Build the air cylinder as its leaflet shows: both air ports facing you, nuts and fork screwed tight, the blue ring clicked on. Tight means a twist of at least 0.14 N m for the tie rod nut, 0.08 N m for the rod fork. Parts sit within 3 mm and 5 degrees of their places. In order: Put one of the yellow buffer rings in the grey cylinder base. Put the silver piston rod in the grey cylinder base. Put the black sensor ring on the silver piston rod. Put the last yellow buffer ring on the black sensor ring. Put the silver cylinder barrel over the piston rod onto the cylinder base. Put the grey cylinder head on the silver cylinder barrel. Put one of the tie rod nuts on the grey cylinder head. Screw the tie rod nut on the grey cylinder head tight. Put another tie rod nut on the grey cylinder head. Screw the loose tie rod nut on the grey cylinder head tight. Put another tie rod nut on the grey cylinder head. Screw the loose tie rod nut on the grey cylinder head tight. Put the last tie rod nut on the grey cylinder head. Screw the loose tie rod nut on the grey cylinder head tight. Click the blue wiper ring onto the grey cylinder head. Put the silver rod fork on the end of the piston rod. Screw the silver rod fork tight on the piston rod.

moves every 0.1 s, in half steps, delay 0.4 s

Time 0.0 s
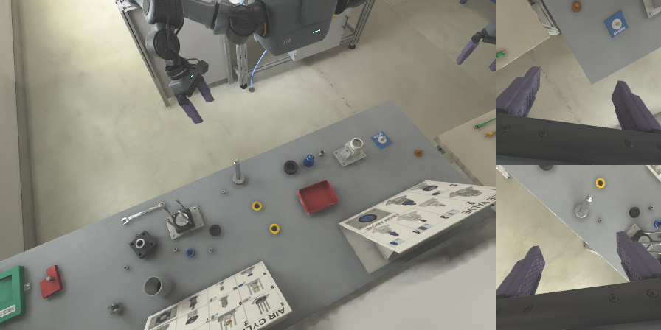C564 R460664376536589472476480405094e409621464 L683661415492599487404496528094e624583471

hold
R500496500 L500496500
R500488500e500488500 L500488500e500488500
R500478500e500476500 L500476500e499474498
R500466500e500464500 L500466500e499464498
R500458500e500458500 L500458500e501460502
R500448500e502454499 L500450500e503458505
R500454500e502458499 L500454500e502460504
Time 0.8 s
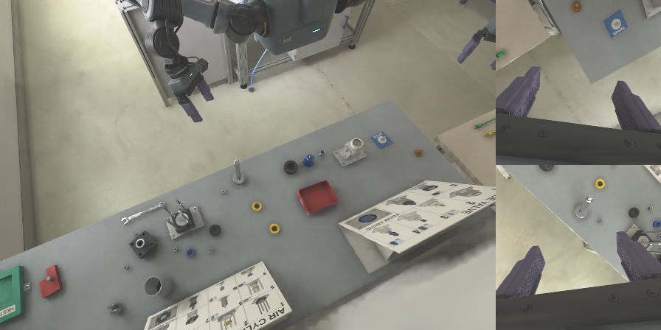C564 R460662376536589472476480405094e409620464 L683659415492599487404496528094e624582471

R500460500e500462500 L500460500e500462500
R500460500e500462500 L500462500e500462500
R500462500e500462500 L500462500e500462500
R500464500e500462500 L500462500e500462500
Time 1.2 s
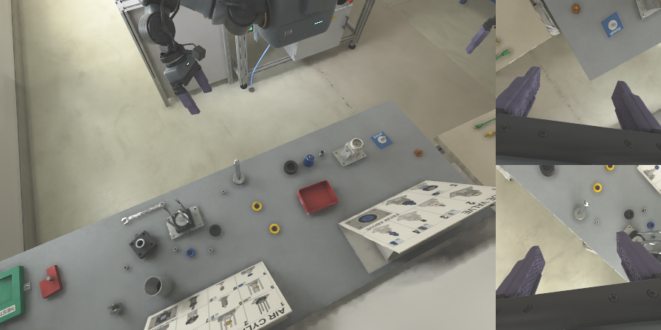C564 R460651376536589472476480405094e410608464 L683648415492599487404496528094e624571472

R500464500e500462500 L500464500e499462498
R500462500e500462500 L500462500e500460500
R500460500e500460500 L500460500e500460500
R500460500e500460500 L500460500e500460500
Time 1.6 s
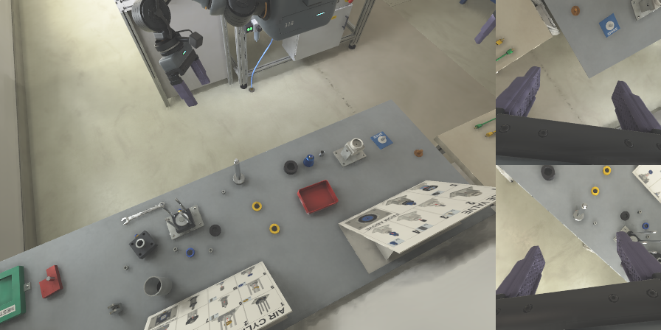C564 R460643376536589472476480405094e410602464 L683640415492599487404496528094e624565472

R500458500e500460500 L500460500e500460500
R500460500e500460500 L500462500e500460500
R500462500e500460500 L500460500e500460500
R500462500e500462500 L500462500e499460498
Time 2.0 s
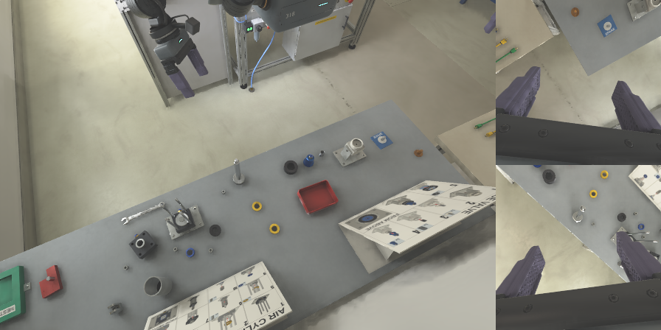C564 R460633376536589472476480405094e410591464 L683630415492599487404496528094e624553472

R500462500e500462500 L500462500e499460498
R500468500e498464501 L500468500e498462496
R500478500e498470501 L500478500e499468494
R500488500 L500490500
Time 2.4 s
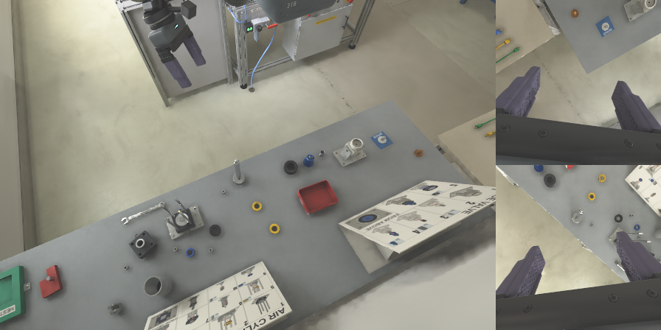C564 R460625376536589472476480405094e410584464 L683623415492599487404496528094e624547472

hold
R500500500
hold
hold
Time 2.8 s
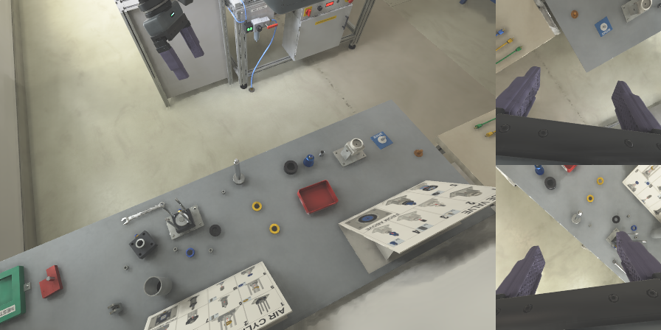C564 R460619376536589472476480405094e409576464 L683617415492599487404496528094e624538471

hold
B500496500
B500486500
L497500499 B500474500
B500462500
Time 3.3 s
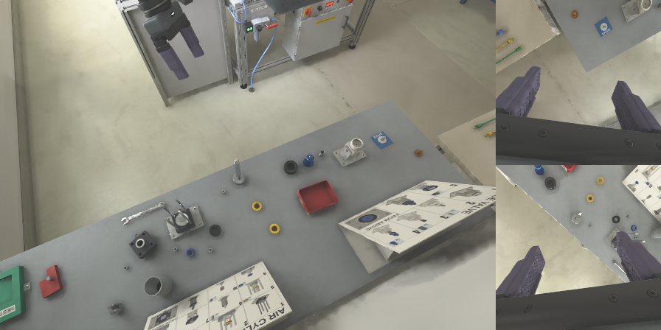C564 R460619376536589472476480405094e409576464 L683617415492599487404496528094e624538471

B500453501
B500446501
B499441500
B499438500
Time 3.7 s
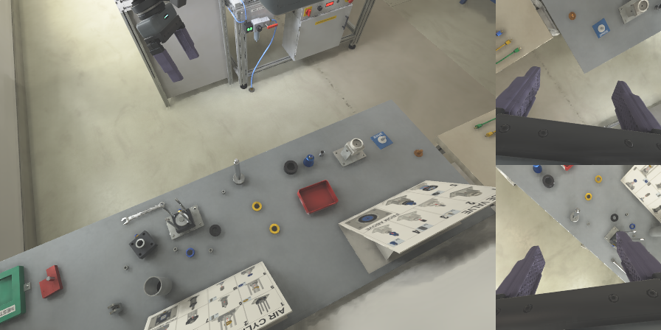C564 R453619373536589472476480405094e400576460 L675616412492599487404496528094e614538467

B500437501
B500440501
B500445500
B500452500
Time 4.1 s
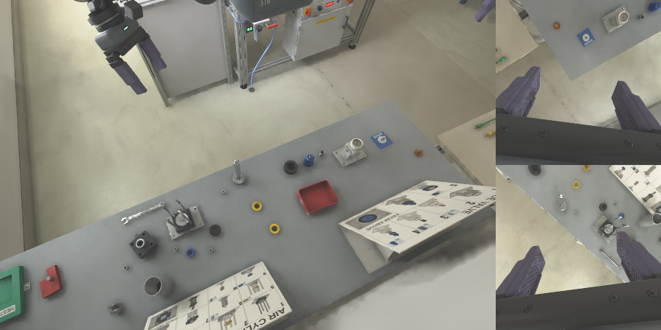C564 R433619364536589472476480405094e382576452 L656616404492599487404496528094e597538459

B500461500
B500472500
B500484500
hold
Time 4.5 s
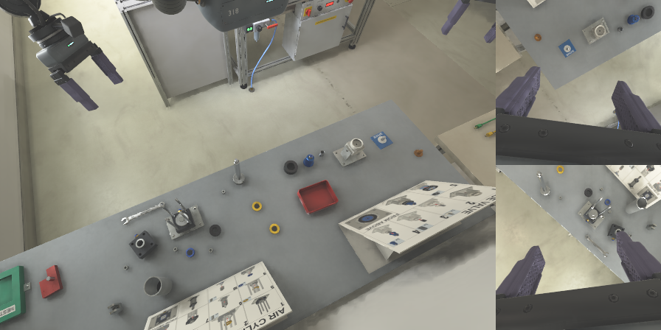C564 R408619353536589472476480405094e358576441 L631617393492599487404496527094e572538448

hold
hold
hold
hold
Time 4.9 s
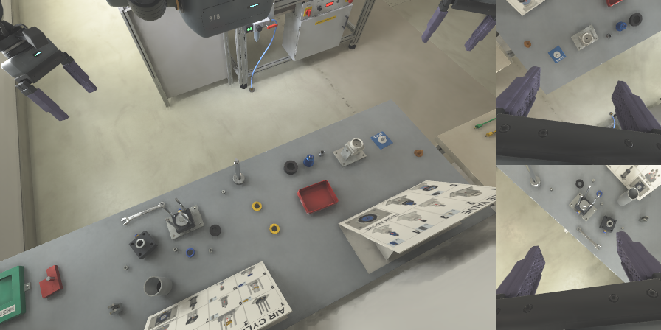C564 R396619347536589472476480405094e345576435 L618617387492599487404496527094e560538443

hold
hold
R501502497
R505506493499498498500
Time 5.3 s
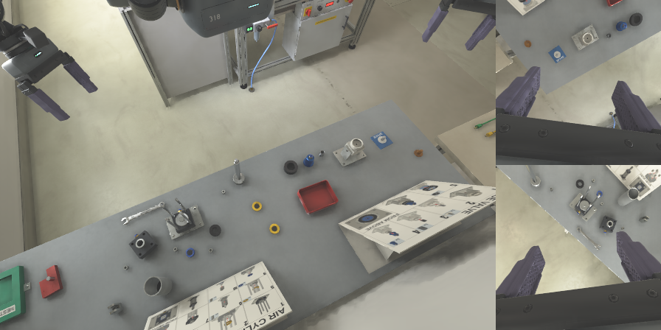C564 R397619347536589472476480405094e346576435 L619616387492599487404496527094e560538443

R513512485
R523520473498496496500
R532528464497494495500
R540536458497492495500
R552544452496492493500e494536438
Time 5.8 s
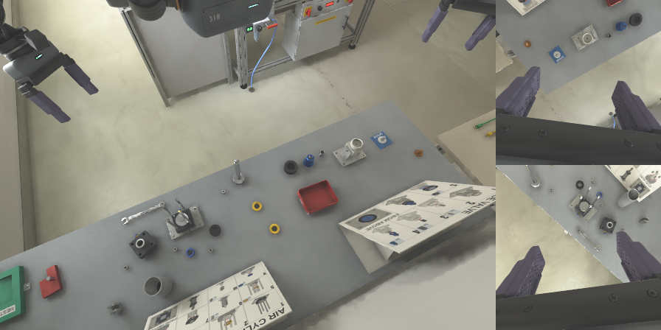C564 R397620346537589472477480405094e345576435 L619616387492599487404496527094e560538443

R564552448496492488500e497546430
R573558449496492487500e502552428
R582564449496492487500e508554425
R594570451497494484500
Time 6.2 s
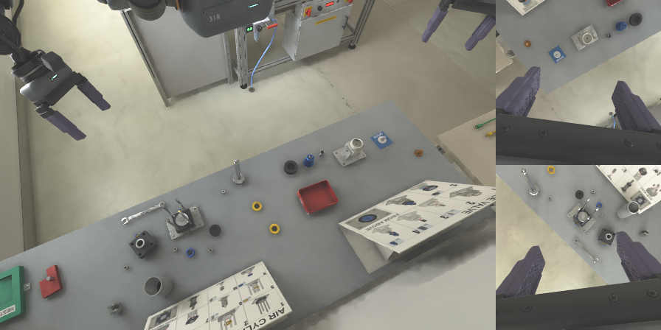C564 R405627338541587473481479404094e345580426 L619616387492599487404496527094e560538443

R603572456498496483500
R610574466499496480500
R616574472501498479500
R616574483502500481500
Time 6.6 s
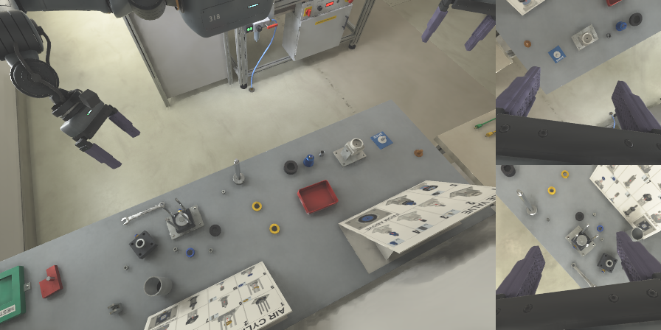C564 R422641326552581474485479404094e345591409 L619616387492599487404496527094e560538443

R618570491504502480500
R615566499505504479500
R610560506505506479500
R603556514505506484500
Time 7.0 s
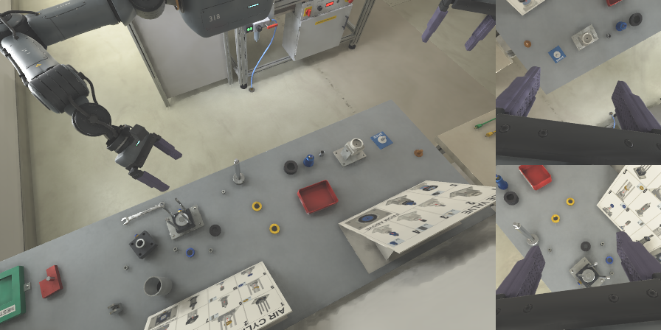C564 R451660319565572476484482403094e353613388 L619616387492599487404496527094e560538443

R596550518506506486500
R586542520506506486500
R572534520507506488500
R559528520506506490500
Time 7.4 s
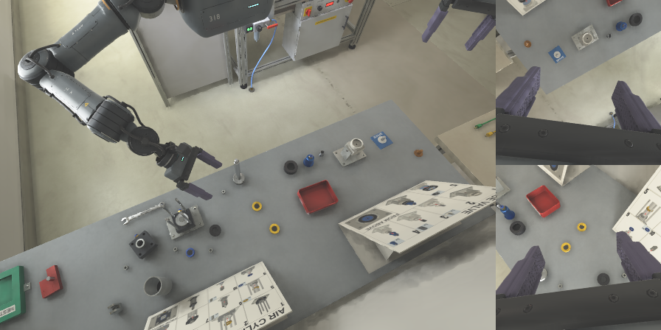C564 R475674320574563477478490403094e363630379 L619616387492599487404496527094e560538443

R547518515505504493500
R533514513504502496500
R517508507
R506504504
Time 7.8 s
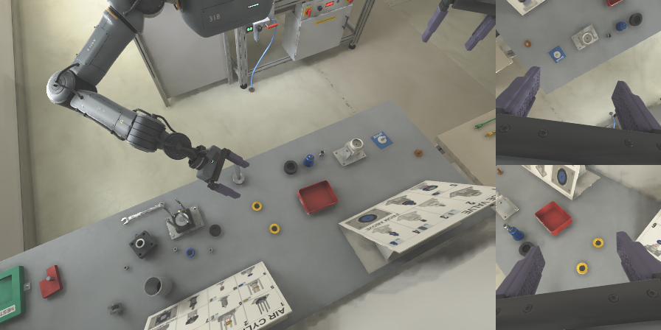C564 R491681323578558477474497404094e370639376 L619616387492599487404496527094e560538443

hold
hold
R499524498501500497495
R501550497501502497486
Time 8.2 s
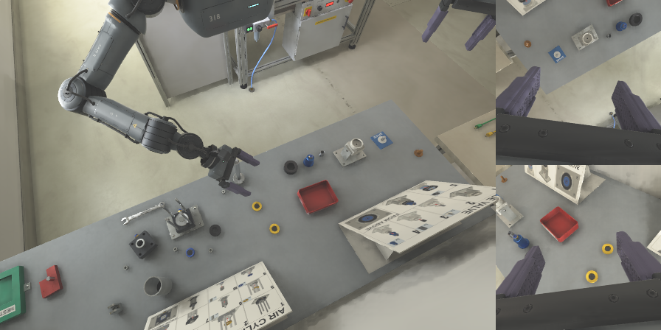C564 R497684326579556477472500404094e375645375 L619616387492599487404496527094e560538443

R504572498498502496500
R507584496497500495475
R504590496499500494500
R504588496499500494474
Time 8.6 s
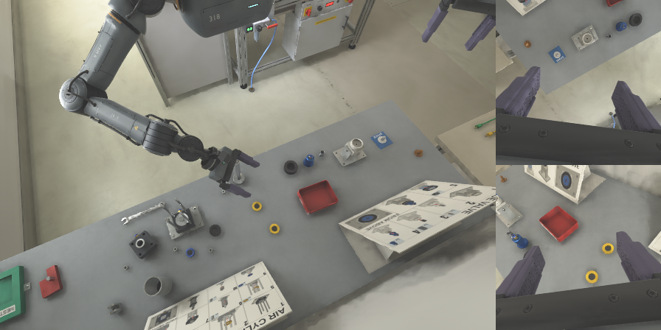C564 R497688325580556477472500404094e375646376 L619616387492599487404496527094e560538443

R504588496497500495500
R506590495497500495500
R506590495
R504586496498502496500
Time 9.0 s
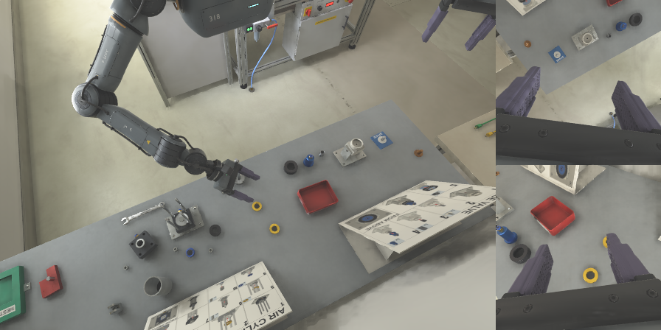C564 R498706324582552477472501404064e378653379 L619616387492599487404496527094e560538443

R505572497
R504556500
R504528498500500500500
hold
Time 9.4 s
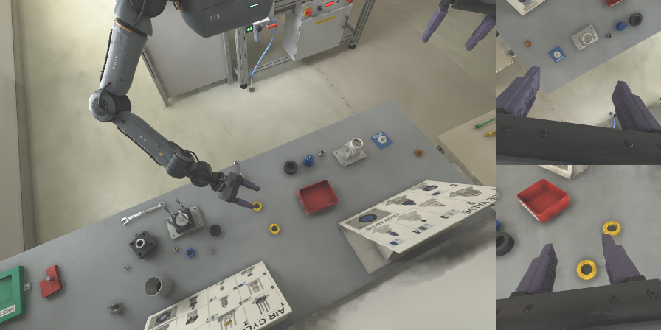C564 R500728323584548475472500404060e386664382 L619616387492599487404496527094e560538443

R499500498
hold
R502502499
R505518497
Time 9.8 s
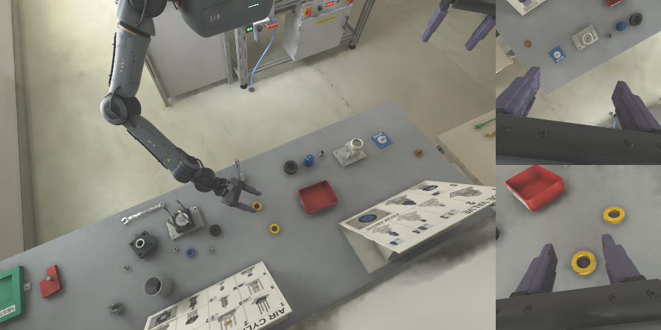C564 R501736323584548475472500404060e390667383 L619616387492599487404496527094e560538443

R510534497
R511538499
R505534497
R501520497
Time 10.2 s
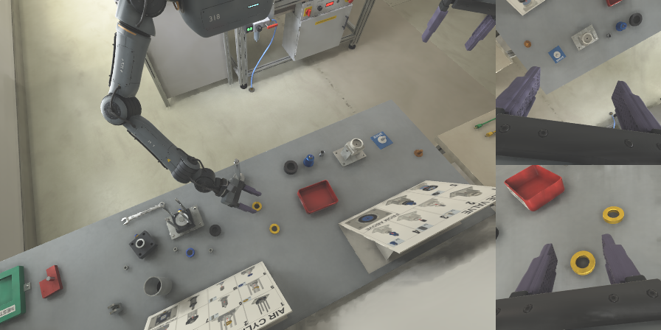C564 R501738322584548475472500404060e391668383 L619616387492599487404496527094e560538443

hold
hold
R500502500501500502460
R501502502500500500460
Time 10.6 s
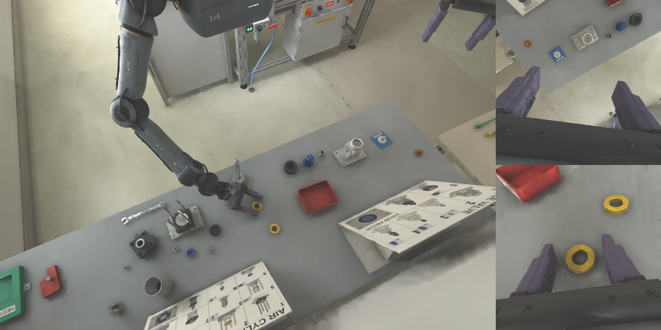C564 R502744322584548475472500404059e396670383 L619616387492599487404496527094e560538443

R501502502500500500460
hold
R500502500500500500460
R499502498500500500490
R499502498501500502490
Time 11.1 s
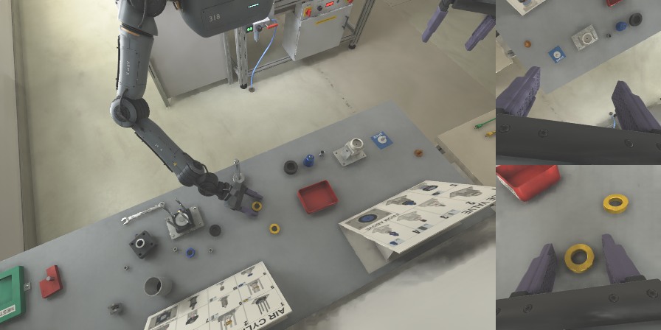C564 R502744322584548475472500404052e396670383 L619616387492599487404496527094e560538443

R500502500501500502490
hold
hold
hold
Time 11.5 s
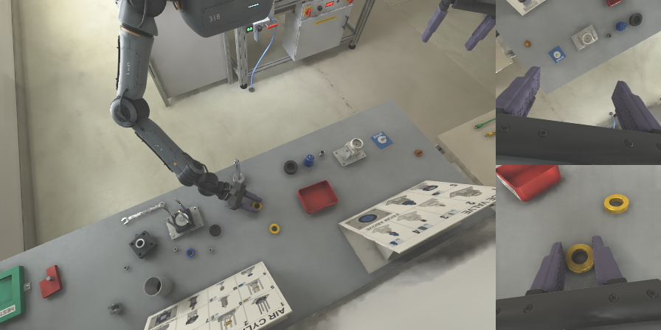C564 R502744322584548475472500404036e396670383 L619616387492599487404496527094e560538443

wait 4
R494474501
R485442501
R467420496
R452412497e429460506
R445410501e428454509
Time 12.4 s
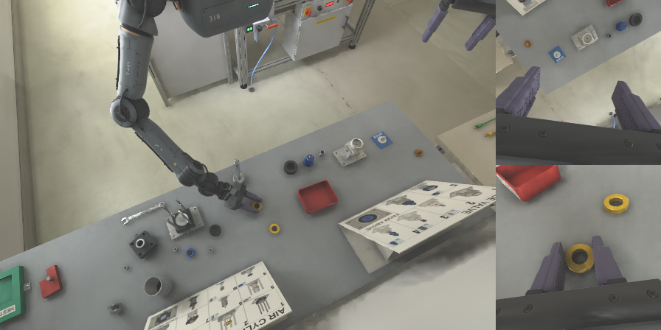C564 R502742322584548475472500404036e394669383 L619616388492599487404496527094e560538443

R445410501501500497500e429444506
R443412497499502498500
R441414498500502500500
R437416498
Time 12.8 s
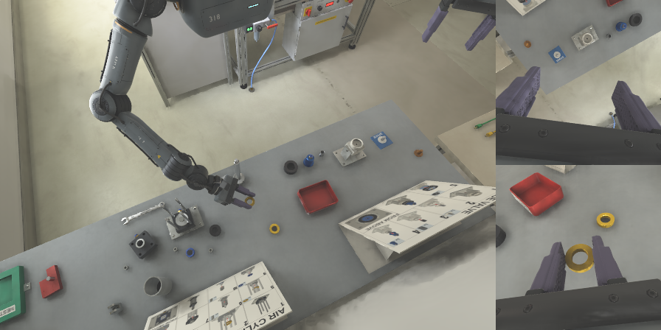C564 R494726322584549475471500404036e384663383 L619616387492599487404496527094e560538443

R434418497
R430420494
R426426494500502500500
R418438491500504500500
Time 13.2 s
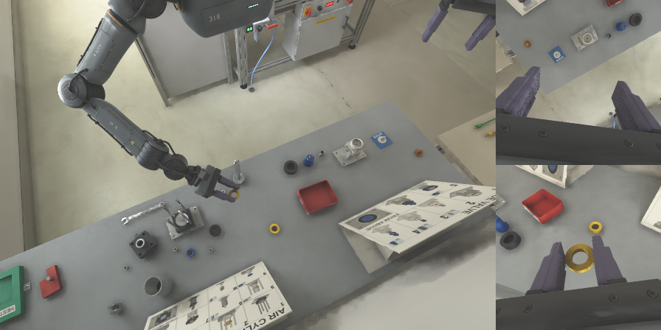C564 R479704322583549474470500405036e365645385 L619616387492599487404496527094e560538443

R409454487
R404476481499504498500
R401498475
R406518464500504500500
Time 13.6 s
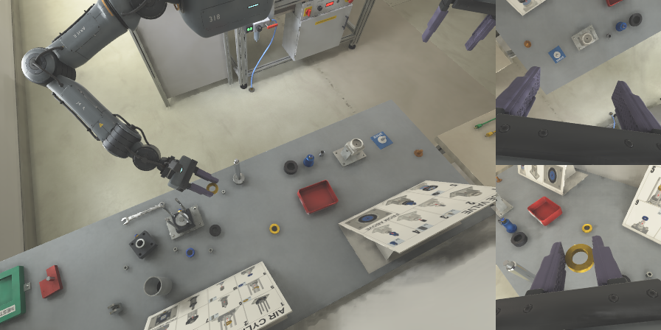C564 R462687321583549472468500405036e354625390 L619616387492599487404496527094e560538443

R419534453500506500500
R448544454
R477548462500504500500
R494532478
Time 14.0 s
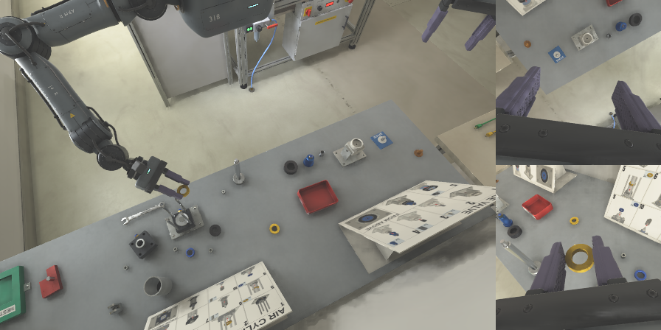C564 R440686315582548470466500406036e350611393 L619616387492599487404496527094e560538443

hold
R497500499
hold
R500504500
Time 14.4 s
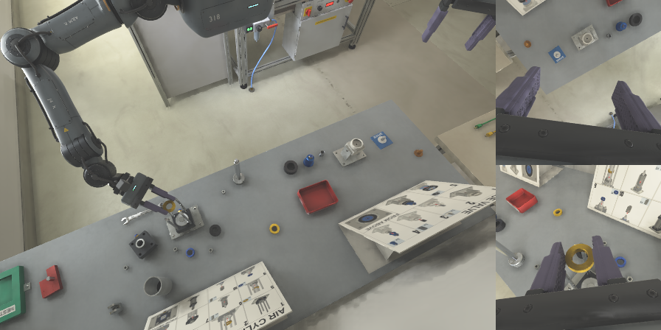C564 R433695307582548468464500407036e351620392 L619616387492599487404496527094e560538443

R498518501
R496536504
R497556504
R498572501
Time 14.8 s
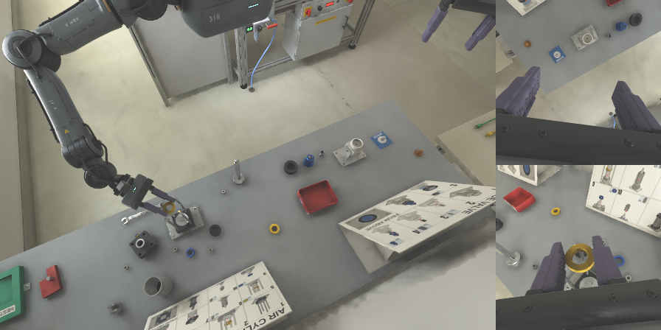C564 R432695307581548468463500407036e351620392 L619616387492599487404496527094e560538443

R500578500
R500580500
R500580500
R500578500
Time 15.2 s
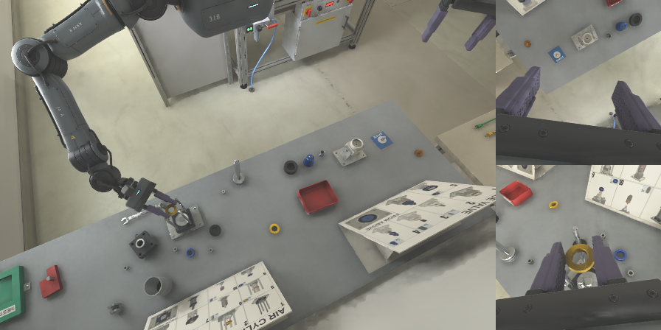C564 R432707307582548468464500407036e354629391 L619616387492599487404496527094e560538443

R501562502
R500544500
R498532501
R500524500
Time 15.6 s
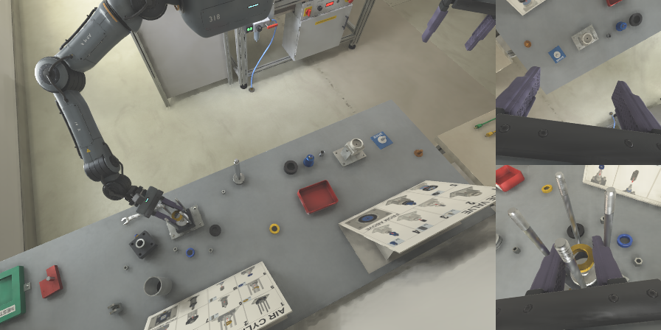C564 R432722307582548468464500407036e358639390 L619616387492599487404496527094e560538443

R500514500
R498508501501500502500
hold
hold
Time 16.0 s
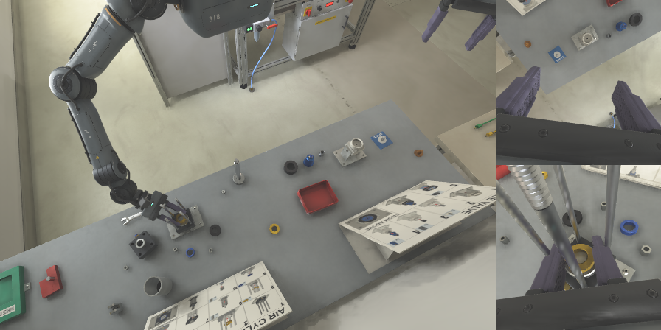C564 R432732307582548468463500407036e363646389 L619616387492599487404496527094e560538443

R498502501501500502515
R498502501501500502504
hold
hold
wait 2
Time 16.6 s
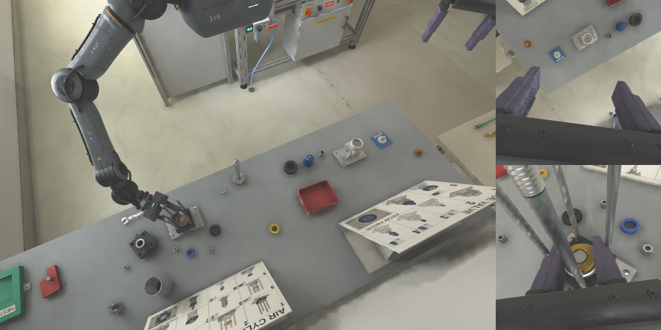C564 R432733307582548468464500407036e364647389 L619616387492599487404496527094e560538443

hold
hold
R479496508
R457488517
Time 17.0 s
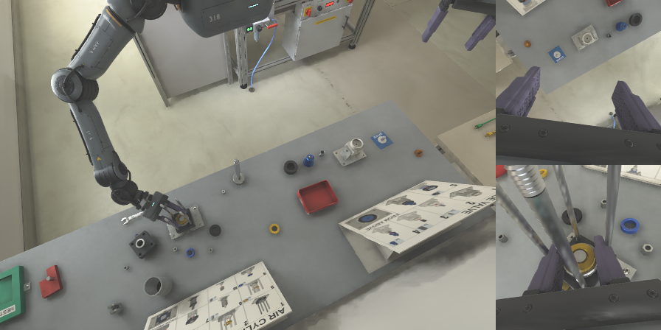C564 R432733307582548468464500407040e364647389 L619616387492599487404496527094e560538443

R435474523
R425462528
R420452533501496502500
R429444537502492504503
R473440549503488505500
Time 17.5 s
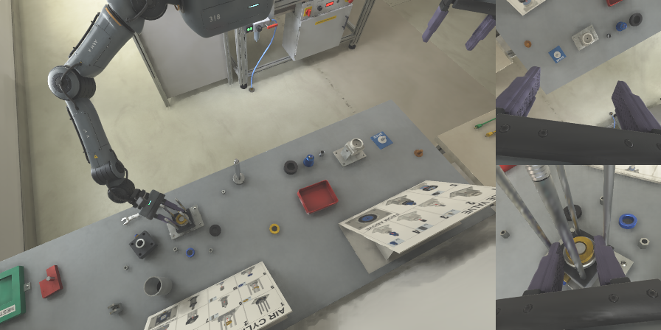C564 R425731310581549468464500407040e359642392 L619616387492599487404496527094e560538443

R521442561504486507500
R556454559502488508500
R576464554502488508500
R587472551504488507500
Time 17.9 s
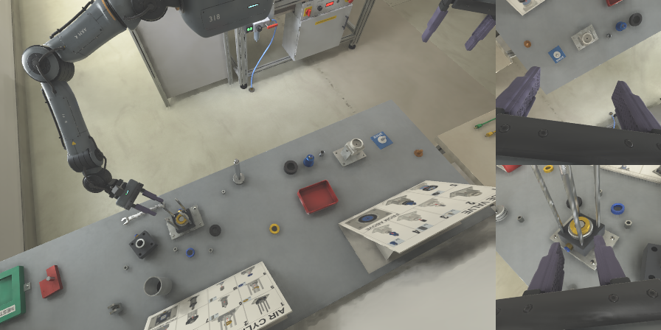C564 R410721317581550471466500406040e352629395 L619616387492599487404496527094e560538443

R589474545503490505500
R590474543501492506500
R592472542501492506503
R593474539502492504500
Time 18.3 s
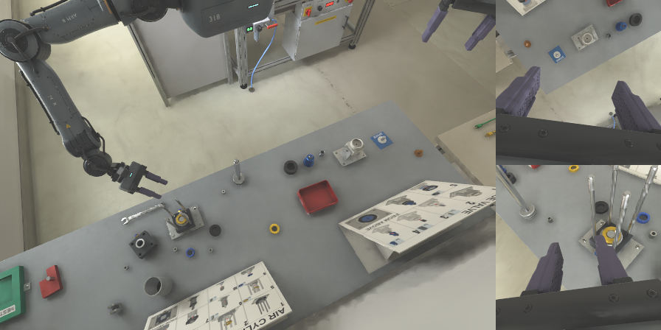C564 R421711330580556479475500403043e349612394 L619616387492599487404496527094e560538443

R592474537502492504500
R593474535500494504500
R594474532500494504500
R596474531502494504500
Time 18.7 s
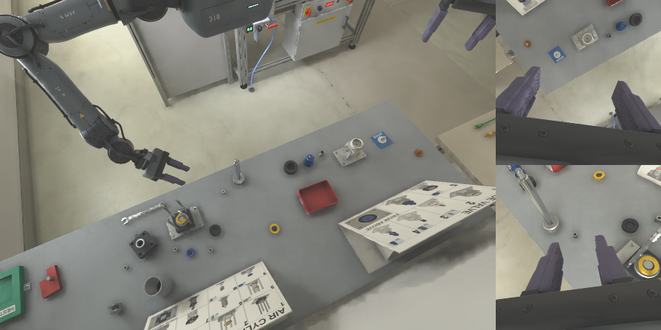C564 R441705339578560485482500402043e349611394 L619616387492599487404496527094e560538443

R593476530502496504500
R579490524499496503500
R557504516
R530506507501498502500
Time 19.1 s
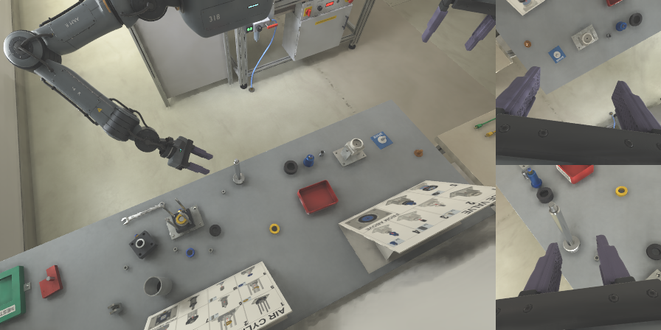C564 R462699347577563490487500401046e351623393 L619616387492599487404496527094e560538443

hold
hold
R498502501
R503504501
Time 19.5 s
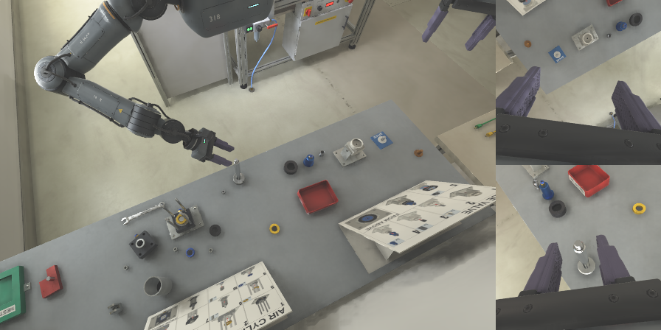C564 R480697353576564492490500401046e360641388 L619616387492599487404496527094e560538443

R508518498
R515532495
R513540496
R510540497
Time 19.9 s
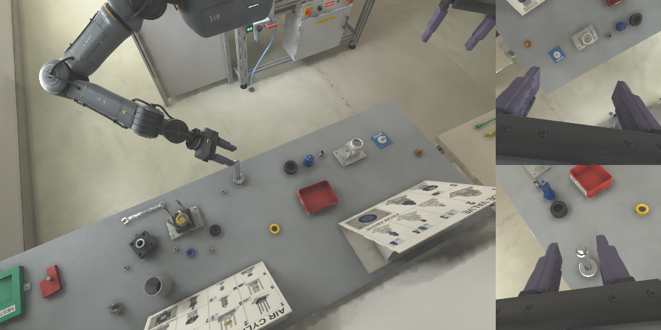C564 R481697353576565492490500401046e360641388 L619616387492599487404496527094e560538443

R504536500
R503530501
R500518500
hold
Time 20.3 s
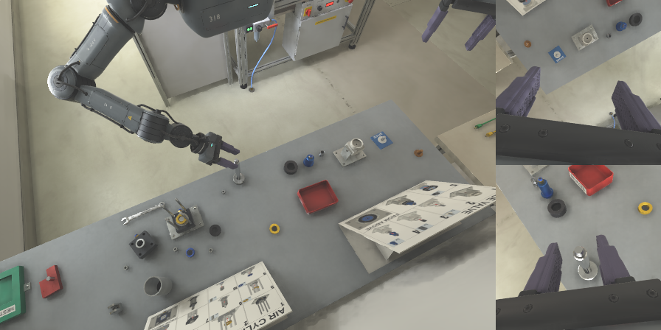C564 R483705352576565493490500400046e364647388 L619616387492599487404496527094e560538443

hold
R500500500500500500460
R500500500500500500460
R500500500500500500460
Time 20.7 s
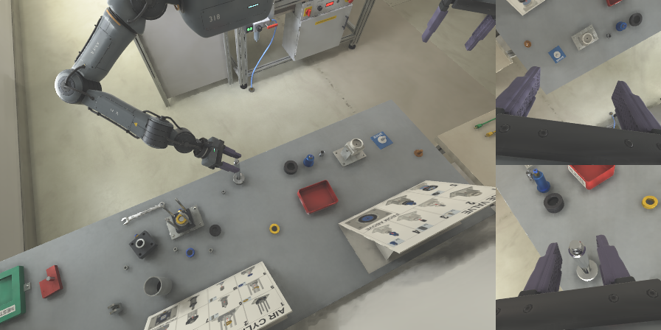C564 R484710352576565493490500401046e365649389 L619616387492599487404496527094e560538443

hold
R500500500500500500460
hold
hold
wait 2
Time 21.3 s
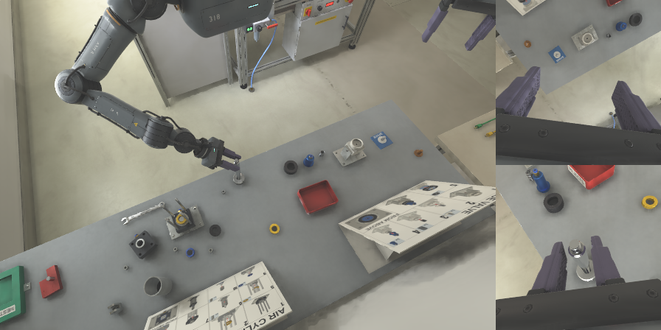C564 R484710352576565493490500400020e365649389 L619616387492599487404496527094e560538443

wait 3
R498470496500502500500
R495438494
R488412484499504498500
R479400479499506498500
R473396477499508498500
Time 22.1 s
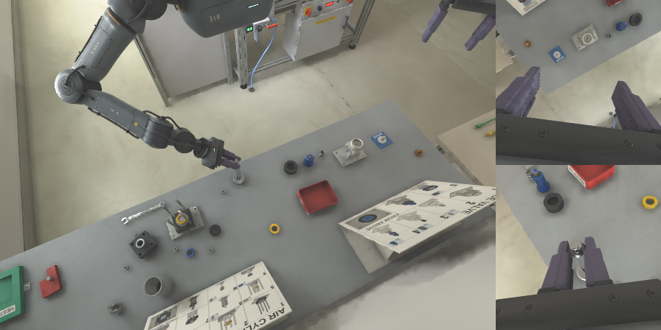C564 R484710352576565492490500401019e365649389 L619616387492599487404496527094e560538443

R473398473499510498500
R473400473499510498500
R470400470497512499500
R465402466497514499500
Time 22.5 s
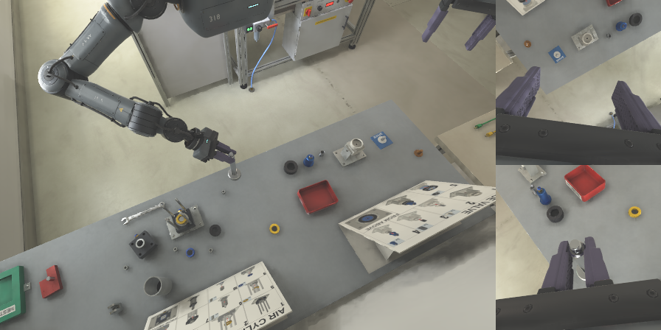C564 R479687348575565489485501401019e359636387 L619616387492599487404496527094e560538443

R460408464499514498500
R452414457499518498500
R444424450497524499500
R435450441497530499500
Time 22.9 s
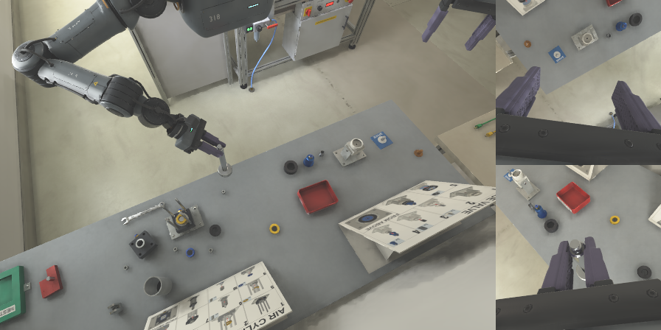C564 R473668343574565483477500403019e355625387 L619616387492599487404496527094e560538443

R427474433500534500500
R419496431500534500500
R418508429498534501500
R417522432498532501500
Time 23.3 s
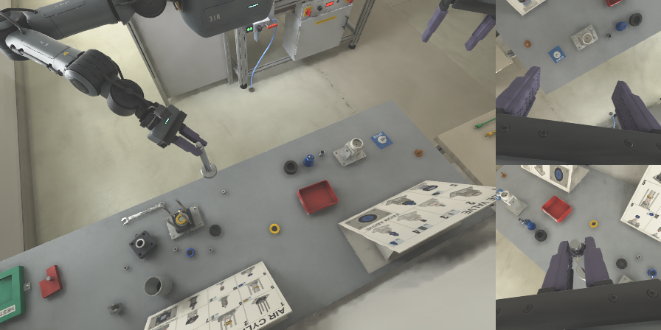C564 R461651333571565471462500408019e350607393 L619616387492599487404496527094e560538443

R423530433500528500500
R439538448500522500500
R457538463500514500500
R479524484
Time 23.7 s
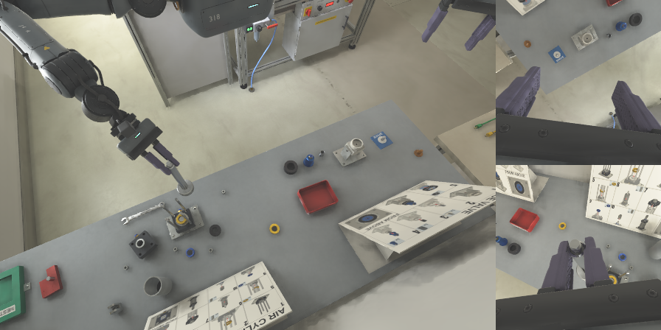C564 R444651317561565453439500421019e348592400 L619616388492599487404496527094e560538443

R493506495500502500500
hold
hold
hold
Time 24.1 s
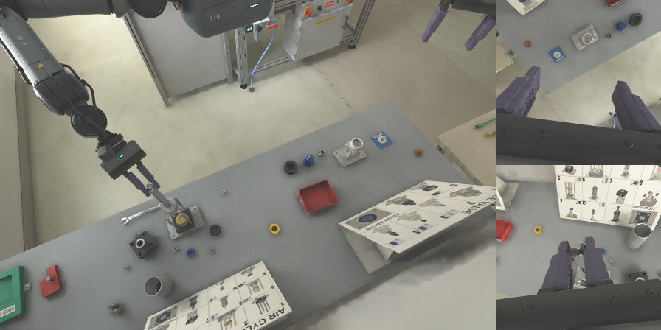C564 R432659307554565446429500430019e348591401 L619616388492599487404496527094e560538443

hold
R502496499
hold
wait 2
R500522500
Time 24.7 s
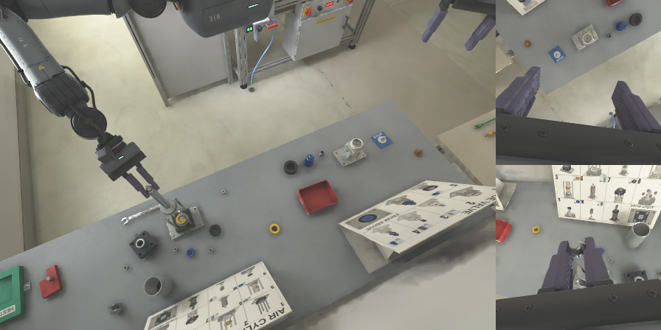C564 R431660307553565445428500430019e348592400 L619616388492599487404496527094e560538443

R500548500
R501570502
R500584500
R500592500
R498590501
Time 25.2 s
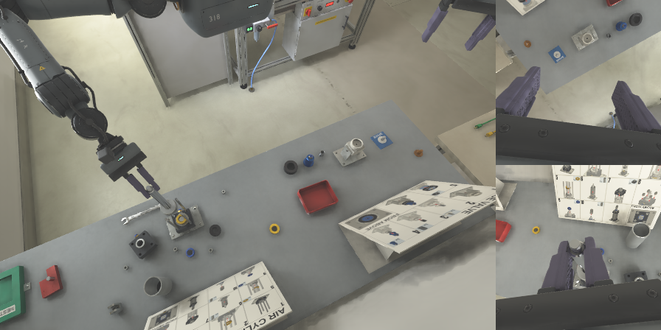C564 R432661307553565445428500430019e348593400 L619616387492599487404496527094e560538443

R498578501
R498564501
R500542500
R500526500
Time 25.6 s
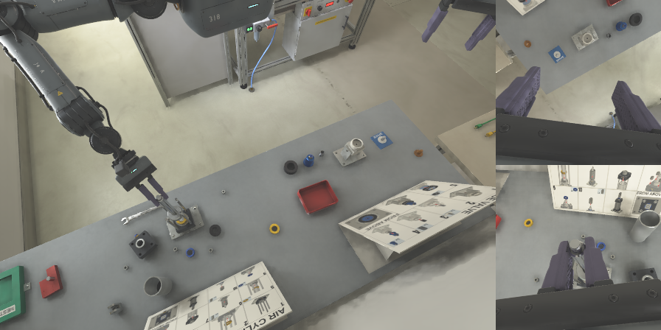C564 R432680307553564445428500430019e349603396 L619616387492599487404496527094e560538443

R499510498
hold
hold
R500502500500500500521
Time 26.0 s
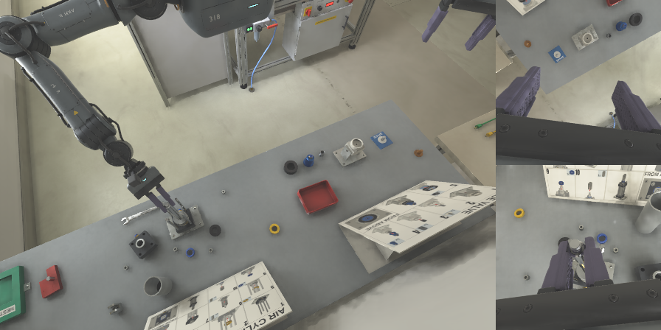C564 R432696307553565445428500430019e350613393 L619616388492599487404496527094e560538443

hold
hold
hold
hold
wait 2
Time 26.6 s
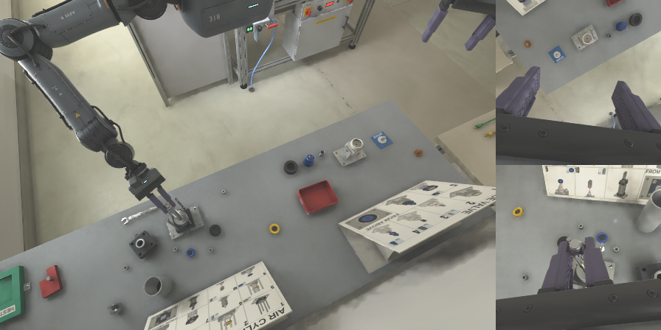C564 R432696307553564445428500430019e350613393 L619616387492599487404496527094e560538443

hold
R482480518
R468458534
R480436528500504500503
R512418512498506496507
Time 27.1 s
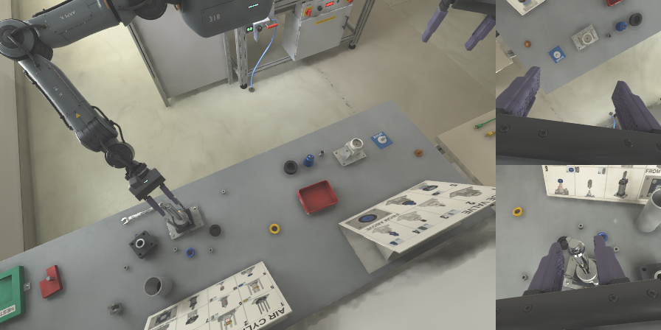C564 R432697307553564445428500430040e350614393 L619616387492599487404496527094e560538443

R546416493496510496500
R567430483494512496512
R585446474493514495500
R594462469493516495504
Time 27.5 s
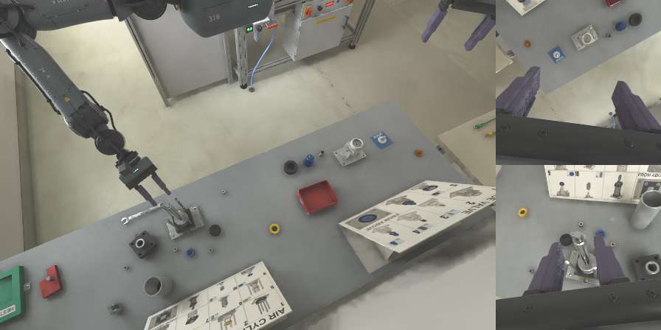C564 R428685312552564444427500432040e348600396 L619617387492599487404496527094e560538443

R599482469493516495500
R597504470493516495503e558634447
R580540476493514495500
R558574482494514496500
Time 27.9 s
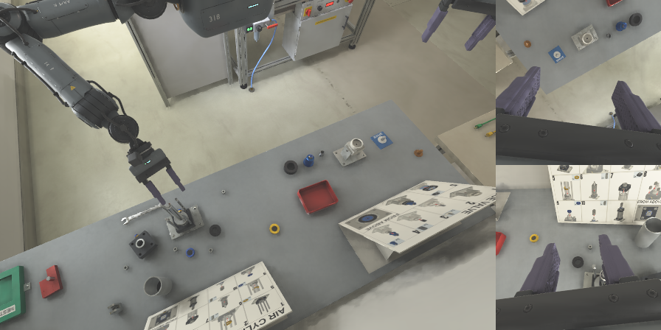C564 R447670307548559435420500441056e351612392 L619617387492599487404496527094e560538443

R531598491495512498500
R512606496495510498500
R495608498495508498500
R487610502495506498503
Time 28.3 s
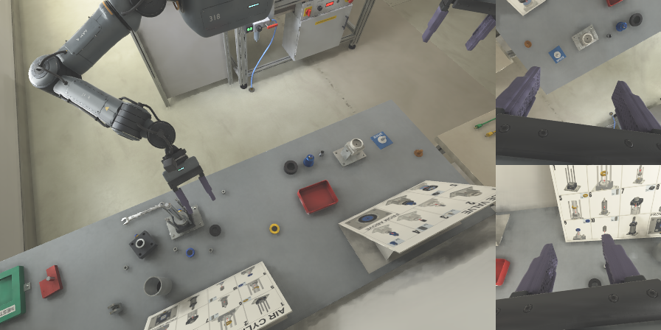C564 R463676301543554428414501449059e360633384 L619616387492599487404496527094e560538443

R483608502495506498500
R479608503
R476608505497504499500
R476602505497504499500
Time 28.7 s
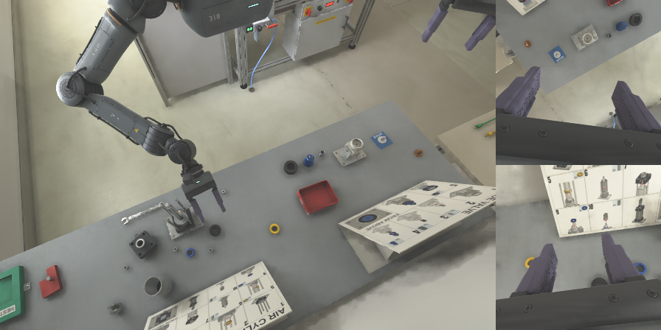C564 R466699300539551423411500455059e367649386 L619616387492599487404496527094e560538443

R482588504
R488570499498502501500
R494538496
R500512500
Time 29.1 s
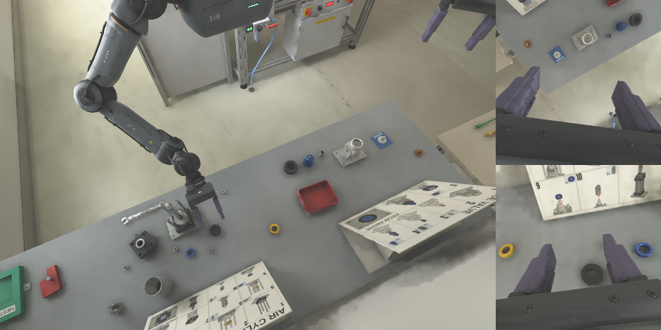C564 R462723301537549421409500458062e372659390 L619616387492599487404496527094e560538443

hold
hold
R502518495
R503538487
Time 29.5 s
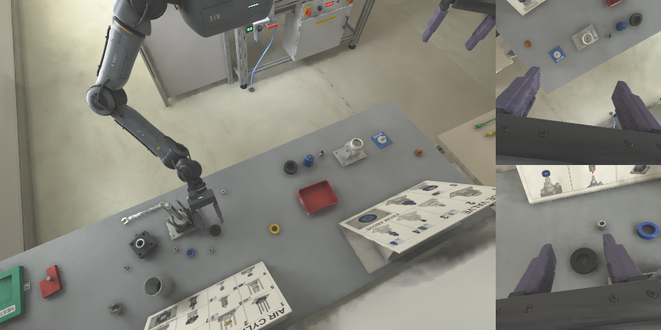C564 R460735301536548420409500459062e377665392 L619616387492599487404496527094e560538443

R506542490
R504534494
R499520498
hold
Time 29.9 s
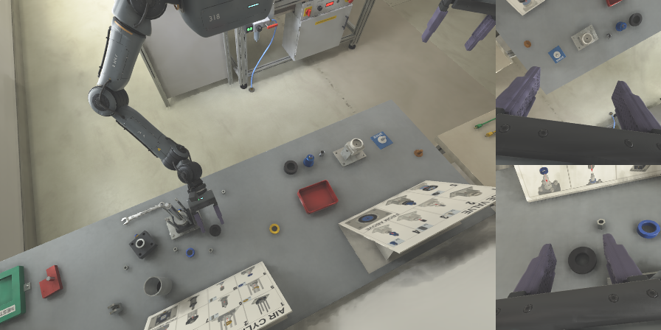C564 R460738300536548420409500459062e378666392 L619617387492599487404496527094e560538443

hold
R500500500500500500460
R500500500500500500460
R500500500500500500460
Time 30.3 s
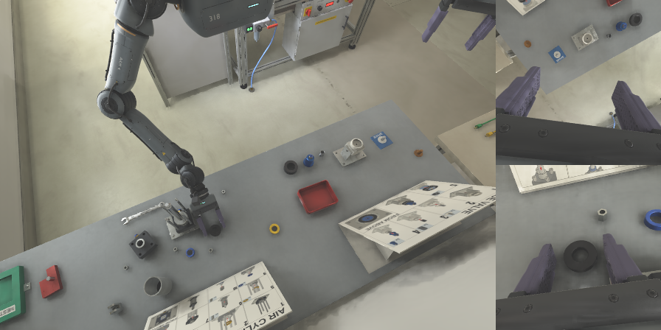C564 R460744299536548420409500459062e383670392 L619616387492599487404496527094e560538443

hold
R500500500500500500460
R500500500500500500490
R500500500500500500490
R500500500500500500490
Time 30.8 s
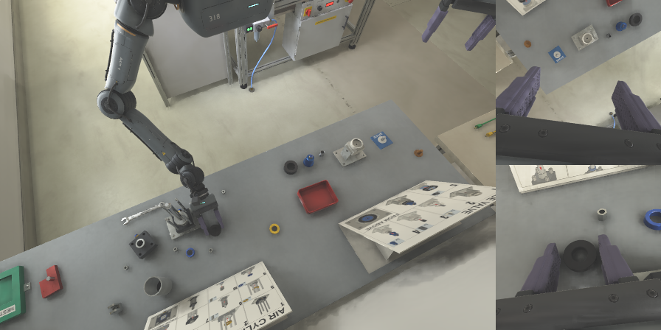C564 R460744299536548420409500459044e383670392 L619616387492599487404496527094e560538443

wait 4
R504470500
R506436499500498500500
R511412495500496500500
R518398491500494500500
R522392491502492499500
R521394492502490499500
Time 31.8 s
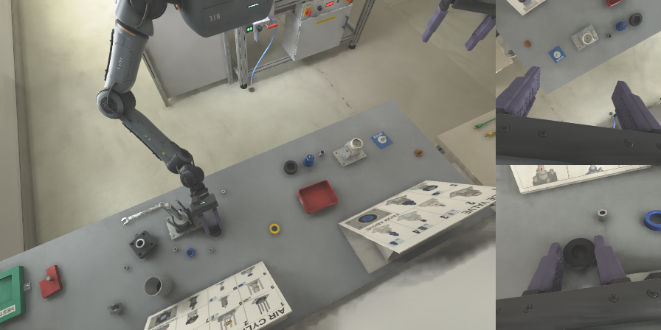C564 R461739299536548420409500459041e380667391 L619616388492599487404496527094e560538443

R519394493500490500500
R517394494500492500500
R515392495500490500500
R512394496500488500500
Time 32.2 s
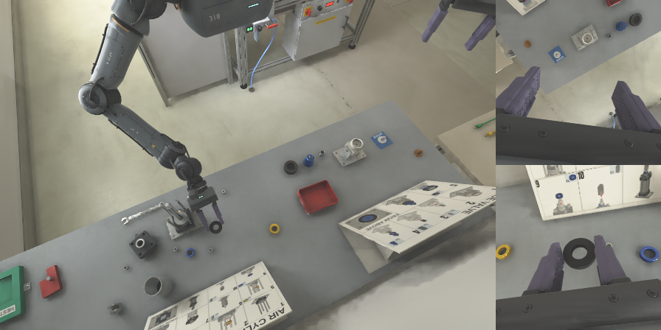C564 R464720298539548422411500455041e374659388 L619616387492599487404496527094e560538443

R505394497500488500500
R496398500500486500500
R464424509502478499500
R434454519502472499500
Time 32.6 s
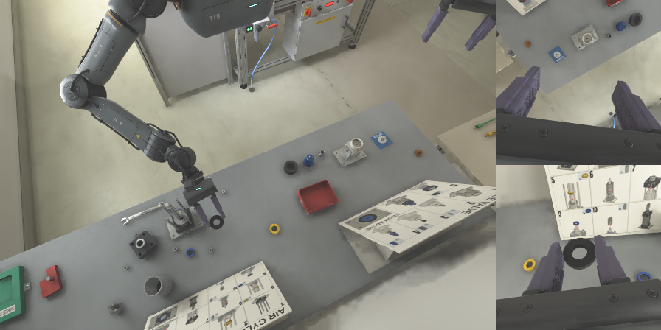C564 R468696296545548425414500449041e369649384 L619616387492599487404496527094e560538443

R410480526500470500500
R403494530499470498500
R401500531499468498500
R402504528500466500500
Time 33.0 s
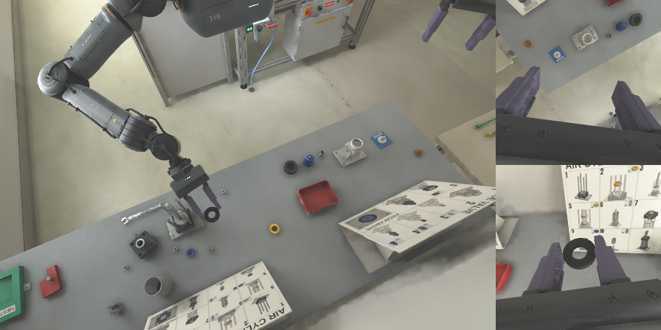C564 R466674297554548431421500439041e362635383 L619616387492599487404496527094e560538443

R414516525500466500500
R434530519500464500500
R463546511500470500500
R488552504500478500500
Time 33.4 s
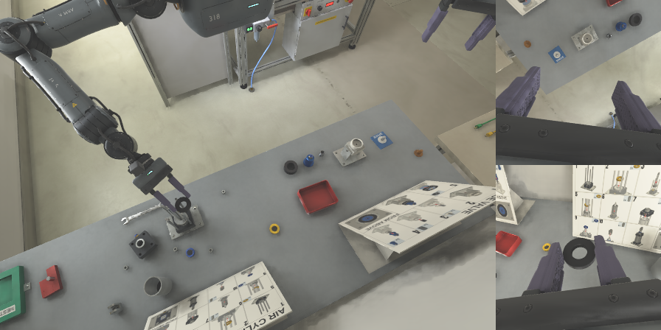C564 R442672305570548447440500420041e349604395 L619616387492599487404496527094e560538443

R500534500500488500500
R500512500500496500500
hold
hold
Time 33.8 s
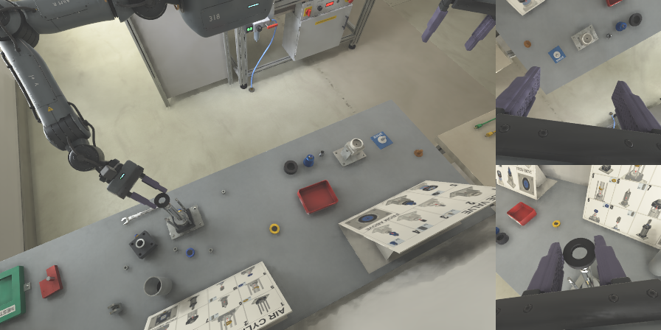C564 R430679308581548466461500408041e349607394 L619616387492599487404496527094e560538443

R504518498
R503534496
R504540498
R500538500
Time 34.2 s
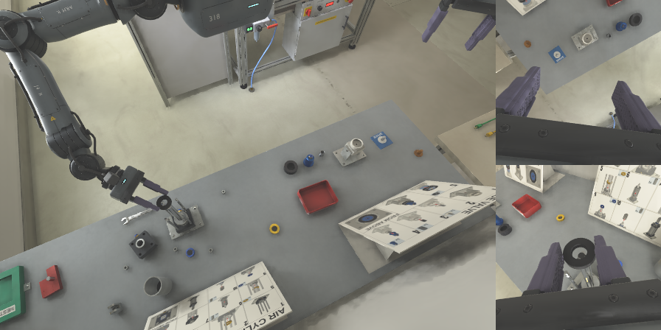C564 R430682308582548469464500407041e349609394 L619616387492599487404496527094e560538443

R498538501
R499538503
R499538503
R498538501
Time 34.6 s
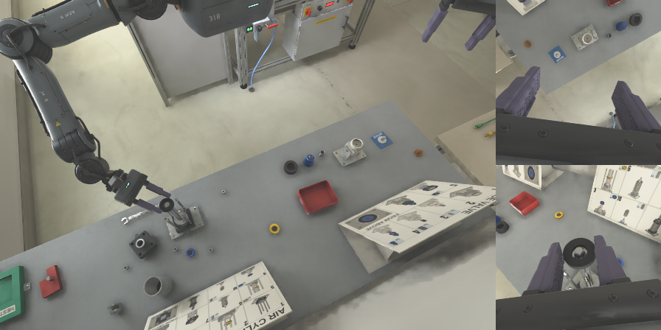C564 R431688308582548469464500407041e350614393 L619616387492599487404496527094e560538443

R498546501
R498558501
R500566500
R500572500
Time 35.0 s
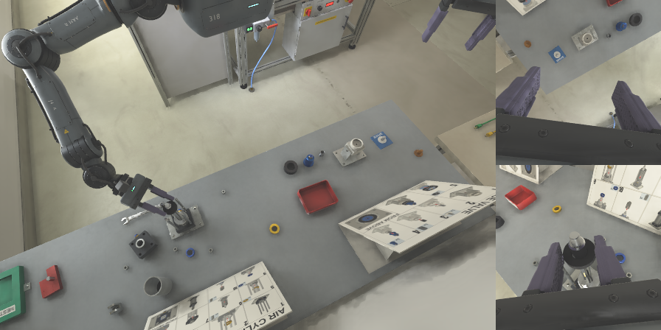C564 R431697308582548469464500407041e351620392 L619616387492599487404496527094e560538443

R500572500
R499566503
R498550501
R498534501
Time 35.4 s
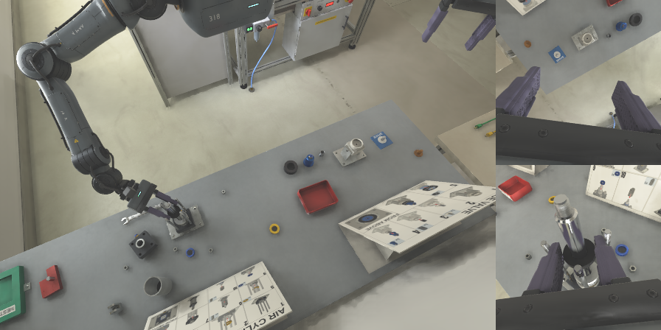C564 R431711308582548469464500407041e355633391 L619616387492599487404496527094e560538443

R498516501
hold
hold
hold
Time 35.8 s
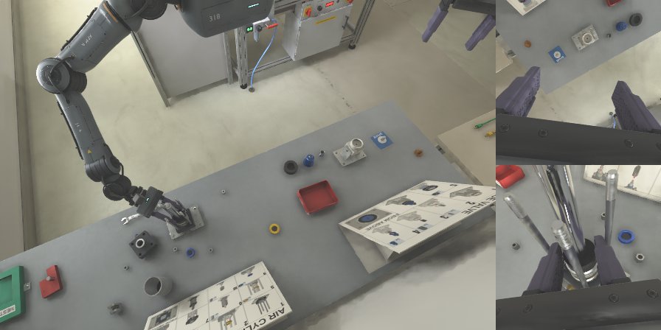C564 R431723308582548469464500407041e359640390 L619616387492599487404496527094e560538443

R500500500500500500514
R500500500500500500503
hold
hold
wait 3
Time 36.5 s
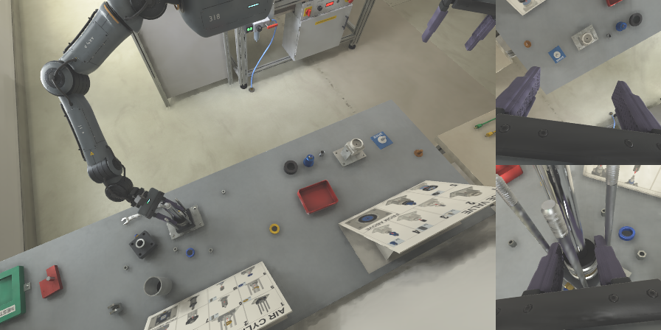C564 R431726308582548469464500407041e360641390 L619616387492599487404496527094e560538443

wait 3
R499502503
hold
hold
R489502505
R480500510
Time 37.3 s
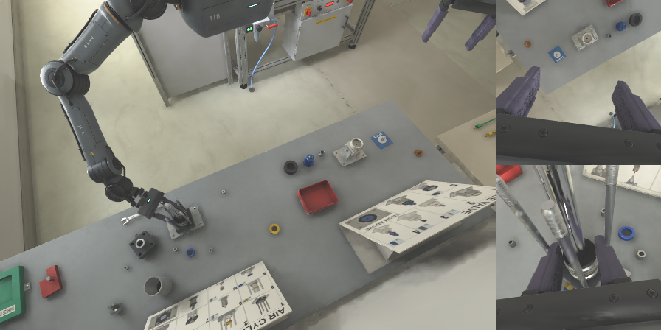C564 R431726308582548469464500407042e360641390 L619616387492599487404496527094e560538443

R472500511
R463498516
R455498518
R453496519
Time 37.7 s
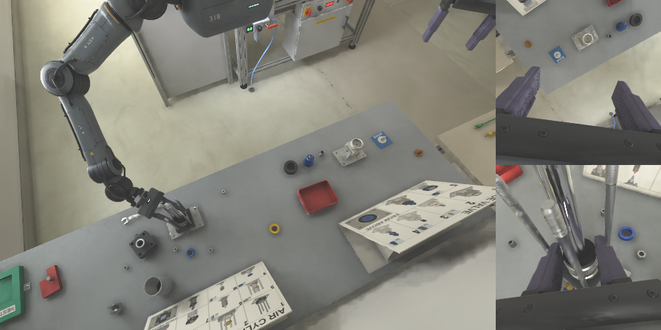C564 R431725308582548468464500407042e359641390 L620616387492599487404496527094e560538443

R465482515
R468468511
R460464513
R462468514
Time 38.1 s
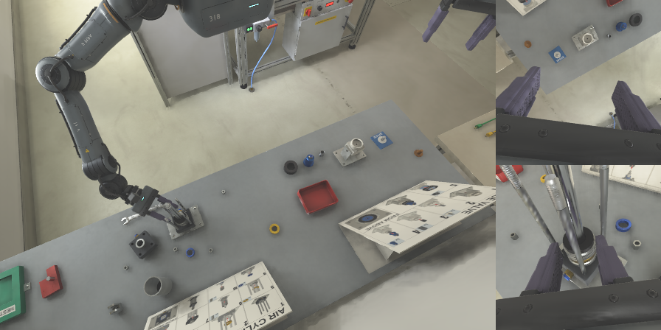C564 R424725311582548468464500407044e357639392 L619617387492599487404496528094e560538443

R479480508
hold
hold
hold
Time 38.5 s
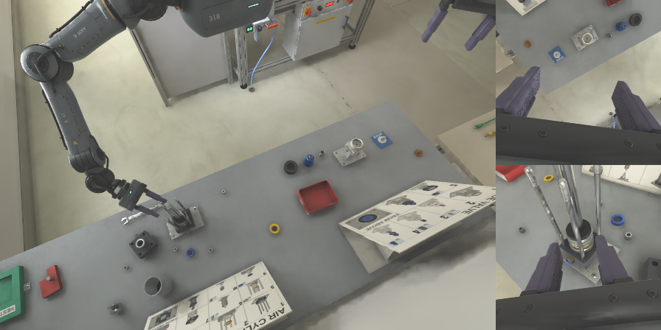C564 R416719314582548469464500407044e353631394 L619617387492599487404496527094e560538443

R496472506
R494440514500502500503
R498418519500504500500
R508408521500506500505
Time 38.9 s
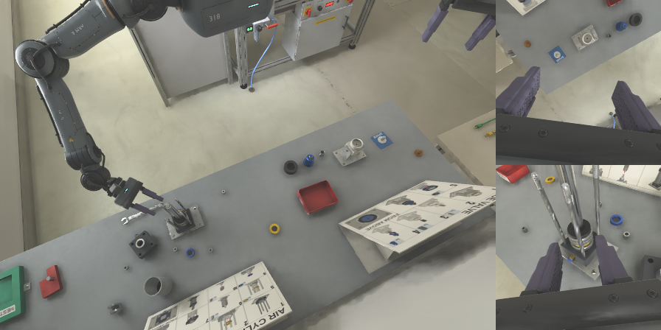C564 R414717314582548469464500407044e352628395 L619616387492599487404496527094e560538443

R522406522500508500500
R539412521499508498507
R561428519499508498500
R579446515501508497500
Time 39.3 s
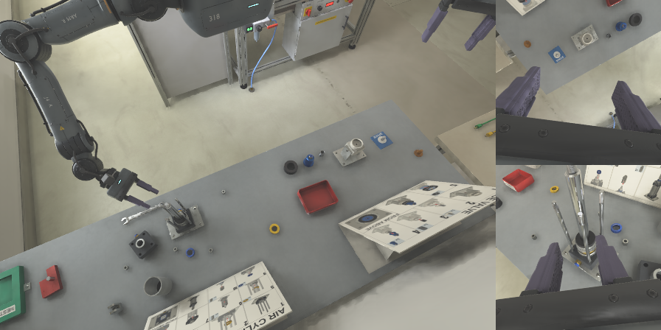C564 R414700318581549466461500408044e349607394 L619616387492599487404496527094e560538443

R591468509501508497500
R597488503500508500504
R600504500500508500500
R598518494500506500500
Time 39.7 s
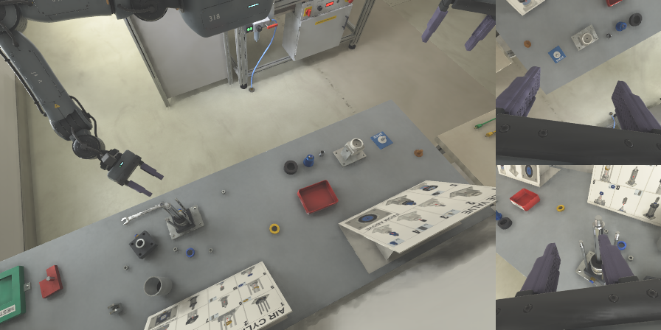C564 R425685322579548461456500410051e351592394 L619616387492599487404496527094e560538443

R595530489500506500500
R592536484500506500500e515652499
R589542481500506500500e538644490
R586546480498504501503
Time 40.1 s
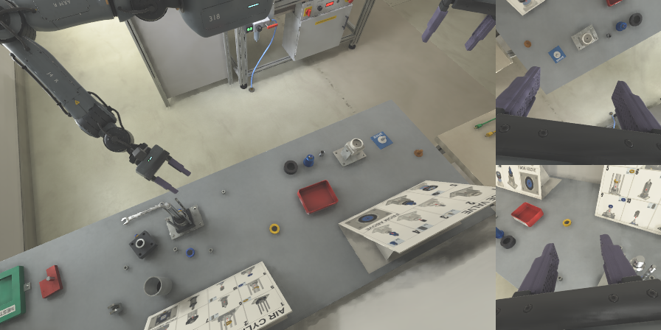C564 R446684322576548457450501413055e350599393 L619616387492599487404496527094e560538443

R583552479500504500500
R582554477500504500500
R580556476500504500500
R577558475500504500500
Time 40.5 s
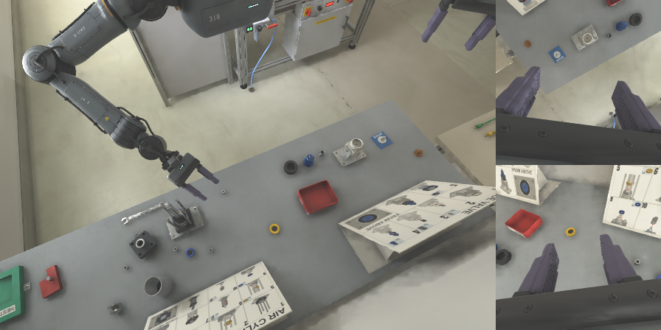C564 R469694318574547453446500416055e357639392 L619616387492599487404496527094e560538443

R574562475
R574564473500504500500
R573564471
R571564472
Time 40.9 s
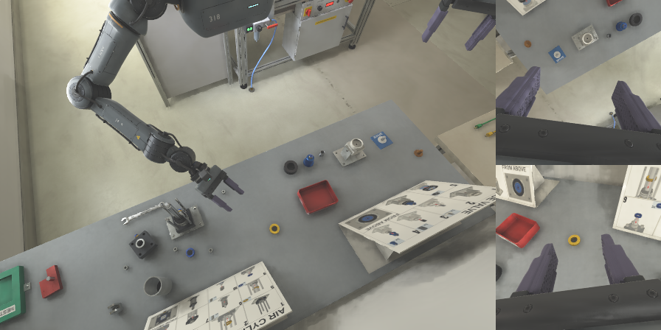C564 R485705313573547451445500417058e370655389 L619616387492599487404496527094e560538443

R568564471500504500500
R565566473
R551562477
R533550481
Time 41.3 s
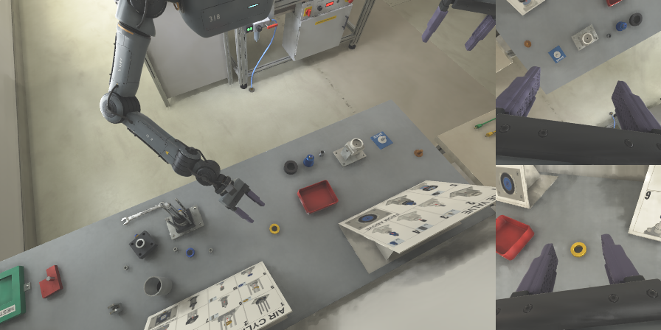C564 R502719307573547450443500418058e389668385 L619616387492599487404496527094e560538443

R513530489
hold
R496502500500502500500
hold
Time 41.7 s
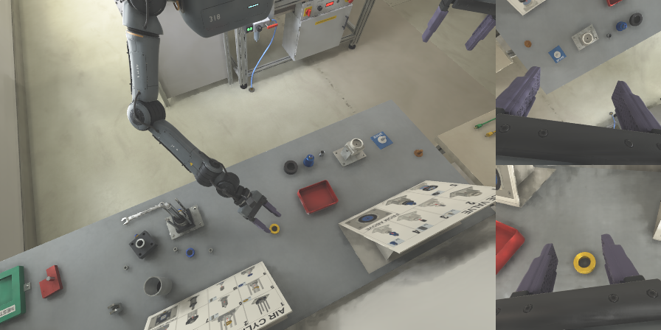C564 R517734301572547449442500418058e412674382 L619616387492599487404496527094e560538443

hold
R503518496
R505538493
R509540496
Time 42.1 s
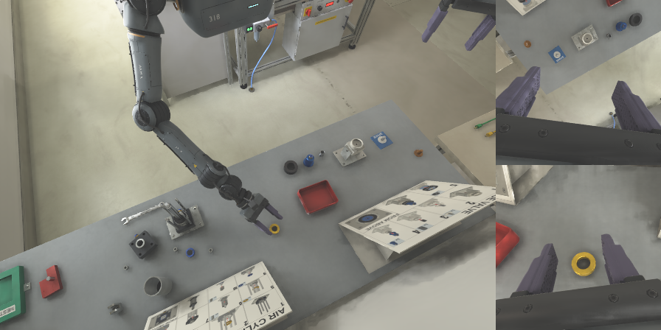C564 R517735301572547448441500419058e413675382 L619616387492599487404496527094e560538443

R505534497
R501520497
hold
R500500500
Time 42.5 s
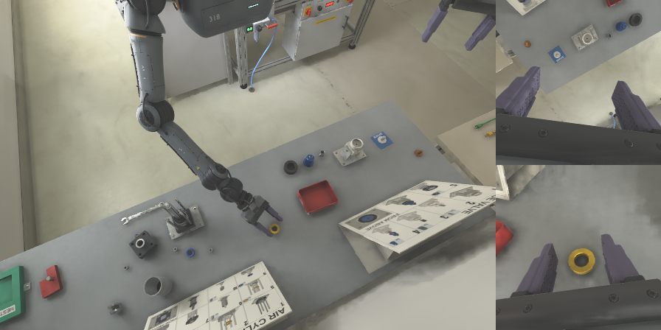C564 R518741300572547449441501419058e416675382 L619616387492599487404496527094e560538443

R501502502500500500460
R501502502500500500460
R500500500500500500460
R500498500500500500460
R500500500500500500460
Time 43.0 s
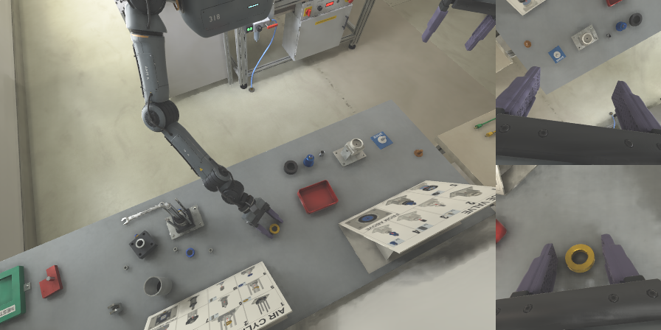C564 R518744299572547448441500419058e420675382 L619616387492599487404496527094e560538443

hold
R500500500
hold
hold
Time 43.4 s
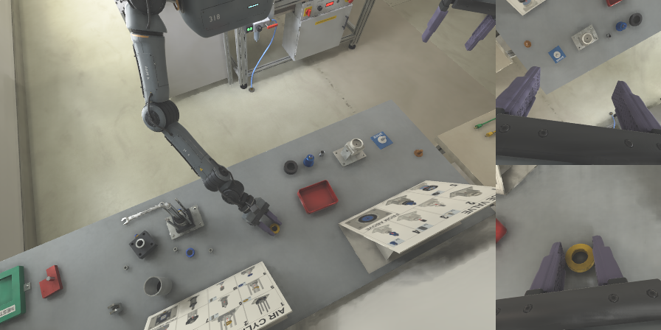C564 R518744300572547448441500419036e420675382 L619616387492599487404496527094e560538443

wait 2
R494472501
R487442504
R469424509500498500500
R454414511e415484504
R447412515500496500500
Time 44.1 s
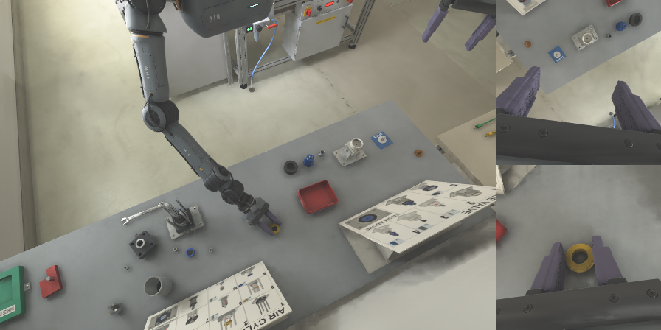C564 R518743300572547448441500419036e420675382 L619616387492599487404496527094e560538443

R445414516500496500500
R443414515500496500500
R443414515500496500500
R440418514500496500500
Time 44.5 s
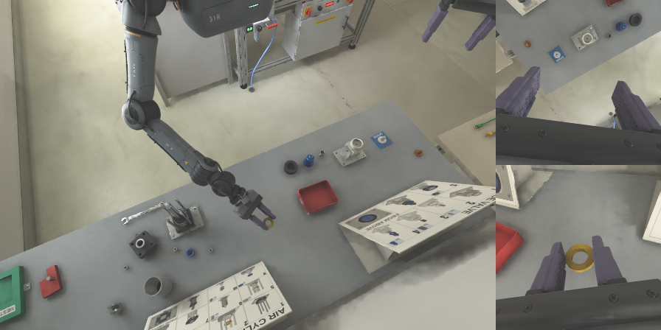C564 R510726302572547449442500419036e405673382 L619616387492599487404496527094e560538443

R437420513499494498500
R432424511
R428426513502494499500
R423432511502492499500
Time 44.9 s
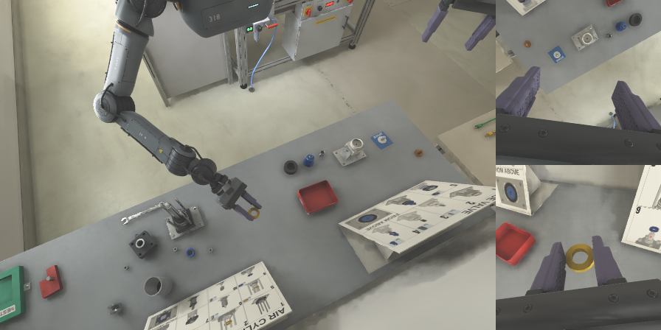C564 R495704306573547451444500417036e382662383 L619616387492599487404496527094e560538443

R416440510500492500500
R408454508500492500500
R404470505500492500500
R401484502500490500500
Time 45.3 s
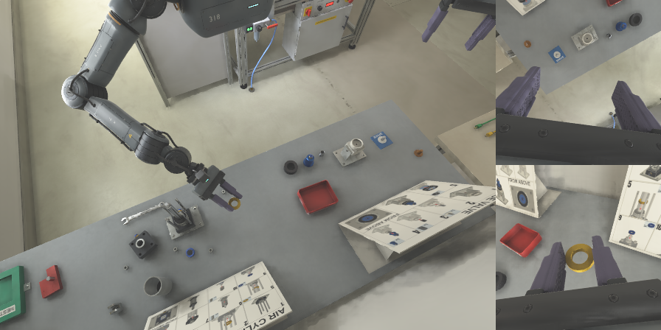C564 R482690309575547454447500415036e370651384 L619616387492599487404496527094e560538443

R399494499500488500500
R397500495499488498500
R402502490499488498500
R420510486500488500500
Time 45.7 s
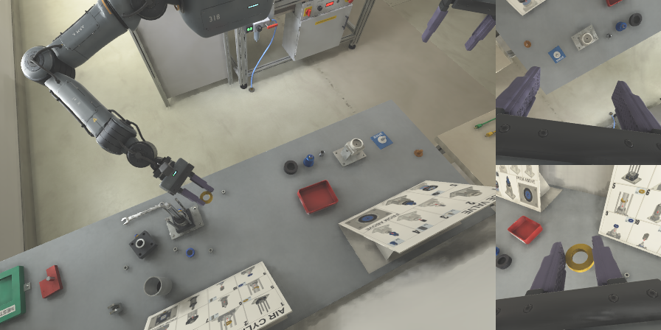C564 R461681311578547458453500412036e355631390 L619616387492599487404496527094e560538443

R445514483500490500500
R472512489
R491504495
hold
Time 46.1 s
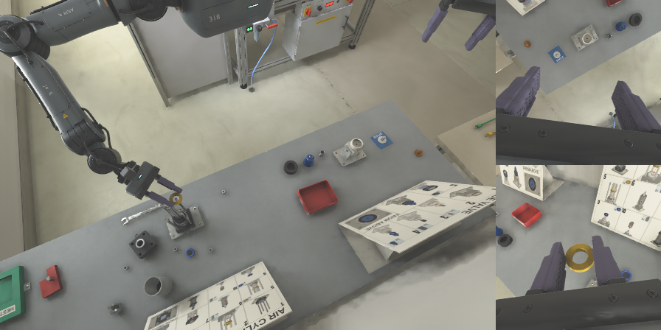C564 R439681309581547466461500408036e350611393 L619616387492599487404496527094e560538443

hold
R498516501
R494532501
R495540503
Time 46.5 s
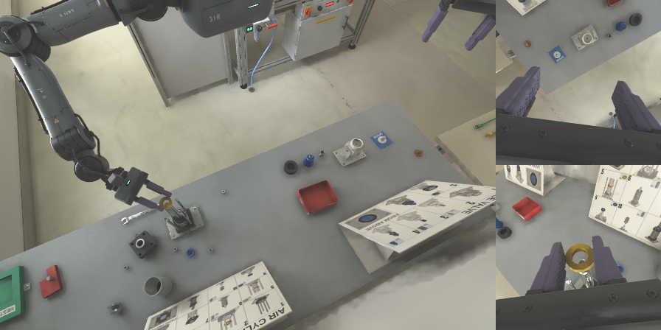C564 R433683307582547468464500407036e350612393 L619616387492599487404496527094e560538443

R498540501
R500542500
R500546500
R500560500
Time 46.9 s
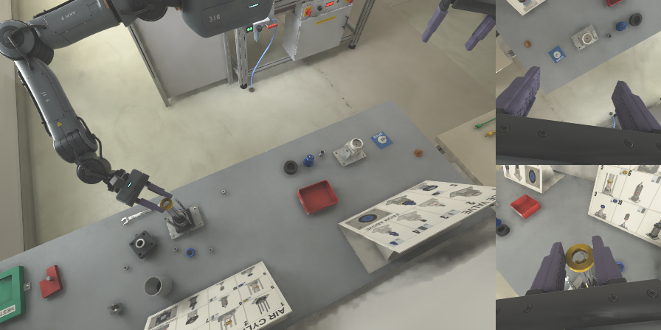C564 R432687307582547468464500407036e350614393 L619616387492599487404496527094e560538443

R501574502
R501582502
R500580500
R500572500501500502500
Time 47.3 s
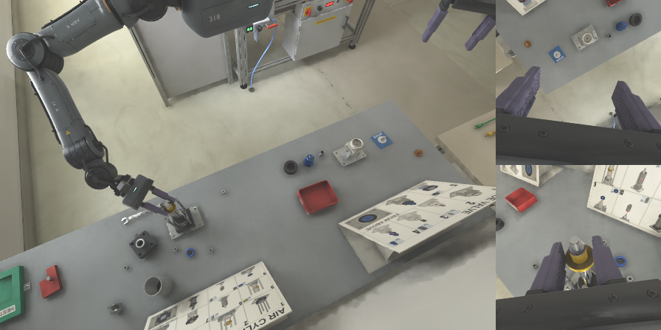C564 R432700307583547468464500407036e352626393 L619616387492599487404496527094e560538443

R498562501
R498542501
R498526501
R498512501
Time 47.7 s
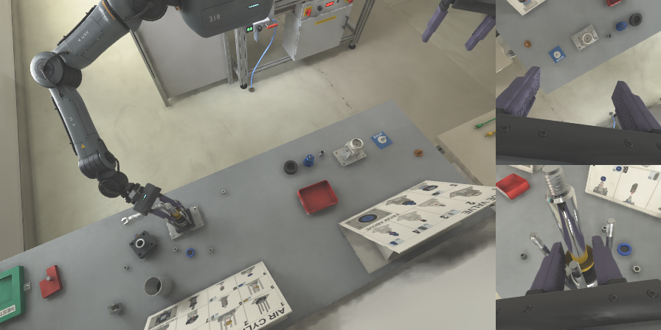C564 R432715308583547469464500407036e356636392 L619616387492599487404496527094e560538443

R500504500
hold
hold
R500502500500500500514
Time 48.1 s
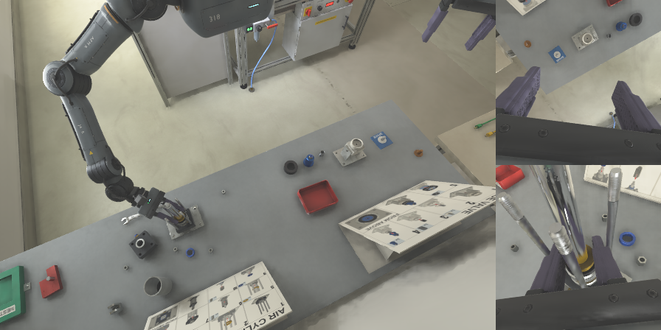C564 R432724308582547469464500407036e360644391 L619616387492599487404496527094e560538443

R500502500500500500505
hold
hold
R500500500
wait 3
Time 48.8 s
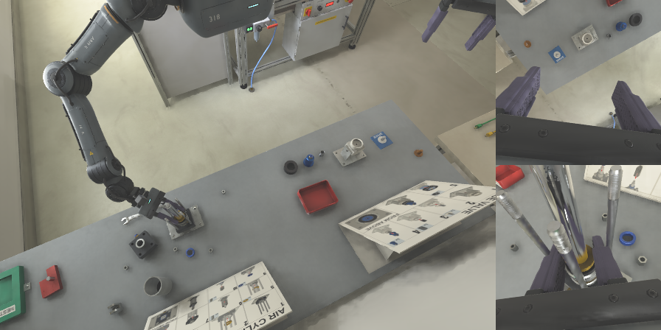C564 R432724308582547469464500407041e360644391 L619616387492599487404496527094e560538443

R483496506
R464490513
R447480519
R440470523
R442454522
R452440517
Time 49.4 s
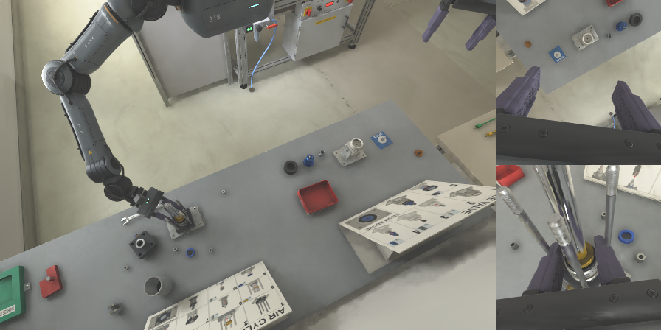C564 R430723308582547468464500407041e359643392 L619616387492599487404496527094e560538443

R475426508
R494418501
R502428499
R503444501
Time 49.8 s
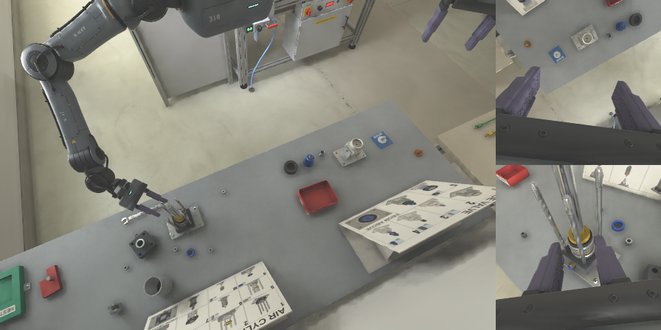C564 R417715313582548468464500407041e352632395 L619616387492599487404496527094e560538443

R502470504
hold
hold
hold
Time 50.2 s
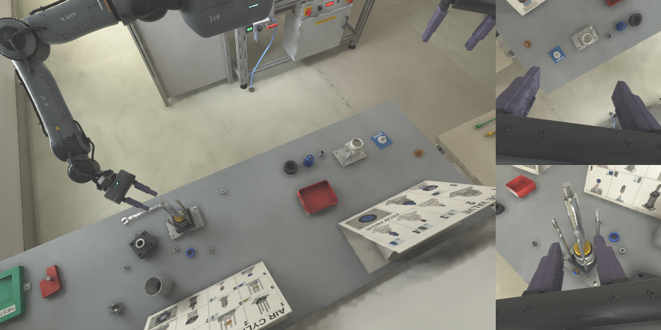C564 R415697314582548469464500407041e350609393 L619616387492599487404496527094e560538443

hold
hold
R499500498
hold
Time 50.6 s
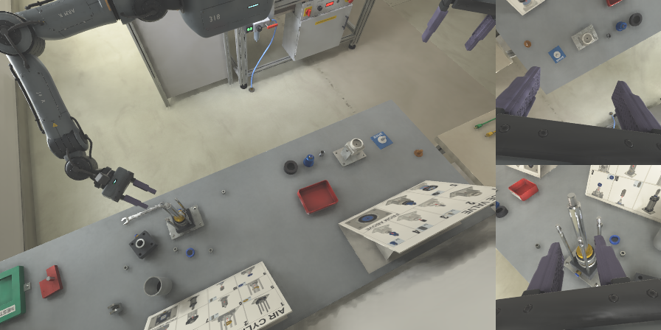C564 R415696314582547469464500407041e350608393 L619616387492599487404496527094e560538443

R499500498
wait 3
B503495500
B508486500
B513476500
B518466500
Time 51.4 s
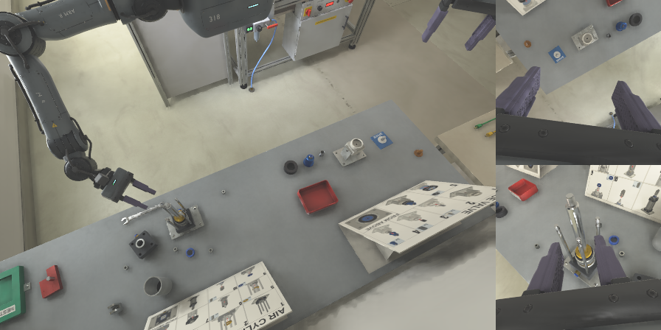C564 R415696314582547469464500407041e350608393 L619616387492599487404496527094e560538443

B522458500
B525452500
B527448500
B529445500
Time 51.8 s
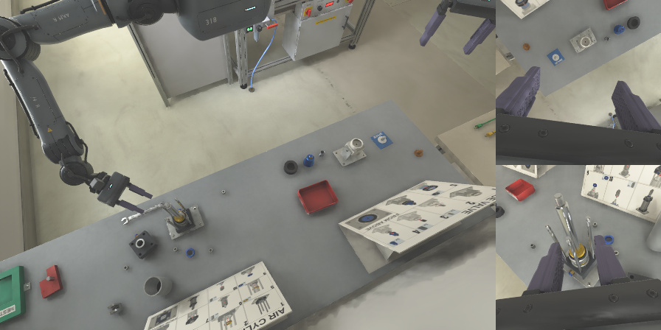C564 R410697307582547469464500407041e343608384 L614616381492599487404496527094e553538434

B530444500
B529445500
B528448500
B526452500
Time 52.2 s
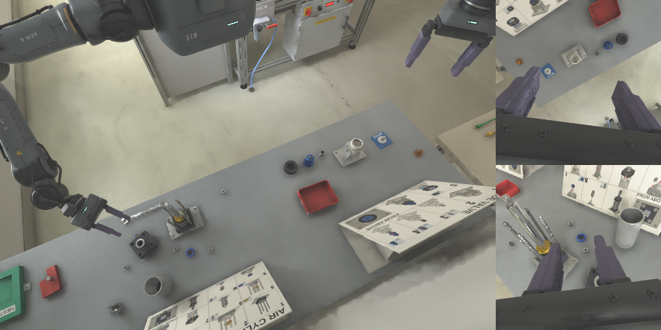C564 R397696290582547469464500407041e331608370 L601616364492599487404496527094e542538419

B522458500
B518465500
B514474499
B509484499
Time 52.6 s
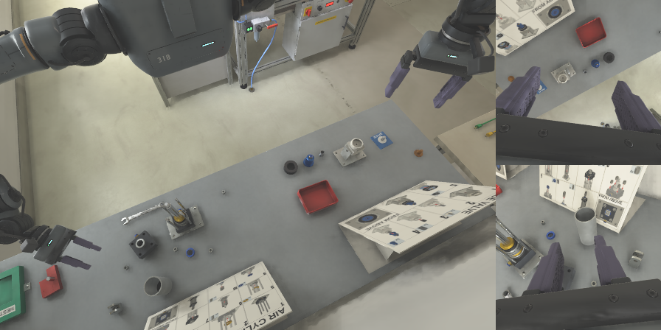C564 R379696268582547469464500407041e314608347 L583617341492599487404496527094e524538397

B503493500
hold
hold
hold
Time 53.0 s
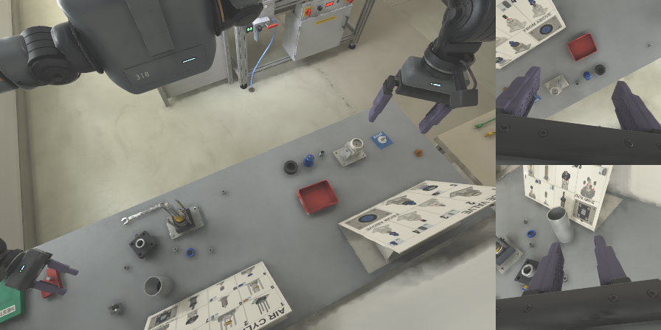C564 R367696252582547469464500407041e302608332 L571616326492599487404496528094e512538381

hold
hold
hold
R521508498504500509504
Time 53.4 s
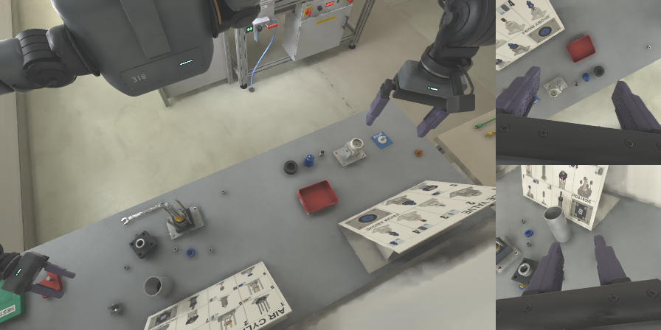C564 R367697252582547469464500407041e302608332 L571616326492599487404496528094e512538381

R543516497507500519510
R556518497508500525500
R560520499511500530512
R559518502514500533500
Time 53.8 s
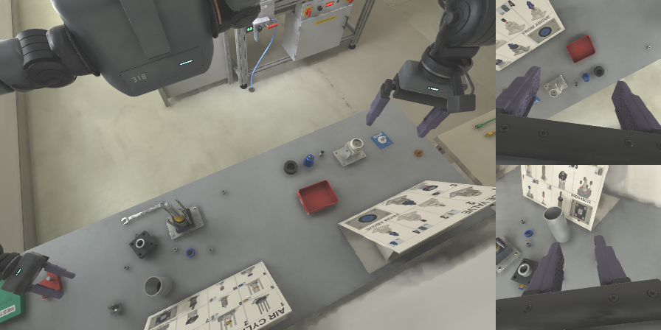C564 R369697252581550469464500407041e302609332 L571617326492599487404496528094e512538381

R557516503514500533506
R555516504512500534500
R555516504512500534505
R555514504513500531500
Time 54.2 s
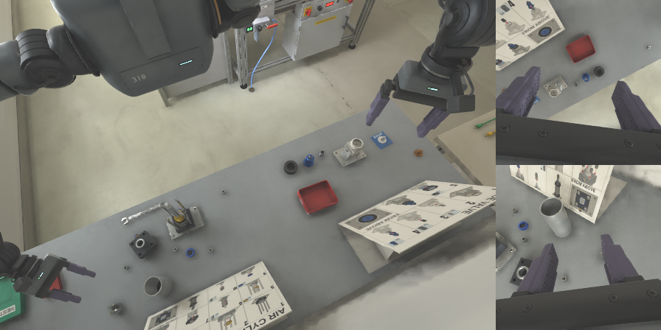C564 R380701251570566473464500407057e302617332 L571616326492599487404496528094e512538381

R555514502513500531504
R557516503514500533500
R560518504514500533500e595516426
R564520504512500534500e601494424
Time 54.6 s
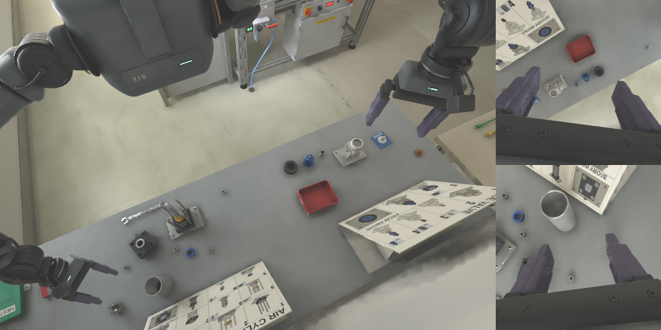C564 R393704252552583480464500407068e310635326 L571616326492599487404496528094e512538381

R565524501511500532500e607486427
R558530500510500524500e592482443
R542532499506500517500e569484464
R520520499e536490482
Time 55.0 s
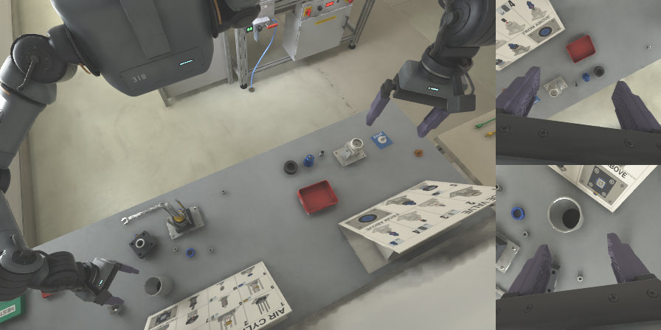C564 R406708252530595489464500407072e329643311 L571616326492599487404496528094e512538381

R504508500501500502500
R498502501
hold
R501500502500500500500
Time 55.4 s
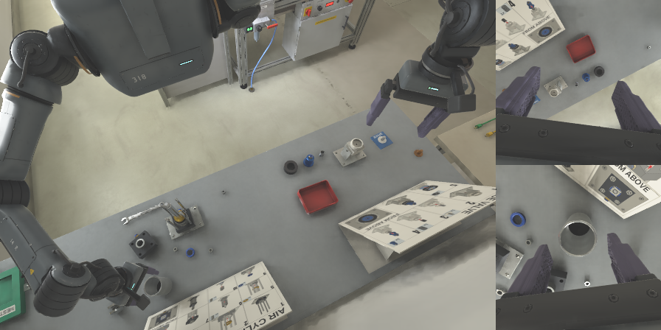C564 R417714252513599495465500406072e349640298 L571616326492599487404496528094e512538381

hold
R500508500
R500522500e499496498
R501530502e500490496
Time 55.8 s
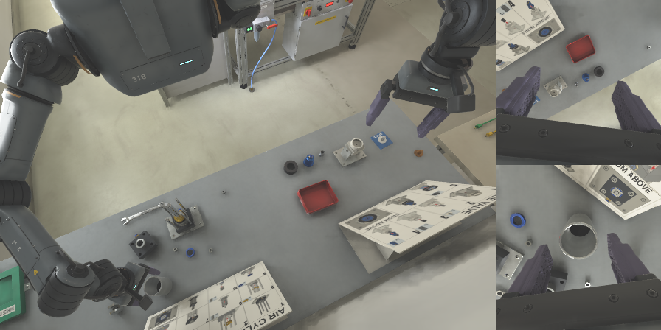C564 R417714252513599495465500406072e350639298 L571616326492599487404496528094e512538381

R502528499e502490495
R502522499e503494496
hold
hold
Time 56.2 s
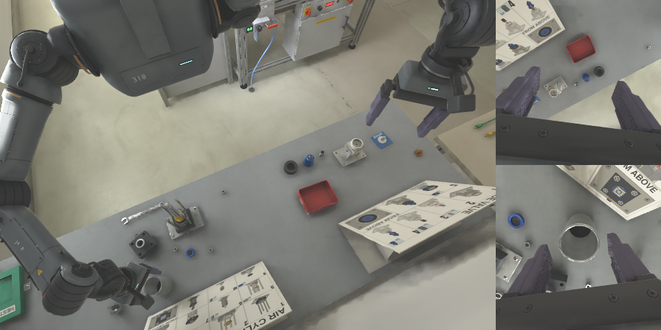C564 R417718253513599495465500406072e350639298 L571616326492599487404496528094e512538381

hold
R500500500500500500460
R500500500500500500460
R500500500500500500460
R500500500500500500460
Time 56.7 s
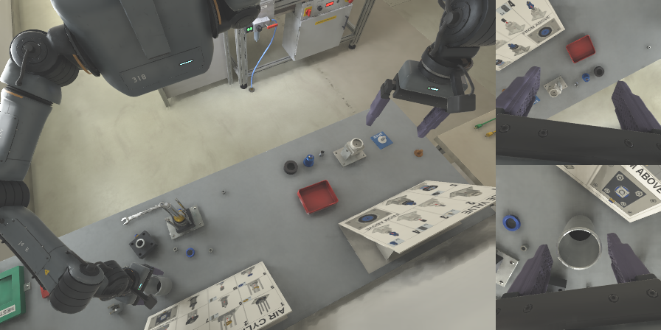C564 R418721252513599495465500406072e351638297 L571616326492599487404496528094e512538381

R500500500500500500460
R500500500500500500490
R500500500500500500490
R500500500500500500490
hold
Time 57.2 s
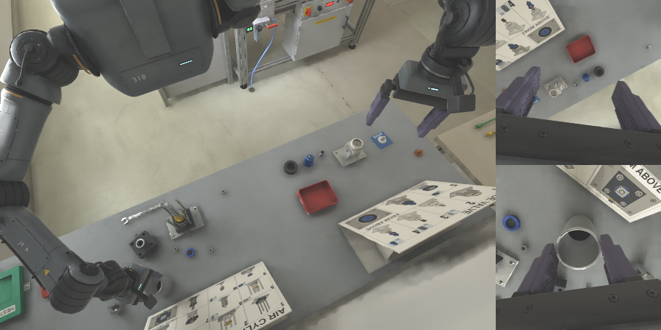C564 R418721252513599495465500406056e351638297 L571616326492599487404496528094e512538381

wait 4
R501474502e495476494
R501444506500502500500e488452488
R504418512500506500500e482436486
R505408524500508500500e482426486
R506404530500508500500e484422490
R507404532500508500500e489420492
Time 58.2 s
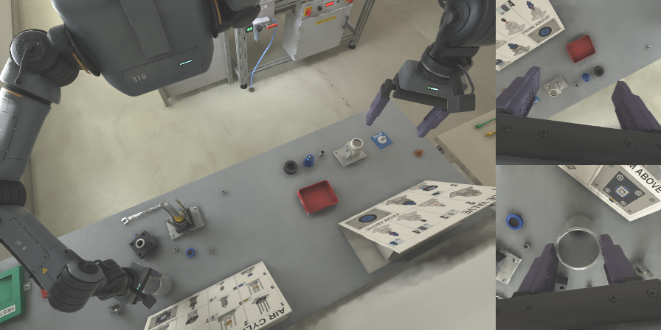C564 R418715253513599495464500407056e349633296 L571616326492599487404496528094e512538381

R508406534500510500500e489418496
R508406539501510502500e493420499
R510408542503512501500e499422503
R512412543502514499500e497418508
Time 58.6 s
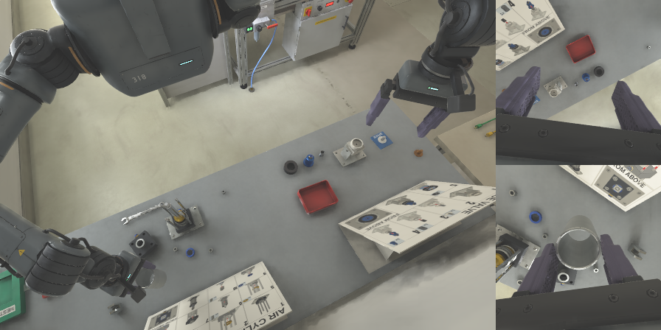C564 R419695259513599494458499409056e345616293 L571616326492599487404496528094e512538381

R511414550500516500500e497416513
R513418558500518500500e503416516
R517430567500522500500e507416519
R518444578500526500500e515418522
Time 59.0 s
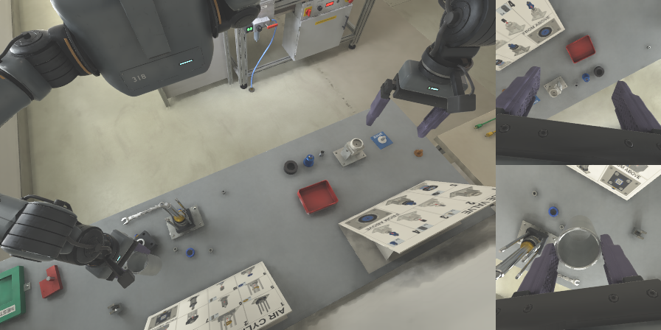C564 R421675268512599493450500414056e344598294 L571617326492599487404496528094e512538381

R521466588500528500500e521424521
R522486594502532499500e532440515
R523494596502538499500e542446513
R520498590500540500500e552450510
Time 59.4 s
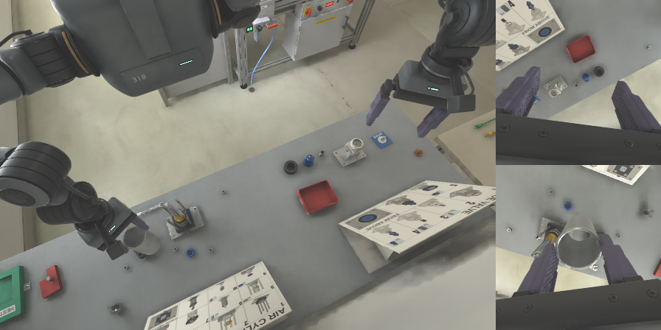C564 R424660281511599491438500422056e345584297 L571616326492599487404496528094e512538381

R514506564501538502500e546470502
R509512531502534499500e534492497
R505510511502522499500e516500497
hold
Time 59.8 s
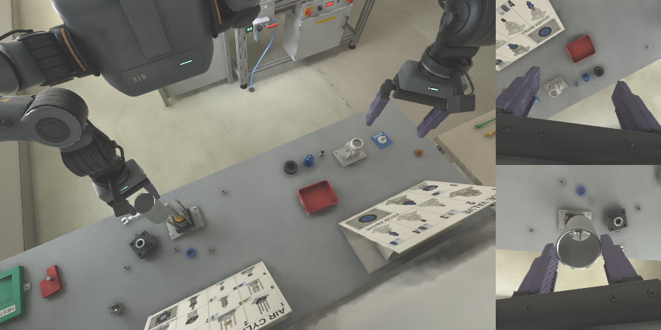C564 R429657304508599488417499444056e354567301 L571616326492599487404496528094e512538381

hold
hold
R500498500
hold
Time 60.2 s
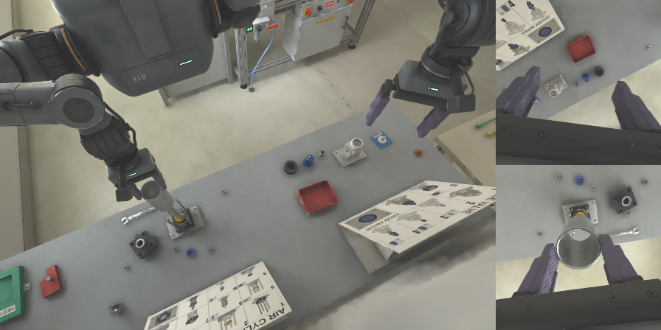C564 R430659309505599488409500459056e359566301 L571616326492599487404496528094e512538381

hold
R501498502
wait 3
R500528500
R500556500
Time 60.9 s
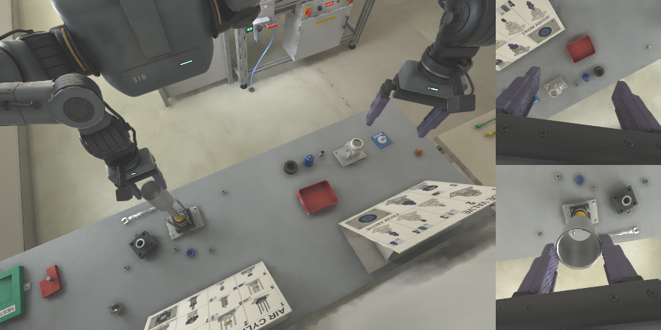C564 R430659309505599488409500459056e359566301 L571616326492599487404496528094e512538381

R500564500
R500562500
R500560500e521530483
R500560500e521530483
R498568501e522540480
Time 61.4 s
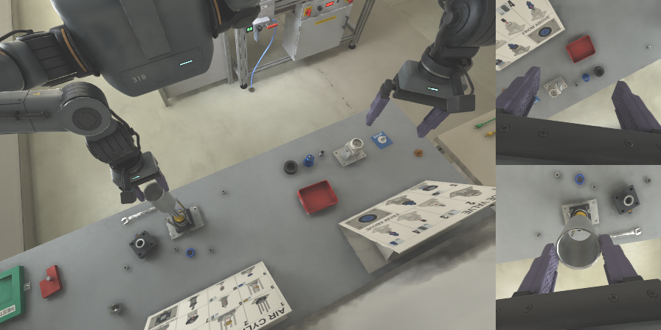C564 R430665309505599488409500459056e361569299 L571616326492599487404496528094e512538381

R498578501e526548480
R500576500
R500568500
R500554500
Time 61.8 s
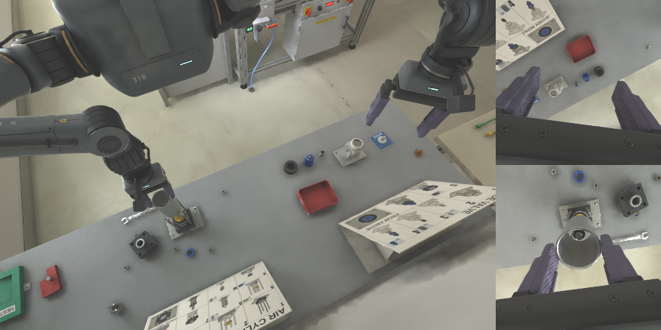C564 R430680309505599488409500459056e366577294 L571616326492599487404496528094e512538381

R498540501
R500532500
R500532500
R500532500
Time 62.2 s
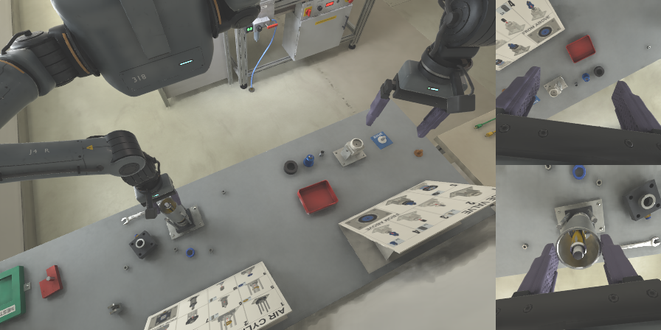C564 R430696309505599488409500459056e371588290 L571616326492599487404496528094e512538381

R500530500
R500518500
hold
hold
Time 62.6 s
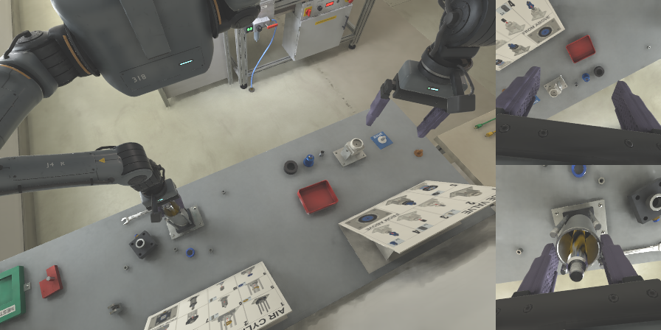C564 R430705309505599488409500459056e373594289 L571616326492599487404496528094e512538381

hold
R500500500500500500515
R500500500500500500508
hold
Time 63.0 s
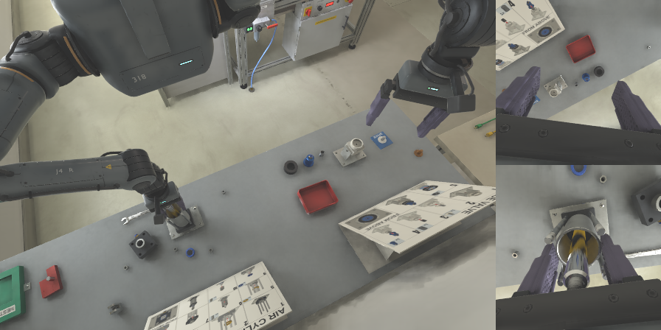C564 R430709309506599488409500459056e374598288 L571616326492599487404496528094e512538381

hold
hold
hold
hold
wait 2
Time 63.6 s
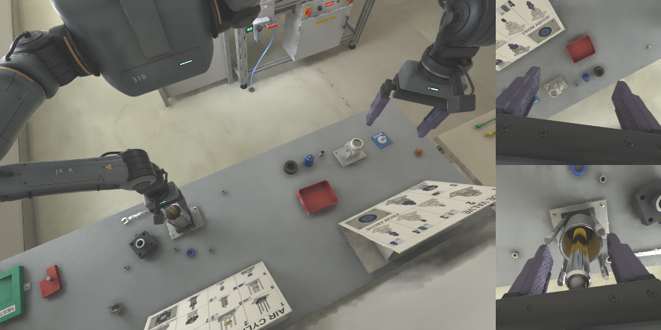C564 R430709309506599488409500459065e374598288 L571616326492599487404496528094e512538381

hold
R500470500e500472504
R500438500
R499416498
R497406499500500500505
R482408491501496502500
R461420479504492503515
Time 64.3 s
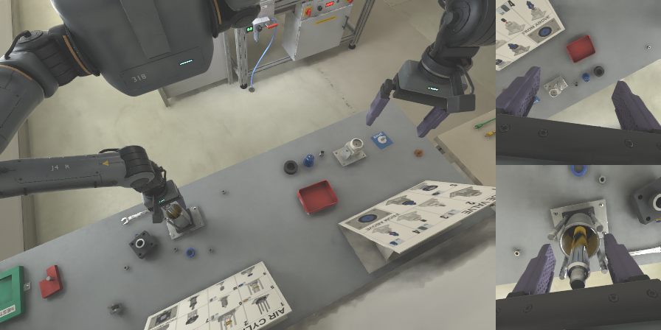C564 R430705309506599487409500459064e374595288 L571616326492599487404496528094e512538381

R439440467506486504500e402470533
R424462459509480505509e393488537
R421492457509476505500
R423520458507476505503
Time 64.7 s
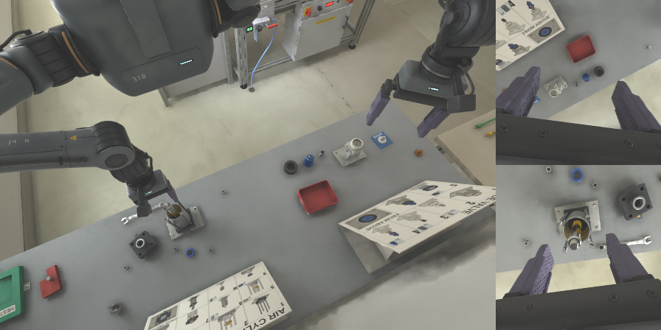C564 R426683306505599488410500456079e360580294 L571616326492599487404496528094e512538381

R436552465505480506500
R451578473504486504500e467568496
R463592480504490503500e476580492
R470596484502492504500e485574492
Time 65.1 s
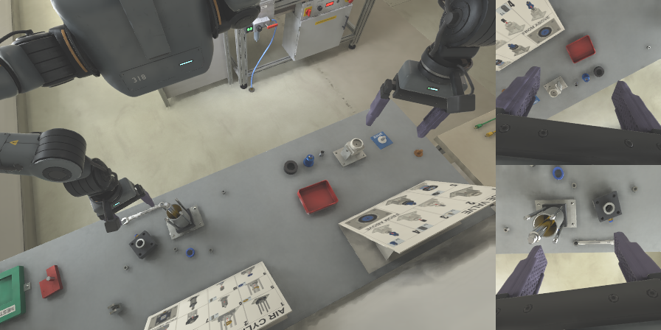C564 R409680297504600495419500441091e339582301 L571616326492599487404496528094e512538381

R475596486501494502500e495568494
R479598488501496502500e496566496
R480598487500496500500e504554494
R483596488500496500500e507552496
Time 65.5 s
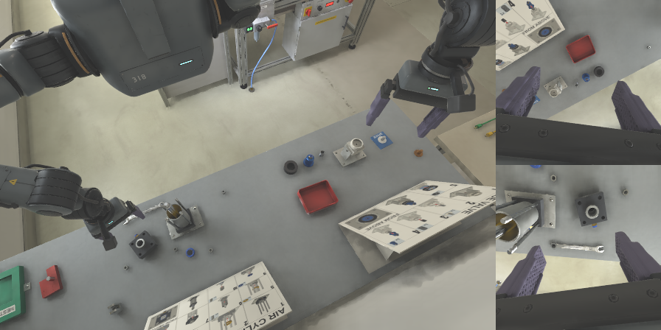C564 R400697293501600499424500435091e334594300 L571616326492599487404496528094e512538381

R488582490e510552497
R495564494500498500500e510540497
R500534496
hold
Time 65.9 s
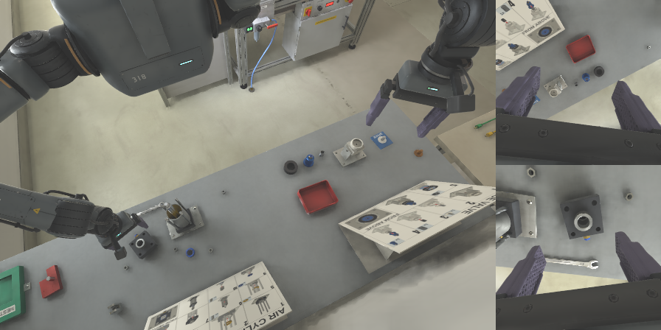C564 R395719290500600500427500432091e334608299 L571616326492599487404496528094e512538381

hold
hold
R503518496
R505536493500498500500
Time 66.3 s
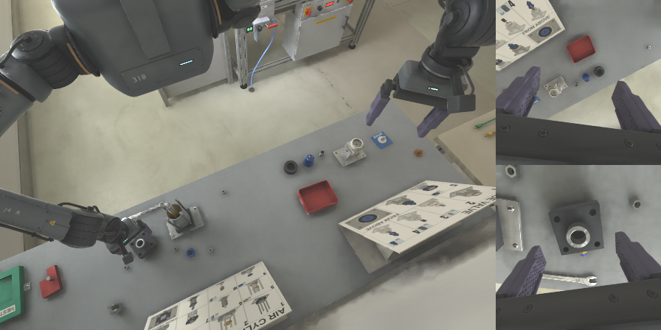C564 R394730288500600501428500431091e336616298 L571616326492599487404496528094e512538381

R506540495
R503536496
R501534497
R502530499
R502518499
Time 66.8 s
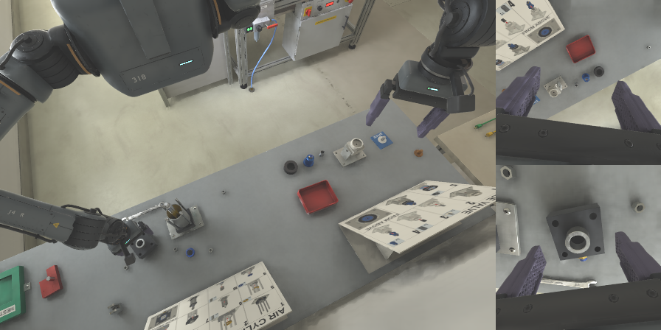C564 R395734288500600500428500431091e338618297 L571616326492599487404496528094e512538381

hold
hold
R500498500500500500460
R500500500500500500460
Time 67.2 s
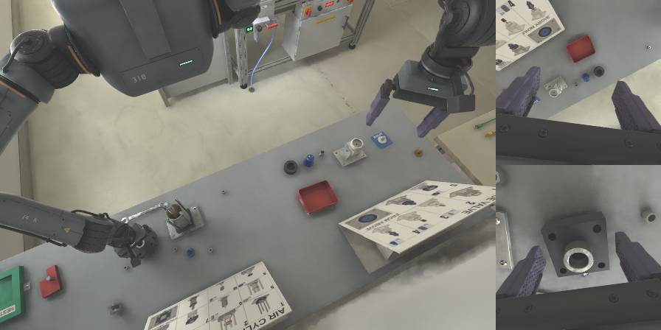C564 R395742287500600501428500430091e341623296 L571616326492599487404496528094e512538381

R500500500500500500460
hold
hold
R500500500500500500460
R500500500500500500490
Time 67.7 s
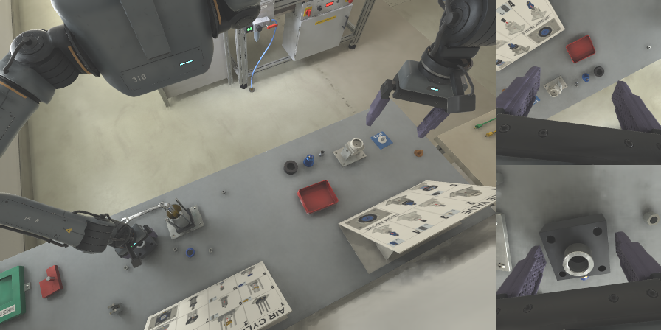C564 R395743287500600500428500430091e341623296 L571616326492599487404496528094e512538381

R500500500500500500490
R500500500500500500490
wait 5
R501468502
R504434503
R510408502498502501500
R514394506500504500500e482448504
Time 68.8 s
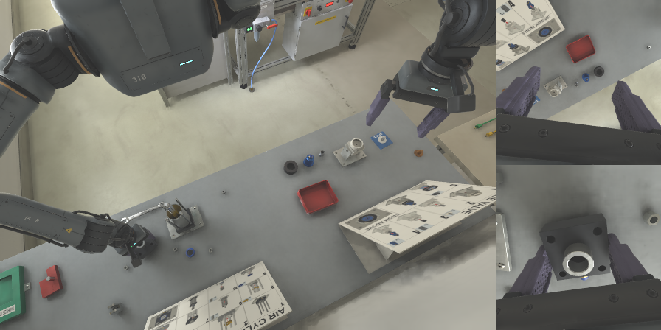C564 R395743287500600500428500430069e341623296 L571616326492599487404496528094e512538381

R515390508500504500500e487448504
R516390510500504500500e487454504
R517390512500504500500e492452506
R521390510500506500500
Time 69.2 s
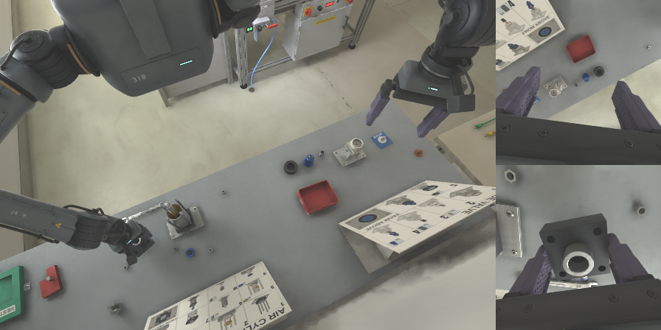C564 R396730288500600500428500431069e338617297 L571616326492599487404496528094e512538381

R521392512500506500500e508444503
R525392514500506500500e517422503
R529394517500508500500e521414505
R535400521503512501500e529416506
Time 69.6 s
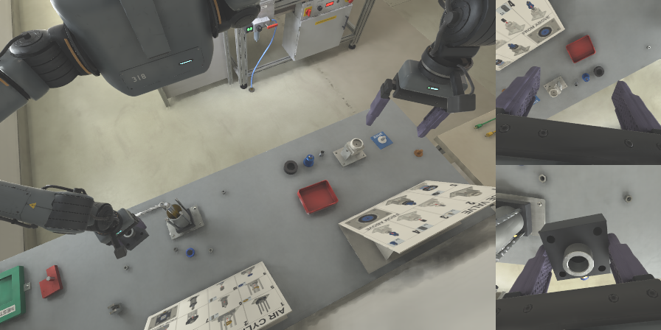C564 R401703291500600499425500433069e334603299 L571616326492599487404496528094e512538381

R552422533503518501500e548428498
R570450543500522500500e569440491
R581490551500524500500e591456482
R580524550500524500500e602480476
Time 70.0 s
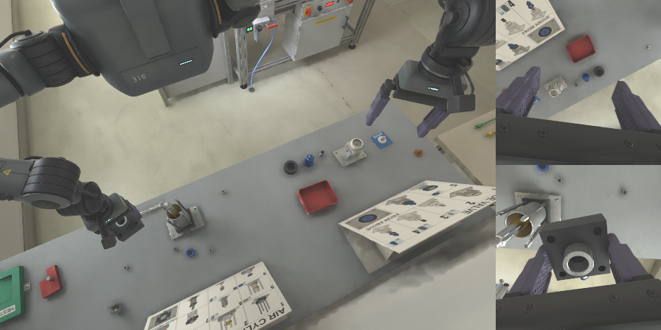C564 R406683294500600499422500437069e336590299 L571616326492599487404496528094e512538381

R564542540500518500500
R545544527502512499500
R522528514
hold
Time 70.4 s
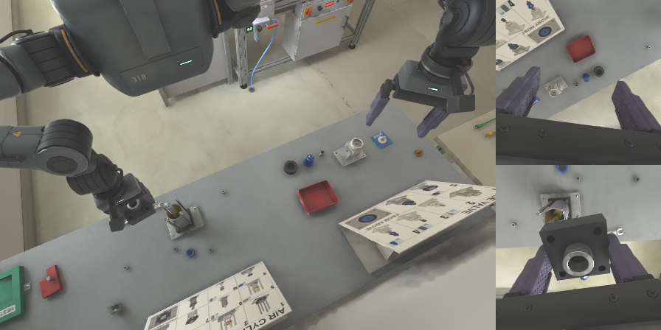C564 R420672303500600500413500450069e351577297 L571616326492599487404496528094e512538381

hold
hold
R502518499
R500538500
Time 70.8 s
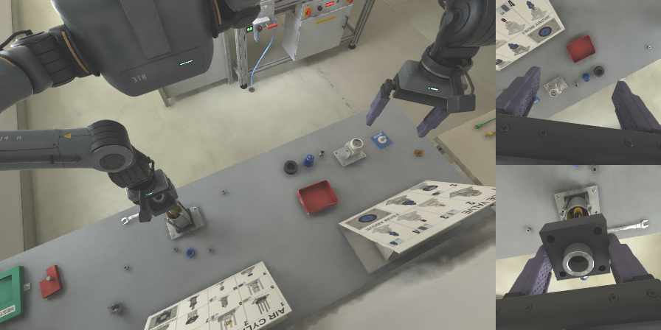C564 R430681309500600500409500459069e366580293 L571616326492599487404496528094e512538381

R500546500
R499546498
R499544498
R500538500
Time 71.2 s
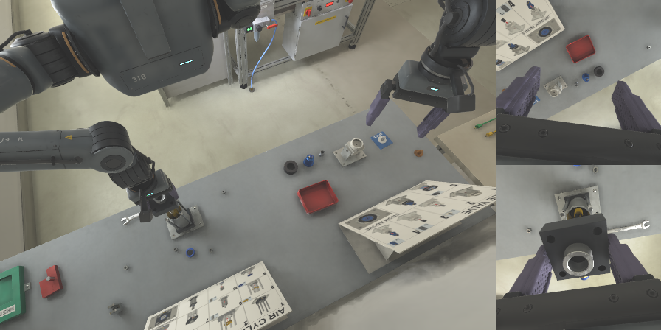C564 R430683309500600500409500459069e366581292 L571616326492599487404496528094e512538381

R500528500e512514496
R500520500e508506498
R500508500
hold
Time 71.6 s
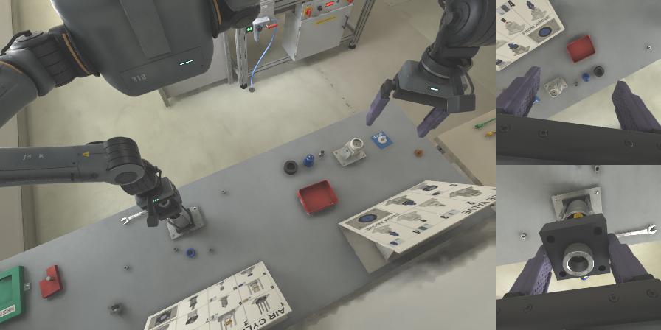C564 R430695309500600500409500459069e369590290 L571616326492599487404496528094e512538381

hold
R500514500
R500530500500500500500
R500532500
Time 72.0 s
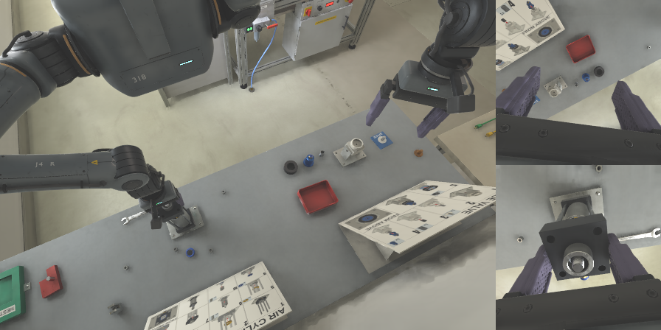C564 R430699309500600500409500459069e370591289 L571616326492599487404496528094e512538381

R500524500
R500520500
R500516500
R500508500
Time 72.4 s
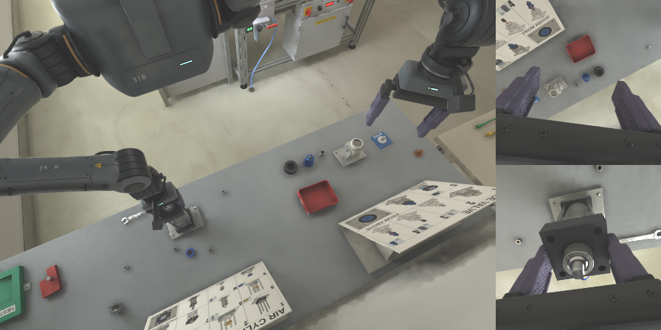C564 R430702309500600500409500459069e371593289 L571616326492599487404496528094e512538381

hold
R500500500
hold
R500502500498500501514
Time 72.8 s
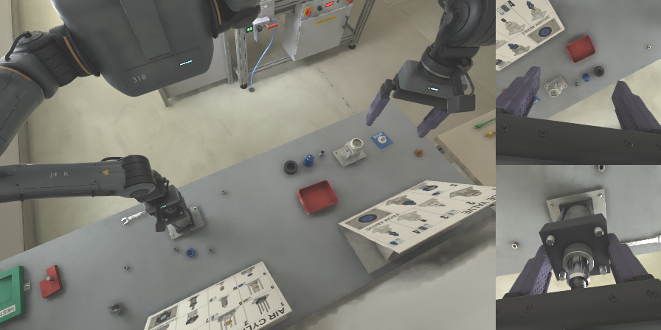C564 R430707309500600500409500459069e372597288 L571616326492599487404496528094e512538381

hold
hold
hold
hold
hold
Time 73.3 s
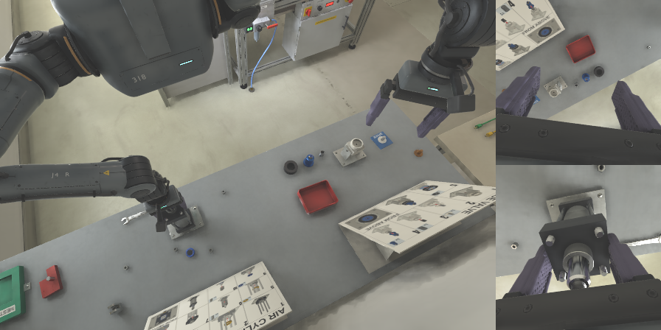C564 R430708309500600500409500459069e373597288 L571616325492599487404496528094e512538381

hold
hold
R500468500
R500432500
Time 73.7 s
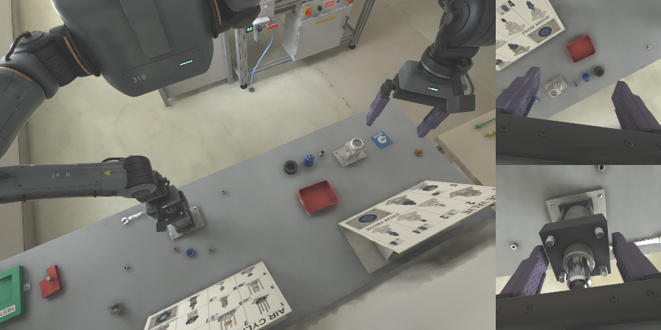C564 R430708309499600500409499459083e373597288 L571616326492599487404496528094e512538381

R500410500e475436512
R501404511502502499490e478434518
R510434547500512500500
R517472583500524500475
R530494601503536501500
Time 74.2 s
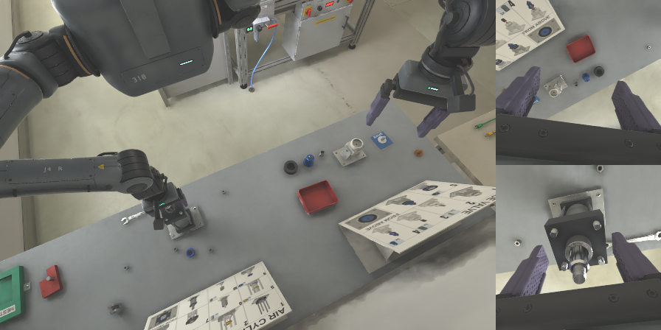C564 R430700309500600499409499459083e371593289 L571616326492599487404496528094e512538381

R541502598501544502460
R559510584500552500472e614508511
R572520569502558499479e613518516
R568548542502552499500
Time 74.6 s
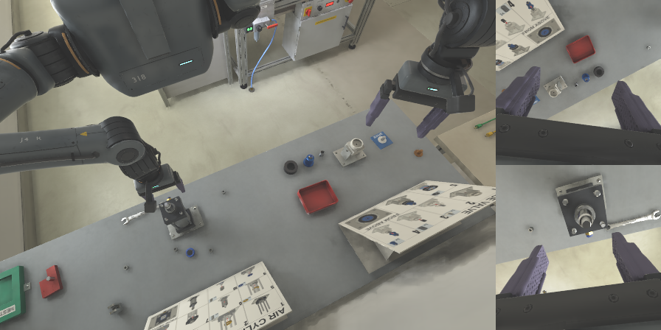C564 R432686319500600499405500468083e373583291 L571617326492599487404496528094e512538381

R559578520500540500497
R550594507500528500500
R544600498499522498500
R537602493499518498500e537576511
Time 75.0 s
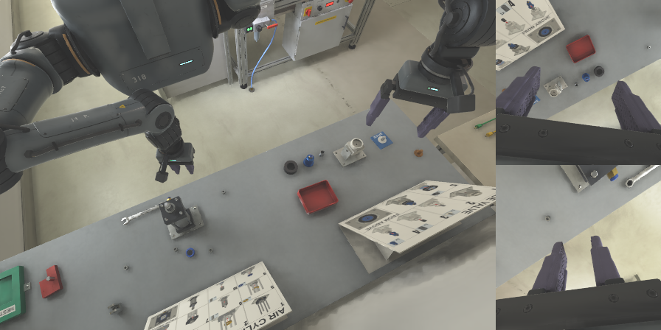C564 R445688337500600500400500507033e397585293 L571616326492599487404496528094e512538381

R533602490500514500500e531570514 Le502502504
R533602486500512500500e529572517
R530600485499512498500e522570518
R520590486499508498500
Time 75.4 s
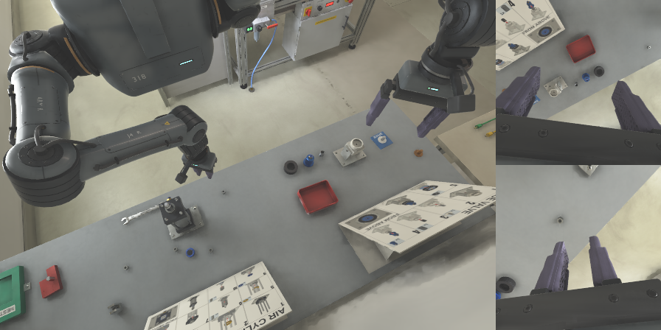C564 R457708340499600500405500531030e412602295 L571616326492599487404496528094e512538381

R509570487499504498500
R505538491
hold
R499500498
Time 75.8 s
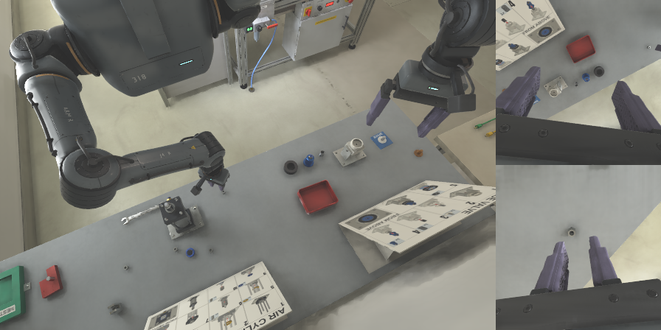C564 R464730338499600500409499541030e419618299 L571616325492599487404496528094e512538381

hold
hold
hold
R503514501500506500500
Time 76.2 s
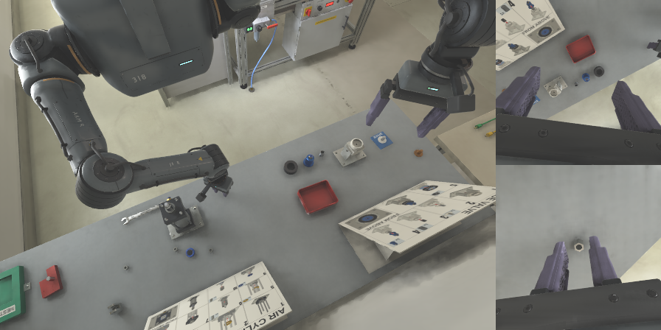C564 R466740336500600500410500543030e419625301 L571616326492599487404496528094e512538381

R503526501500510500500
R501528502
R497522499500502500500
R499514498
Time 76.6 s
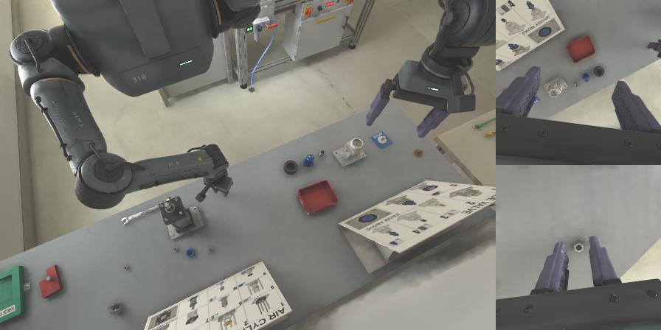C564 R466740336500600500410500543030e419625301 L571616326492599487404496528094e512538381

hold
hold
R500498500500500500470
hold
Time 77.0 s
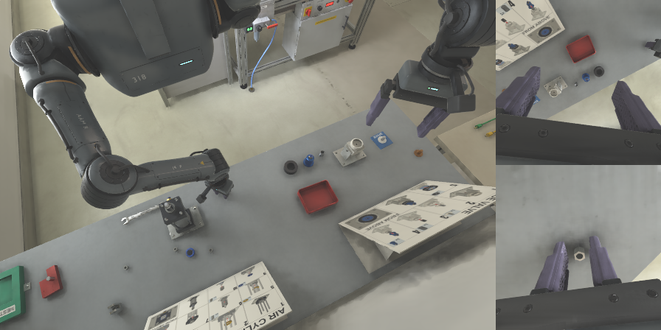C564 R466746336500600500412500547030e419629302 L571616326492599487404496528094e512538381

R500500500
hold
hold
hold
hold
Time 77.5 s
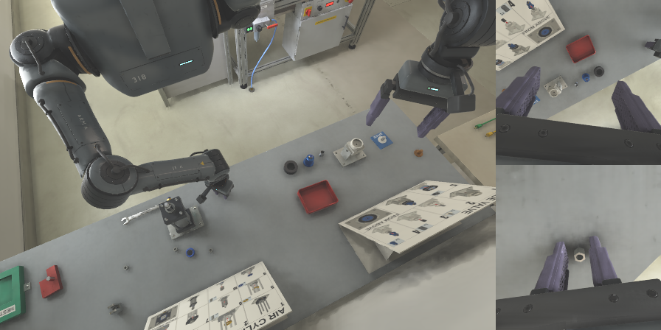C564 R466746336500600500412500547030e419630302 L571616326492599487404496528094e512538381

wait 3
R499472498
R496442497500496500500e495454485
R490422489501490502500e490436480
R486410485501486502500e480426477
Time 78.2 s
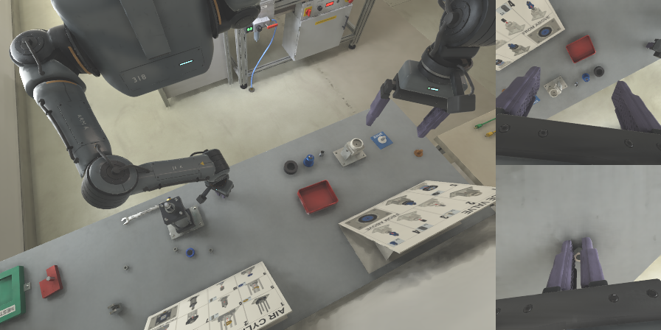C564 R466746336500600500412500547012e419630302 L571616326492599487404496528094e512538381

R482404482500482500500
R480404481500480500500
R480406481501478502500
R479406479501476502500
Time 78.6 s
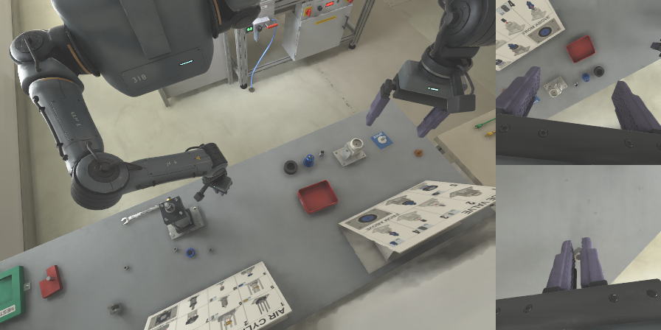C564 R464732335500600500409500542012e416616298 L571616326492599487404496528094e512538381

R477406476501474502500e455420491
R474408475500472500500e454420498
R472410471500468500500
R468412467501462502500
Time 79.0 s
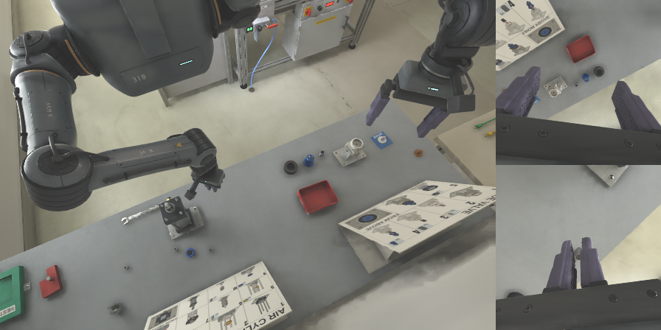C564 R460711330500600500404500527012e408600294 L571616326492599487404496528094e512538381

R461418461501456502500
R456426457500448500500
R451448451500438500500
R447472446501432502500e428470509
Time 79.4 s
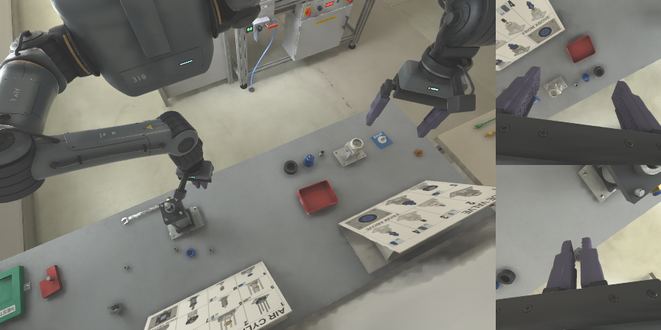C564 R454690324500600500400500503012e395583294 L571616326492599487404496528094e512538381

R448492448501430502500
R451508451500430500500
R456524455498430501500
R461538461497430499500
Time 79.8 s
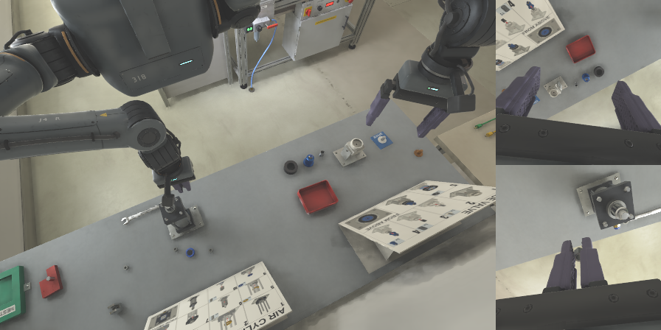C564 R445676316500600500406500467012e382575294 L571616326492599487404496528094e512538381

R472558471500432500500e487522491
R481572480500434500500e501540484
R491572491500450500500e503558479
R497562499500468500500
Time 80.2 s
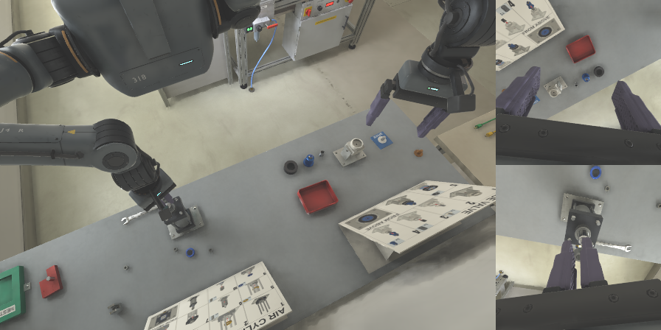C564 R434678304500600500436500423012e369574295 L571616325492599487404496528094e512538381

R500536500499484498500
hold
hold
hold
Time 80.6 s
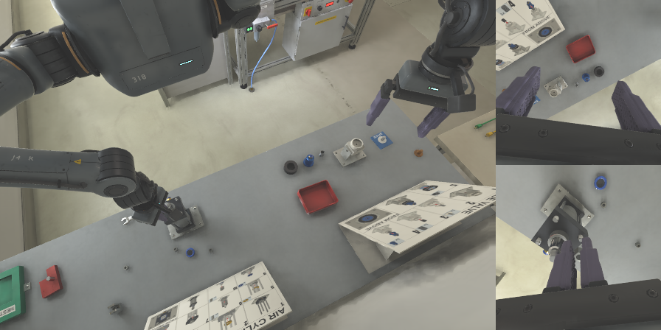C564 R429692300500600500478500402012e368583292 L571616326492599487404496528094e512538381

R500510500
R500520500
R500520500
R498514501e498518496
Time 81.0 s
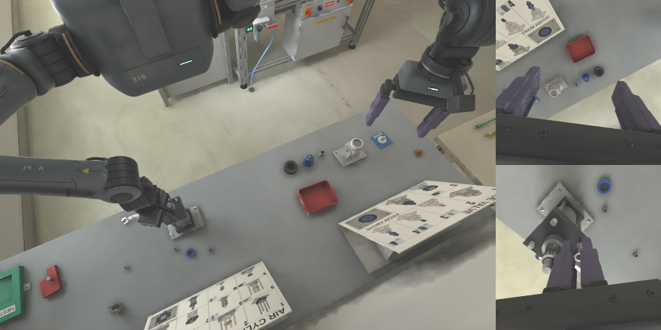C564 R429697300500600500485500401012e368586291 L571616325492599487404496528094e512538381

R501508502e501516497
Re502506499
hold
hold
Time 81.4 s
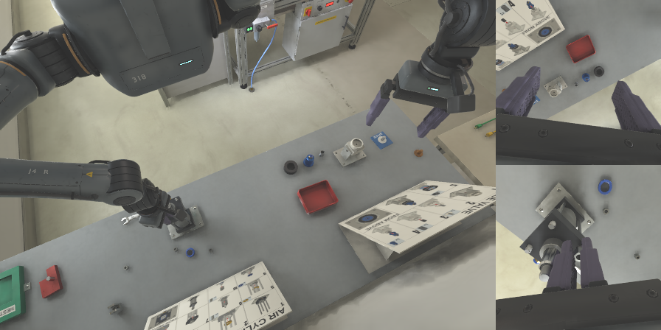C564 R429700300500600500485500401012e369590290 L571616325492599487404496528094e512538381

R499502498500546500500
R497502495500594500500
R496502493500608500500
R495502494500608500500e488514499
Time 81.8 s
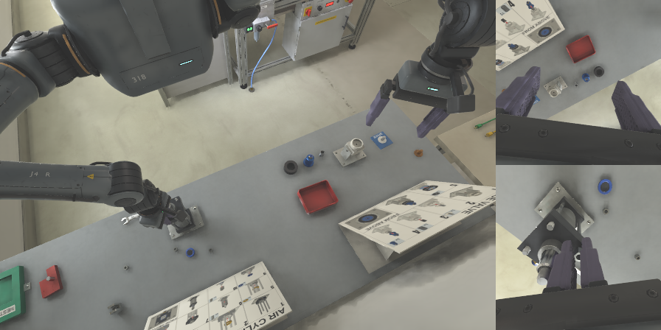C564 R429701300500600500485500401012e369590290 L571616325492599487404496528094e512538381

R494502496500610500500
R492502497500610500500
R493502499500608500500
R491502500500608500500e487514500
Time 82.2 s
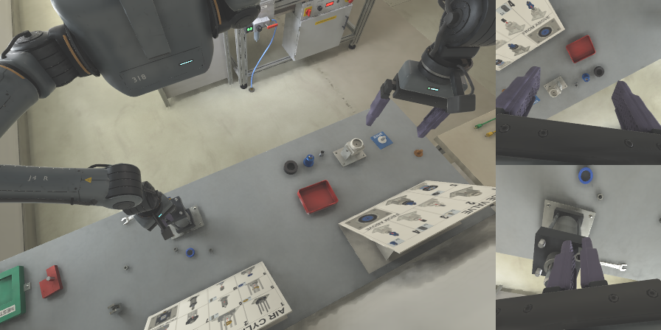C564 R428701298500600500420500439012e366594289 L571616326492599487404496528094e512538381

R492502502500610500500e489508501
R493502504500610500500
R494502505500608500500
R495502507500606500500
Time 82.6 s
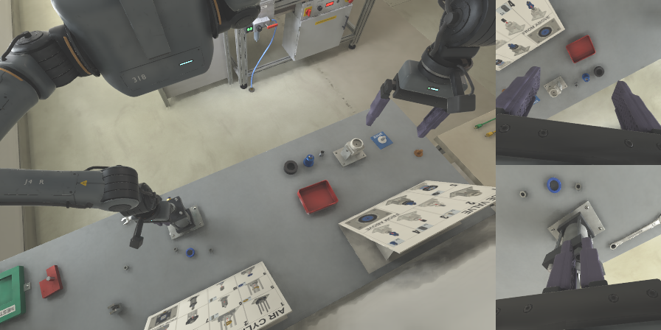C564 R427701298500600500402500519012e362598289 L571616326492599487404496528094e512538381

R495502507500608500500e491512500
R497502508500608500500e493510499
R498502510500608500500
R500502509502600499514
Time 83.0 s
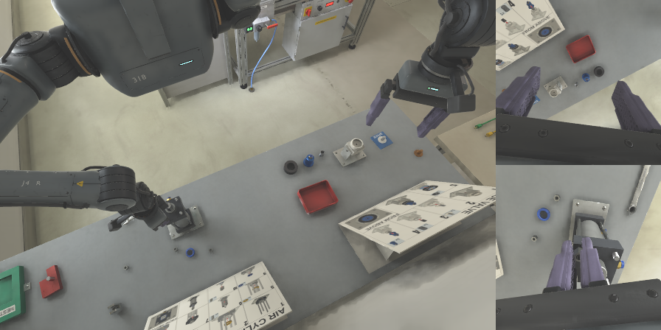C564 R425701299500600500448500586012e359602289 L571616325492599487404496528094e512538381

R501500506503560501506
R499500503501520502500
R498500501500504500500
hold
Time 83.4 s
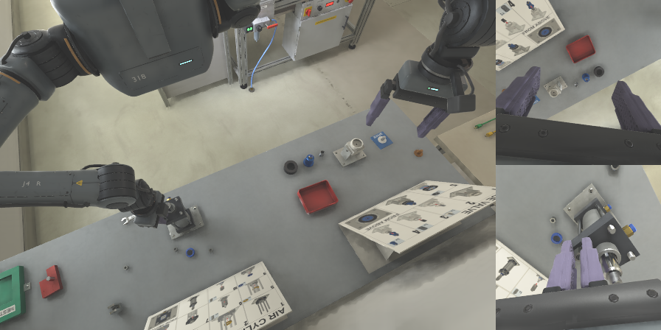C564 R425701300500600500519500598012e358604289 L571616325492599487404496528094e512538381

hold
R502500499500490500500
R500502496500450500500e504488500
R499502494500406500500
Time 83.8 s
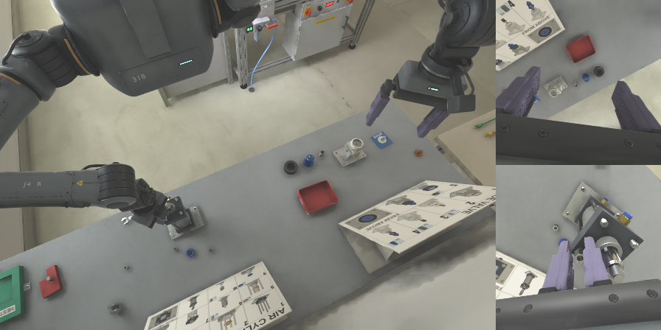C564 R425701301500600500536500593018e358605289 L571616326492599487404496528094e512538381

R500500491500388500500
R502500490500384500500e509484500
R505502491500384500500e511480499
R508502494500384500500e513484498
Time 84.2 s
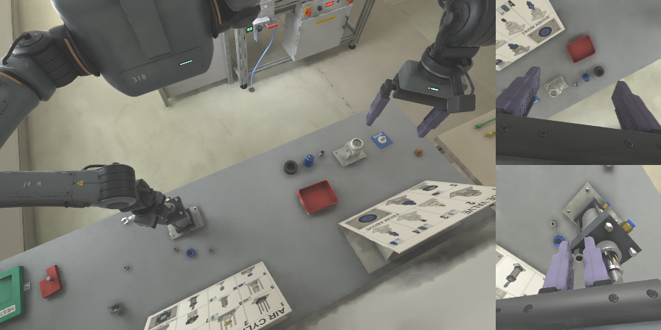C564 R425702300500600500510500600018e358604289 L571617326492599487404496528094e512538381

R507502496500384500500e515486499
R507502496500384500500e515482499
R508502498500384500500
R509502500500384500500
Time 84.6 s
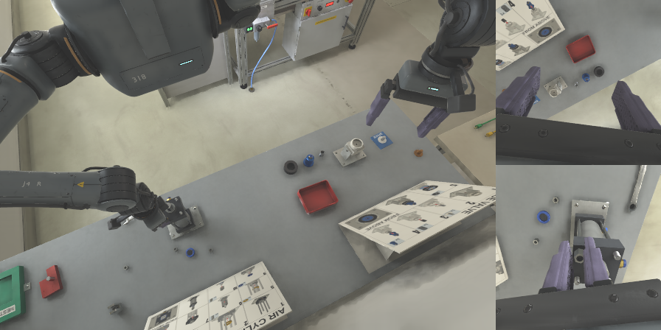C564 R425702298500600500429500570018e360601289 L571616325492599487404496528094e512538381

R508502503500384500500
R506502504500384500500e516480501
R507502505500384500500
R505500506500392500482
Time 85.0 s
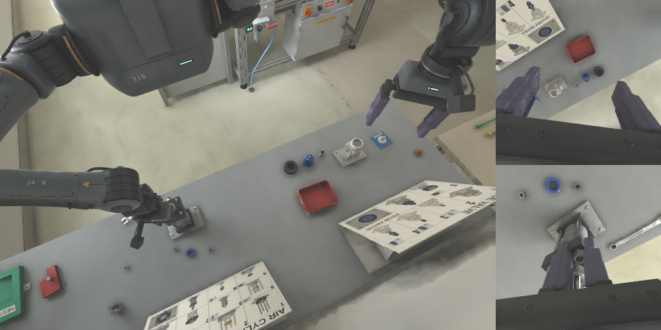C564 R427702298500600500401500488018e364597289 L571616325492599487404496528094e512538381

R503500505500434500500
hold
hold
R500500500502500499500
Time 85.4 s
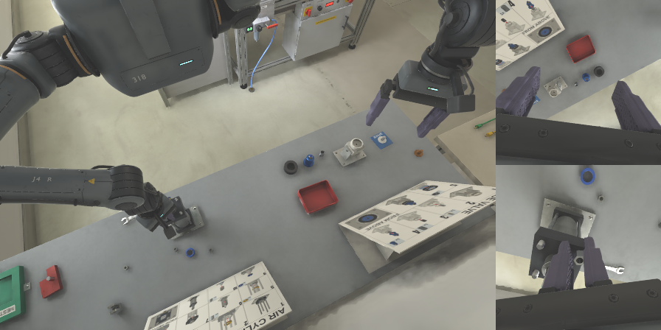C564 R429703299500600500447499415018e367594289 L571616326492599487404496528094e512538381

hold
R500500500500508500500
R499500498500550500500e493502499
R496500496500594500500
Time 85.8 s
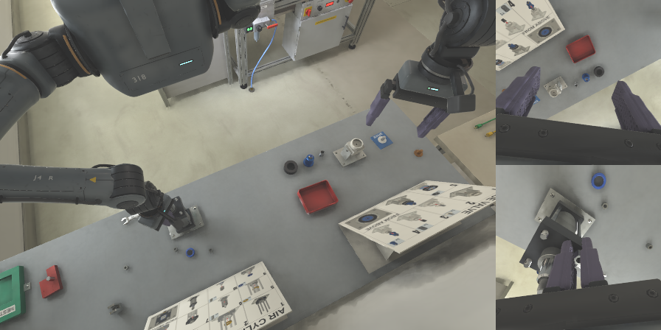C564 R429703299500600500464500407012e368593289 L571616326492599487404496528094e512538381

R495500494500612500500
R494500496500616500500e484516499
R492500497500616500500
R491500500500616500500
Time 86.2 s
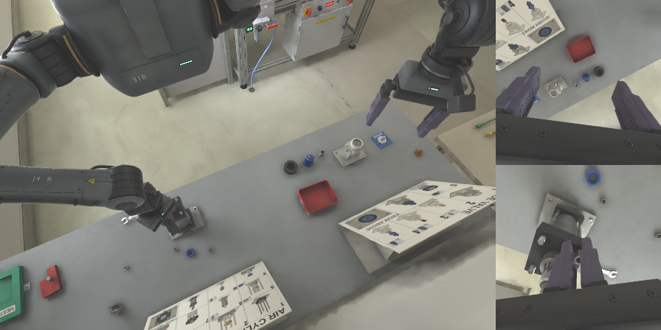C564 R429703299500600500432500426012e367594289 L571616325492599487404496528094e512538381

R492500502500616500500e485514501
R491500504500616500500e492510502
R492500506500616500500
R493500508500616500500
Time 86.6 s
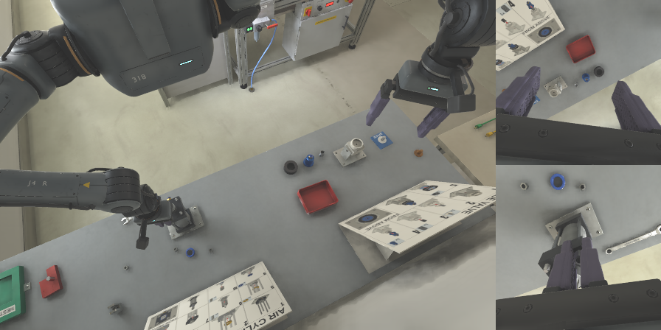C564 R427703298500600500400500507012e363599289 L571616326492599487404496528094e512538381

R495500509500614500500
R495500509500614500500e494514501
R498500510500616500500e496510500
R500500509500608500514e500512500
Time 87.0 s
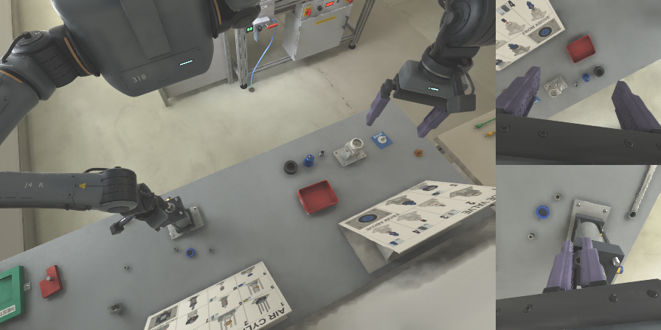C564 R425703299500600500435500576012e360601289 L571616325492599487404496528094e512538381

R501500506502566499506e498508501
R499500503502522499500
hold
hold
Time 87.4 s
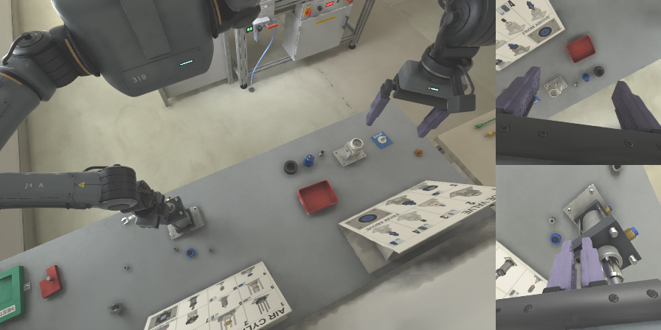C564 R425703300500600500517500599012e359605289 L571616326492599487404496528094e512538381

hold
hold
hold
hold
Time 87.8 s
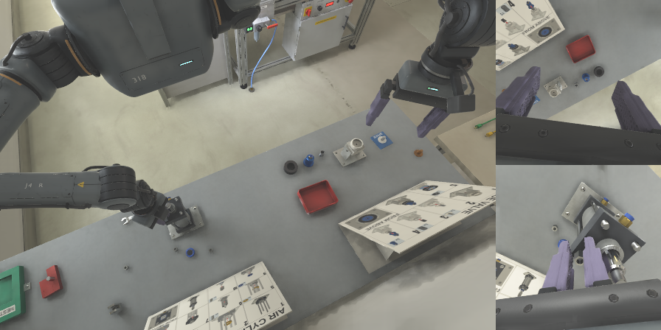C564 R425703301500600500536500593018e358606289 L571616326492599487404496528094e512538381

R500500496500450500500
R501500493500400500500
R500500491500386500500e509484500
R503500492500384500500e511480499
R505498491500384500500
R505500493498384501500e513482498
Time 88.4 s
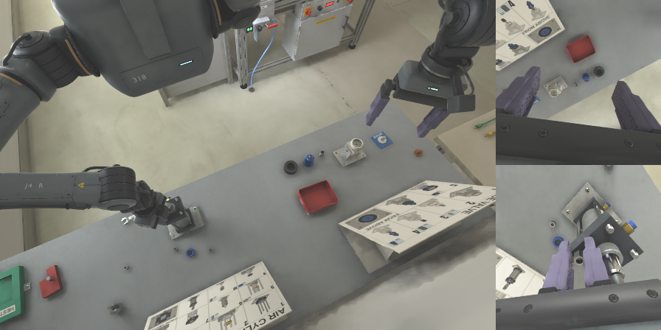C564 R425703300500600500509500600018e358605289 L571616326492599487404496528094e512538381

R506500495500384500500e515480499
R507498496500384500500e511482499
R508498498500384500500e515482499
R510500502500384500500e520482499
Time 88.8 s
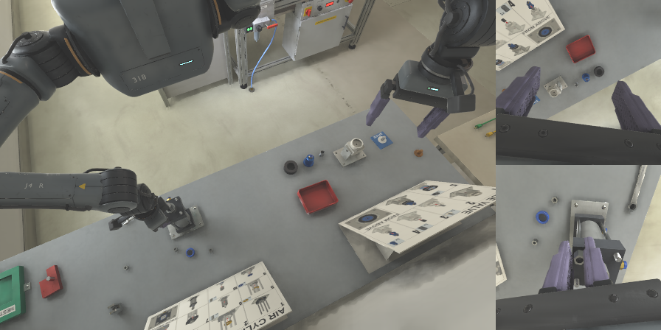C564 R425703298500600500428499570018e360602289 L571616326492599487404496528094e512538381

R510500502500384500500e518484500
R506500504500384500500e516482501
R505500506500384500500
R505500506502394499482
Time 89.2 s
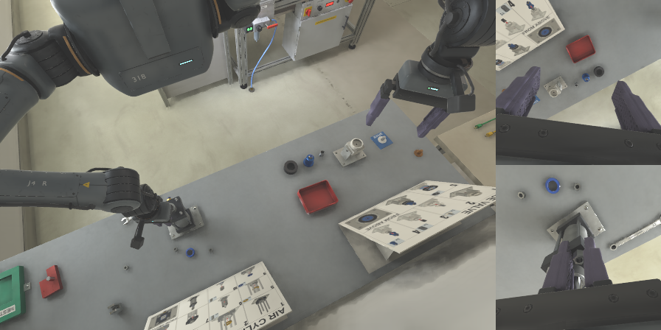C564 R427703298499600500401499487018e364598289 L571616325492599487404496528094e512538381

R503500505502434499500
hold
hold
R500500500500500500500
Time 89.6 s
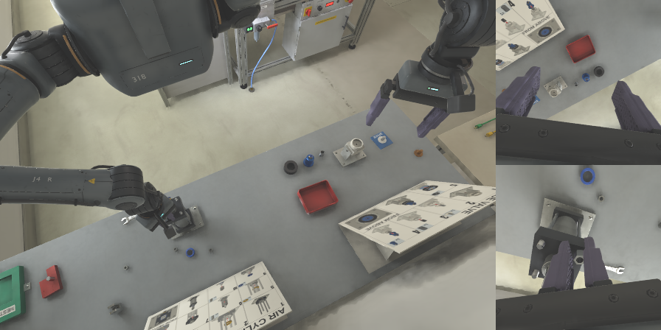C564 R429703299500600500447499415018e367594289 L571616326492599487404496528094e512538381

hold
R500500500500508500500
R498500496500550500500e496502500
R497500495500594500500
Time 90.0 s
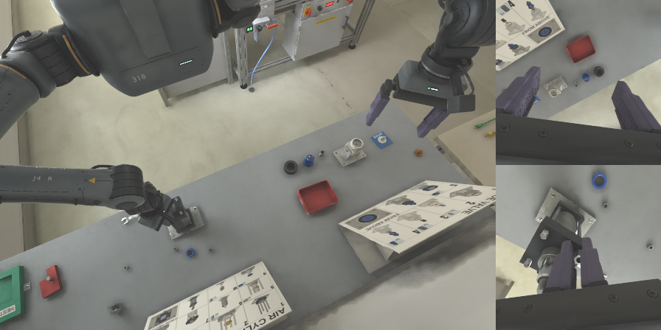C564 R429703299500600500464500407012e368593289 L571616325492599487404496528094e512538381

R495500494500612500500
R494500496500616500500e487516500
R492500497498616501500
R491500500500616500500
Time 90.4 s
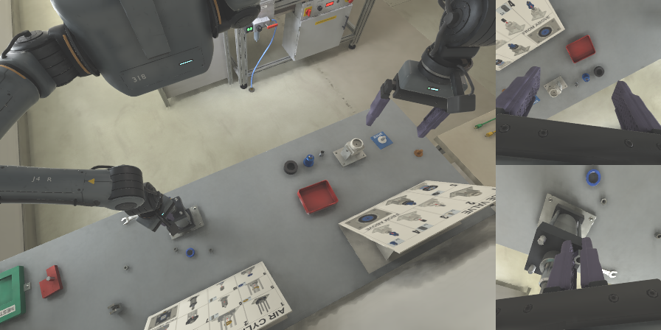C564 R429703299500600500441500419012e367593289 L571616326492599487404496528094e512538381

R492500502500616500500
R493500504500614500500e489512501
R492500506500616500500e489508501
R492500506500616500500e492514502
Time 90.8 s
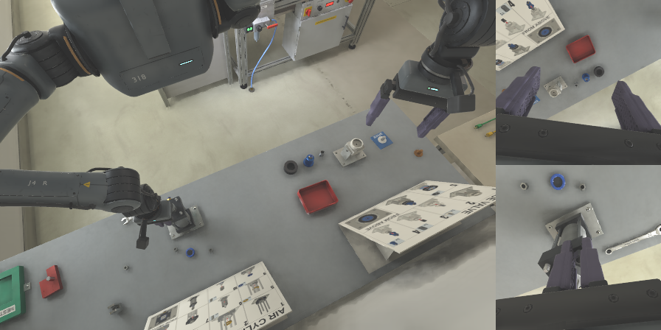C564 R427703298500600500400500507012e362599289 L571616326492599487404496528094e512538381

R495500507500616500500e489516501
R495500509500616500500e494516501
R498500510500616500500e496514500
R500500509502608499514e494516501
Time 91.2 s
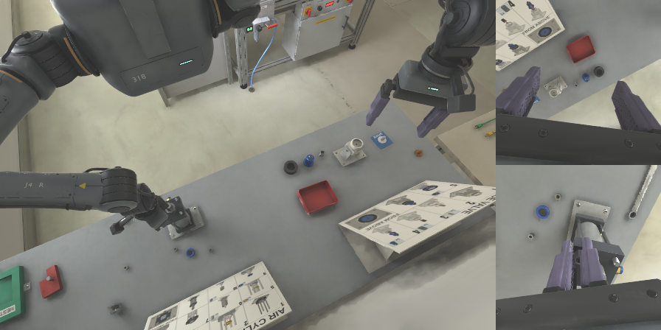C564 R425703299500600500443500582012e360602289 L571616325492599487404496528094e512538381

R501500506502566499506e498510501
R499500503500522500500
hold
hold
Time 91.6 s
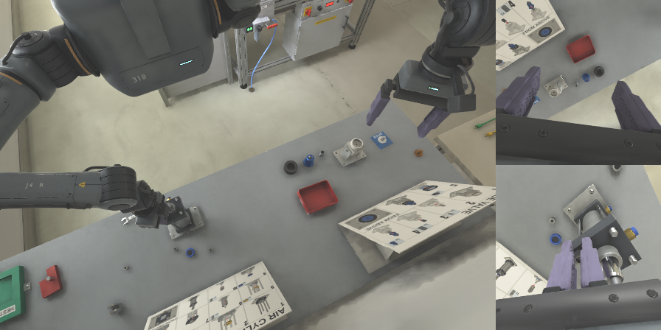C564 R425703300500600500517500599012e359604289 L571616325492599487404496528094e512538381

hold
R500500500500490500500
R500500496500450500500
R501500493500406500500
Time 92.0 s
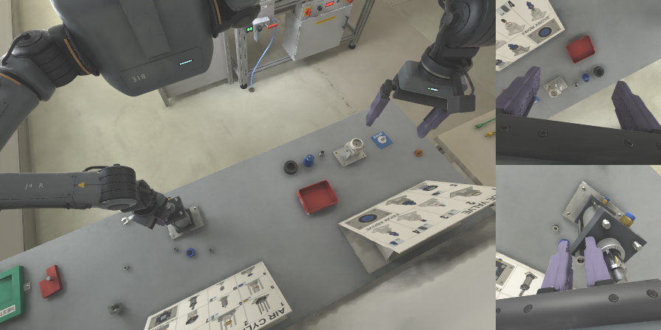C564 R425703301500600500536500593018e358606289 L571617325492599487404496528094e512538381

R500498491500388500500e504480500
R502498490500384500500
R505500491500384500500
R505500493500384500500e511482499
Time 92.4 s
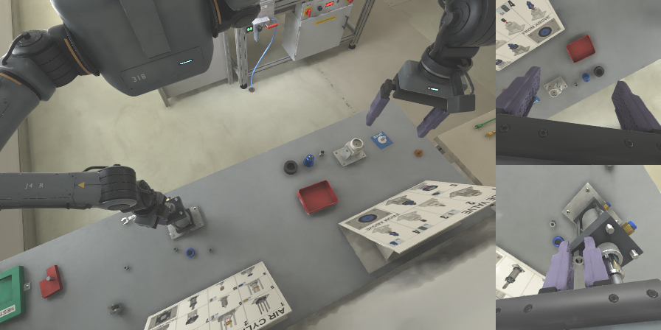C564 R425703300500600500498500600018e358605289 L571616326492599487404496528094e512538381

R506500495500384500500
R507500496498384501500
R509500500500384500500e520482499
R510500502500384500500e515478499
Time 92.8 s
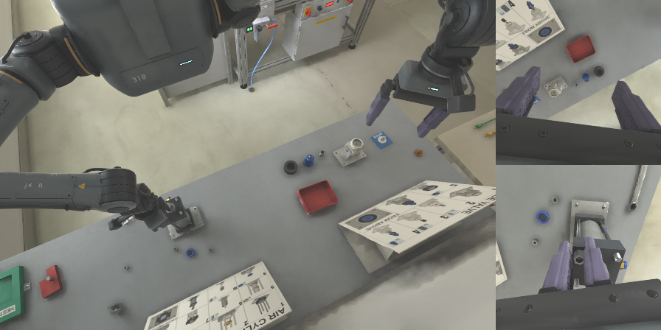C564 R425703299500600500428500570018e360602289 L571616326492599487404496528094e512538381

R510498502500384500500e518482500
R506500504500384500500e516482501
R507500505500384500500
R505498506500394500482
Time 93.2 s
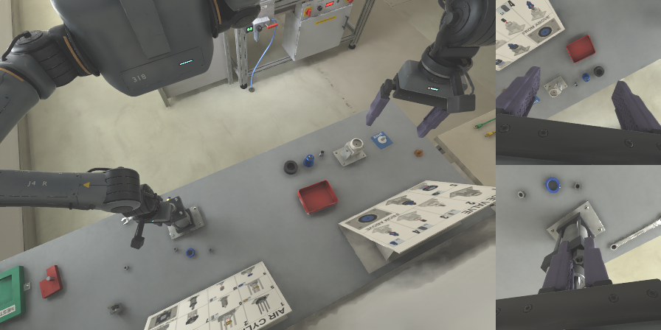C564 R427703298500600500401500487018e363598289 L571616326492599487404496528094e512538381

R503500505500434500500
hold
hold
hold
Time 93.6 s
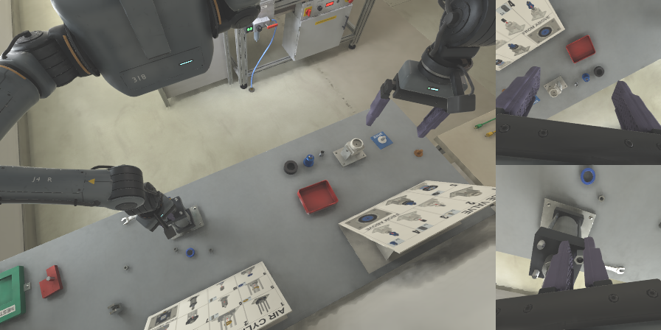C564 R429703299500600500447500415018e367594289 L571616326492599487404496528094e512538381

R500500500500500500500
R500500500500508500500
R499500498500550500500
R496500496500594500500e488510499
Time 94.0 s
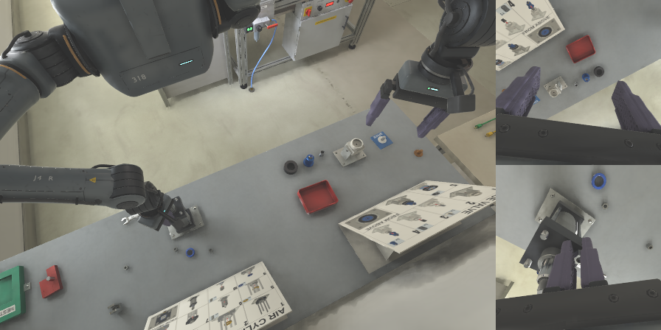C564 R429703299500600500464500407012e368593289 L571616325492599487404496528094e512538381

R493500495500612500500
R494500496500616500500
R492500497500616500500e479516499
R491500500500616500500
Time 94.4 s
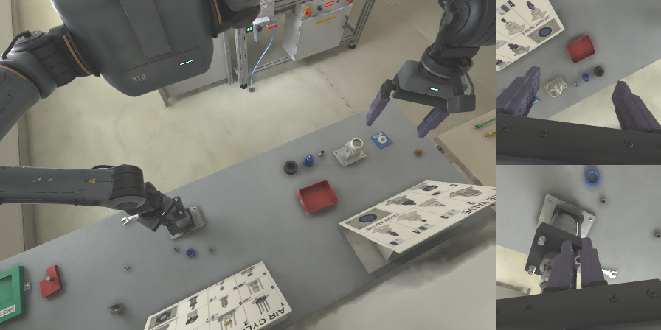C564 R429703299500600500441500420012e368594289 L571616325492599487404496528094e512538381

R492500502500616500500
R491500504500614500500e487514502
R492500506500614500500e492510502
R493500508500616500500e492514502
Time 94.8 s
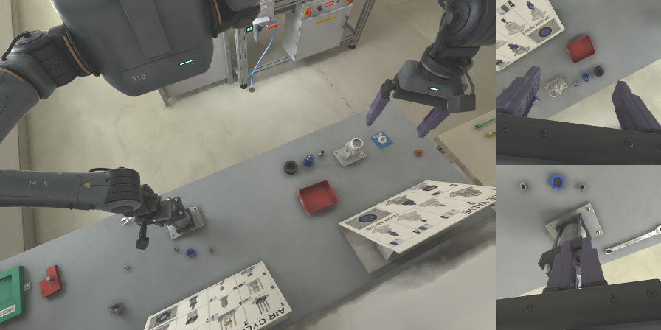C564 R427703298500600500400500496012e364598289 L571616325492599487404496528094e512538381

R495500509500616500500e489518501
R497500508500616500500e494518501
R498500510500616500500
R500500509500608500514
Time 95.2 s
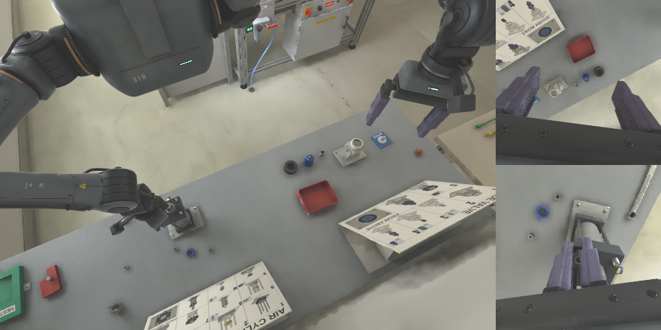C564 R425703299500600500443500582012e360602289 L571616325492599487404496528094e512538381

R501500506500566500506e497504499
hold
R499500503500502500500
R500500500
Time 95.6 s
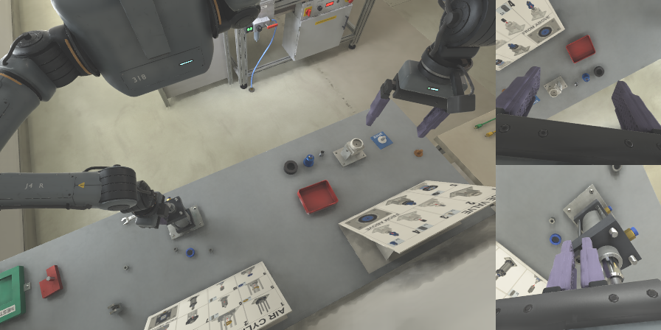C564 R425703300500600500517500598012e359605289 L571616326492599487404496528094e512538381

hold
hold
hold
R498500496500450500500
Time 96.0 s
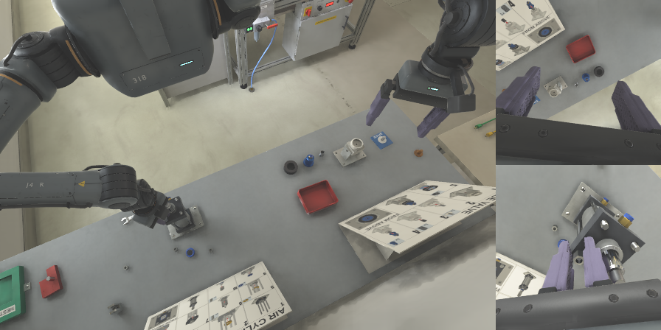C564 R425703301500600500536500593018e358606289 L571616326492599487404496528094e512539381

R499498494500400500500
R500498491500386500500e504482500
R503500492501386502500e513480498
R505500491500384500500
R505500493500384500500e511484499
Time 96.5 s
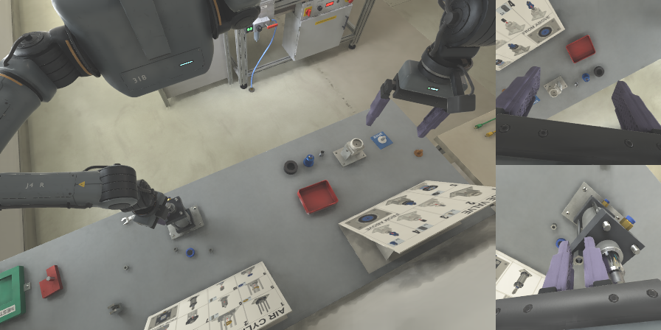C564 R425703301500600500520500598018e358606289 L571616326492599487404496528094e512539381

R506500495500384500500e515482499
R509500496500384500500e513482498
R508500498500384500500e515482499
R509498500500384500500e515480499
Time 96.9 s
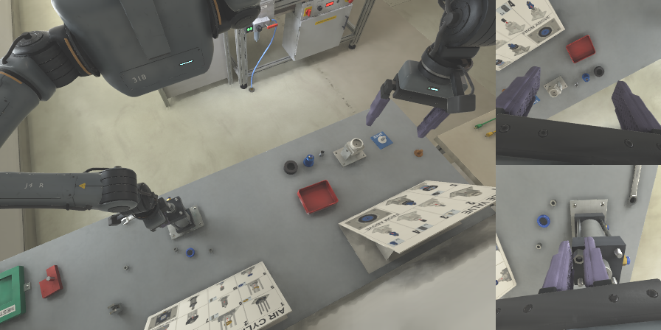C564 R425703299500600500437500577018e360602289 L571616326492599487404496528094e512538381

R508500503500384500500e518482500
R509500505500384500500
R508500507500384500500
R505498506500392500482e514482502
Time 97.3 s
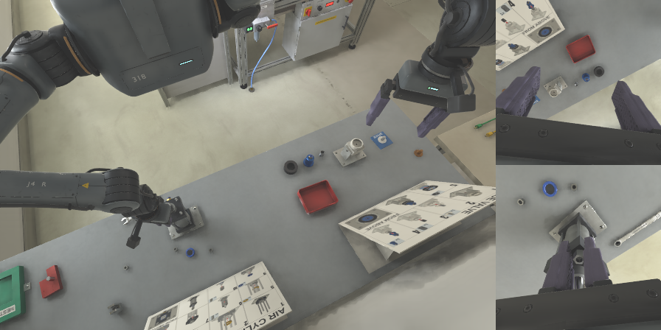C564 R427703298500600500401500487018e364597289 L571616325492599487404496528094e512538381

R502498504500434500500e510484502
R499500503500478500500
R500500500
hold
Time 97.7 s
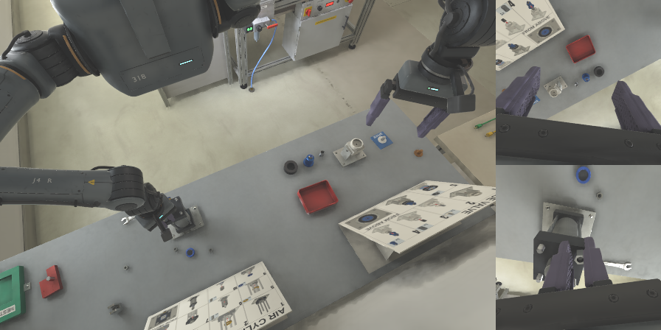C564 R429703299500600500439500421018e367595289 L571616326492599487404496528094e512538381

hold
R500500500502510499500
R499500498502550499500
R496500496500594500500
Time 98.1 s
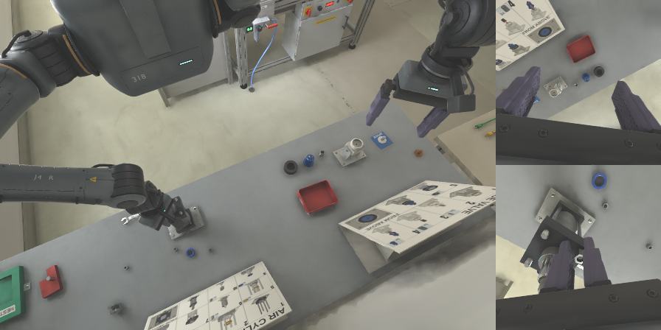C564 R429703299499600499465499406013e369592289 L571616326492599487404496528094e512538381

R495500494500612500500e484516499
R494500496500616500500e487514500
R492500497500616500500
R491500500500616500500
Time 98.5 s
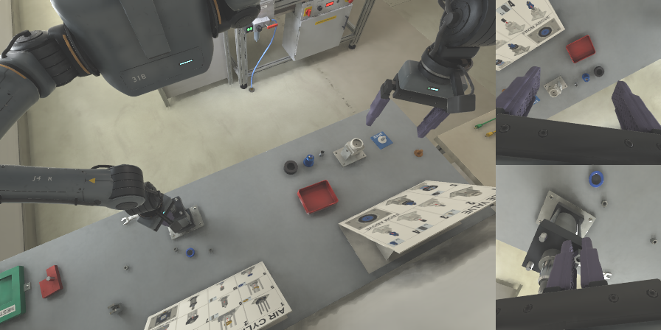C564 R429703299500600500449500414012e368594289 L571616325492599487404496528094e512538381

R492500502500616500500e485514501
R493500504500614500500e489510501
R492500506500614500500e485514501
R493500508500616500500e487520502
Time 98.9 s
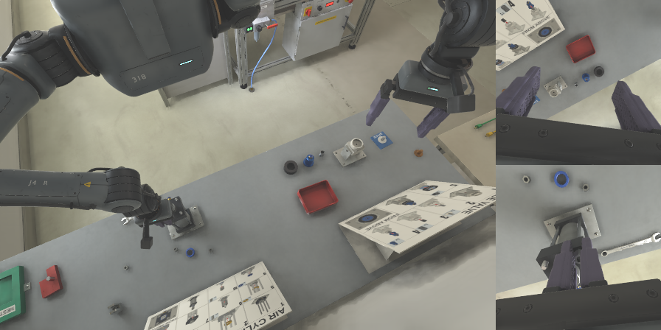C564 R427703298500600500400500496012e363599289 L571616326492599487404496528094e512538381

R495500509500616500500e489518501
R495500509500616500500e494514501
R498500510500616500500e496512500
R500500509500608500515e500512500
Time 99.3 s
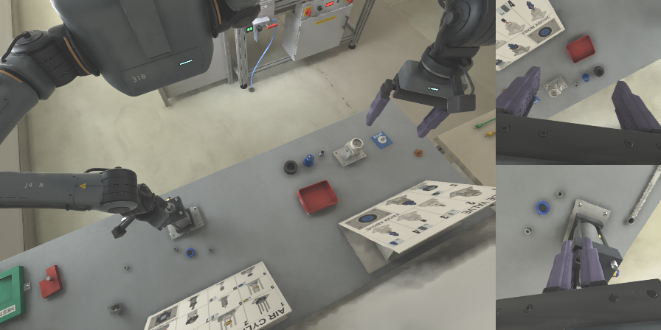C564 R426703298500600500426500567012e360601289 L571616325492599487404496528094e512538381

R501500506500566500506
hold
R499500503502502499500
R500500500502492499500
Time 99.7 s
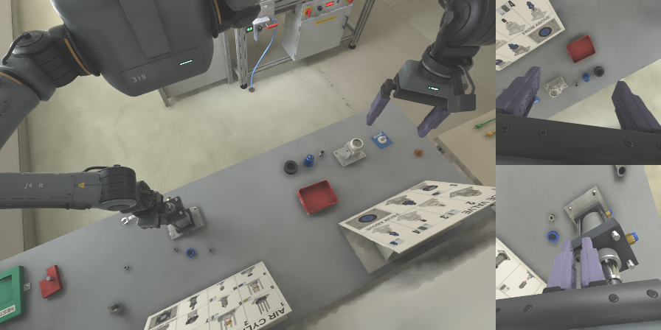C564 R425703300500600500517500599012e359605289 L571616325492599487404496528094e512538381

R500500496500450500500
R500500491500406500500
R500500491500388500500e504484500
R501500493500384500500e513478500
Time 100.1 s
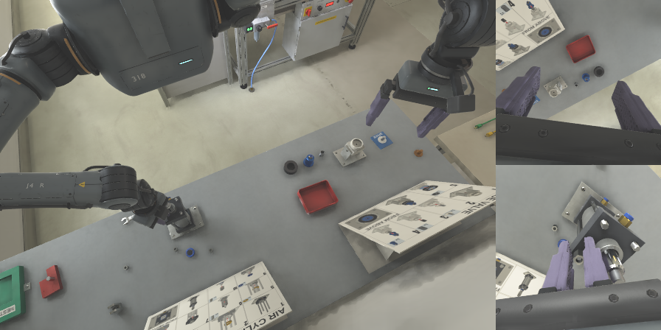C564 R425703301500600500535500594018e358606289 L571617326492599487404496528094e512538381

R504498494500384500500
R506498490500384500500
R508500494500384500500e513484498
R508500498499384498500e513480500
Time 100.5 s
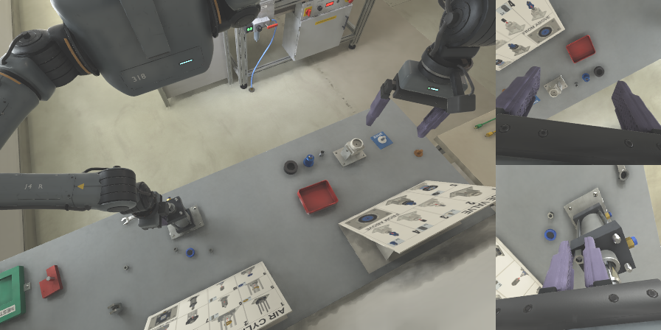C564 R425703299500600501466500594018e360603289 L571617326492599487404496528094e512539381

R508500498500384500500e515482499
R509500500500384500500e515482499
R510500502500384500500e515482499
R506500504500386500500e513482500
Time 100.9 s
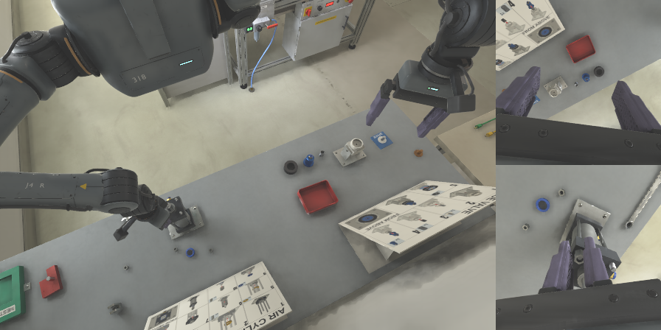C564 R426703298500600501409500542018e362600289 L571616326492599487404496528094e512538381

R505500506500384500500
R505500506500392500482
R503500505500434500500
R501500502
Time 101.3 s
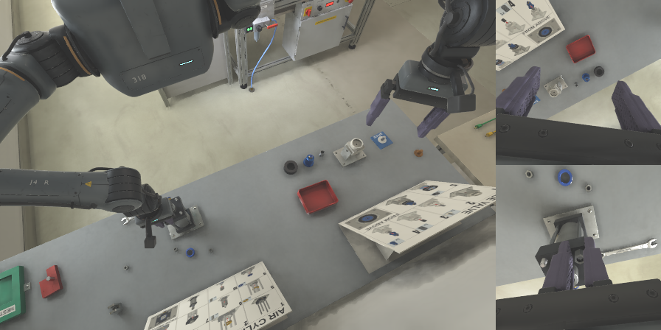C564 R428703298500600500411500455018e365596289 L571616326492599487404496528094e512538381

hold
hold
hold
R500500500500508500500
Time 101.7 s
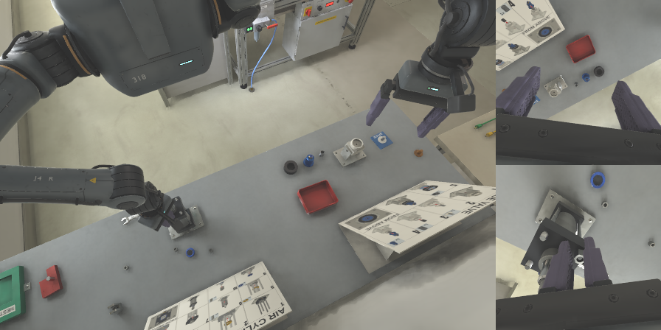C564 R429703299500600500463500407018e368594289 L571616326492599487404496528094e512538381

R499500498500550500500e493502499
R496500496500594500500
R495500494500612500500
R494500496500614500500e484514499
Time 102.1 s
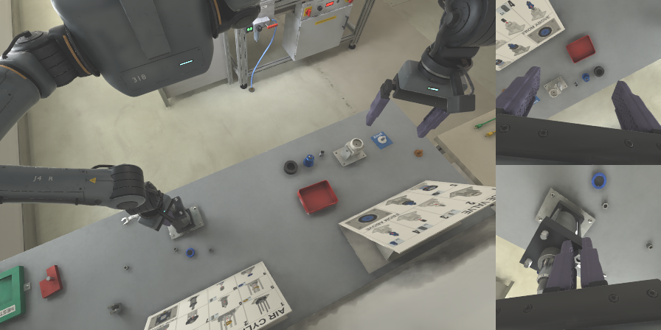C564 R429703299500600500464500407012e368594289 L571616326492599487404496528094e512538381

R492500497500616500500
R491500500500616500500
R492500502500616500500e485514501
R491500504500616500500e487514502
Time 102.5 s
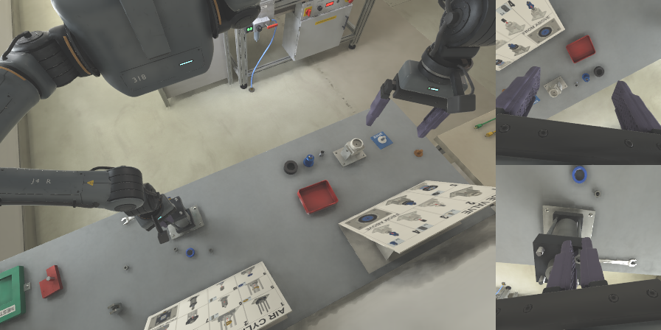C564 R428703298500600500412500453012e365597289 L571616326492599487404496528094e512538381

R492500506500616500500e487516502
R493500508500616500500e492514502
R495500509500616500500
R495500509500614500500
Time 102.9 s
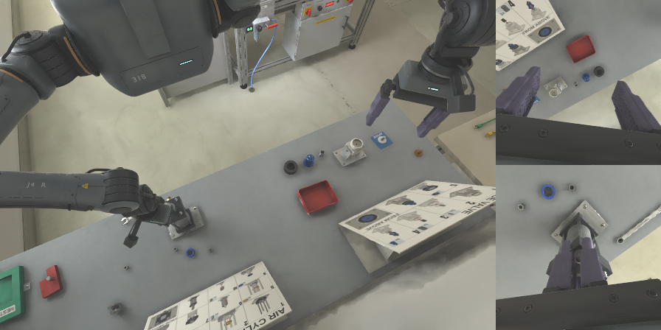C564 R426703298500600500404500529012e362600289 L571616326492599487404496528094e512538381

R498500510500614500500
R500500509500608500515e500508500
R501500506500566500506
R499500503500522500500
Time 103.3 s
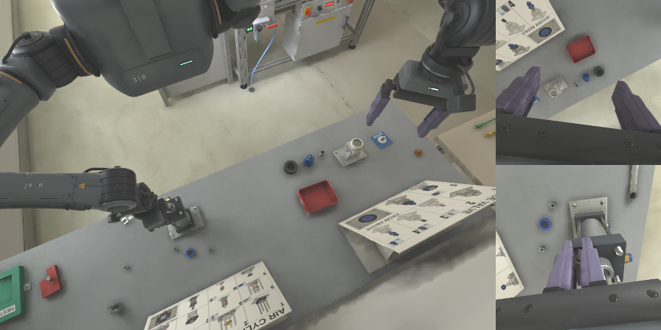C564 R425703299500600500474500596012e359604289 L571616325492599487404496528094e512538381

hold
hold
hold
hold
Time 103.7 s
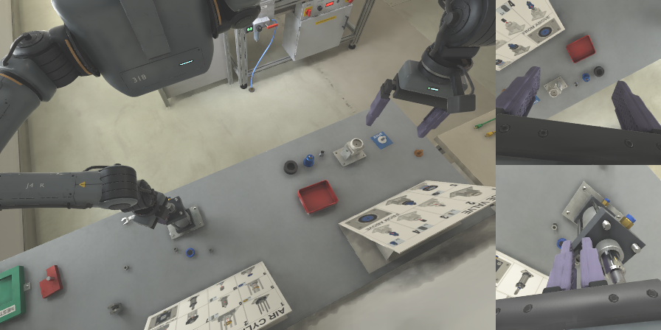C564 R425703301500600500534500594017e359606289 L571616326492599487404496528094e512538381

hold
hold
R500500496500450500500
R500498491500400500500
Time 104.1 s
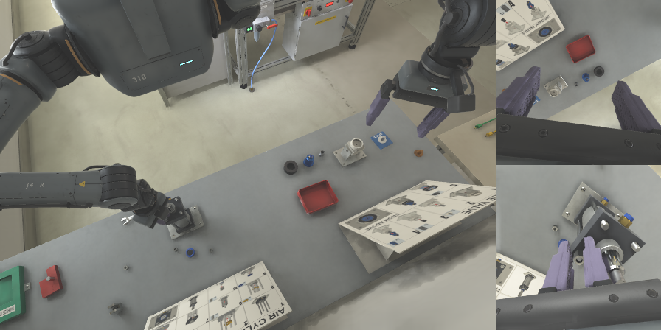C564 R425703301500600500536500593018e358606289 L571616326492599487404496528094e512538381

R500498491500386500500e507486501
R501500493501384502500e508478498
R505500493500384500500
R507500492500384500500
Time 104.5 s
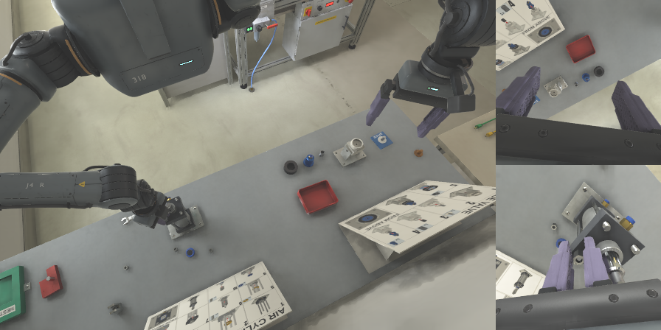C564 R425703301500600500520500598018e358605289 L571616326492599487404496528094e512538381

R506500495500384500500e518484500
R507498496500384500500e518480500
R508500498500384500500e515482499
R509500500500384500500e515484499
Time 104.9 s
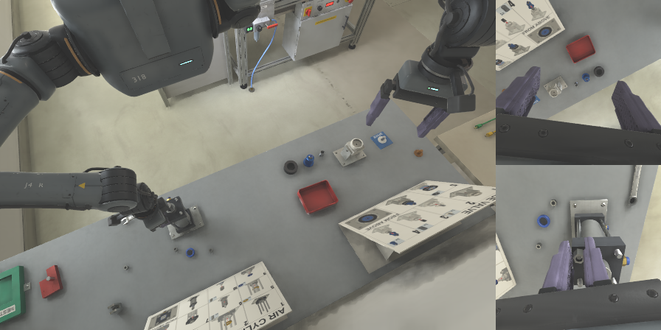C564 R425703299500600500428500570018e361602289 L571616326492599487404496528094e512538381

R508500503500386500500e518484500
R507500505500384500500
R507500505500384500500
R505500506500392500482e514480502
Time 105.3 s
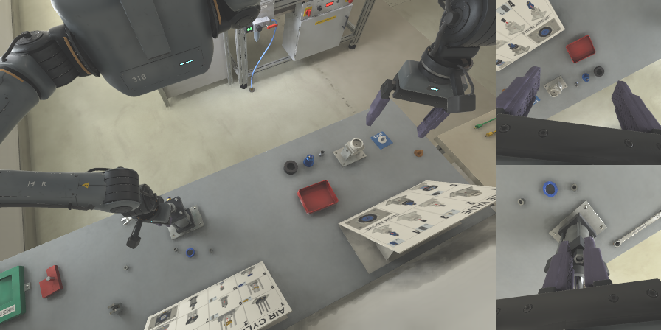C564 R427703298500600500400500498018e363598289 L571616326492599487404496528094e512538381

R503498505500434500500
R501498502500478500500
R500500500
hold
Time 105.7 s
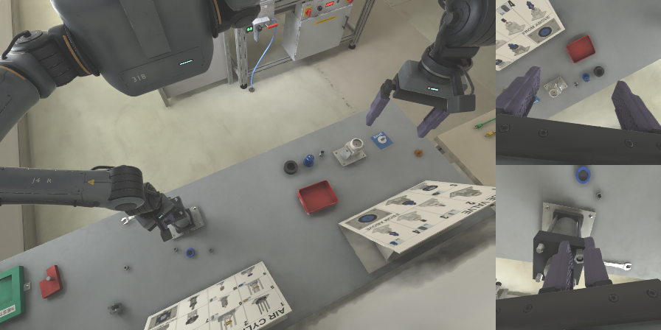C564 R429703299500600500447500415018e368593289 L571616326492599487404496528094e512538381

hold
R500500500502508499500
R498500496502550499500
R496500496500594500500
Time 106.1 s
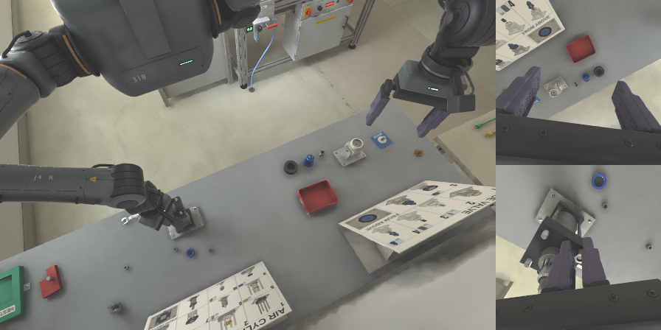C564 R429703299500600499465499406013e368593289 L571616325492599487404496528094e512538381

R493500495500612500500e484518499
R492500497500616500500e487514500
R492500497500616500500
R491500500500616500500
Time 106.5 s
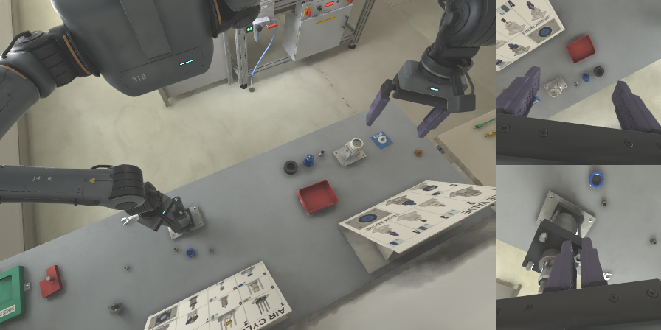C564 R429703299500600500449500414012e367594289 L571616326492599487404496528094e512538381

R492500502500616500500e485516501
R491500504500616500500e492512502
R492500506500616500500e492514502
R493500508500616500500e489516501
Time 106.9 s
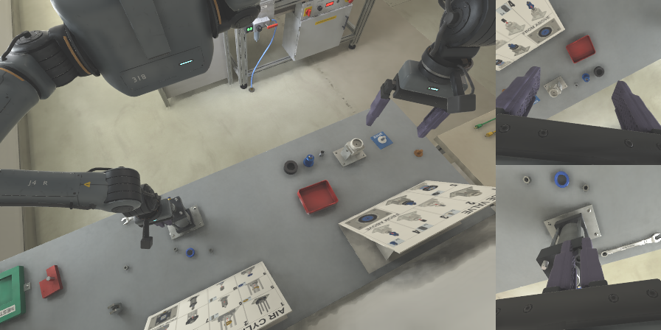C564 R427703298500600500401500485012e364598289 L571616325492599487404496528094e512538381

R495500509500616500500e491514500
R498500510502616499500e489516501
R498500510502614499500e492518502
R500500509500606500515e493514499
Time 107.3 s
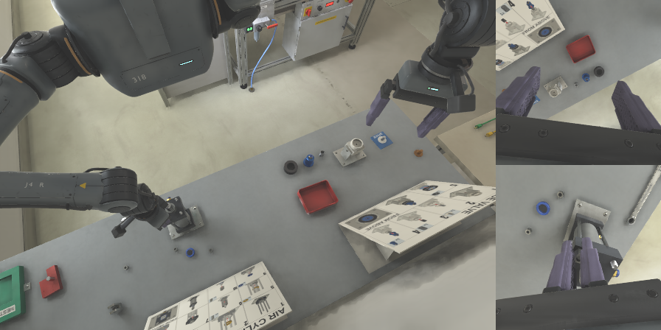C564 R425703298500600500426500568012e360601289 L571616325492599487404496528094e512538381

R501500506500566500506e497506499
R499500503502522499500
hold
R500500500500500500500
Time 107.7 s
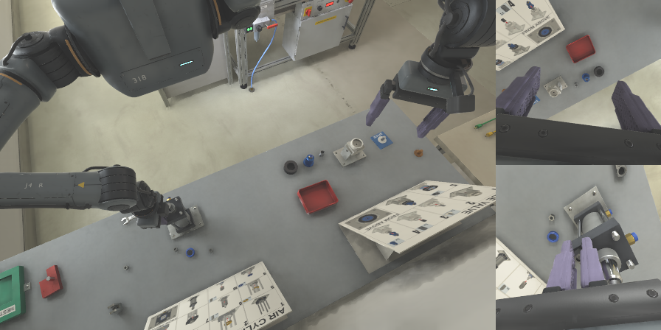C564 R425703300500600500507500600012e359605289 L571617326492599487404496528094e512539381

hold
R502500499500492500500
R498500496500450500500
R499500494500406500500
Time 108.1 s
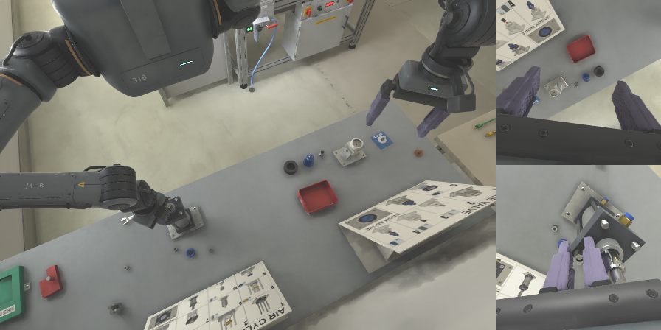C564 R425703301500600500536500593018e358606289 L571616326492599487404496528094e512539381

R500500491500388500500e509482500
R503500492500384500500e511476499
R505500491500384500500
R505500493500384500500
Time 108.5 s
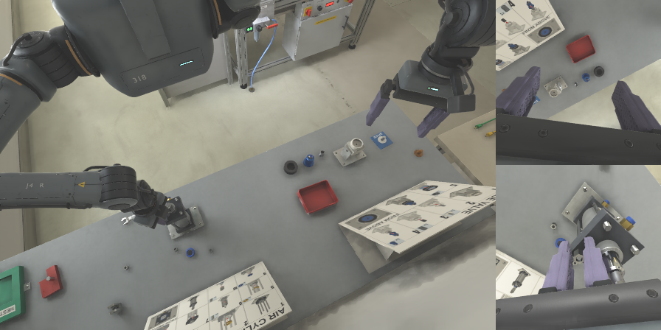C564 R425703300500600500510500600018e358605289 L571616326492599487404496528094e512539381

R506498495500384500500
R507500496500384500500e515480499
R509500500500384500500e520476499
R509498500500384500500
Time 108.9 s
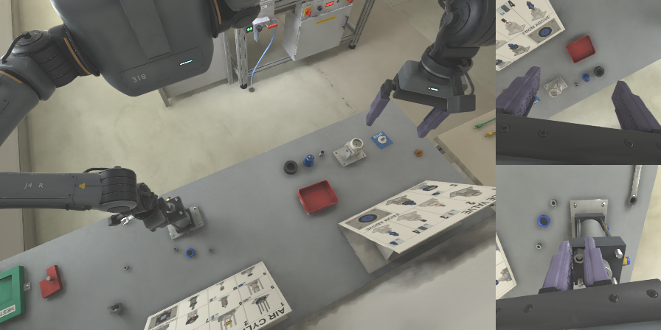C564 R425703299500600500437500578018e360602289 L571617326492599487404496528094e512538381

R508500503500384500500
R507500505500384500500
R505500506500384500500e512478501
R504500507500392500482e514476502
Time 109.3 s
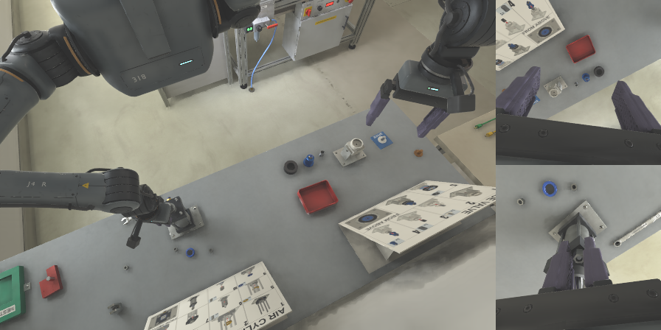C564 R427703298500600500400500499018e363598289 L571616326492599487404496528094e512538381

R500498504500434500500
hold
hold
hold
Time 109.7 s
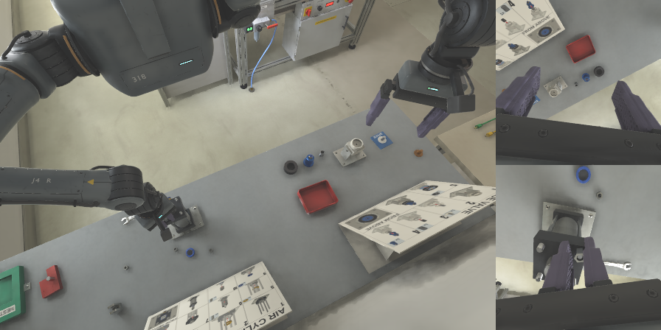C564 R429703299500600500439500421018e367595289 L571616326492599487404496528094e512538381

R500500500500500500500
R500500500500508500500
R499500498500550500500
R498500496500594500500
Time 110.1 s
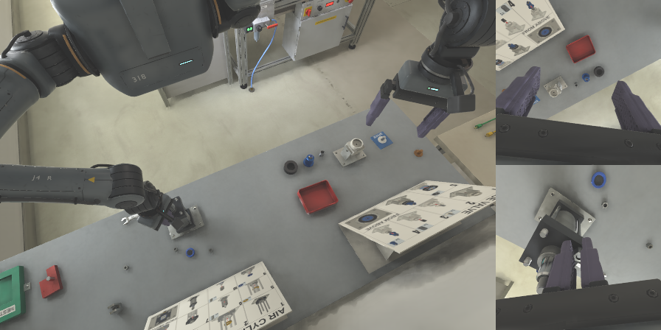C564 R429703299500600500464500407012e368593289 L571616326492599487404496528094e512538381

R496500496500612500500e488516499
R494500496500614500500
R495500498500616500500
R493500499500616500500e489516501
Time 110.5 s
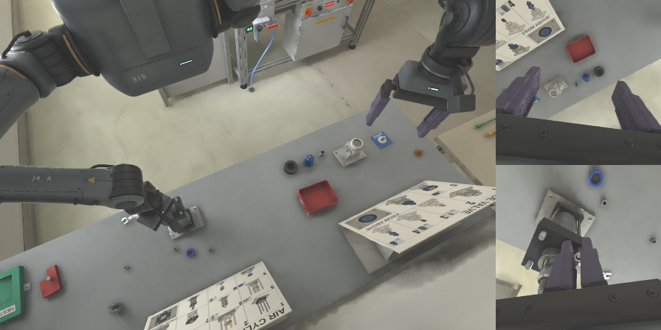C564 R428703299500600500449500414012e367594289 L571616326492599487404496528094e512538381

R494500501500616500500
R493500504500614500500
R494500505500616500500e489512501
R494500505500616500500
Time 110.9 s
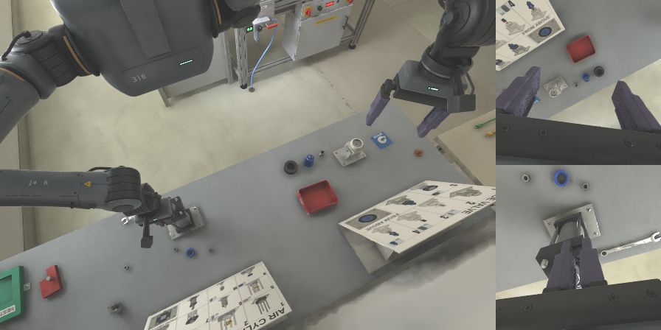C564 R427703298500600500401500484012e364598289 L571616326492599487404496528094e512538381

R496500506500614500500
R496500506500612500500
R499500507500596500500e496510500
R498500505500576500500
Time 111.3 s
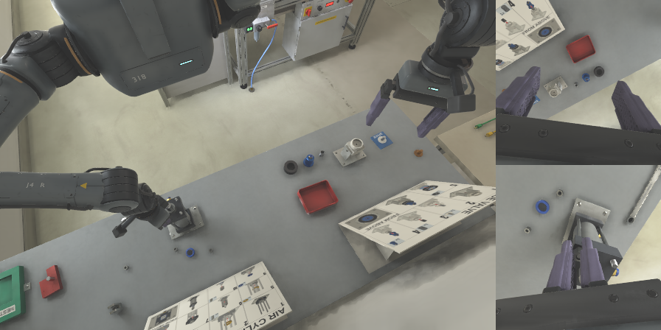C564 R426703299500600500426500568012e361602289 L571616325492599487404496528094e512538381

R500500504500558500500
R500500504500544500500
R499500503500536500500
R499500503500532500500
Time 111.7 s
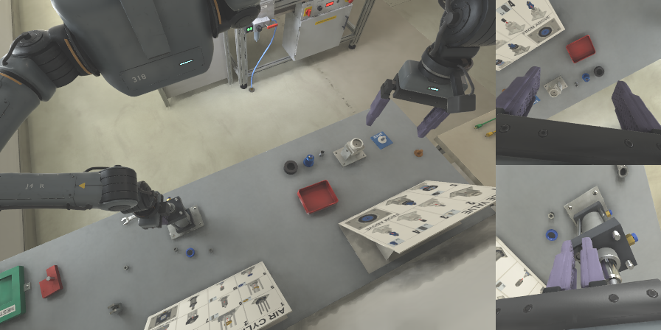C564 R425703300500600500499500600012e359605289 L571616326492599487404496528094e512538381

R499500503500528500500
R499500503500524500500e500498500
R499500503500522500500
R501500502500520500500
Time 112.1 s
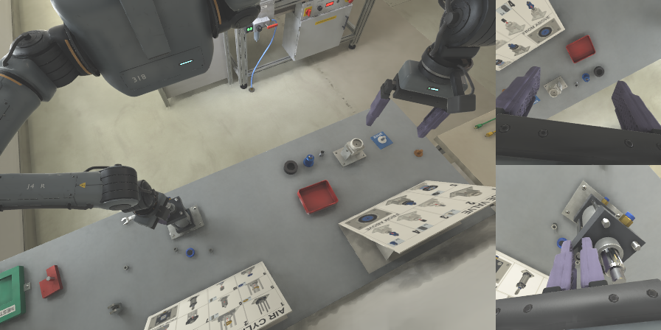C564 R425703301500600500536500593012e359607289 L571616325492599487404496528094e512538381

hold
hold
R499500503500502500515
R499500503502502499505
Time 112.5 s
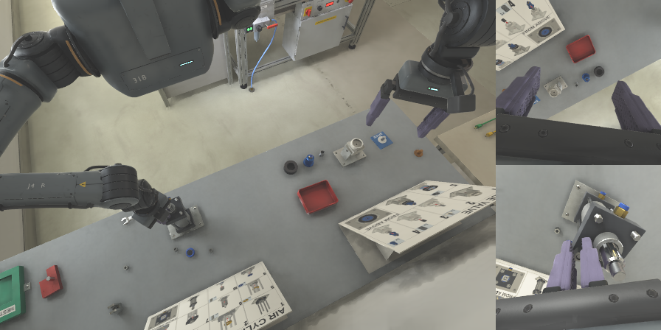C564 R426703301500600500554500584012e359607289 L571616325492599487404496528094e512539381

hold
hold
R501500502
hold
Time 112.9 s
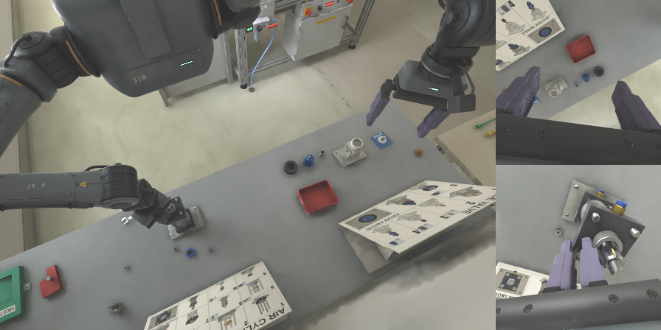C564 R426703301500600500557500582012e359607289 L571616325492599487404496528094e512539381

hold
R502500499500500500500
hold
hold
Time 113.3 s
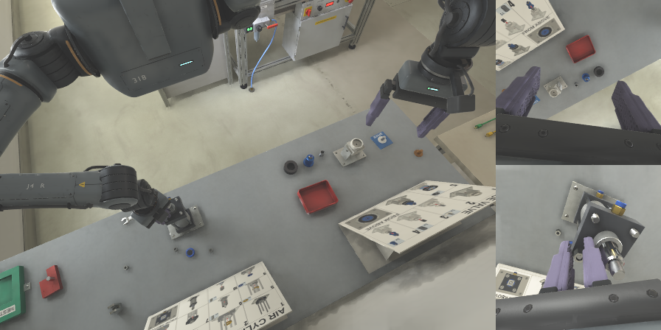C564 R425703301500600500557500582016e358607289 L571616326492599487404496528094e512539381

R498472496e504462503
R496446493500496500500e496442504
R494446487500476500500e490452507
R494462487500452500503e493452508
R503480487500438500500e512460505
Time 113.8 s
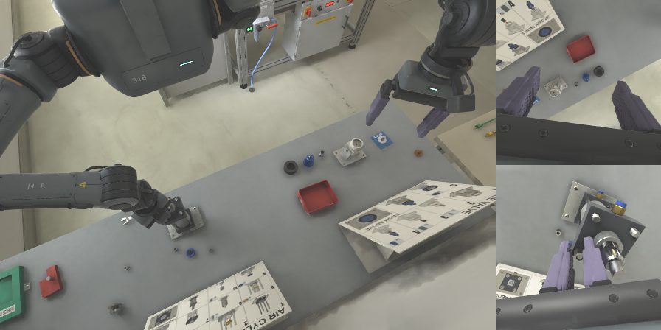C564 R425702301500600500557500582017e358607289 L571616326492599487404496528094e512539381

R514494488500430500504e518478500
R522500489500426500500e523490497
R525500488501428502500e531492496
R530500483500428500500e537490498
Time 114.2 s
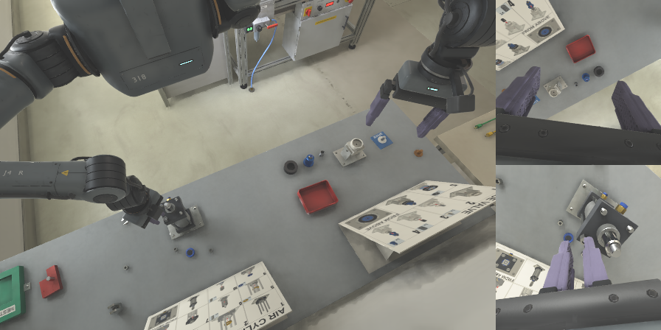C564 R424692299500600500534500594017e357595291 L571617326492599487404496528094e512538381

R531500482500426500503
R533500481500426500500
R537502480500428500500
R539510481500428500500e544492498
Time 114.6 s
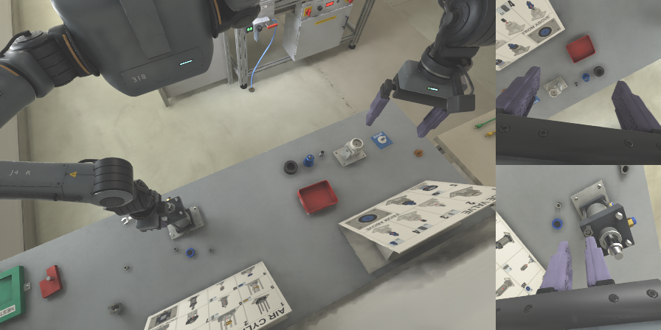C564 R430692296500600500479500598021e362592290 L571616326492599487404496528094e512538381

R541520480499426498503e549494500
R540534478499426498500
R540550478500428500500
R540570478500430500500
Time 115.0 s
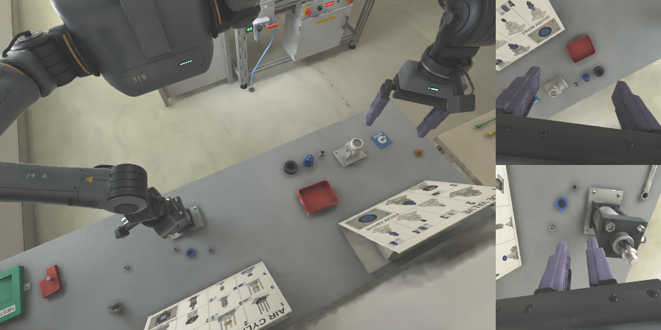C564 R437692291499600501430499571024e371590290 L571616325492599487404496528094e512538381

R540586478499434498500
R535594481499440498500
R530596483497448499500e552572506
R529598486497458499500e541584507 Le501500502
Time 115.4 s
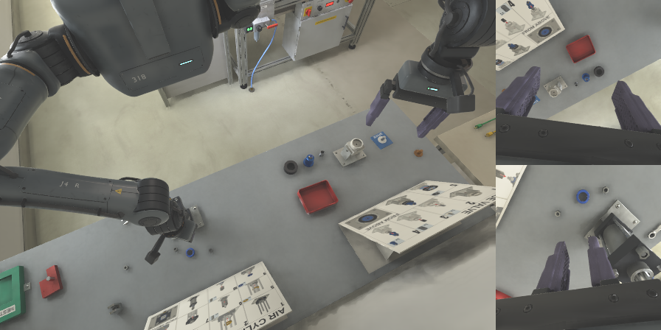C564 R448704286499600501401499516027e386594289 L571616325492599487404496528094e512538381

R525598488500464500500e537582513
R517586489500474500500e531576514
R511568490499484498500e517562512
R505538493e504538507
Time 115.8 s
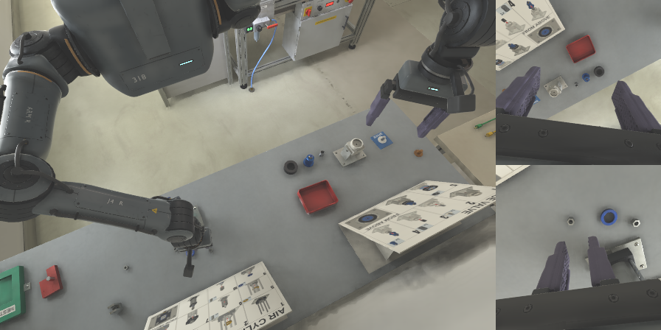C564 R455725282500600500403500475027e398609290 L571616326492599487404496528094e512538381

hold
hold
R500500500500500500500
hold
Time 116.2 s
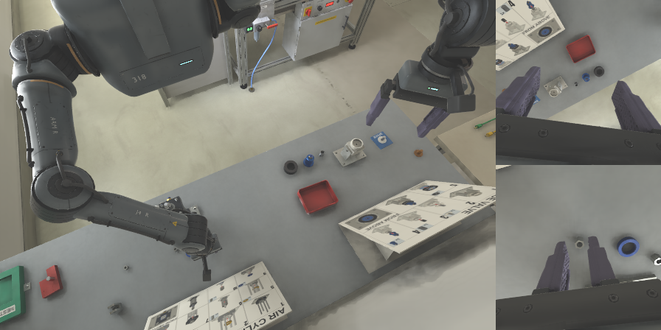C564 R458740280500600500408500462027e403622293 L571616326492599487404496528094e512538381

R498502501
R499512503500496500500
R499524503500492500500
R501528502
R502524499500498500500
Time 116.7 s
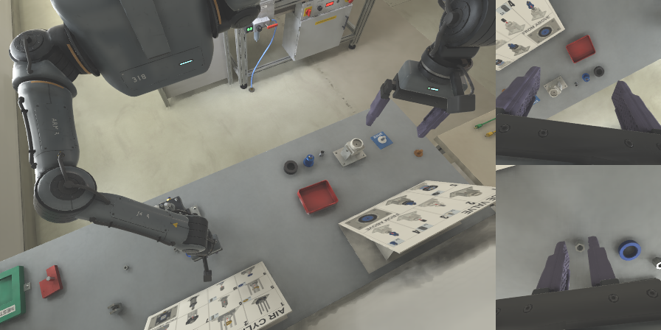C564 R458740280500600500408500462027e403623293 L571616326492599487404496528094e512538381

R502512499
R500504500
hold
R500500500500500500473
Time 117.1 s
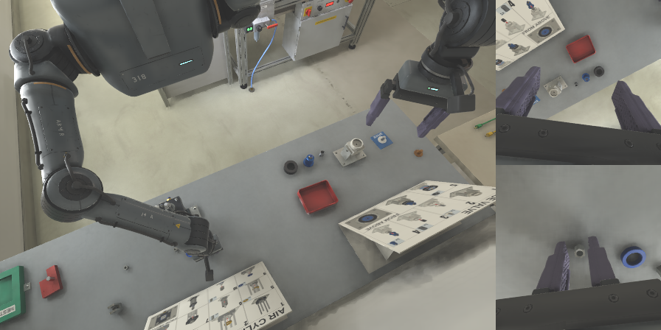C564 R458746280500600500409500458027e405626294 L571616326492599487404496528094e512538381

hold
hold
hold
hold
hold
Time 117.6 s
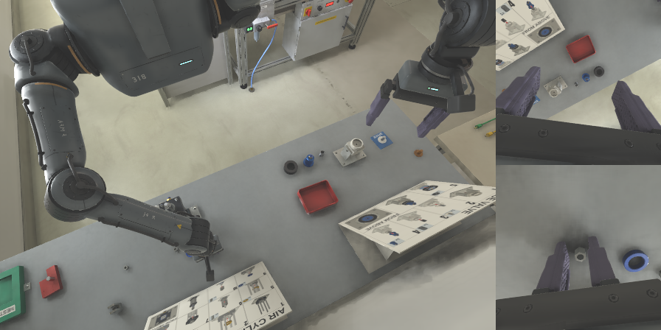C564 R458746280500600500409500458027e405627294 L571616326492599487404496528094e512538381

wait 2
R498468501500496500500
R496436504500490500500
R491414509500480500500
R486404518500468500500
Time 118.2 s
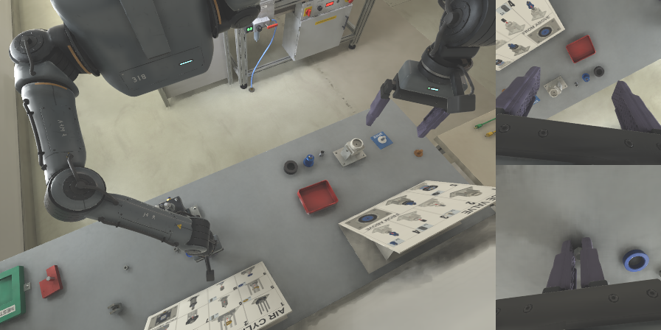C564 R458746280500600500409500458012e405627294 L571616326492599487404496528094e512538381

R485396523500458500500
R482396527501452502500e473408495
R481402529501444502500
R477406534501434502500
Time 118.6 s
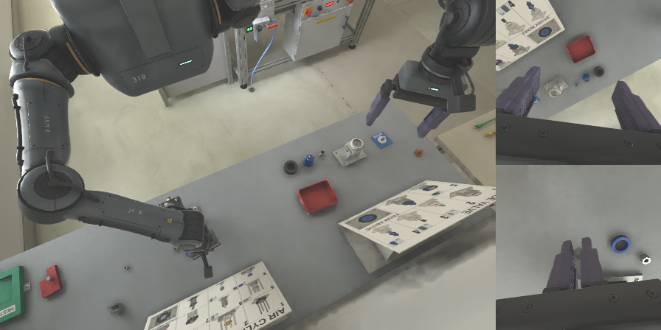C564 R457731282500600500415500448012e400617291 L571616325492599487404496528094e512538381

R475418535501428502500
R475438535503426501500
R477458536503426501500
R477474534501426502500
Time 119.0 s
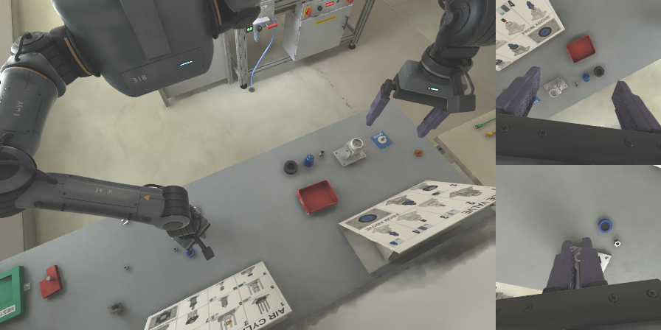C564 R453708288500600499442499418012e393598290 L571616326492599487404496528094e512539381

R478488533501426502500e486482503
R477496531500426500500e484496499
R478500528500424500500
R480500528500426500500
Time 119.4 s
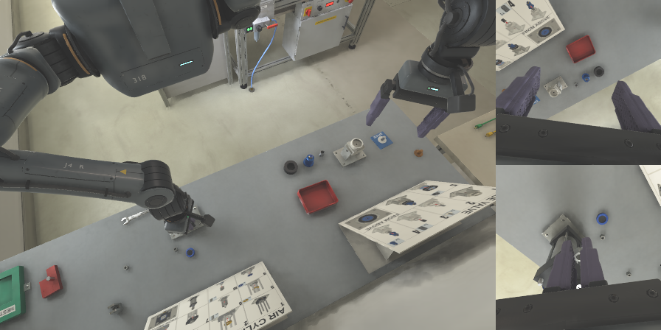C564 R447695296500600500503500400012e386582292 L571616326492599487404496528094e512539381

R484500526501426502500e487506495
R486500522501426502500
R488500517500426500500
R490502512502426499500
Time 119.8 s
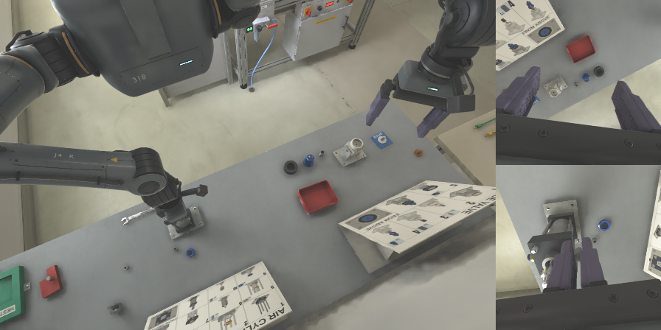C564 R442695303500600500558499418012e384580293 L571616326492599487404496528094e512538381

R495508507502438499500
R499512503500454500500
R500510500498474501500
R499504498500492500500
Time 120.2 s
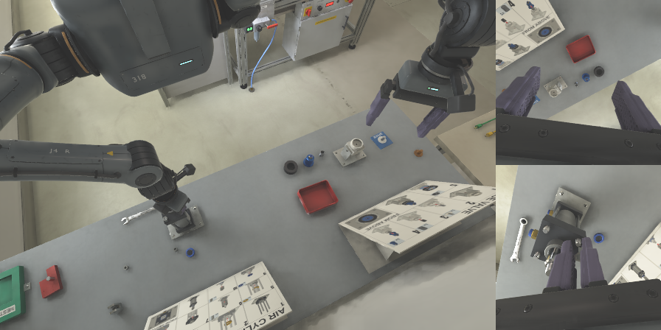C564 R439695307500600500593500463012e382580293 L571616326492599487404496528094e512538381

hold
hold
R502510499
R502520499
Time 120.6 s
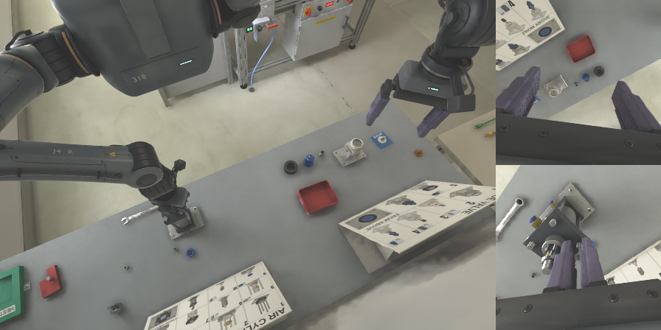C564 R439697307500600500599500485012e383580293 L571616326492599487404496528094e512538381

R500520500
R498514501
R500508500
hold
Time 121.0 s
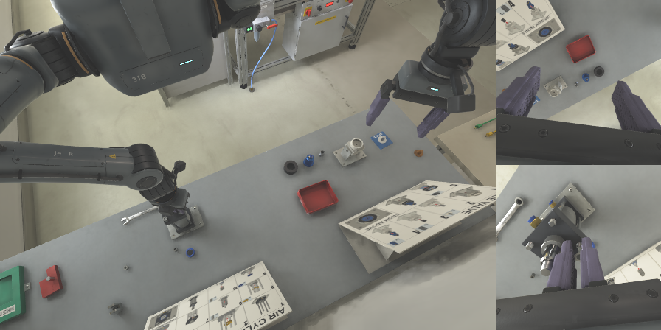C564 R439698307500600500599500485012e383581292 L571616326492599487404496528094e512538381

R500502500
hold
R500502500500506500500
R504502500500546500500e489524492
R505502497500588500500
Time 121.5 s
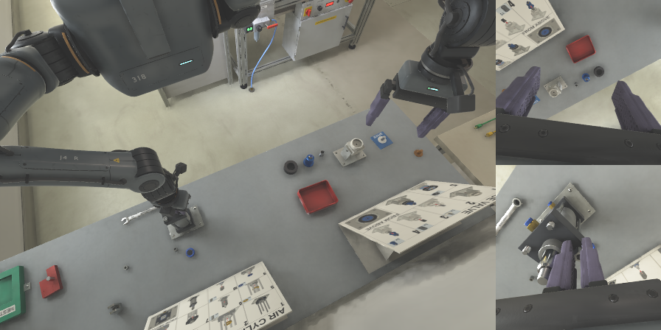C564 R439701307500600500599500485012e384583292 L571616325492599487404496528094e512538381

R507502496500606500500
R506502495500608500500
R505502493499608498500
R503502492499610498500
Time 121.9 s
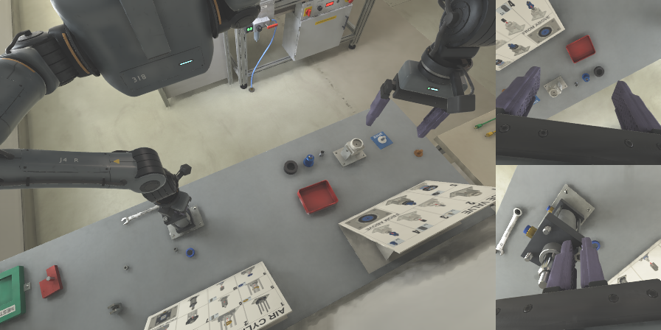C564 R439701307500600500588500452012e382587290 L571617326492599487404496528094e512538381

R503502492500610500500
R501502493500608500500
R498502492499608498500e490516498
R496502493500608500500
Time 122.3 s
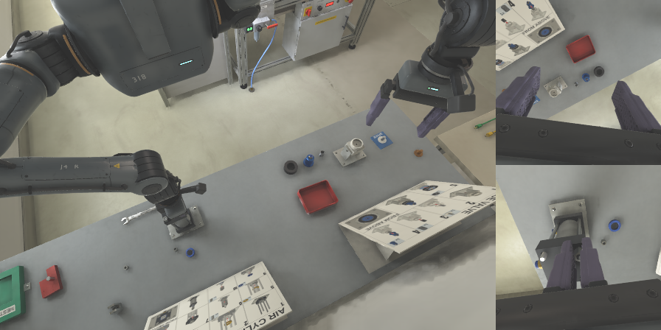C564 R440701306500600500523500403012e380593289 L571616326492599487404496528094e512538381

R495502494500608500500
R495502494500610500500e486514498
R494502496500610500500e491506500
R492502497498608501500
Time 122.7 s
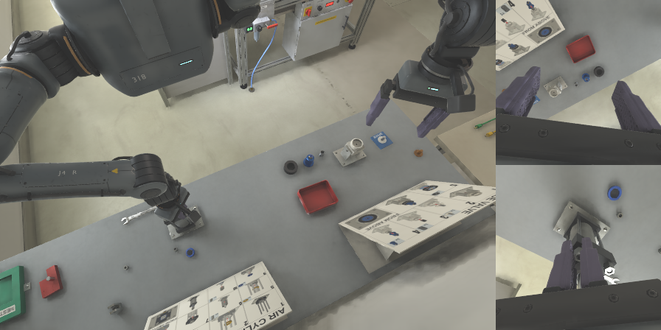C564 R440701304500600500452500412012e378596288 L571616325492599487404496528094e512538381

R493502499498608501500
R494502501500600500514e493514499
R496502500500560500506
R498500501500520500500
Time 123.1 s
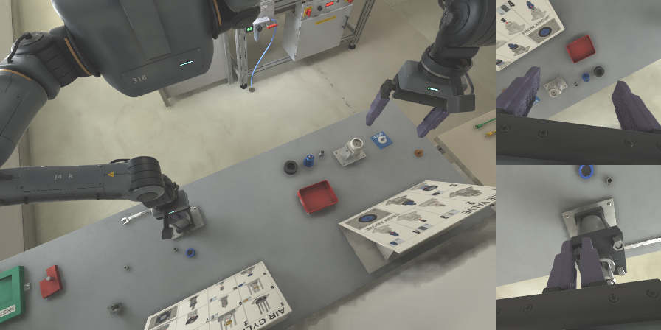C564 R439701303500600500403500478012e375599288 L571616325492599487404496528094e512539381

hold
hold
hold
hold
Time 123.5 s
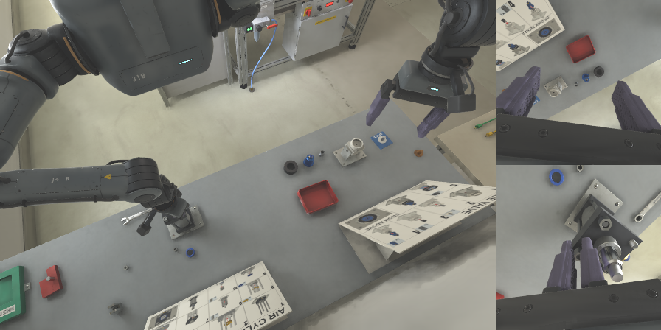C564 R438701303500600500406500535012e373601288 L571617325492599487404496528094e512538381

hold
hold
hold
R502502499500492500500
R504502498500450500500
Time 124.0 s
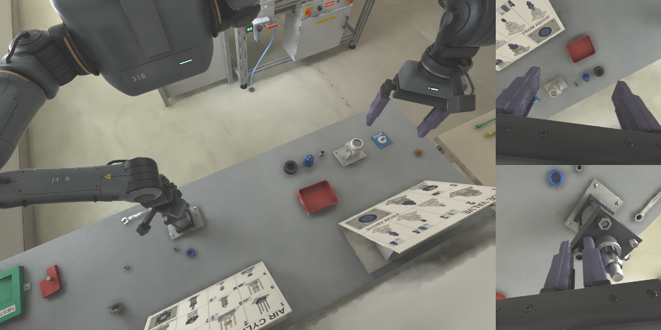C564 R438701303500600500406500535018e373602288 L571616326492599487404496528094e512538381

R506502499500406500500
R508502498500388500500
R510502502500386500500e521478503
R507500505500384500500e520474504
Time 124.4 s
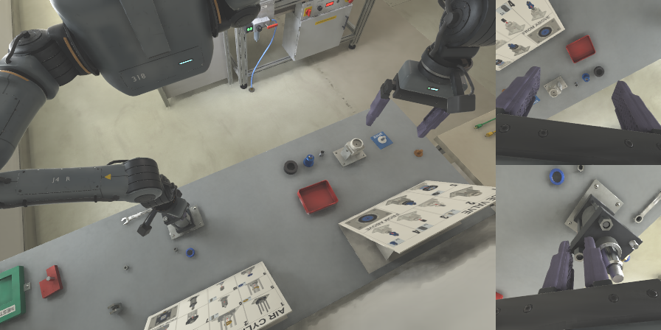C564 R438701303500600500404500528018e373602288 L571616326492599487404496528094e512538381

R505500506500384500500e515476504
R505502506500384500500e517482503
R504502507500384500500e515480504
R502502508500384500500e513478505
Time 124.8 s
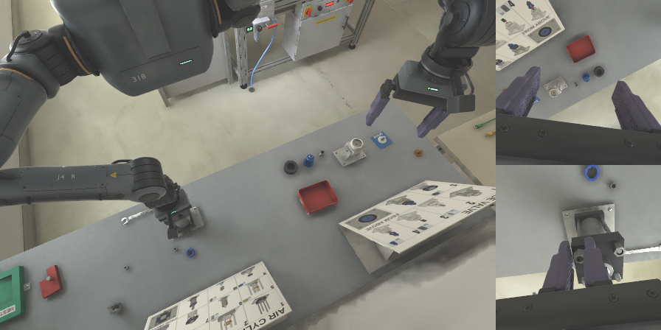C564 R440702303500600500416500446018e376598288 L571617326492599487404496528094e512538381

R500502509500384500500e513480505
R498500510500384500500e512478505
R497500508502386499500e510476506
R494502505502386499500
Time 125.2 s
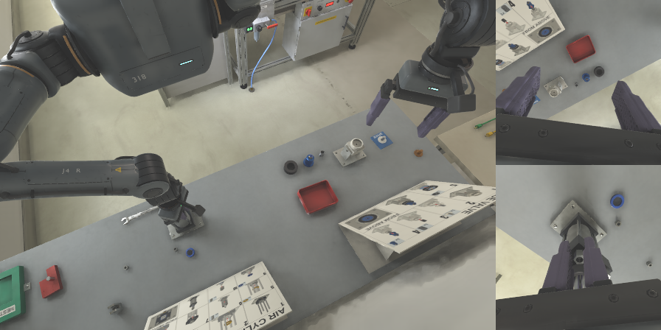C564 R441702305500600500491500400018e380594289 L571617326492599487404496528094e512538381

R493502504500392500482
R495502503500434500500
R498500501500478500500
hold
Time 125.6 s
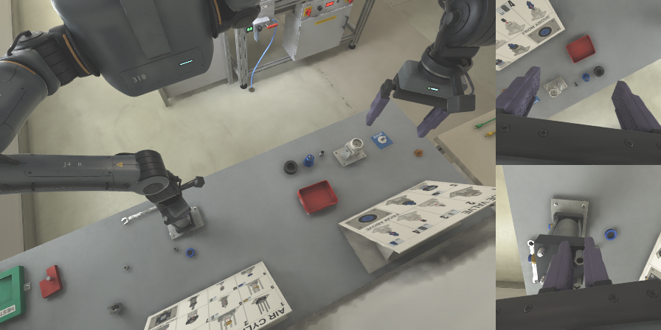C564 R440702307500600500572500430018e383589290 L571616326492599487404496528094e512538381

R500500500
hold
R502500499500508500500
R504500498500550500500
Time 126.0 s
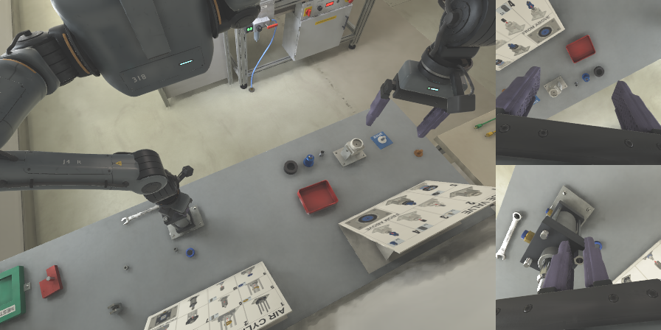C564 R439703307500600500594500465012e384586291 L571616326492599487404496528094e512538381

R507500496500594500500e496516496
R506500495500612500500e493520495
R505500493500616500500e490524494
R503500492500616500500e488524495
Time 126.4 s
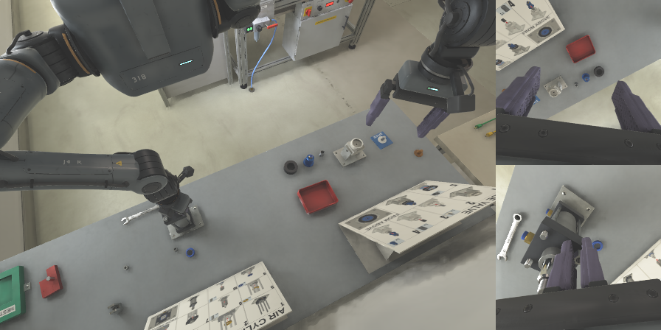C564 R439703307500600500586500449012e384587290 L571616326492599487404496528094e512538381

R503500492500616500500
R500500491500616500500
R498500492500616500500e489520496
R496500493500616500500e487516497
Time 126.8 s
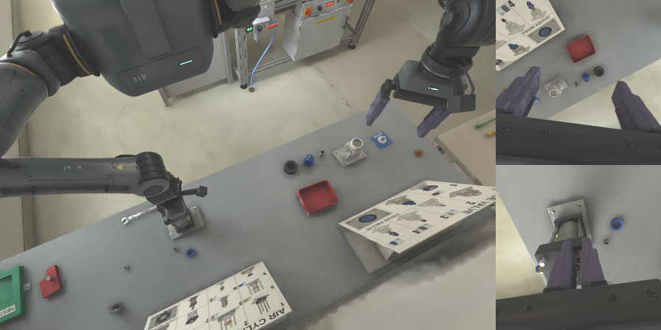C564 R440703306500600500526500404012e382591289 L571616326492599487404496528094e512538381

R495500494500614500500e483520497
R493500495500614500500e486522498
R492500497500616500500e481522498
R493500499500616500500
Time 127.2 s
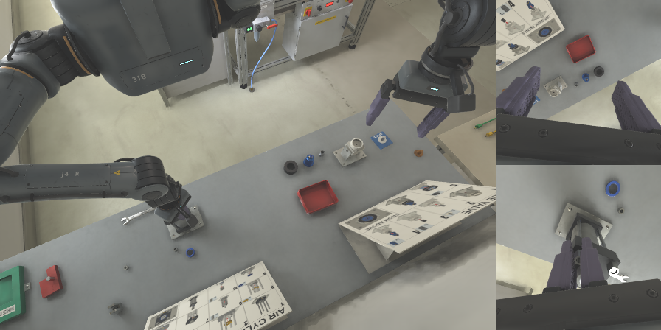C564 R440703304500600500441500419012e379596288 L571616326492599487404496528094e512538381

R491500500500608500514
R496500500500566500506
R498500501500522500500
R500500500
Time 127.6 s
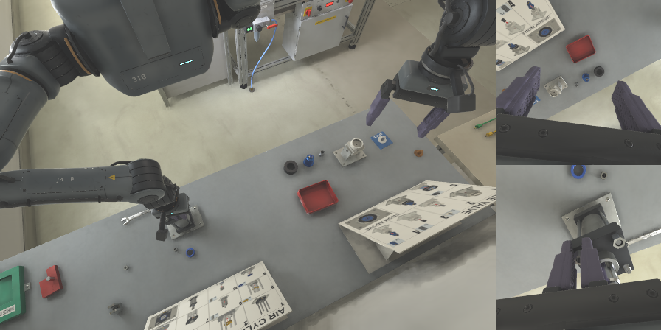C564 R438703303500600500400500495012e375601288 L571617326492599487404496528094e512538381

hold
hold
hold
hold
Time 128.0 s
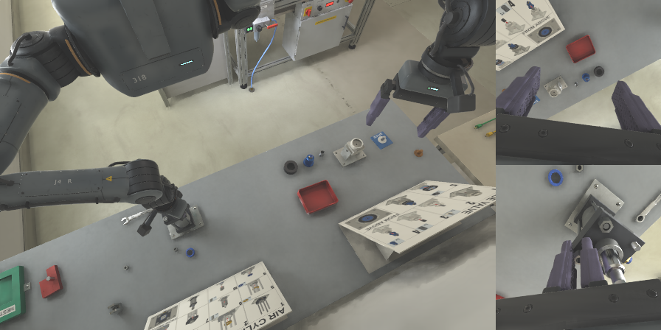C564 R438703303500600500407500535018e372604288 L571616326492599487404496528094e512539381

R504500498500450500500e514482502
R508500498500400500500
R509500500498386501500
R506500504500386500500
R507498505500386500500e517478503
R507500505500384500500e520474504
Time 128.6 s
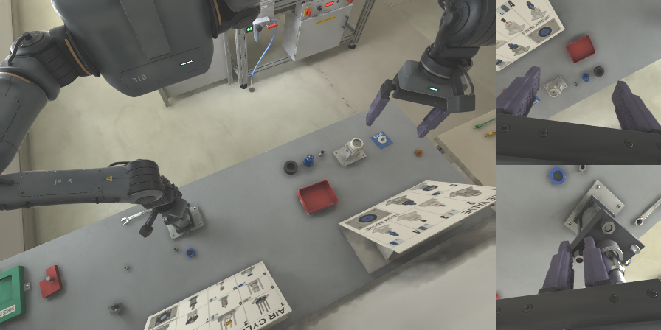C564 R438703303500600500402500520018e374602288 L571616326492599487404496528094e512538381

R505500506500384500500e518476505
R502500508500384500500e515476504
R502498508500384500500
R502500508500384500500
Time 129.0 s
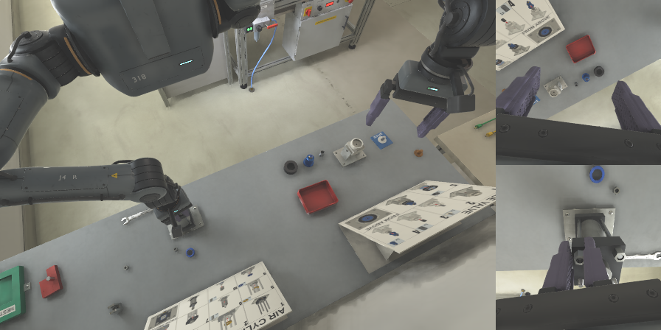C564 R440703303500600500422500437018e377598288 L571616326492599487404496528094e512538381

R497500508500384500500
R495500509500384500500
R495498507500384500500e511474508
R494500505500392500482e511474508
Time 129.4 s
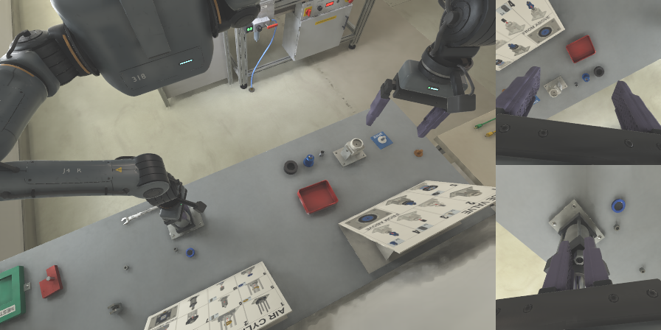C564 R441703305500600500501500400018e381593289 L571616325492599487404496528094e512538381

R495500503500434500500
hold
hold
R500500500500500500500
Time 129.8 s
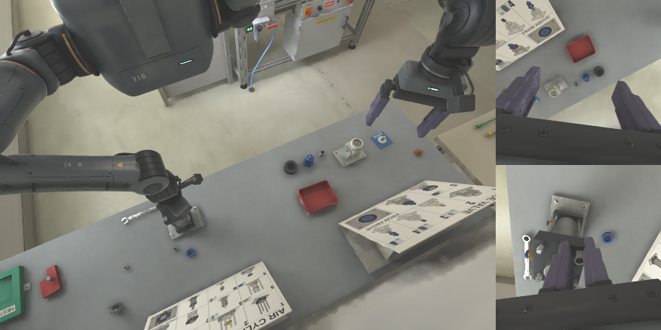C564 R440703307500600499585499447018e384586291 L571617326492599487404496528094e512538381

hold
R502500499500508500500
R504500498500550500500
R506500495500594500500
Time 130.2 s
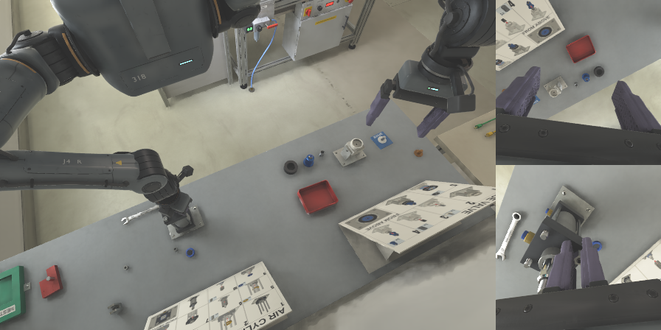C564 R439703307500600500593499464012e384586291 L571616326492599487404496528094e512538381

R505500493500612500500
R505500491500616500500e491520495
R503500492500616500500e491518495
R500500491500614500500
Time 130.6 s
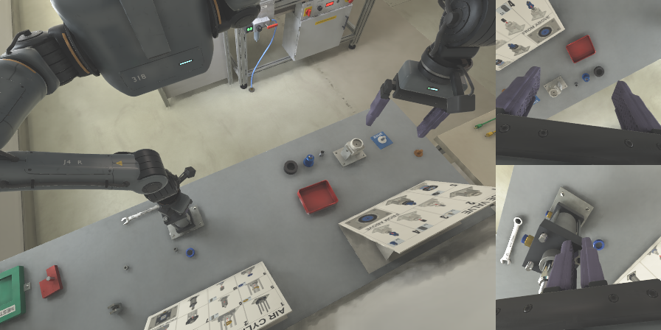C564 R440703307500600499586500449012e384587290 L571616326492599487404496528094e512538381

R498500492500616500500
R498500492500616500500e485520496
R495500494500616500500e483516497
R495500494500616500500e483520497
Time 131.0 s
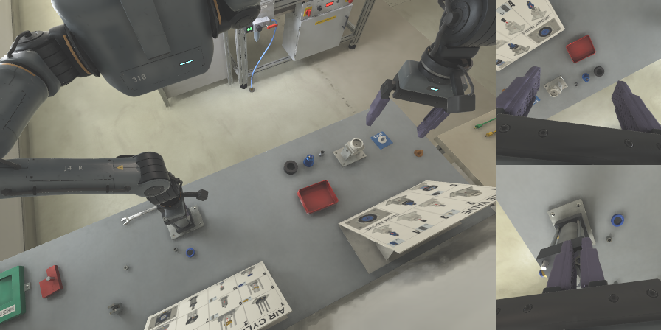C564 R441703305500600500516500401012e382592289 L571616326492599487404496528094e512538381

R493500495500614500500e483520497
R492500497498616501500e480518496
R491500500498616501500
R492500502500608500515
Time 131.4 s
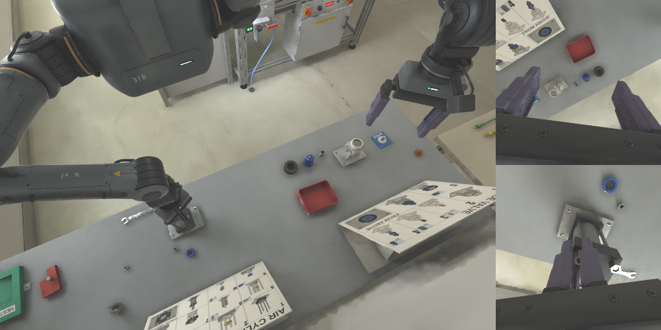C564 R440703304500600500432500426012e378597288 L571617326492599487404496528094e512539381

R496500502500566500506
R498500501
R500500500500502500500
hold
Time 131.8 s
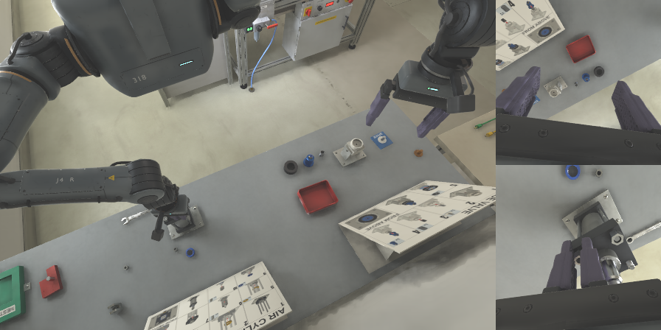C564 R438703303500600500400500507012e374602288 L571617325492599487404496528094e512539381

hold
R500500500500492500500
R504500500500450500500e512484501
R509500500500406500500
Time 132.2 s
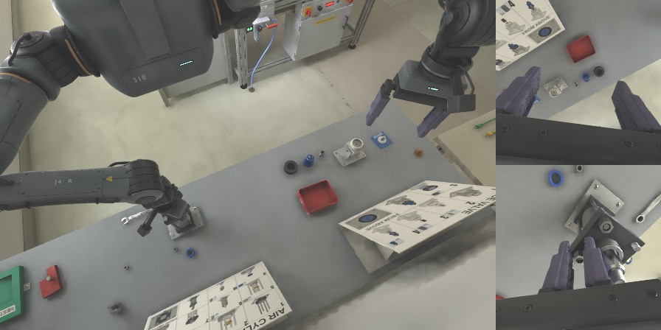C564 R438703303500600500406500535018e373604288 L571616326492599487404496528094e512539381

R508500498500388500500
R508500503500386500500
R507498505500384500500e517476503
R507498505500384500500e520472504
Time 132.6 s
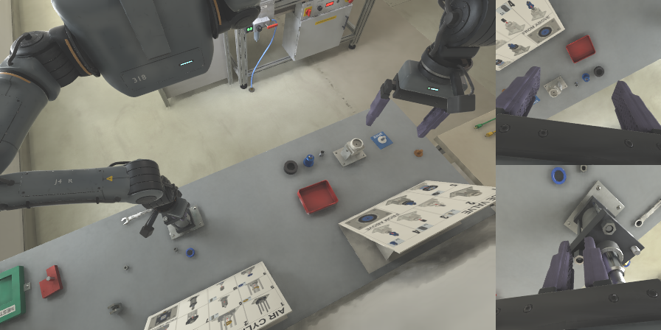C564 R438703303500600500400500509018e375601288 L571616326492599487404496528094e512538381

R504500507500384500500e518474505
R502500508500384500500
R502500508500384500500
R500498509500384500500
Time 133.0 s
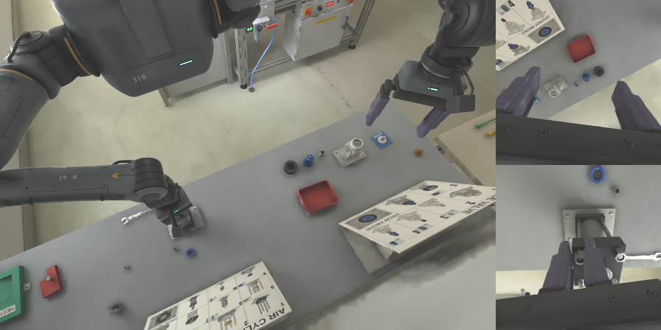C564 R440703304500600500423500436018e377598288 L571617326492599487404496528094e512538381

R497500508500384500500e512474505
R497500508500384500500
R495500507500384500500
R494500505500394500482
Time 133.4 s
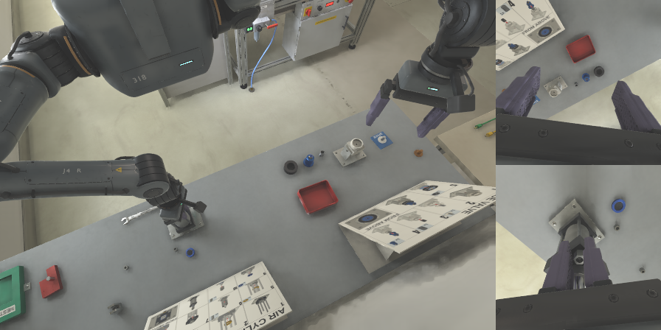C564 R441703305500600500513500401018e382592289 L571616326492599487404496528094e512538381

R495500503500434500500
hold
hold
hold
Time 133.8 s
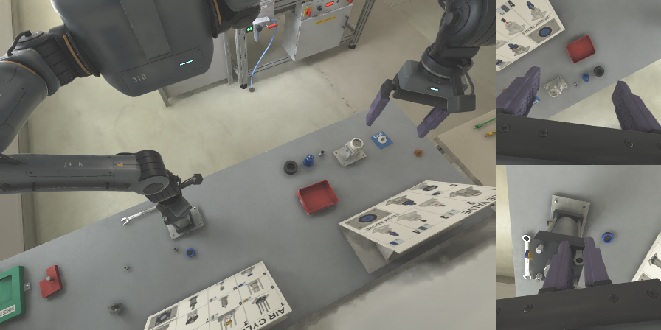C564 R440703307500600500585500448018e384587290 L571616326492599487404496528094e512538381

hold
R502498499500508500500
R503500496500550500500e499504498
R506500495500594500500
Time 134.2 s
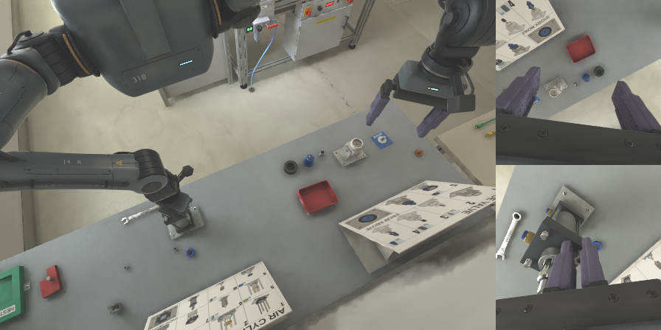C564 R439703307500600500594500465012e384587291 L571616326492599487404496528094e512538381

R505500493500612500500
R505500491500616500500
R502500490500616500500e488522495
R500500491499616498500e487520495
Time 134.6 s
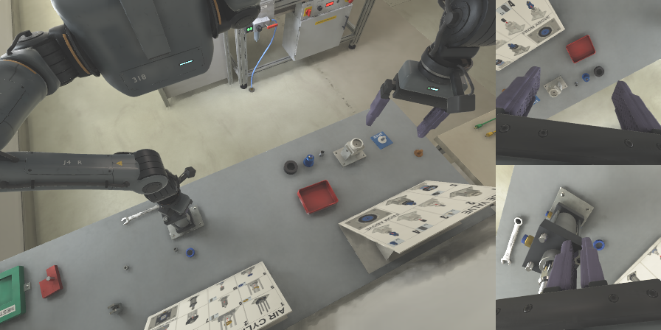C564 R440703307500600500586500449012e384587290 L571616326492599487404496528094e512538381

R498500492500616500500e487522495
R496500493500616500500e485520496
R495500494500614500500e483520497
R493500495500614500500e483520497
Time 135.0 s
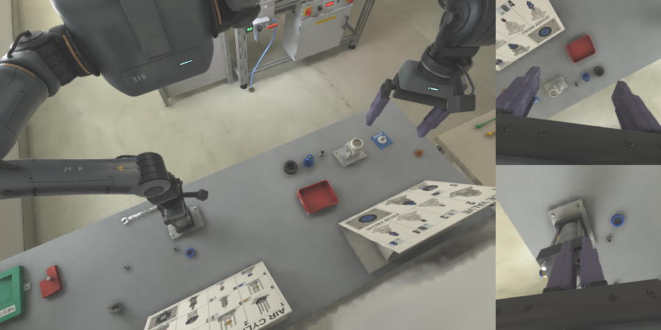C564 R441703305500600500504500400012e381594289 L571616326492599487404496528094e512538381

R491500495500616500500e486520498
R492500497500616500500
R491500500500616500500
R492500502500608500515
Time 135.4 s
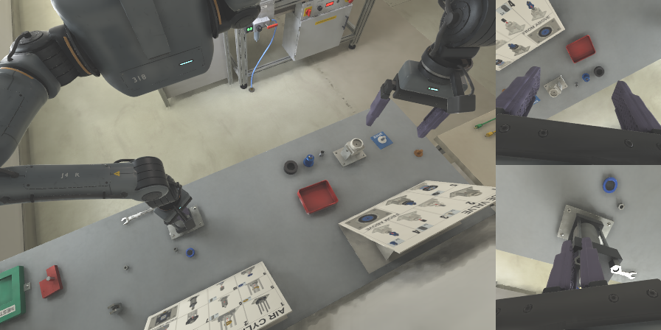C564 R440703304500600500433500426012e378597288 L571616326492599487404496528094e512538381

R495500503500566500506
R498500501500522500500
hold
R495500503
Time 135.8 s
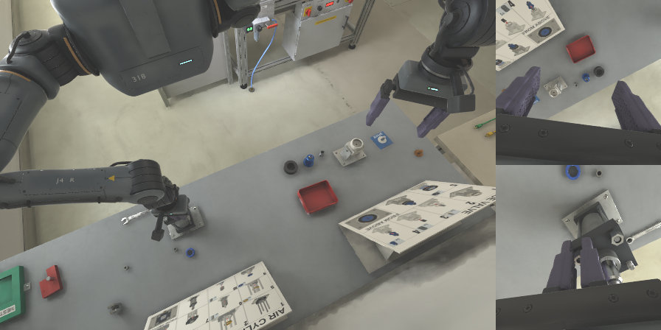C564 R438703303500600500400500507012e374602288 L571616325492599487404496528094e512538381

hold
hold
hold
hold
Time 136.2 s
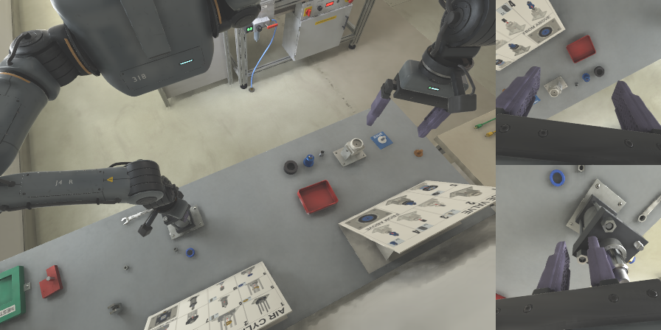C564 R438703303500600500407501536026e373604288 L571616325492599487404496528094e512538381

hold
R506500499500450500500e509484500
R508500498500400500500
R509498500500386500500
R508498503500384500500e517478503
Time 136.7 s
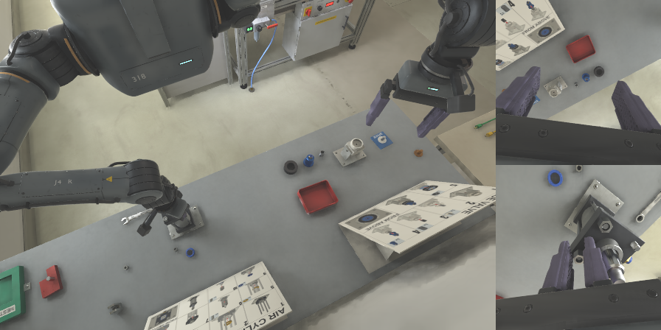C564 R437703303500600500407500536018e373604288 L571616326492599487404496528094e512538381

R506500504500384500500
R508500507500384500500
R505500506500384500500e520476504
R504500507500384500500e518474505
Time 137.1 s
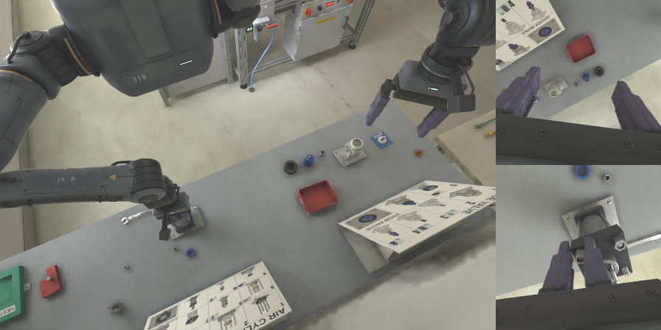C564 R439703303500600500406500466018e375601288 L571616326492599487404496528094e512538381

R502498508500384500500e513474505
R498500510500384500500e512476505
R497500508500384500500
R497500508500386500500
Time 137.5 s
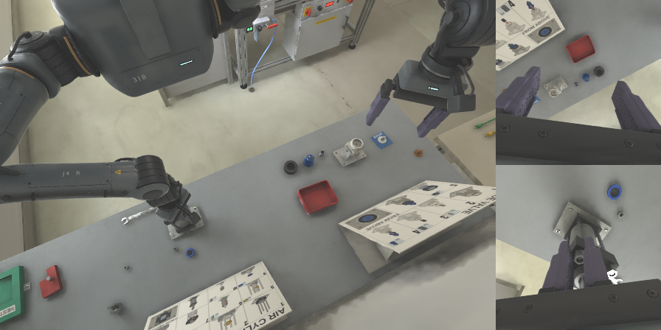C564 R441703305500600500479500402018e380594289 L571616325492599487404496528094e512538381

R495500507500384500500
R494500505500392500482e510476506
R496498502500434500500
hold
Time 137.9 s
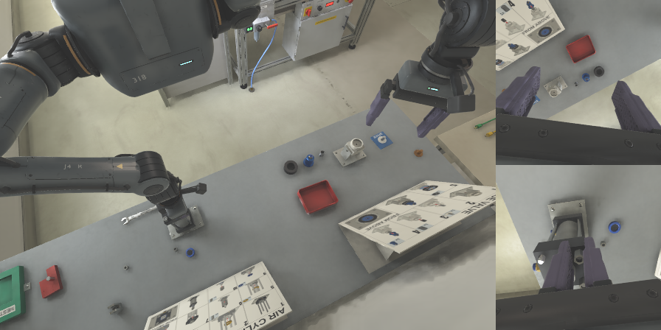C564 R440703307500600500563499423018e383589290 L571616326492599487404496528094e512538381

R500500500500498500500
R502500499500508500500
R504500498500550500500
R506500495500594500500
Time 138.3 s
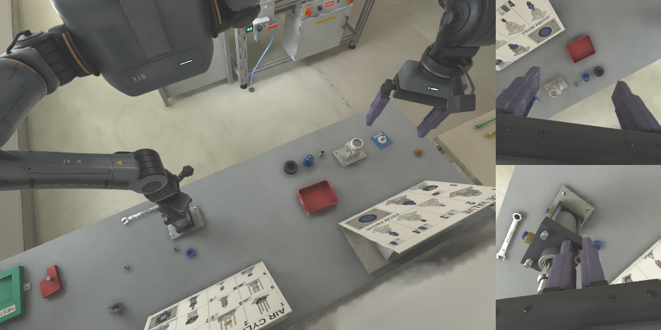C564 R439703307500600500594500465012e384586291 L571616326492599487404496528094e512538381

R505500493500612500500
R505500491500616500500e488520495
R503500492499616498500e489516496
R502500490499616498500
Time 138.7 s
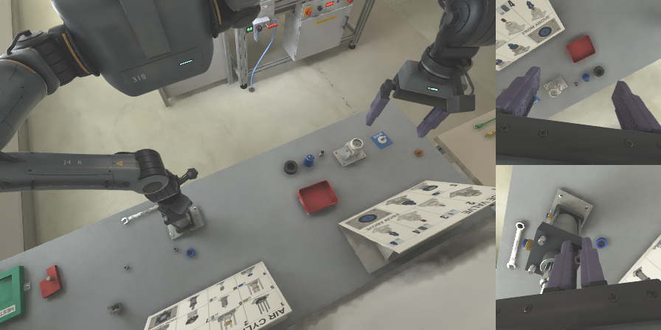C564 R440703307500600500574500433012e383589290 L571616326492599487404496528094e512538381

R498500492500616500500
R496500493500616500500
R495500494500616500500e485520496
R493500495500614500500e483516497
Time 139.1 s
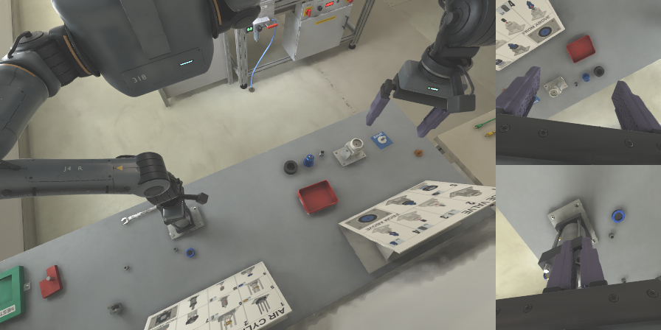C564 R441703305500600500493500400012e381593289 L571616326492599487404496528094e512538381

R493500495500614500500e486520498
R492500497500616500500e486520498
R491500500500616500500
R492500502500608500515
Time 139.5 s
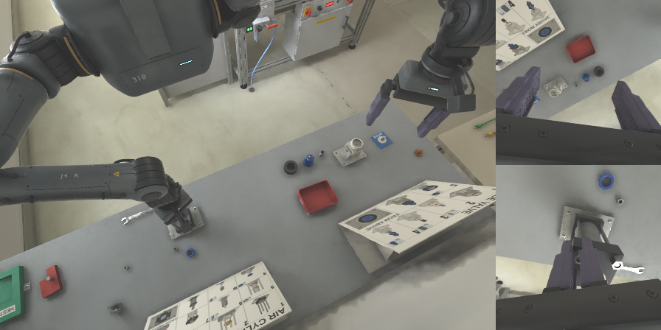C564 R440703303500600500418500443012e377598288 L571616325492599487404496528094e512538381

R495500503500566500506
R498500501500522500500
hold
hold
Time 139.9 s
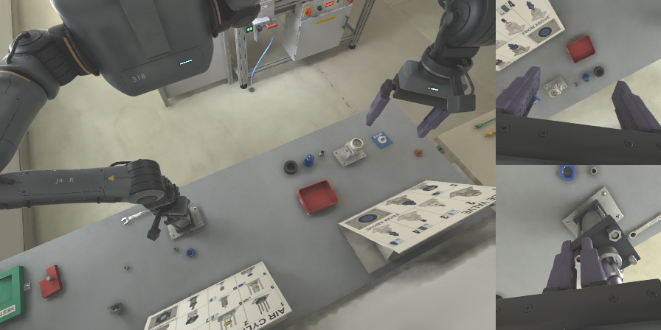C564 R438703303500600500401500517012e374602288 L571616325492599487404496528094e512538381

hold
R502500499500492500500
R504500500500450500500e512486501
R507500501500406500500
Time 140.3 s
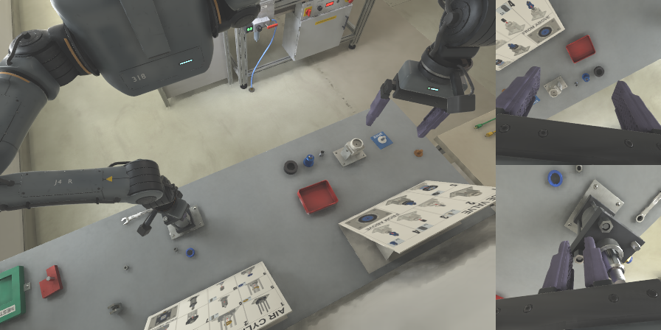C564 R438703303500600500407500536018e373604288 L571616326492599487404496528094e512538381

R509500500500388500500
R510500502500384500500
R506500504500384500500e517476503
R507498505500384500500
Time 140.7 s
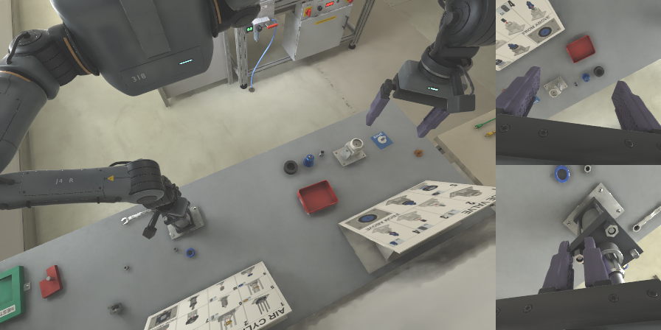C564 R438703303500600500400500509018e374602288 L571616326492599487404496528094e512538381

R504498507500384500500
R504500507500384500500e513474505
R502500508500384500500
R500500509500384500500
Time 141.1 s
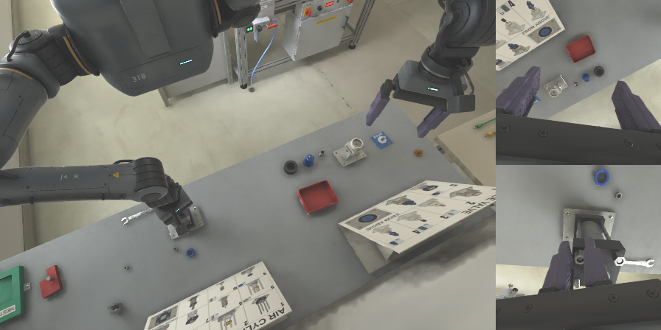C564 R440703304500600500439500421018e378597288 L571617326492599487404496528094e512538381

R497500508500384500500
R495500509500384500500e512474505
R494500505500384500500e512472507
R494500505501394502482
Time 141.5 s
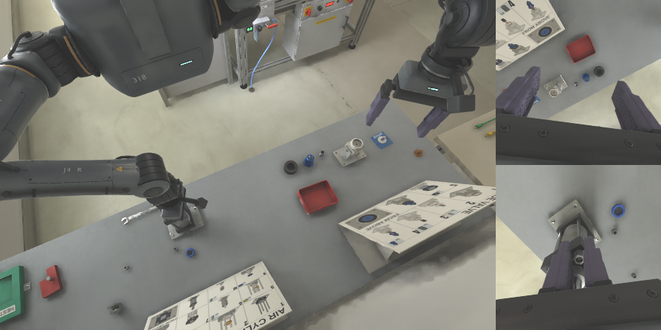C564 R441703306500600499524499403018e382592289 L571616326492599487404496528094e512538381

R496500504501434502500
hold
hold
R501498497500508500500
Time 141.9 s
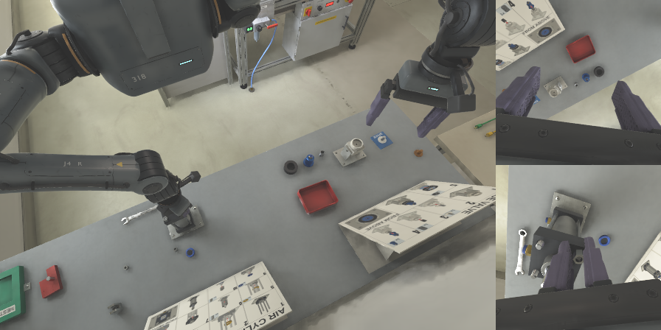C564 R440703307500600500585500447018e383588290 L571616325492599487404496528094e512538381

R503500496500550500500
R506500495500594500500
R505500493499612498500e488520495
R505500491499616498500
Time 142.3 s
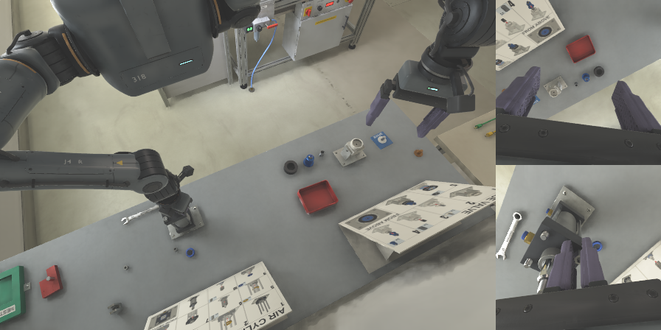C564 R439703307500600500593500464012e384586291 L571616326492599487404496528094e512538381

R502500490500616500500
R500500491500616500500
R497500490500616500500e487520495
R496500491500616500500e487516497
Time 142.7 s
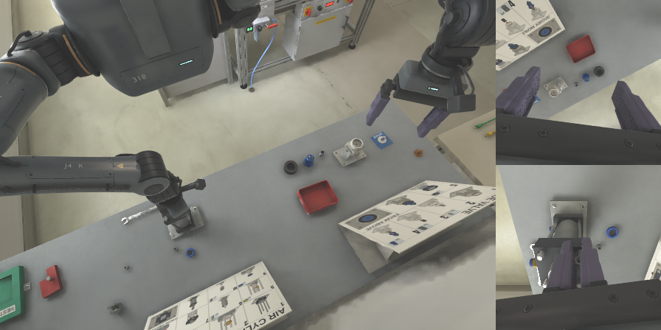C564 R441703306500600500537500407012e382591289 L571616326492599487404496528094e512538381

R495500494500616500500
R493500495500616500500
R492500497500614500500
R490500498500614500500e484514499
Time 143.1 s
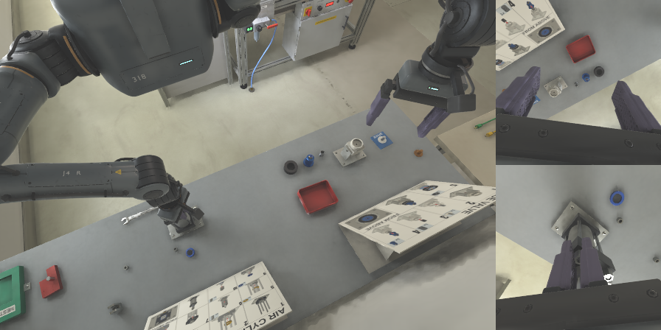C564 R441703304500600500461500408012e380595288 L571616326492599487404496528094e512538381

R491500500500616500500
R492500502500608500514
R495500503500566500506
hold
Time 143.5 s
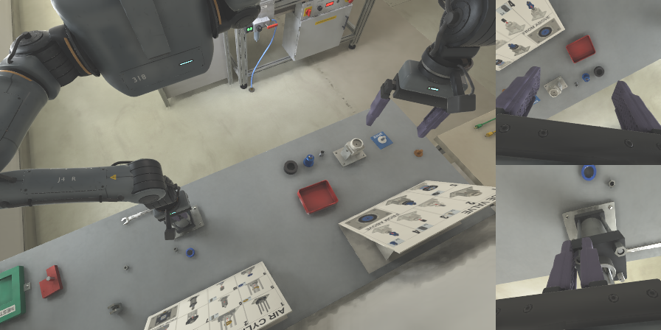C564 R439703303500600500404500473012e375600288 L571616325492599487404496528094e512538381

hold
R501500502500500500500
hold
hold
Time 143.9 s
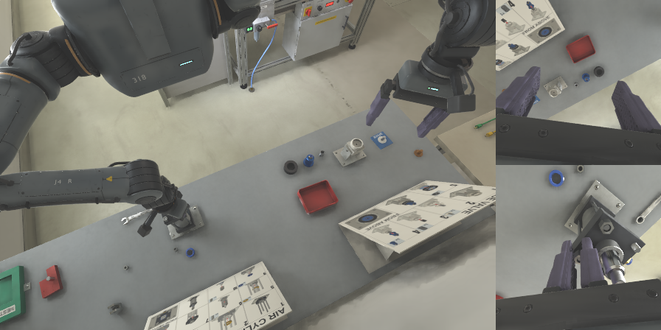C564 R438703303500600500406500535012e373604288 L571616325492599487404496528094e512538381

hold
hold
hold
R504498498501450502500
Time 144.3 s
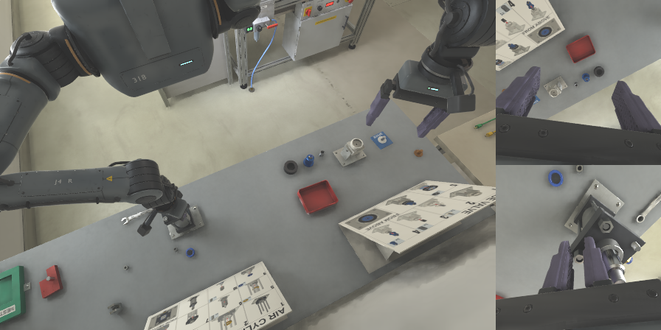C564 R438703303500600500406500535018e373604288 L571616326492599487404496528094e512538381

R508498498501400502500e518478500
R509500500500386500500e516476501
R508500503500384500500e512478501
R505500506500384500500
R507498505500384500500e517478503
R505500506500384500500e517476503
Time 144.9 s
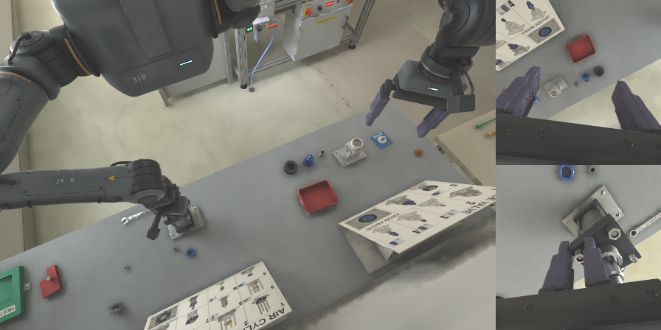C564 R439703303499600500400499498018e375602288 L571616326492599487404496528094e512538381

R504500507500384500500e515476504
R502500508500386500500e513478505
R500500509500386500500e512478505
R497500508502384499500e510476506
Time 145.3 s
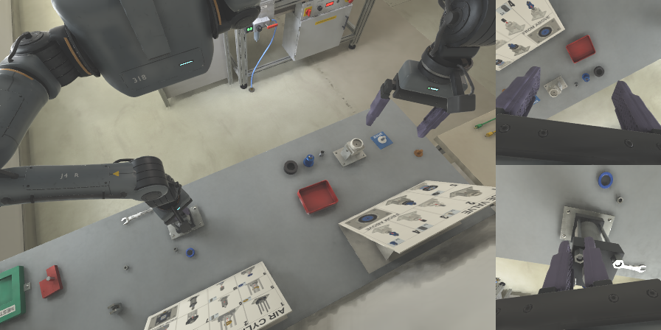C564 R440703304500600500439499421018e378597288 L571616326492599487404496528094e512538381

R495500509502384499500
R494498505500384500500
R494500505500392500482
R497500504500434500500
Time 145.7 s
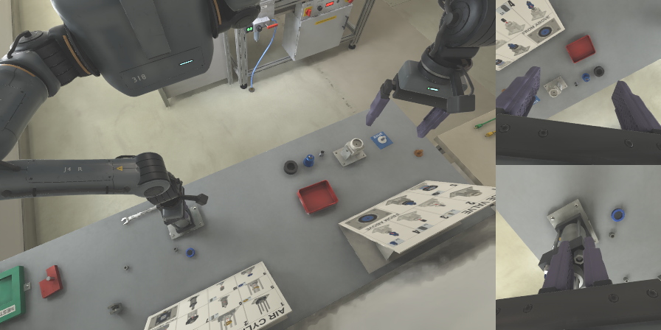C564 R441703306500600499535499406018e382590290 L571616326492599487404496528094e512538381

hold
R500500500500498500500
R500500500500500500500
hold
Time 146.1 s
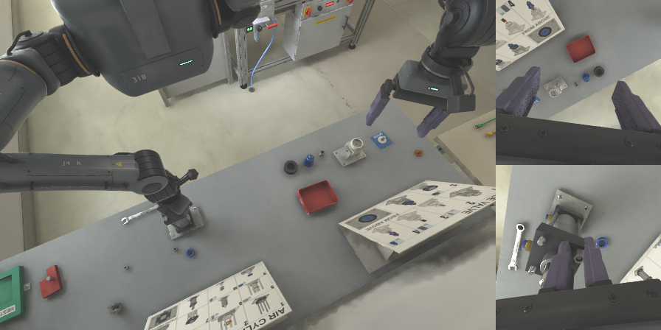C564 R439703307500600500590500456018e383587290 L571616326492599487404496528094e512538381

R501500497500508500500
R503500496500550500500
R506500495500594500500e496516496
R505500493500612500500e496518496
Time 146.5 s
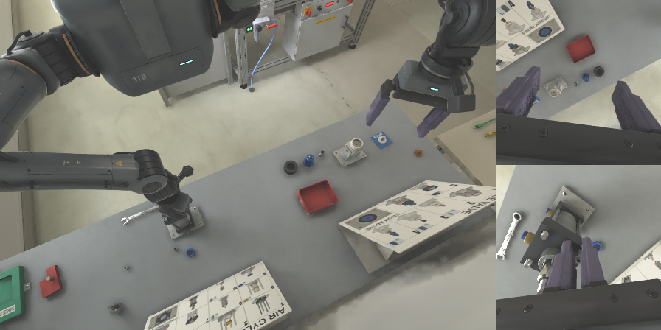C564 R439703307500600500594500465012e384587291 L571616326492599487404496528094e512538381

R505500491500616500500e493524495
R502500490500616500500e488524495
R500500491500614500500e487522495
R498500492500616500500e487522495
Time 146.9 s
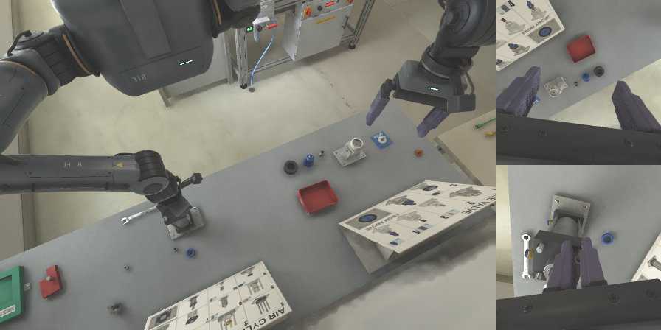C564 R440703307500600500557500418012e383590290 L571616326492599487404496528094e512538381

R496500491500616500500e485522496
R495500494500616500500e487522497
R493500495500616500500e483520497
R492500497500616500500
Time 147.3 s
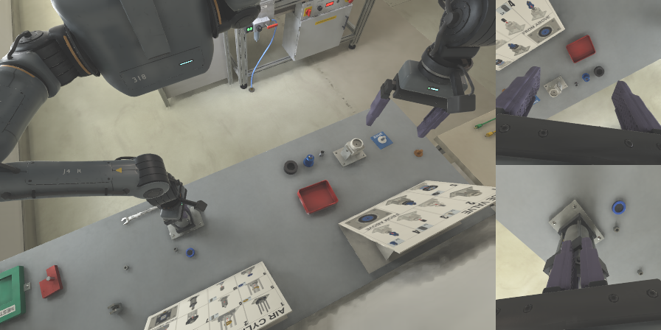C564 R441703304500600500471500404012e380595288 L571616326492599487404496528094e512538381

R490500498500616500500
R491500500500614500500
R492500502500606500514e491514500
R495500503500566500506
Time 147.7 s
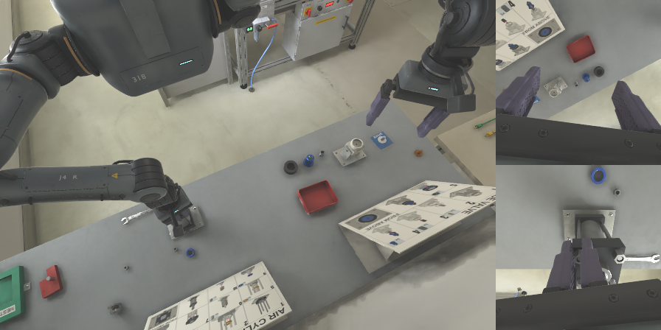C564 R440703303500600500412500453012e377598288 L571617325492599487404496528094e512538381

R499500503500522500500
hold
R496500502
hold
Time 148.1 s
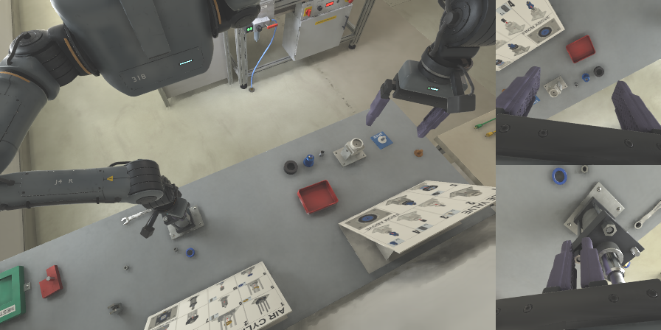C564 R438703303500600500405500531012e373603288 L571616325492599487404496528094e512538381

R502500499500492500500
R504500500500450500500
R506500499500406500500
R509498500500388500500e514478502
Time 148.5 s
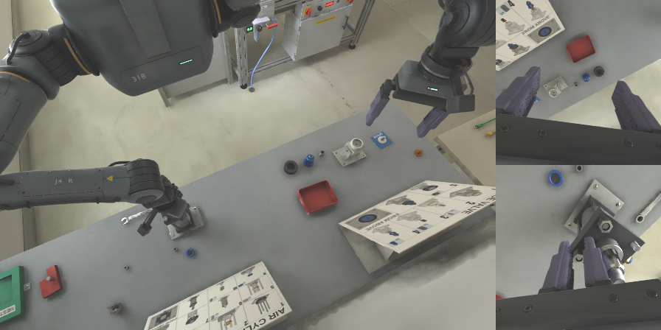C564 R438703303500600500406500535018e373603288 L571617326492599487404496528094e512538381

R510498502500384500500e521474503
R507500505501384502500e519478502
R507500505500384500500e520480504
R504500507500384500500e515480504
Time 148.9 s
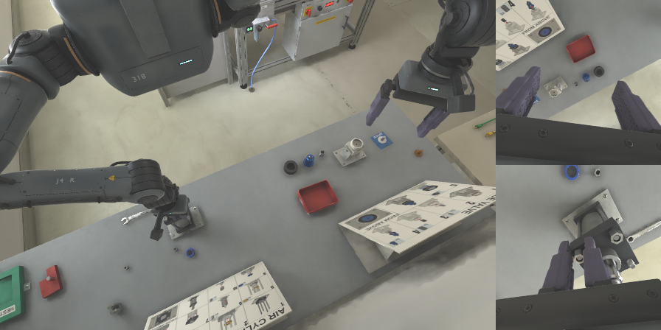C564 R439703303500600500403500476018e375601288 L571616325492599487404496528094e512538381

R504498507500384500500e515480504
R502500508500384500500e513478505
R500500509500384500500e512476505
R498500510500384500500e512478505
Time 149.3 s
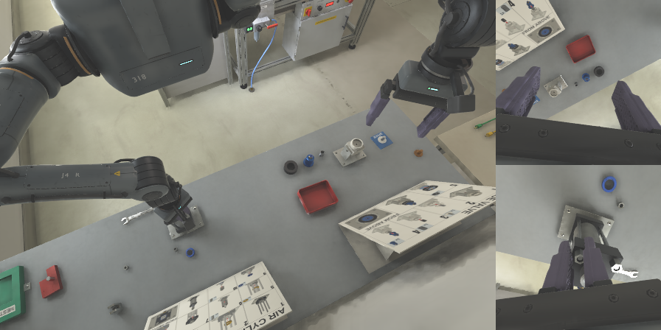C564 R440703304500600500458500409018e379596288 L571616326492599487404496528094e512538381

R495500507500386500500e510474506
R493500504500386500500e508474507
R492500502501392502482
R494498501501434502500
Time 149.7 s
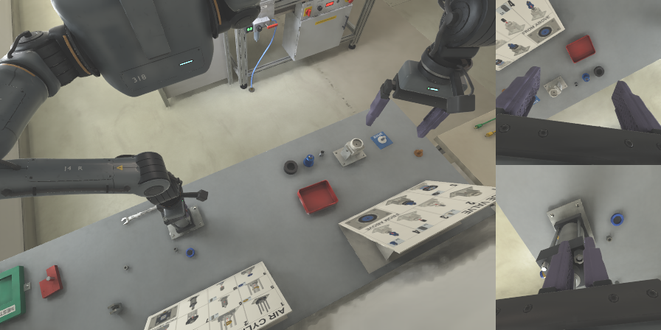C564 R441703306500600499535499406018e382592289 L571617326492599487404496528094e512538381

R500498500502478499500
R500500500
hold
hold
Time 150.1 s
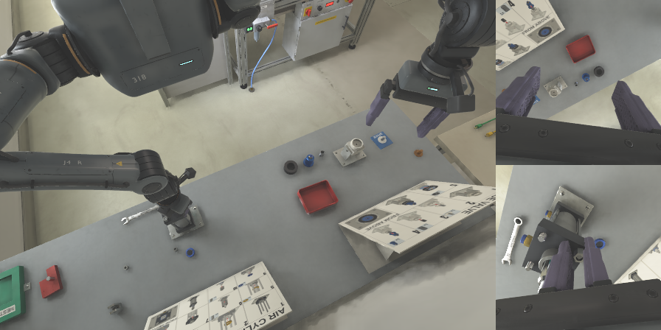C564 R439703307500600500592500461018e384587291 L571616326492599487404496528094e512538381

R502502499500508500500
R504502498500550500500
R504502496500594500500
R504502496500612500500
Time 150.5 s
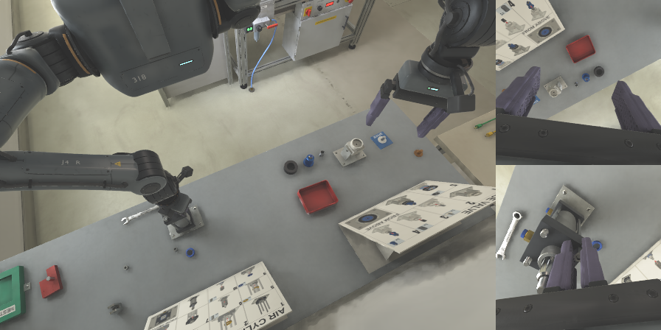C564 R439702307500600500594500465012e383586291 L571616326492599487404496528094e512538381

R504502494500616500500e493522495
R503502492500618500500
R501502493498616501500
R499502494498616501500
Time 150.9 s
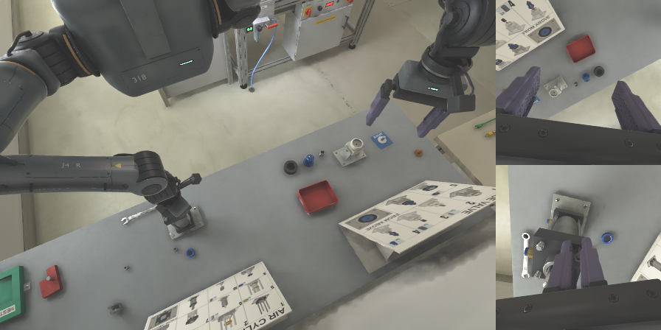C564 R440703306500600500566500425012e382589290 L571616326492599487404496528094e512538381

R497502495500616500500e487520497
R497502495500616500500
R496502496500616500500
R494502496500614500500
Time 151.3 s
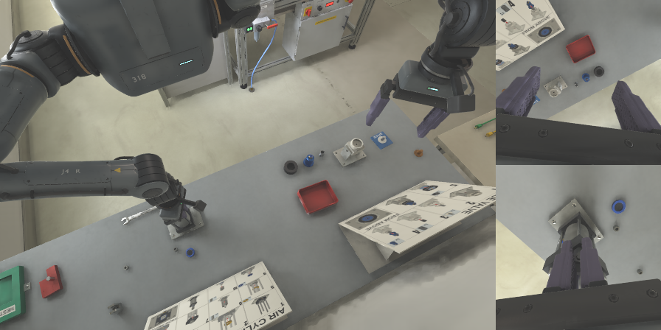C564 R440703305500600500472500404012e379596288 L571616325492599487404496528094e512538381

R495502498500612500500e490516498
R496502500500596500500
R496502500500576500500
R496500502500558500500
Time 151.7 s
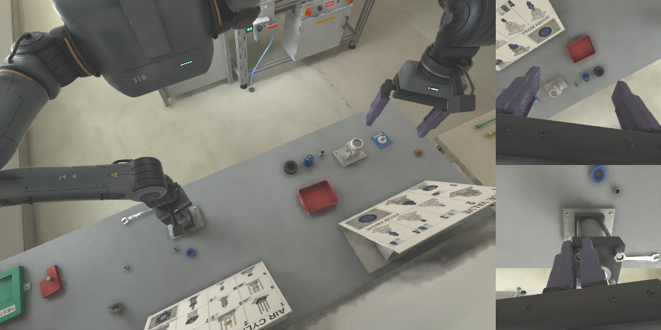C564 R439703303500600500408500462012e376600288 L571616326492599487404496528094e512539381

R498500501500544500500
R498500501500538500500
R498500501500534500500
R498500501500530500500
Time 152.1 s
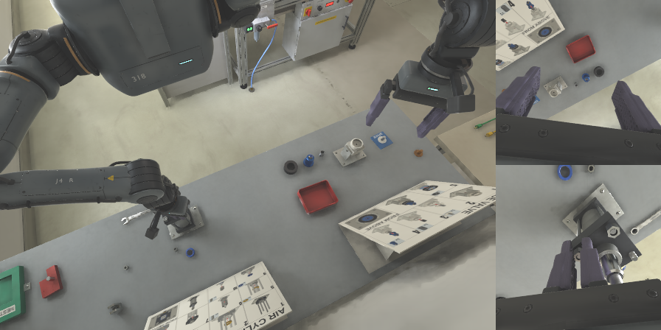C564 R438703303500600500402500522012e373603288 L571617326492599487404496528094e512538381

R498500501500526500500
R498500501500522500500
R500500500500518500500
R500500500500512500500
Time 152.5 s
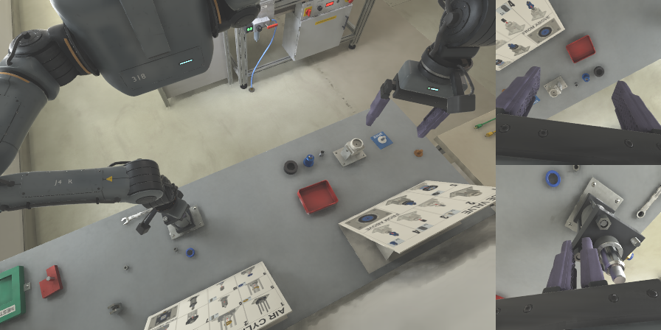C564 R438703304500600500411500546012e372605288 L571616325492599487404496528094e512538381

hold
hold
R500500500500502500514
R500500500500502500505
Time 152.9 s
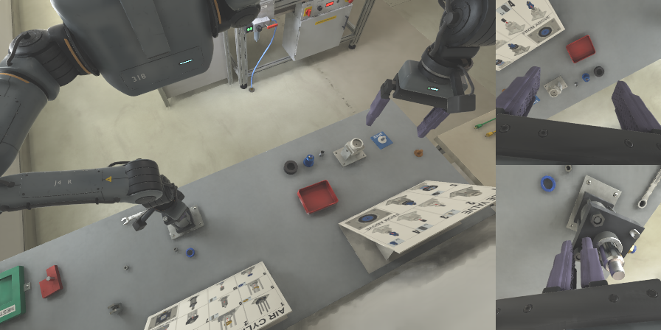C564 R437703304500600500417500555012e372605288 L571616326492599487404496528094e512538381

hold
hold
hold
hold
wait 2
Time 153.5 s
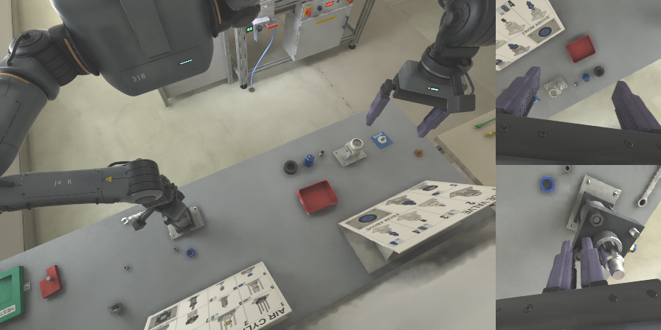C564 R437703304500600500417500556015e372605288 L571616326492599487404496528094e512538381

R504474498e505468502
R507444496500496500500e507434505
R509428491500478500500e504430509
R508428489500458500504e499432512
R490442485500442500500e484446512
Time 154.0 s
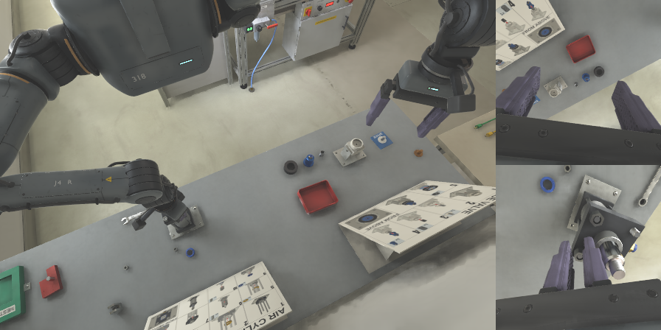C564 R438701304500600500418500557017e372603288 L571617326492599487404496528094e512538381

R467462478501432502506e463462511
R439480467501430502500
R422490458500432500500
R413496454500432500500
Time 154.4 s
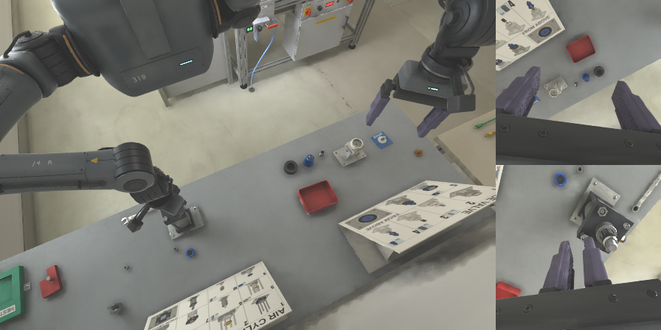C564 R439687302501600500407501537017e373591289 L571616326492599487404496528094e512538381

R411502450500430500503
R413506449500432500500
R414514451500436500500e426506527
R421536457498442501500
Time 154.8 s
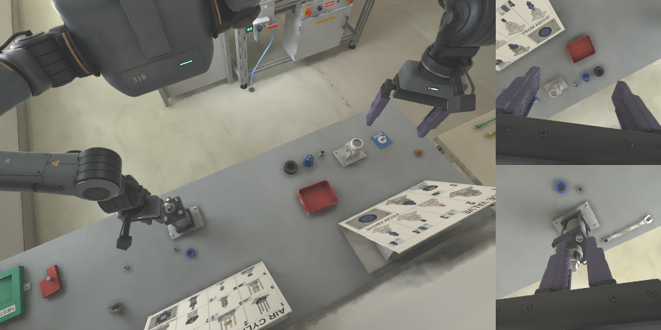C564 R422683292500600500403500478023e354585294 L571616325492599487404496528094e512538381

R432560462498450501500
R442576468500460500500e463556507
R448584472500466500500e465570506
R453588476498470501500e476566505
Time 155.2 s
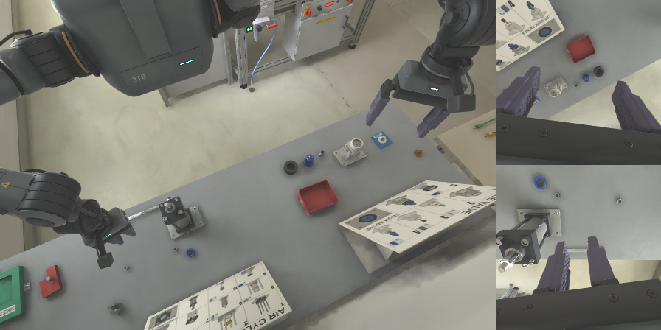C564 R405685283500600500421500438026e341587298 L571616325492599487404496528094e512538381

R458590478498472501500e484556503
R463592478499474498500e490556503
R464594477499478498500e498554501
R466594481500480500500
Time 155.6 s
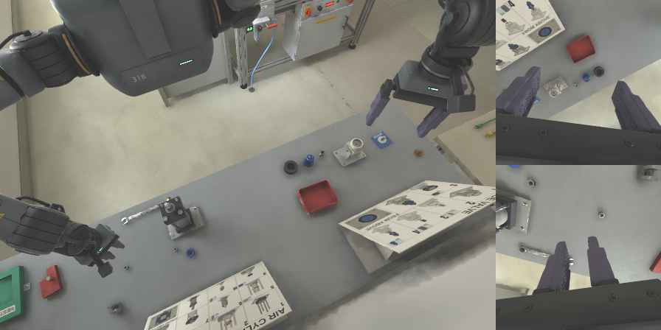C564 R392703276500600500443500418026e332598300 L571617326492599487404496528094e512538381

R469590482498480501500
R480578486497486499500e513540496
R491562491499492498500e511540499
R497536495
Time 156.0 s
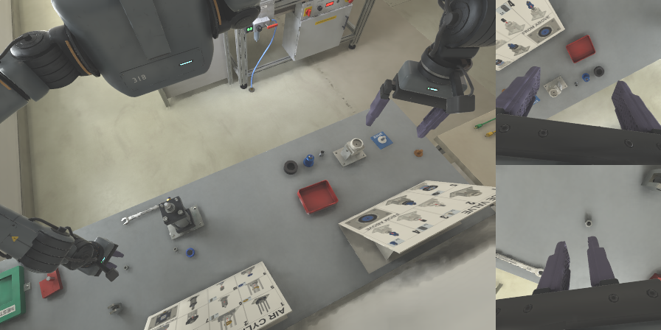C564 R383724271500600501460500408026e331611301 L571617326492599487404496528094e512539381

hold
hold
hold
R500512500
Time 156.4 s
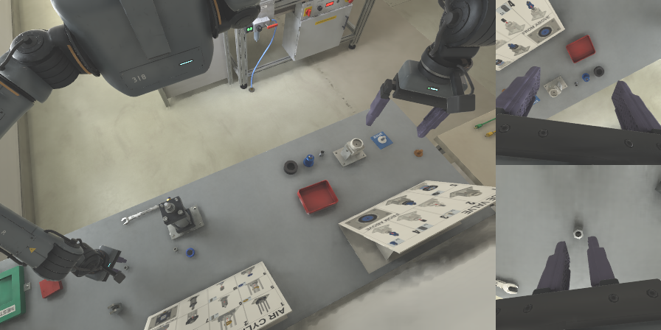C564 R379740269500600500469500405026e334620299 L571616326492599487404496528094e512538381

R498524501
R501528502500498500500
R503524501
R502514499
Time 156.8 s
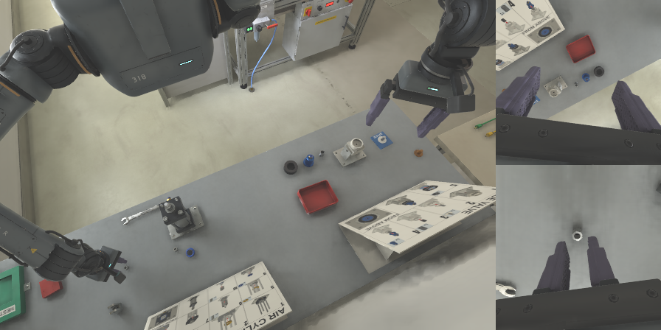C564 R379740268500600500469500405026e334620300 L571616326492599487404496528094e512538381

hold
hold
R500500500500500500474
hold
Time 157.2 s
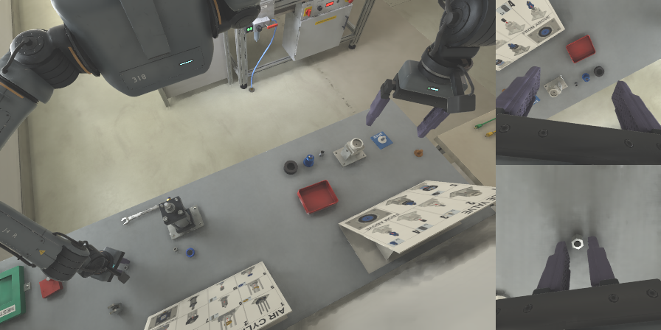C564 R380746268500600500469500405026e337624299 L571616326492599487404496528094e512538381

hold
hold
hold
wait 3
R501472502
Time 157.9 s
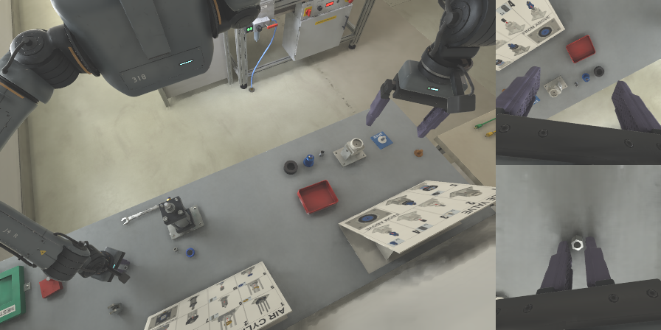C564 R380746268500600500469500405014e337624299 L571616326492599487404496528094e512538381

R505442506500496500500
R515422513500488500500
R524414522501480502500
R529410528501476502500
R533410531500474500500
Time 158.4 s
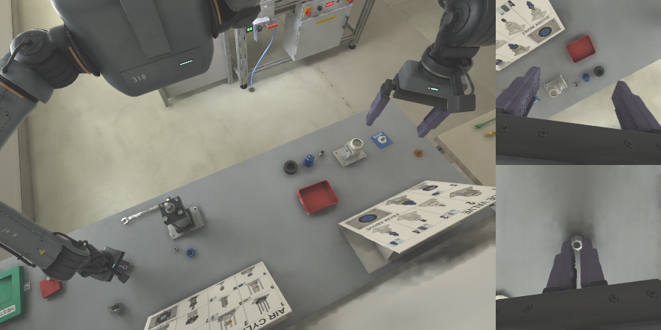C564 R380742269500600500470500405012e334620300 L571616326492599487404496528094e512538381

R535412534502470499500
R539416539503466501500e501460497
R544420543501462502500
R550426547501456502500
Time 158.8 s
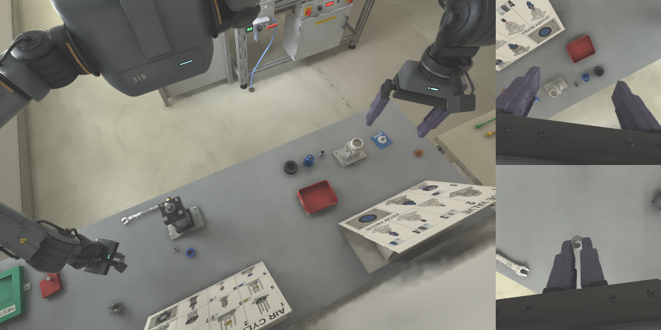C564 R386722274500600499485499401012e329612302 L571616326492599487404496528094e512538381

R555440553501448502500
R560454559502440499500
R565472564502436499500
R568488565500432500500e567480469
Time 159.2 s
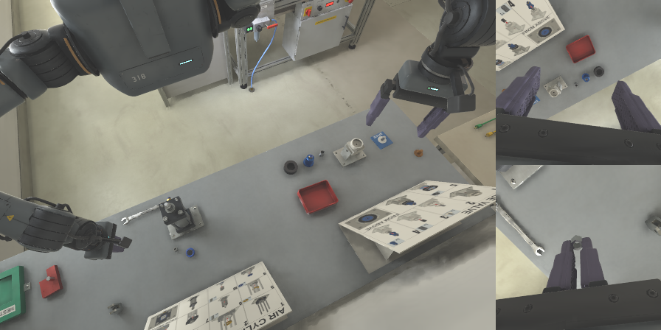C564 R395704283500600499513499401012e331604301 L571616325492599487404496528094e512538381

R564498562501430502500
R557500557503430501500
R548500548502430499500
R536502536500432500500
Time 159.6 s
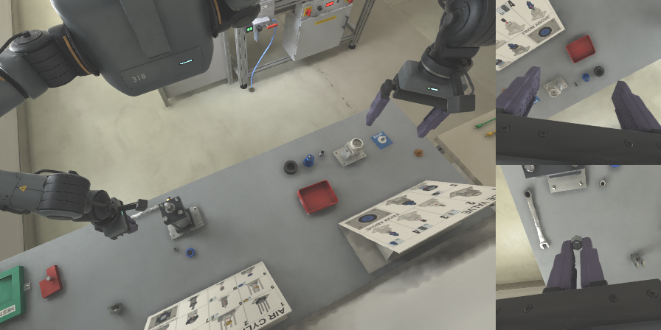C564 R408695296500600499557499418012e342600295 L571617326492599487404496528094e512538381

R519508520500444500500
R507514505502458499500
R500510500502478499500
hold
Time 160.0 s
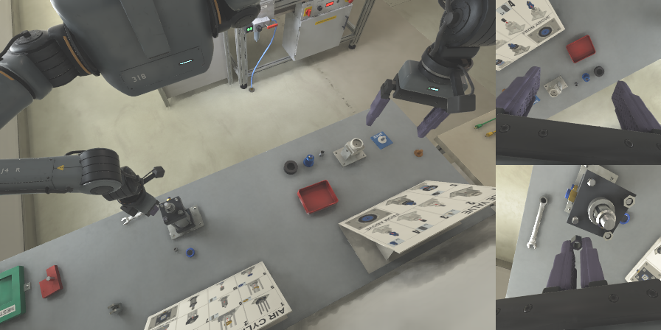C564 R419695307500600500589500454012e353599291 L571616326492599487404496528094e512538381

R500500500
hold
R500502500
R499510498
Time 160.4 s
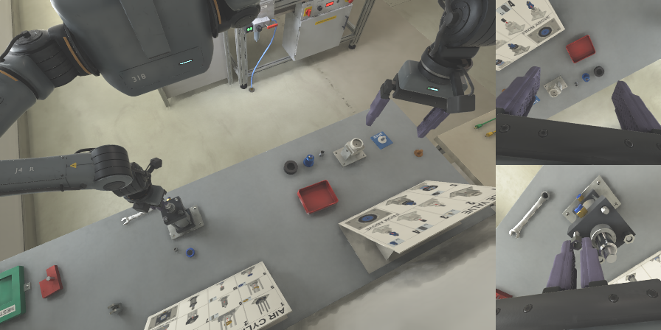C564 R422697309500600500599500485012e357600290 L571616325492599487404496528094e512538381

R499520498
R500520500
R500514500497500499500
hold
R502502499
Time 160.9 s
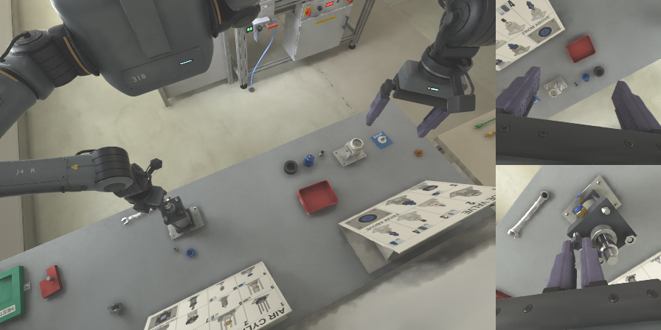C564 R422698309500600500599500484012e357601290 L571616326492599487404496528094e512538381

Re504492500
hold
R502502499500500500500
hold
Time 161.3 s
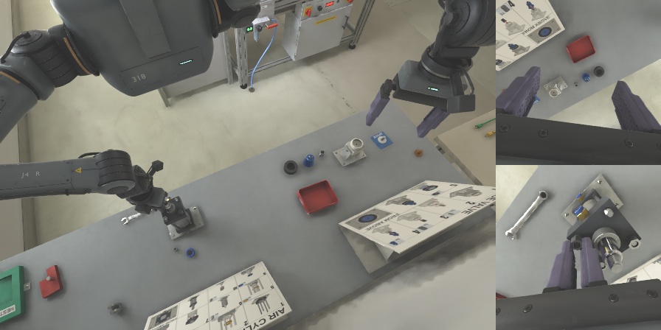C564 R422701309500600500599500485012e358602290 L571616325492599487404496528094e512538381

R500502500500508500500
R498502501500546500500
R495502503500588500500
R494502505500606500500
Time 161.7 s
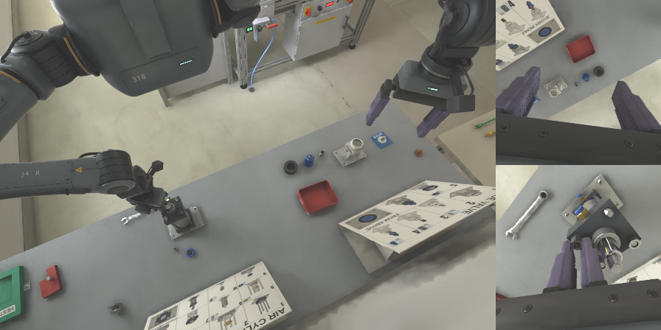C564 R422701309500600500599500485012e358601290 L571616326492599487404496528094e512538381

R495502507500608500500
R496502506499608498500e492510502
R497502508500610500500e504490500
R500502509500610500500e508484498
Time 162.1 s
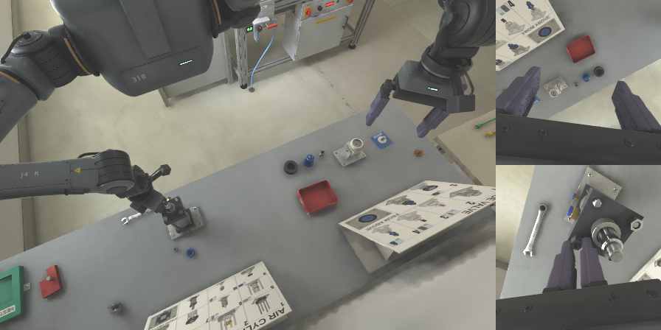C564 R421701310500600500582500443012e357603290 L571616325492599487404496528094e512538381

R502502508500608500500e504496498
R504502507500608500500e506506499
R504502507500610500500e502510499
R505502506500608500500e506512499
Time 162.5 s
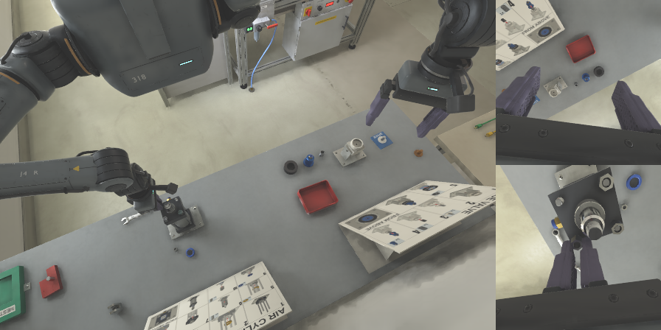C564 R420701311500600500512500401012e356604290 L571616326492599487404496528094e512538381

R507502505500608500500e513498498
R509502505500608500500e514488497
R508502503500608500500e515496499
R509502500500608500500
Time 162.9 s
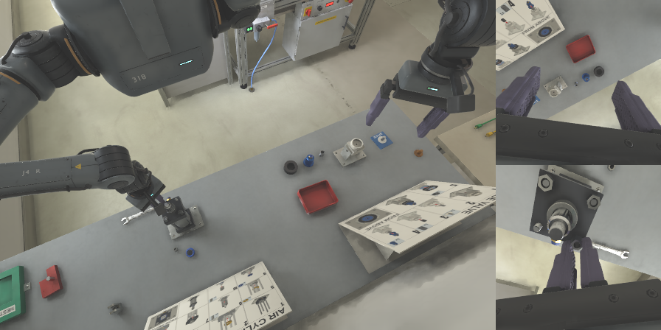C564 R420701313500600500434500425012e357604290 L571616326492599487404496528094e512538381

R508502498500600500515
R506502499500562500506
R502502499500522500500
hold
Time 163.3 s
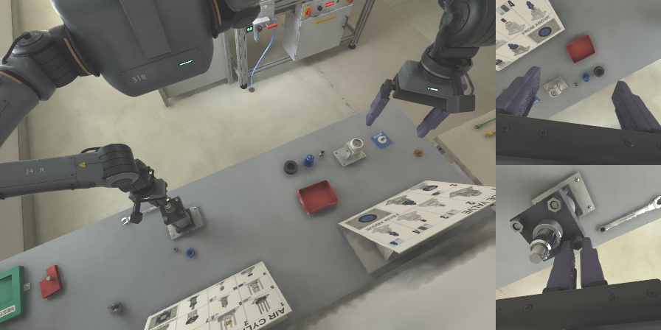C564 R422701314500600500400500498012e359603289 L571616326492599487404496528094e512538381

hold
R500500500
R500498500500490500500
R496500500500450500500e503488501
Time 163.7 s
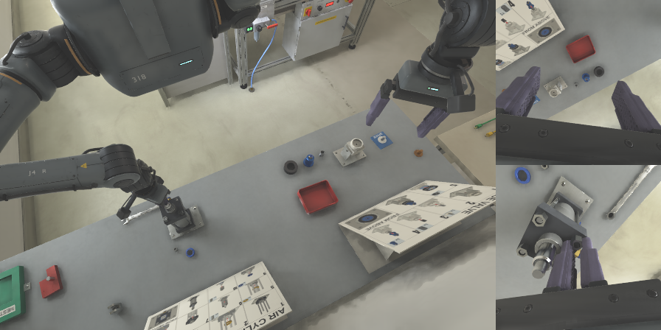C564 R423701314500600500407500536018e360605289 L571616326492599487404496528094e512538381

R494502501500406500500
R493502499500388500500
R492502497500384500500
R491500495500384500500e492488502
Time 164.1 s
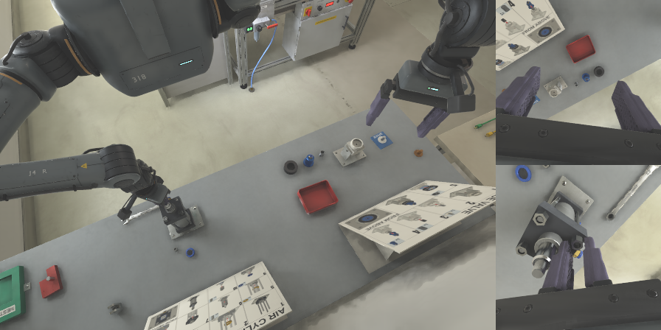C564 R422701314500600500402500519018e360604289 L571616326492599487404496528094e512538381

R493502495500384500500e496486502
R495502494500384500500e494488501
R496502491500384500500e496488502
R499502489500384500500e496488500
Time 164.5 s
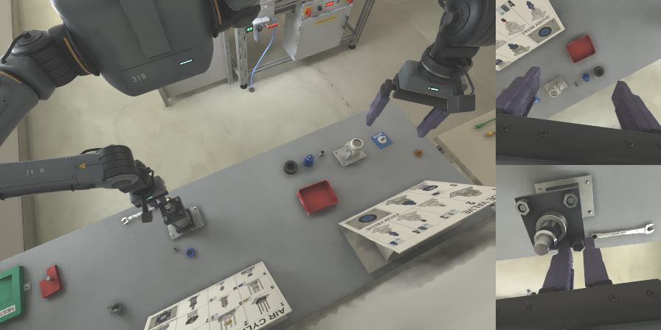C564 R421702313500600500416500445018e359603289 L571616326492599487404496528094e512538381

R500502491500384500500e503490501
R503502492500384500500e504488500
R505502493500384500500
R506500495500384500500
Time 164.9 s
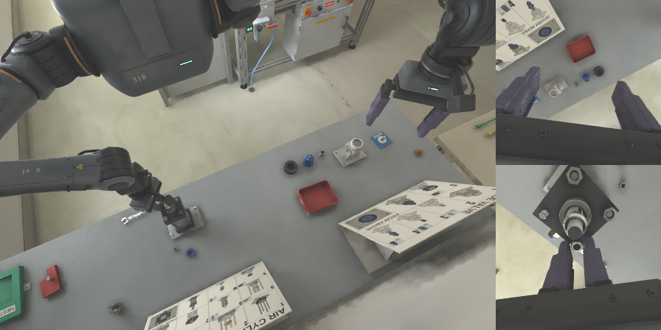C564 R420702312500600500491500400018e358600290 L571616326492599487404496528094e512538381

R506500495500392500482e509486500
R505502497500434500500
hold
hold
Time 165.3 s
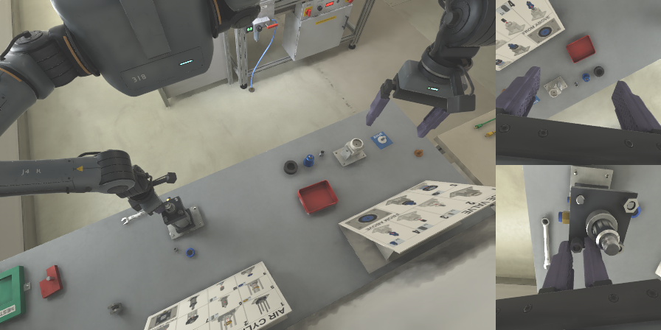C564 R420702310500600499572500431018e359598290 L571616326492599487404496528094e512538381

R500500500500500500500
hold
R500500500500508500500
R497500504500550500500
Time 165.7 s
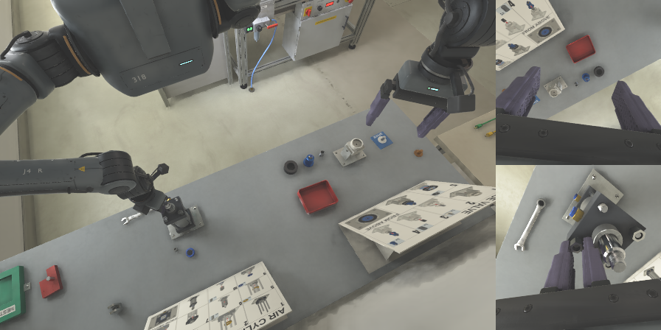C564 R421703309500600499593500465012e361596290 L571616326492599487404496528094e512538381

R496500504500594500500
R495500507502612499500e489510501
R497500508500616500500
R497500508500616500500
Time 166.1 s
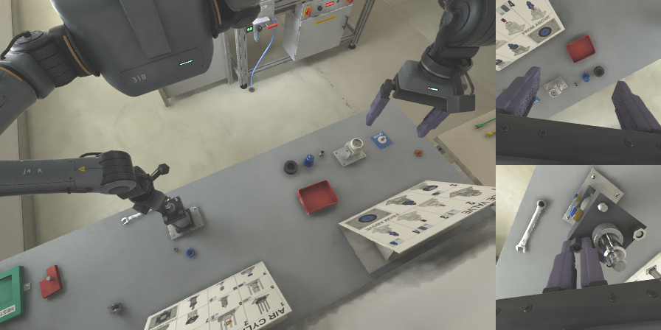C564 R421703309500600499586500450012e361597290 L571616325492599487404496528094e512538381

R500500509499616498500
R502500508500616500500e502508499
R504500509500616500500
R506500508499616498500
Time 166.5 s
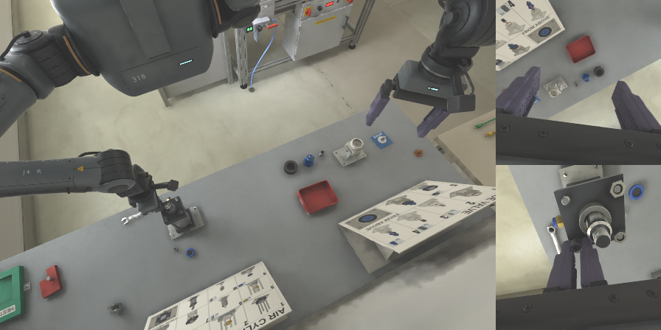C564 R420703311500600500516500401012e359600290 L571617326492599487404496528094e512538381

R507500505499616498500
R509500505500616500500e501508497
R510500502500616500500e508506498
R509500500500616500500e506508499
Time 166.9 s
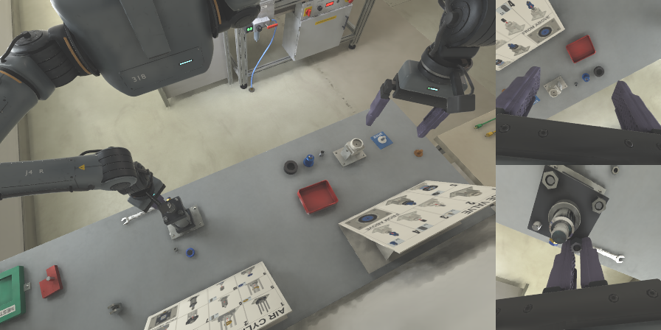C564 R420703313499600500441500419012e359601289 L571616326492599487404496528094e512538381

R509500500499608498515e504508500
R506500499499566498506e500506500
R502500499500522500500
hold
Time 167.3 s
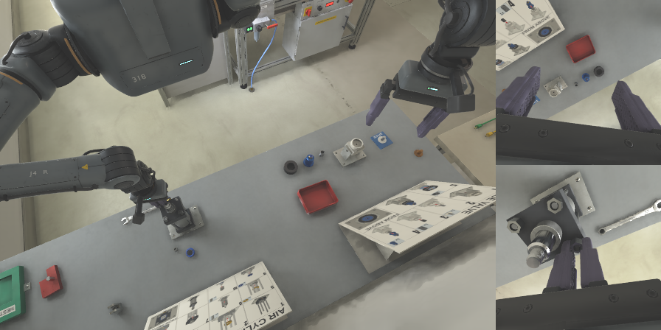C564 R422703314499600500400500495012e360604289 L571616326492599487404496528094e512538381

hold
hold
hold
hold
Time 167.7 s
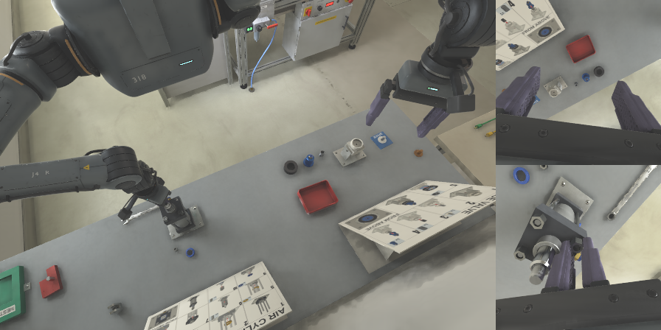C564 R423703314500600500407500536018e360605289 L571616326492599487404496528094e512538381

R496500502500450500500
R492500502500400500500
R491498500500384500500
R492498497500384500500e496484502
R493500495500384500500
R494500492500384500500
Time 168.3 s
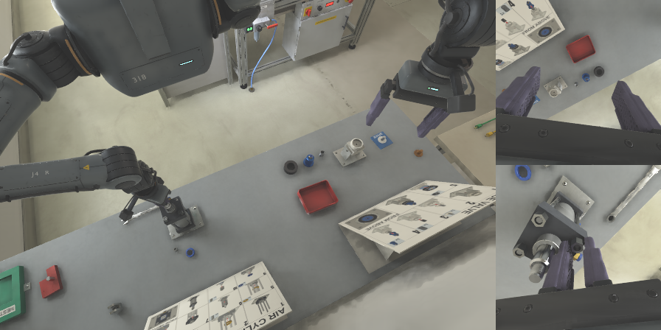C564 R422703314500600500400500510018e360605289 L571616326492599487404496528094e512538381

R494500492500384500500e496484502
R496500491500384500500
R500500491500384500500
R501500493500384500500
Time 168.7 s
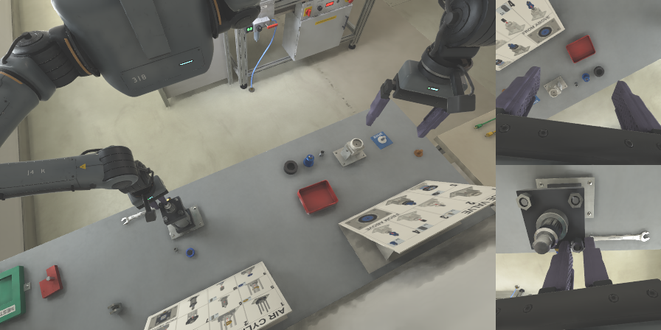C564 R421703313500600500423500436018e359603289 L571616326492599487404496528094e512538381

R503498492500386500500e507486501
R505500491500386500500
R505500493500384500500
R506500495500392500482e509484500
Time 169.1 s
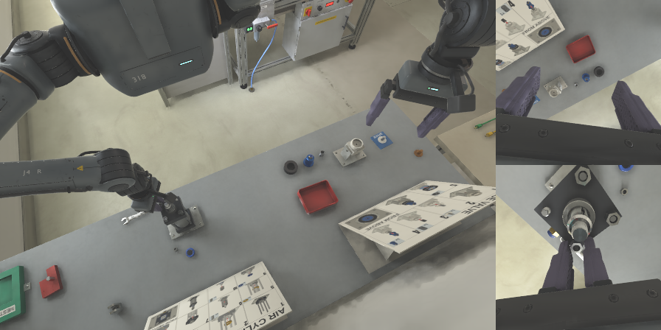C564 R420703311500600500513500401018e359600290 L571616326492599487404496528094e512538381

R505500497500434500500
R502500499500478500500
hold
hold
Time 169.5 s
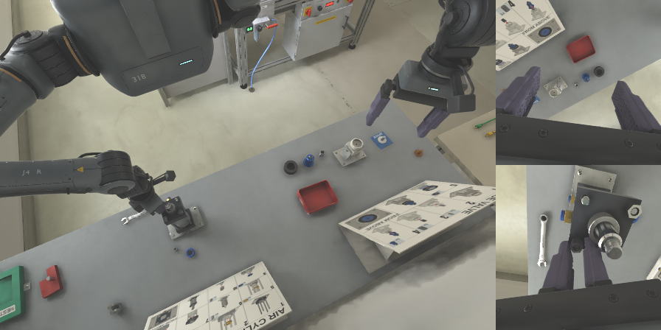C564 R421703309500600499585500447018e361596290 L571617326492599487404496528094e512538381

hold
R500500500500508500500
R497500504500550500500
R496500504500594500500
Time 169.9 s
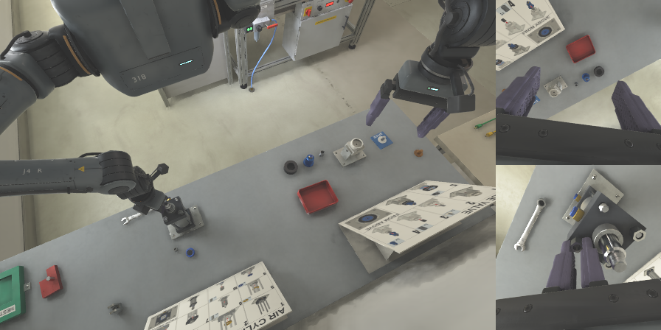C564 R421703309500600500594500465012e361596290 L571616326492599487404496528094e512538381

R495500507500612500500
R497500508500616500500e493508499
R498500510500616500500
R500500509499616498500
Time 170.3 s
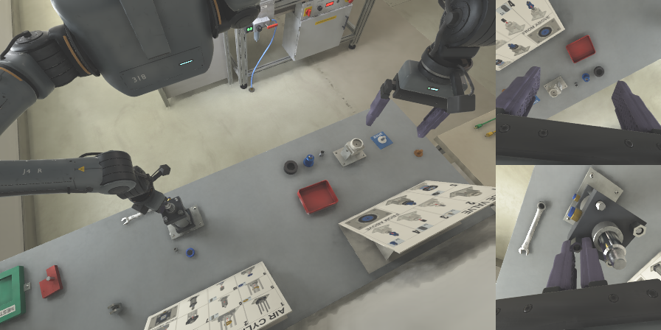C564 R421703309500600499586500449012e360597290 L571616325492599487404496528094e512538381

R502500508499616498500e496512500
R504500509500616500500e504508498
R506500508500614500500e501510497
R507500505499616498500e502512499
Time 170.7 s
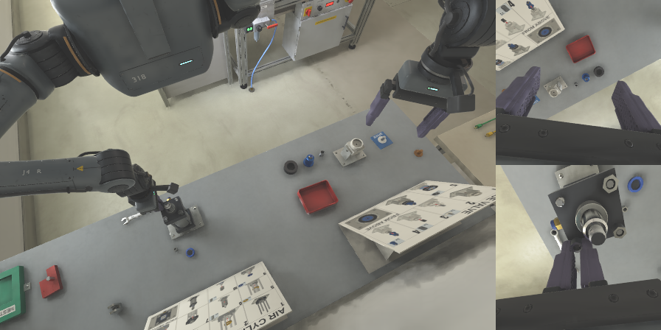C564 R420703311499600500516500401012e359600290 L571616326492599487404496528094e512538381

R509500505499616498500e506510499
R510500502500616500500e508510498
R509500500500616500500e504512498
R508500498500608500514e502510499
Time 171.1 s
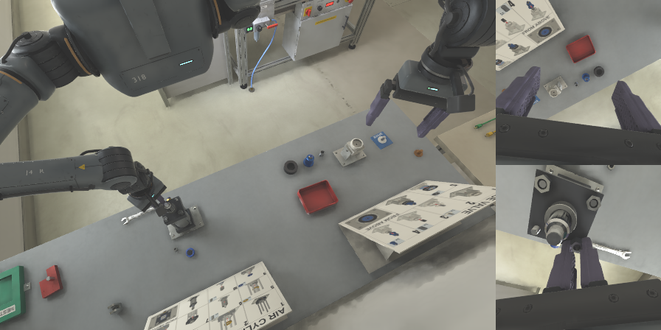C564 R420703313499600500425500434012e359603289 L571617326492599487404496528094e512539381

R506500499500566500506
hold
R500500500500502500500
hold
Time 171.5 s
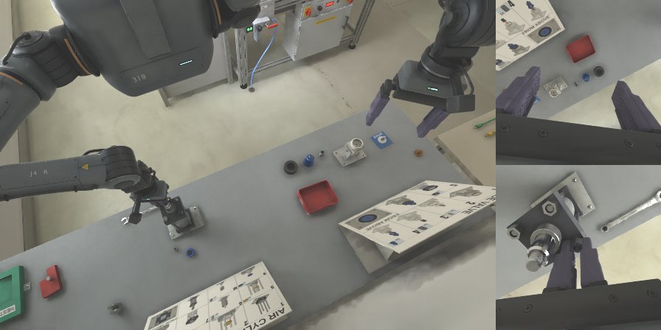C564 R422703314500600500400500507012e360605289 L571616326492599487404496528094e512538381

hold
R500500500500492500500
R496500500500450500500
R494500501500406500500
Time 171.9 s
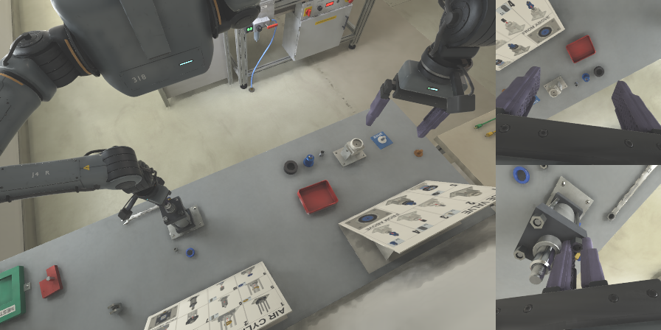C564 R423703314500600500406500535018e360605289 L571616326492599487404496528094e512538381

R491500500500388500500e496490502
R492500497500384500500e494484501
R493498495500384500500
R493498495500384500500
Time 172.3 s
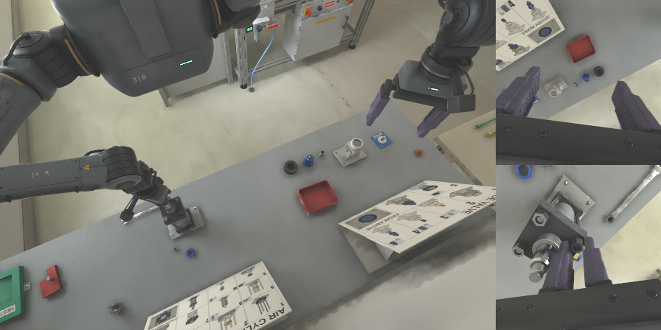C564 R422703313500600500402500519018e360605289 L571616325492599487404496528094e512538381

R495500494500384500500e496486502
R496500491500384500500e496484502
R500500491500384500500e498488501
R500500491500384500500e505488502
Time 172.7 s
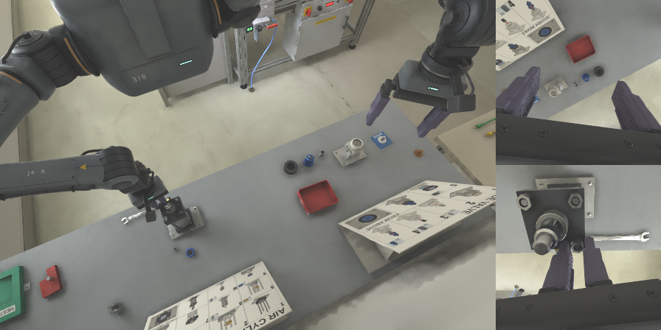C564 R421703313500600500423500436018e359603289 L571616325492599487404496528094e512538381

R503500492500384500500e504486500
R505500491500384500500
R505500493500384500500
R506498495500392500482e512486501
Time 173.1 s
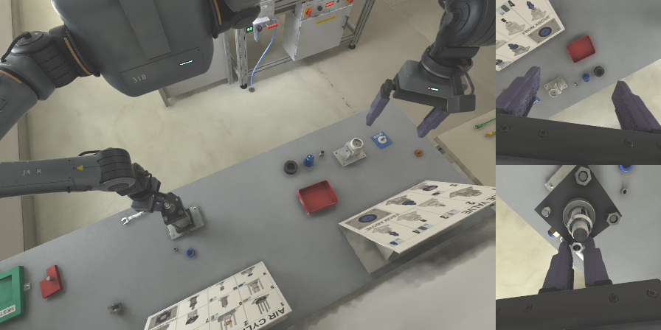C564 R420703311500600500502500400018e359600290 L571616326492599487404496528094e512539381

R505498497500434500500
hold
R500500500500498500500
R500500500500508500500
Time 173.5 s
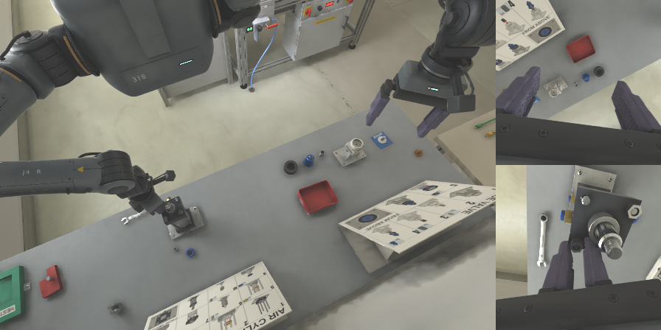C564 R421703309500600500585500448018e360596290 L571617326492599487404496528094e512538381

R497500504500550500500
R496500504500594500500
R495500507502612499500e489510501
R497500508500614500500e493510499
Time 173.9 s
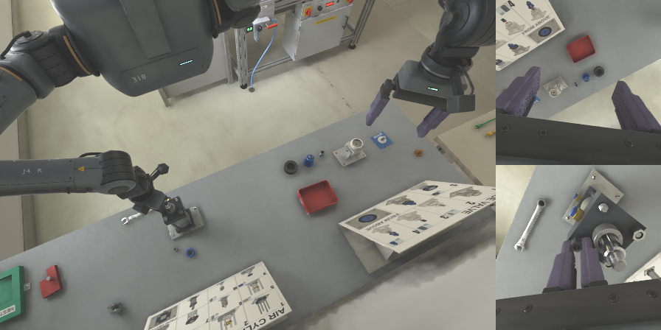C564 R421703309500600499593500465012e361596290 L571616326492599487404496528094e512538381

R498500510500616500500
R500500509500616500500e497510499
R502500508500616500500e502508499
R504500509499616498500e497514499
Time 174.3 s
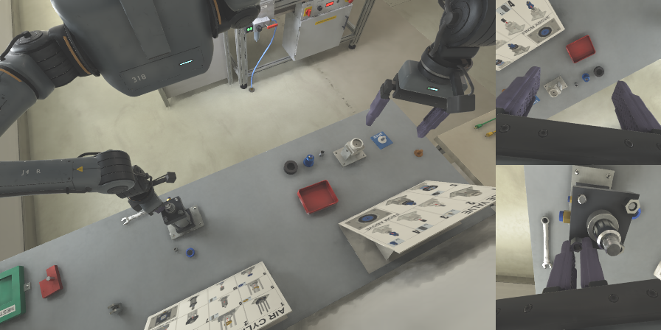C564 R420703310500600500557500418012e359598290 L571616326492599487404496528094e512538381

R506500508499616498500e502512499
R507500505500616500500e504512498
R509500505500616500500e508512498
R510500502500616500500e508510498
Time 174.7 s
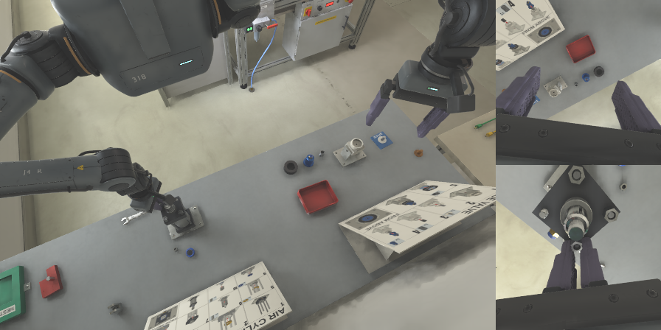C564 R420703312499600500461500408012e358602290 L571617326492599487404496528094e512538381

R509500500500616500500e506510499
R508500498500608500514e504510500
R506500499500566500506
hold
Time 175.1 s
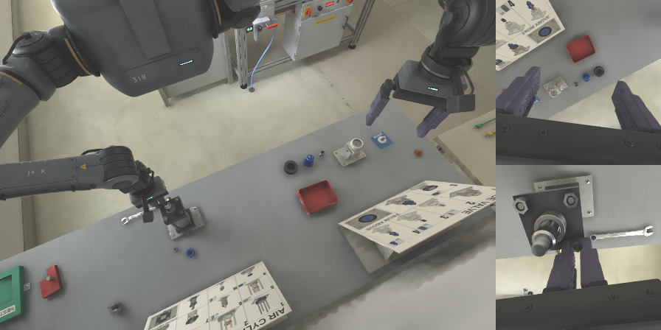C564 R421703314499600500404500473012e360604289 L571616326492599487404496528094e512538380

R500500500500502500500
R505500497499500498500
hold
hold
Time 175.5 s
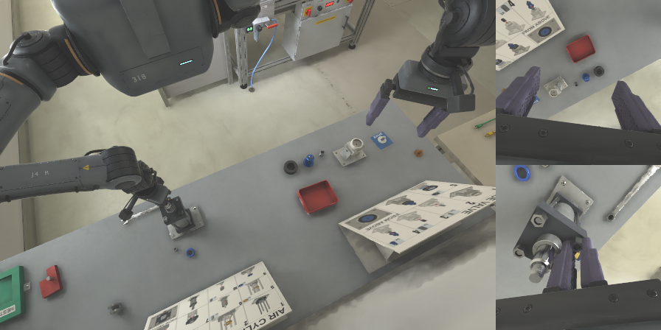C564 R423703314500600501406500535020e360605289 L571616325492599487404496528094e512538381

hold
hold
hold
hold
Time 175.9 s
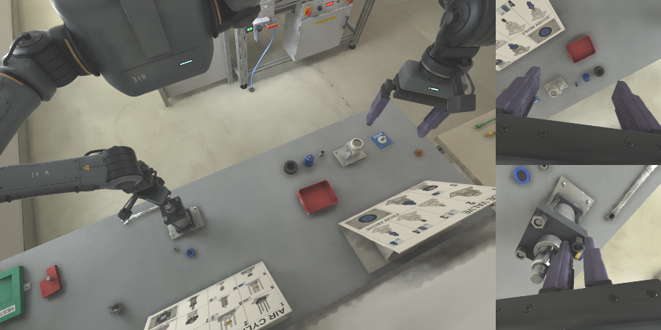C564 R423703313500600500407500536018e360605289 L571616326492599487404496528094e512538381

R496500502500450500500
R492500502500400500500
R491500500500386500500e496490502
R492500497500384500500e496486502
R493500495500384500500
R493500495500384500500e496488502
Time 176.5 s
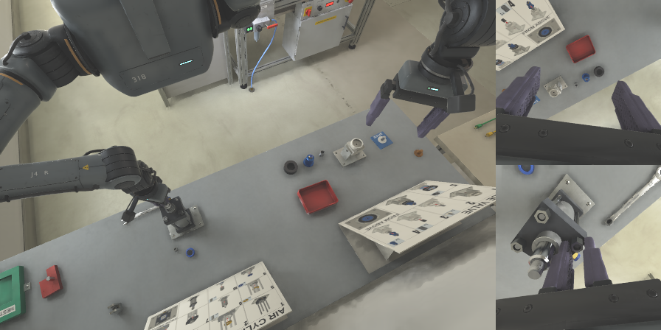C564 R422703314500600500400500509018e360605289 L571616325492599487404496528094e512538381

R495500494500384500500e494484501
R496500491500384500500e496486502
R498500492500384500500e498488501
R500500491500384500500e503488501
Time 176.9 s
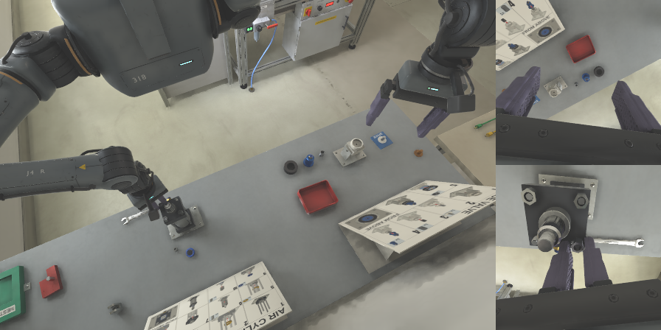C564 R420703313500600500430500428018e359603289 L571616326492599487404496528094e512539381

R504500489500384500500e504484500
R505500491500384500500
R506498495500384500500
R507500496500392500482
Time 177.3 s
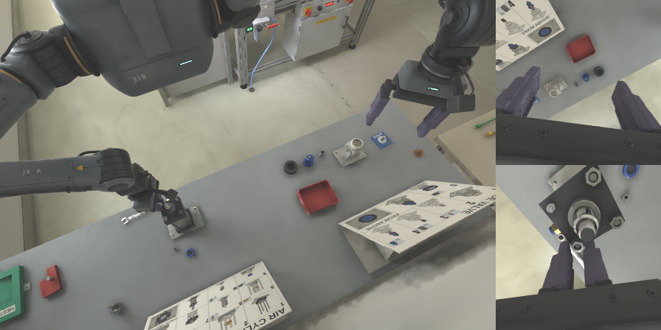C564 R420703311500600500524500403018e359599290 L571616325492599487404496528094e512538381

R505500497500434500500
hold
R500500500
R500500500500500500500
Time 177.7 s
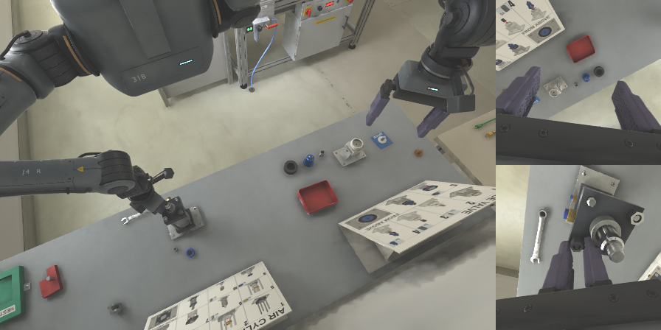C564 R421703310500600500585500448018e360597290 L571616325492599487404496528094e512538381

hold
R500500500500508500500
R496500502500550500500e498502501
R496500504500594500500
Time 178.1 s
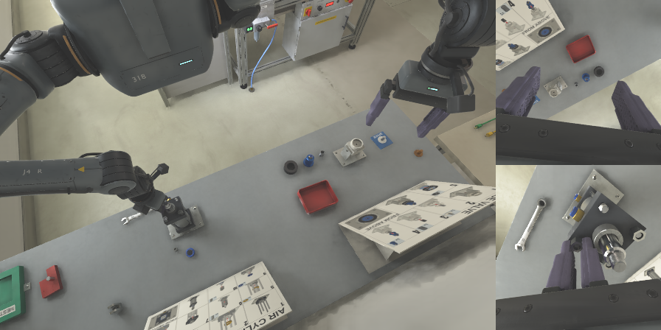C564 R421703309500600500594500465012e361597290 L571616326492599487404496528094e512538381

R495500507500612500500
R496500506500616500500e491512500
R497500508500616500500
R500500509500616500500
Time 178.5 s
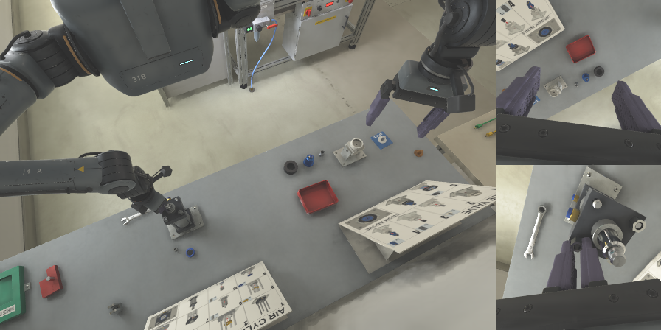C564 R421703310500600500581500441012e360597290 L571616326492599487404496528094e512538381

R502500508500616500500e502508499
R504500509500616500500e504506498
R505500506500616500500e506510499
R507500505500616500500e506512499
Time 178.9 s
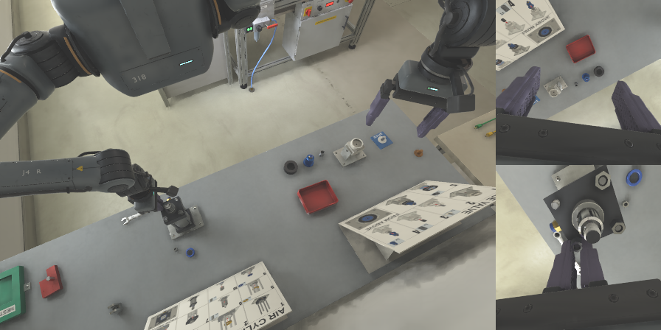C564 R420703311500600500505500400012e358600290 L571616326492599487404496528094e512538381

R509500505498616501500e503512496
R508500503498616501500e505514497
R510500502500616500500
R509500500500608500515e506508499
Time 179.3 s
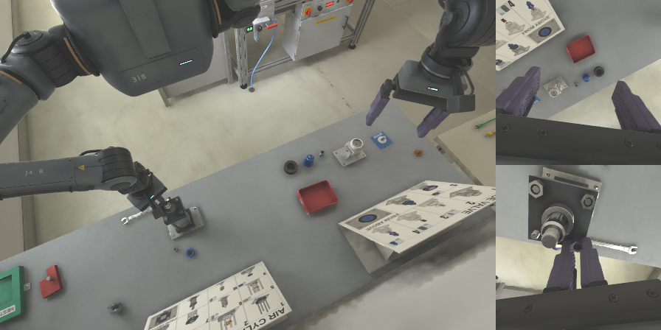C564 R421703313500600501418500443012e359603289 L571617326492599487404496528094e512538381

R506500499500566500506
R502500499500522500500
hold
hold
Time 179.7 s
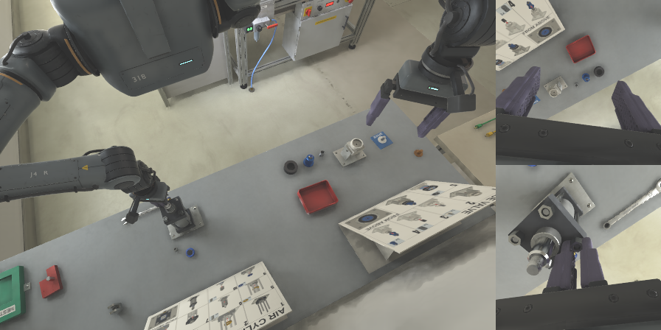C564 R422703314500600500401500517012e359605289 L571616326492599487404496528094e512538381

hold
R501500502500490500500
R496500502500450500500
R494500501500406500500
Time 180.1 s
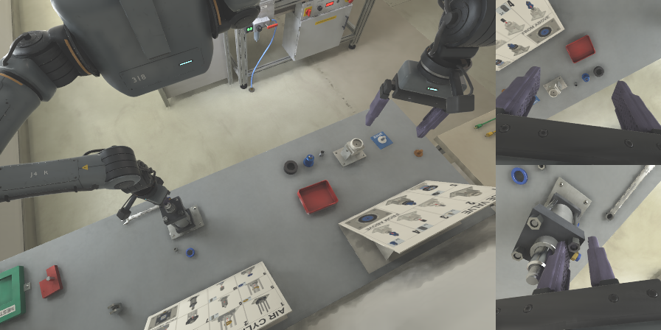C564 R422703313500600500407500536018e360606289 L571617326492599487404496528094e512539381

R491500500500388500500e494486501
R493500499500384500500e498484501
R493500495500384500500
R492500493500384500500
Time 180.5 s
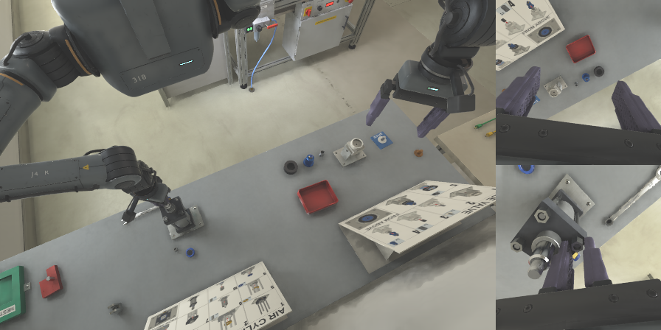C564 R422703314500600500400500499018e360605289 L571616325492599487404496528094e512539381

R494500492500384500500e496486502
R496500493500384500500e498480501
R500500491500384500500e503484501
R500500491500384500500
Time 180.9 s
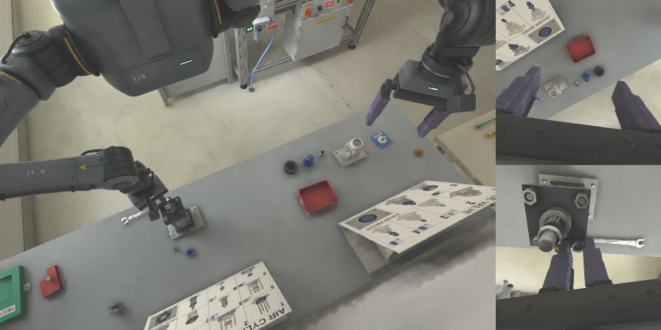C564 R420703313500600500439500421018e359603289 L571616325492599487404496528094e512538381

R502498490500384500500
R503500492500384500500
R506500495500384500500e513484500
R507500496500392500482e511482499
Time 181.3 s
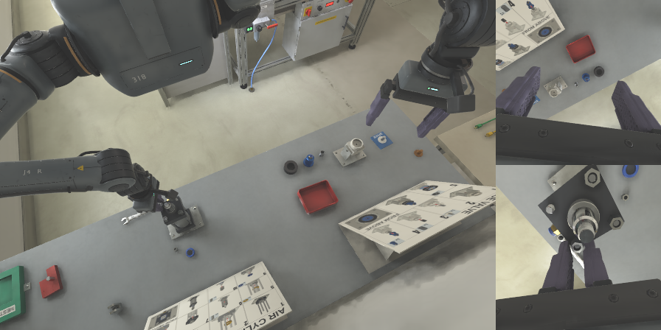C564 R420703311500600500524500403018e359599290 L571616326492599487404496528094e512538381

R505500497500434500500
R502500499500478500500
hold
R500498500500508500500
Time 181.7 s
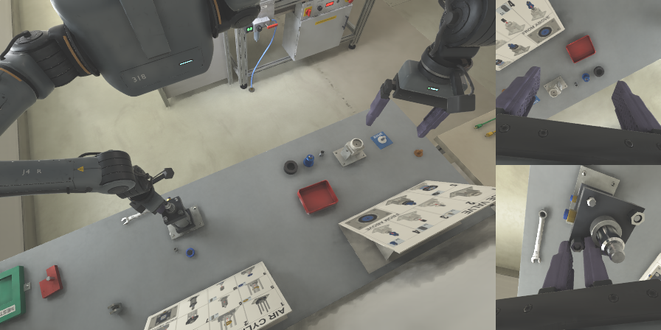C564 R421703310500600499585500447018e360597290 L571616326492599487404496528094e512538381

R496500502500550500500
R495500503500596500500
R494500505500612500500e494510501
R495500507500616500500e491508500
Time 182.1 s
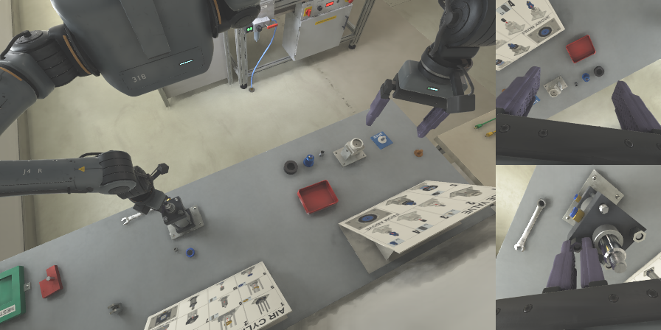C564 R421703309500600500593500463012e361596290 L571616326492599487404496528094e512538381

R497500508500616500500e493510499
R500500509500616500500
R502500508500616500500
R502500508500616500500e502508499
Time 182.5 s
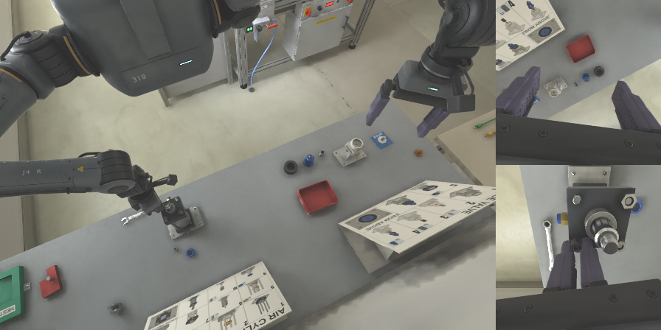C564 R420703311500600500537500407012e359599290 L571616326492599487404496528094e512538381

R504500507500616500500
R505500506500616500500
R507500505500616500500
R509500505500616500500e508506498
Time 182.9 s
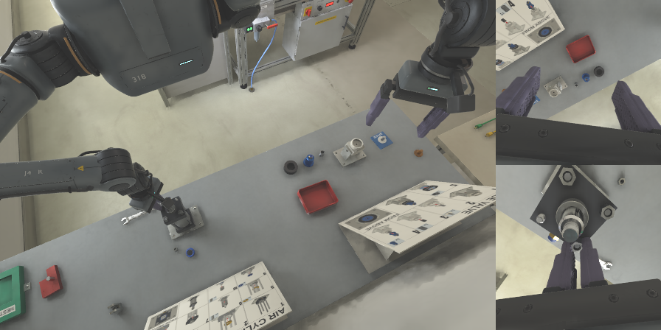C564 R420703312500600500461500408012e358601290 L571616326492599487404496528094e512538381

R510500502500616500500
R509500500500606500515
R506498499500566500506
hold
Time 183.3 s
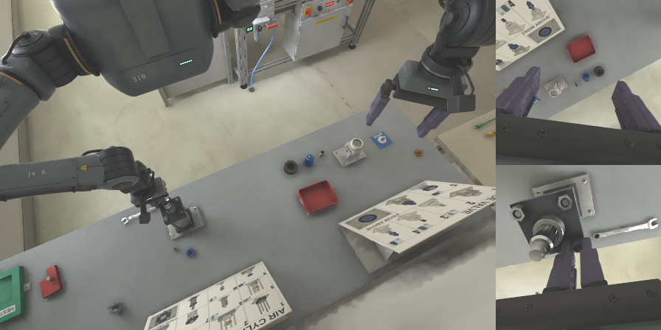C564 R422703314500600500401500485012e360604289 L571616325492599487404496528094e512538381

hold
R506500499499500498500
hold
hold
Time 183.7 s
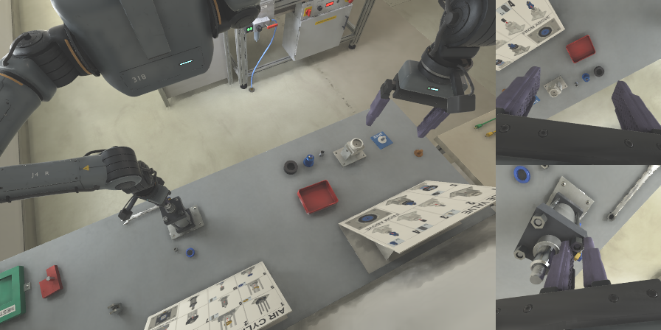C564 R422703314499600501407499535026e360606289 L571617326492599487404496528094e512538381

hold
hold
R497500499500450500500
R493500499500400500500e501488502
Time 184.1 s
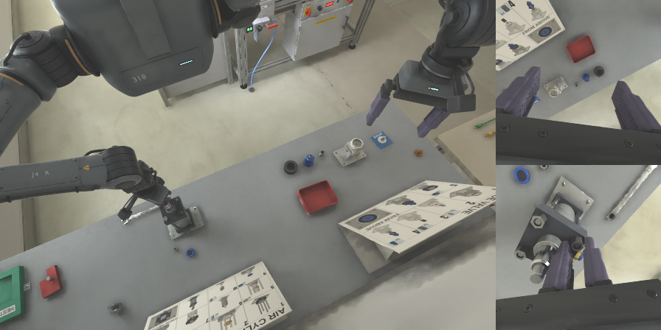C564 R423703314500600500407500536018e360606289 L571616326492599487404496528094e512538381

R491500500500386500500
R493500499500384500500
R491500495500384500500e492486502
R492500493500384500500e496482502
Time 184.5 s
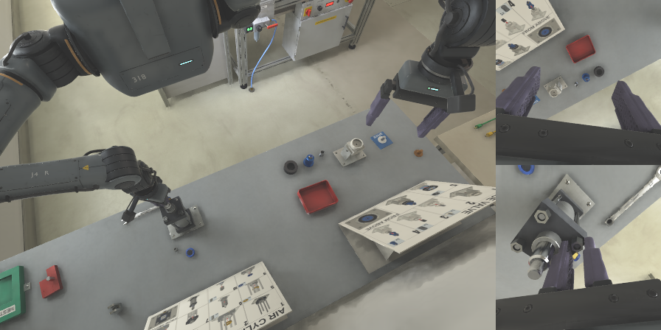C564 R422703313500600500400500498018e360605289 L571617325492599487404496528094e512538381

R495498494500384500500
R498500492500384500500
R498500492500384500500
R500500491500384500500e503484501
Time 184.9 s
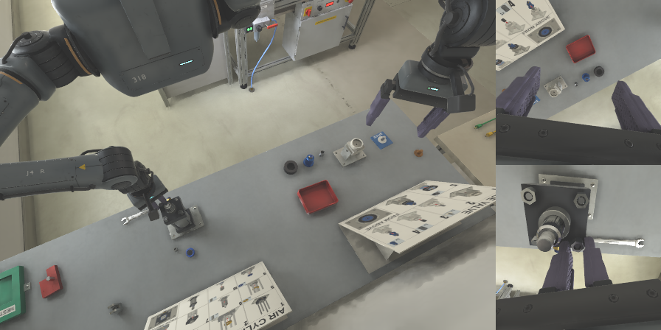C564 R420703313500600500430500428018e359603289 L571616326492599487404496528094e512538381

R502500490500384500500e507482501
R505498491500384500500e507486501
R506500495500384500500e509488500
R507500496500392500482e511488499
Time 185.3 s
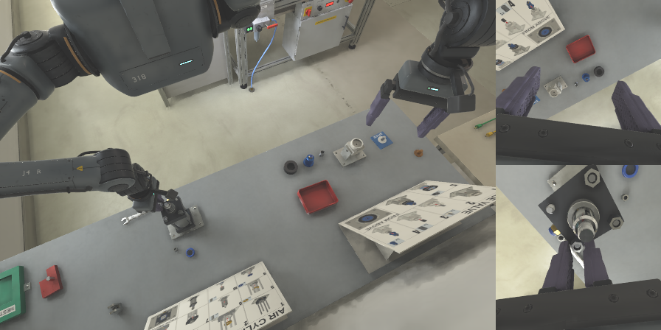C564 R420703311500600500513500401018e358601290 L571616326492599487404496528094e512538381

R505500497500434500500
R502500499500478500500
R500500500
hold
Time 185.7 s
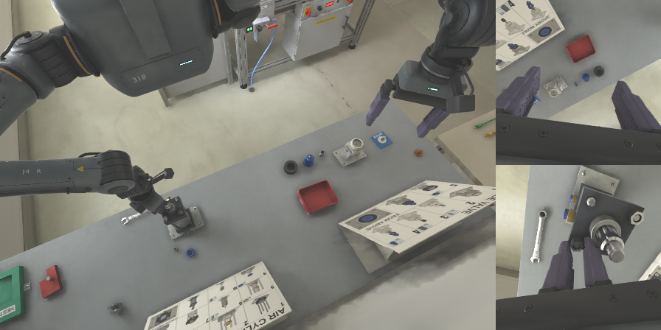C564 R421703310500600500585500447018e360597290 L571616326492599487404496528094e512539381

hold
R500500500500508500500
R496500502500550500500
R496500504500594500500
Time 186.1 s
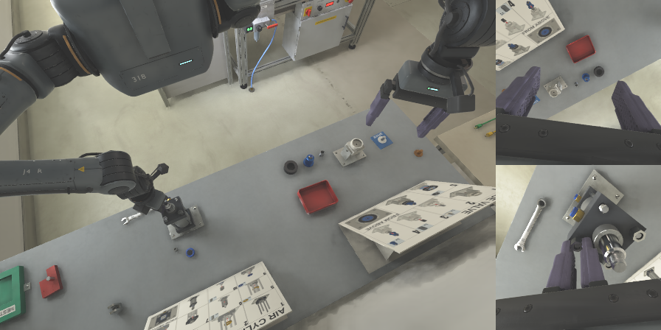C564 R421703309500600500594500465012e361596290 L571617326492599487404496528094e512538380

R494500505500612500500e494510501
R496500506500616500500e491508500
R497500508500616500500
R500500509500616500500
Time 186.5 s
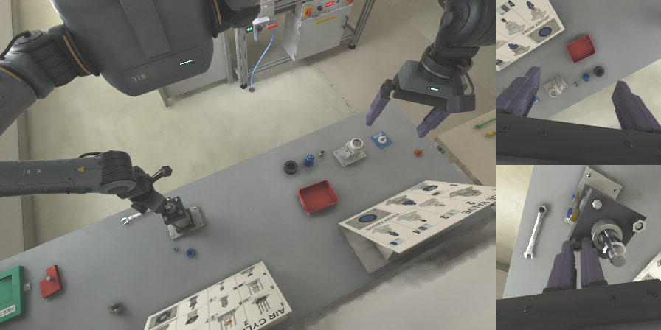C564 R420703310500600500574500433012e360598290 L571616326492599487404496528094e512538380

R502500508500616500500e502510499
R504500507500616500500e506506499
R505500506500616500500e506510499
R507500505500616500500e506514499
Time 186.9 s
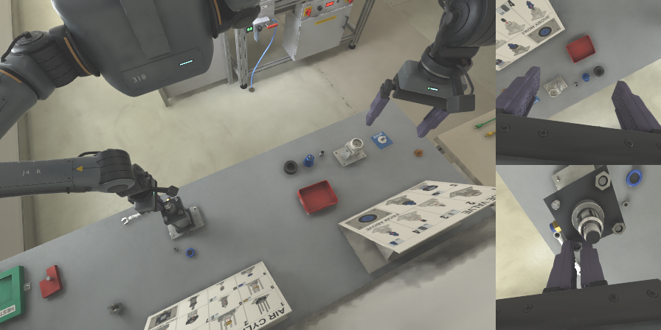C564 R420703311500600500505500400012e358600290 L571616326492599487404496528094e512539381

R507500505500616500500e506512499
R508500503500616500500e506510499
R510500502500616500500
R509500500500608500515
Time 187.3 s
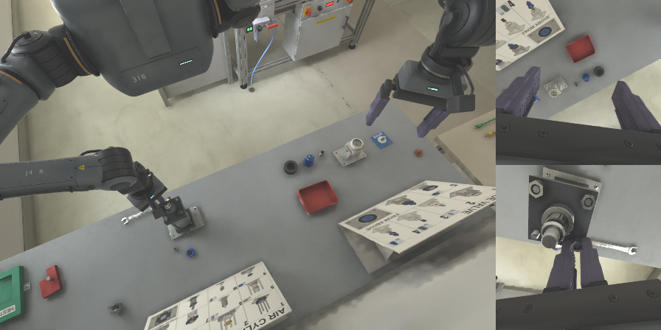C564 R421703313500600500418500443012e359603289 L571617326492599487404496528094e512538381

R506500499500566500506
R503500501500522500500
hold
R505500497499492498500
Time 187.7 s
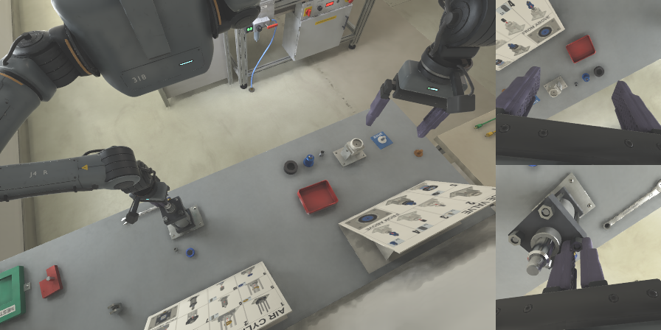C564 R422703314500600500403500526012e360606289 L571616326492599487404496528094e512539381

R497500499500450500500
R492500502500406500500e498486501
R494500501500386500500e503482501
R492500497500382500500
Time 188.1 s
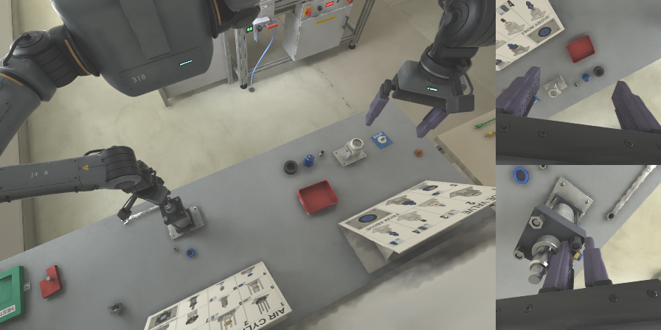C564 R423703314500600500406500533018e360606289 L571616326492599487404496528094e512539381

R491500495500384500500
R491500495500384500500e492488502
R495500494500384500500e494484501
R496500491500384500500e501486502
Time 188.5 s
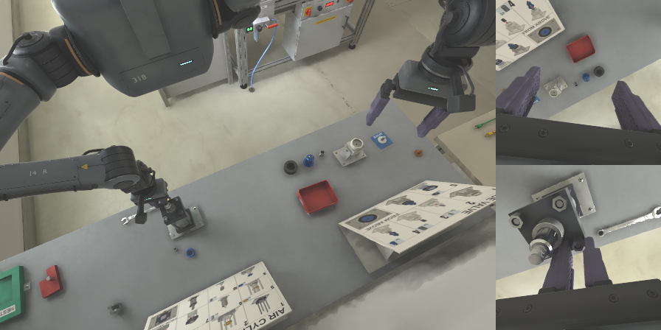C564 R421703313500600500411500455018e359603289 L571616326492599487404496528094e512538381

R499498489500386500500e498486501
R500500491500386500500e503488501
R503500492500384500500e507488501
R505500493500384500500
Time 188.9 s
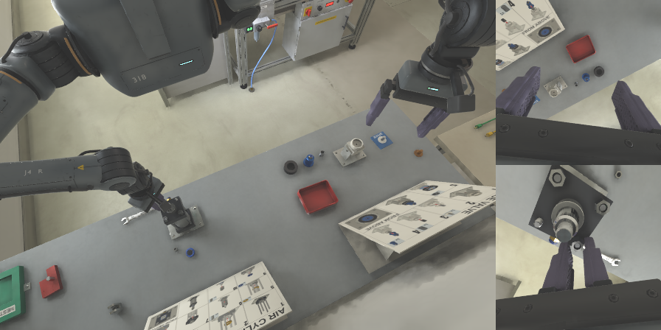C564 R420703312500600500480500402018e358601290 L571616326492599487404496528094e512538381

R506500495500384500500
R508498498500392500482
R506500499500434500500e511488499
R503500501500478500500
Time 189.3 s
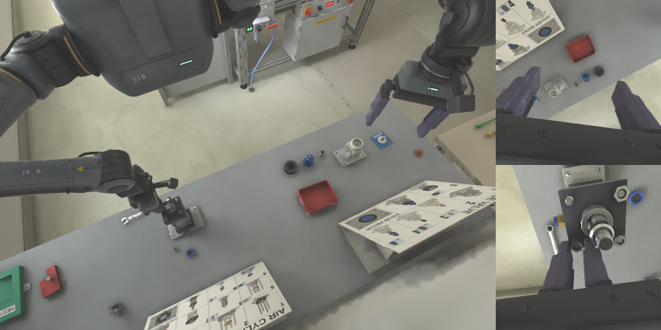C564 R420703310500600500563500423018e359598290 L571617326492599487404496528094e512539381

hold
hold
hold
R500500500500508500500
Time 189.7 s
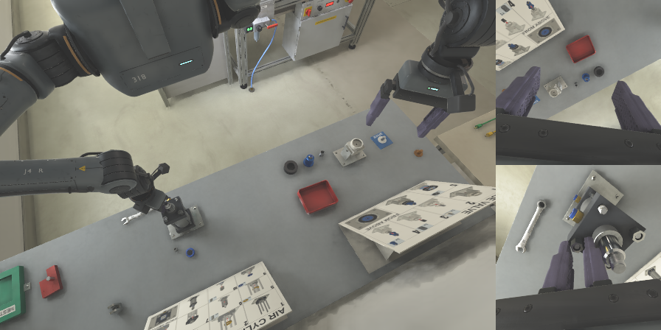C564 R421703310500600500594500465013e361596290 L571616325492599487404496528094e512538381

R498500501500550500500
R497500504500594500500
R496500504500612500500
R496500506500614500500e491512500
R499500507499616498500
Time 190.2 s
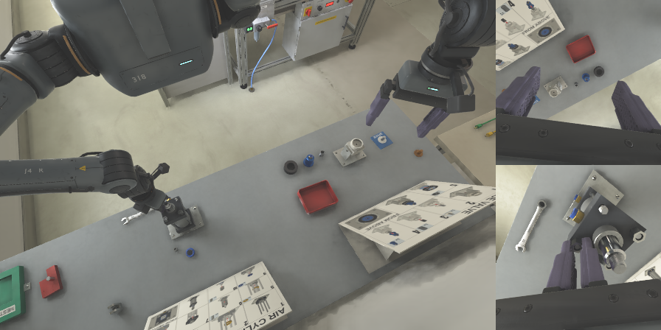C564 R421703310500600499590500457012e361597290 L571616326492599487404496528094e512538381

R501500506499616498500e493508499
R501500506500616500500
R504500507500616500500
R505500506500616500500e499512498
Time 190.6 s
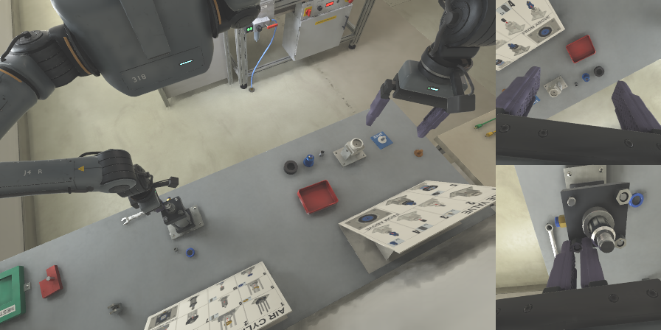C564 R420703311499600500538500407012e359599290 L571616326492599487404496528094e512538381

R504500504500616500500e499506498
R506500504500616500500
R508500503500612500500
R507500501500594500500e506506499
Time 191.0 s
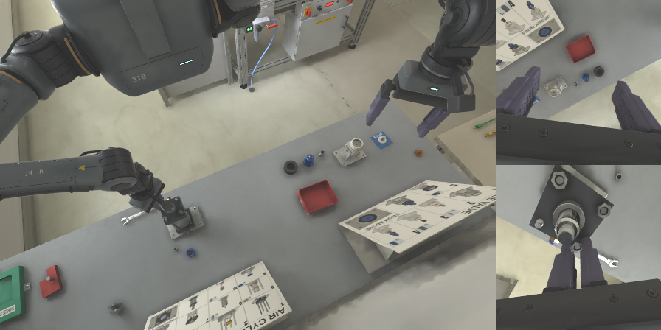C564 R420703312499600500451500413012e359602289 L571616326492599487404496528094e512538381

R504500500500574500500
R504500500500558500500
R504500500500546500500
R502500499500538500500
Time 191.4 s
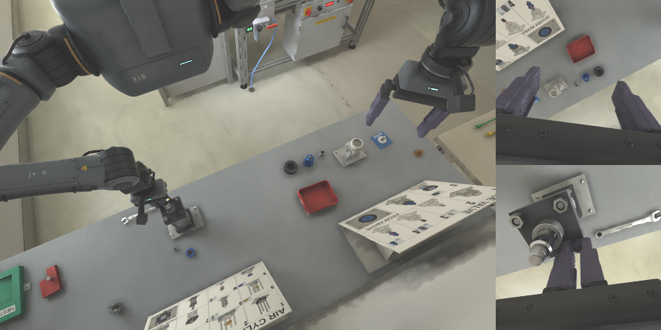C564 R422703313500600500401500483012e359605289 L571617326492599487404496528094e512538380

R502500499499534498500
R502500499500530500500
R502500499500526500500
R502500499500522500500
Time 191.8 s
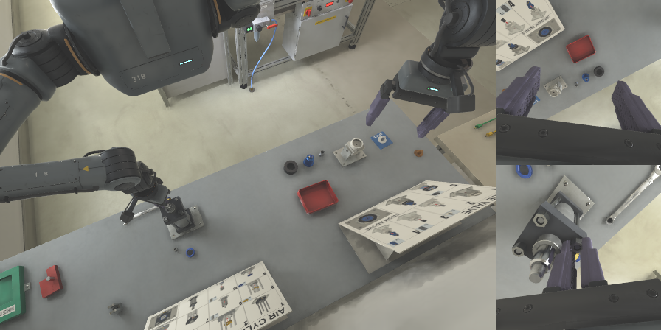C564 R422703313500600501404499529012e360606289 L571617326492599487404496528094e512538380

R502500499500520500500
hold
hold
R500500500500504500515
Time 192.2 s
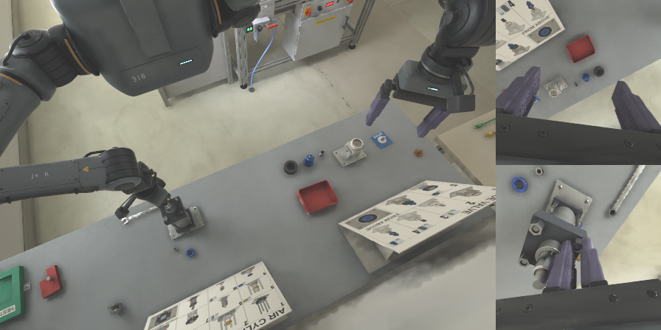C564 R423703313500600501413500549012e359607289 L571616326492599487404496528094e512538380

R500500500500502500504
hold
hold
hold
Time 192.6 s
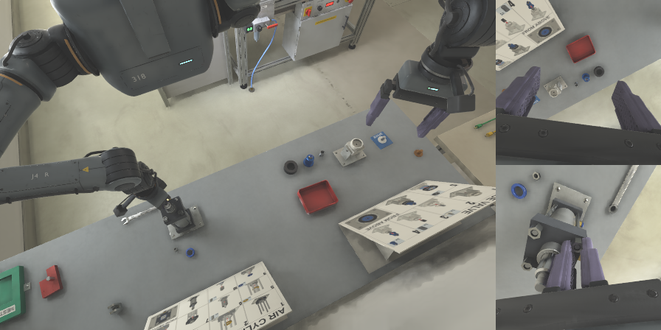C564 R423703313500600501417500556013e359607289 L571616326492599487404496528094e512538380

hold
hold
hold
R496470502e504456503
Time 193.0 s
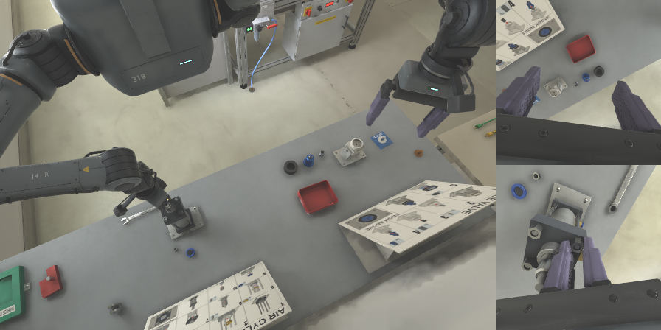C564 R423703313500600501418500557016e359607289 L571616326492599487404496528094e512538380

R491442504500496500500e496430506
R484440508498476501500
R482452513498452501503e485456510
R486466512498436501503e487462509
R488476504498428501500e493478508
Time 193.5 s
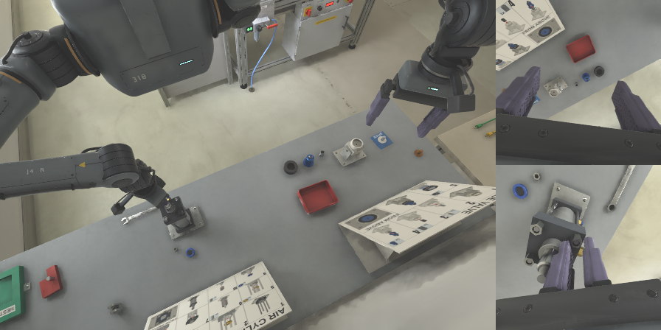C564 R423698313500600500417500556017e359603289 L571616326492599487404496528094e512538380

R492482497498426501500e487482506
R492484493496426502504
R490486489496424500500
R491486482495424498500
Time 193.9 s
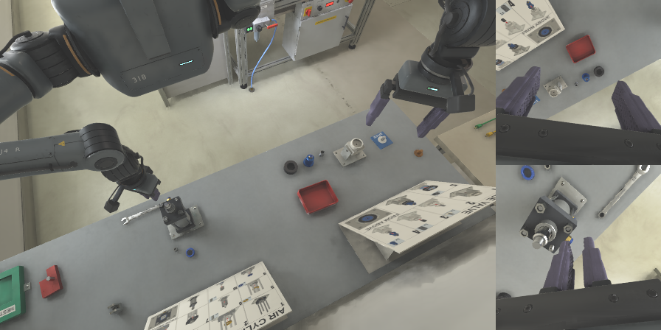C564 R419689315500600498402500520017e356592291 L571616326492599487404496528094e512539381

R489488470494426496500
R491490460493426495504e449498518
R491494442491428491500
R493500428490428489500
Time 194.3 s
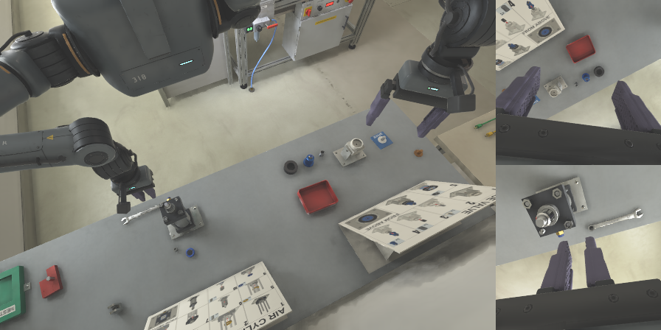C564 R417685313502600496407500463021e353589293 L571616326492599487404496528094e512539381

R497520426490436485500
R504542431490446480503
R511562446492456479500
R517578458494466478500e479546508
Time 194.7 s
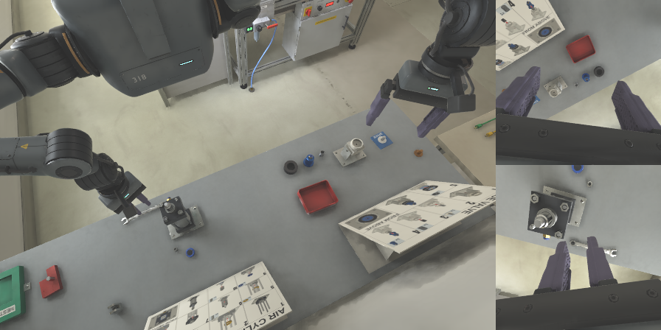C564 R415683300512599493447500415025e338591299 L571616326492599487404496528094e512539381

R523590471495476476500e490546503
R525596479495482476500e496552497
R526600485495486476500
R529602490497488477500e510570497
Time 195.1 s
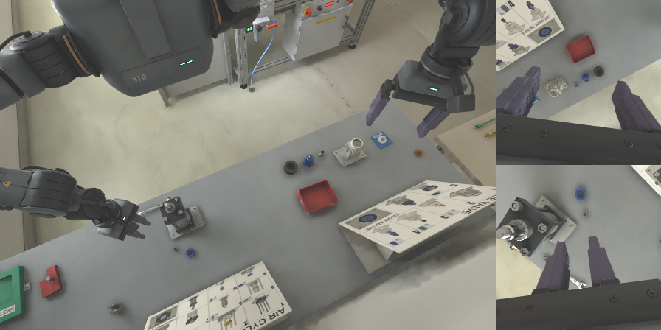C564 R417696287529596494479500402028e329602302 L571616326492599487404496528094e512539381

R530602497497492477500
R530600498498494479500
R525588501498496483500
R521568501498500487500
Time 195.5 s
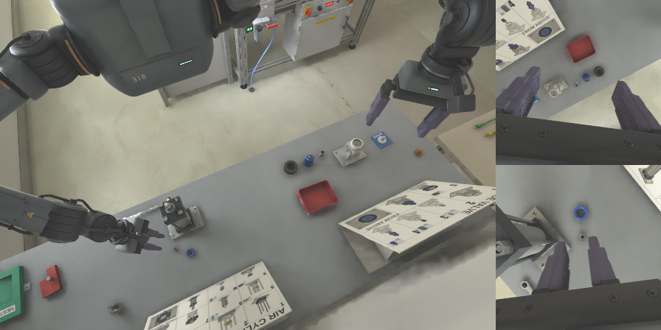C564 R422716283544590496490500400028e330610301 L571616325492599487404496528094e512538380

R513538503
R506512504501500497500
hold
hold
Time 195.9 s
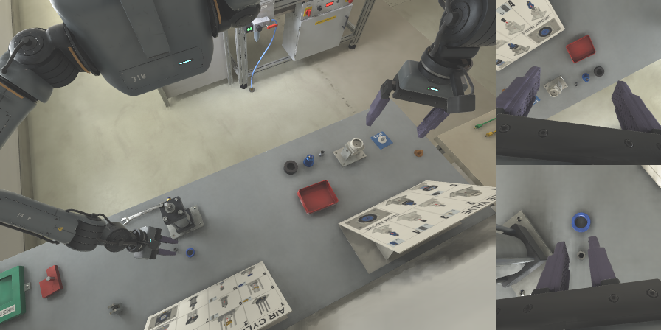C564 R428737282556583496494499400028e336627300 L571616326492599487404496528094e512538380

hold
hold
R498512501500498500500
R498524501500496500500
R501528502500496500500
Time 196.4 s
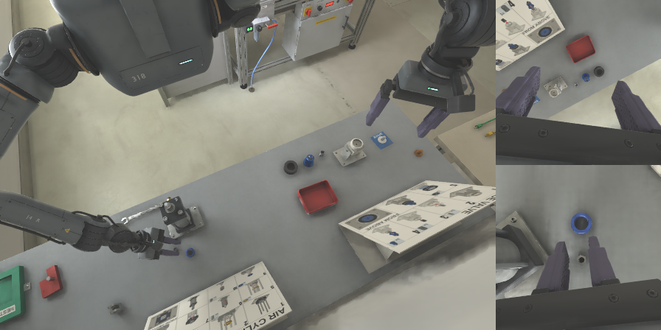C564 R428739283557582496494500400028e337628300 L571616326492599487404496528094e512538380

R503524501
R501514502
hold
hold
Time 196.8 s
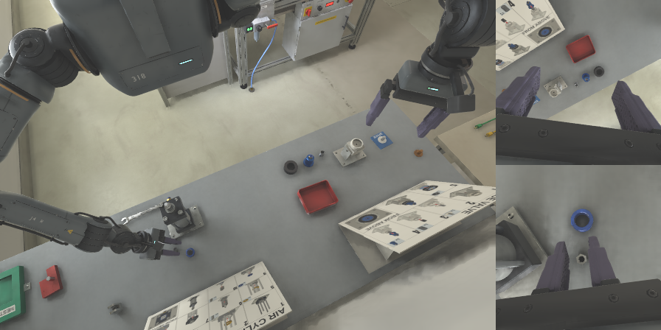C564 R428742283557582497496500400028e338630300 L571616326492599487404496528094e512538380

R502500499500500500472
hold
hold
hold
hold
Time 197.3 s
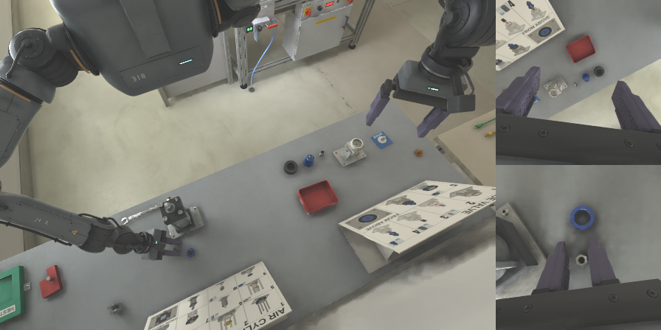C564 R428745283557582498496500400028e340632300 L571616326492599487404496528094e512538380

hold
hold
hold
R489480496
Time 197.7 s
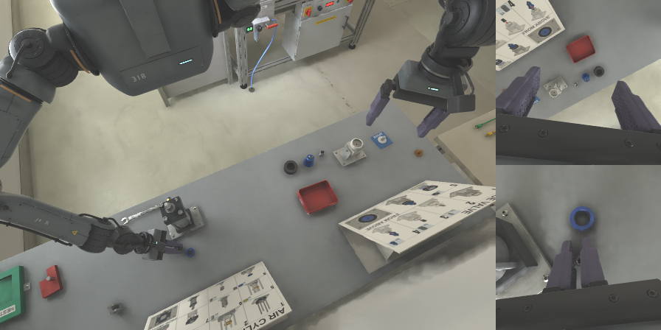C564 R429745283557582498497500400012e340632299 L571616326492599487404496528094e512538380

R474466488
R447476475
R426496467e464478513
R421508466
R433512468
R463520483e487514513
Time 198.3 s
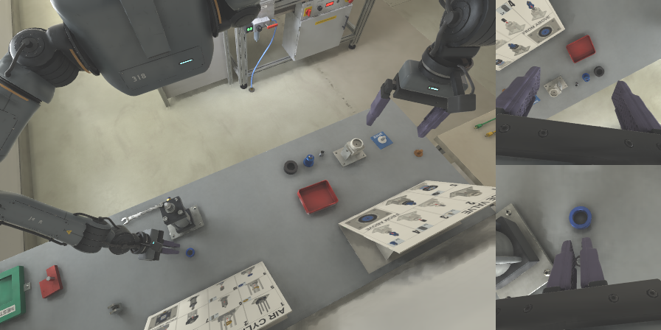C564 R426741282557582498496500400012e336629300 L571616326492599487404496528094e512538380

R490524494e499522507
R502516499
R502504499
hold
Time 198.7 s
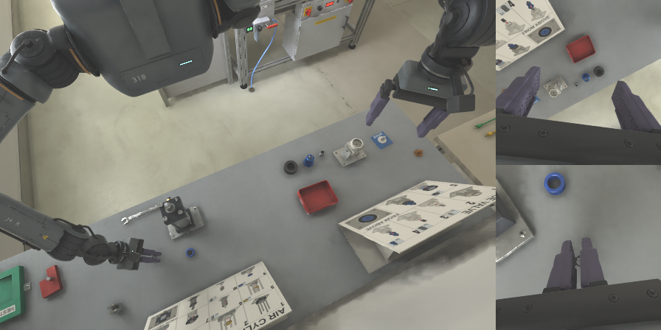C564 R409742274557582498496500400012e329627304 L571616325492599487404496528094e512538381

hold
R500500500500500500516
hold
hold
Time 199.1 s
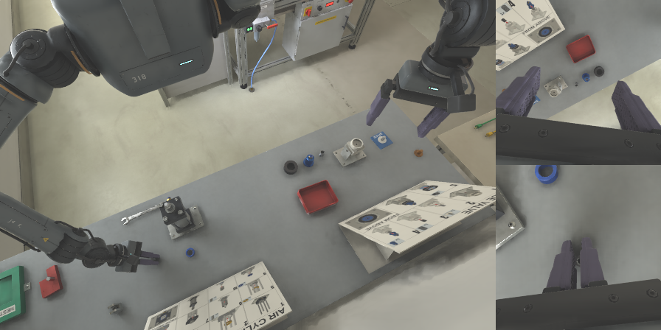C564 R409745274557582498497500400012e330629304 L571616326492599487404496528094e512538381

hold
hold
hold
hold
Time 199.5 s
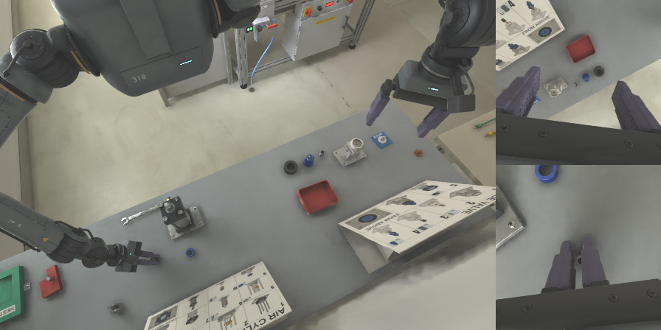C564 R409745274557582498497500400022e330629304 L571616326492599487404496528094e512538380

hold
R500478500501500502500
R498458501502500508500
R491466500501500520500
R487486500501500529500
R489496501502500535500
R489498501502500537500
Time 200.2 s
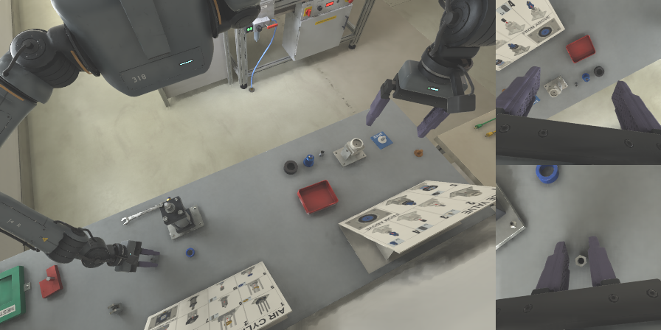C564 R409743274557582498497500400028e329628304 L571616326492599487404496528094e512538381

R487496500502500539500
R485498501502500544500
R487508500502500544500
R491516500501500538500
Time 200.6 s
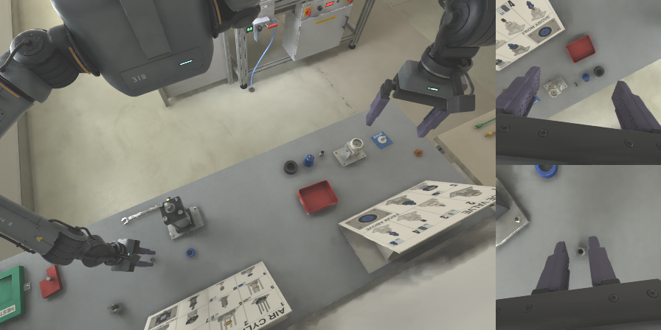C564 R406738274536593499496500400028e333622300 L571616326492599487404496528094e512538381

R496510500500500522500
R498504501
hold
hold
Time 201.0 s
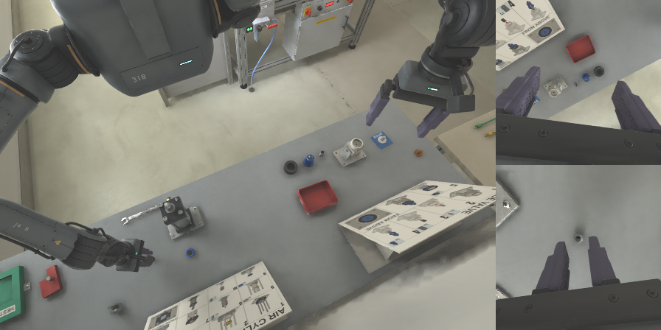C564 R403739274509600500496500400028e344621295 L571616325492599487404496528094e512538380

hold
hold
R498512501
R498524501500502500500
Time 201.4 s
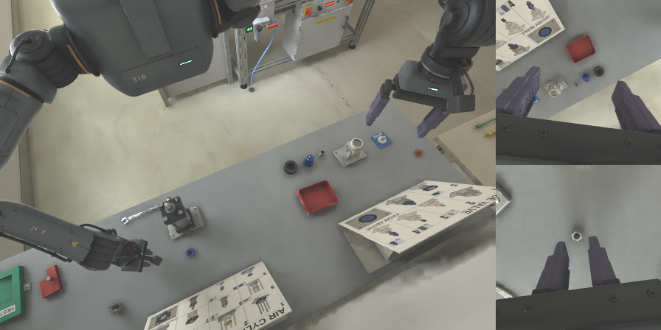C564 R402740274500600500496500400028e350621292 L571616325492599487404496528094e512538380

R501528502
R503524501500502500500
R502514499
hold
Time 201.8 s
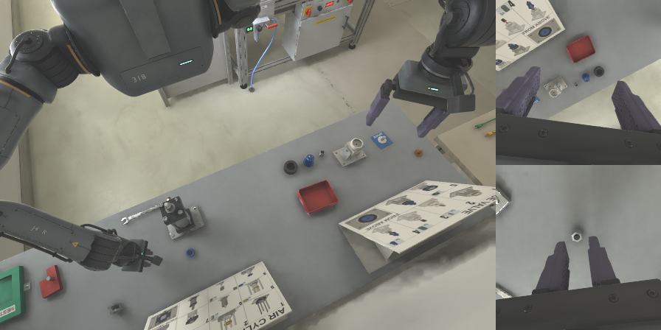C564 R402741274500600500496500400028e350622292 L571616325492599487404496528094e512538381

hold
R500500500500500500472
hold
hold
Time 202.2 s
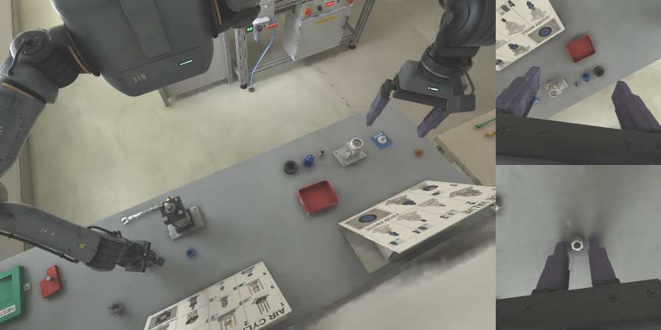C564 R403746274500600500495500400028e352625292 L571616326492599487404496528094e512538381

hold
hold
hold
hold
hold
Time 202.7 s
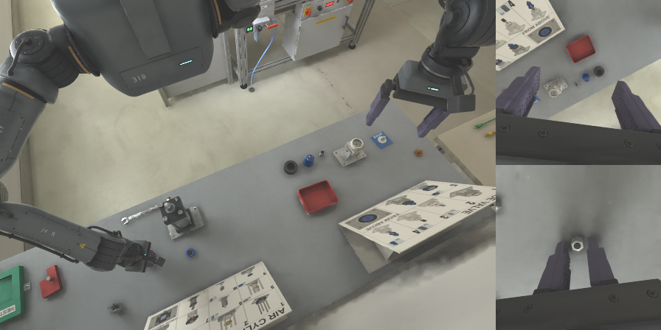C564 R403746274500600500495500400018e352625292 L571616326492599487404496528094e512538381

R500472504e488476499
R501444511
R500428522
R502420539
R503416547502502499500
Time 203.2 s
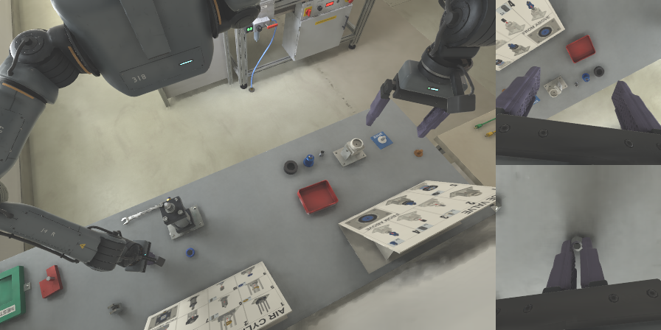C564 R403744275500600500495500400012e351623292 L571616326492599487404496528094e512539381

R506416548
R507418550
R509420554501502502500e487460504 Le500498500
R511422555e495458503
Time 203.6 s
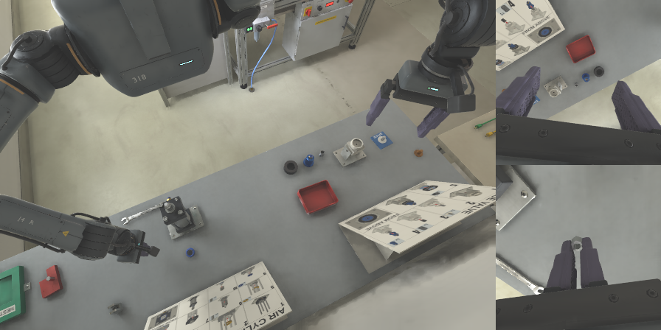C564 R403726282500600500494500400012e343614294 L571616326492599487404496528094e512539381

R515424557501502502500
R521432565501504502500
R528442571502504499500
R541464574502504499500
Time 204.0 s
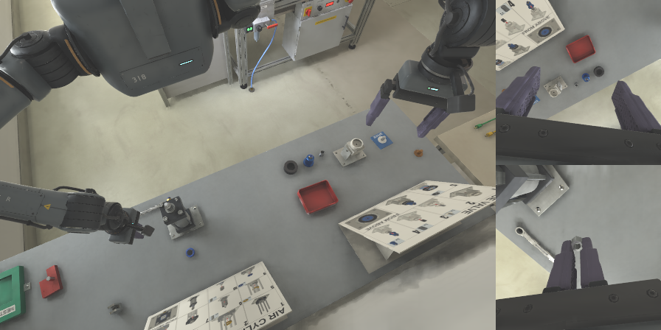C564 R405710293500600499493499400012e340608296 L571616326492599487404496528094e512538381

R555486571501506502500
R575498557501506502500e609478468
R583500537502506499500e615468479
R571506512e589486490
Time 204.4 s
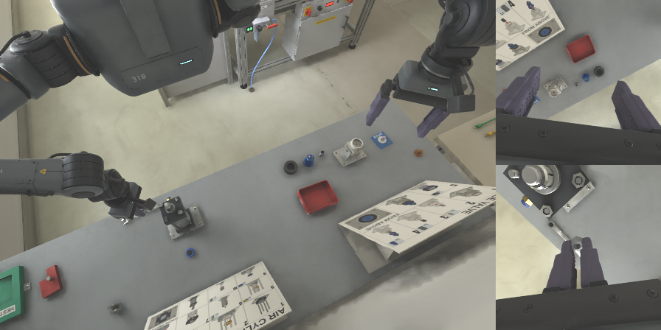C564 R411695309500600500490500401012e345600294 L571617326492599487404496528094e512538381

R554514496500502500500
R529510495
R510502497
hold
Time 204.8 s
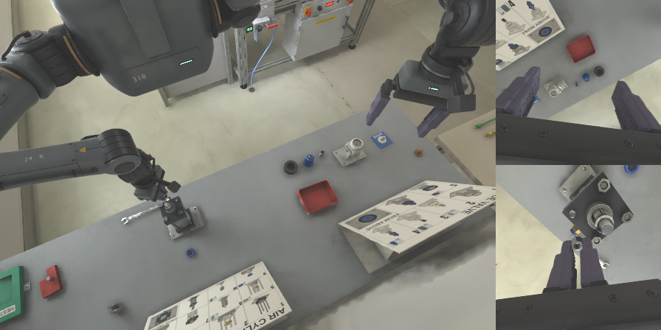C564 R426695318500600500486500401012e364596289 L571616325492599487404496528094e512538381

hold
R500512500
R498522501
R498520501499502498500
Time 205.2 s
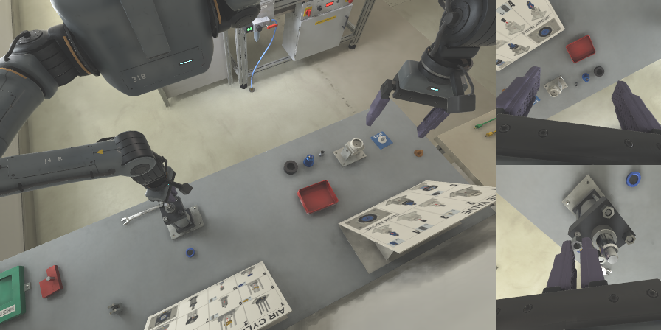C564 R431697317499600500485500401012e372597288 L571616326492599487404496528094e512538380

R499514498
hold
R500502500
hold
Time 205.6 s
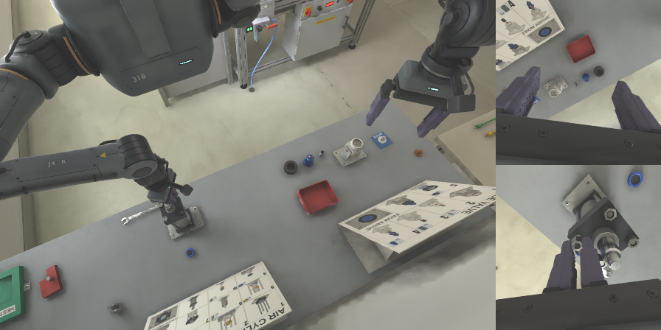C564 R431700317500600500485500401012e372599288 L571616326492599487404496528094e512538380

hold
R502502504500546500500
R504502507500592500500
R504502507500606500500e504510498
R505502506502608499500e504508500
R506502504500610500500
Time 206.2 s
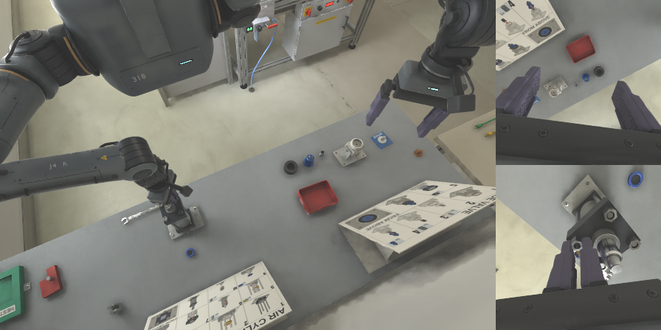C564 R431701317500600500485500401012e372600288 L571616326492599487404496528094e512538380

R506502504500610500500e512496501
R507502501500608500500e512490501
R507502501500608500500
R506502499500608500500e502512499
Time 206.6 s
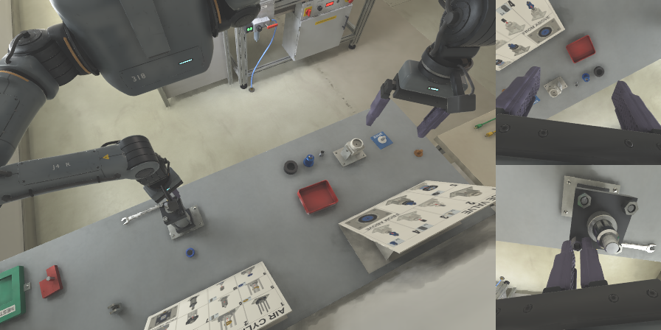C564 R432701318500600500414500448012e373603288 L571616325492599487404496528094e512538380

R507502496500608500500e504502498
R504502496500608500500e510490502
R504502496500608500500e504494500
R504502494500608500500
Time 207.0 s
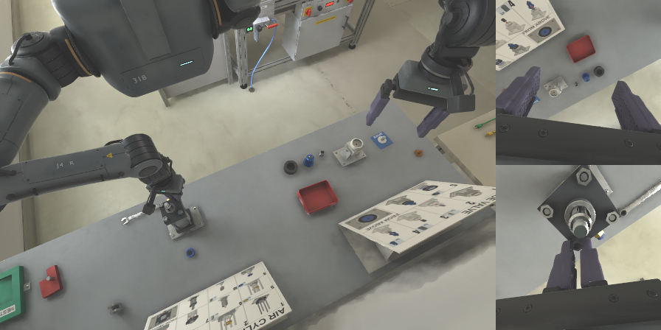C564 R434701319500600500404500529012e375603288 L571616326492599487404496528094e512539381

R501502493500608500500e493514499
R499502494500608500500e498494501
R499502494500602500514e503484501
R498502496500562500506
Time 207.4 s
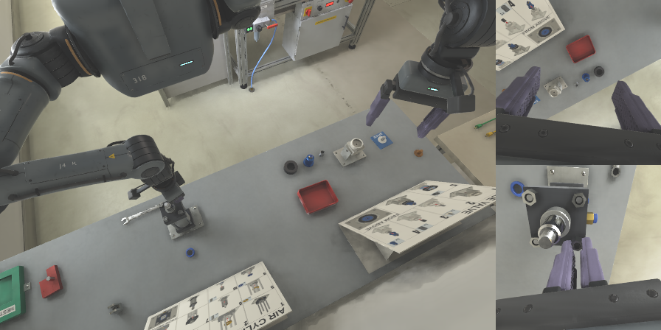C564 R435701318500600500448500585012e376602288 L571617326492599487404496528094e512539381

hold
R500502500500502500500
hold
R500500500
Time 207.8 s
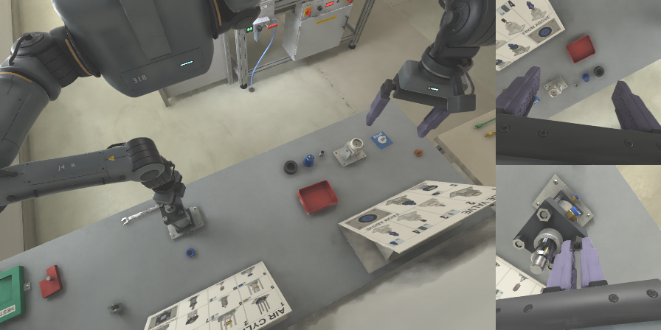C564 R435701316500600500527500596012e375602288 L571616325492599487404496528094e512539381

R500498500500492500500
R502500504500450500500
R504502507500406500500e512488501
R502500508500386500500e514480502
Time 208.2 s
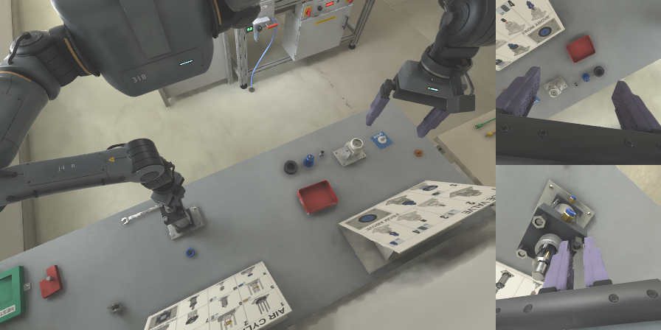C564 R435702316500600500536500593018e375602288 L571616326492599487404496528094e512538381

R497500508500384500500e510480502
R495502507500384500500
R495502507500384500500
R494500505500384500500e504482503
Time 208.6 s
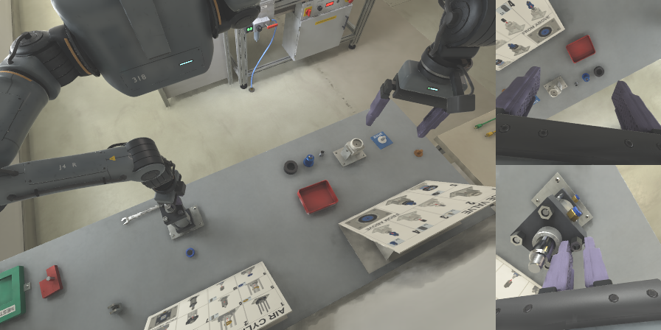C564 R435702317500600500499500600018e376601288 L571616326492599487404496528094e512539381

R492502502500384500500e501480502
R490502503500384500500e498482501
R491502500500386500500e499484503
R492502497500384500500e499484503
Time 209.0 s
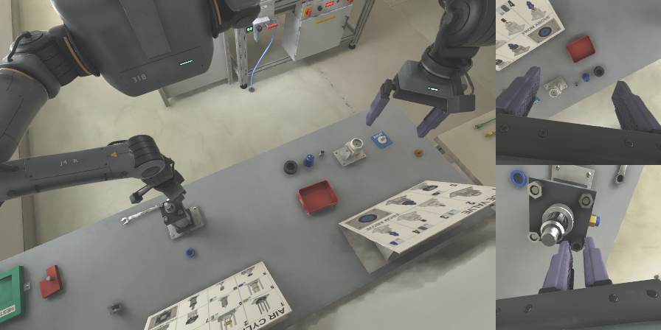C564 R435702318500600500421500561018e378597288 L571616326492599487404496528094e512538381

R492500497500384500500
R495500494500384500500
R495502494500392500482e503482505
R497502495500434500500
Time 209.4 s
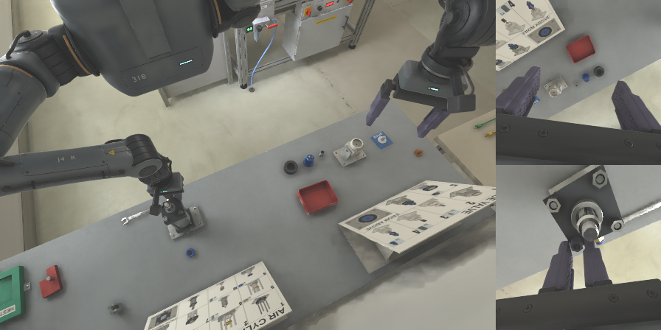C564 R432703319500600500406500466018e378592289 L571617326492599487404496528094e512538381

hold
hold
R500500500500500500500
hold
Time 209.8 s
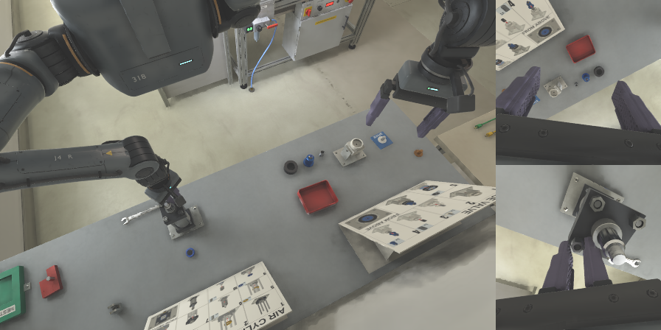C564 R431703318500600500456500410018e379590289 L571617326492599487404496528094e512538381

R501500502500508500500
R504500503500550500500
R505500506500594500500
R507500505500612500500e497516495
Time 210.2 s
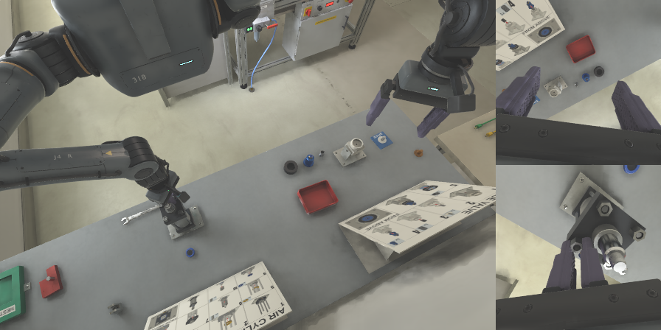C564 R431703317500600500465500406012e379589290 L571616325492599487404496528094e512539381

R509500505500616500500e500514496
R508500503500616500500e501514497
R509500500499616498500
R508500498500616500500
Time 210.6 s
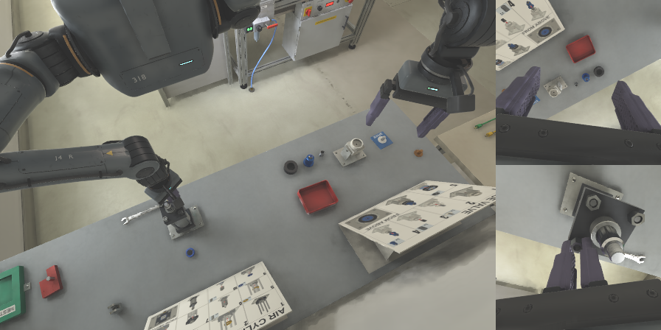C564 R432703318500600500433500426012e378592289 L571617326492599487404496528094e512539381

R507500496500616500500e499516498
R506500495500616500500e500514500
R505500493500616500500e497518499
R503500492500616500500e496518500
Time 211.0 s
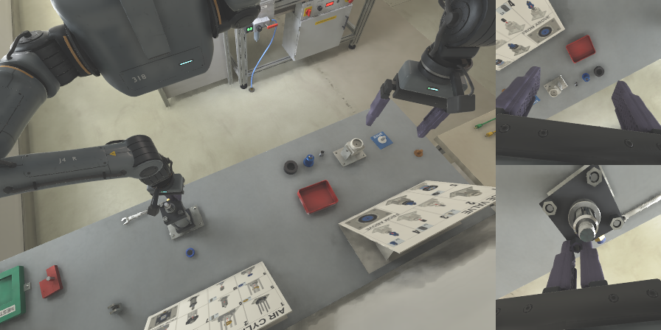C564 R433703319500600500400500507012e378595288 L571616326492599487404496528094e512538381

R503500492500616500500
R500500491500616500500
R498500492500608500514e488514499
R498500496500566500506e496502500
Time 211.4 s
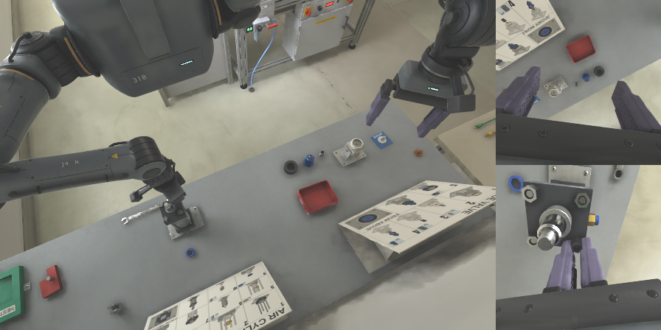C564 R435703318500600500443500582012e378599288 L571616326492599487404496528094e512539381

hold
R498500501500502500500
hold
hold
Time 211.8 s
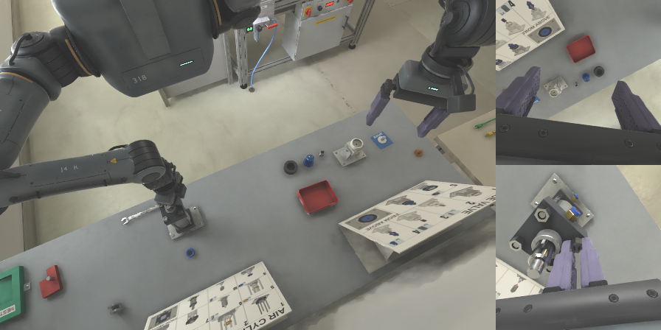C564 R436703316500600500532500595012e375603288 L571616325492599487404496528094e512539381

hold
hold
hold
hold
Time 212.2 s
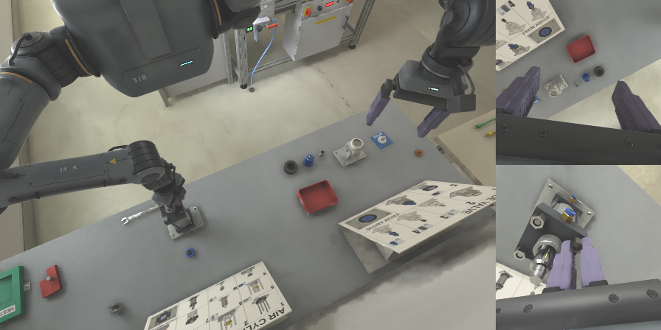C564 R435703316500600500535500594018e375603288 L571616326492599487404496528094e512539381

R502500504500450500500
R502500508500400500500
R502498508500386500500e514484502
R497498508500386500500e513480503
R495500507500384500500
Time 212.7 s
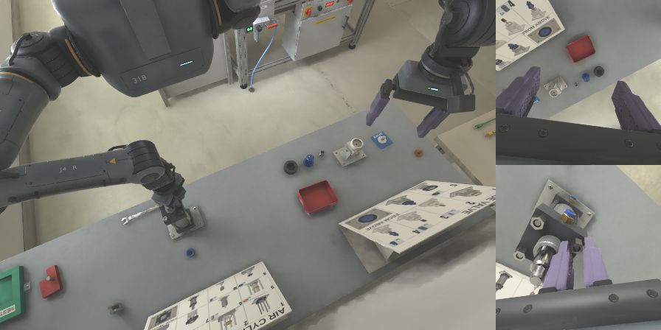C564 R435703316500600500520500598018e376602288 L571616326492599487404496528094e512539381

R495500507500384500500e505482502
R494500505500384500500e505478502
R492500502500384500500e504480503
R492500502500384500500e498482501
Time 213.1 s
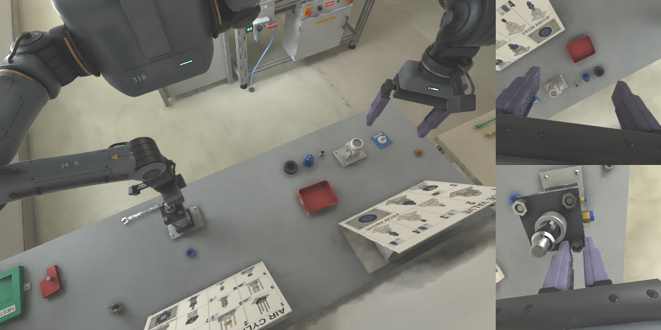C564 R435703318500600500436500577018e378599288 L571616326492599487404496528094e512539381

R491500500500384500500e499484503
R492500497500384500500e499482503
R492500497500384500500
R493498495500384500500
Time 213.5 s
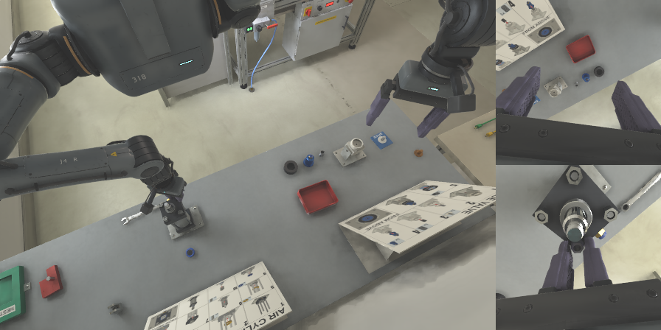C564 R434703319500600500400500510018e379596288 L571616325492599487404496528094e512538381

R495500494500392500482e499480503
R497500495500434500500
R499500498500478500500
hold
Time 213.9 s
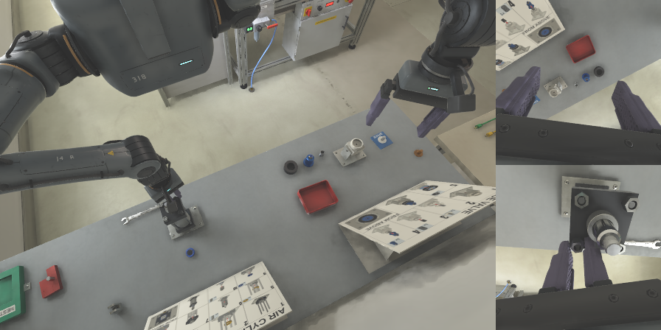C564 R432703318500600500430500428018e379592289 L571616325492599487404496528094e512538381

hold
hold
R501500502500510500500
R502500504500550500500
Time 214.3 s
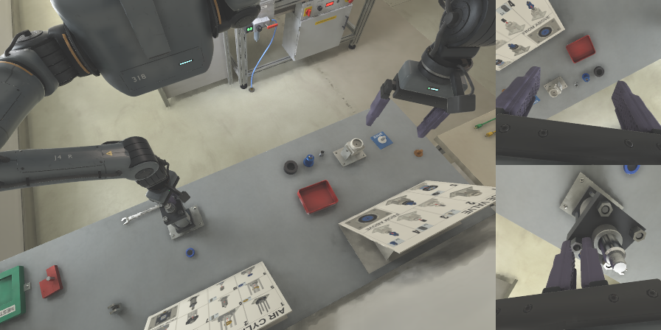C564 R431703317500600500465500406012e379589289 L571616325492599487404496528094e512538380

R505500506500594500500
R507500505500612500500e501514497
R509500505500614500500e501512497
R508500503500616500500e498516496
R510500502500616500500
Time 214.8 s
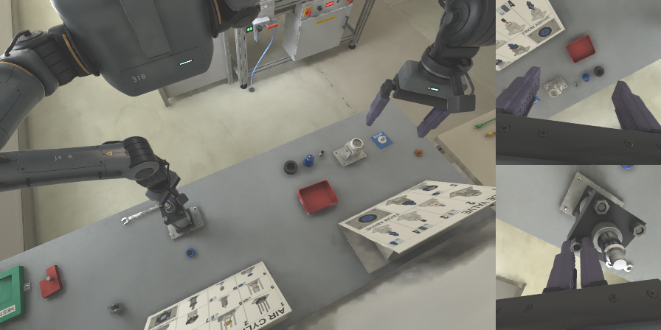C564 R431703318500600500441500419012e378592289 L571616326492599487404496528094e512538380

R508500498500616500500
R508500498499616498500e496512497
R506500495500616500500
R506500495500616500500
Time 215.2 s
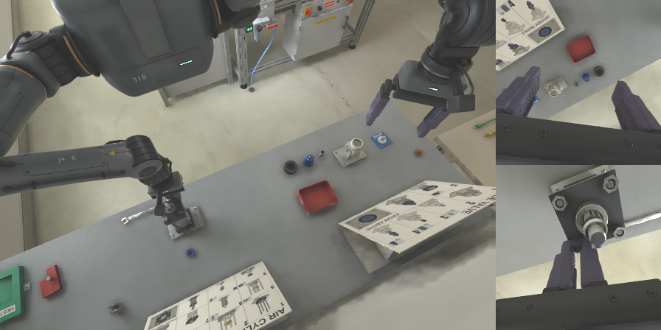C564 R433703319500600500401500484012e378594289 L571616326492599487404496528094e512538381

R505500493500616500500
R503500492500616500500e493516499
R500500491500616500500
R498500492500606500515e491512500
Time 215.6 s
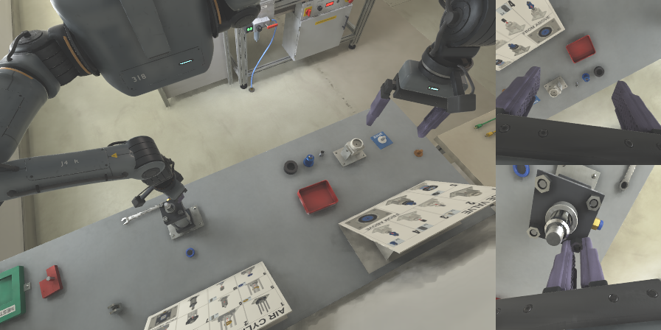C564 R435703318500600500434500575012e378599288 L571616326492599487404496528094e512538380

R498500496500566500506e496504500
hold
hold
R500500500500500500500
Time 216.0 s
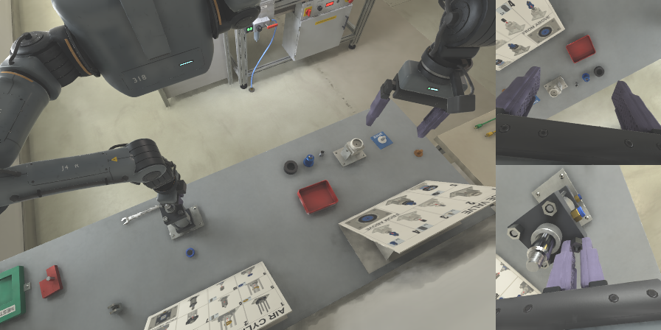C564 R436703316500600500507500600012e376602288 L571616326492599487404496528094e512539381

hold
R500498500500492500500
R500498504500450500500
R501500506500406500500
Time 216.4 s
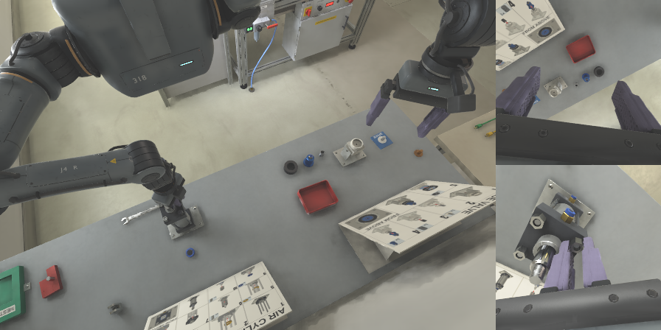C564 R435703316500600500535500594018e375603288 L571616326492599487404496528094e512539381

R500500509500388500500e512482501
R499500507500384500500e512476501
R496500506500384500500
R493500508500384500500
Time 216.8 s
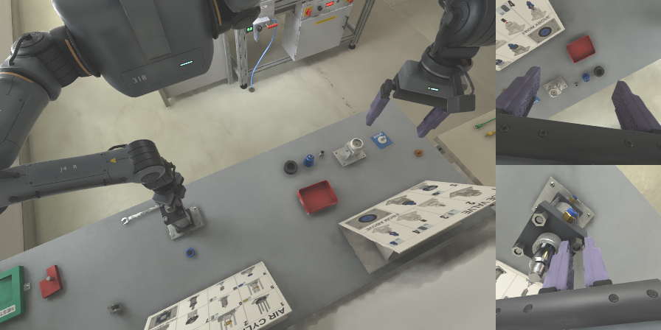C564 R435703317500600500509500600018e376602288 L571616326492599487404496528094e512539381

R492500506500384500500e504482503
R493500504500384500500e504478503
R492500502500384500500e504480503
R491498500500384500500e499482503
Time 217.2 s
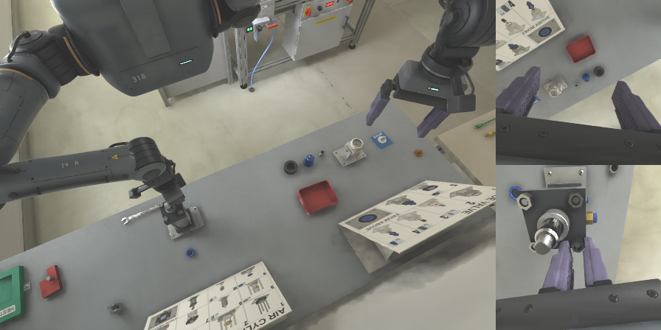C564 R435703318500600500437500577018e378599288 L571616325492599487404496528094e512538380

R492500497500384500500e499484503
R491500495500384500500
R495498494500384500500
R495500494500392500482e503480505
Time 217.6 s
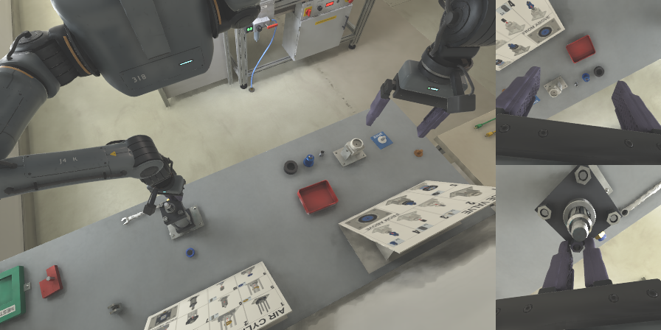C564 R433703319500600500401500487018e379594289 L571616326492599487404496528094e512538381

R499500494500434500500
R499500498500478500500
hold
hold
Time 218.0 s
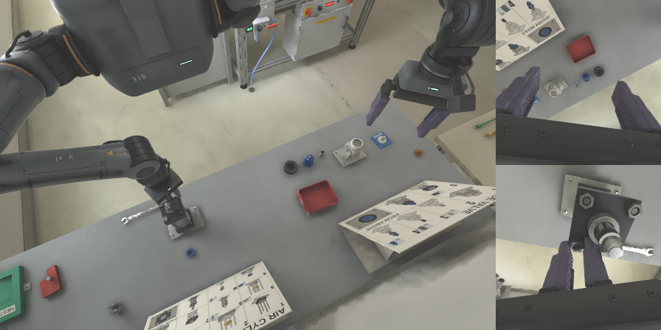C564 R431703318500600500439500421018e378591289 L571616326492599487404496528094e512538381

hold
R501500502500508500500
R502500504500550500500
R504500507502594499500
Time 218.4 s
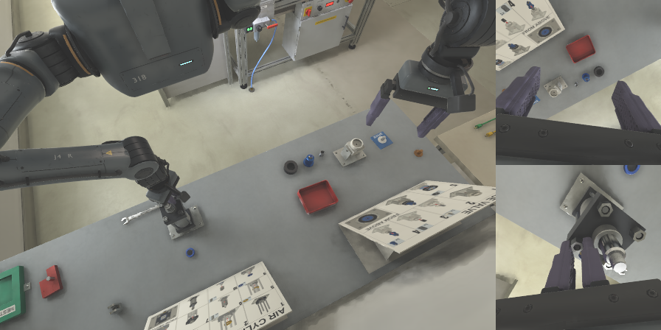C564 R431703317500600500465500406012e379589290 L571616325492599487404496528094e512539381

R505500506502612499500e498516496
R507500505500616500500e503514496
R508500503500616500500e501518497
R510500502500616500500
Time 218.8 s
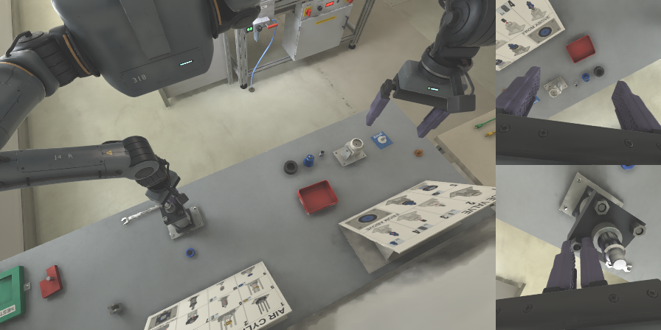C564 R431703318500600500441500419012e378592289 L571616326492599487404496528094e512539381

R509500500500616500500
R508500498500616500500e496514496
R507500496500614500500e496514497
R506500495500616500500e495516498
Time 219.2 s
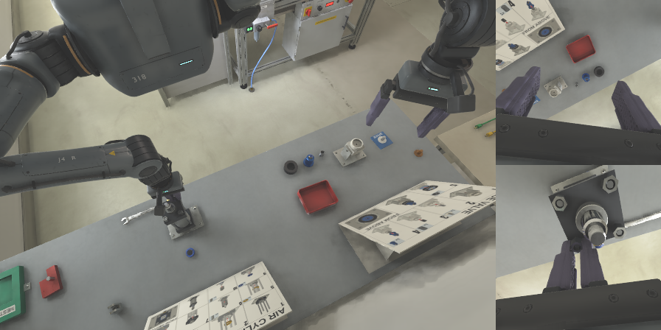C564 R433703319500600500401500484012e378594289 L571617326492599487404496528094e512539381

R505500493499616498500e493514499
R503500492499616498500e493512499
R501500493500616500500
R498500492500608500514
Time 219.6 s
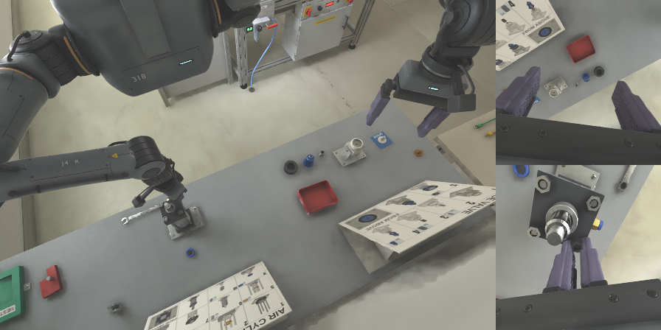C564 R435703318500600500434500575012e378599288 L571617325492599487404496528094e512539381

R500500496500566500506
R499500498500522500500
R500500500
hold
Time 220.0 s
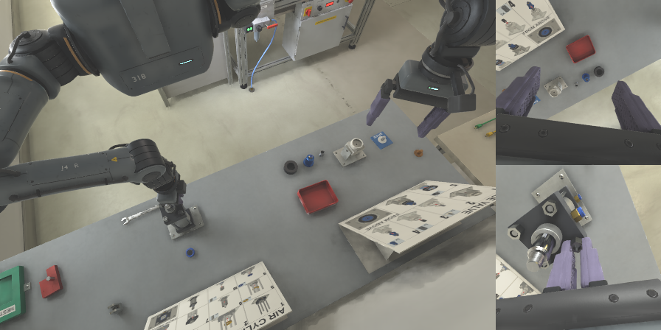C564 R435703316500600500517500599012e375603288 L571616325492599487404496528094e512538380

hold
hold
hold
R500500504500450500500e507488501
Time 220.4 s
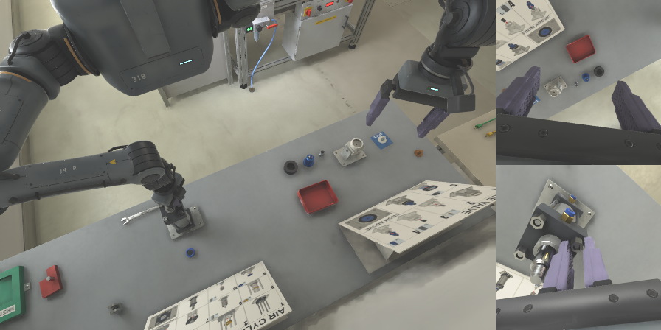C564 R435703316500600500536500593018e375603288 L571616326492599487404496528094e512538380

R500500509500400500500
R500498509500386500500
R499500507500384500500e510482502
R496500506500384500500
R495498507500384500500
R494500505500384500500e505480502
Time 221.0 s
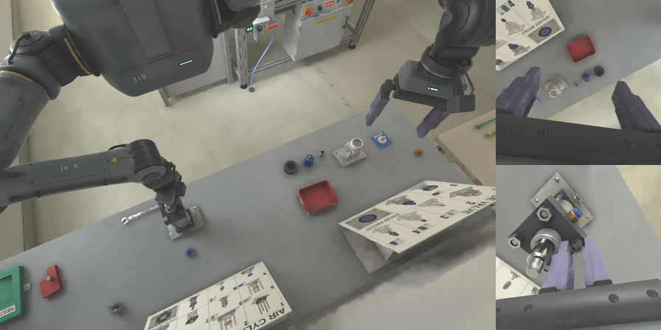C564 R435703317500600500498500600018e376602288 L571617326492599487404496528094e512538381

R492500502500384500500e504478503
R491500500500384500500e501480502
R491500500500384500500e499482503
R493500499500384500500e499482503
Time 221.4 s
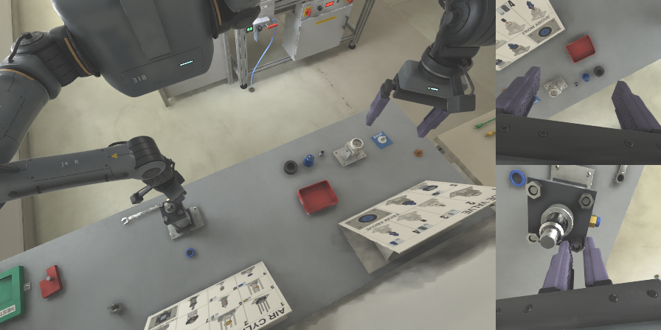C564 R435703319500600500421500561018e378598288 L571616326492599487404496528094e512539381

R492500497500386500500
R493498495500386500500
R494500492500392500482e499480503
R497500495500434500500
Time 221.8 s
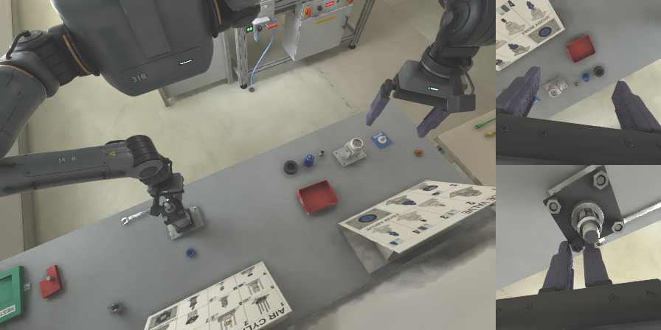C564 R433703319500600500403500476018e379594289 L571616325492599487404496528094e512538381

R499500498500478500500
hold
hold
hold
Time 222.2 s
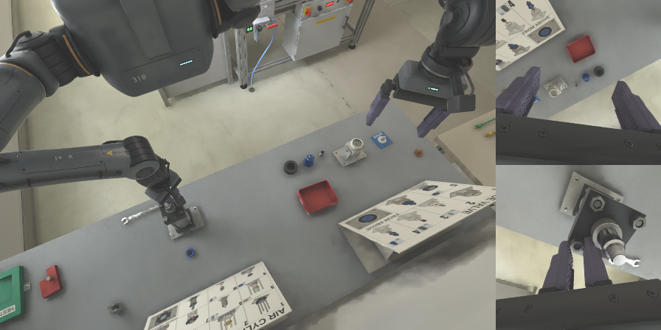C564 R431703318500600500456500410018e379590289 L571616326492599487404496528094e512538381

R501500502500508500500
R504500503500550500500
R505500506500594500500
R507500505500612500500e498516496
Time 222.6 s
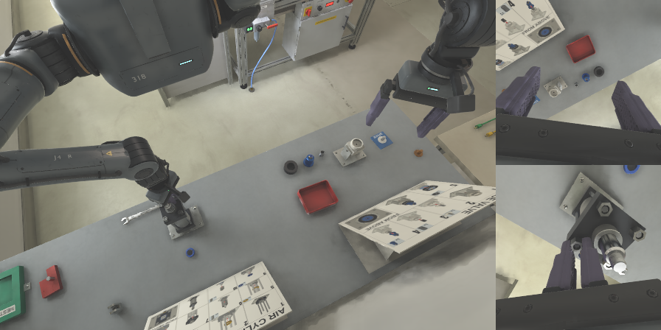C564 R431703317500600500465500406012e379589289 L571616326492599487404496528094e512538380

R509500505500616500500e501512497
R508500503500616500500e501516497
R509500500500616500500
R508500498500616500500
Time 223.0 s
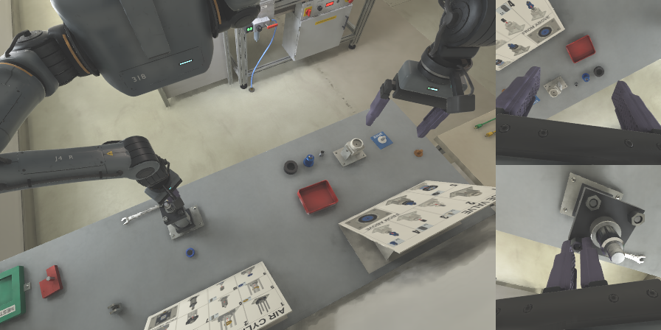C564 R432703318500600500433500426012e378592289 L571616326492599487404496528094e512538380

R507500496500616500500e499514498
R506500495500616500500e500512500
R505500493500616500500e495516498
R503500492500616500500e493518499
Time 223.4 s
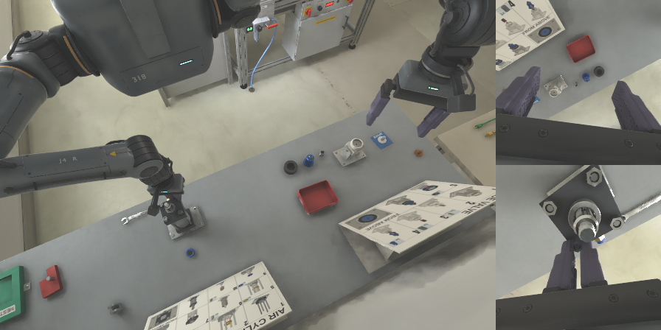C564 R434703319500600500402500518012e378597288 L571616326492599487404496528094e512538381

R503500492500616500500
R500500491500616500500
R498500492500606500514e493508499
R498500496500566500506e497502499 Le501496502
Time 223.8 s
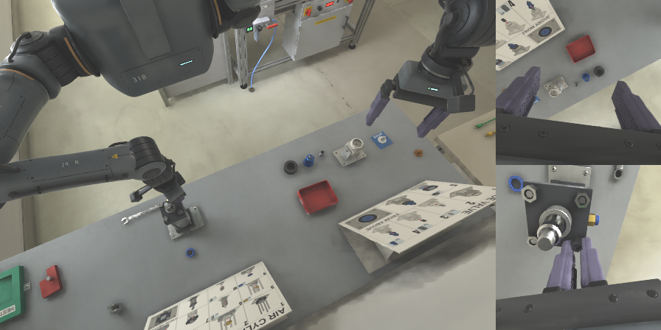C564 R435703318500600500443500582012e378599288 L571616326492599487404496528094e512538381

hold
hold
hold
R500500500500500500500
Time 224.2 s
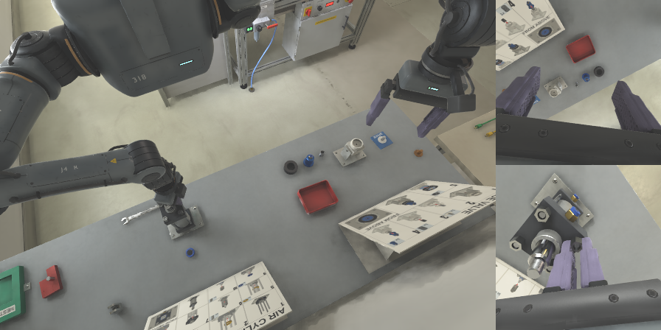C564 R436703316500600500532500595012e375603288 L571616325492599487404496528094e512538381

R500500500500492500500
R499498503500450500500
R501498506500406500500
R502500508500388500500e514484502
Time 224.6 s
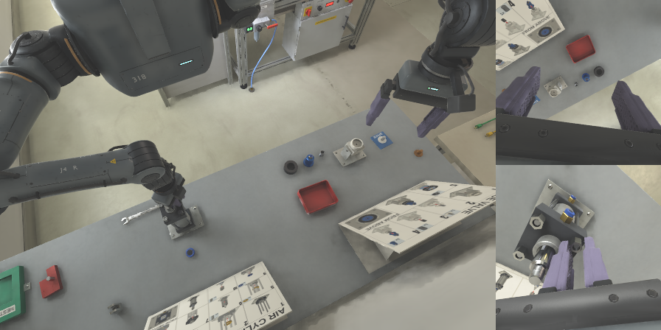C564 R435703316500600500535500594018e375603288 L571616326492599487404496528094e512538381

R499500507500384500500e515480504
R495500507500384500500
R493500508500384500500
R494498505500384500500e505480502
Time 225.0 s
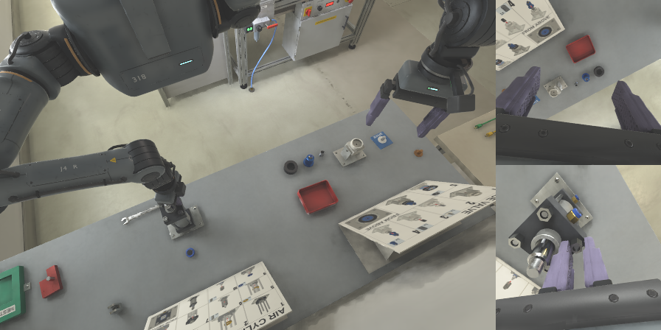C564 R435703317500600500499500600018e376602288 L571617326492599487404496528094e512538381

R493498504500384500500e504476503
R492500502500384500500e501480502
R491500500500384500500e499482503
R492500497500384500500e499482503
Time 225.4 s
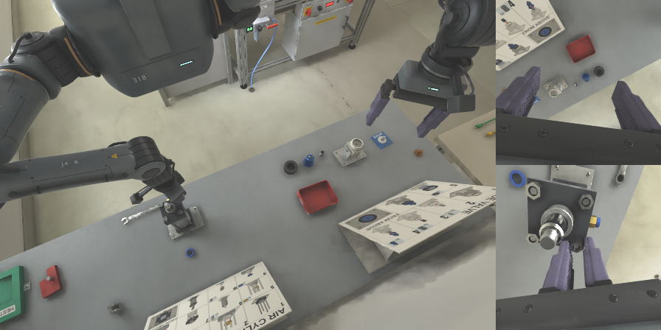C564 R434703319500600500415500552018e378597288 L571616326492599487404496528094e512538381

R491500495500384500500
R493500495500384500500e499480503
R495500494500392500482e502480504
R499500494500434500500
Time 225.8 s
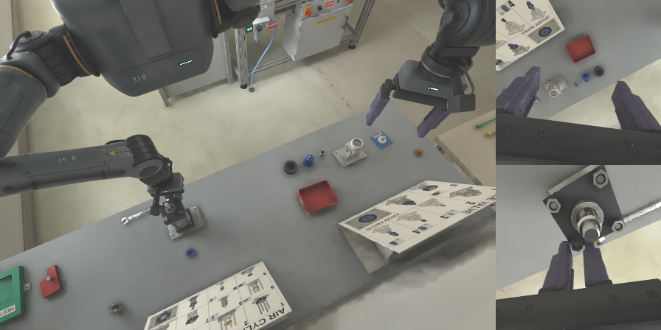C564 R433703319500600500406500465018e379593289 L571617326492599487404496528094e512538381

R499500498
hold
hold
hold
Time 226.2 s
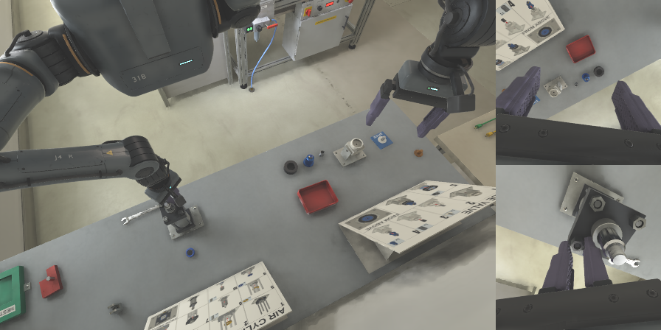C564 R431703318500600500456500410018e379590289 L571616326492599487404496528094e512538381

R501498502500508500500
R504498503500550500500
R505500506500594500500
R507500505500612500500e498514496
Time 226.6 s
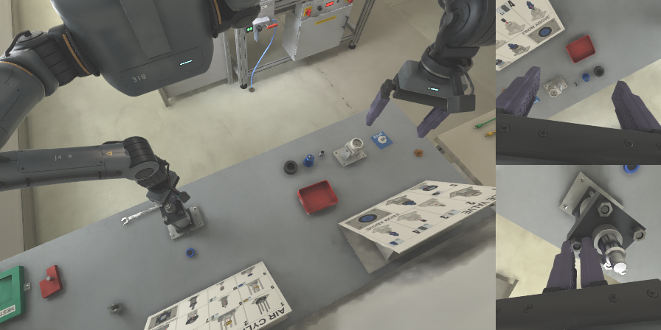C564 R431703317500600500464500407012e379590290 L571616326492599487404496528094e512538381

R509500505499614498500e501512497
R508500503499614498500e499516498
R509498500500616500500
R508498498500616500500
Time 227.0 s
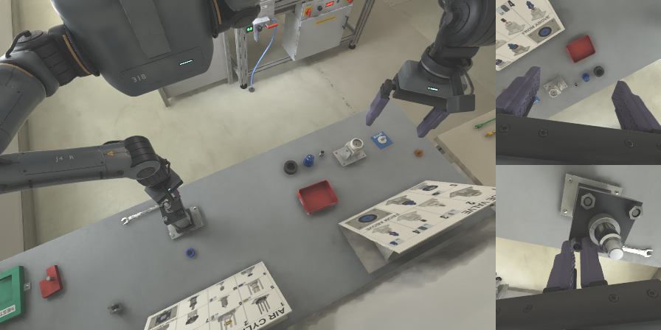C564 R432703318500600500418500443012e379592289 L571616326492599487404496528094e512538381

R507498496500616500500e496516497
R506498495500616500500e499510498
R505500493500616500500e497516499
R505500493500616500500e495514498
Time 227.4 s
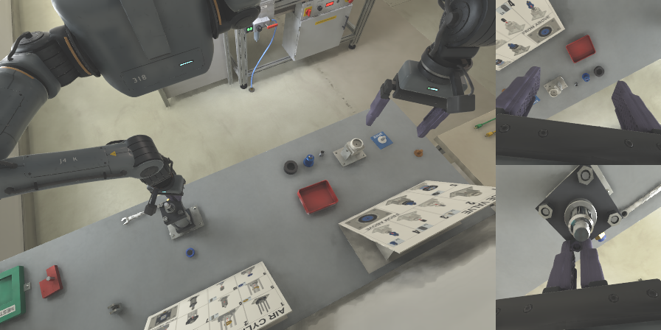C564 R434703319500600500402500518012e378595288 L571616326492599487404496528094e512539381

R503500492500616500500
R500500491500616500500
R498500492500608500514
R498498496500566500506
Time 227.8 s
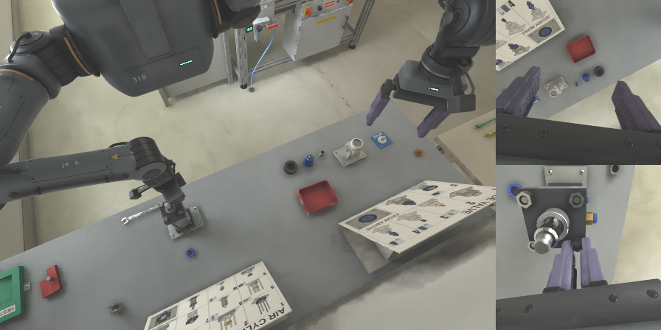C564 R435703317500600500463500593012e377600288 L571617326492599487404496528094e512538381

hold
R498498501500502500500
R500500500
hold
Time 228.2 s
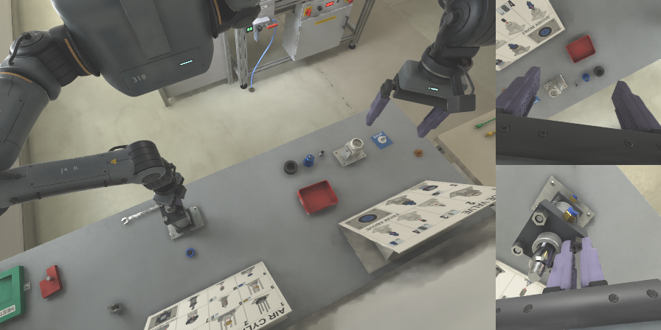C564 R435703316500600500534500594012e375604287 L571616326492599487404496528094e512538381

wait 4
R500500504500450500500e510488502
R500500509500400500500
R499498507500386500500e513482503
R499498507500386500500
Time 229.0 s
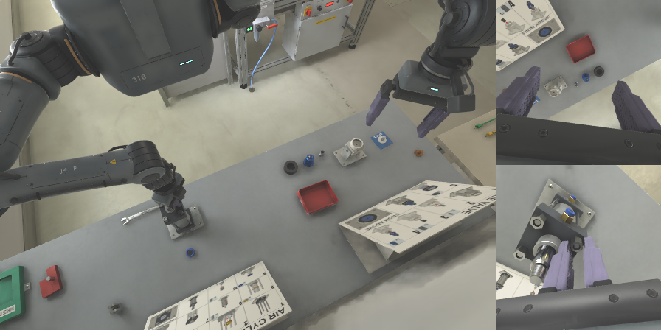C564 R435703316500600500535500594018e375604288 L571616326492599487404496528094e512538381

R496500506500384500500e507478501
R495500507500384500500
R492500506500384500500
R491500504500384500500e502484504
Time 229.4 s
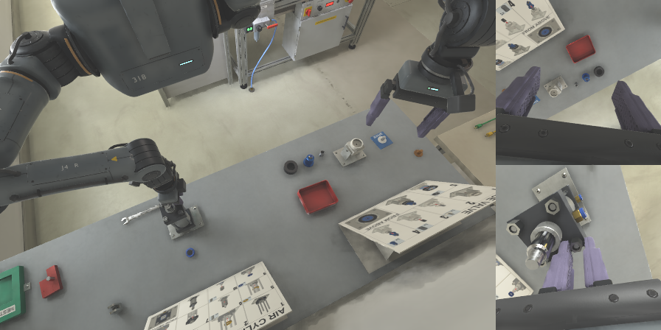C564 R435703317500600500476500597018e377601288 L571616326492599487404496528094e512538381

R491500500500384500500e502480504
R490498498500384500500e499480503
R492498497500384500500e499482503
R494500496500384500500
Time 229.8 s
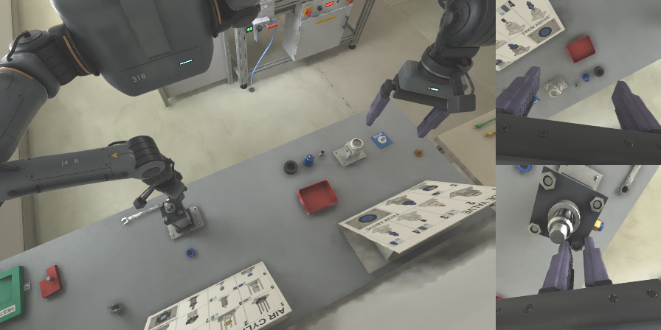C564 R434703319500600500405500532018e378596288 L571617326492599487404496528094e512538381

R494500496500384500500e499482503
R494500492500394500482
R497500495500434500500
R499500498
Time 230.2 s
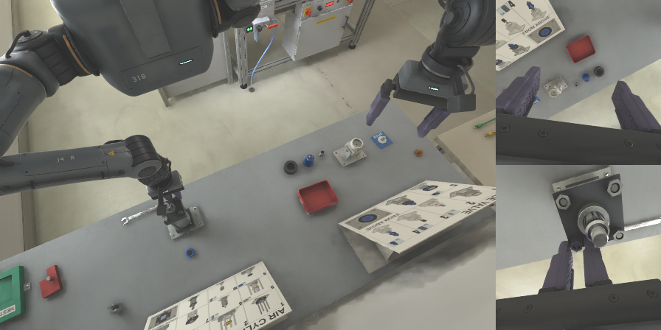C564 R432703318500600500411500455018e378593289 L571616325492599487404496528094e512538381

hold
hold
hold
R501500502500508500500
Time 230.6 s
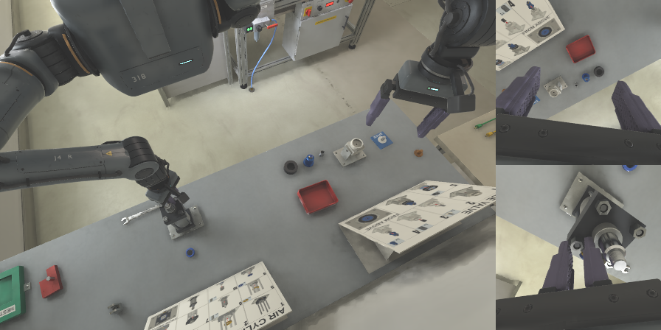C564 R431703318500600500465500406018e378590289 L571617326492599487404496528094e512538381

R504500503500550500500e499504498
R505500506500594500500
R507500505500612500500e498516496
R509500505500616500500e501518497
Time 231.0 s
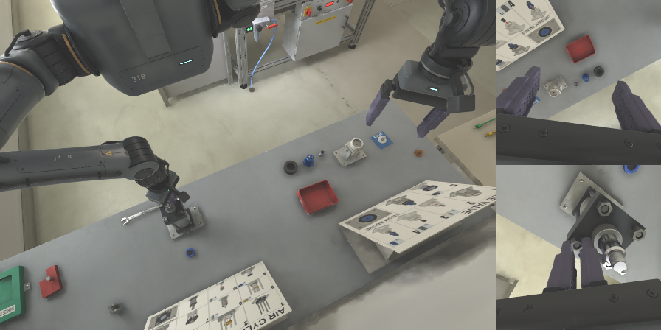C564 R431703317500600500464500407012e378590289 L571616326492599487404496528094e512538381

R510500502500616500500e501516497
R509500500500616500500e501516497
R508500498500614500500e498516496
R507500496500616500500e496518497
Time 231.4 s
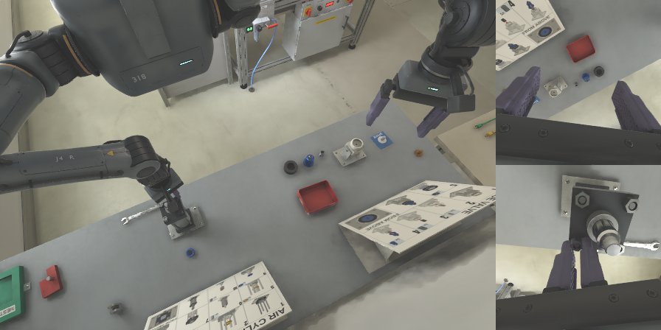C564 R432703319500600500418500443012e378592289 L571616326492599487404496528094e512538381

R506500495500616500500e497520499
R505500493500616500500e495514498
R503500492500616500500
R503500492500616500500
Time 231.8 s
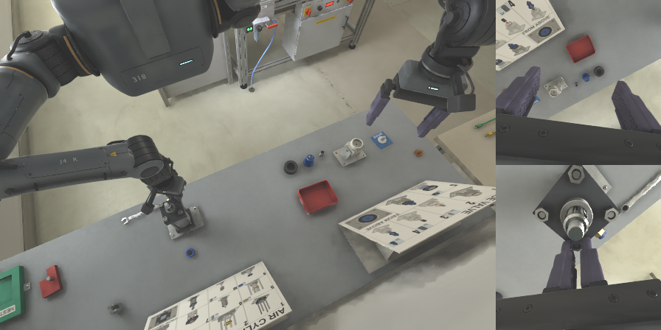C564 R434703319500600500404500528012e378596288 L571616326492599487404496528094e512538381

R500500491500616500500
R498500492500606500515e494514501
R498500496500566500506e496504500
hold
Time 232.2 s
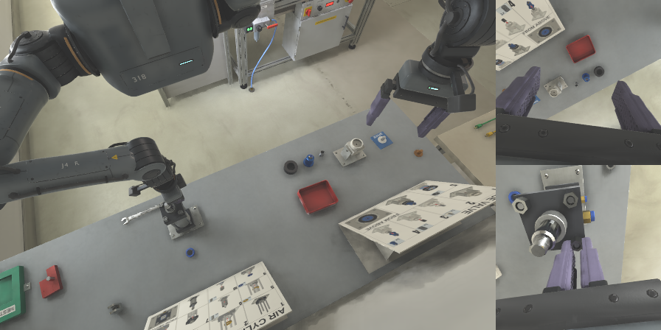C564 R436703317500600500473500596012e377601288 L571616326492599487404496528094e512538381

R498500501
hold
hold
hold
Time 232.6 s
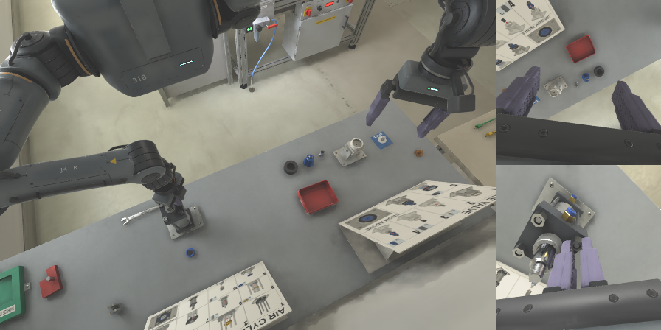C564 R436703316500600500534500594012e375603288 L571616325492599487404496528094e512538381

hold
R500500500500492500500
R502500504500450500500
R502500508500406500500e512484501
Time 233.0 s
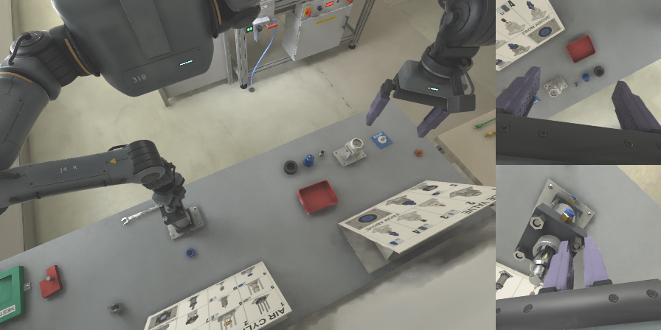C564 R435703316500600500535500594018e375603288 L571616325492599487404496528094e512538381

R499500507500388500500e515482504
R497500508500384500500
R495498509500384500500
R495498507500384500500e508480503
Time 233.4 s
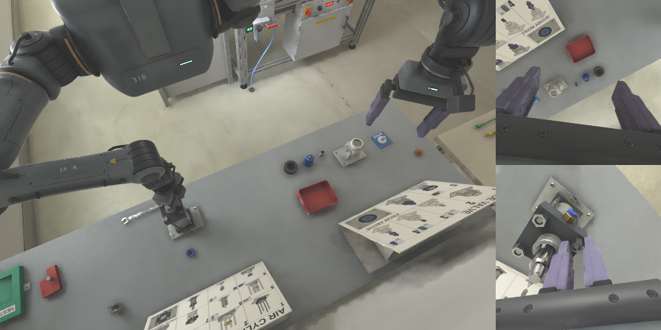C564 R435703316500600500519500598018e375603288 L571617326492599487404496528094e512538381

R494500505500384500500e508476503
R493500504500384500500e504480503
R492500502500384500500e501484502
R491500500500384500500e499482503
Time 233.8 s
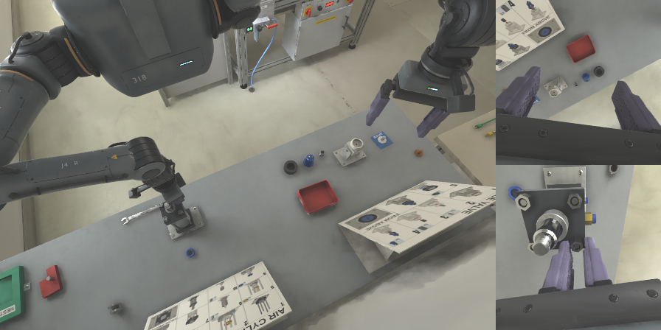C564 R435703318500600500436500577018e377599288 L571616326492599487404496528094e512539381

R492500497500384500500e499482503
R491500495500384500500
R496498493500384500500
R498500492500392500482e504480504
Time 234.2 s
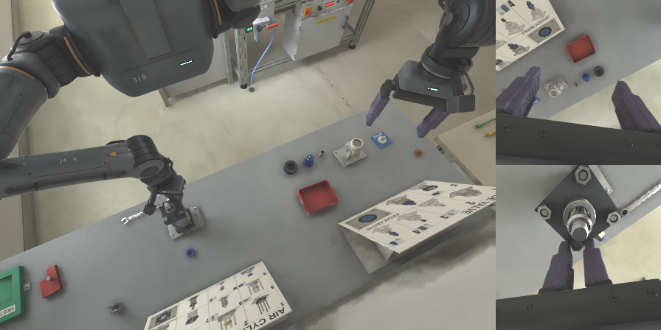C564 R433703319500600500401500487018e379594289 L571616326492599487404496528094e512538381

R501500493500434500500
R499500498500478500500
hold
hold
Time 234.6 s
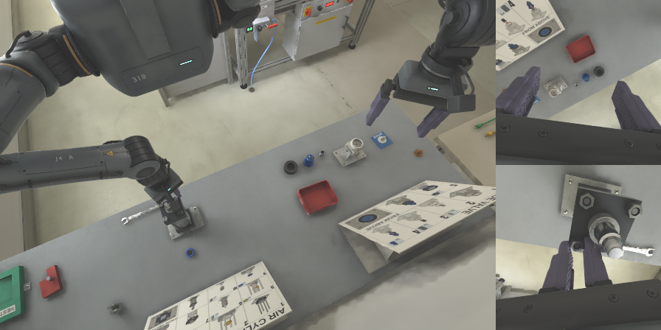C564 R432703318500600500448500415018e379590289 L571616326492599487404496528094e512538381

hold
R501500502500508500500
R502500504500550500500
R504500504500594500500
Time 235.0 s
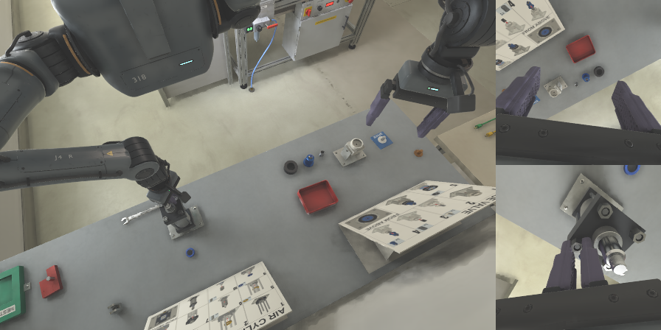C564 R432703317500600500465500406012e379589290 L571616325492599487404496528094e512538381

R504500504500612500500e496516496
R506500504500616500500
R508500503500616500500e498516496
R507500501500616500500
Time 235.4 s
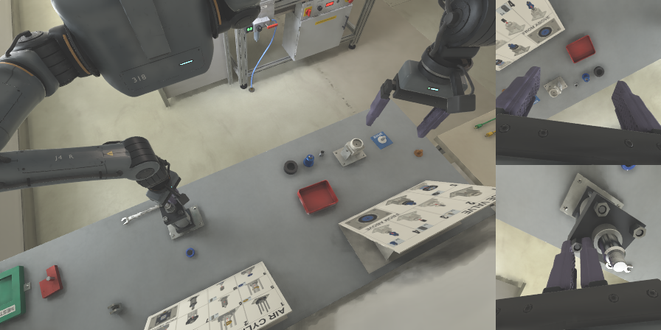C564 R432703317500600500450500414012e379591289 L571616325492599487404496528094e512538381

R506500499500616500500
R505500497500616500500e496514497
R505500497500616500500
R504500496500616500500
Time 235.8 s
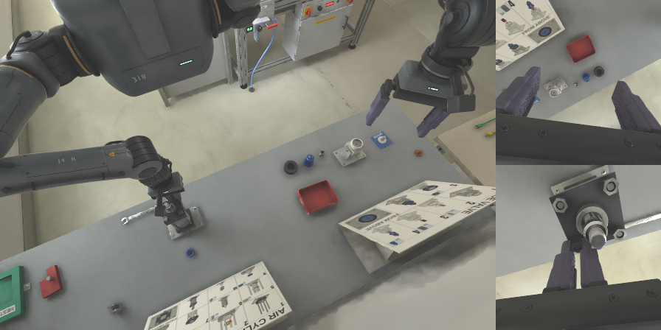C564 R433703318500600500401500484012e378595289 L571617326492599487404496528094e512538381

R504500494500616500500e496516500
R502500495500612500500
R500500496500594500500
R500500496500574500500e495504498
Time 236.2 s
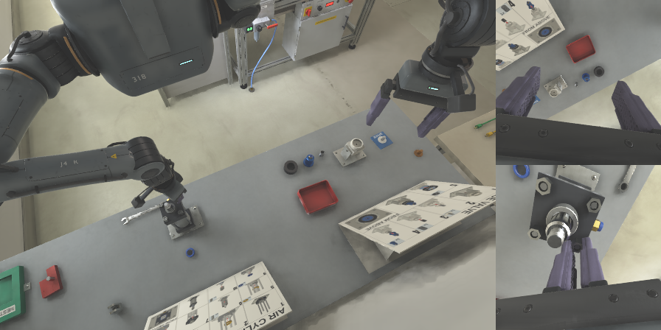C564 R434703318500600500426500567012e377599288 L571616325492599487404496528094e512538381

R499500498500558500500
R499500498500546500500
R499500498500538500500
R499500498500532500500
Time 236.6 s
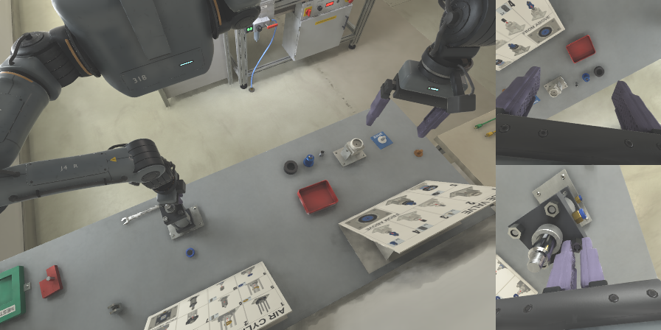C564 R435703316500600500506500600012e376602288 L571616325492599487404496528094e512538381

R499500498500528500500
R500500500500526500500
R500500500500522500500
R500500500500518500500
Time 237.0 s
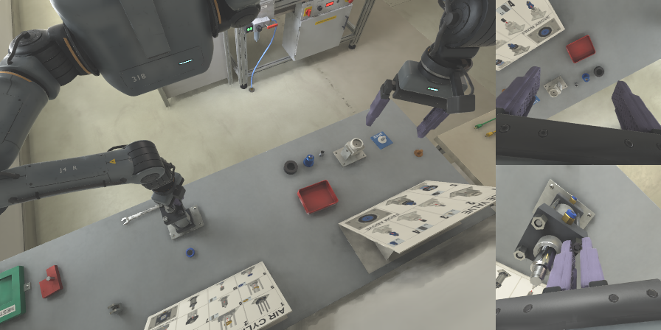C564 R435703316500600500536500593012e375603287 L571617326492599487404496528094e512538381

R500500500500512500500
hold
hold
R500500500500502500514
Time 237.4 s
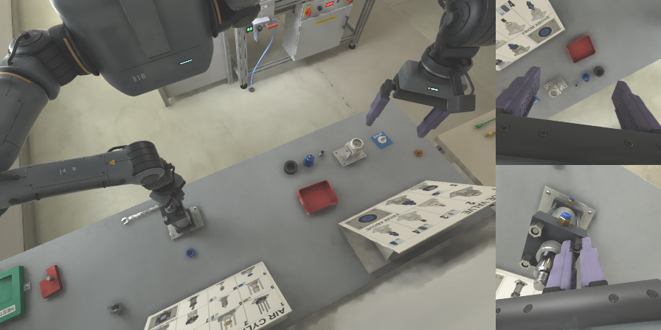C564 R435703316500600500552500585012e374604287 L571616325492599487404496528094e512538381

R500500500500502500505
hold
hold
hold
hold
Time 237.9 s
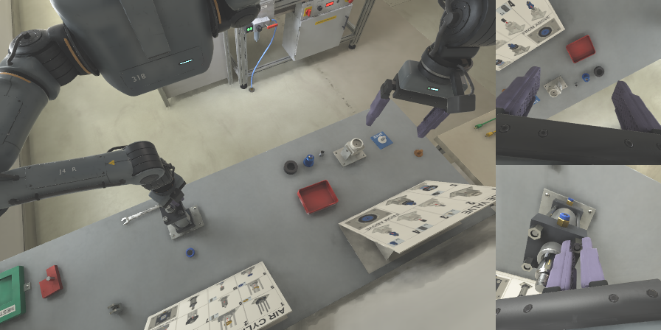C564 R435703316500600500556500583012e374605287 L571616326492599487404496528094e512538381

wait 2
R501472502
R504444507500496500500e499454503
R508440512500476500500e512430507
R510452515501454502503e521438510
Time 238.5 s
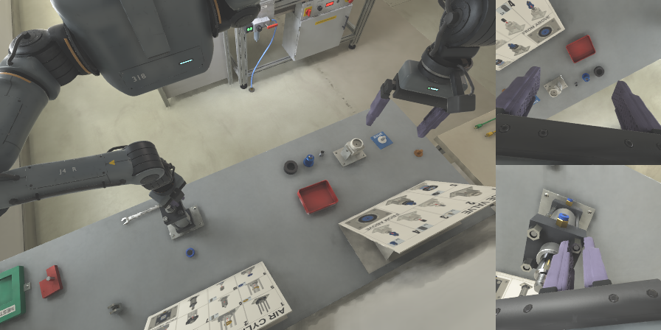C564 R435703316500600500557500582017e374605287 L571616326492599487404496528094e512538381

R507468510501438502503e512460507
R504482503501432502500e509478505
R502488499499428503500e508482503
R501488497499428503500e509482505
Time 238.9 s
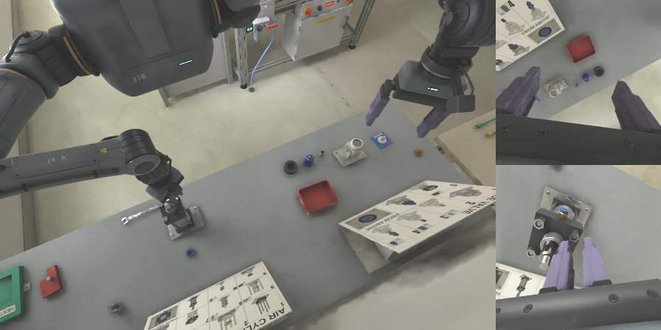C564 R436692318500600500546500589017e376592289 L571616325492599487404496528094e512538381

R501488497500428504500e509480505
R502488495500428504504e509482505
R504488494499428503500e510480506
R505488491497428504500
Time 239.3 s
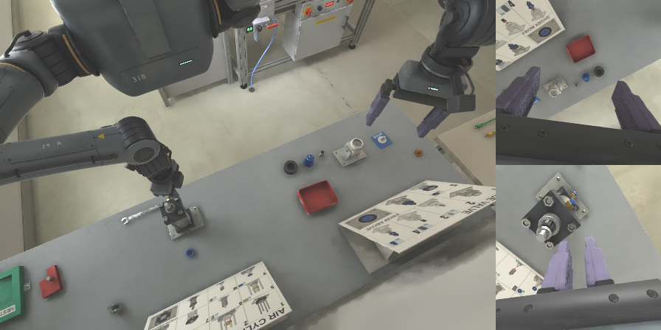C564 R437688318499600500501500600020e378589290 L571616325492599487404496528094e512538381

R504490489497428504500
R505490487497428504504
R505490482495428503500
R505490479493428504500e501478506
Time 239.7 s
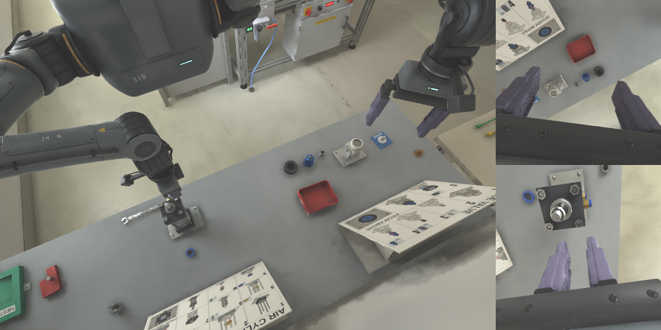C564 R437686317497600498447500585024e380584291 L571616326492599487404496528094e512538381

R505492478492428502500e500478509
R506494472491428500506e492482506
R508494467491428500500
R509496460488430499500
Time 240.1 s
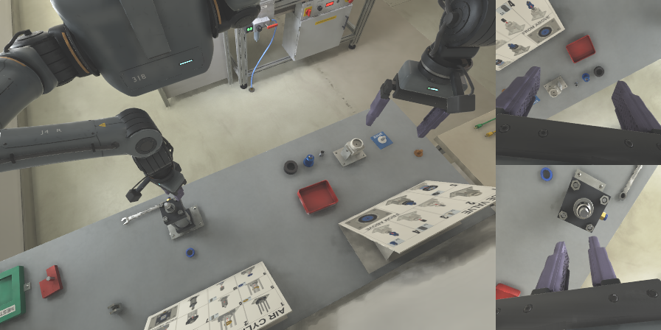C564 R438683314497600493410500544028e381581292 L571616326492599487404496528094e512538381

R511498459487438497500
R511500459487448495504
R511500463488458495500
R513500467490464494500e471502501
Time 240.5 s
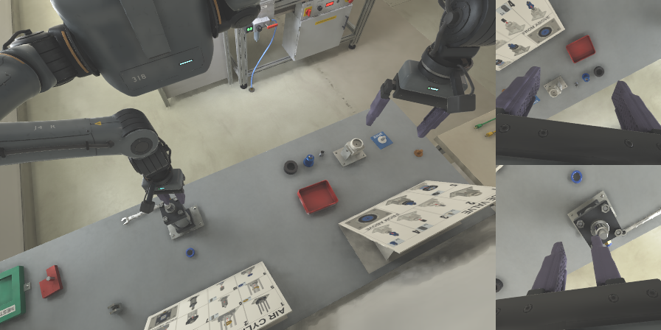C564 R440682308502599486401500489034e379577293 L571616326492599487404496528094e512538381

R515500466488466490500e472504503
R518498464486468489503
R522500463488470488500
R525502461487470487500
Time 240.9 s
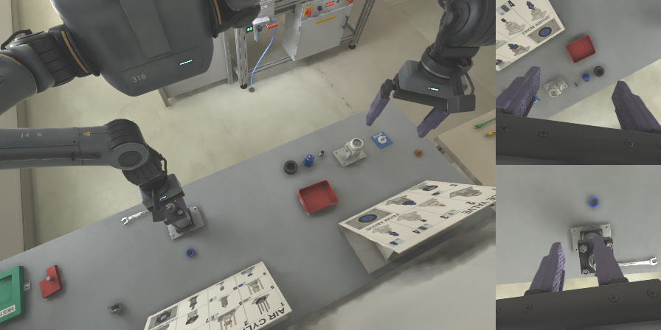C564 R442682299512597479413500450038e373578293 L571616326492599487404496528094e512538381

R527500460485472483500
R532500460486474480500
R534500456484476477500
R538500455483480475503
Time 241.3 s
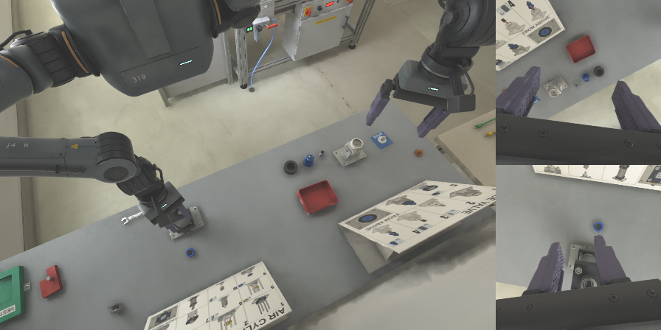C564 R446682291525594475429500430041e367580293 L571616326492599487404496528094e512538381

R542500455484484472500e459554498
R543498456484486472500e462560499
R537500462488490475500
R531500472489492478500
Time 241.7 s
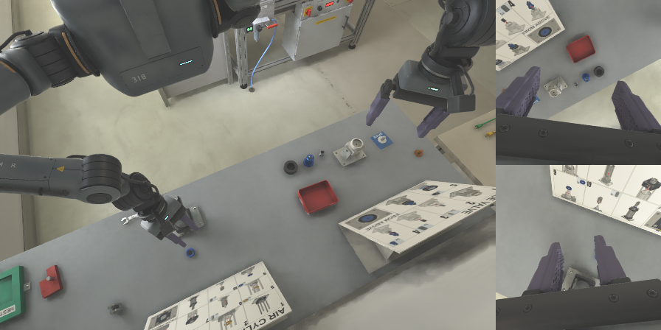C564 R453682282543585471444500417041e358586292 L571616326492599487404496528094e512538381

R519498484493496486500
hold
hold
hold
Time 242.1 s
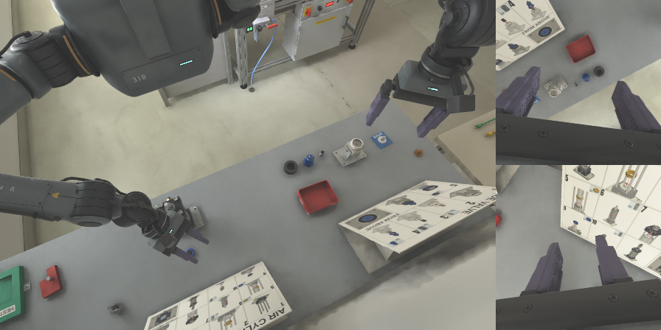C564 R462682272562572468454500411044e351598292 L571617326492599487404496528094e512538381

hold
hold
B496498500
B487491500
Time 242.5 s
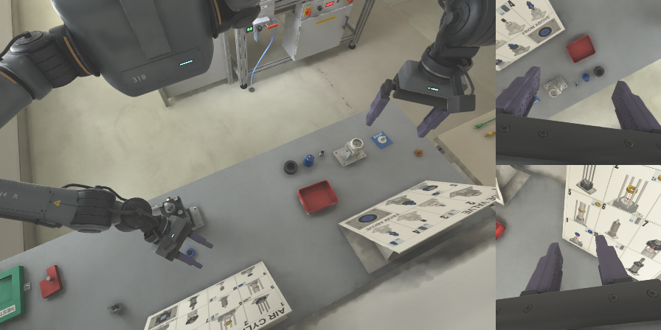C564 R464681270567567466455500411044e350600292 L571616326492599487404496528094e512538381

B474482500
B463475500
B458472500
B460472500
B467477500
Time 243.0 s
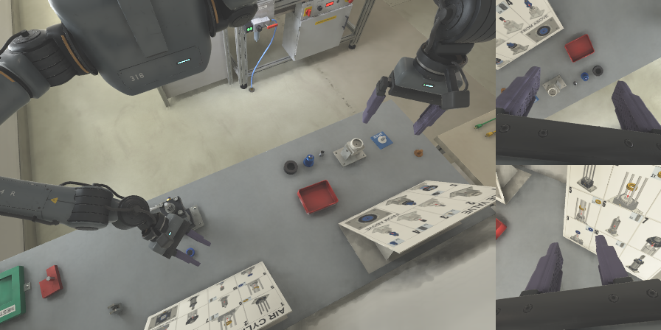C564 R459681273567566466455500411044e344600296 L565616329492599487404496528094e506538385

B478485500
B491494500
hold
hold
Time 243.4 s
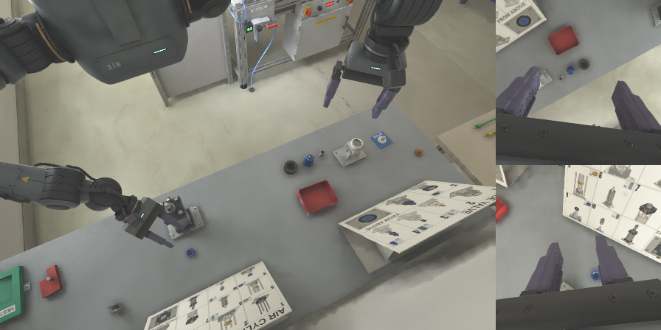C564 R442682284567567467455500411044e329600304 L548617339492599487404496528094e492538393

hold
R498502501
hold
hold
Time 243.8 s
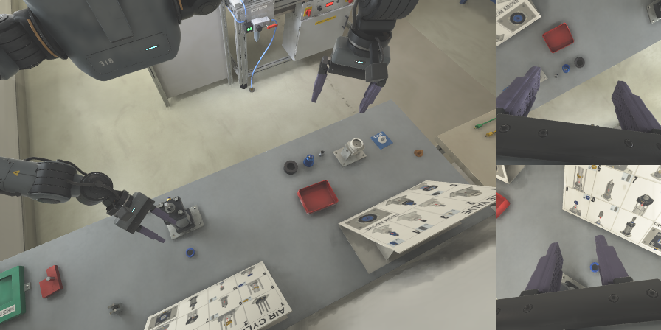C564 R438681286567566466455500411044e323600308 L545616342492599487404496528094e485538397

hold
R502526490500494500500
R505554479499488498500
R507574474498480496500e510552493
R507584470498476496500e510566497
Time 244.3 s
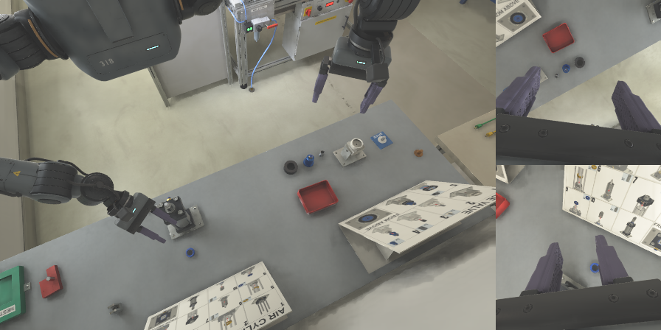C564 R438682286567567467455500411044e323600308 L545616342492599487404496528094e486538397

R503588474499472494500e514560497
R501586479499468494503e523550497
R498584487497466495500
R497584495499466494500
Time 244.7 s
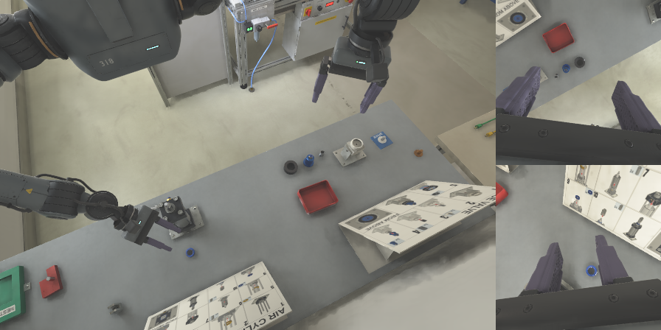C564 R439697280572565475468500405044e326611307 L545616342492599487404496528094e486538397

R492592506499470494500e529570508
R492592515500476496500e527574514
R495582516501484497500e530560512
R501562511499490498500
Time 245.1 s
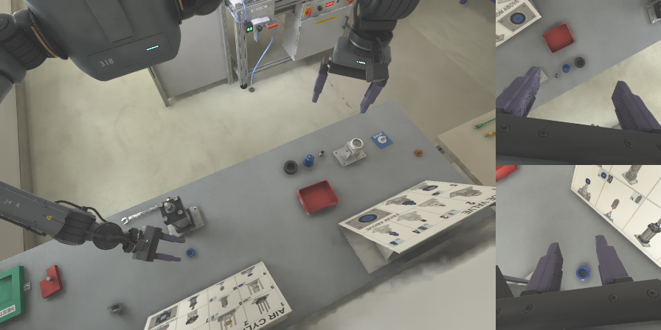C564 R440714277578562492490500401044e331620306 L545616342492599487404496528094e486538397

R501532506
R501510502
hold
hold
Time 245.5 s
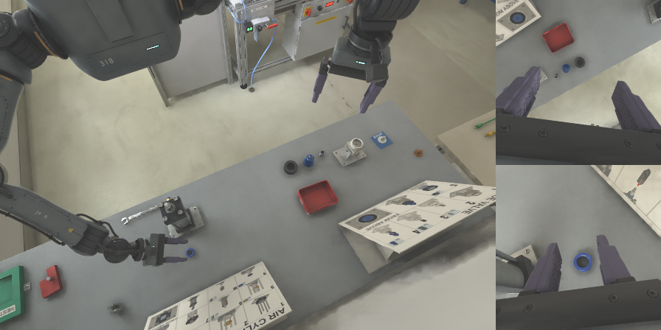C564 R438733280580560505506500400047e338635309 L545617342492599487404496528094e486538397

hold
hold
R499500498
R498500496
hold
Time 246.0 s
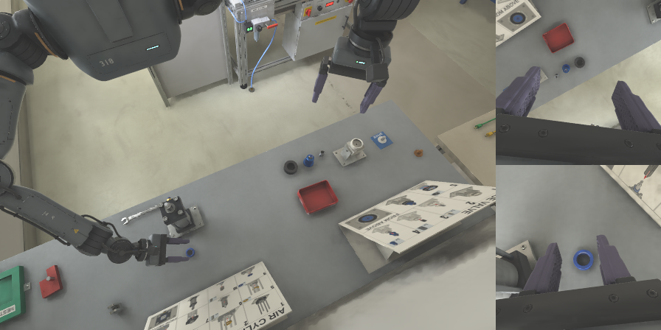C564 R439735280580560506507500400047e340638309 L545616342492599487404496528094e486538397

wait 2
R507518501
R514536502
R514540502
R507536501
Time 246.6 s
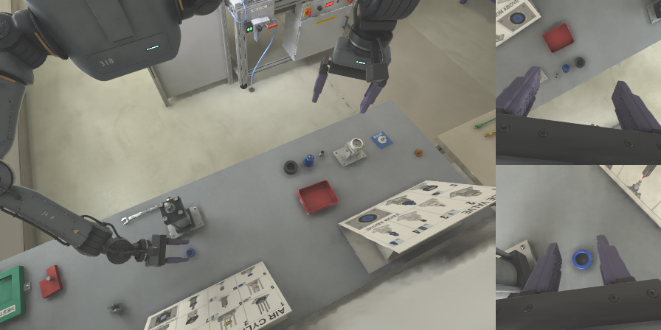C564 R438735280580560506507500400047e340638309 L545616342492599487404496528094e486538397

R502522499500500500500
hold
hold
R500500500500500500460
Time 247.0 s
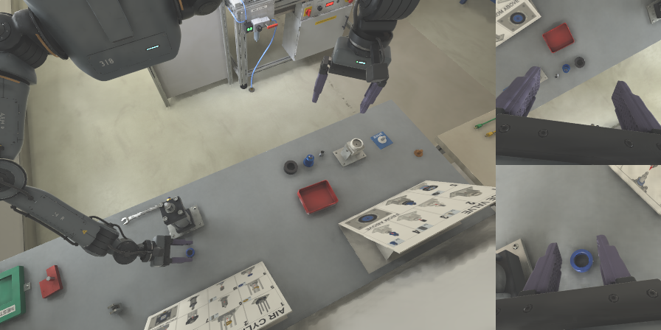C564 R441741280580560506507500400047e344643311 L545616342492599487404496528094e486538397

R500500500500500500460
R500500500500500500460
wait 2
R500500500500500500462
hold
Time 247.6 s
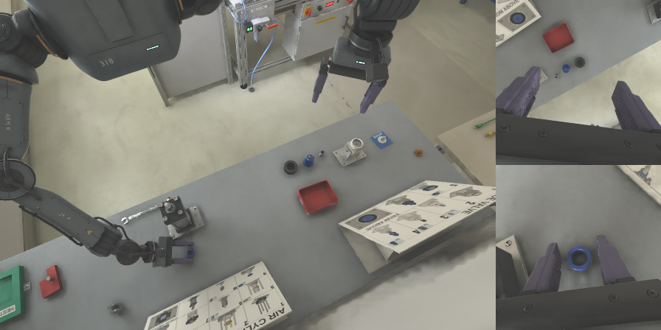C564 R441744280580560506507500400047e346645312 L545616342492599487404496528094e486538397

hold
hold
hold
R501470497
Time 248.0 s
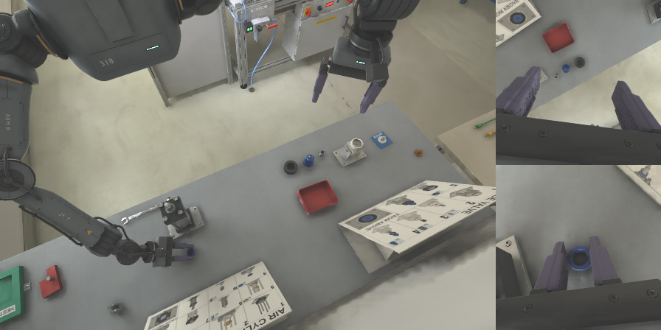C564 R441744280580560506507500400030e346645312 L545616342492599487404496528094e486538397

R502440495
R504418485
R506406481
R508400480500500500500
R507398483
R505398488502502499500
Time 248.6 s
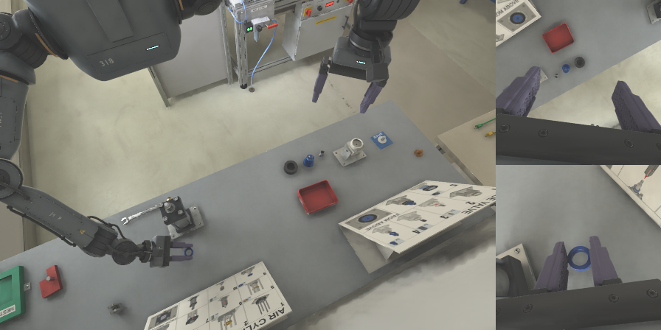C564 R441733279580560505507500400030e342637309 L545616342492599487404496528094e486538397

R505398491
R503398501
R499400512500502500500e470436499
R492408529e459440507
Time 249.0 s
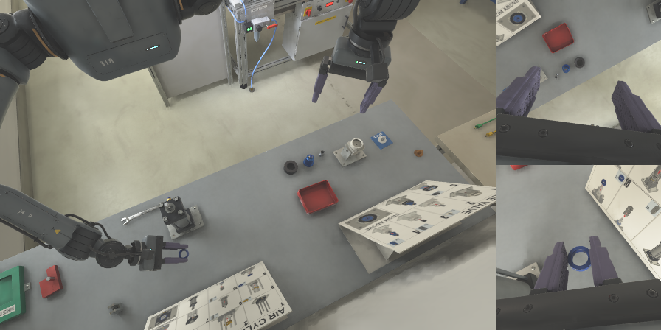C564 R443713275580559505506500400030e337626306 L545616342492599487404496528094e486538397

R484422550500502500500
R479450571500504500500
R473478589
R470494597500502500500
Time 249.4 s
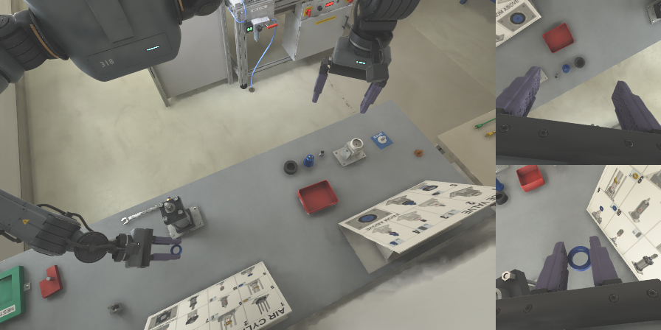C564 R443690276580559503504500400030e329612306 L545617342492599487404496528094e486539397

R470502593500504500500e454498520
R475508572502504499500
R484512548502504499500
R494510525
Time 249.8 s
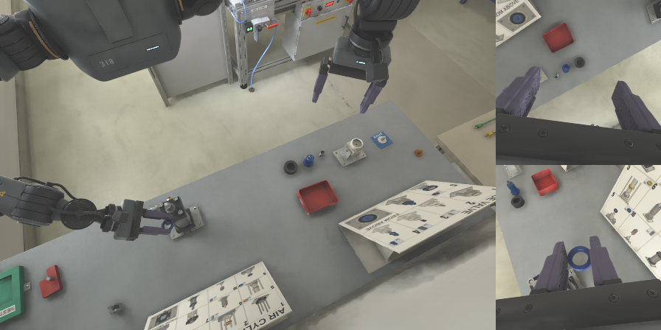C564 R437681294580559501502499400030e317605310 L545616342492599487404496528094e486539397

R499504507
hold
hold
R501520502
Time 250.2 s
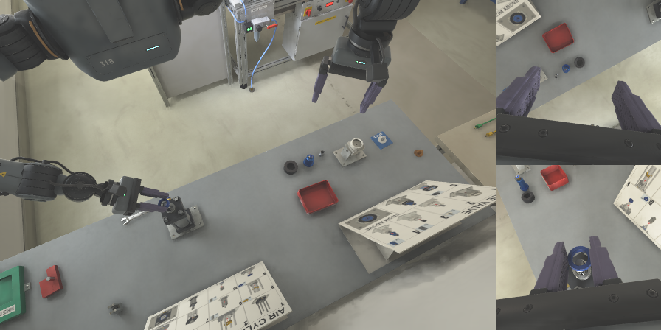C564 R433683308581559499498500400030e309607314 L545616342492599487404496528094e486539397

R503540501
R502540499
R500532500
R498532501
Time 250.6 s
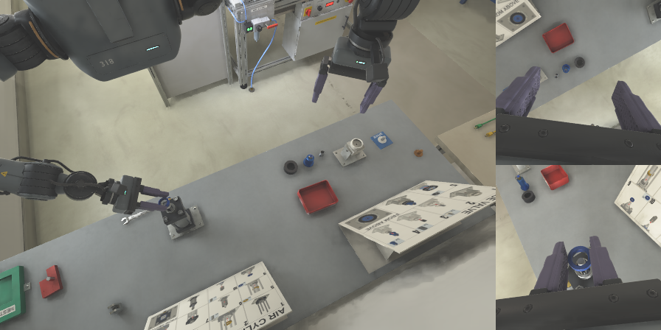C564 R433683308581559499499500400030e309607314 L545616342492599487404496528094e486539397

R498538501
R500526500e503524501
R499518498e499522503
R499510498e498508501
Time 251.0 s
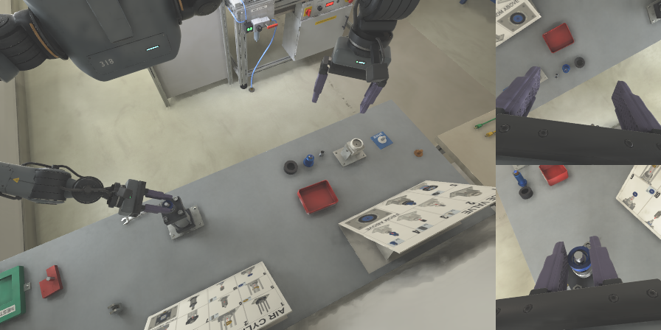C564 R433691308581559499499500400031e311611313 L545616342492599487404496528094e486538397

Re500504500
hold
hold
R499504498
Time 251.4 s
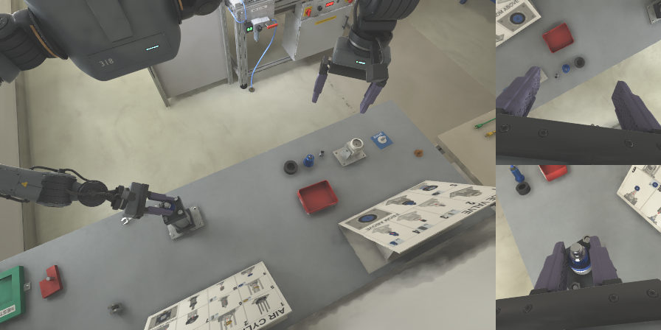C564 R433696308581558499499500400030e312616313 L545617342492599487404496528094e486538397

R499500498
hold
hold
R501498497499500503515
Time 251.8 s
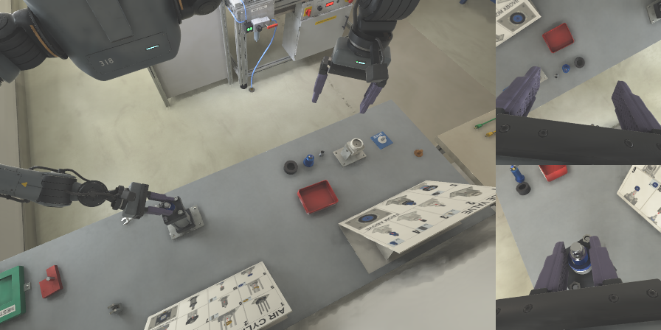C564 R433696308581558499499500400030e311616313 L545617342492599487404496528094e486538397

R501498497499500503513
hold
hold
hold
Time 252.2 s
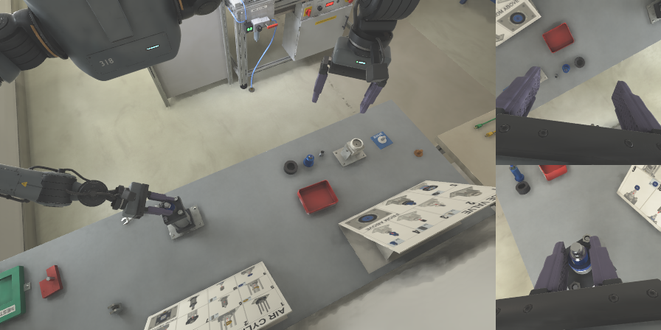C564 R433696308581559499499500400030e312616313 L545616342492599487404496528094e486538397

hold
hold
hold
hold
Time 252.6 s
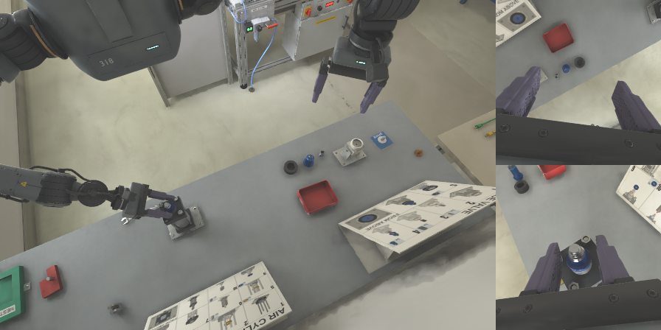C564 R433696308580560499499500400043e312615313 L545616342492599487404496528094e486538397

hold
R479484502
R455468500500502500500
R440466492501508506500
R441472484502512513500
R452484479502518517500
R464496477503524521500
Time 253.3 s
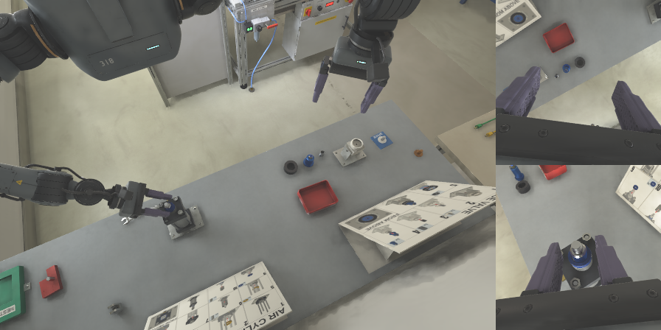C564 R430693308580560499499500400043e310614314 L545616342492599487404496528094e486538397

R471500477504524522500
R471500477504524522500
R472500478503522519500
R478500482503516514500e507480496
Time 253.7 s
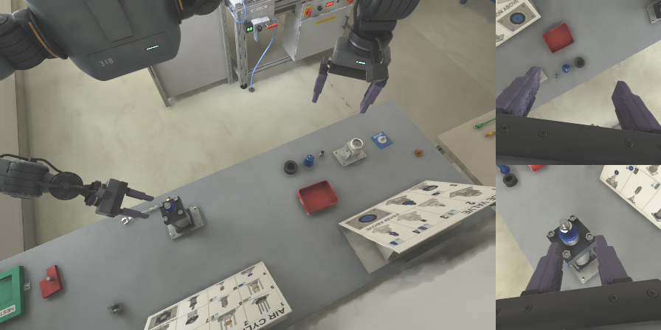C564 R418688305573568491487500401043e299610320 L545616342492599487404496528094e486538397

R488500488502508508500e509484496
R496500496 Le501500502
Re498500501
hold
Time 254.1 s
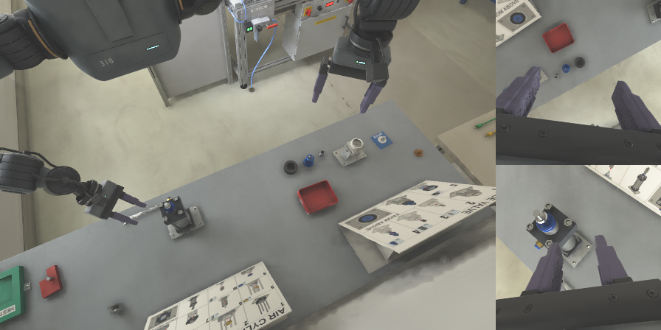C564 R411688299559579481469500405043e300605319 L545616342492599487404496528094e486538397

hold
hold
hold
B504499500
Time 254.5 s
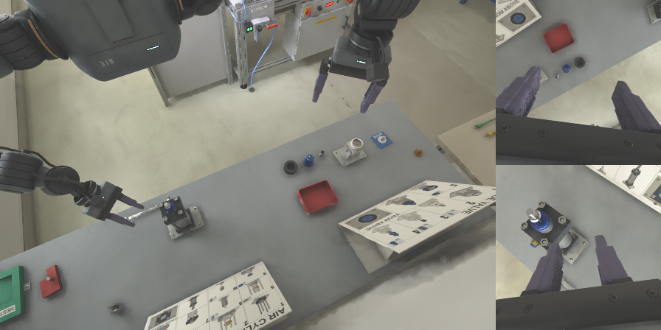C564 R410688299557579480468500405043e301604319 L545617342492599487404496528094e486539397

B514494500
B527488500
B539482500
B547478500
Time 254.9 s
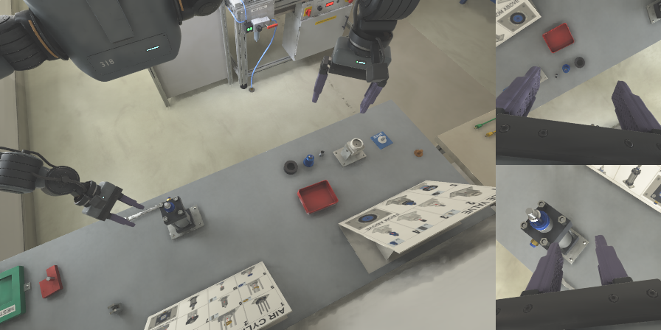C564 R410688299558579480468500405043e301604319 L545617341492599487404496528094e486539397

B550477500
B549478500
B544480500
B534484500
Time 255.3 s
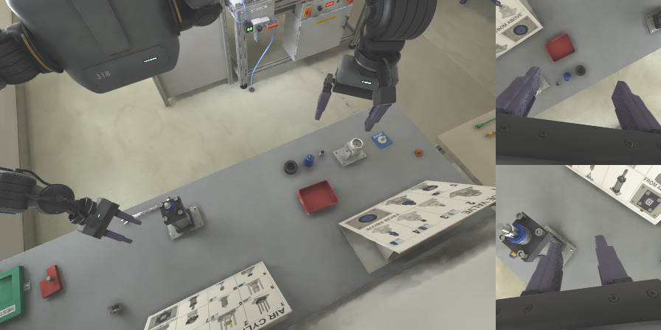C564 R410688284558579480468500405043e301604307 L545616327492599487404496528094e486539386

B521490500
hold
R501502506
hold
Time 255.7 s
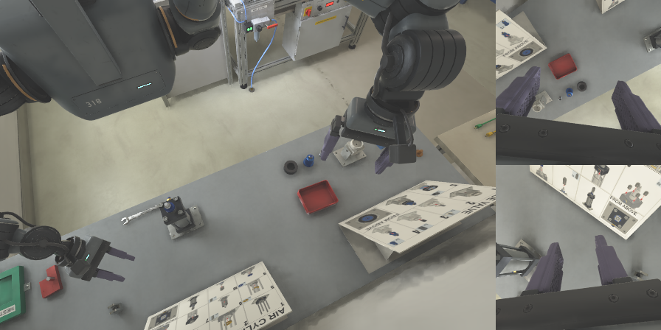C564 R410688261558579480468500405043e301604284 L545616303492599487404496528094e486539362

hold
hold
hold
R497504499
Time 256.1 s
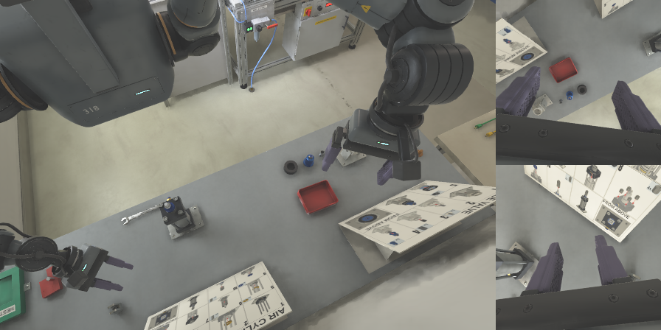C564 R410688258558579481468500405043e301604278 L544617300492599487404496528094e486539356

R489518492503492505500
R477534485504484512500
R469546477503478516500
R463550476505474520500
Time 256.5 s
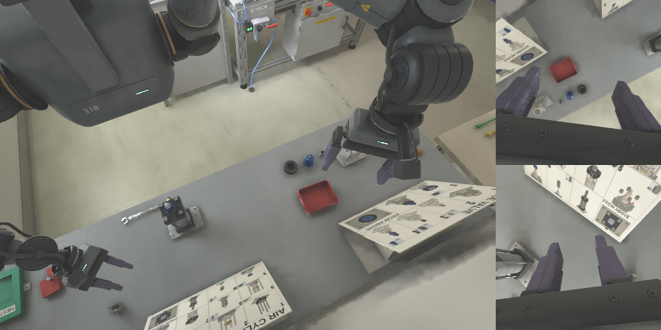C564 R410688257558579480468500405043e300604278 L544616300492599487404496528094e486539356

R465548475504474522500
R468544476502474521500
R469538477502472521500
R469536477500472522500e537502480
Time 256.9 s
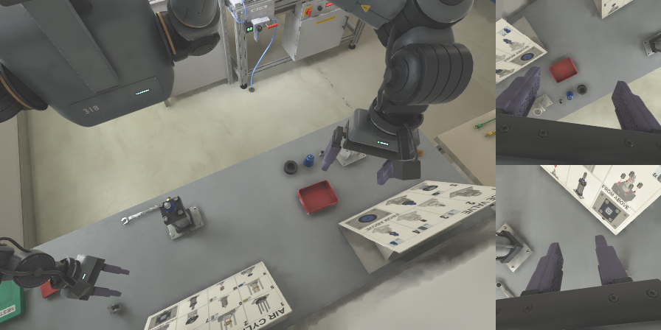C564 R404698253550586492484500401043e303605276 L544616300492599487404496528094e485539356

R472532478497474521500e538504481
R472534480497474521500e544500481
R468540476496470524500e548502479
R461546470493466526500e549518482
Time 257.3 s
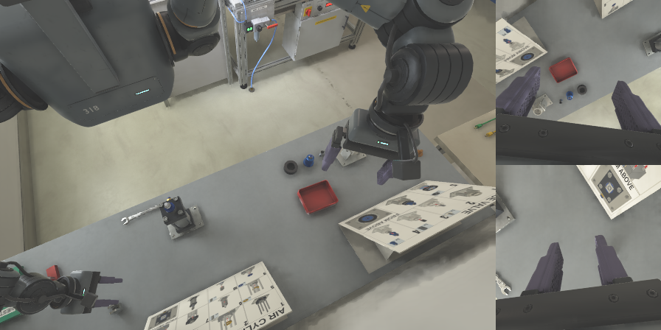C564 R397706248537593501503500400043e309604272 L544616300492599487404496528094e485539356

R455560467492462529500e551526482 Le501502502
R451572464490462529500e550538484 Le501498502
R466570472490472521500e540536491
R480560486493484512500e529532495
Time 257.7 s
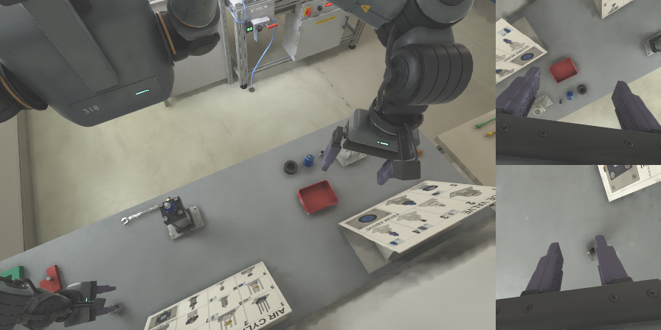C564 R389716242517598505528500404043e321606267 L544616300492599487404496528094e485539356

R490532494496492506500e518520496
R496510497e504504500
hold
hold
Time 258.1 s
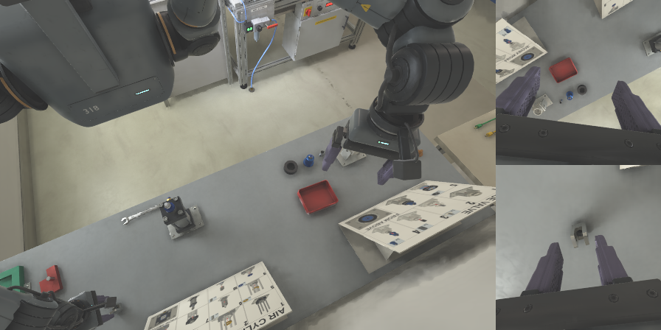C564 R381731236501600501549500413043e331614264 L544616300492599487404496528094e486539356

hold
hold
R501500502
hold
R501500502
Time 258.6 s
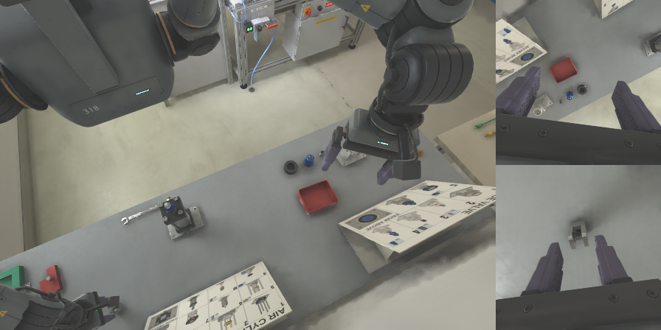C564 R381732236500600500550500413043e331615264 L544616300492599487404496528094e486539356

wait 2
R502518499500496500500
R502534499500492500500
R503538501
R503532501
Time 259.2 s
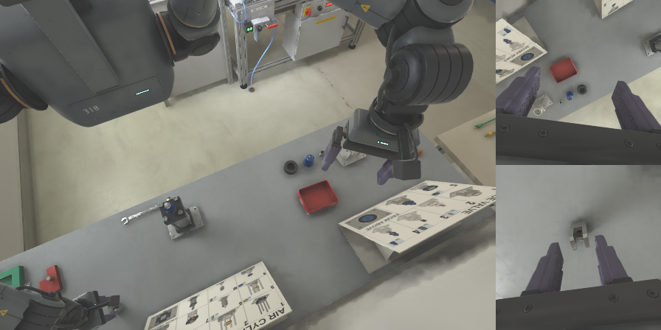C564 R381732236500600500550500413043e331615264 L544616300492599487404496528094e486539356

R501520502
R500506500
hold
R500500500499498498460
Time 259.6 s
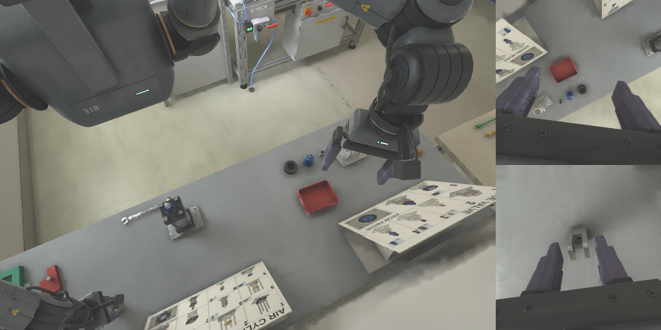C564 R381740236500600501553501415043e335619264 L544616300492599487404496528094e486539356

R500500500499498498460
R500500500500500500460
hold
R500500500
R498500501500500500469
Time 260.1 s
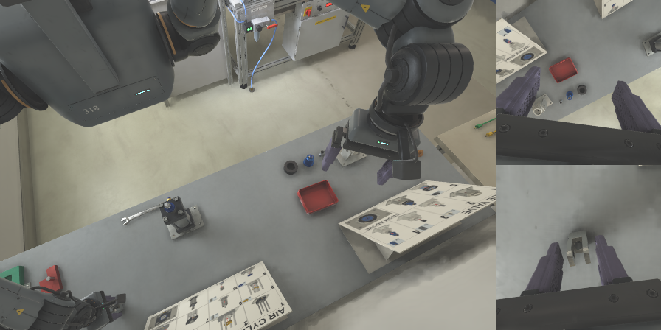C564 R381740236500600500553500415043e334620264 L544616300492599487404496528094e486539356

hold
hold
hold
hold
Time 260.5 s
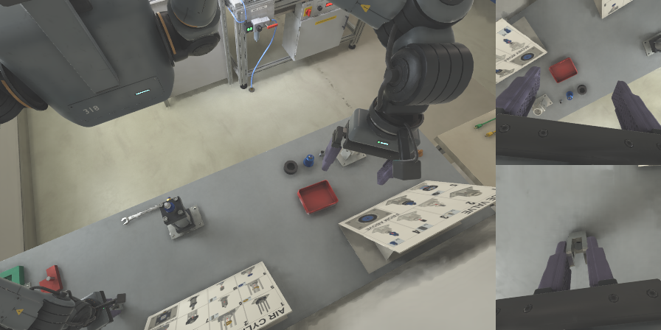C564 R382740236500600500553500415023e335620264 L544616300492599487404496528094e486539356

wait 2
R502472504
R506442508500498500500
R514420515500494500500
R521410530501492502500
R525408537501490502500
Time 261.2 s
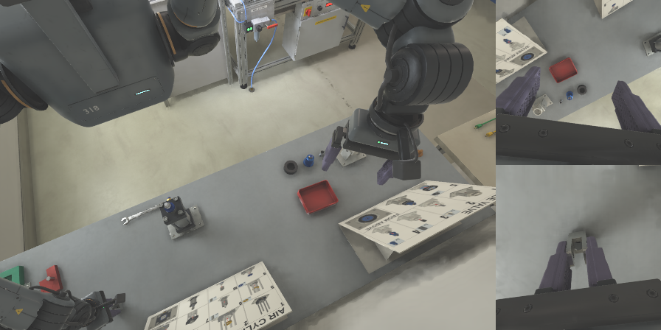C564 R381740236500600500553500415023e334620264 L544616300492599487404496528094e486539356

R526410539500488500500
R527410540500488500500
R528412544501486502500e500446504
R532414547501486502500
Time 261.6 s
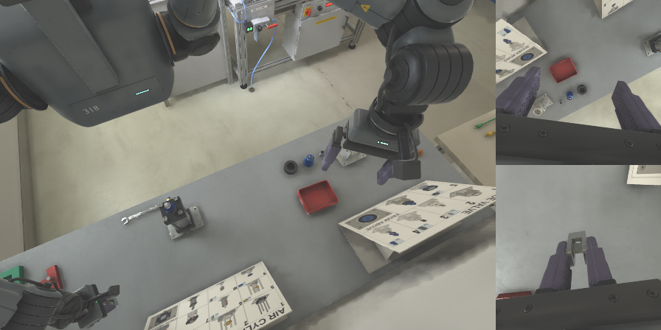C564 R385722241500600500557500418023e330610264 L544616300492599487404496528094e486539356

R534418550503484501500
R537422553502482499500
R539426557500482500500
R543432564501480502500
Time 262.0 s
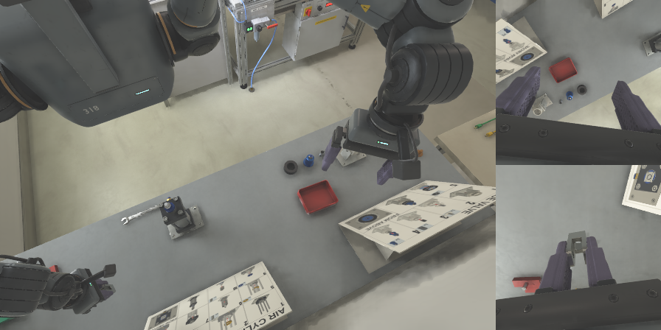C564 R391702251500600499565499424023e328599266 L544616300492599487404496528094e486539356

R547440568500476500500e540454505
R551452573502474499500e554442509
R554464578503472501500e563448509
R556480582500470500500e570470506
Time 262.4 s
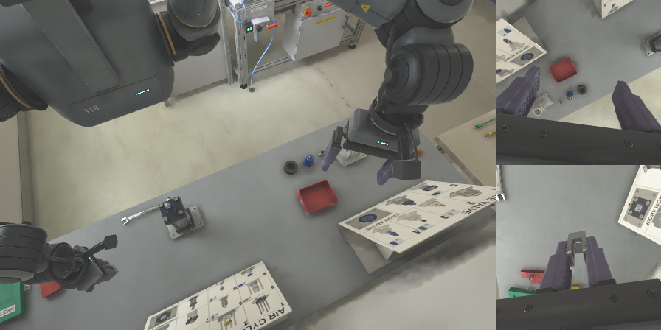C564 R401683265500600499576500435023e332587267 L544616300492599487404496528094e486539356

R555492584500468500500e575484503
R558498585502466499500e581488507
R558500585502464499500
R555500584500462500500
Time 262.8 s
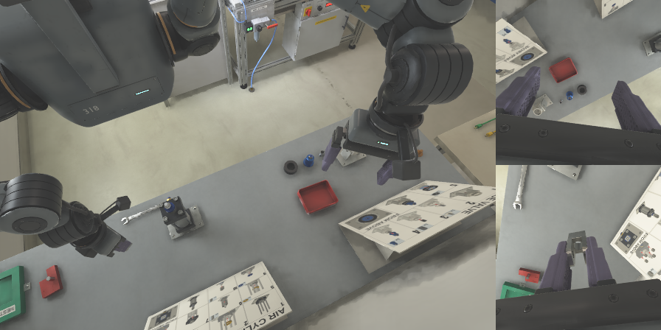C564 R411675280500600500587500451023e342578268 L544617300492599487404496528094e486539356

R552500579500458500500
R536506551502456499500
R516512523502462499500
R503510505500478500500
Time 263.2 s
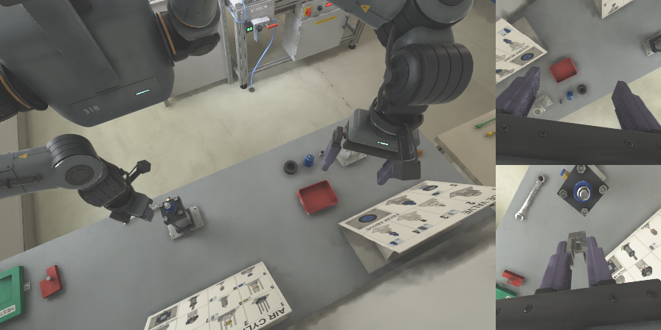C564 R425674301500600499598500480023e365575271 L544616300492599487404496528094e486539356

hold
hold
hold
hold
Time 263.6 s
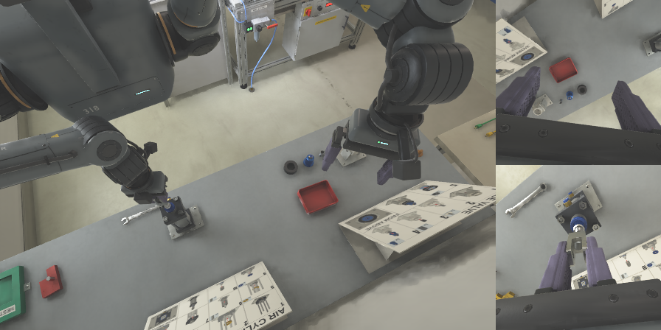C564 R430676309500600500600500507023e374575273 L544616300492599487404496528094e486539356

R500514500
R502526499
R502526499
R499520498
R500516500
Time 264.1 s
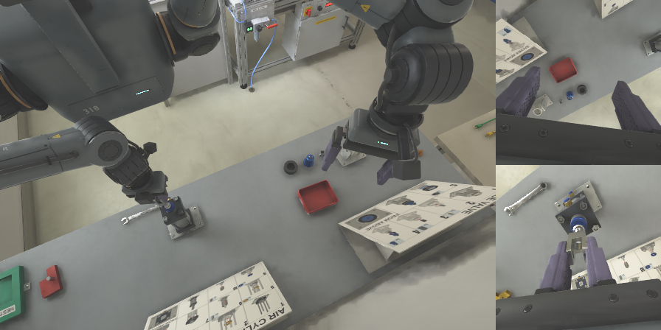C564 R430677309500600500600500507023e374575273 L544616300492599487404496528094e486539356

R500514500
R500508500
hold
hold
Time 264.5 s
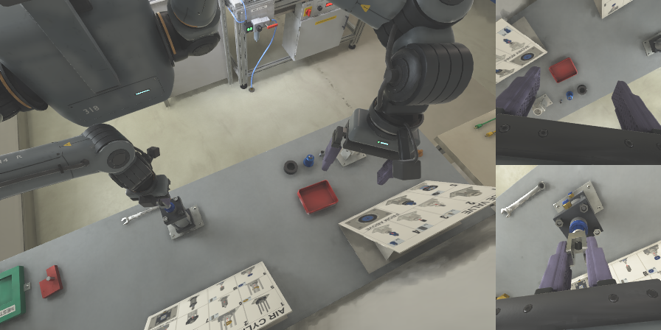C564 R430682308500600500600500507023e376579272 L544616300492599487404496528094e486539356

R500502500500548500500
R500504500500598500500e499516494
R500504500500614500500
R500504500500614500500
R500504500500614500500
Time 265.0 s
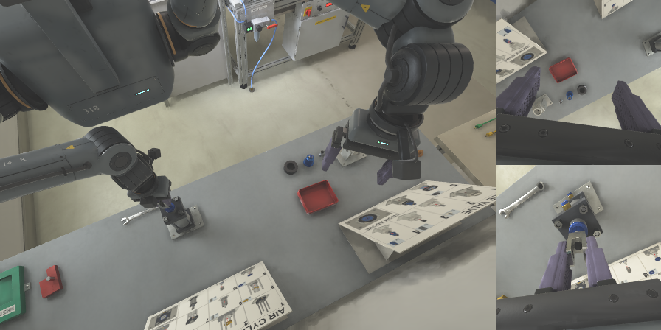C564 R430684308500600500600500507023e376580272 L544616300492599487404496528094e486539356

R500504500500616500500e499520494
R500504500500616500500e501492502
R499504498500616500500e502490504
R499504498500616500500
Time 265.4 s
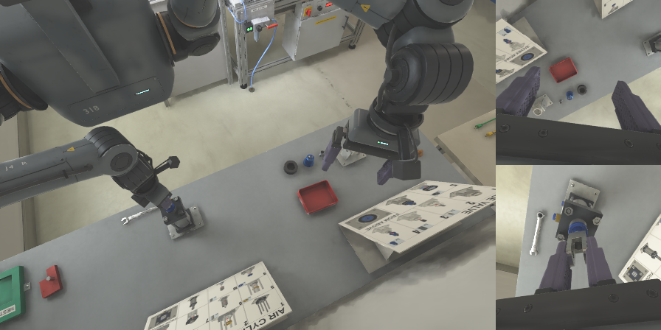C564 R430684308500600500566500425023e375585269 L544616300492599487404496528094e486539356

R499504498500616500500e498512496
R497504499500616500500e502492504
R497504499500616500500
R498504501500614500500e497514495
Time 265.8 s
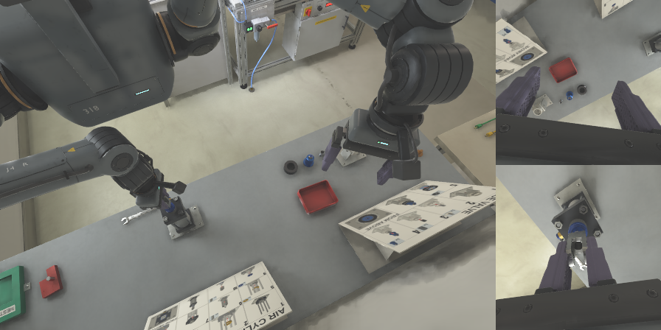C564 R430684308500600500494500400023e376584270 L544616300492599487404496528094e486539356

R498504501500614500500e501494502
R498504501500616500500e498490501
R498504501500616500500
R498504501500616500500e497514495
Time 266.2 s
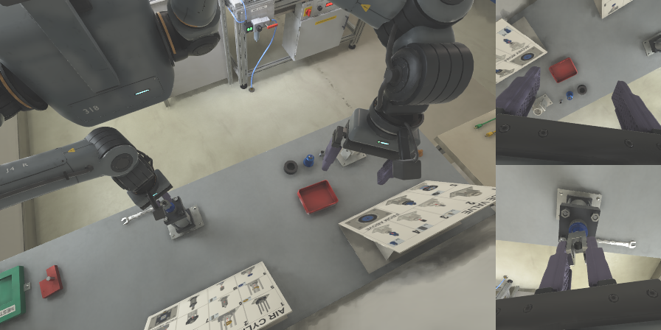C564 R430684308500600500413500451023e375586269 L544616300492599487404496528094e486539356

R500504500500616500500e501492502
R500504500500616500500
R498504501500616500500e498512496
R498504501500614500500e500502500
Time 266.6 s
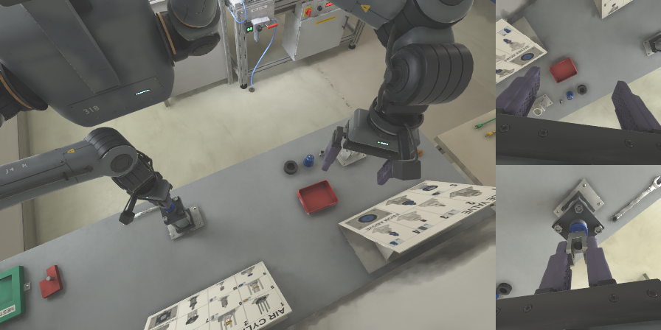C564 R430684308500600500407500536023e375586269 L544616300492599487404496528094e486539356

R499504503500614500500e502490504
R501504502500616500500
R501504502500608500500e500514496
R500504500500566500500
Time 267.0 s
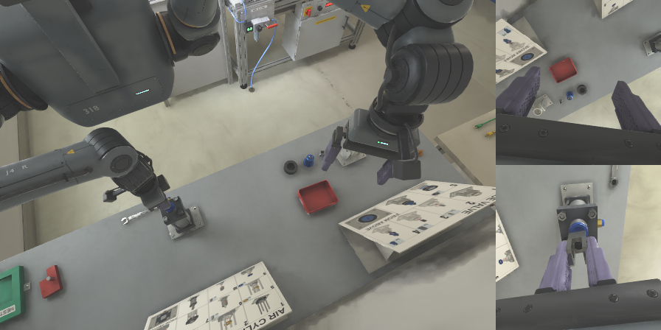C564 R430684308500600500459500591023e375586269 L544616300492599487404496528094e486539356

R498502501500522500500
hold
hold
R500504500500500500517
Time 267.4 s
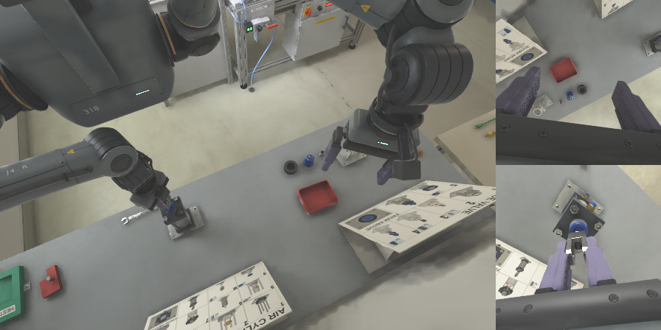C564 R430684308500600500547500588023e375587269 L544616300492599487404496528094e486539356

hold
hold
hold
R500500500500492500500
R500500500500452500500
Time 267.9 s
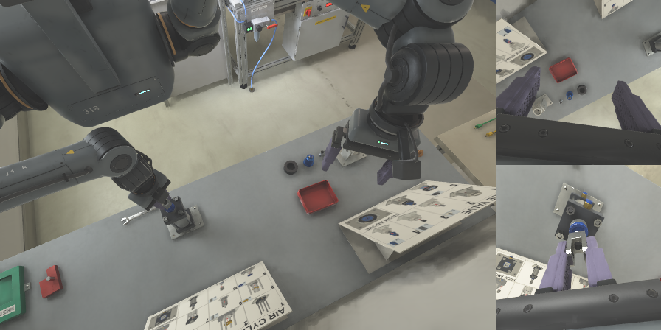C564 R430684308500600500551500586023e375587269 L544616300492599487404496528094e486539356

R502498499500410500500
R502498499500394500500e504476509
R500500500500392500500
R498500501500390500500
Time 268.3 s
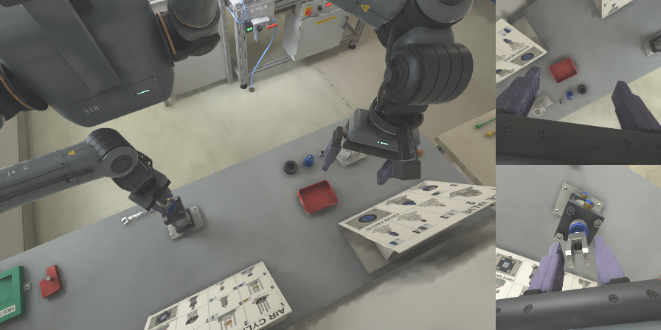C564 R430684308500600500544500590040e375587269 L544616300492599487404496528094e486539356

R500500500500388500500e504478509
R500500500500388500500
R500498500500390500500
R500498500500390500500e505478511
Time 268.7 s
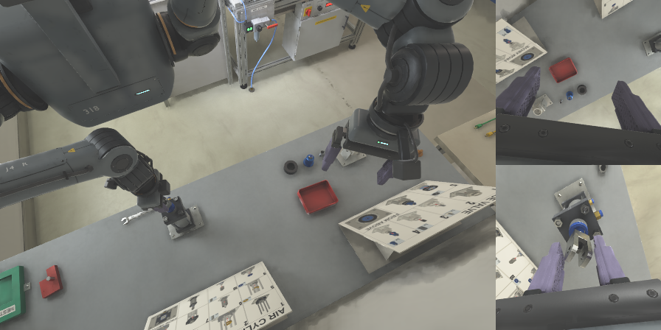C564 R430684308500600500465500594040e376582271 L544616300492599487404496528094e486539356

R500500500500390500500
R500500500500390500500e505478511
R499500498500390500500
R502500499500390500500e504476512
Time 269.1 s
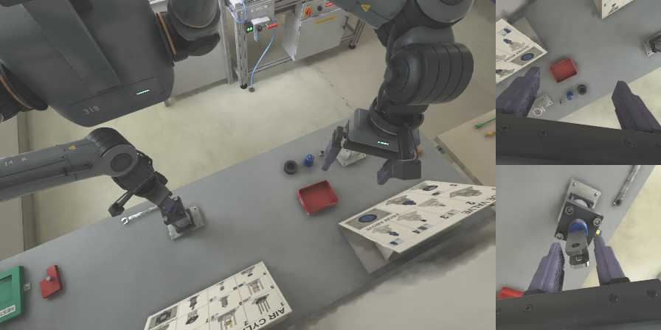C564 R430684308500600500410500544040e376579272 L544616300492599487404496528094e486539356

R502500499500390500500
R500500500500390500500
R500498500502390499500e503476514
R500500500500390500500
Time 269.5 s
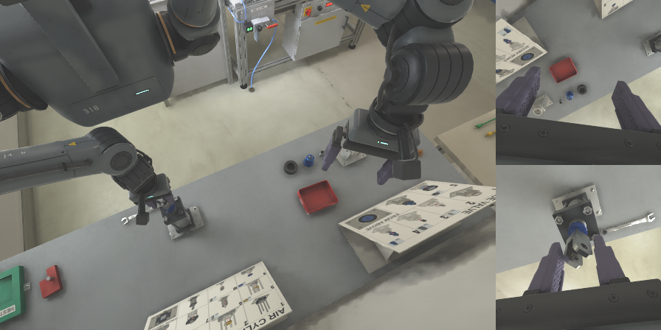C564 R430684308499600500412499452040e378573276 L544616300492599487404496528094e486539356

R500500500500388500500
R500500500500390500500e505478515
R500498500500390500500
R500500500500390500500
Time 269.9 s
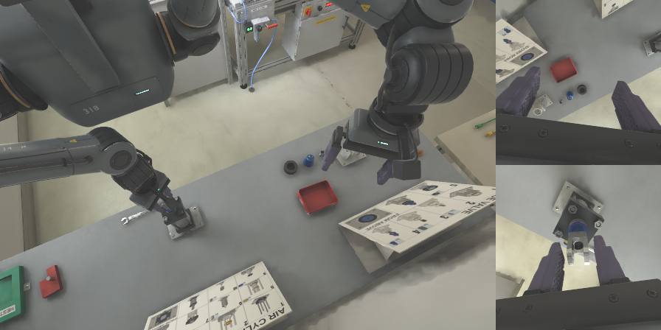C564 R430684308500600500468500405040e379569278 L544616300492599487404496528094e486539356

R500500500500396500460e504480518
R500500500500436500500
hold
hold
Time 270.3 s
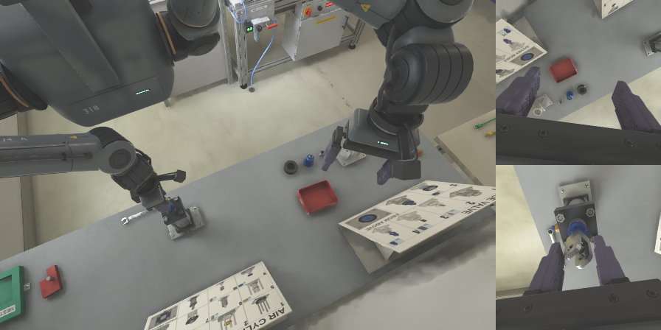C564 R430684308500600499551500414040e381564282 L544616300492599487404496528094e486538356

hold
hold
R500500500500508500500
R500502500500546500500
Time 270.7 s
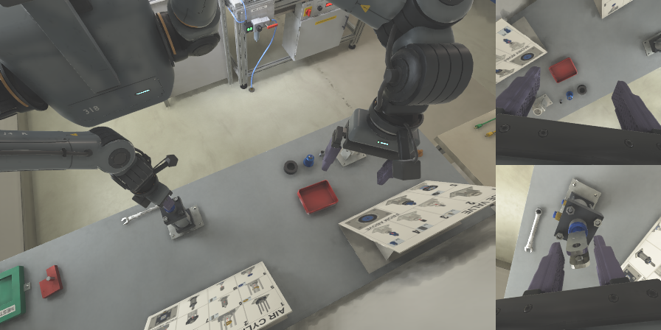C564 R430684308500600500586500449033e382562284 L544616300492599487404496528094e486539356

R500504500500590500500
R500504500500608500500e493520481
R498504501500612500500
R498504501500612500500
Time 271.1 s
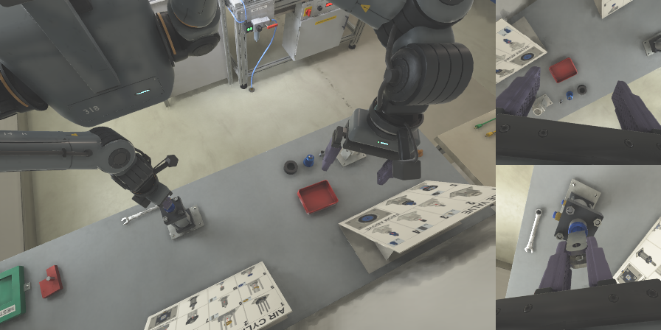C564 R430684308500600500582500442023e381563283 L544616300492599487404496528094e486539356

R500504500502612499500e494522483
R500504500502612499500
R500504500500610500500
R500504500500612500500e495524485
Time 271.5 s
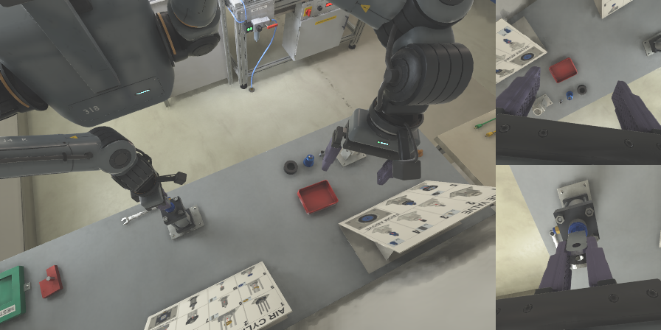C564 R430684308500600499514499401023e380568279 L544616300492599487404496528094e486539356

R500504500500612500500
R500504500500612500500
R500504500500612500500e494522487
R500504500499612498500
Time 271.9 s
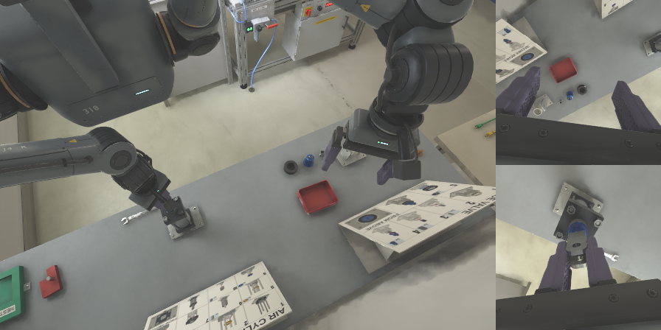C564 R430684308500600500443500418023e379571277 L544616300492599487404496528094e486539356

R500504500499612498500
R500504500500612500500e497520490
R500504500500612500500
R500504500500612500500
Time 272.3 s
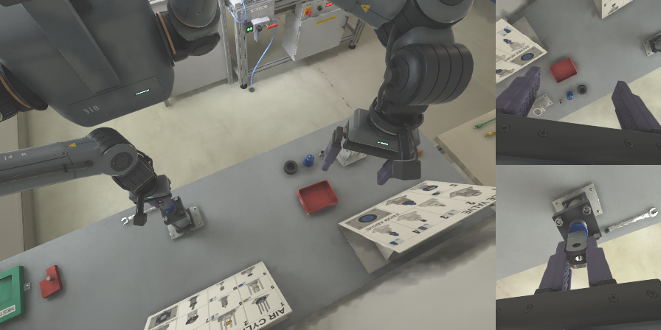C564 R430684308499600500401499489023e377576274 L544616300492599487404496528094e486539356

R500504500500610500500e499520494
R500504500500610500500
R500504500500612500500
R500504500500612500500e499522494
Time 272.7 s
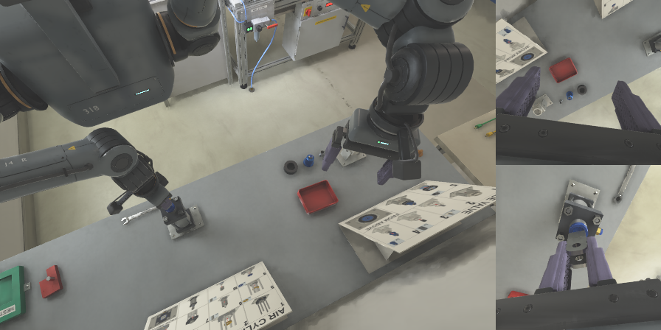C564 R430684308500600500435500576023e376582271 L544616300492599487404496528094e486539356

R500504500500604500500
R500504500500566500500
hold
hold
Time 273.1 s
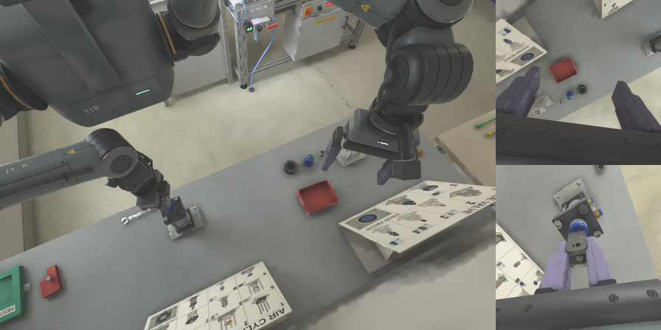C564 R430684308500600501514499599023e375586269 L544616300492599487404496528094e486539356

hold
R500504500500500500517
hold
hold
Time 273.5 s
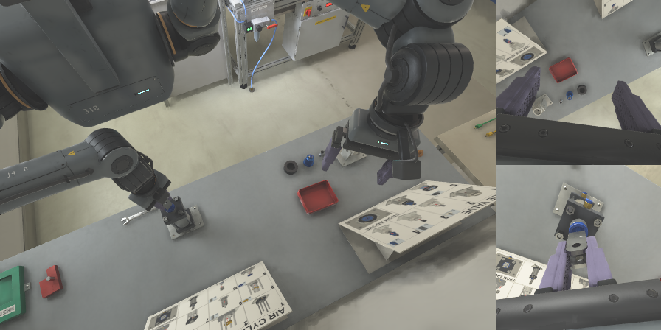C564 R430684308500600500551500586023e375587269 L544616300492599487404496528094e486539356

hold
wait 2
R500500500500476500500
R500498500500430500500e503484505
R500498500500398500500
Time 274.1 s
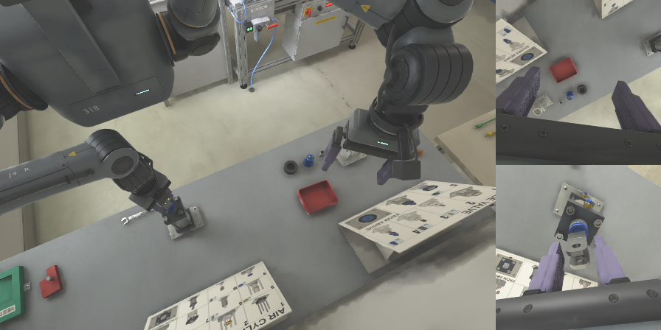C564 R430685308500600500551500586040e375588269 L544616300492599487404496528094e486539356

R500500500500390500500
R500500500500390500500e504478509
R498500501500390500500
R500500500500390500500
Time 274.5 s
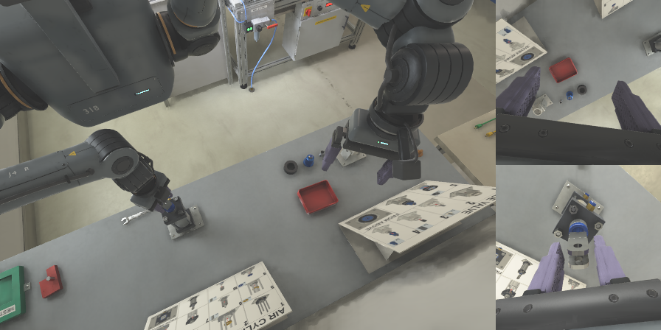C564 R430685308500600500518500598040e375585269 L544616300492599487404496528094e486538356

R500500500500390500500e505478511
R500498500500388500500
R500498500500388500500
R500500500500390500500e505476511
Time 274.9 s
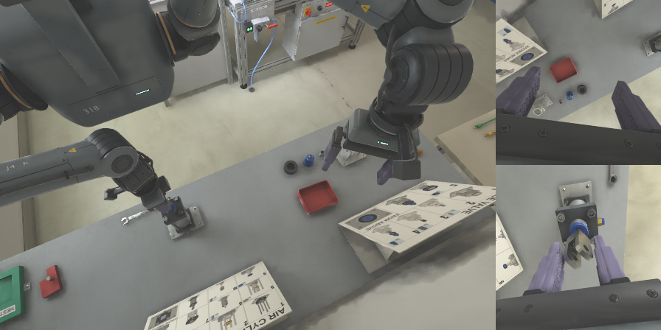C564 R430685308500600500437499578040e376581271 L544616300492599487404496528094e486539356

R500500500500390500500
R499500498500390500500
R500500500500390500500e504478512
R500498500500390500500
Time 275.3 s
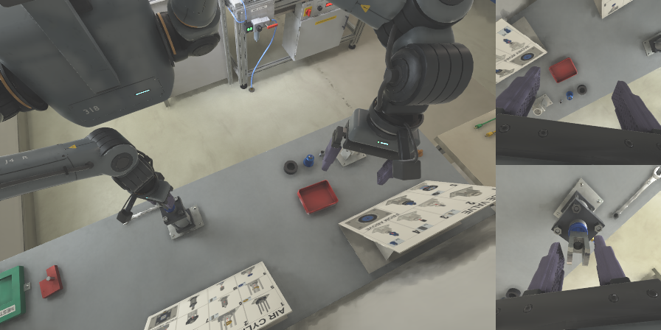C564 R430685308499600500400499503040e378576274 L544616300492599487404496528094e486539356

R500498500500390500500e505476515
R500500500502390499500
R500500500502390499500
R500500500500390500500e509476518
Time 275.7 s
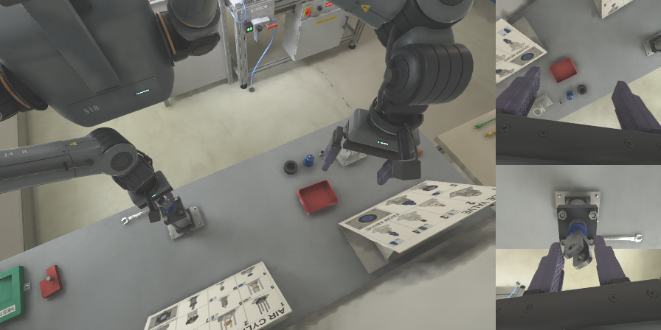C564 R430685308500600500425499434040e379573276 L544616300492599487404496528094e486539356

R500500500500390500500
R500500500500390500500
R500498500500388500500e507478519
R500498500500414500460
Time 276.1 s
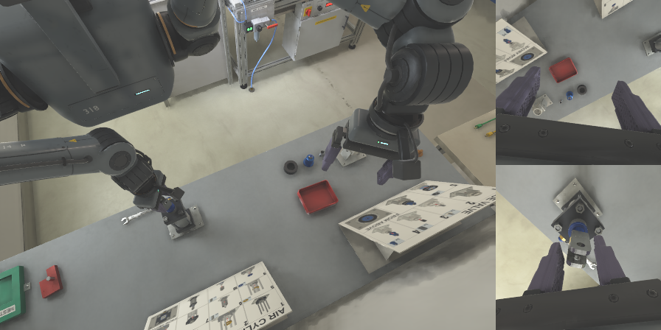C564 R430684308500600500500500400040e379568279 L544616300492599487404496528094e486539356

R500500500500462500500
R500502500500492500500
R500500500
hold
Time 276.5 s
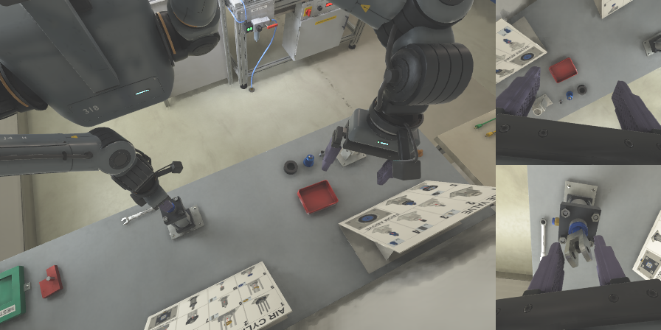C564 R430684308500600500576500435040e382563283 L544616300492599487404496528094e486538356

hold
hold
hold
R500502500500526500500
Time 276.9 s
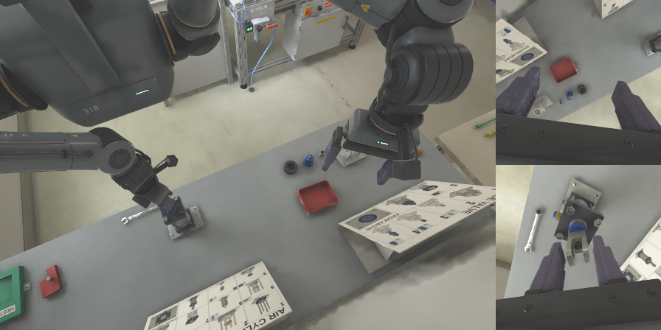C564 R430684308500600500586500449031e382562284 L544616300492599487404496528094e486538356

R500504500500570500500
R500504500500600500500e495520485
R500504500500610500500
R500504500500612500500
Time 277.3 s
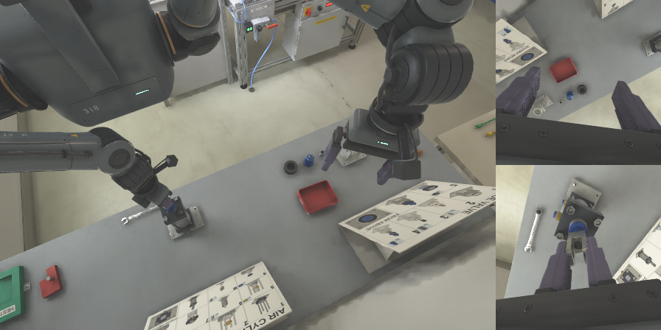C564 R430684308500600500584500446023e382562284 L544616300492599487404496528094e486538356

R500504500500612500500e497522484
R500504500500612500500
R500504500500612500500
R500504500500612500500e496522487
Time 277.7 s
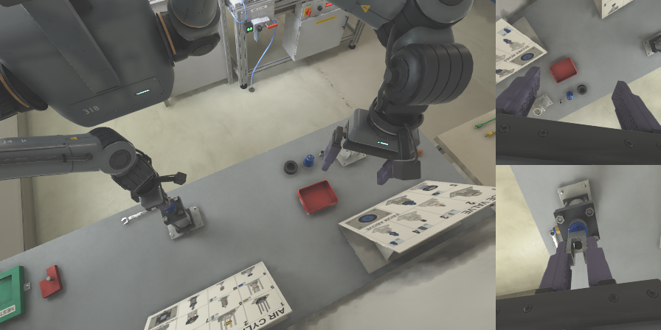C564 R430684308500600500514500401023e380567279 L544616300492599487404496528094e486539356

R500504500500612500500
R500504500500612500500
R500504500500612500500e496522488
R500504500500612500500
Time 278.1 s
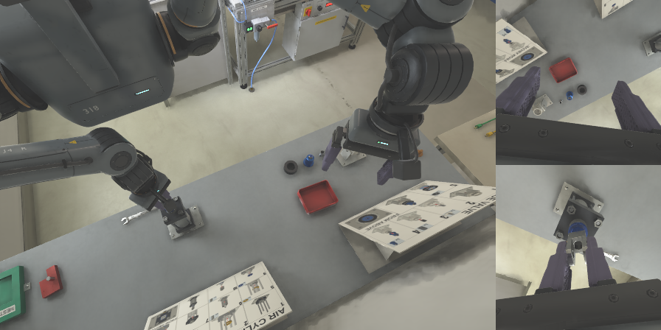C564 R430684308500600500443500418023e379571277 L544616300492599487404496528094e486539356

R500504500500612500500
R500504500500612500500e497522490
R500504500500612500500
R500504500500612500500
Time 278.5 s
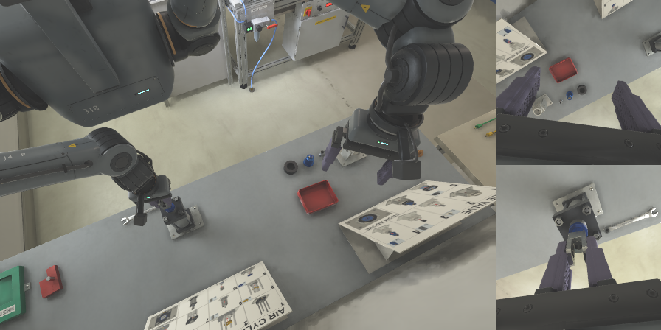C564 R430684308500600500401500489023e377575274 L544616300492599487404496528094e486539356

R500504500500612500500e498522492
R500504500500612500500
R500504500500612500500
R500504500500612500500e499520494
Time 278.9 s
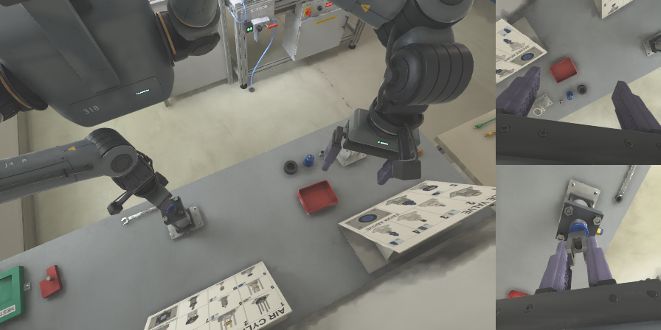C564 R430684308500600500434500575023e376582271 L544616300492599487404496528094e486539356

R500504500500612500500
R500504500500586500500
R500504500500542500500
hold
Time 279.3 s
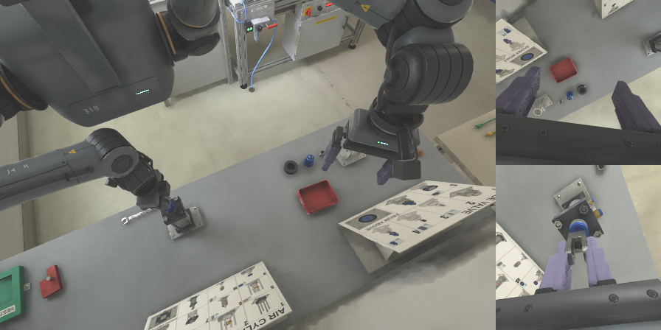C564 R430685308500600500503500600023e375585270 L544616300492599487404496528094e486539356

hold
R500504500500500500517
hold
hold
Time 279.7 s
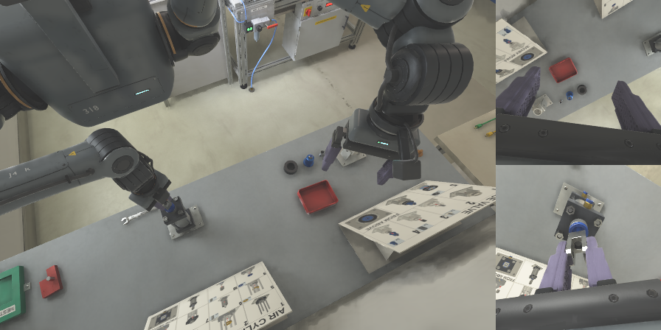C564 R430685308500600500551500586023e375588269 L544616300492599487404496528094e486538356

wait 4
R500500500
R500500500500492500500
R500500500500454500500e499484503
R500500500500412500500
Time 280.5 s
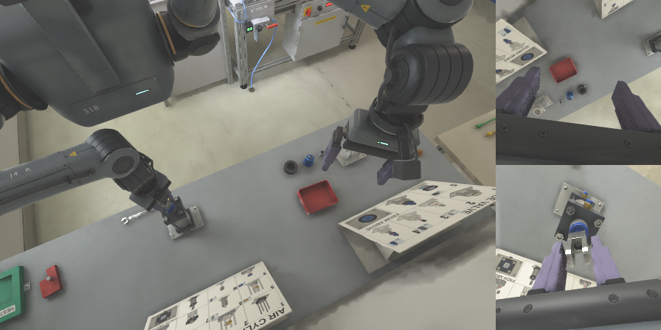C564 R430685308500600500551500586040e375588269 L544616300492599487404496528094e486539356

R500500500500392500500
R500498500500390500500e504480507
R500498500500390500500
R500500500500390500500e504478509
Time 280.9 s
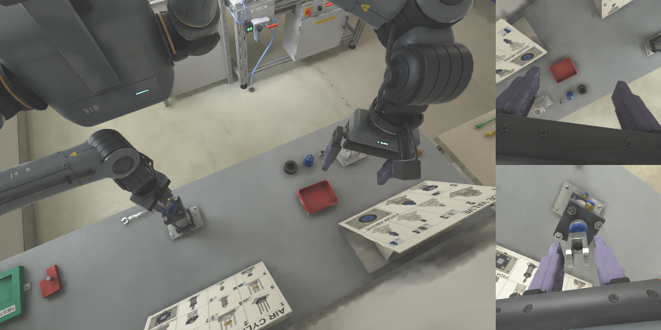C564 R430685308500600500528500596040e375586269 L544616300492599487404496528094e486539356

R500500500500390500500
R500500500500388500500
R500500500500388500500e505478511
R500500500500390500500
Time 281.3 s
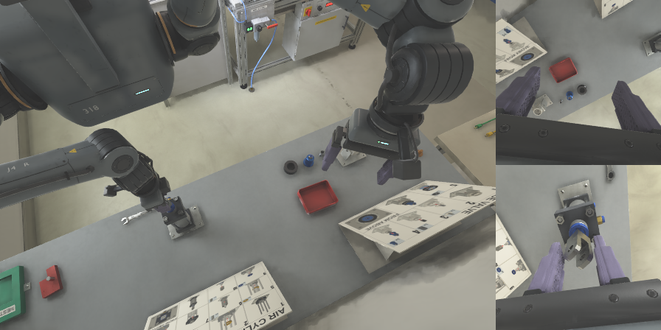C564 R430685308500600500446500584040e376582271 L544616300492599487404496528094e486538356

R500498500500390500500
R500500500500390500500e504476513
R500500500500390500500
R500498500500390500500
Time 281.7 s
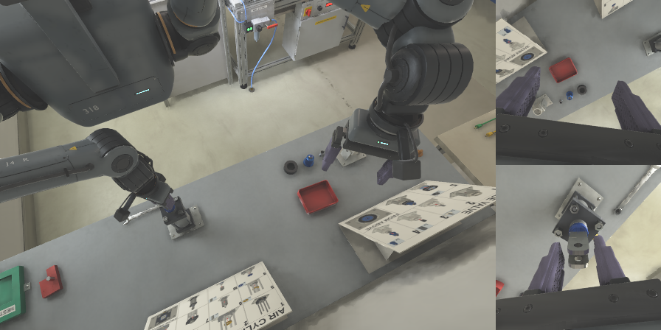C564 R430685308500600500403500524040e377578273 L544616300492599487404496528094e486538356

R500498500500390500500e506478513
R500500500500390500500
R500500500500390500500e505478515
R500500500500390500500
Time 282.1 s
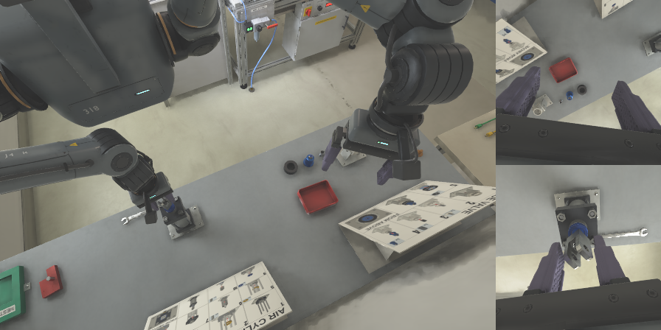C564 R430685308500600500425500434040e378573276 L544616300492599487404496528094e486539356

R500500500500390500500
R500498500500390500500e507476519
R499500498500390500500
R500500500500396500460
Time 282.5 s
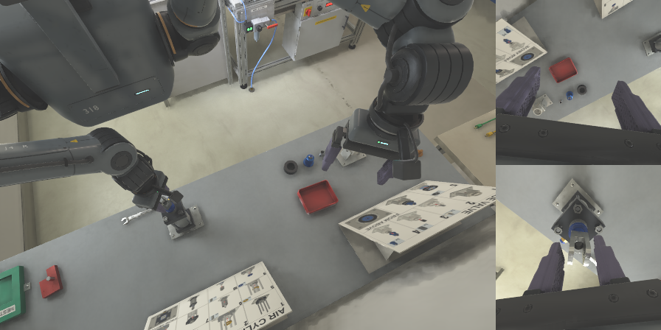C564 R430685308500600500489500401040e380569278 L544617300492599487404496528094e486539356

R500500500500436500500
hold
R500500500500498500500
hold
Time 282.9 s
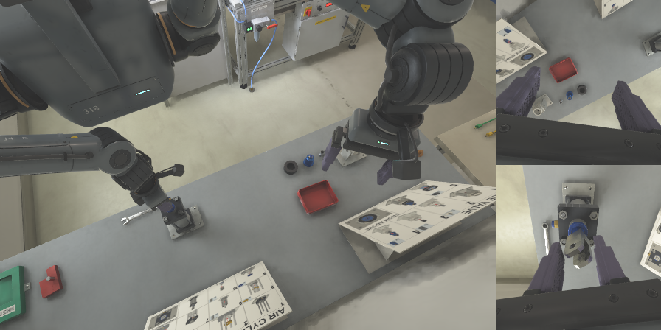C564 R430685308500600499568499427040e381564282 L544616300492599487404496528094e486539356

hold
R500500500500508500500
R500502500500548500500e500506496
R500504500500590500500
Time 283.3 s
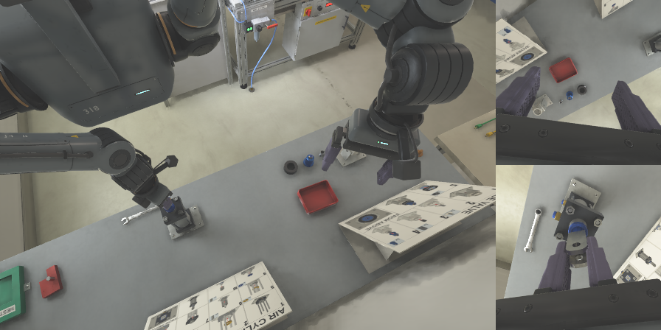C564 R430685308500600500586499449024e382563283 L544616300492599487404496528094e486539356

R500506500500606500500
R500508500502610499500e496526482
R500510500500612500500e498526483
R500512500500612500500e497530481
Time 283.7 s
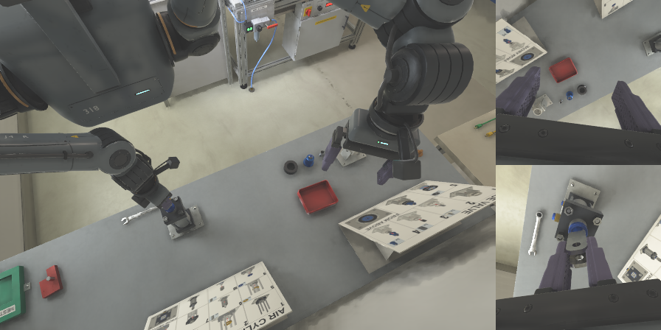C564 R430685308500600500577500436023e382563283 L544616300492599487404496528094e486539356

R498514501500612500500e495530480
R498516501499612498500e497534481
R498518501499612498500e497532481
R498520501500612500500e501534484
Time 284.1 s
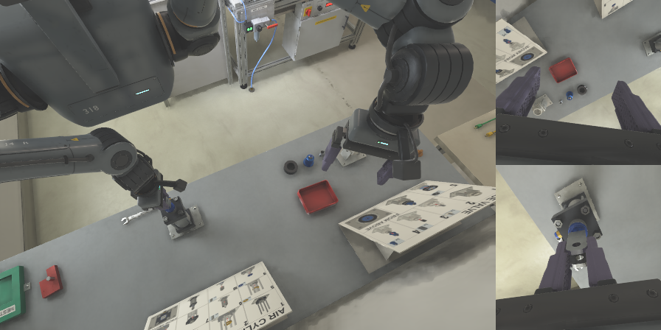C564 R430685308499600500493500400023e380569278 L544616300492599487404496528094e486539356

R498522501500612500500e498536483
R498522501500612500500e498538483
R498524501500612500500e501536484
R498524501500612500500e501536484
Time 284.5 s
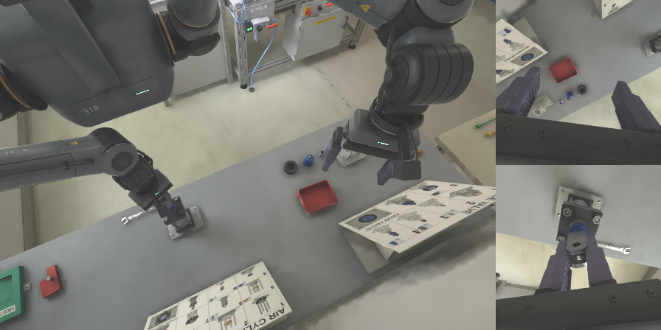C564 R430685308500600500427500432023e379573276 L544616300492599487404496528094e486538356

R498524501500612500500e499538485
R498524501500612500500e500538487
R498524501500612500500e497534486
R498524501500610500500e501536488
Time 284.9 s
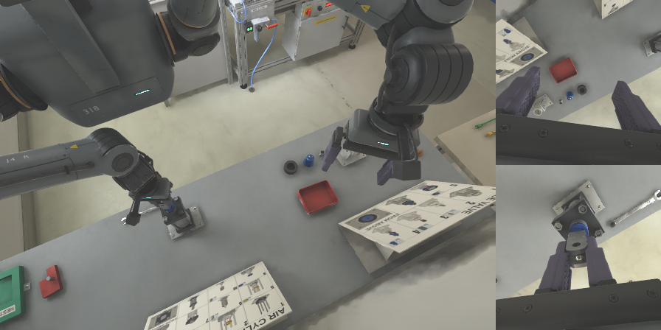C564 R430685308500600500402500521023e377579272 L544616300492599487404496528094e486538356

R498524501500596500500e498534487
R498524501500582500500e499530489
R498524501500576500500e500526491
R498524501500576500500e500528491
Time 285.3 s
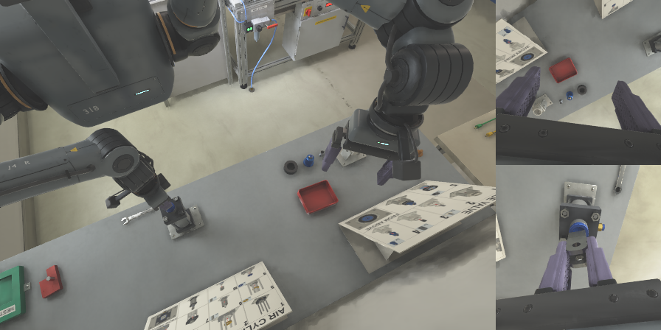C564 R430685308500600500452500588023e376584270 L544616300492599487404496528094e486539356

R498524501500576500500e501528493
R497524499500570500500e502526495
R498524501500544500500
R498524501500518500500
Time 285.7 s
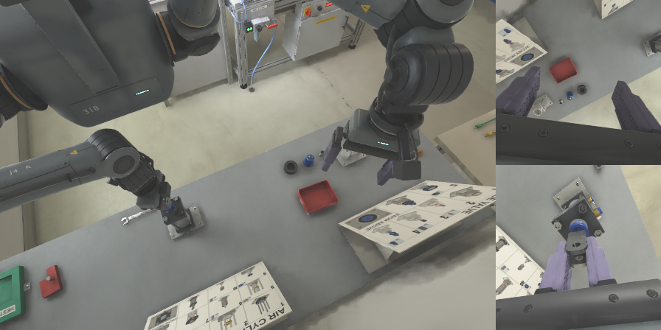C564 R430685308500600500512500599023e376587269 L544616300492599487404496528094e486539356

hold
hold
R498512501
R497502499
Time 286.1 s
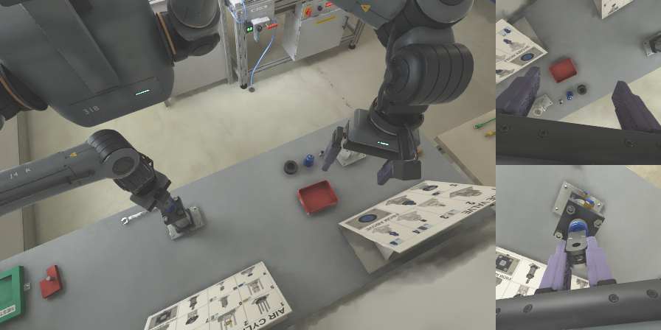C564 R430685308500600500549500587023e375588269 L544616300492599487404496528094e486539356

R498500501
R498500501
hold
hold
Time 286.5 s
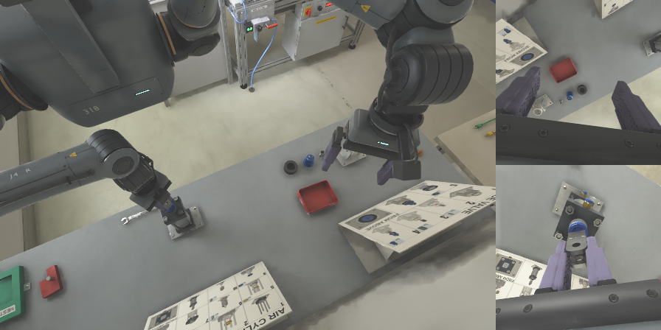C564 R430685308501600500551500586023e375589268 L544616300492599487404496528094e486539356

R497500499501500502517
hold
hold
R500500500
hold
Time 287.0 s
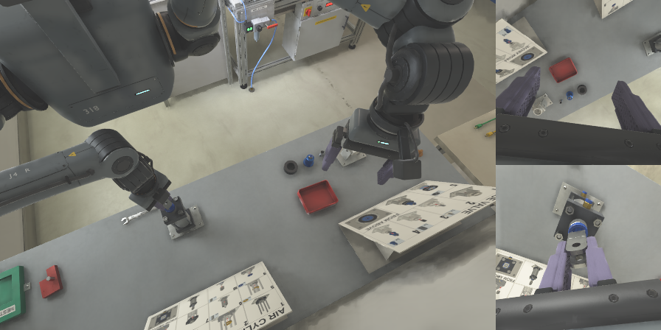C564 R430685308501600500551500586023e375589268 L544616300492599487404496528094e486539356

hold
hold
hold
R500470500e495470507
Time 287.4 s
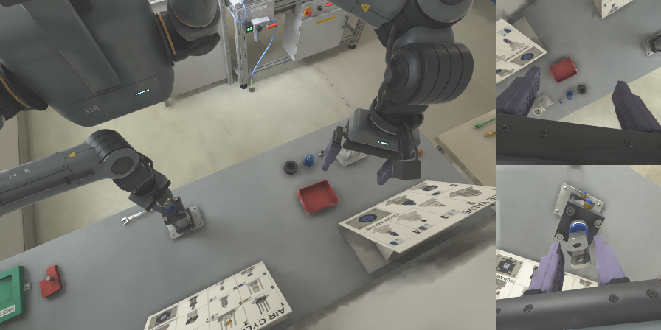C564 R430685308500600500551500586040e374589268 L544616300492599487404496528094e486539356

R495442498500498500506e483434515
R469440486500488500500e453436510
R440454474500476500514e420458497
R420468464500468500500e400476491
R413480458500464500520e390488494
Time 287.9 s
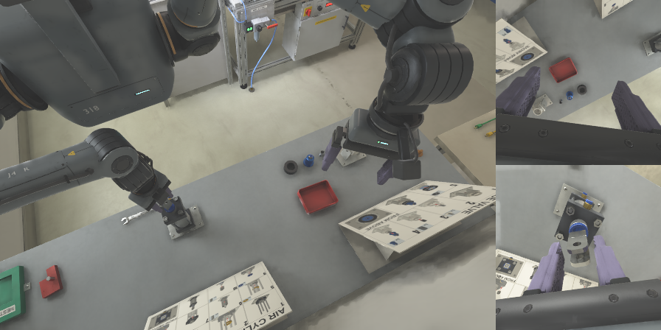C564 R430682308500600500551500586040e374586269 L544616300492599487404496528094e486539356

R422488465501468502500
R438490475501476502500
R466494485500488500500
hold
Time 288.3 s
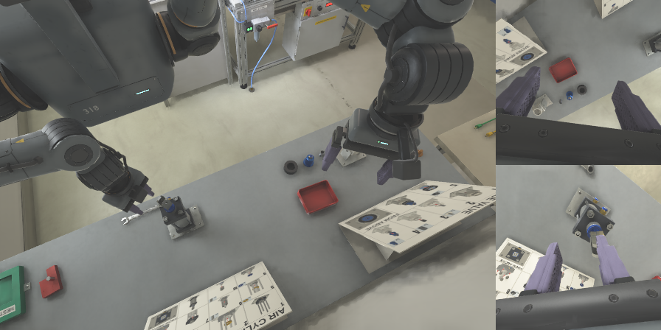C564 R418671303500600500537500593053e358575269 L544616300492599487404496528094e486538356

hold
hold
hold
hold
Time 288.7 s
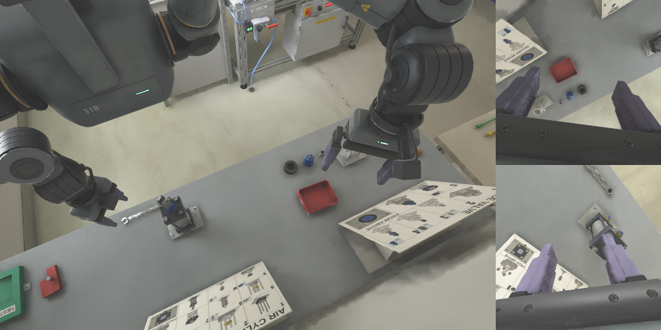C564 R405669297501600501519499598060e341575270 L544616300492599487404496528094e486539356

hold
hold
hold
hold
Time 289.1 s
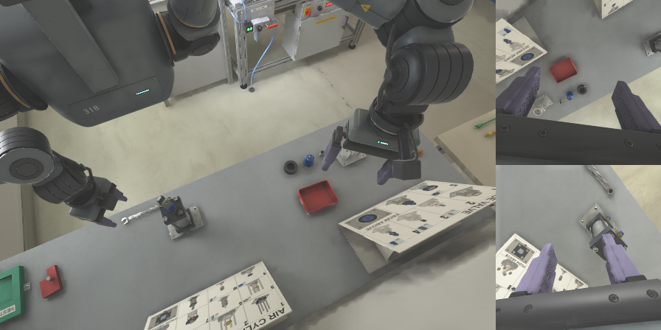C564 R405669297500600500519500598060e341575270 L544616300492599487404496528094e486539356

hold
hold
hold
hold
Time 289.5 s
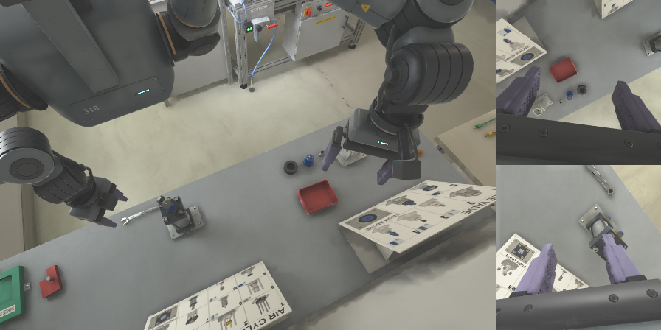C564 R405669297500600500519500598060e341575270 L544616300492599487404496528094e486539356

hold
hold
hold
hold
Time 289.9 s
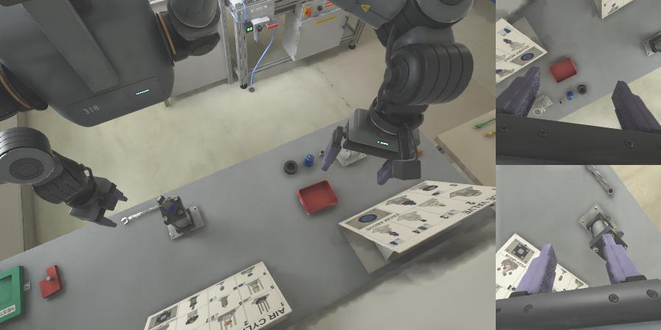C564 R405669297500600500519500598060e341575270 L544616300492599487404496528094e486539356

done
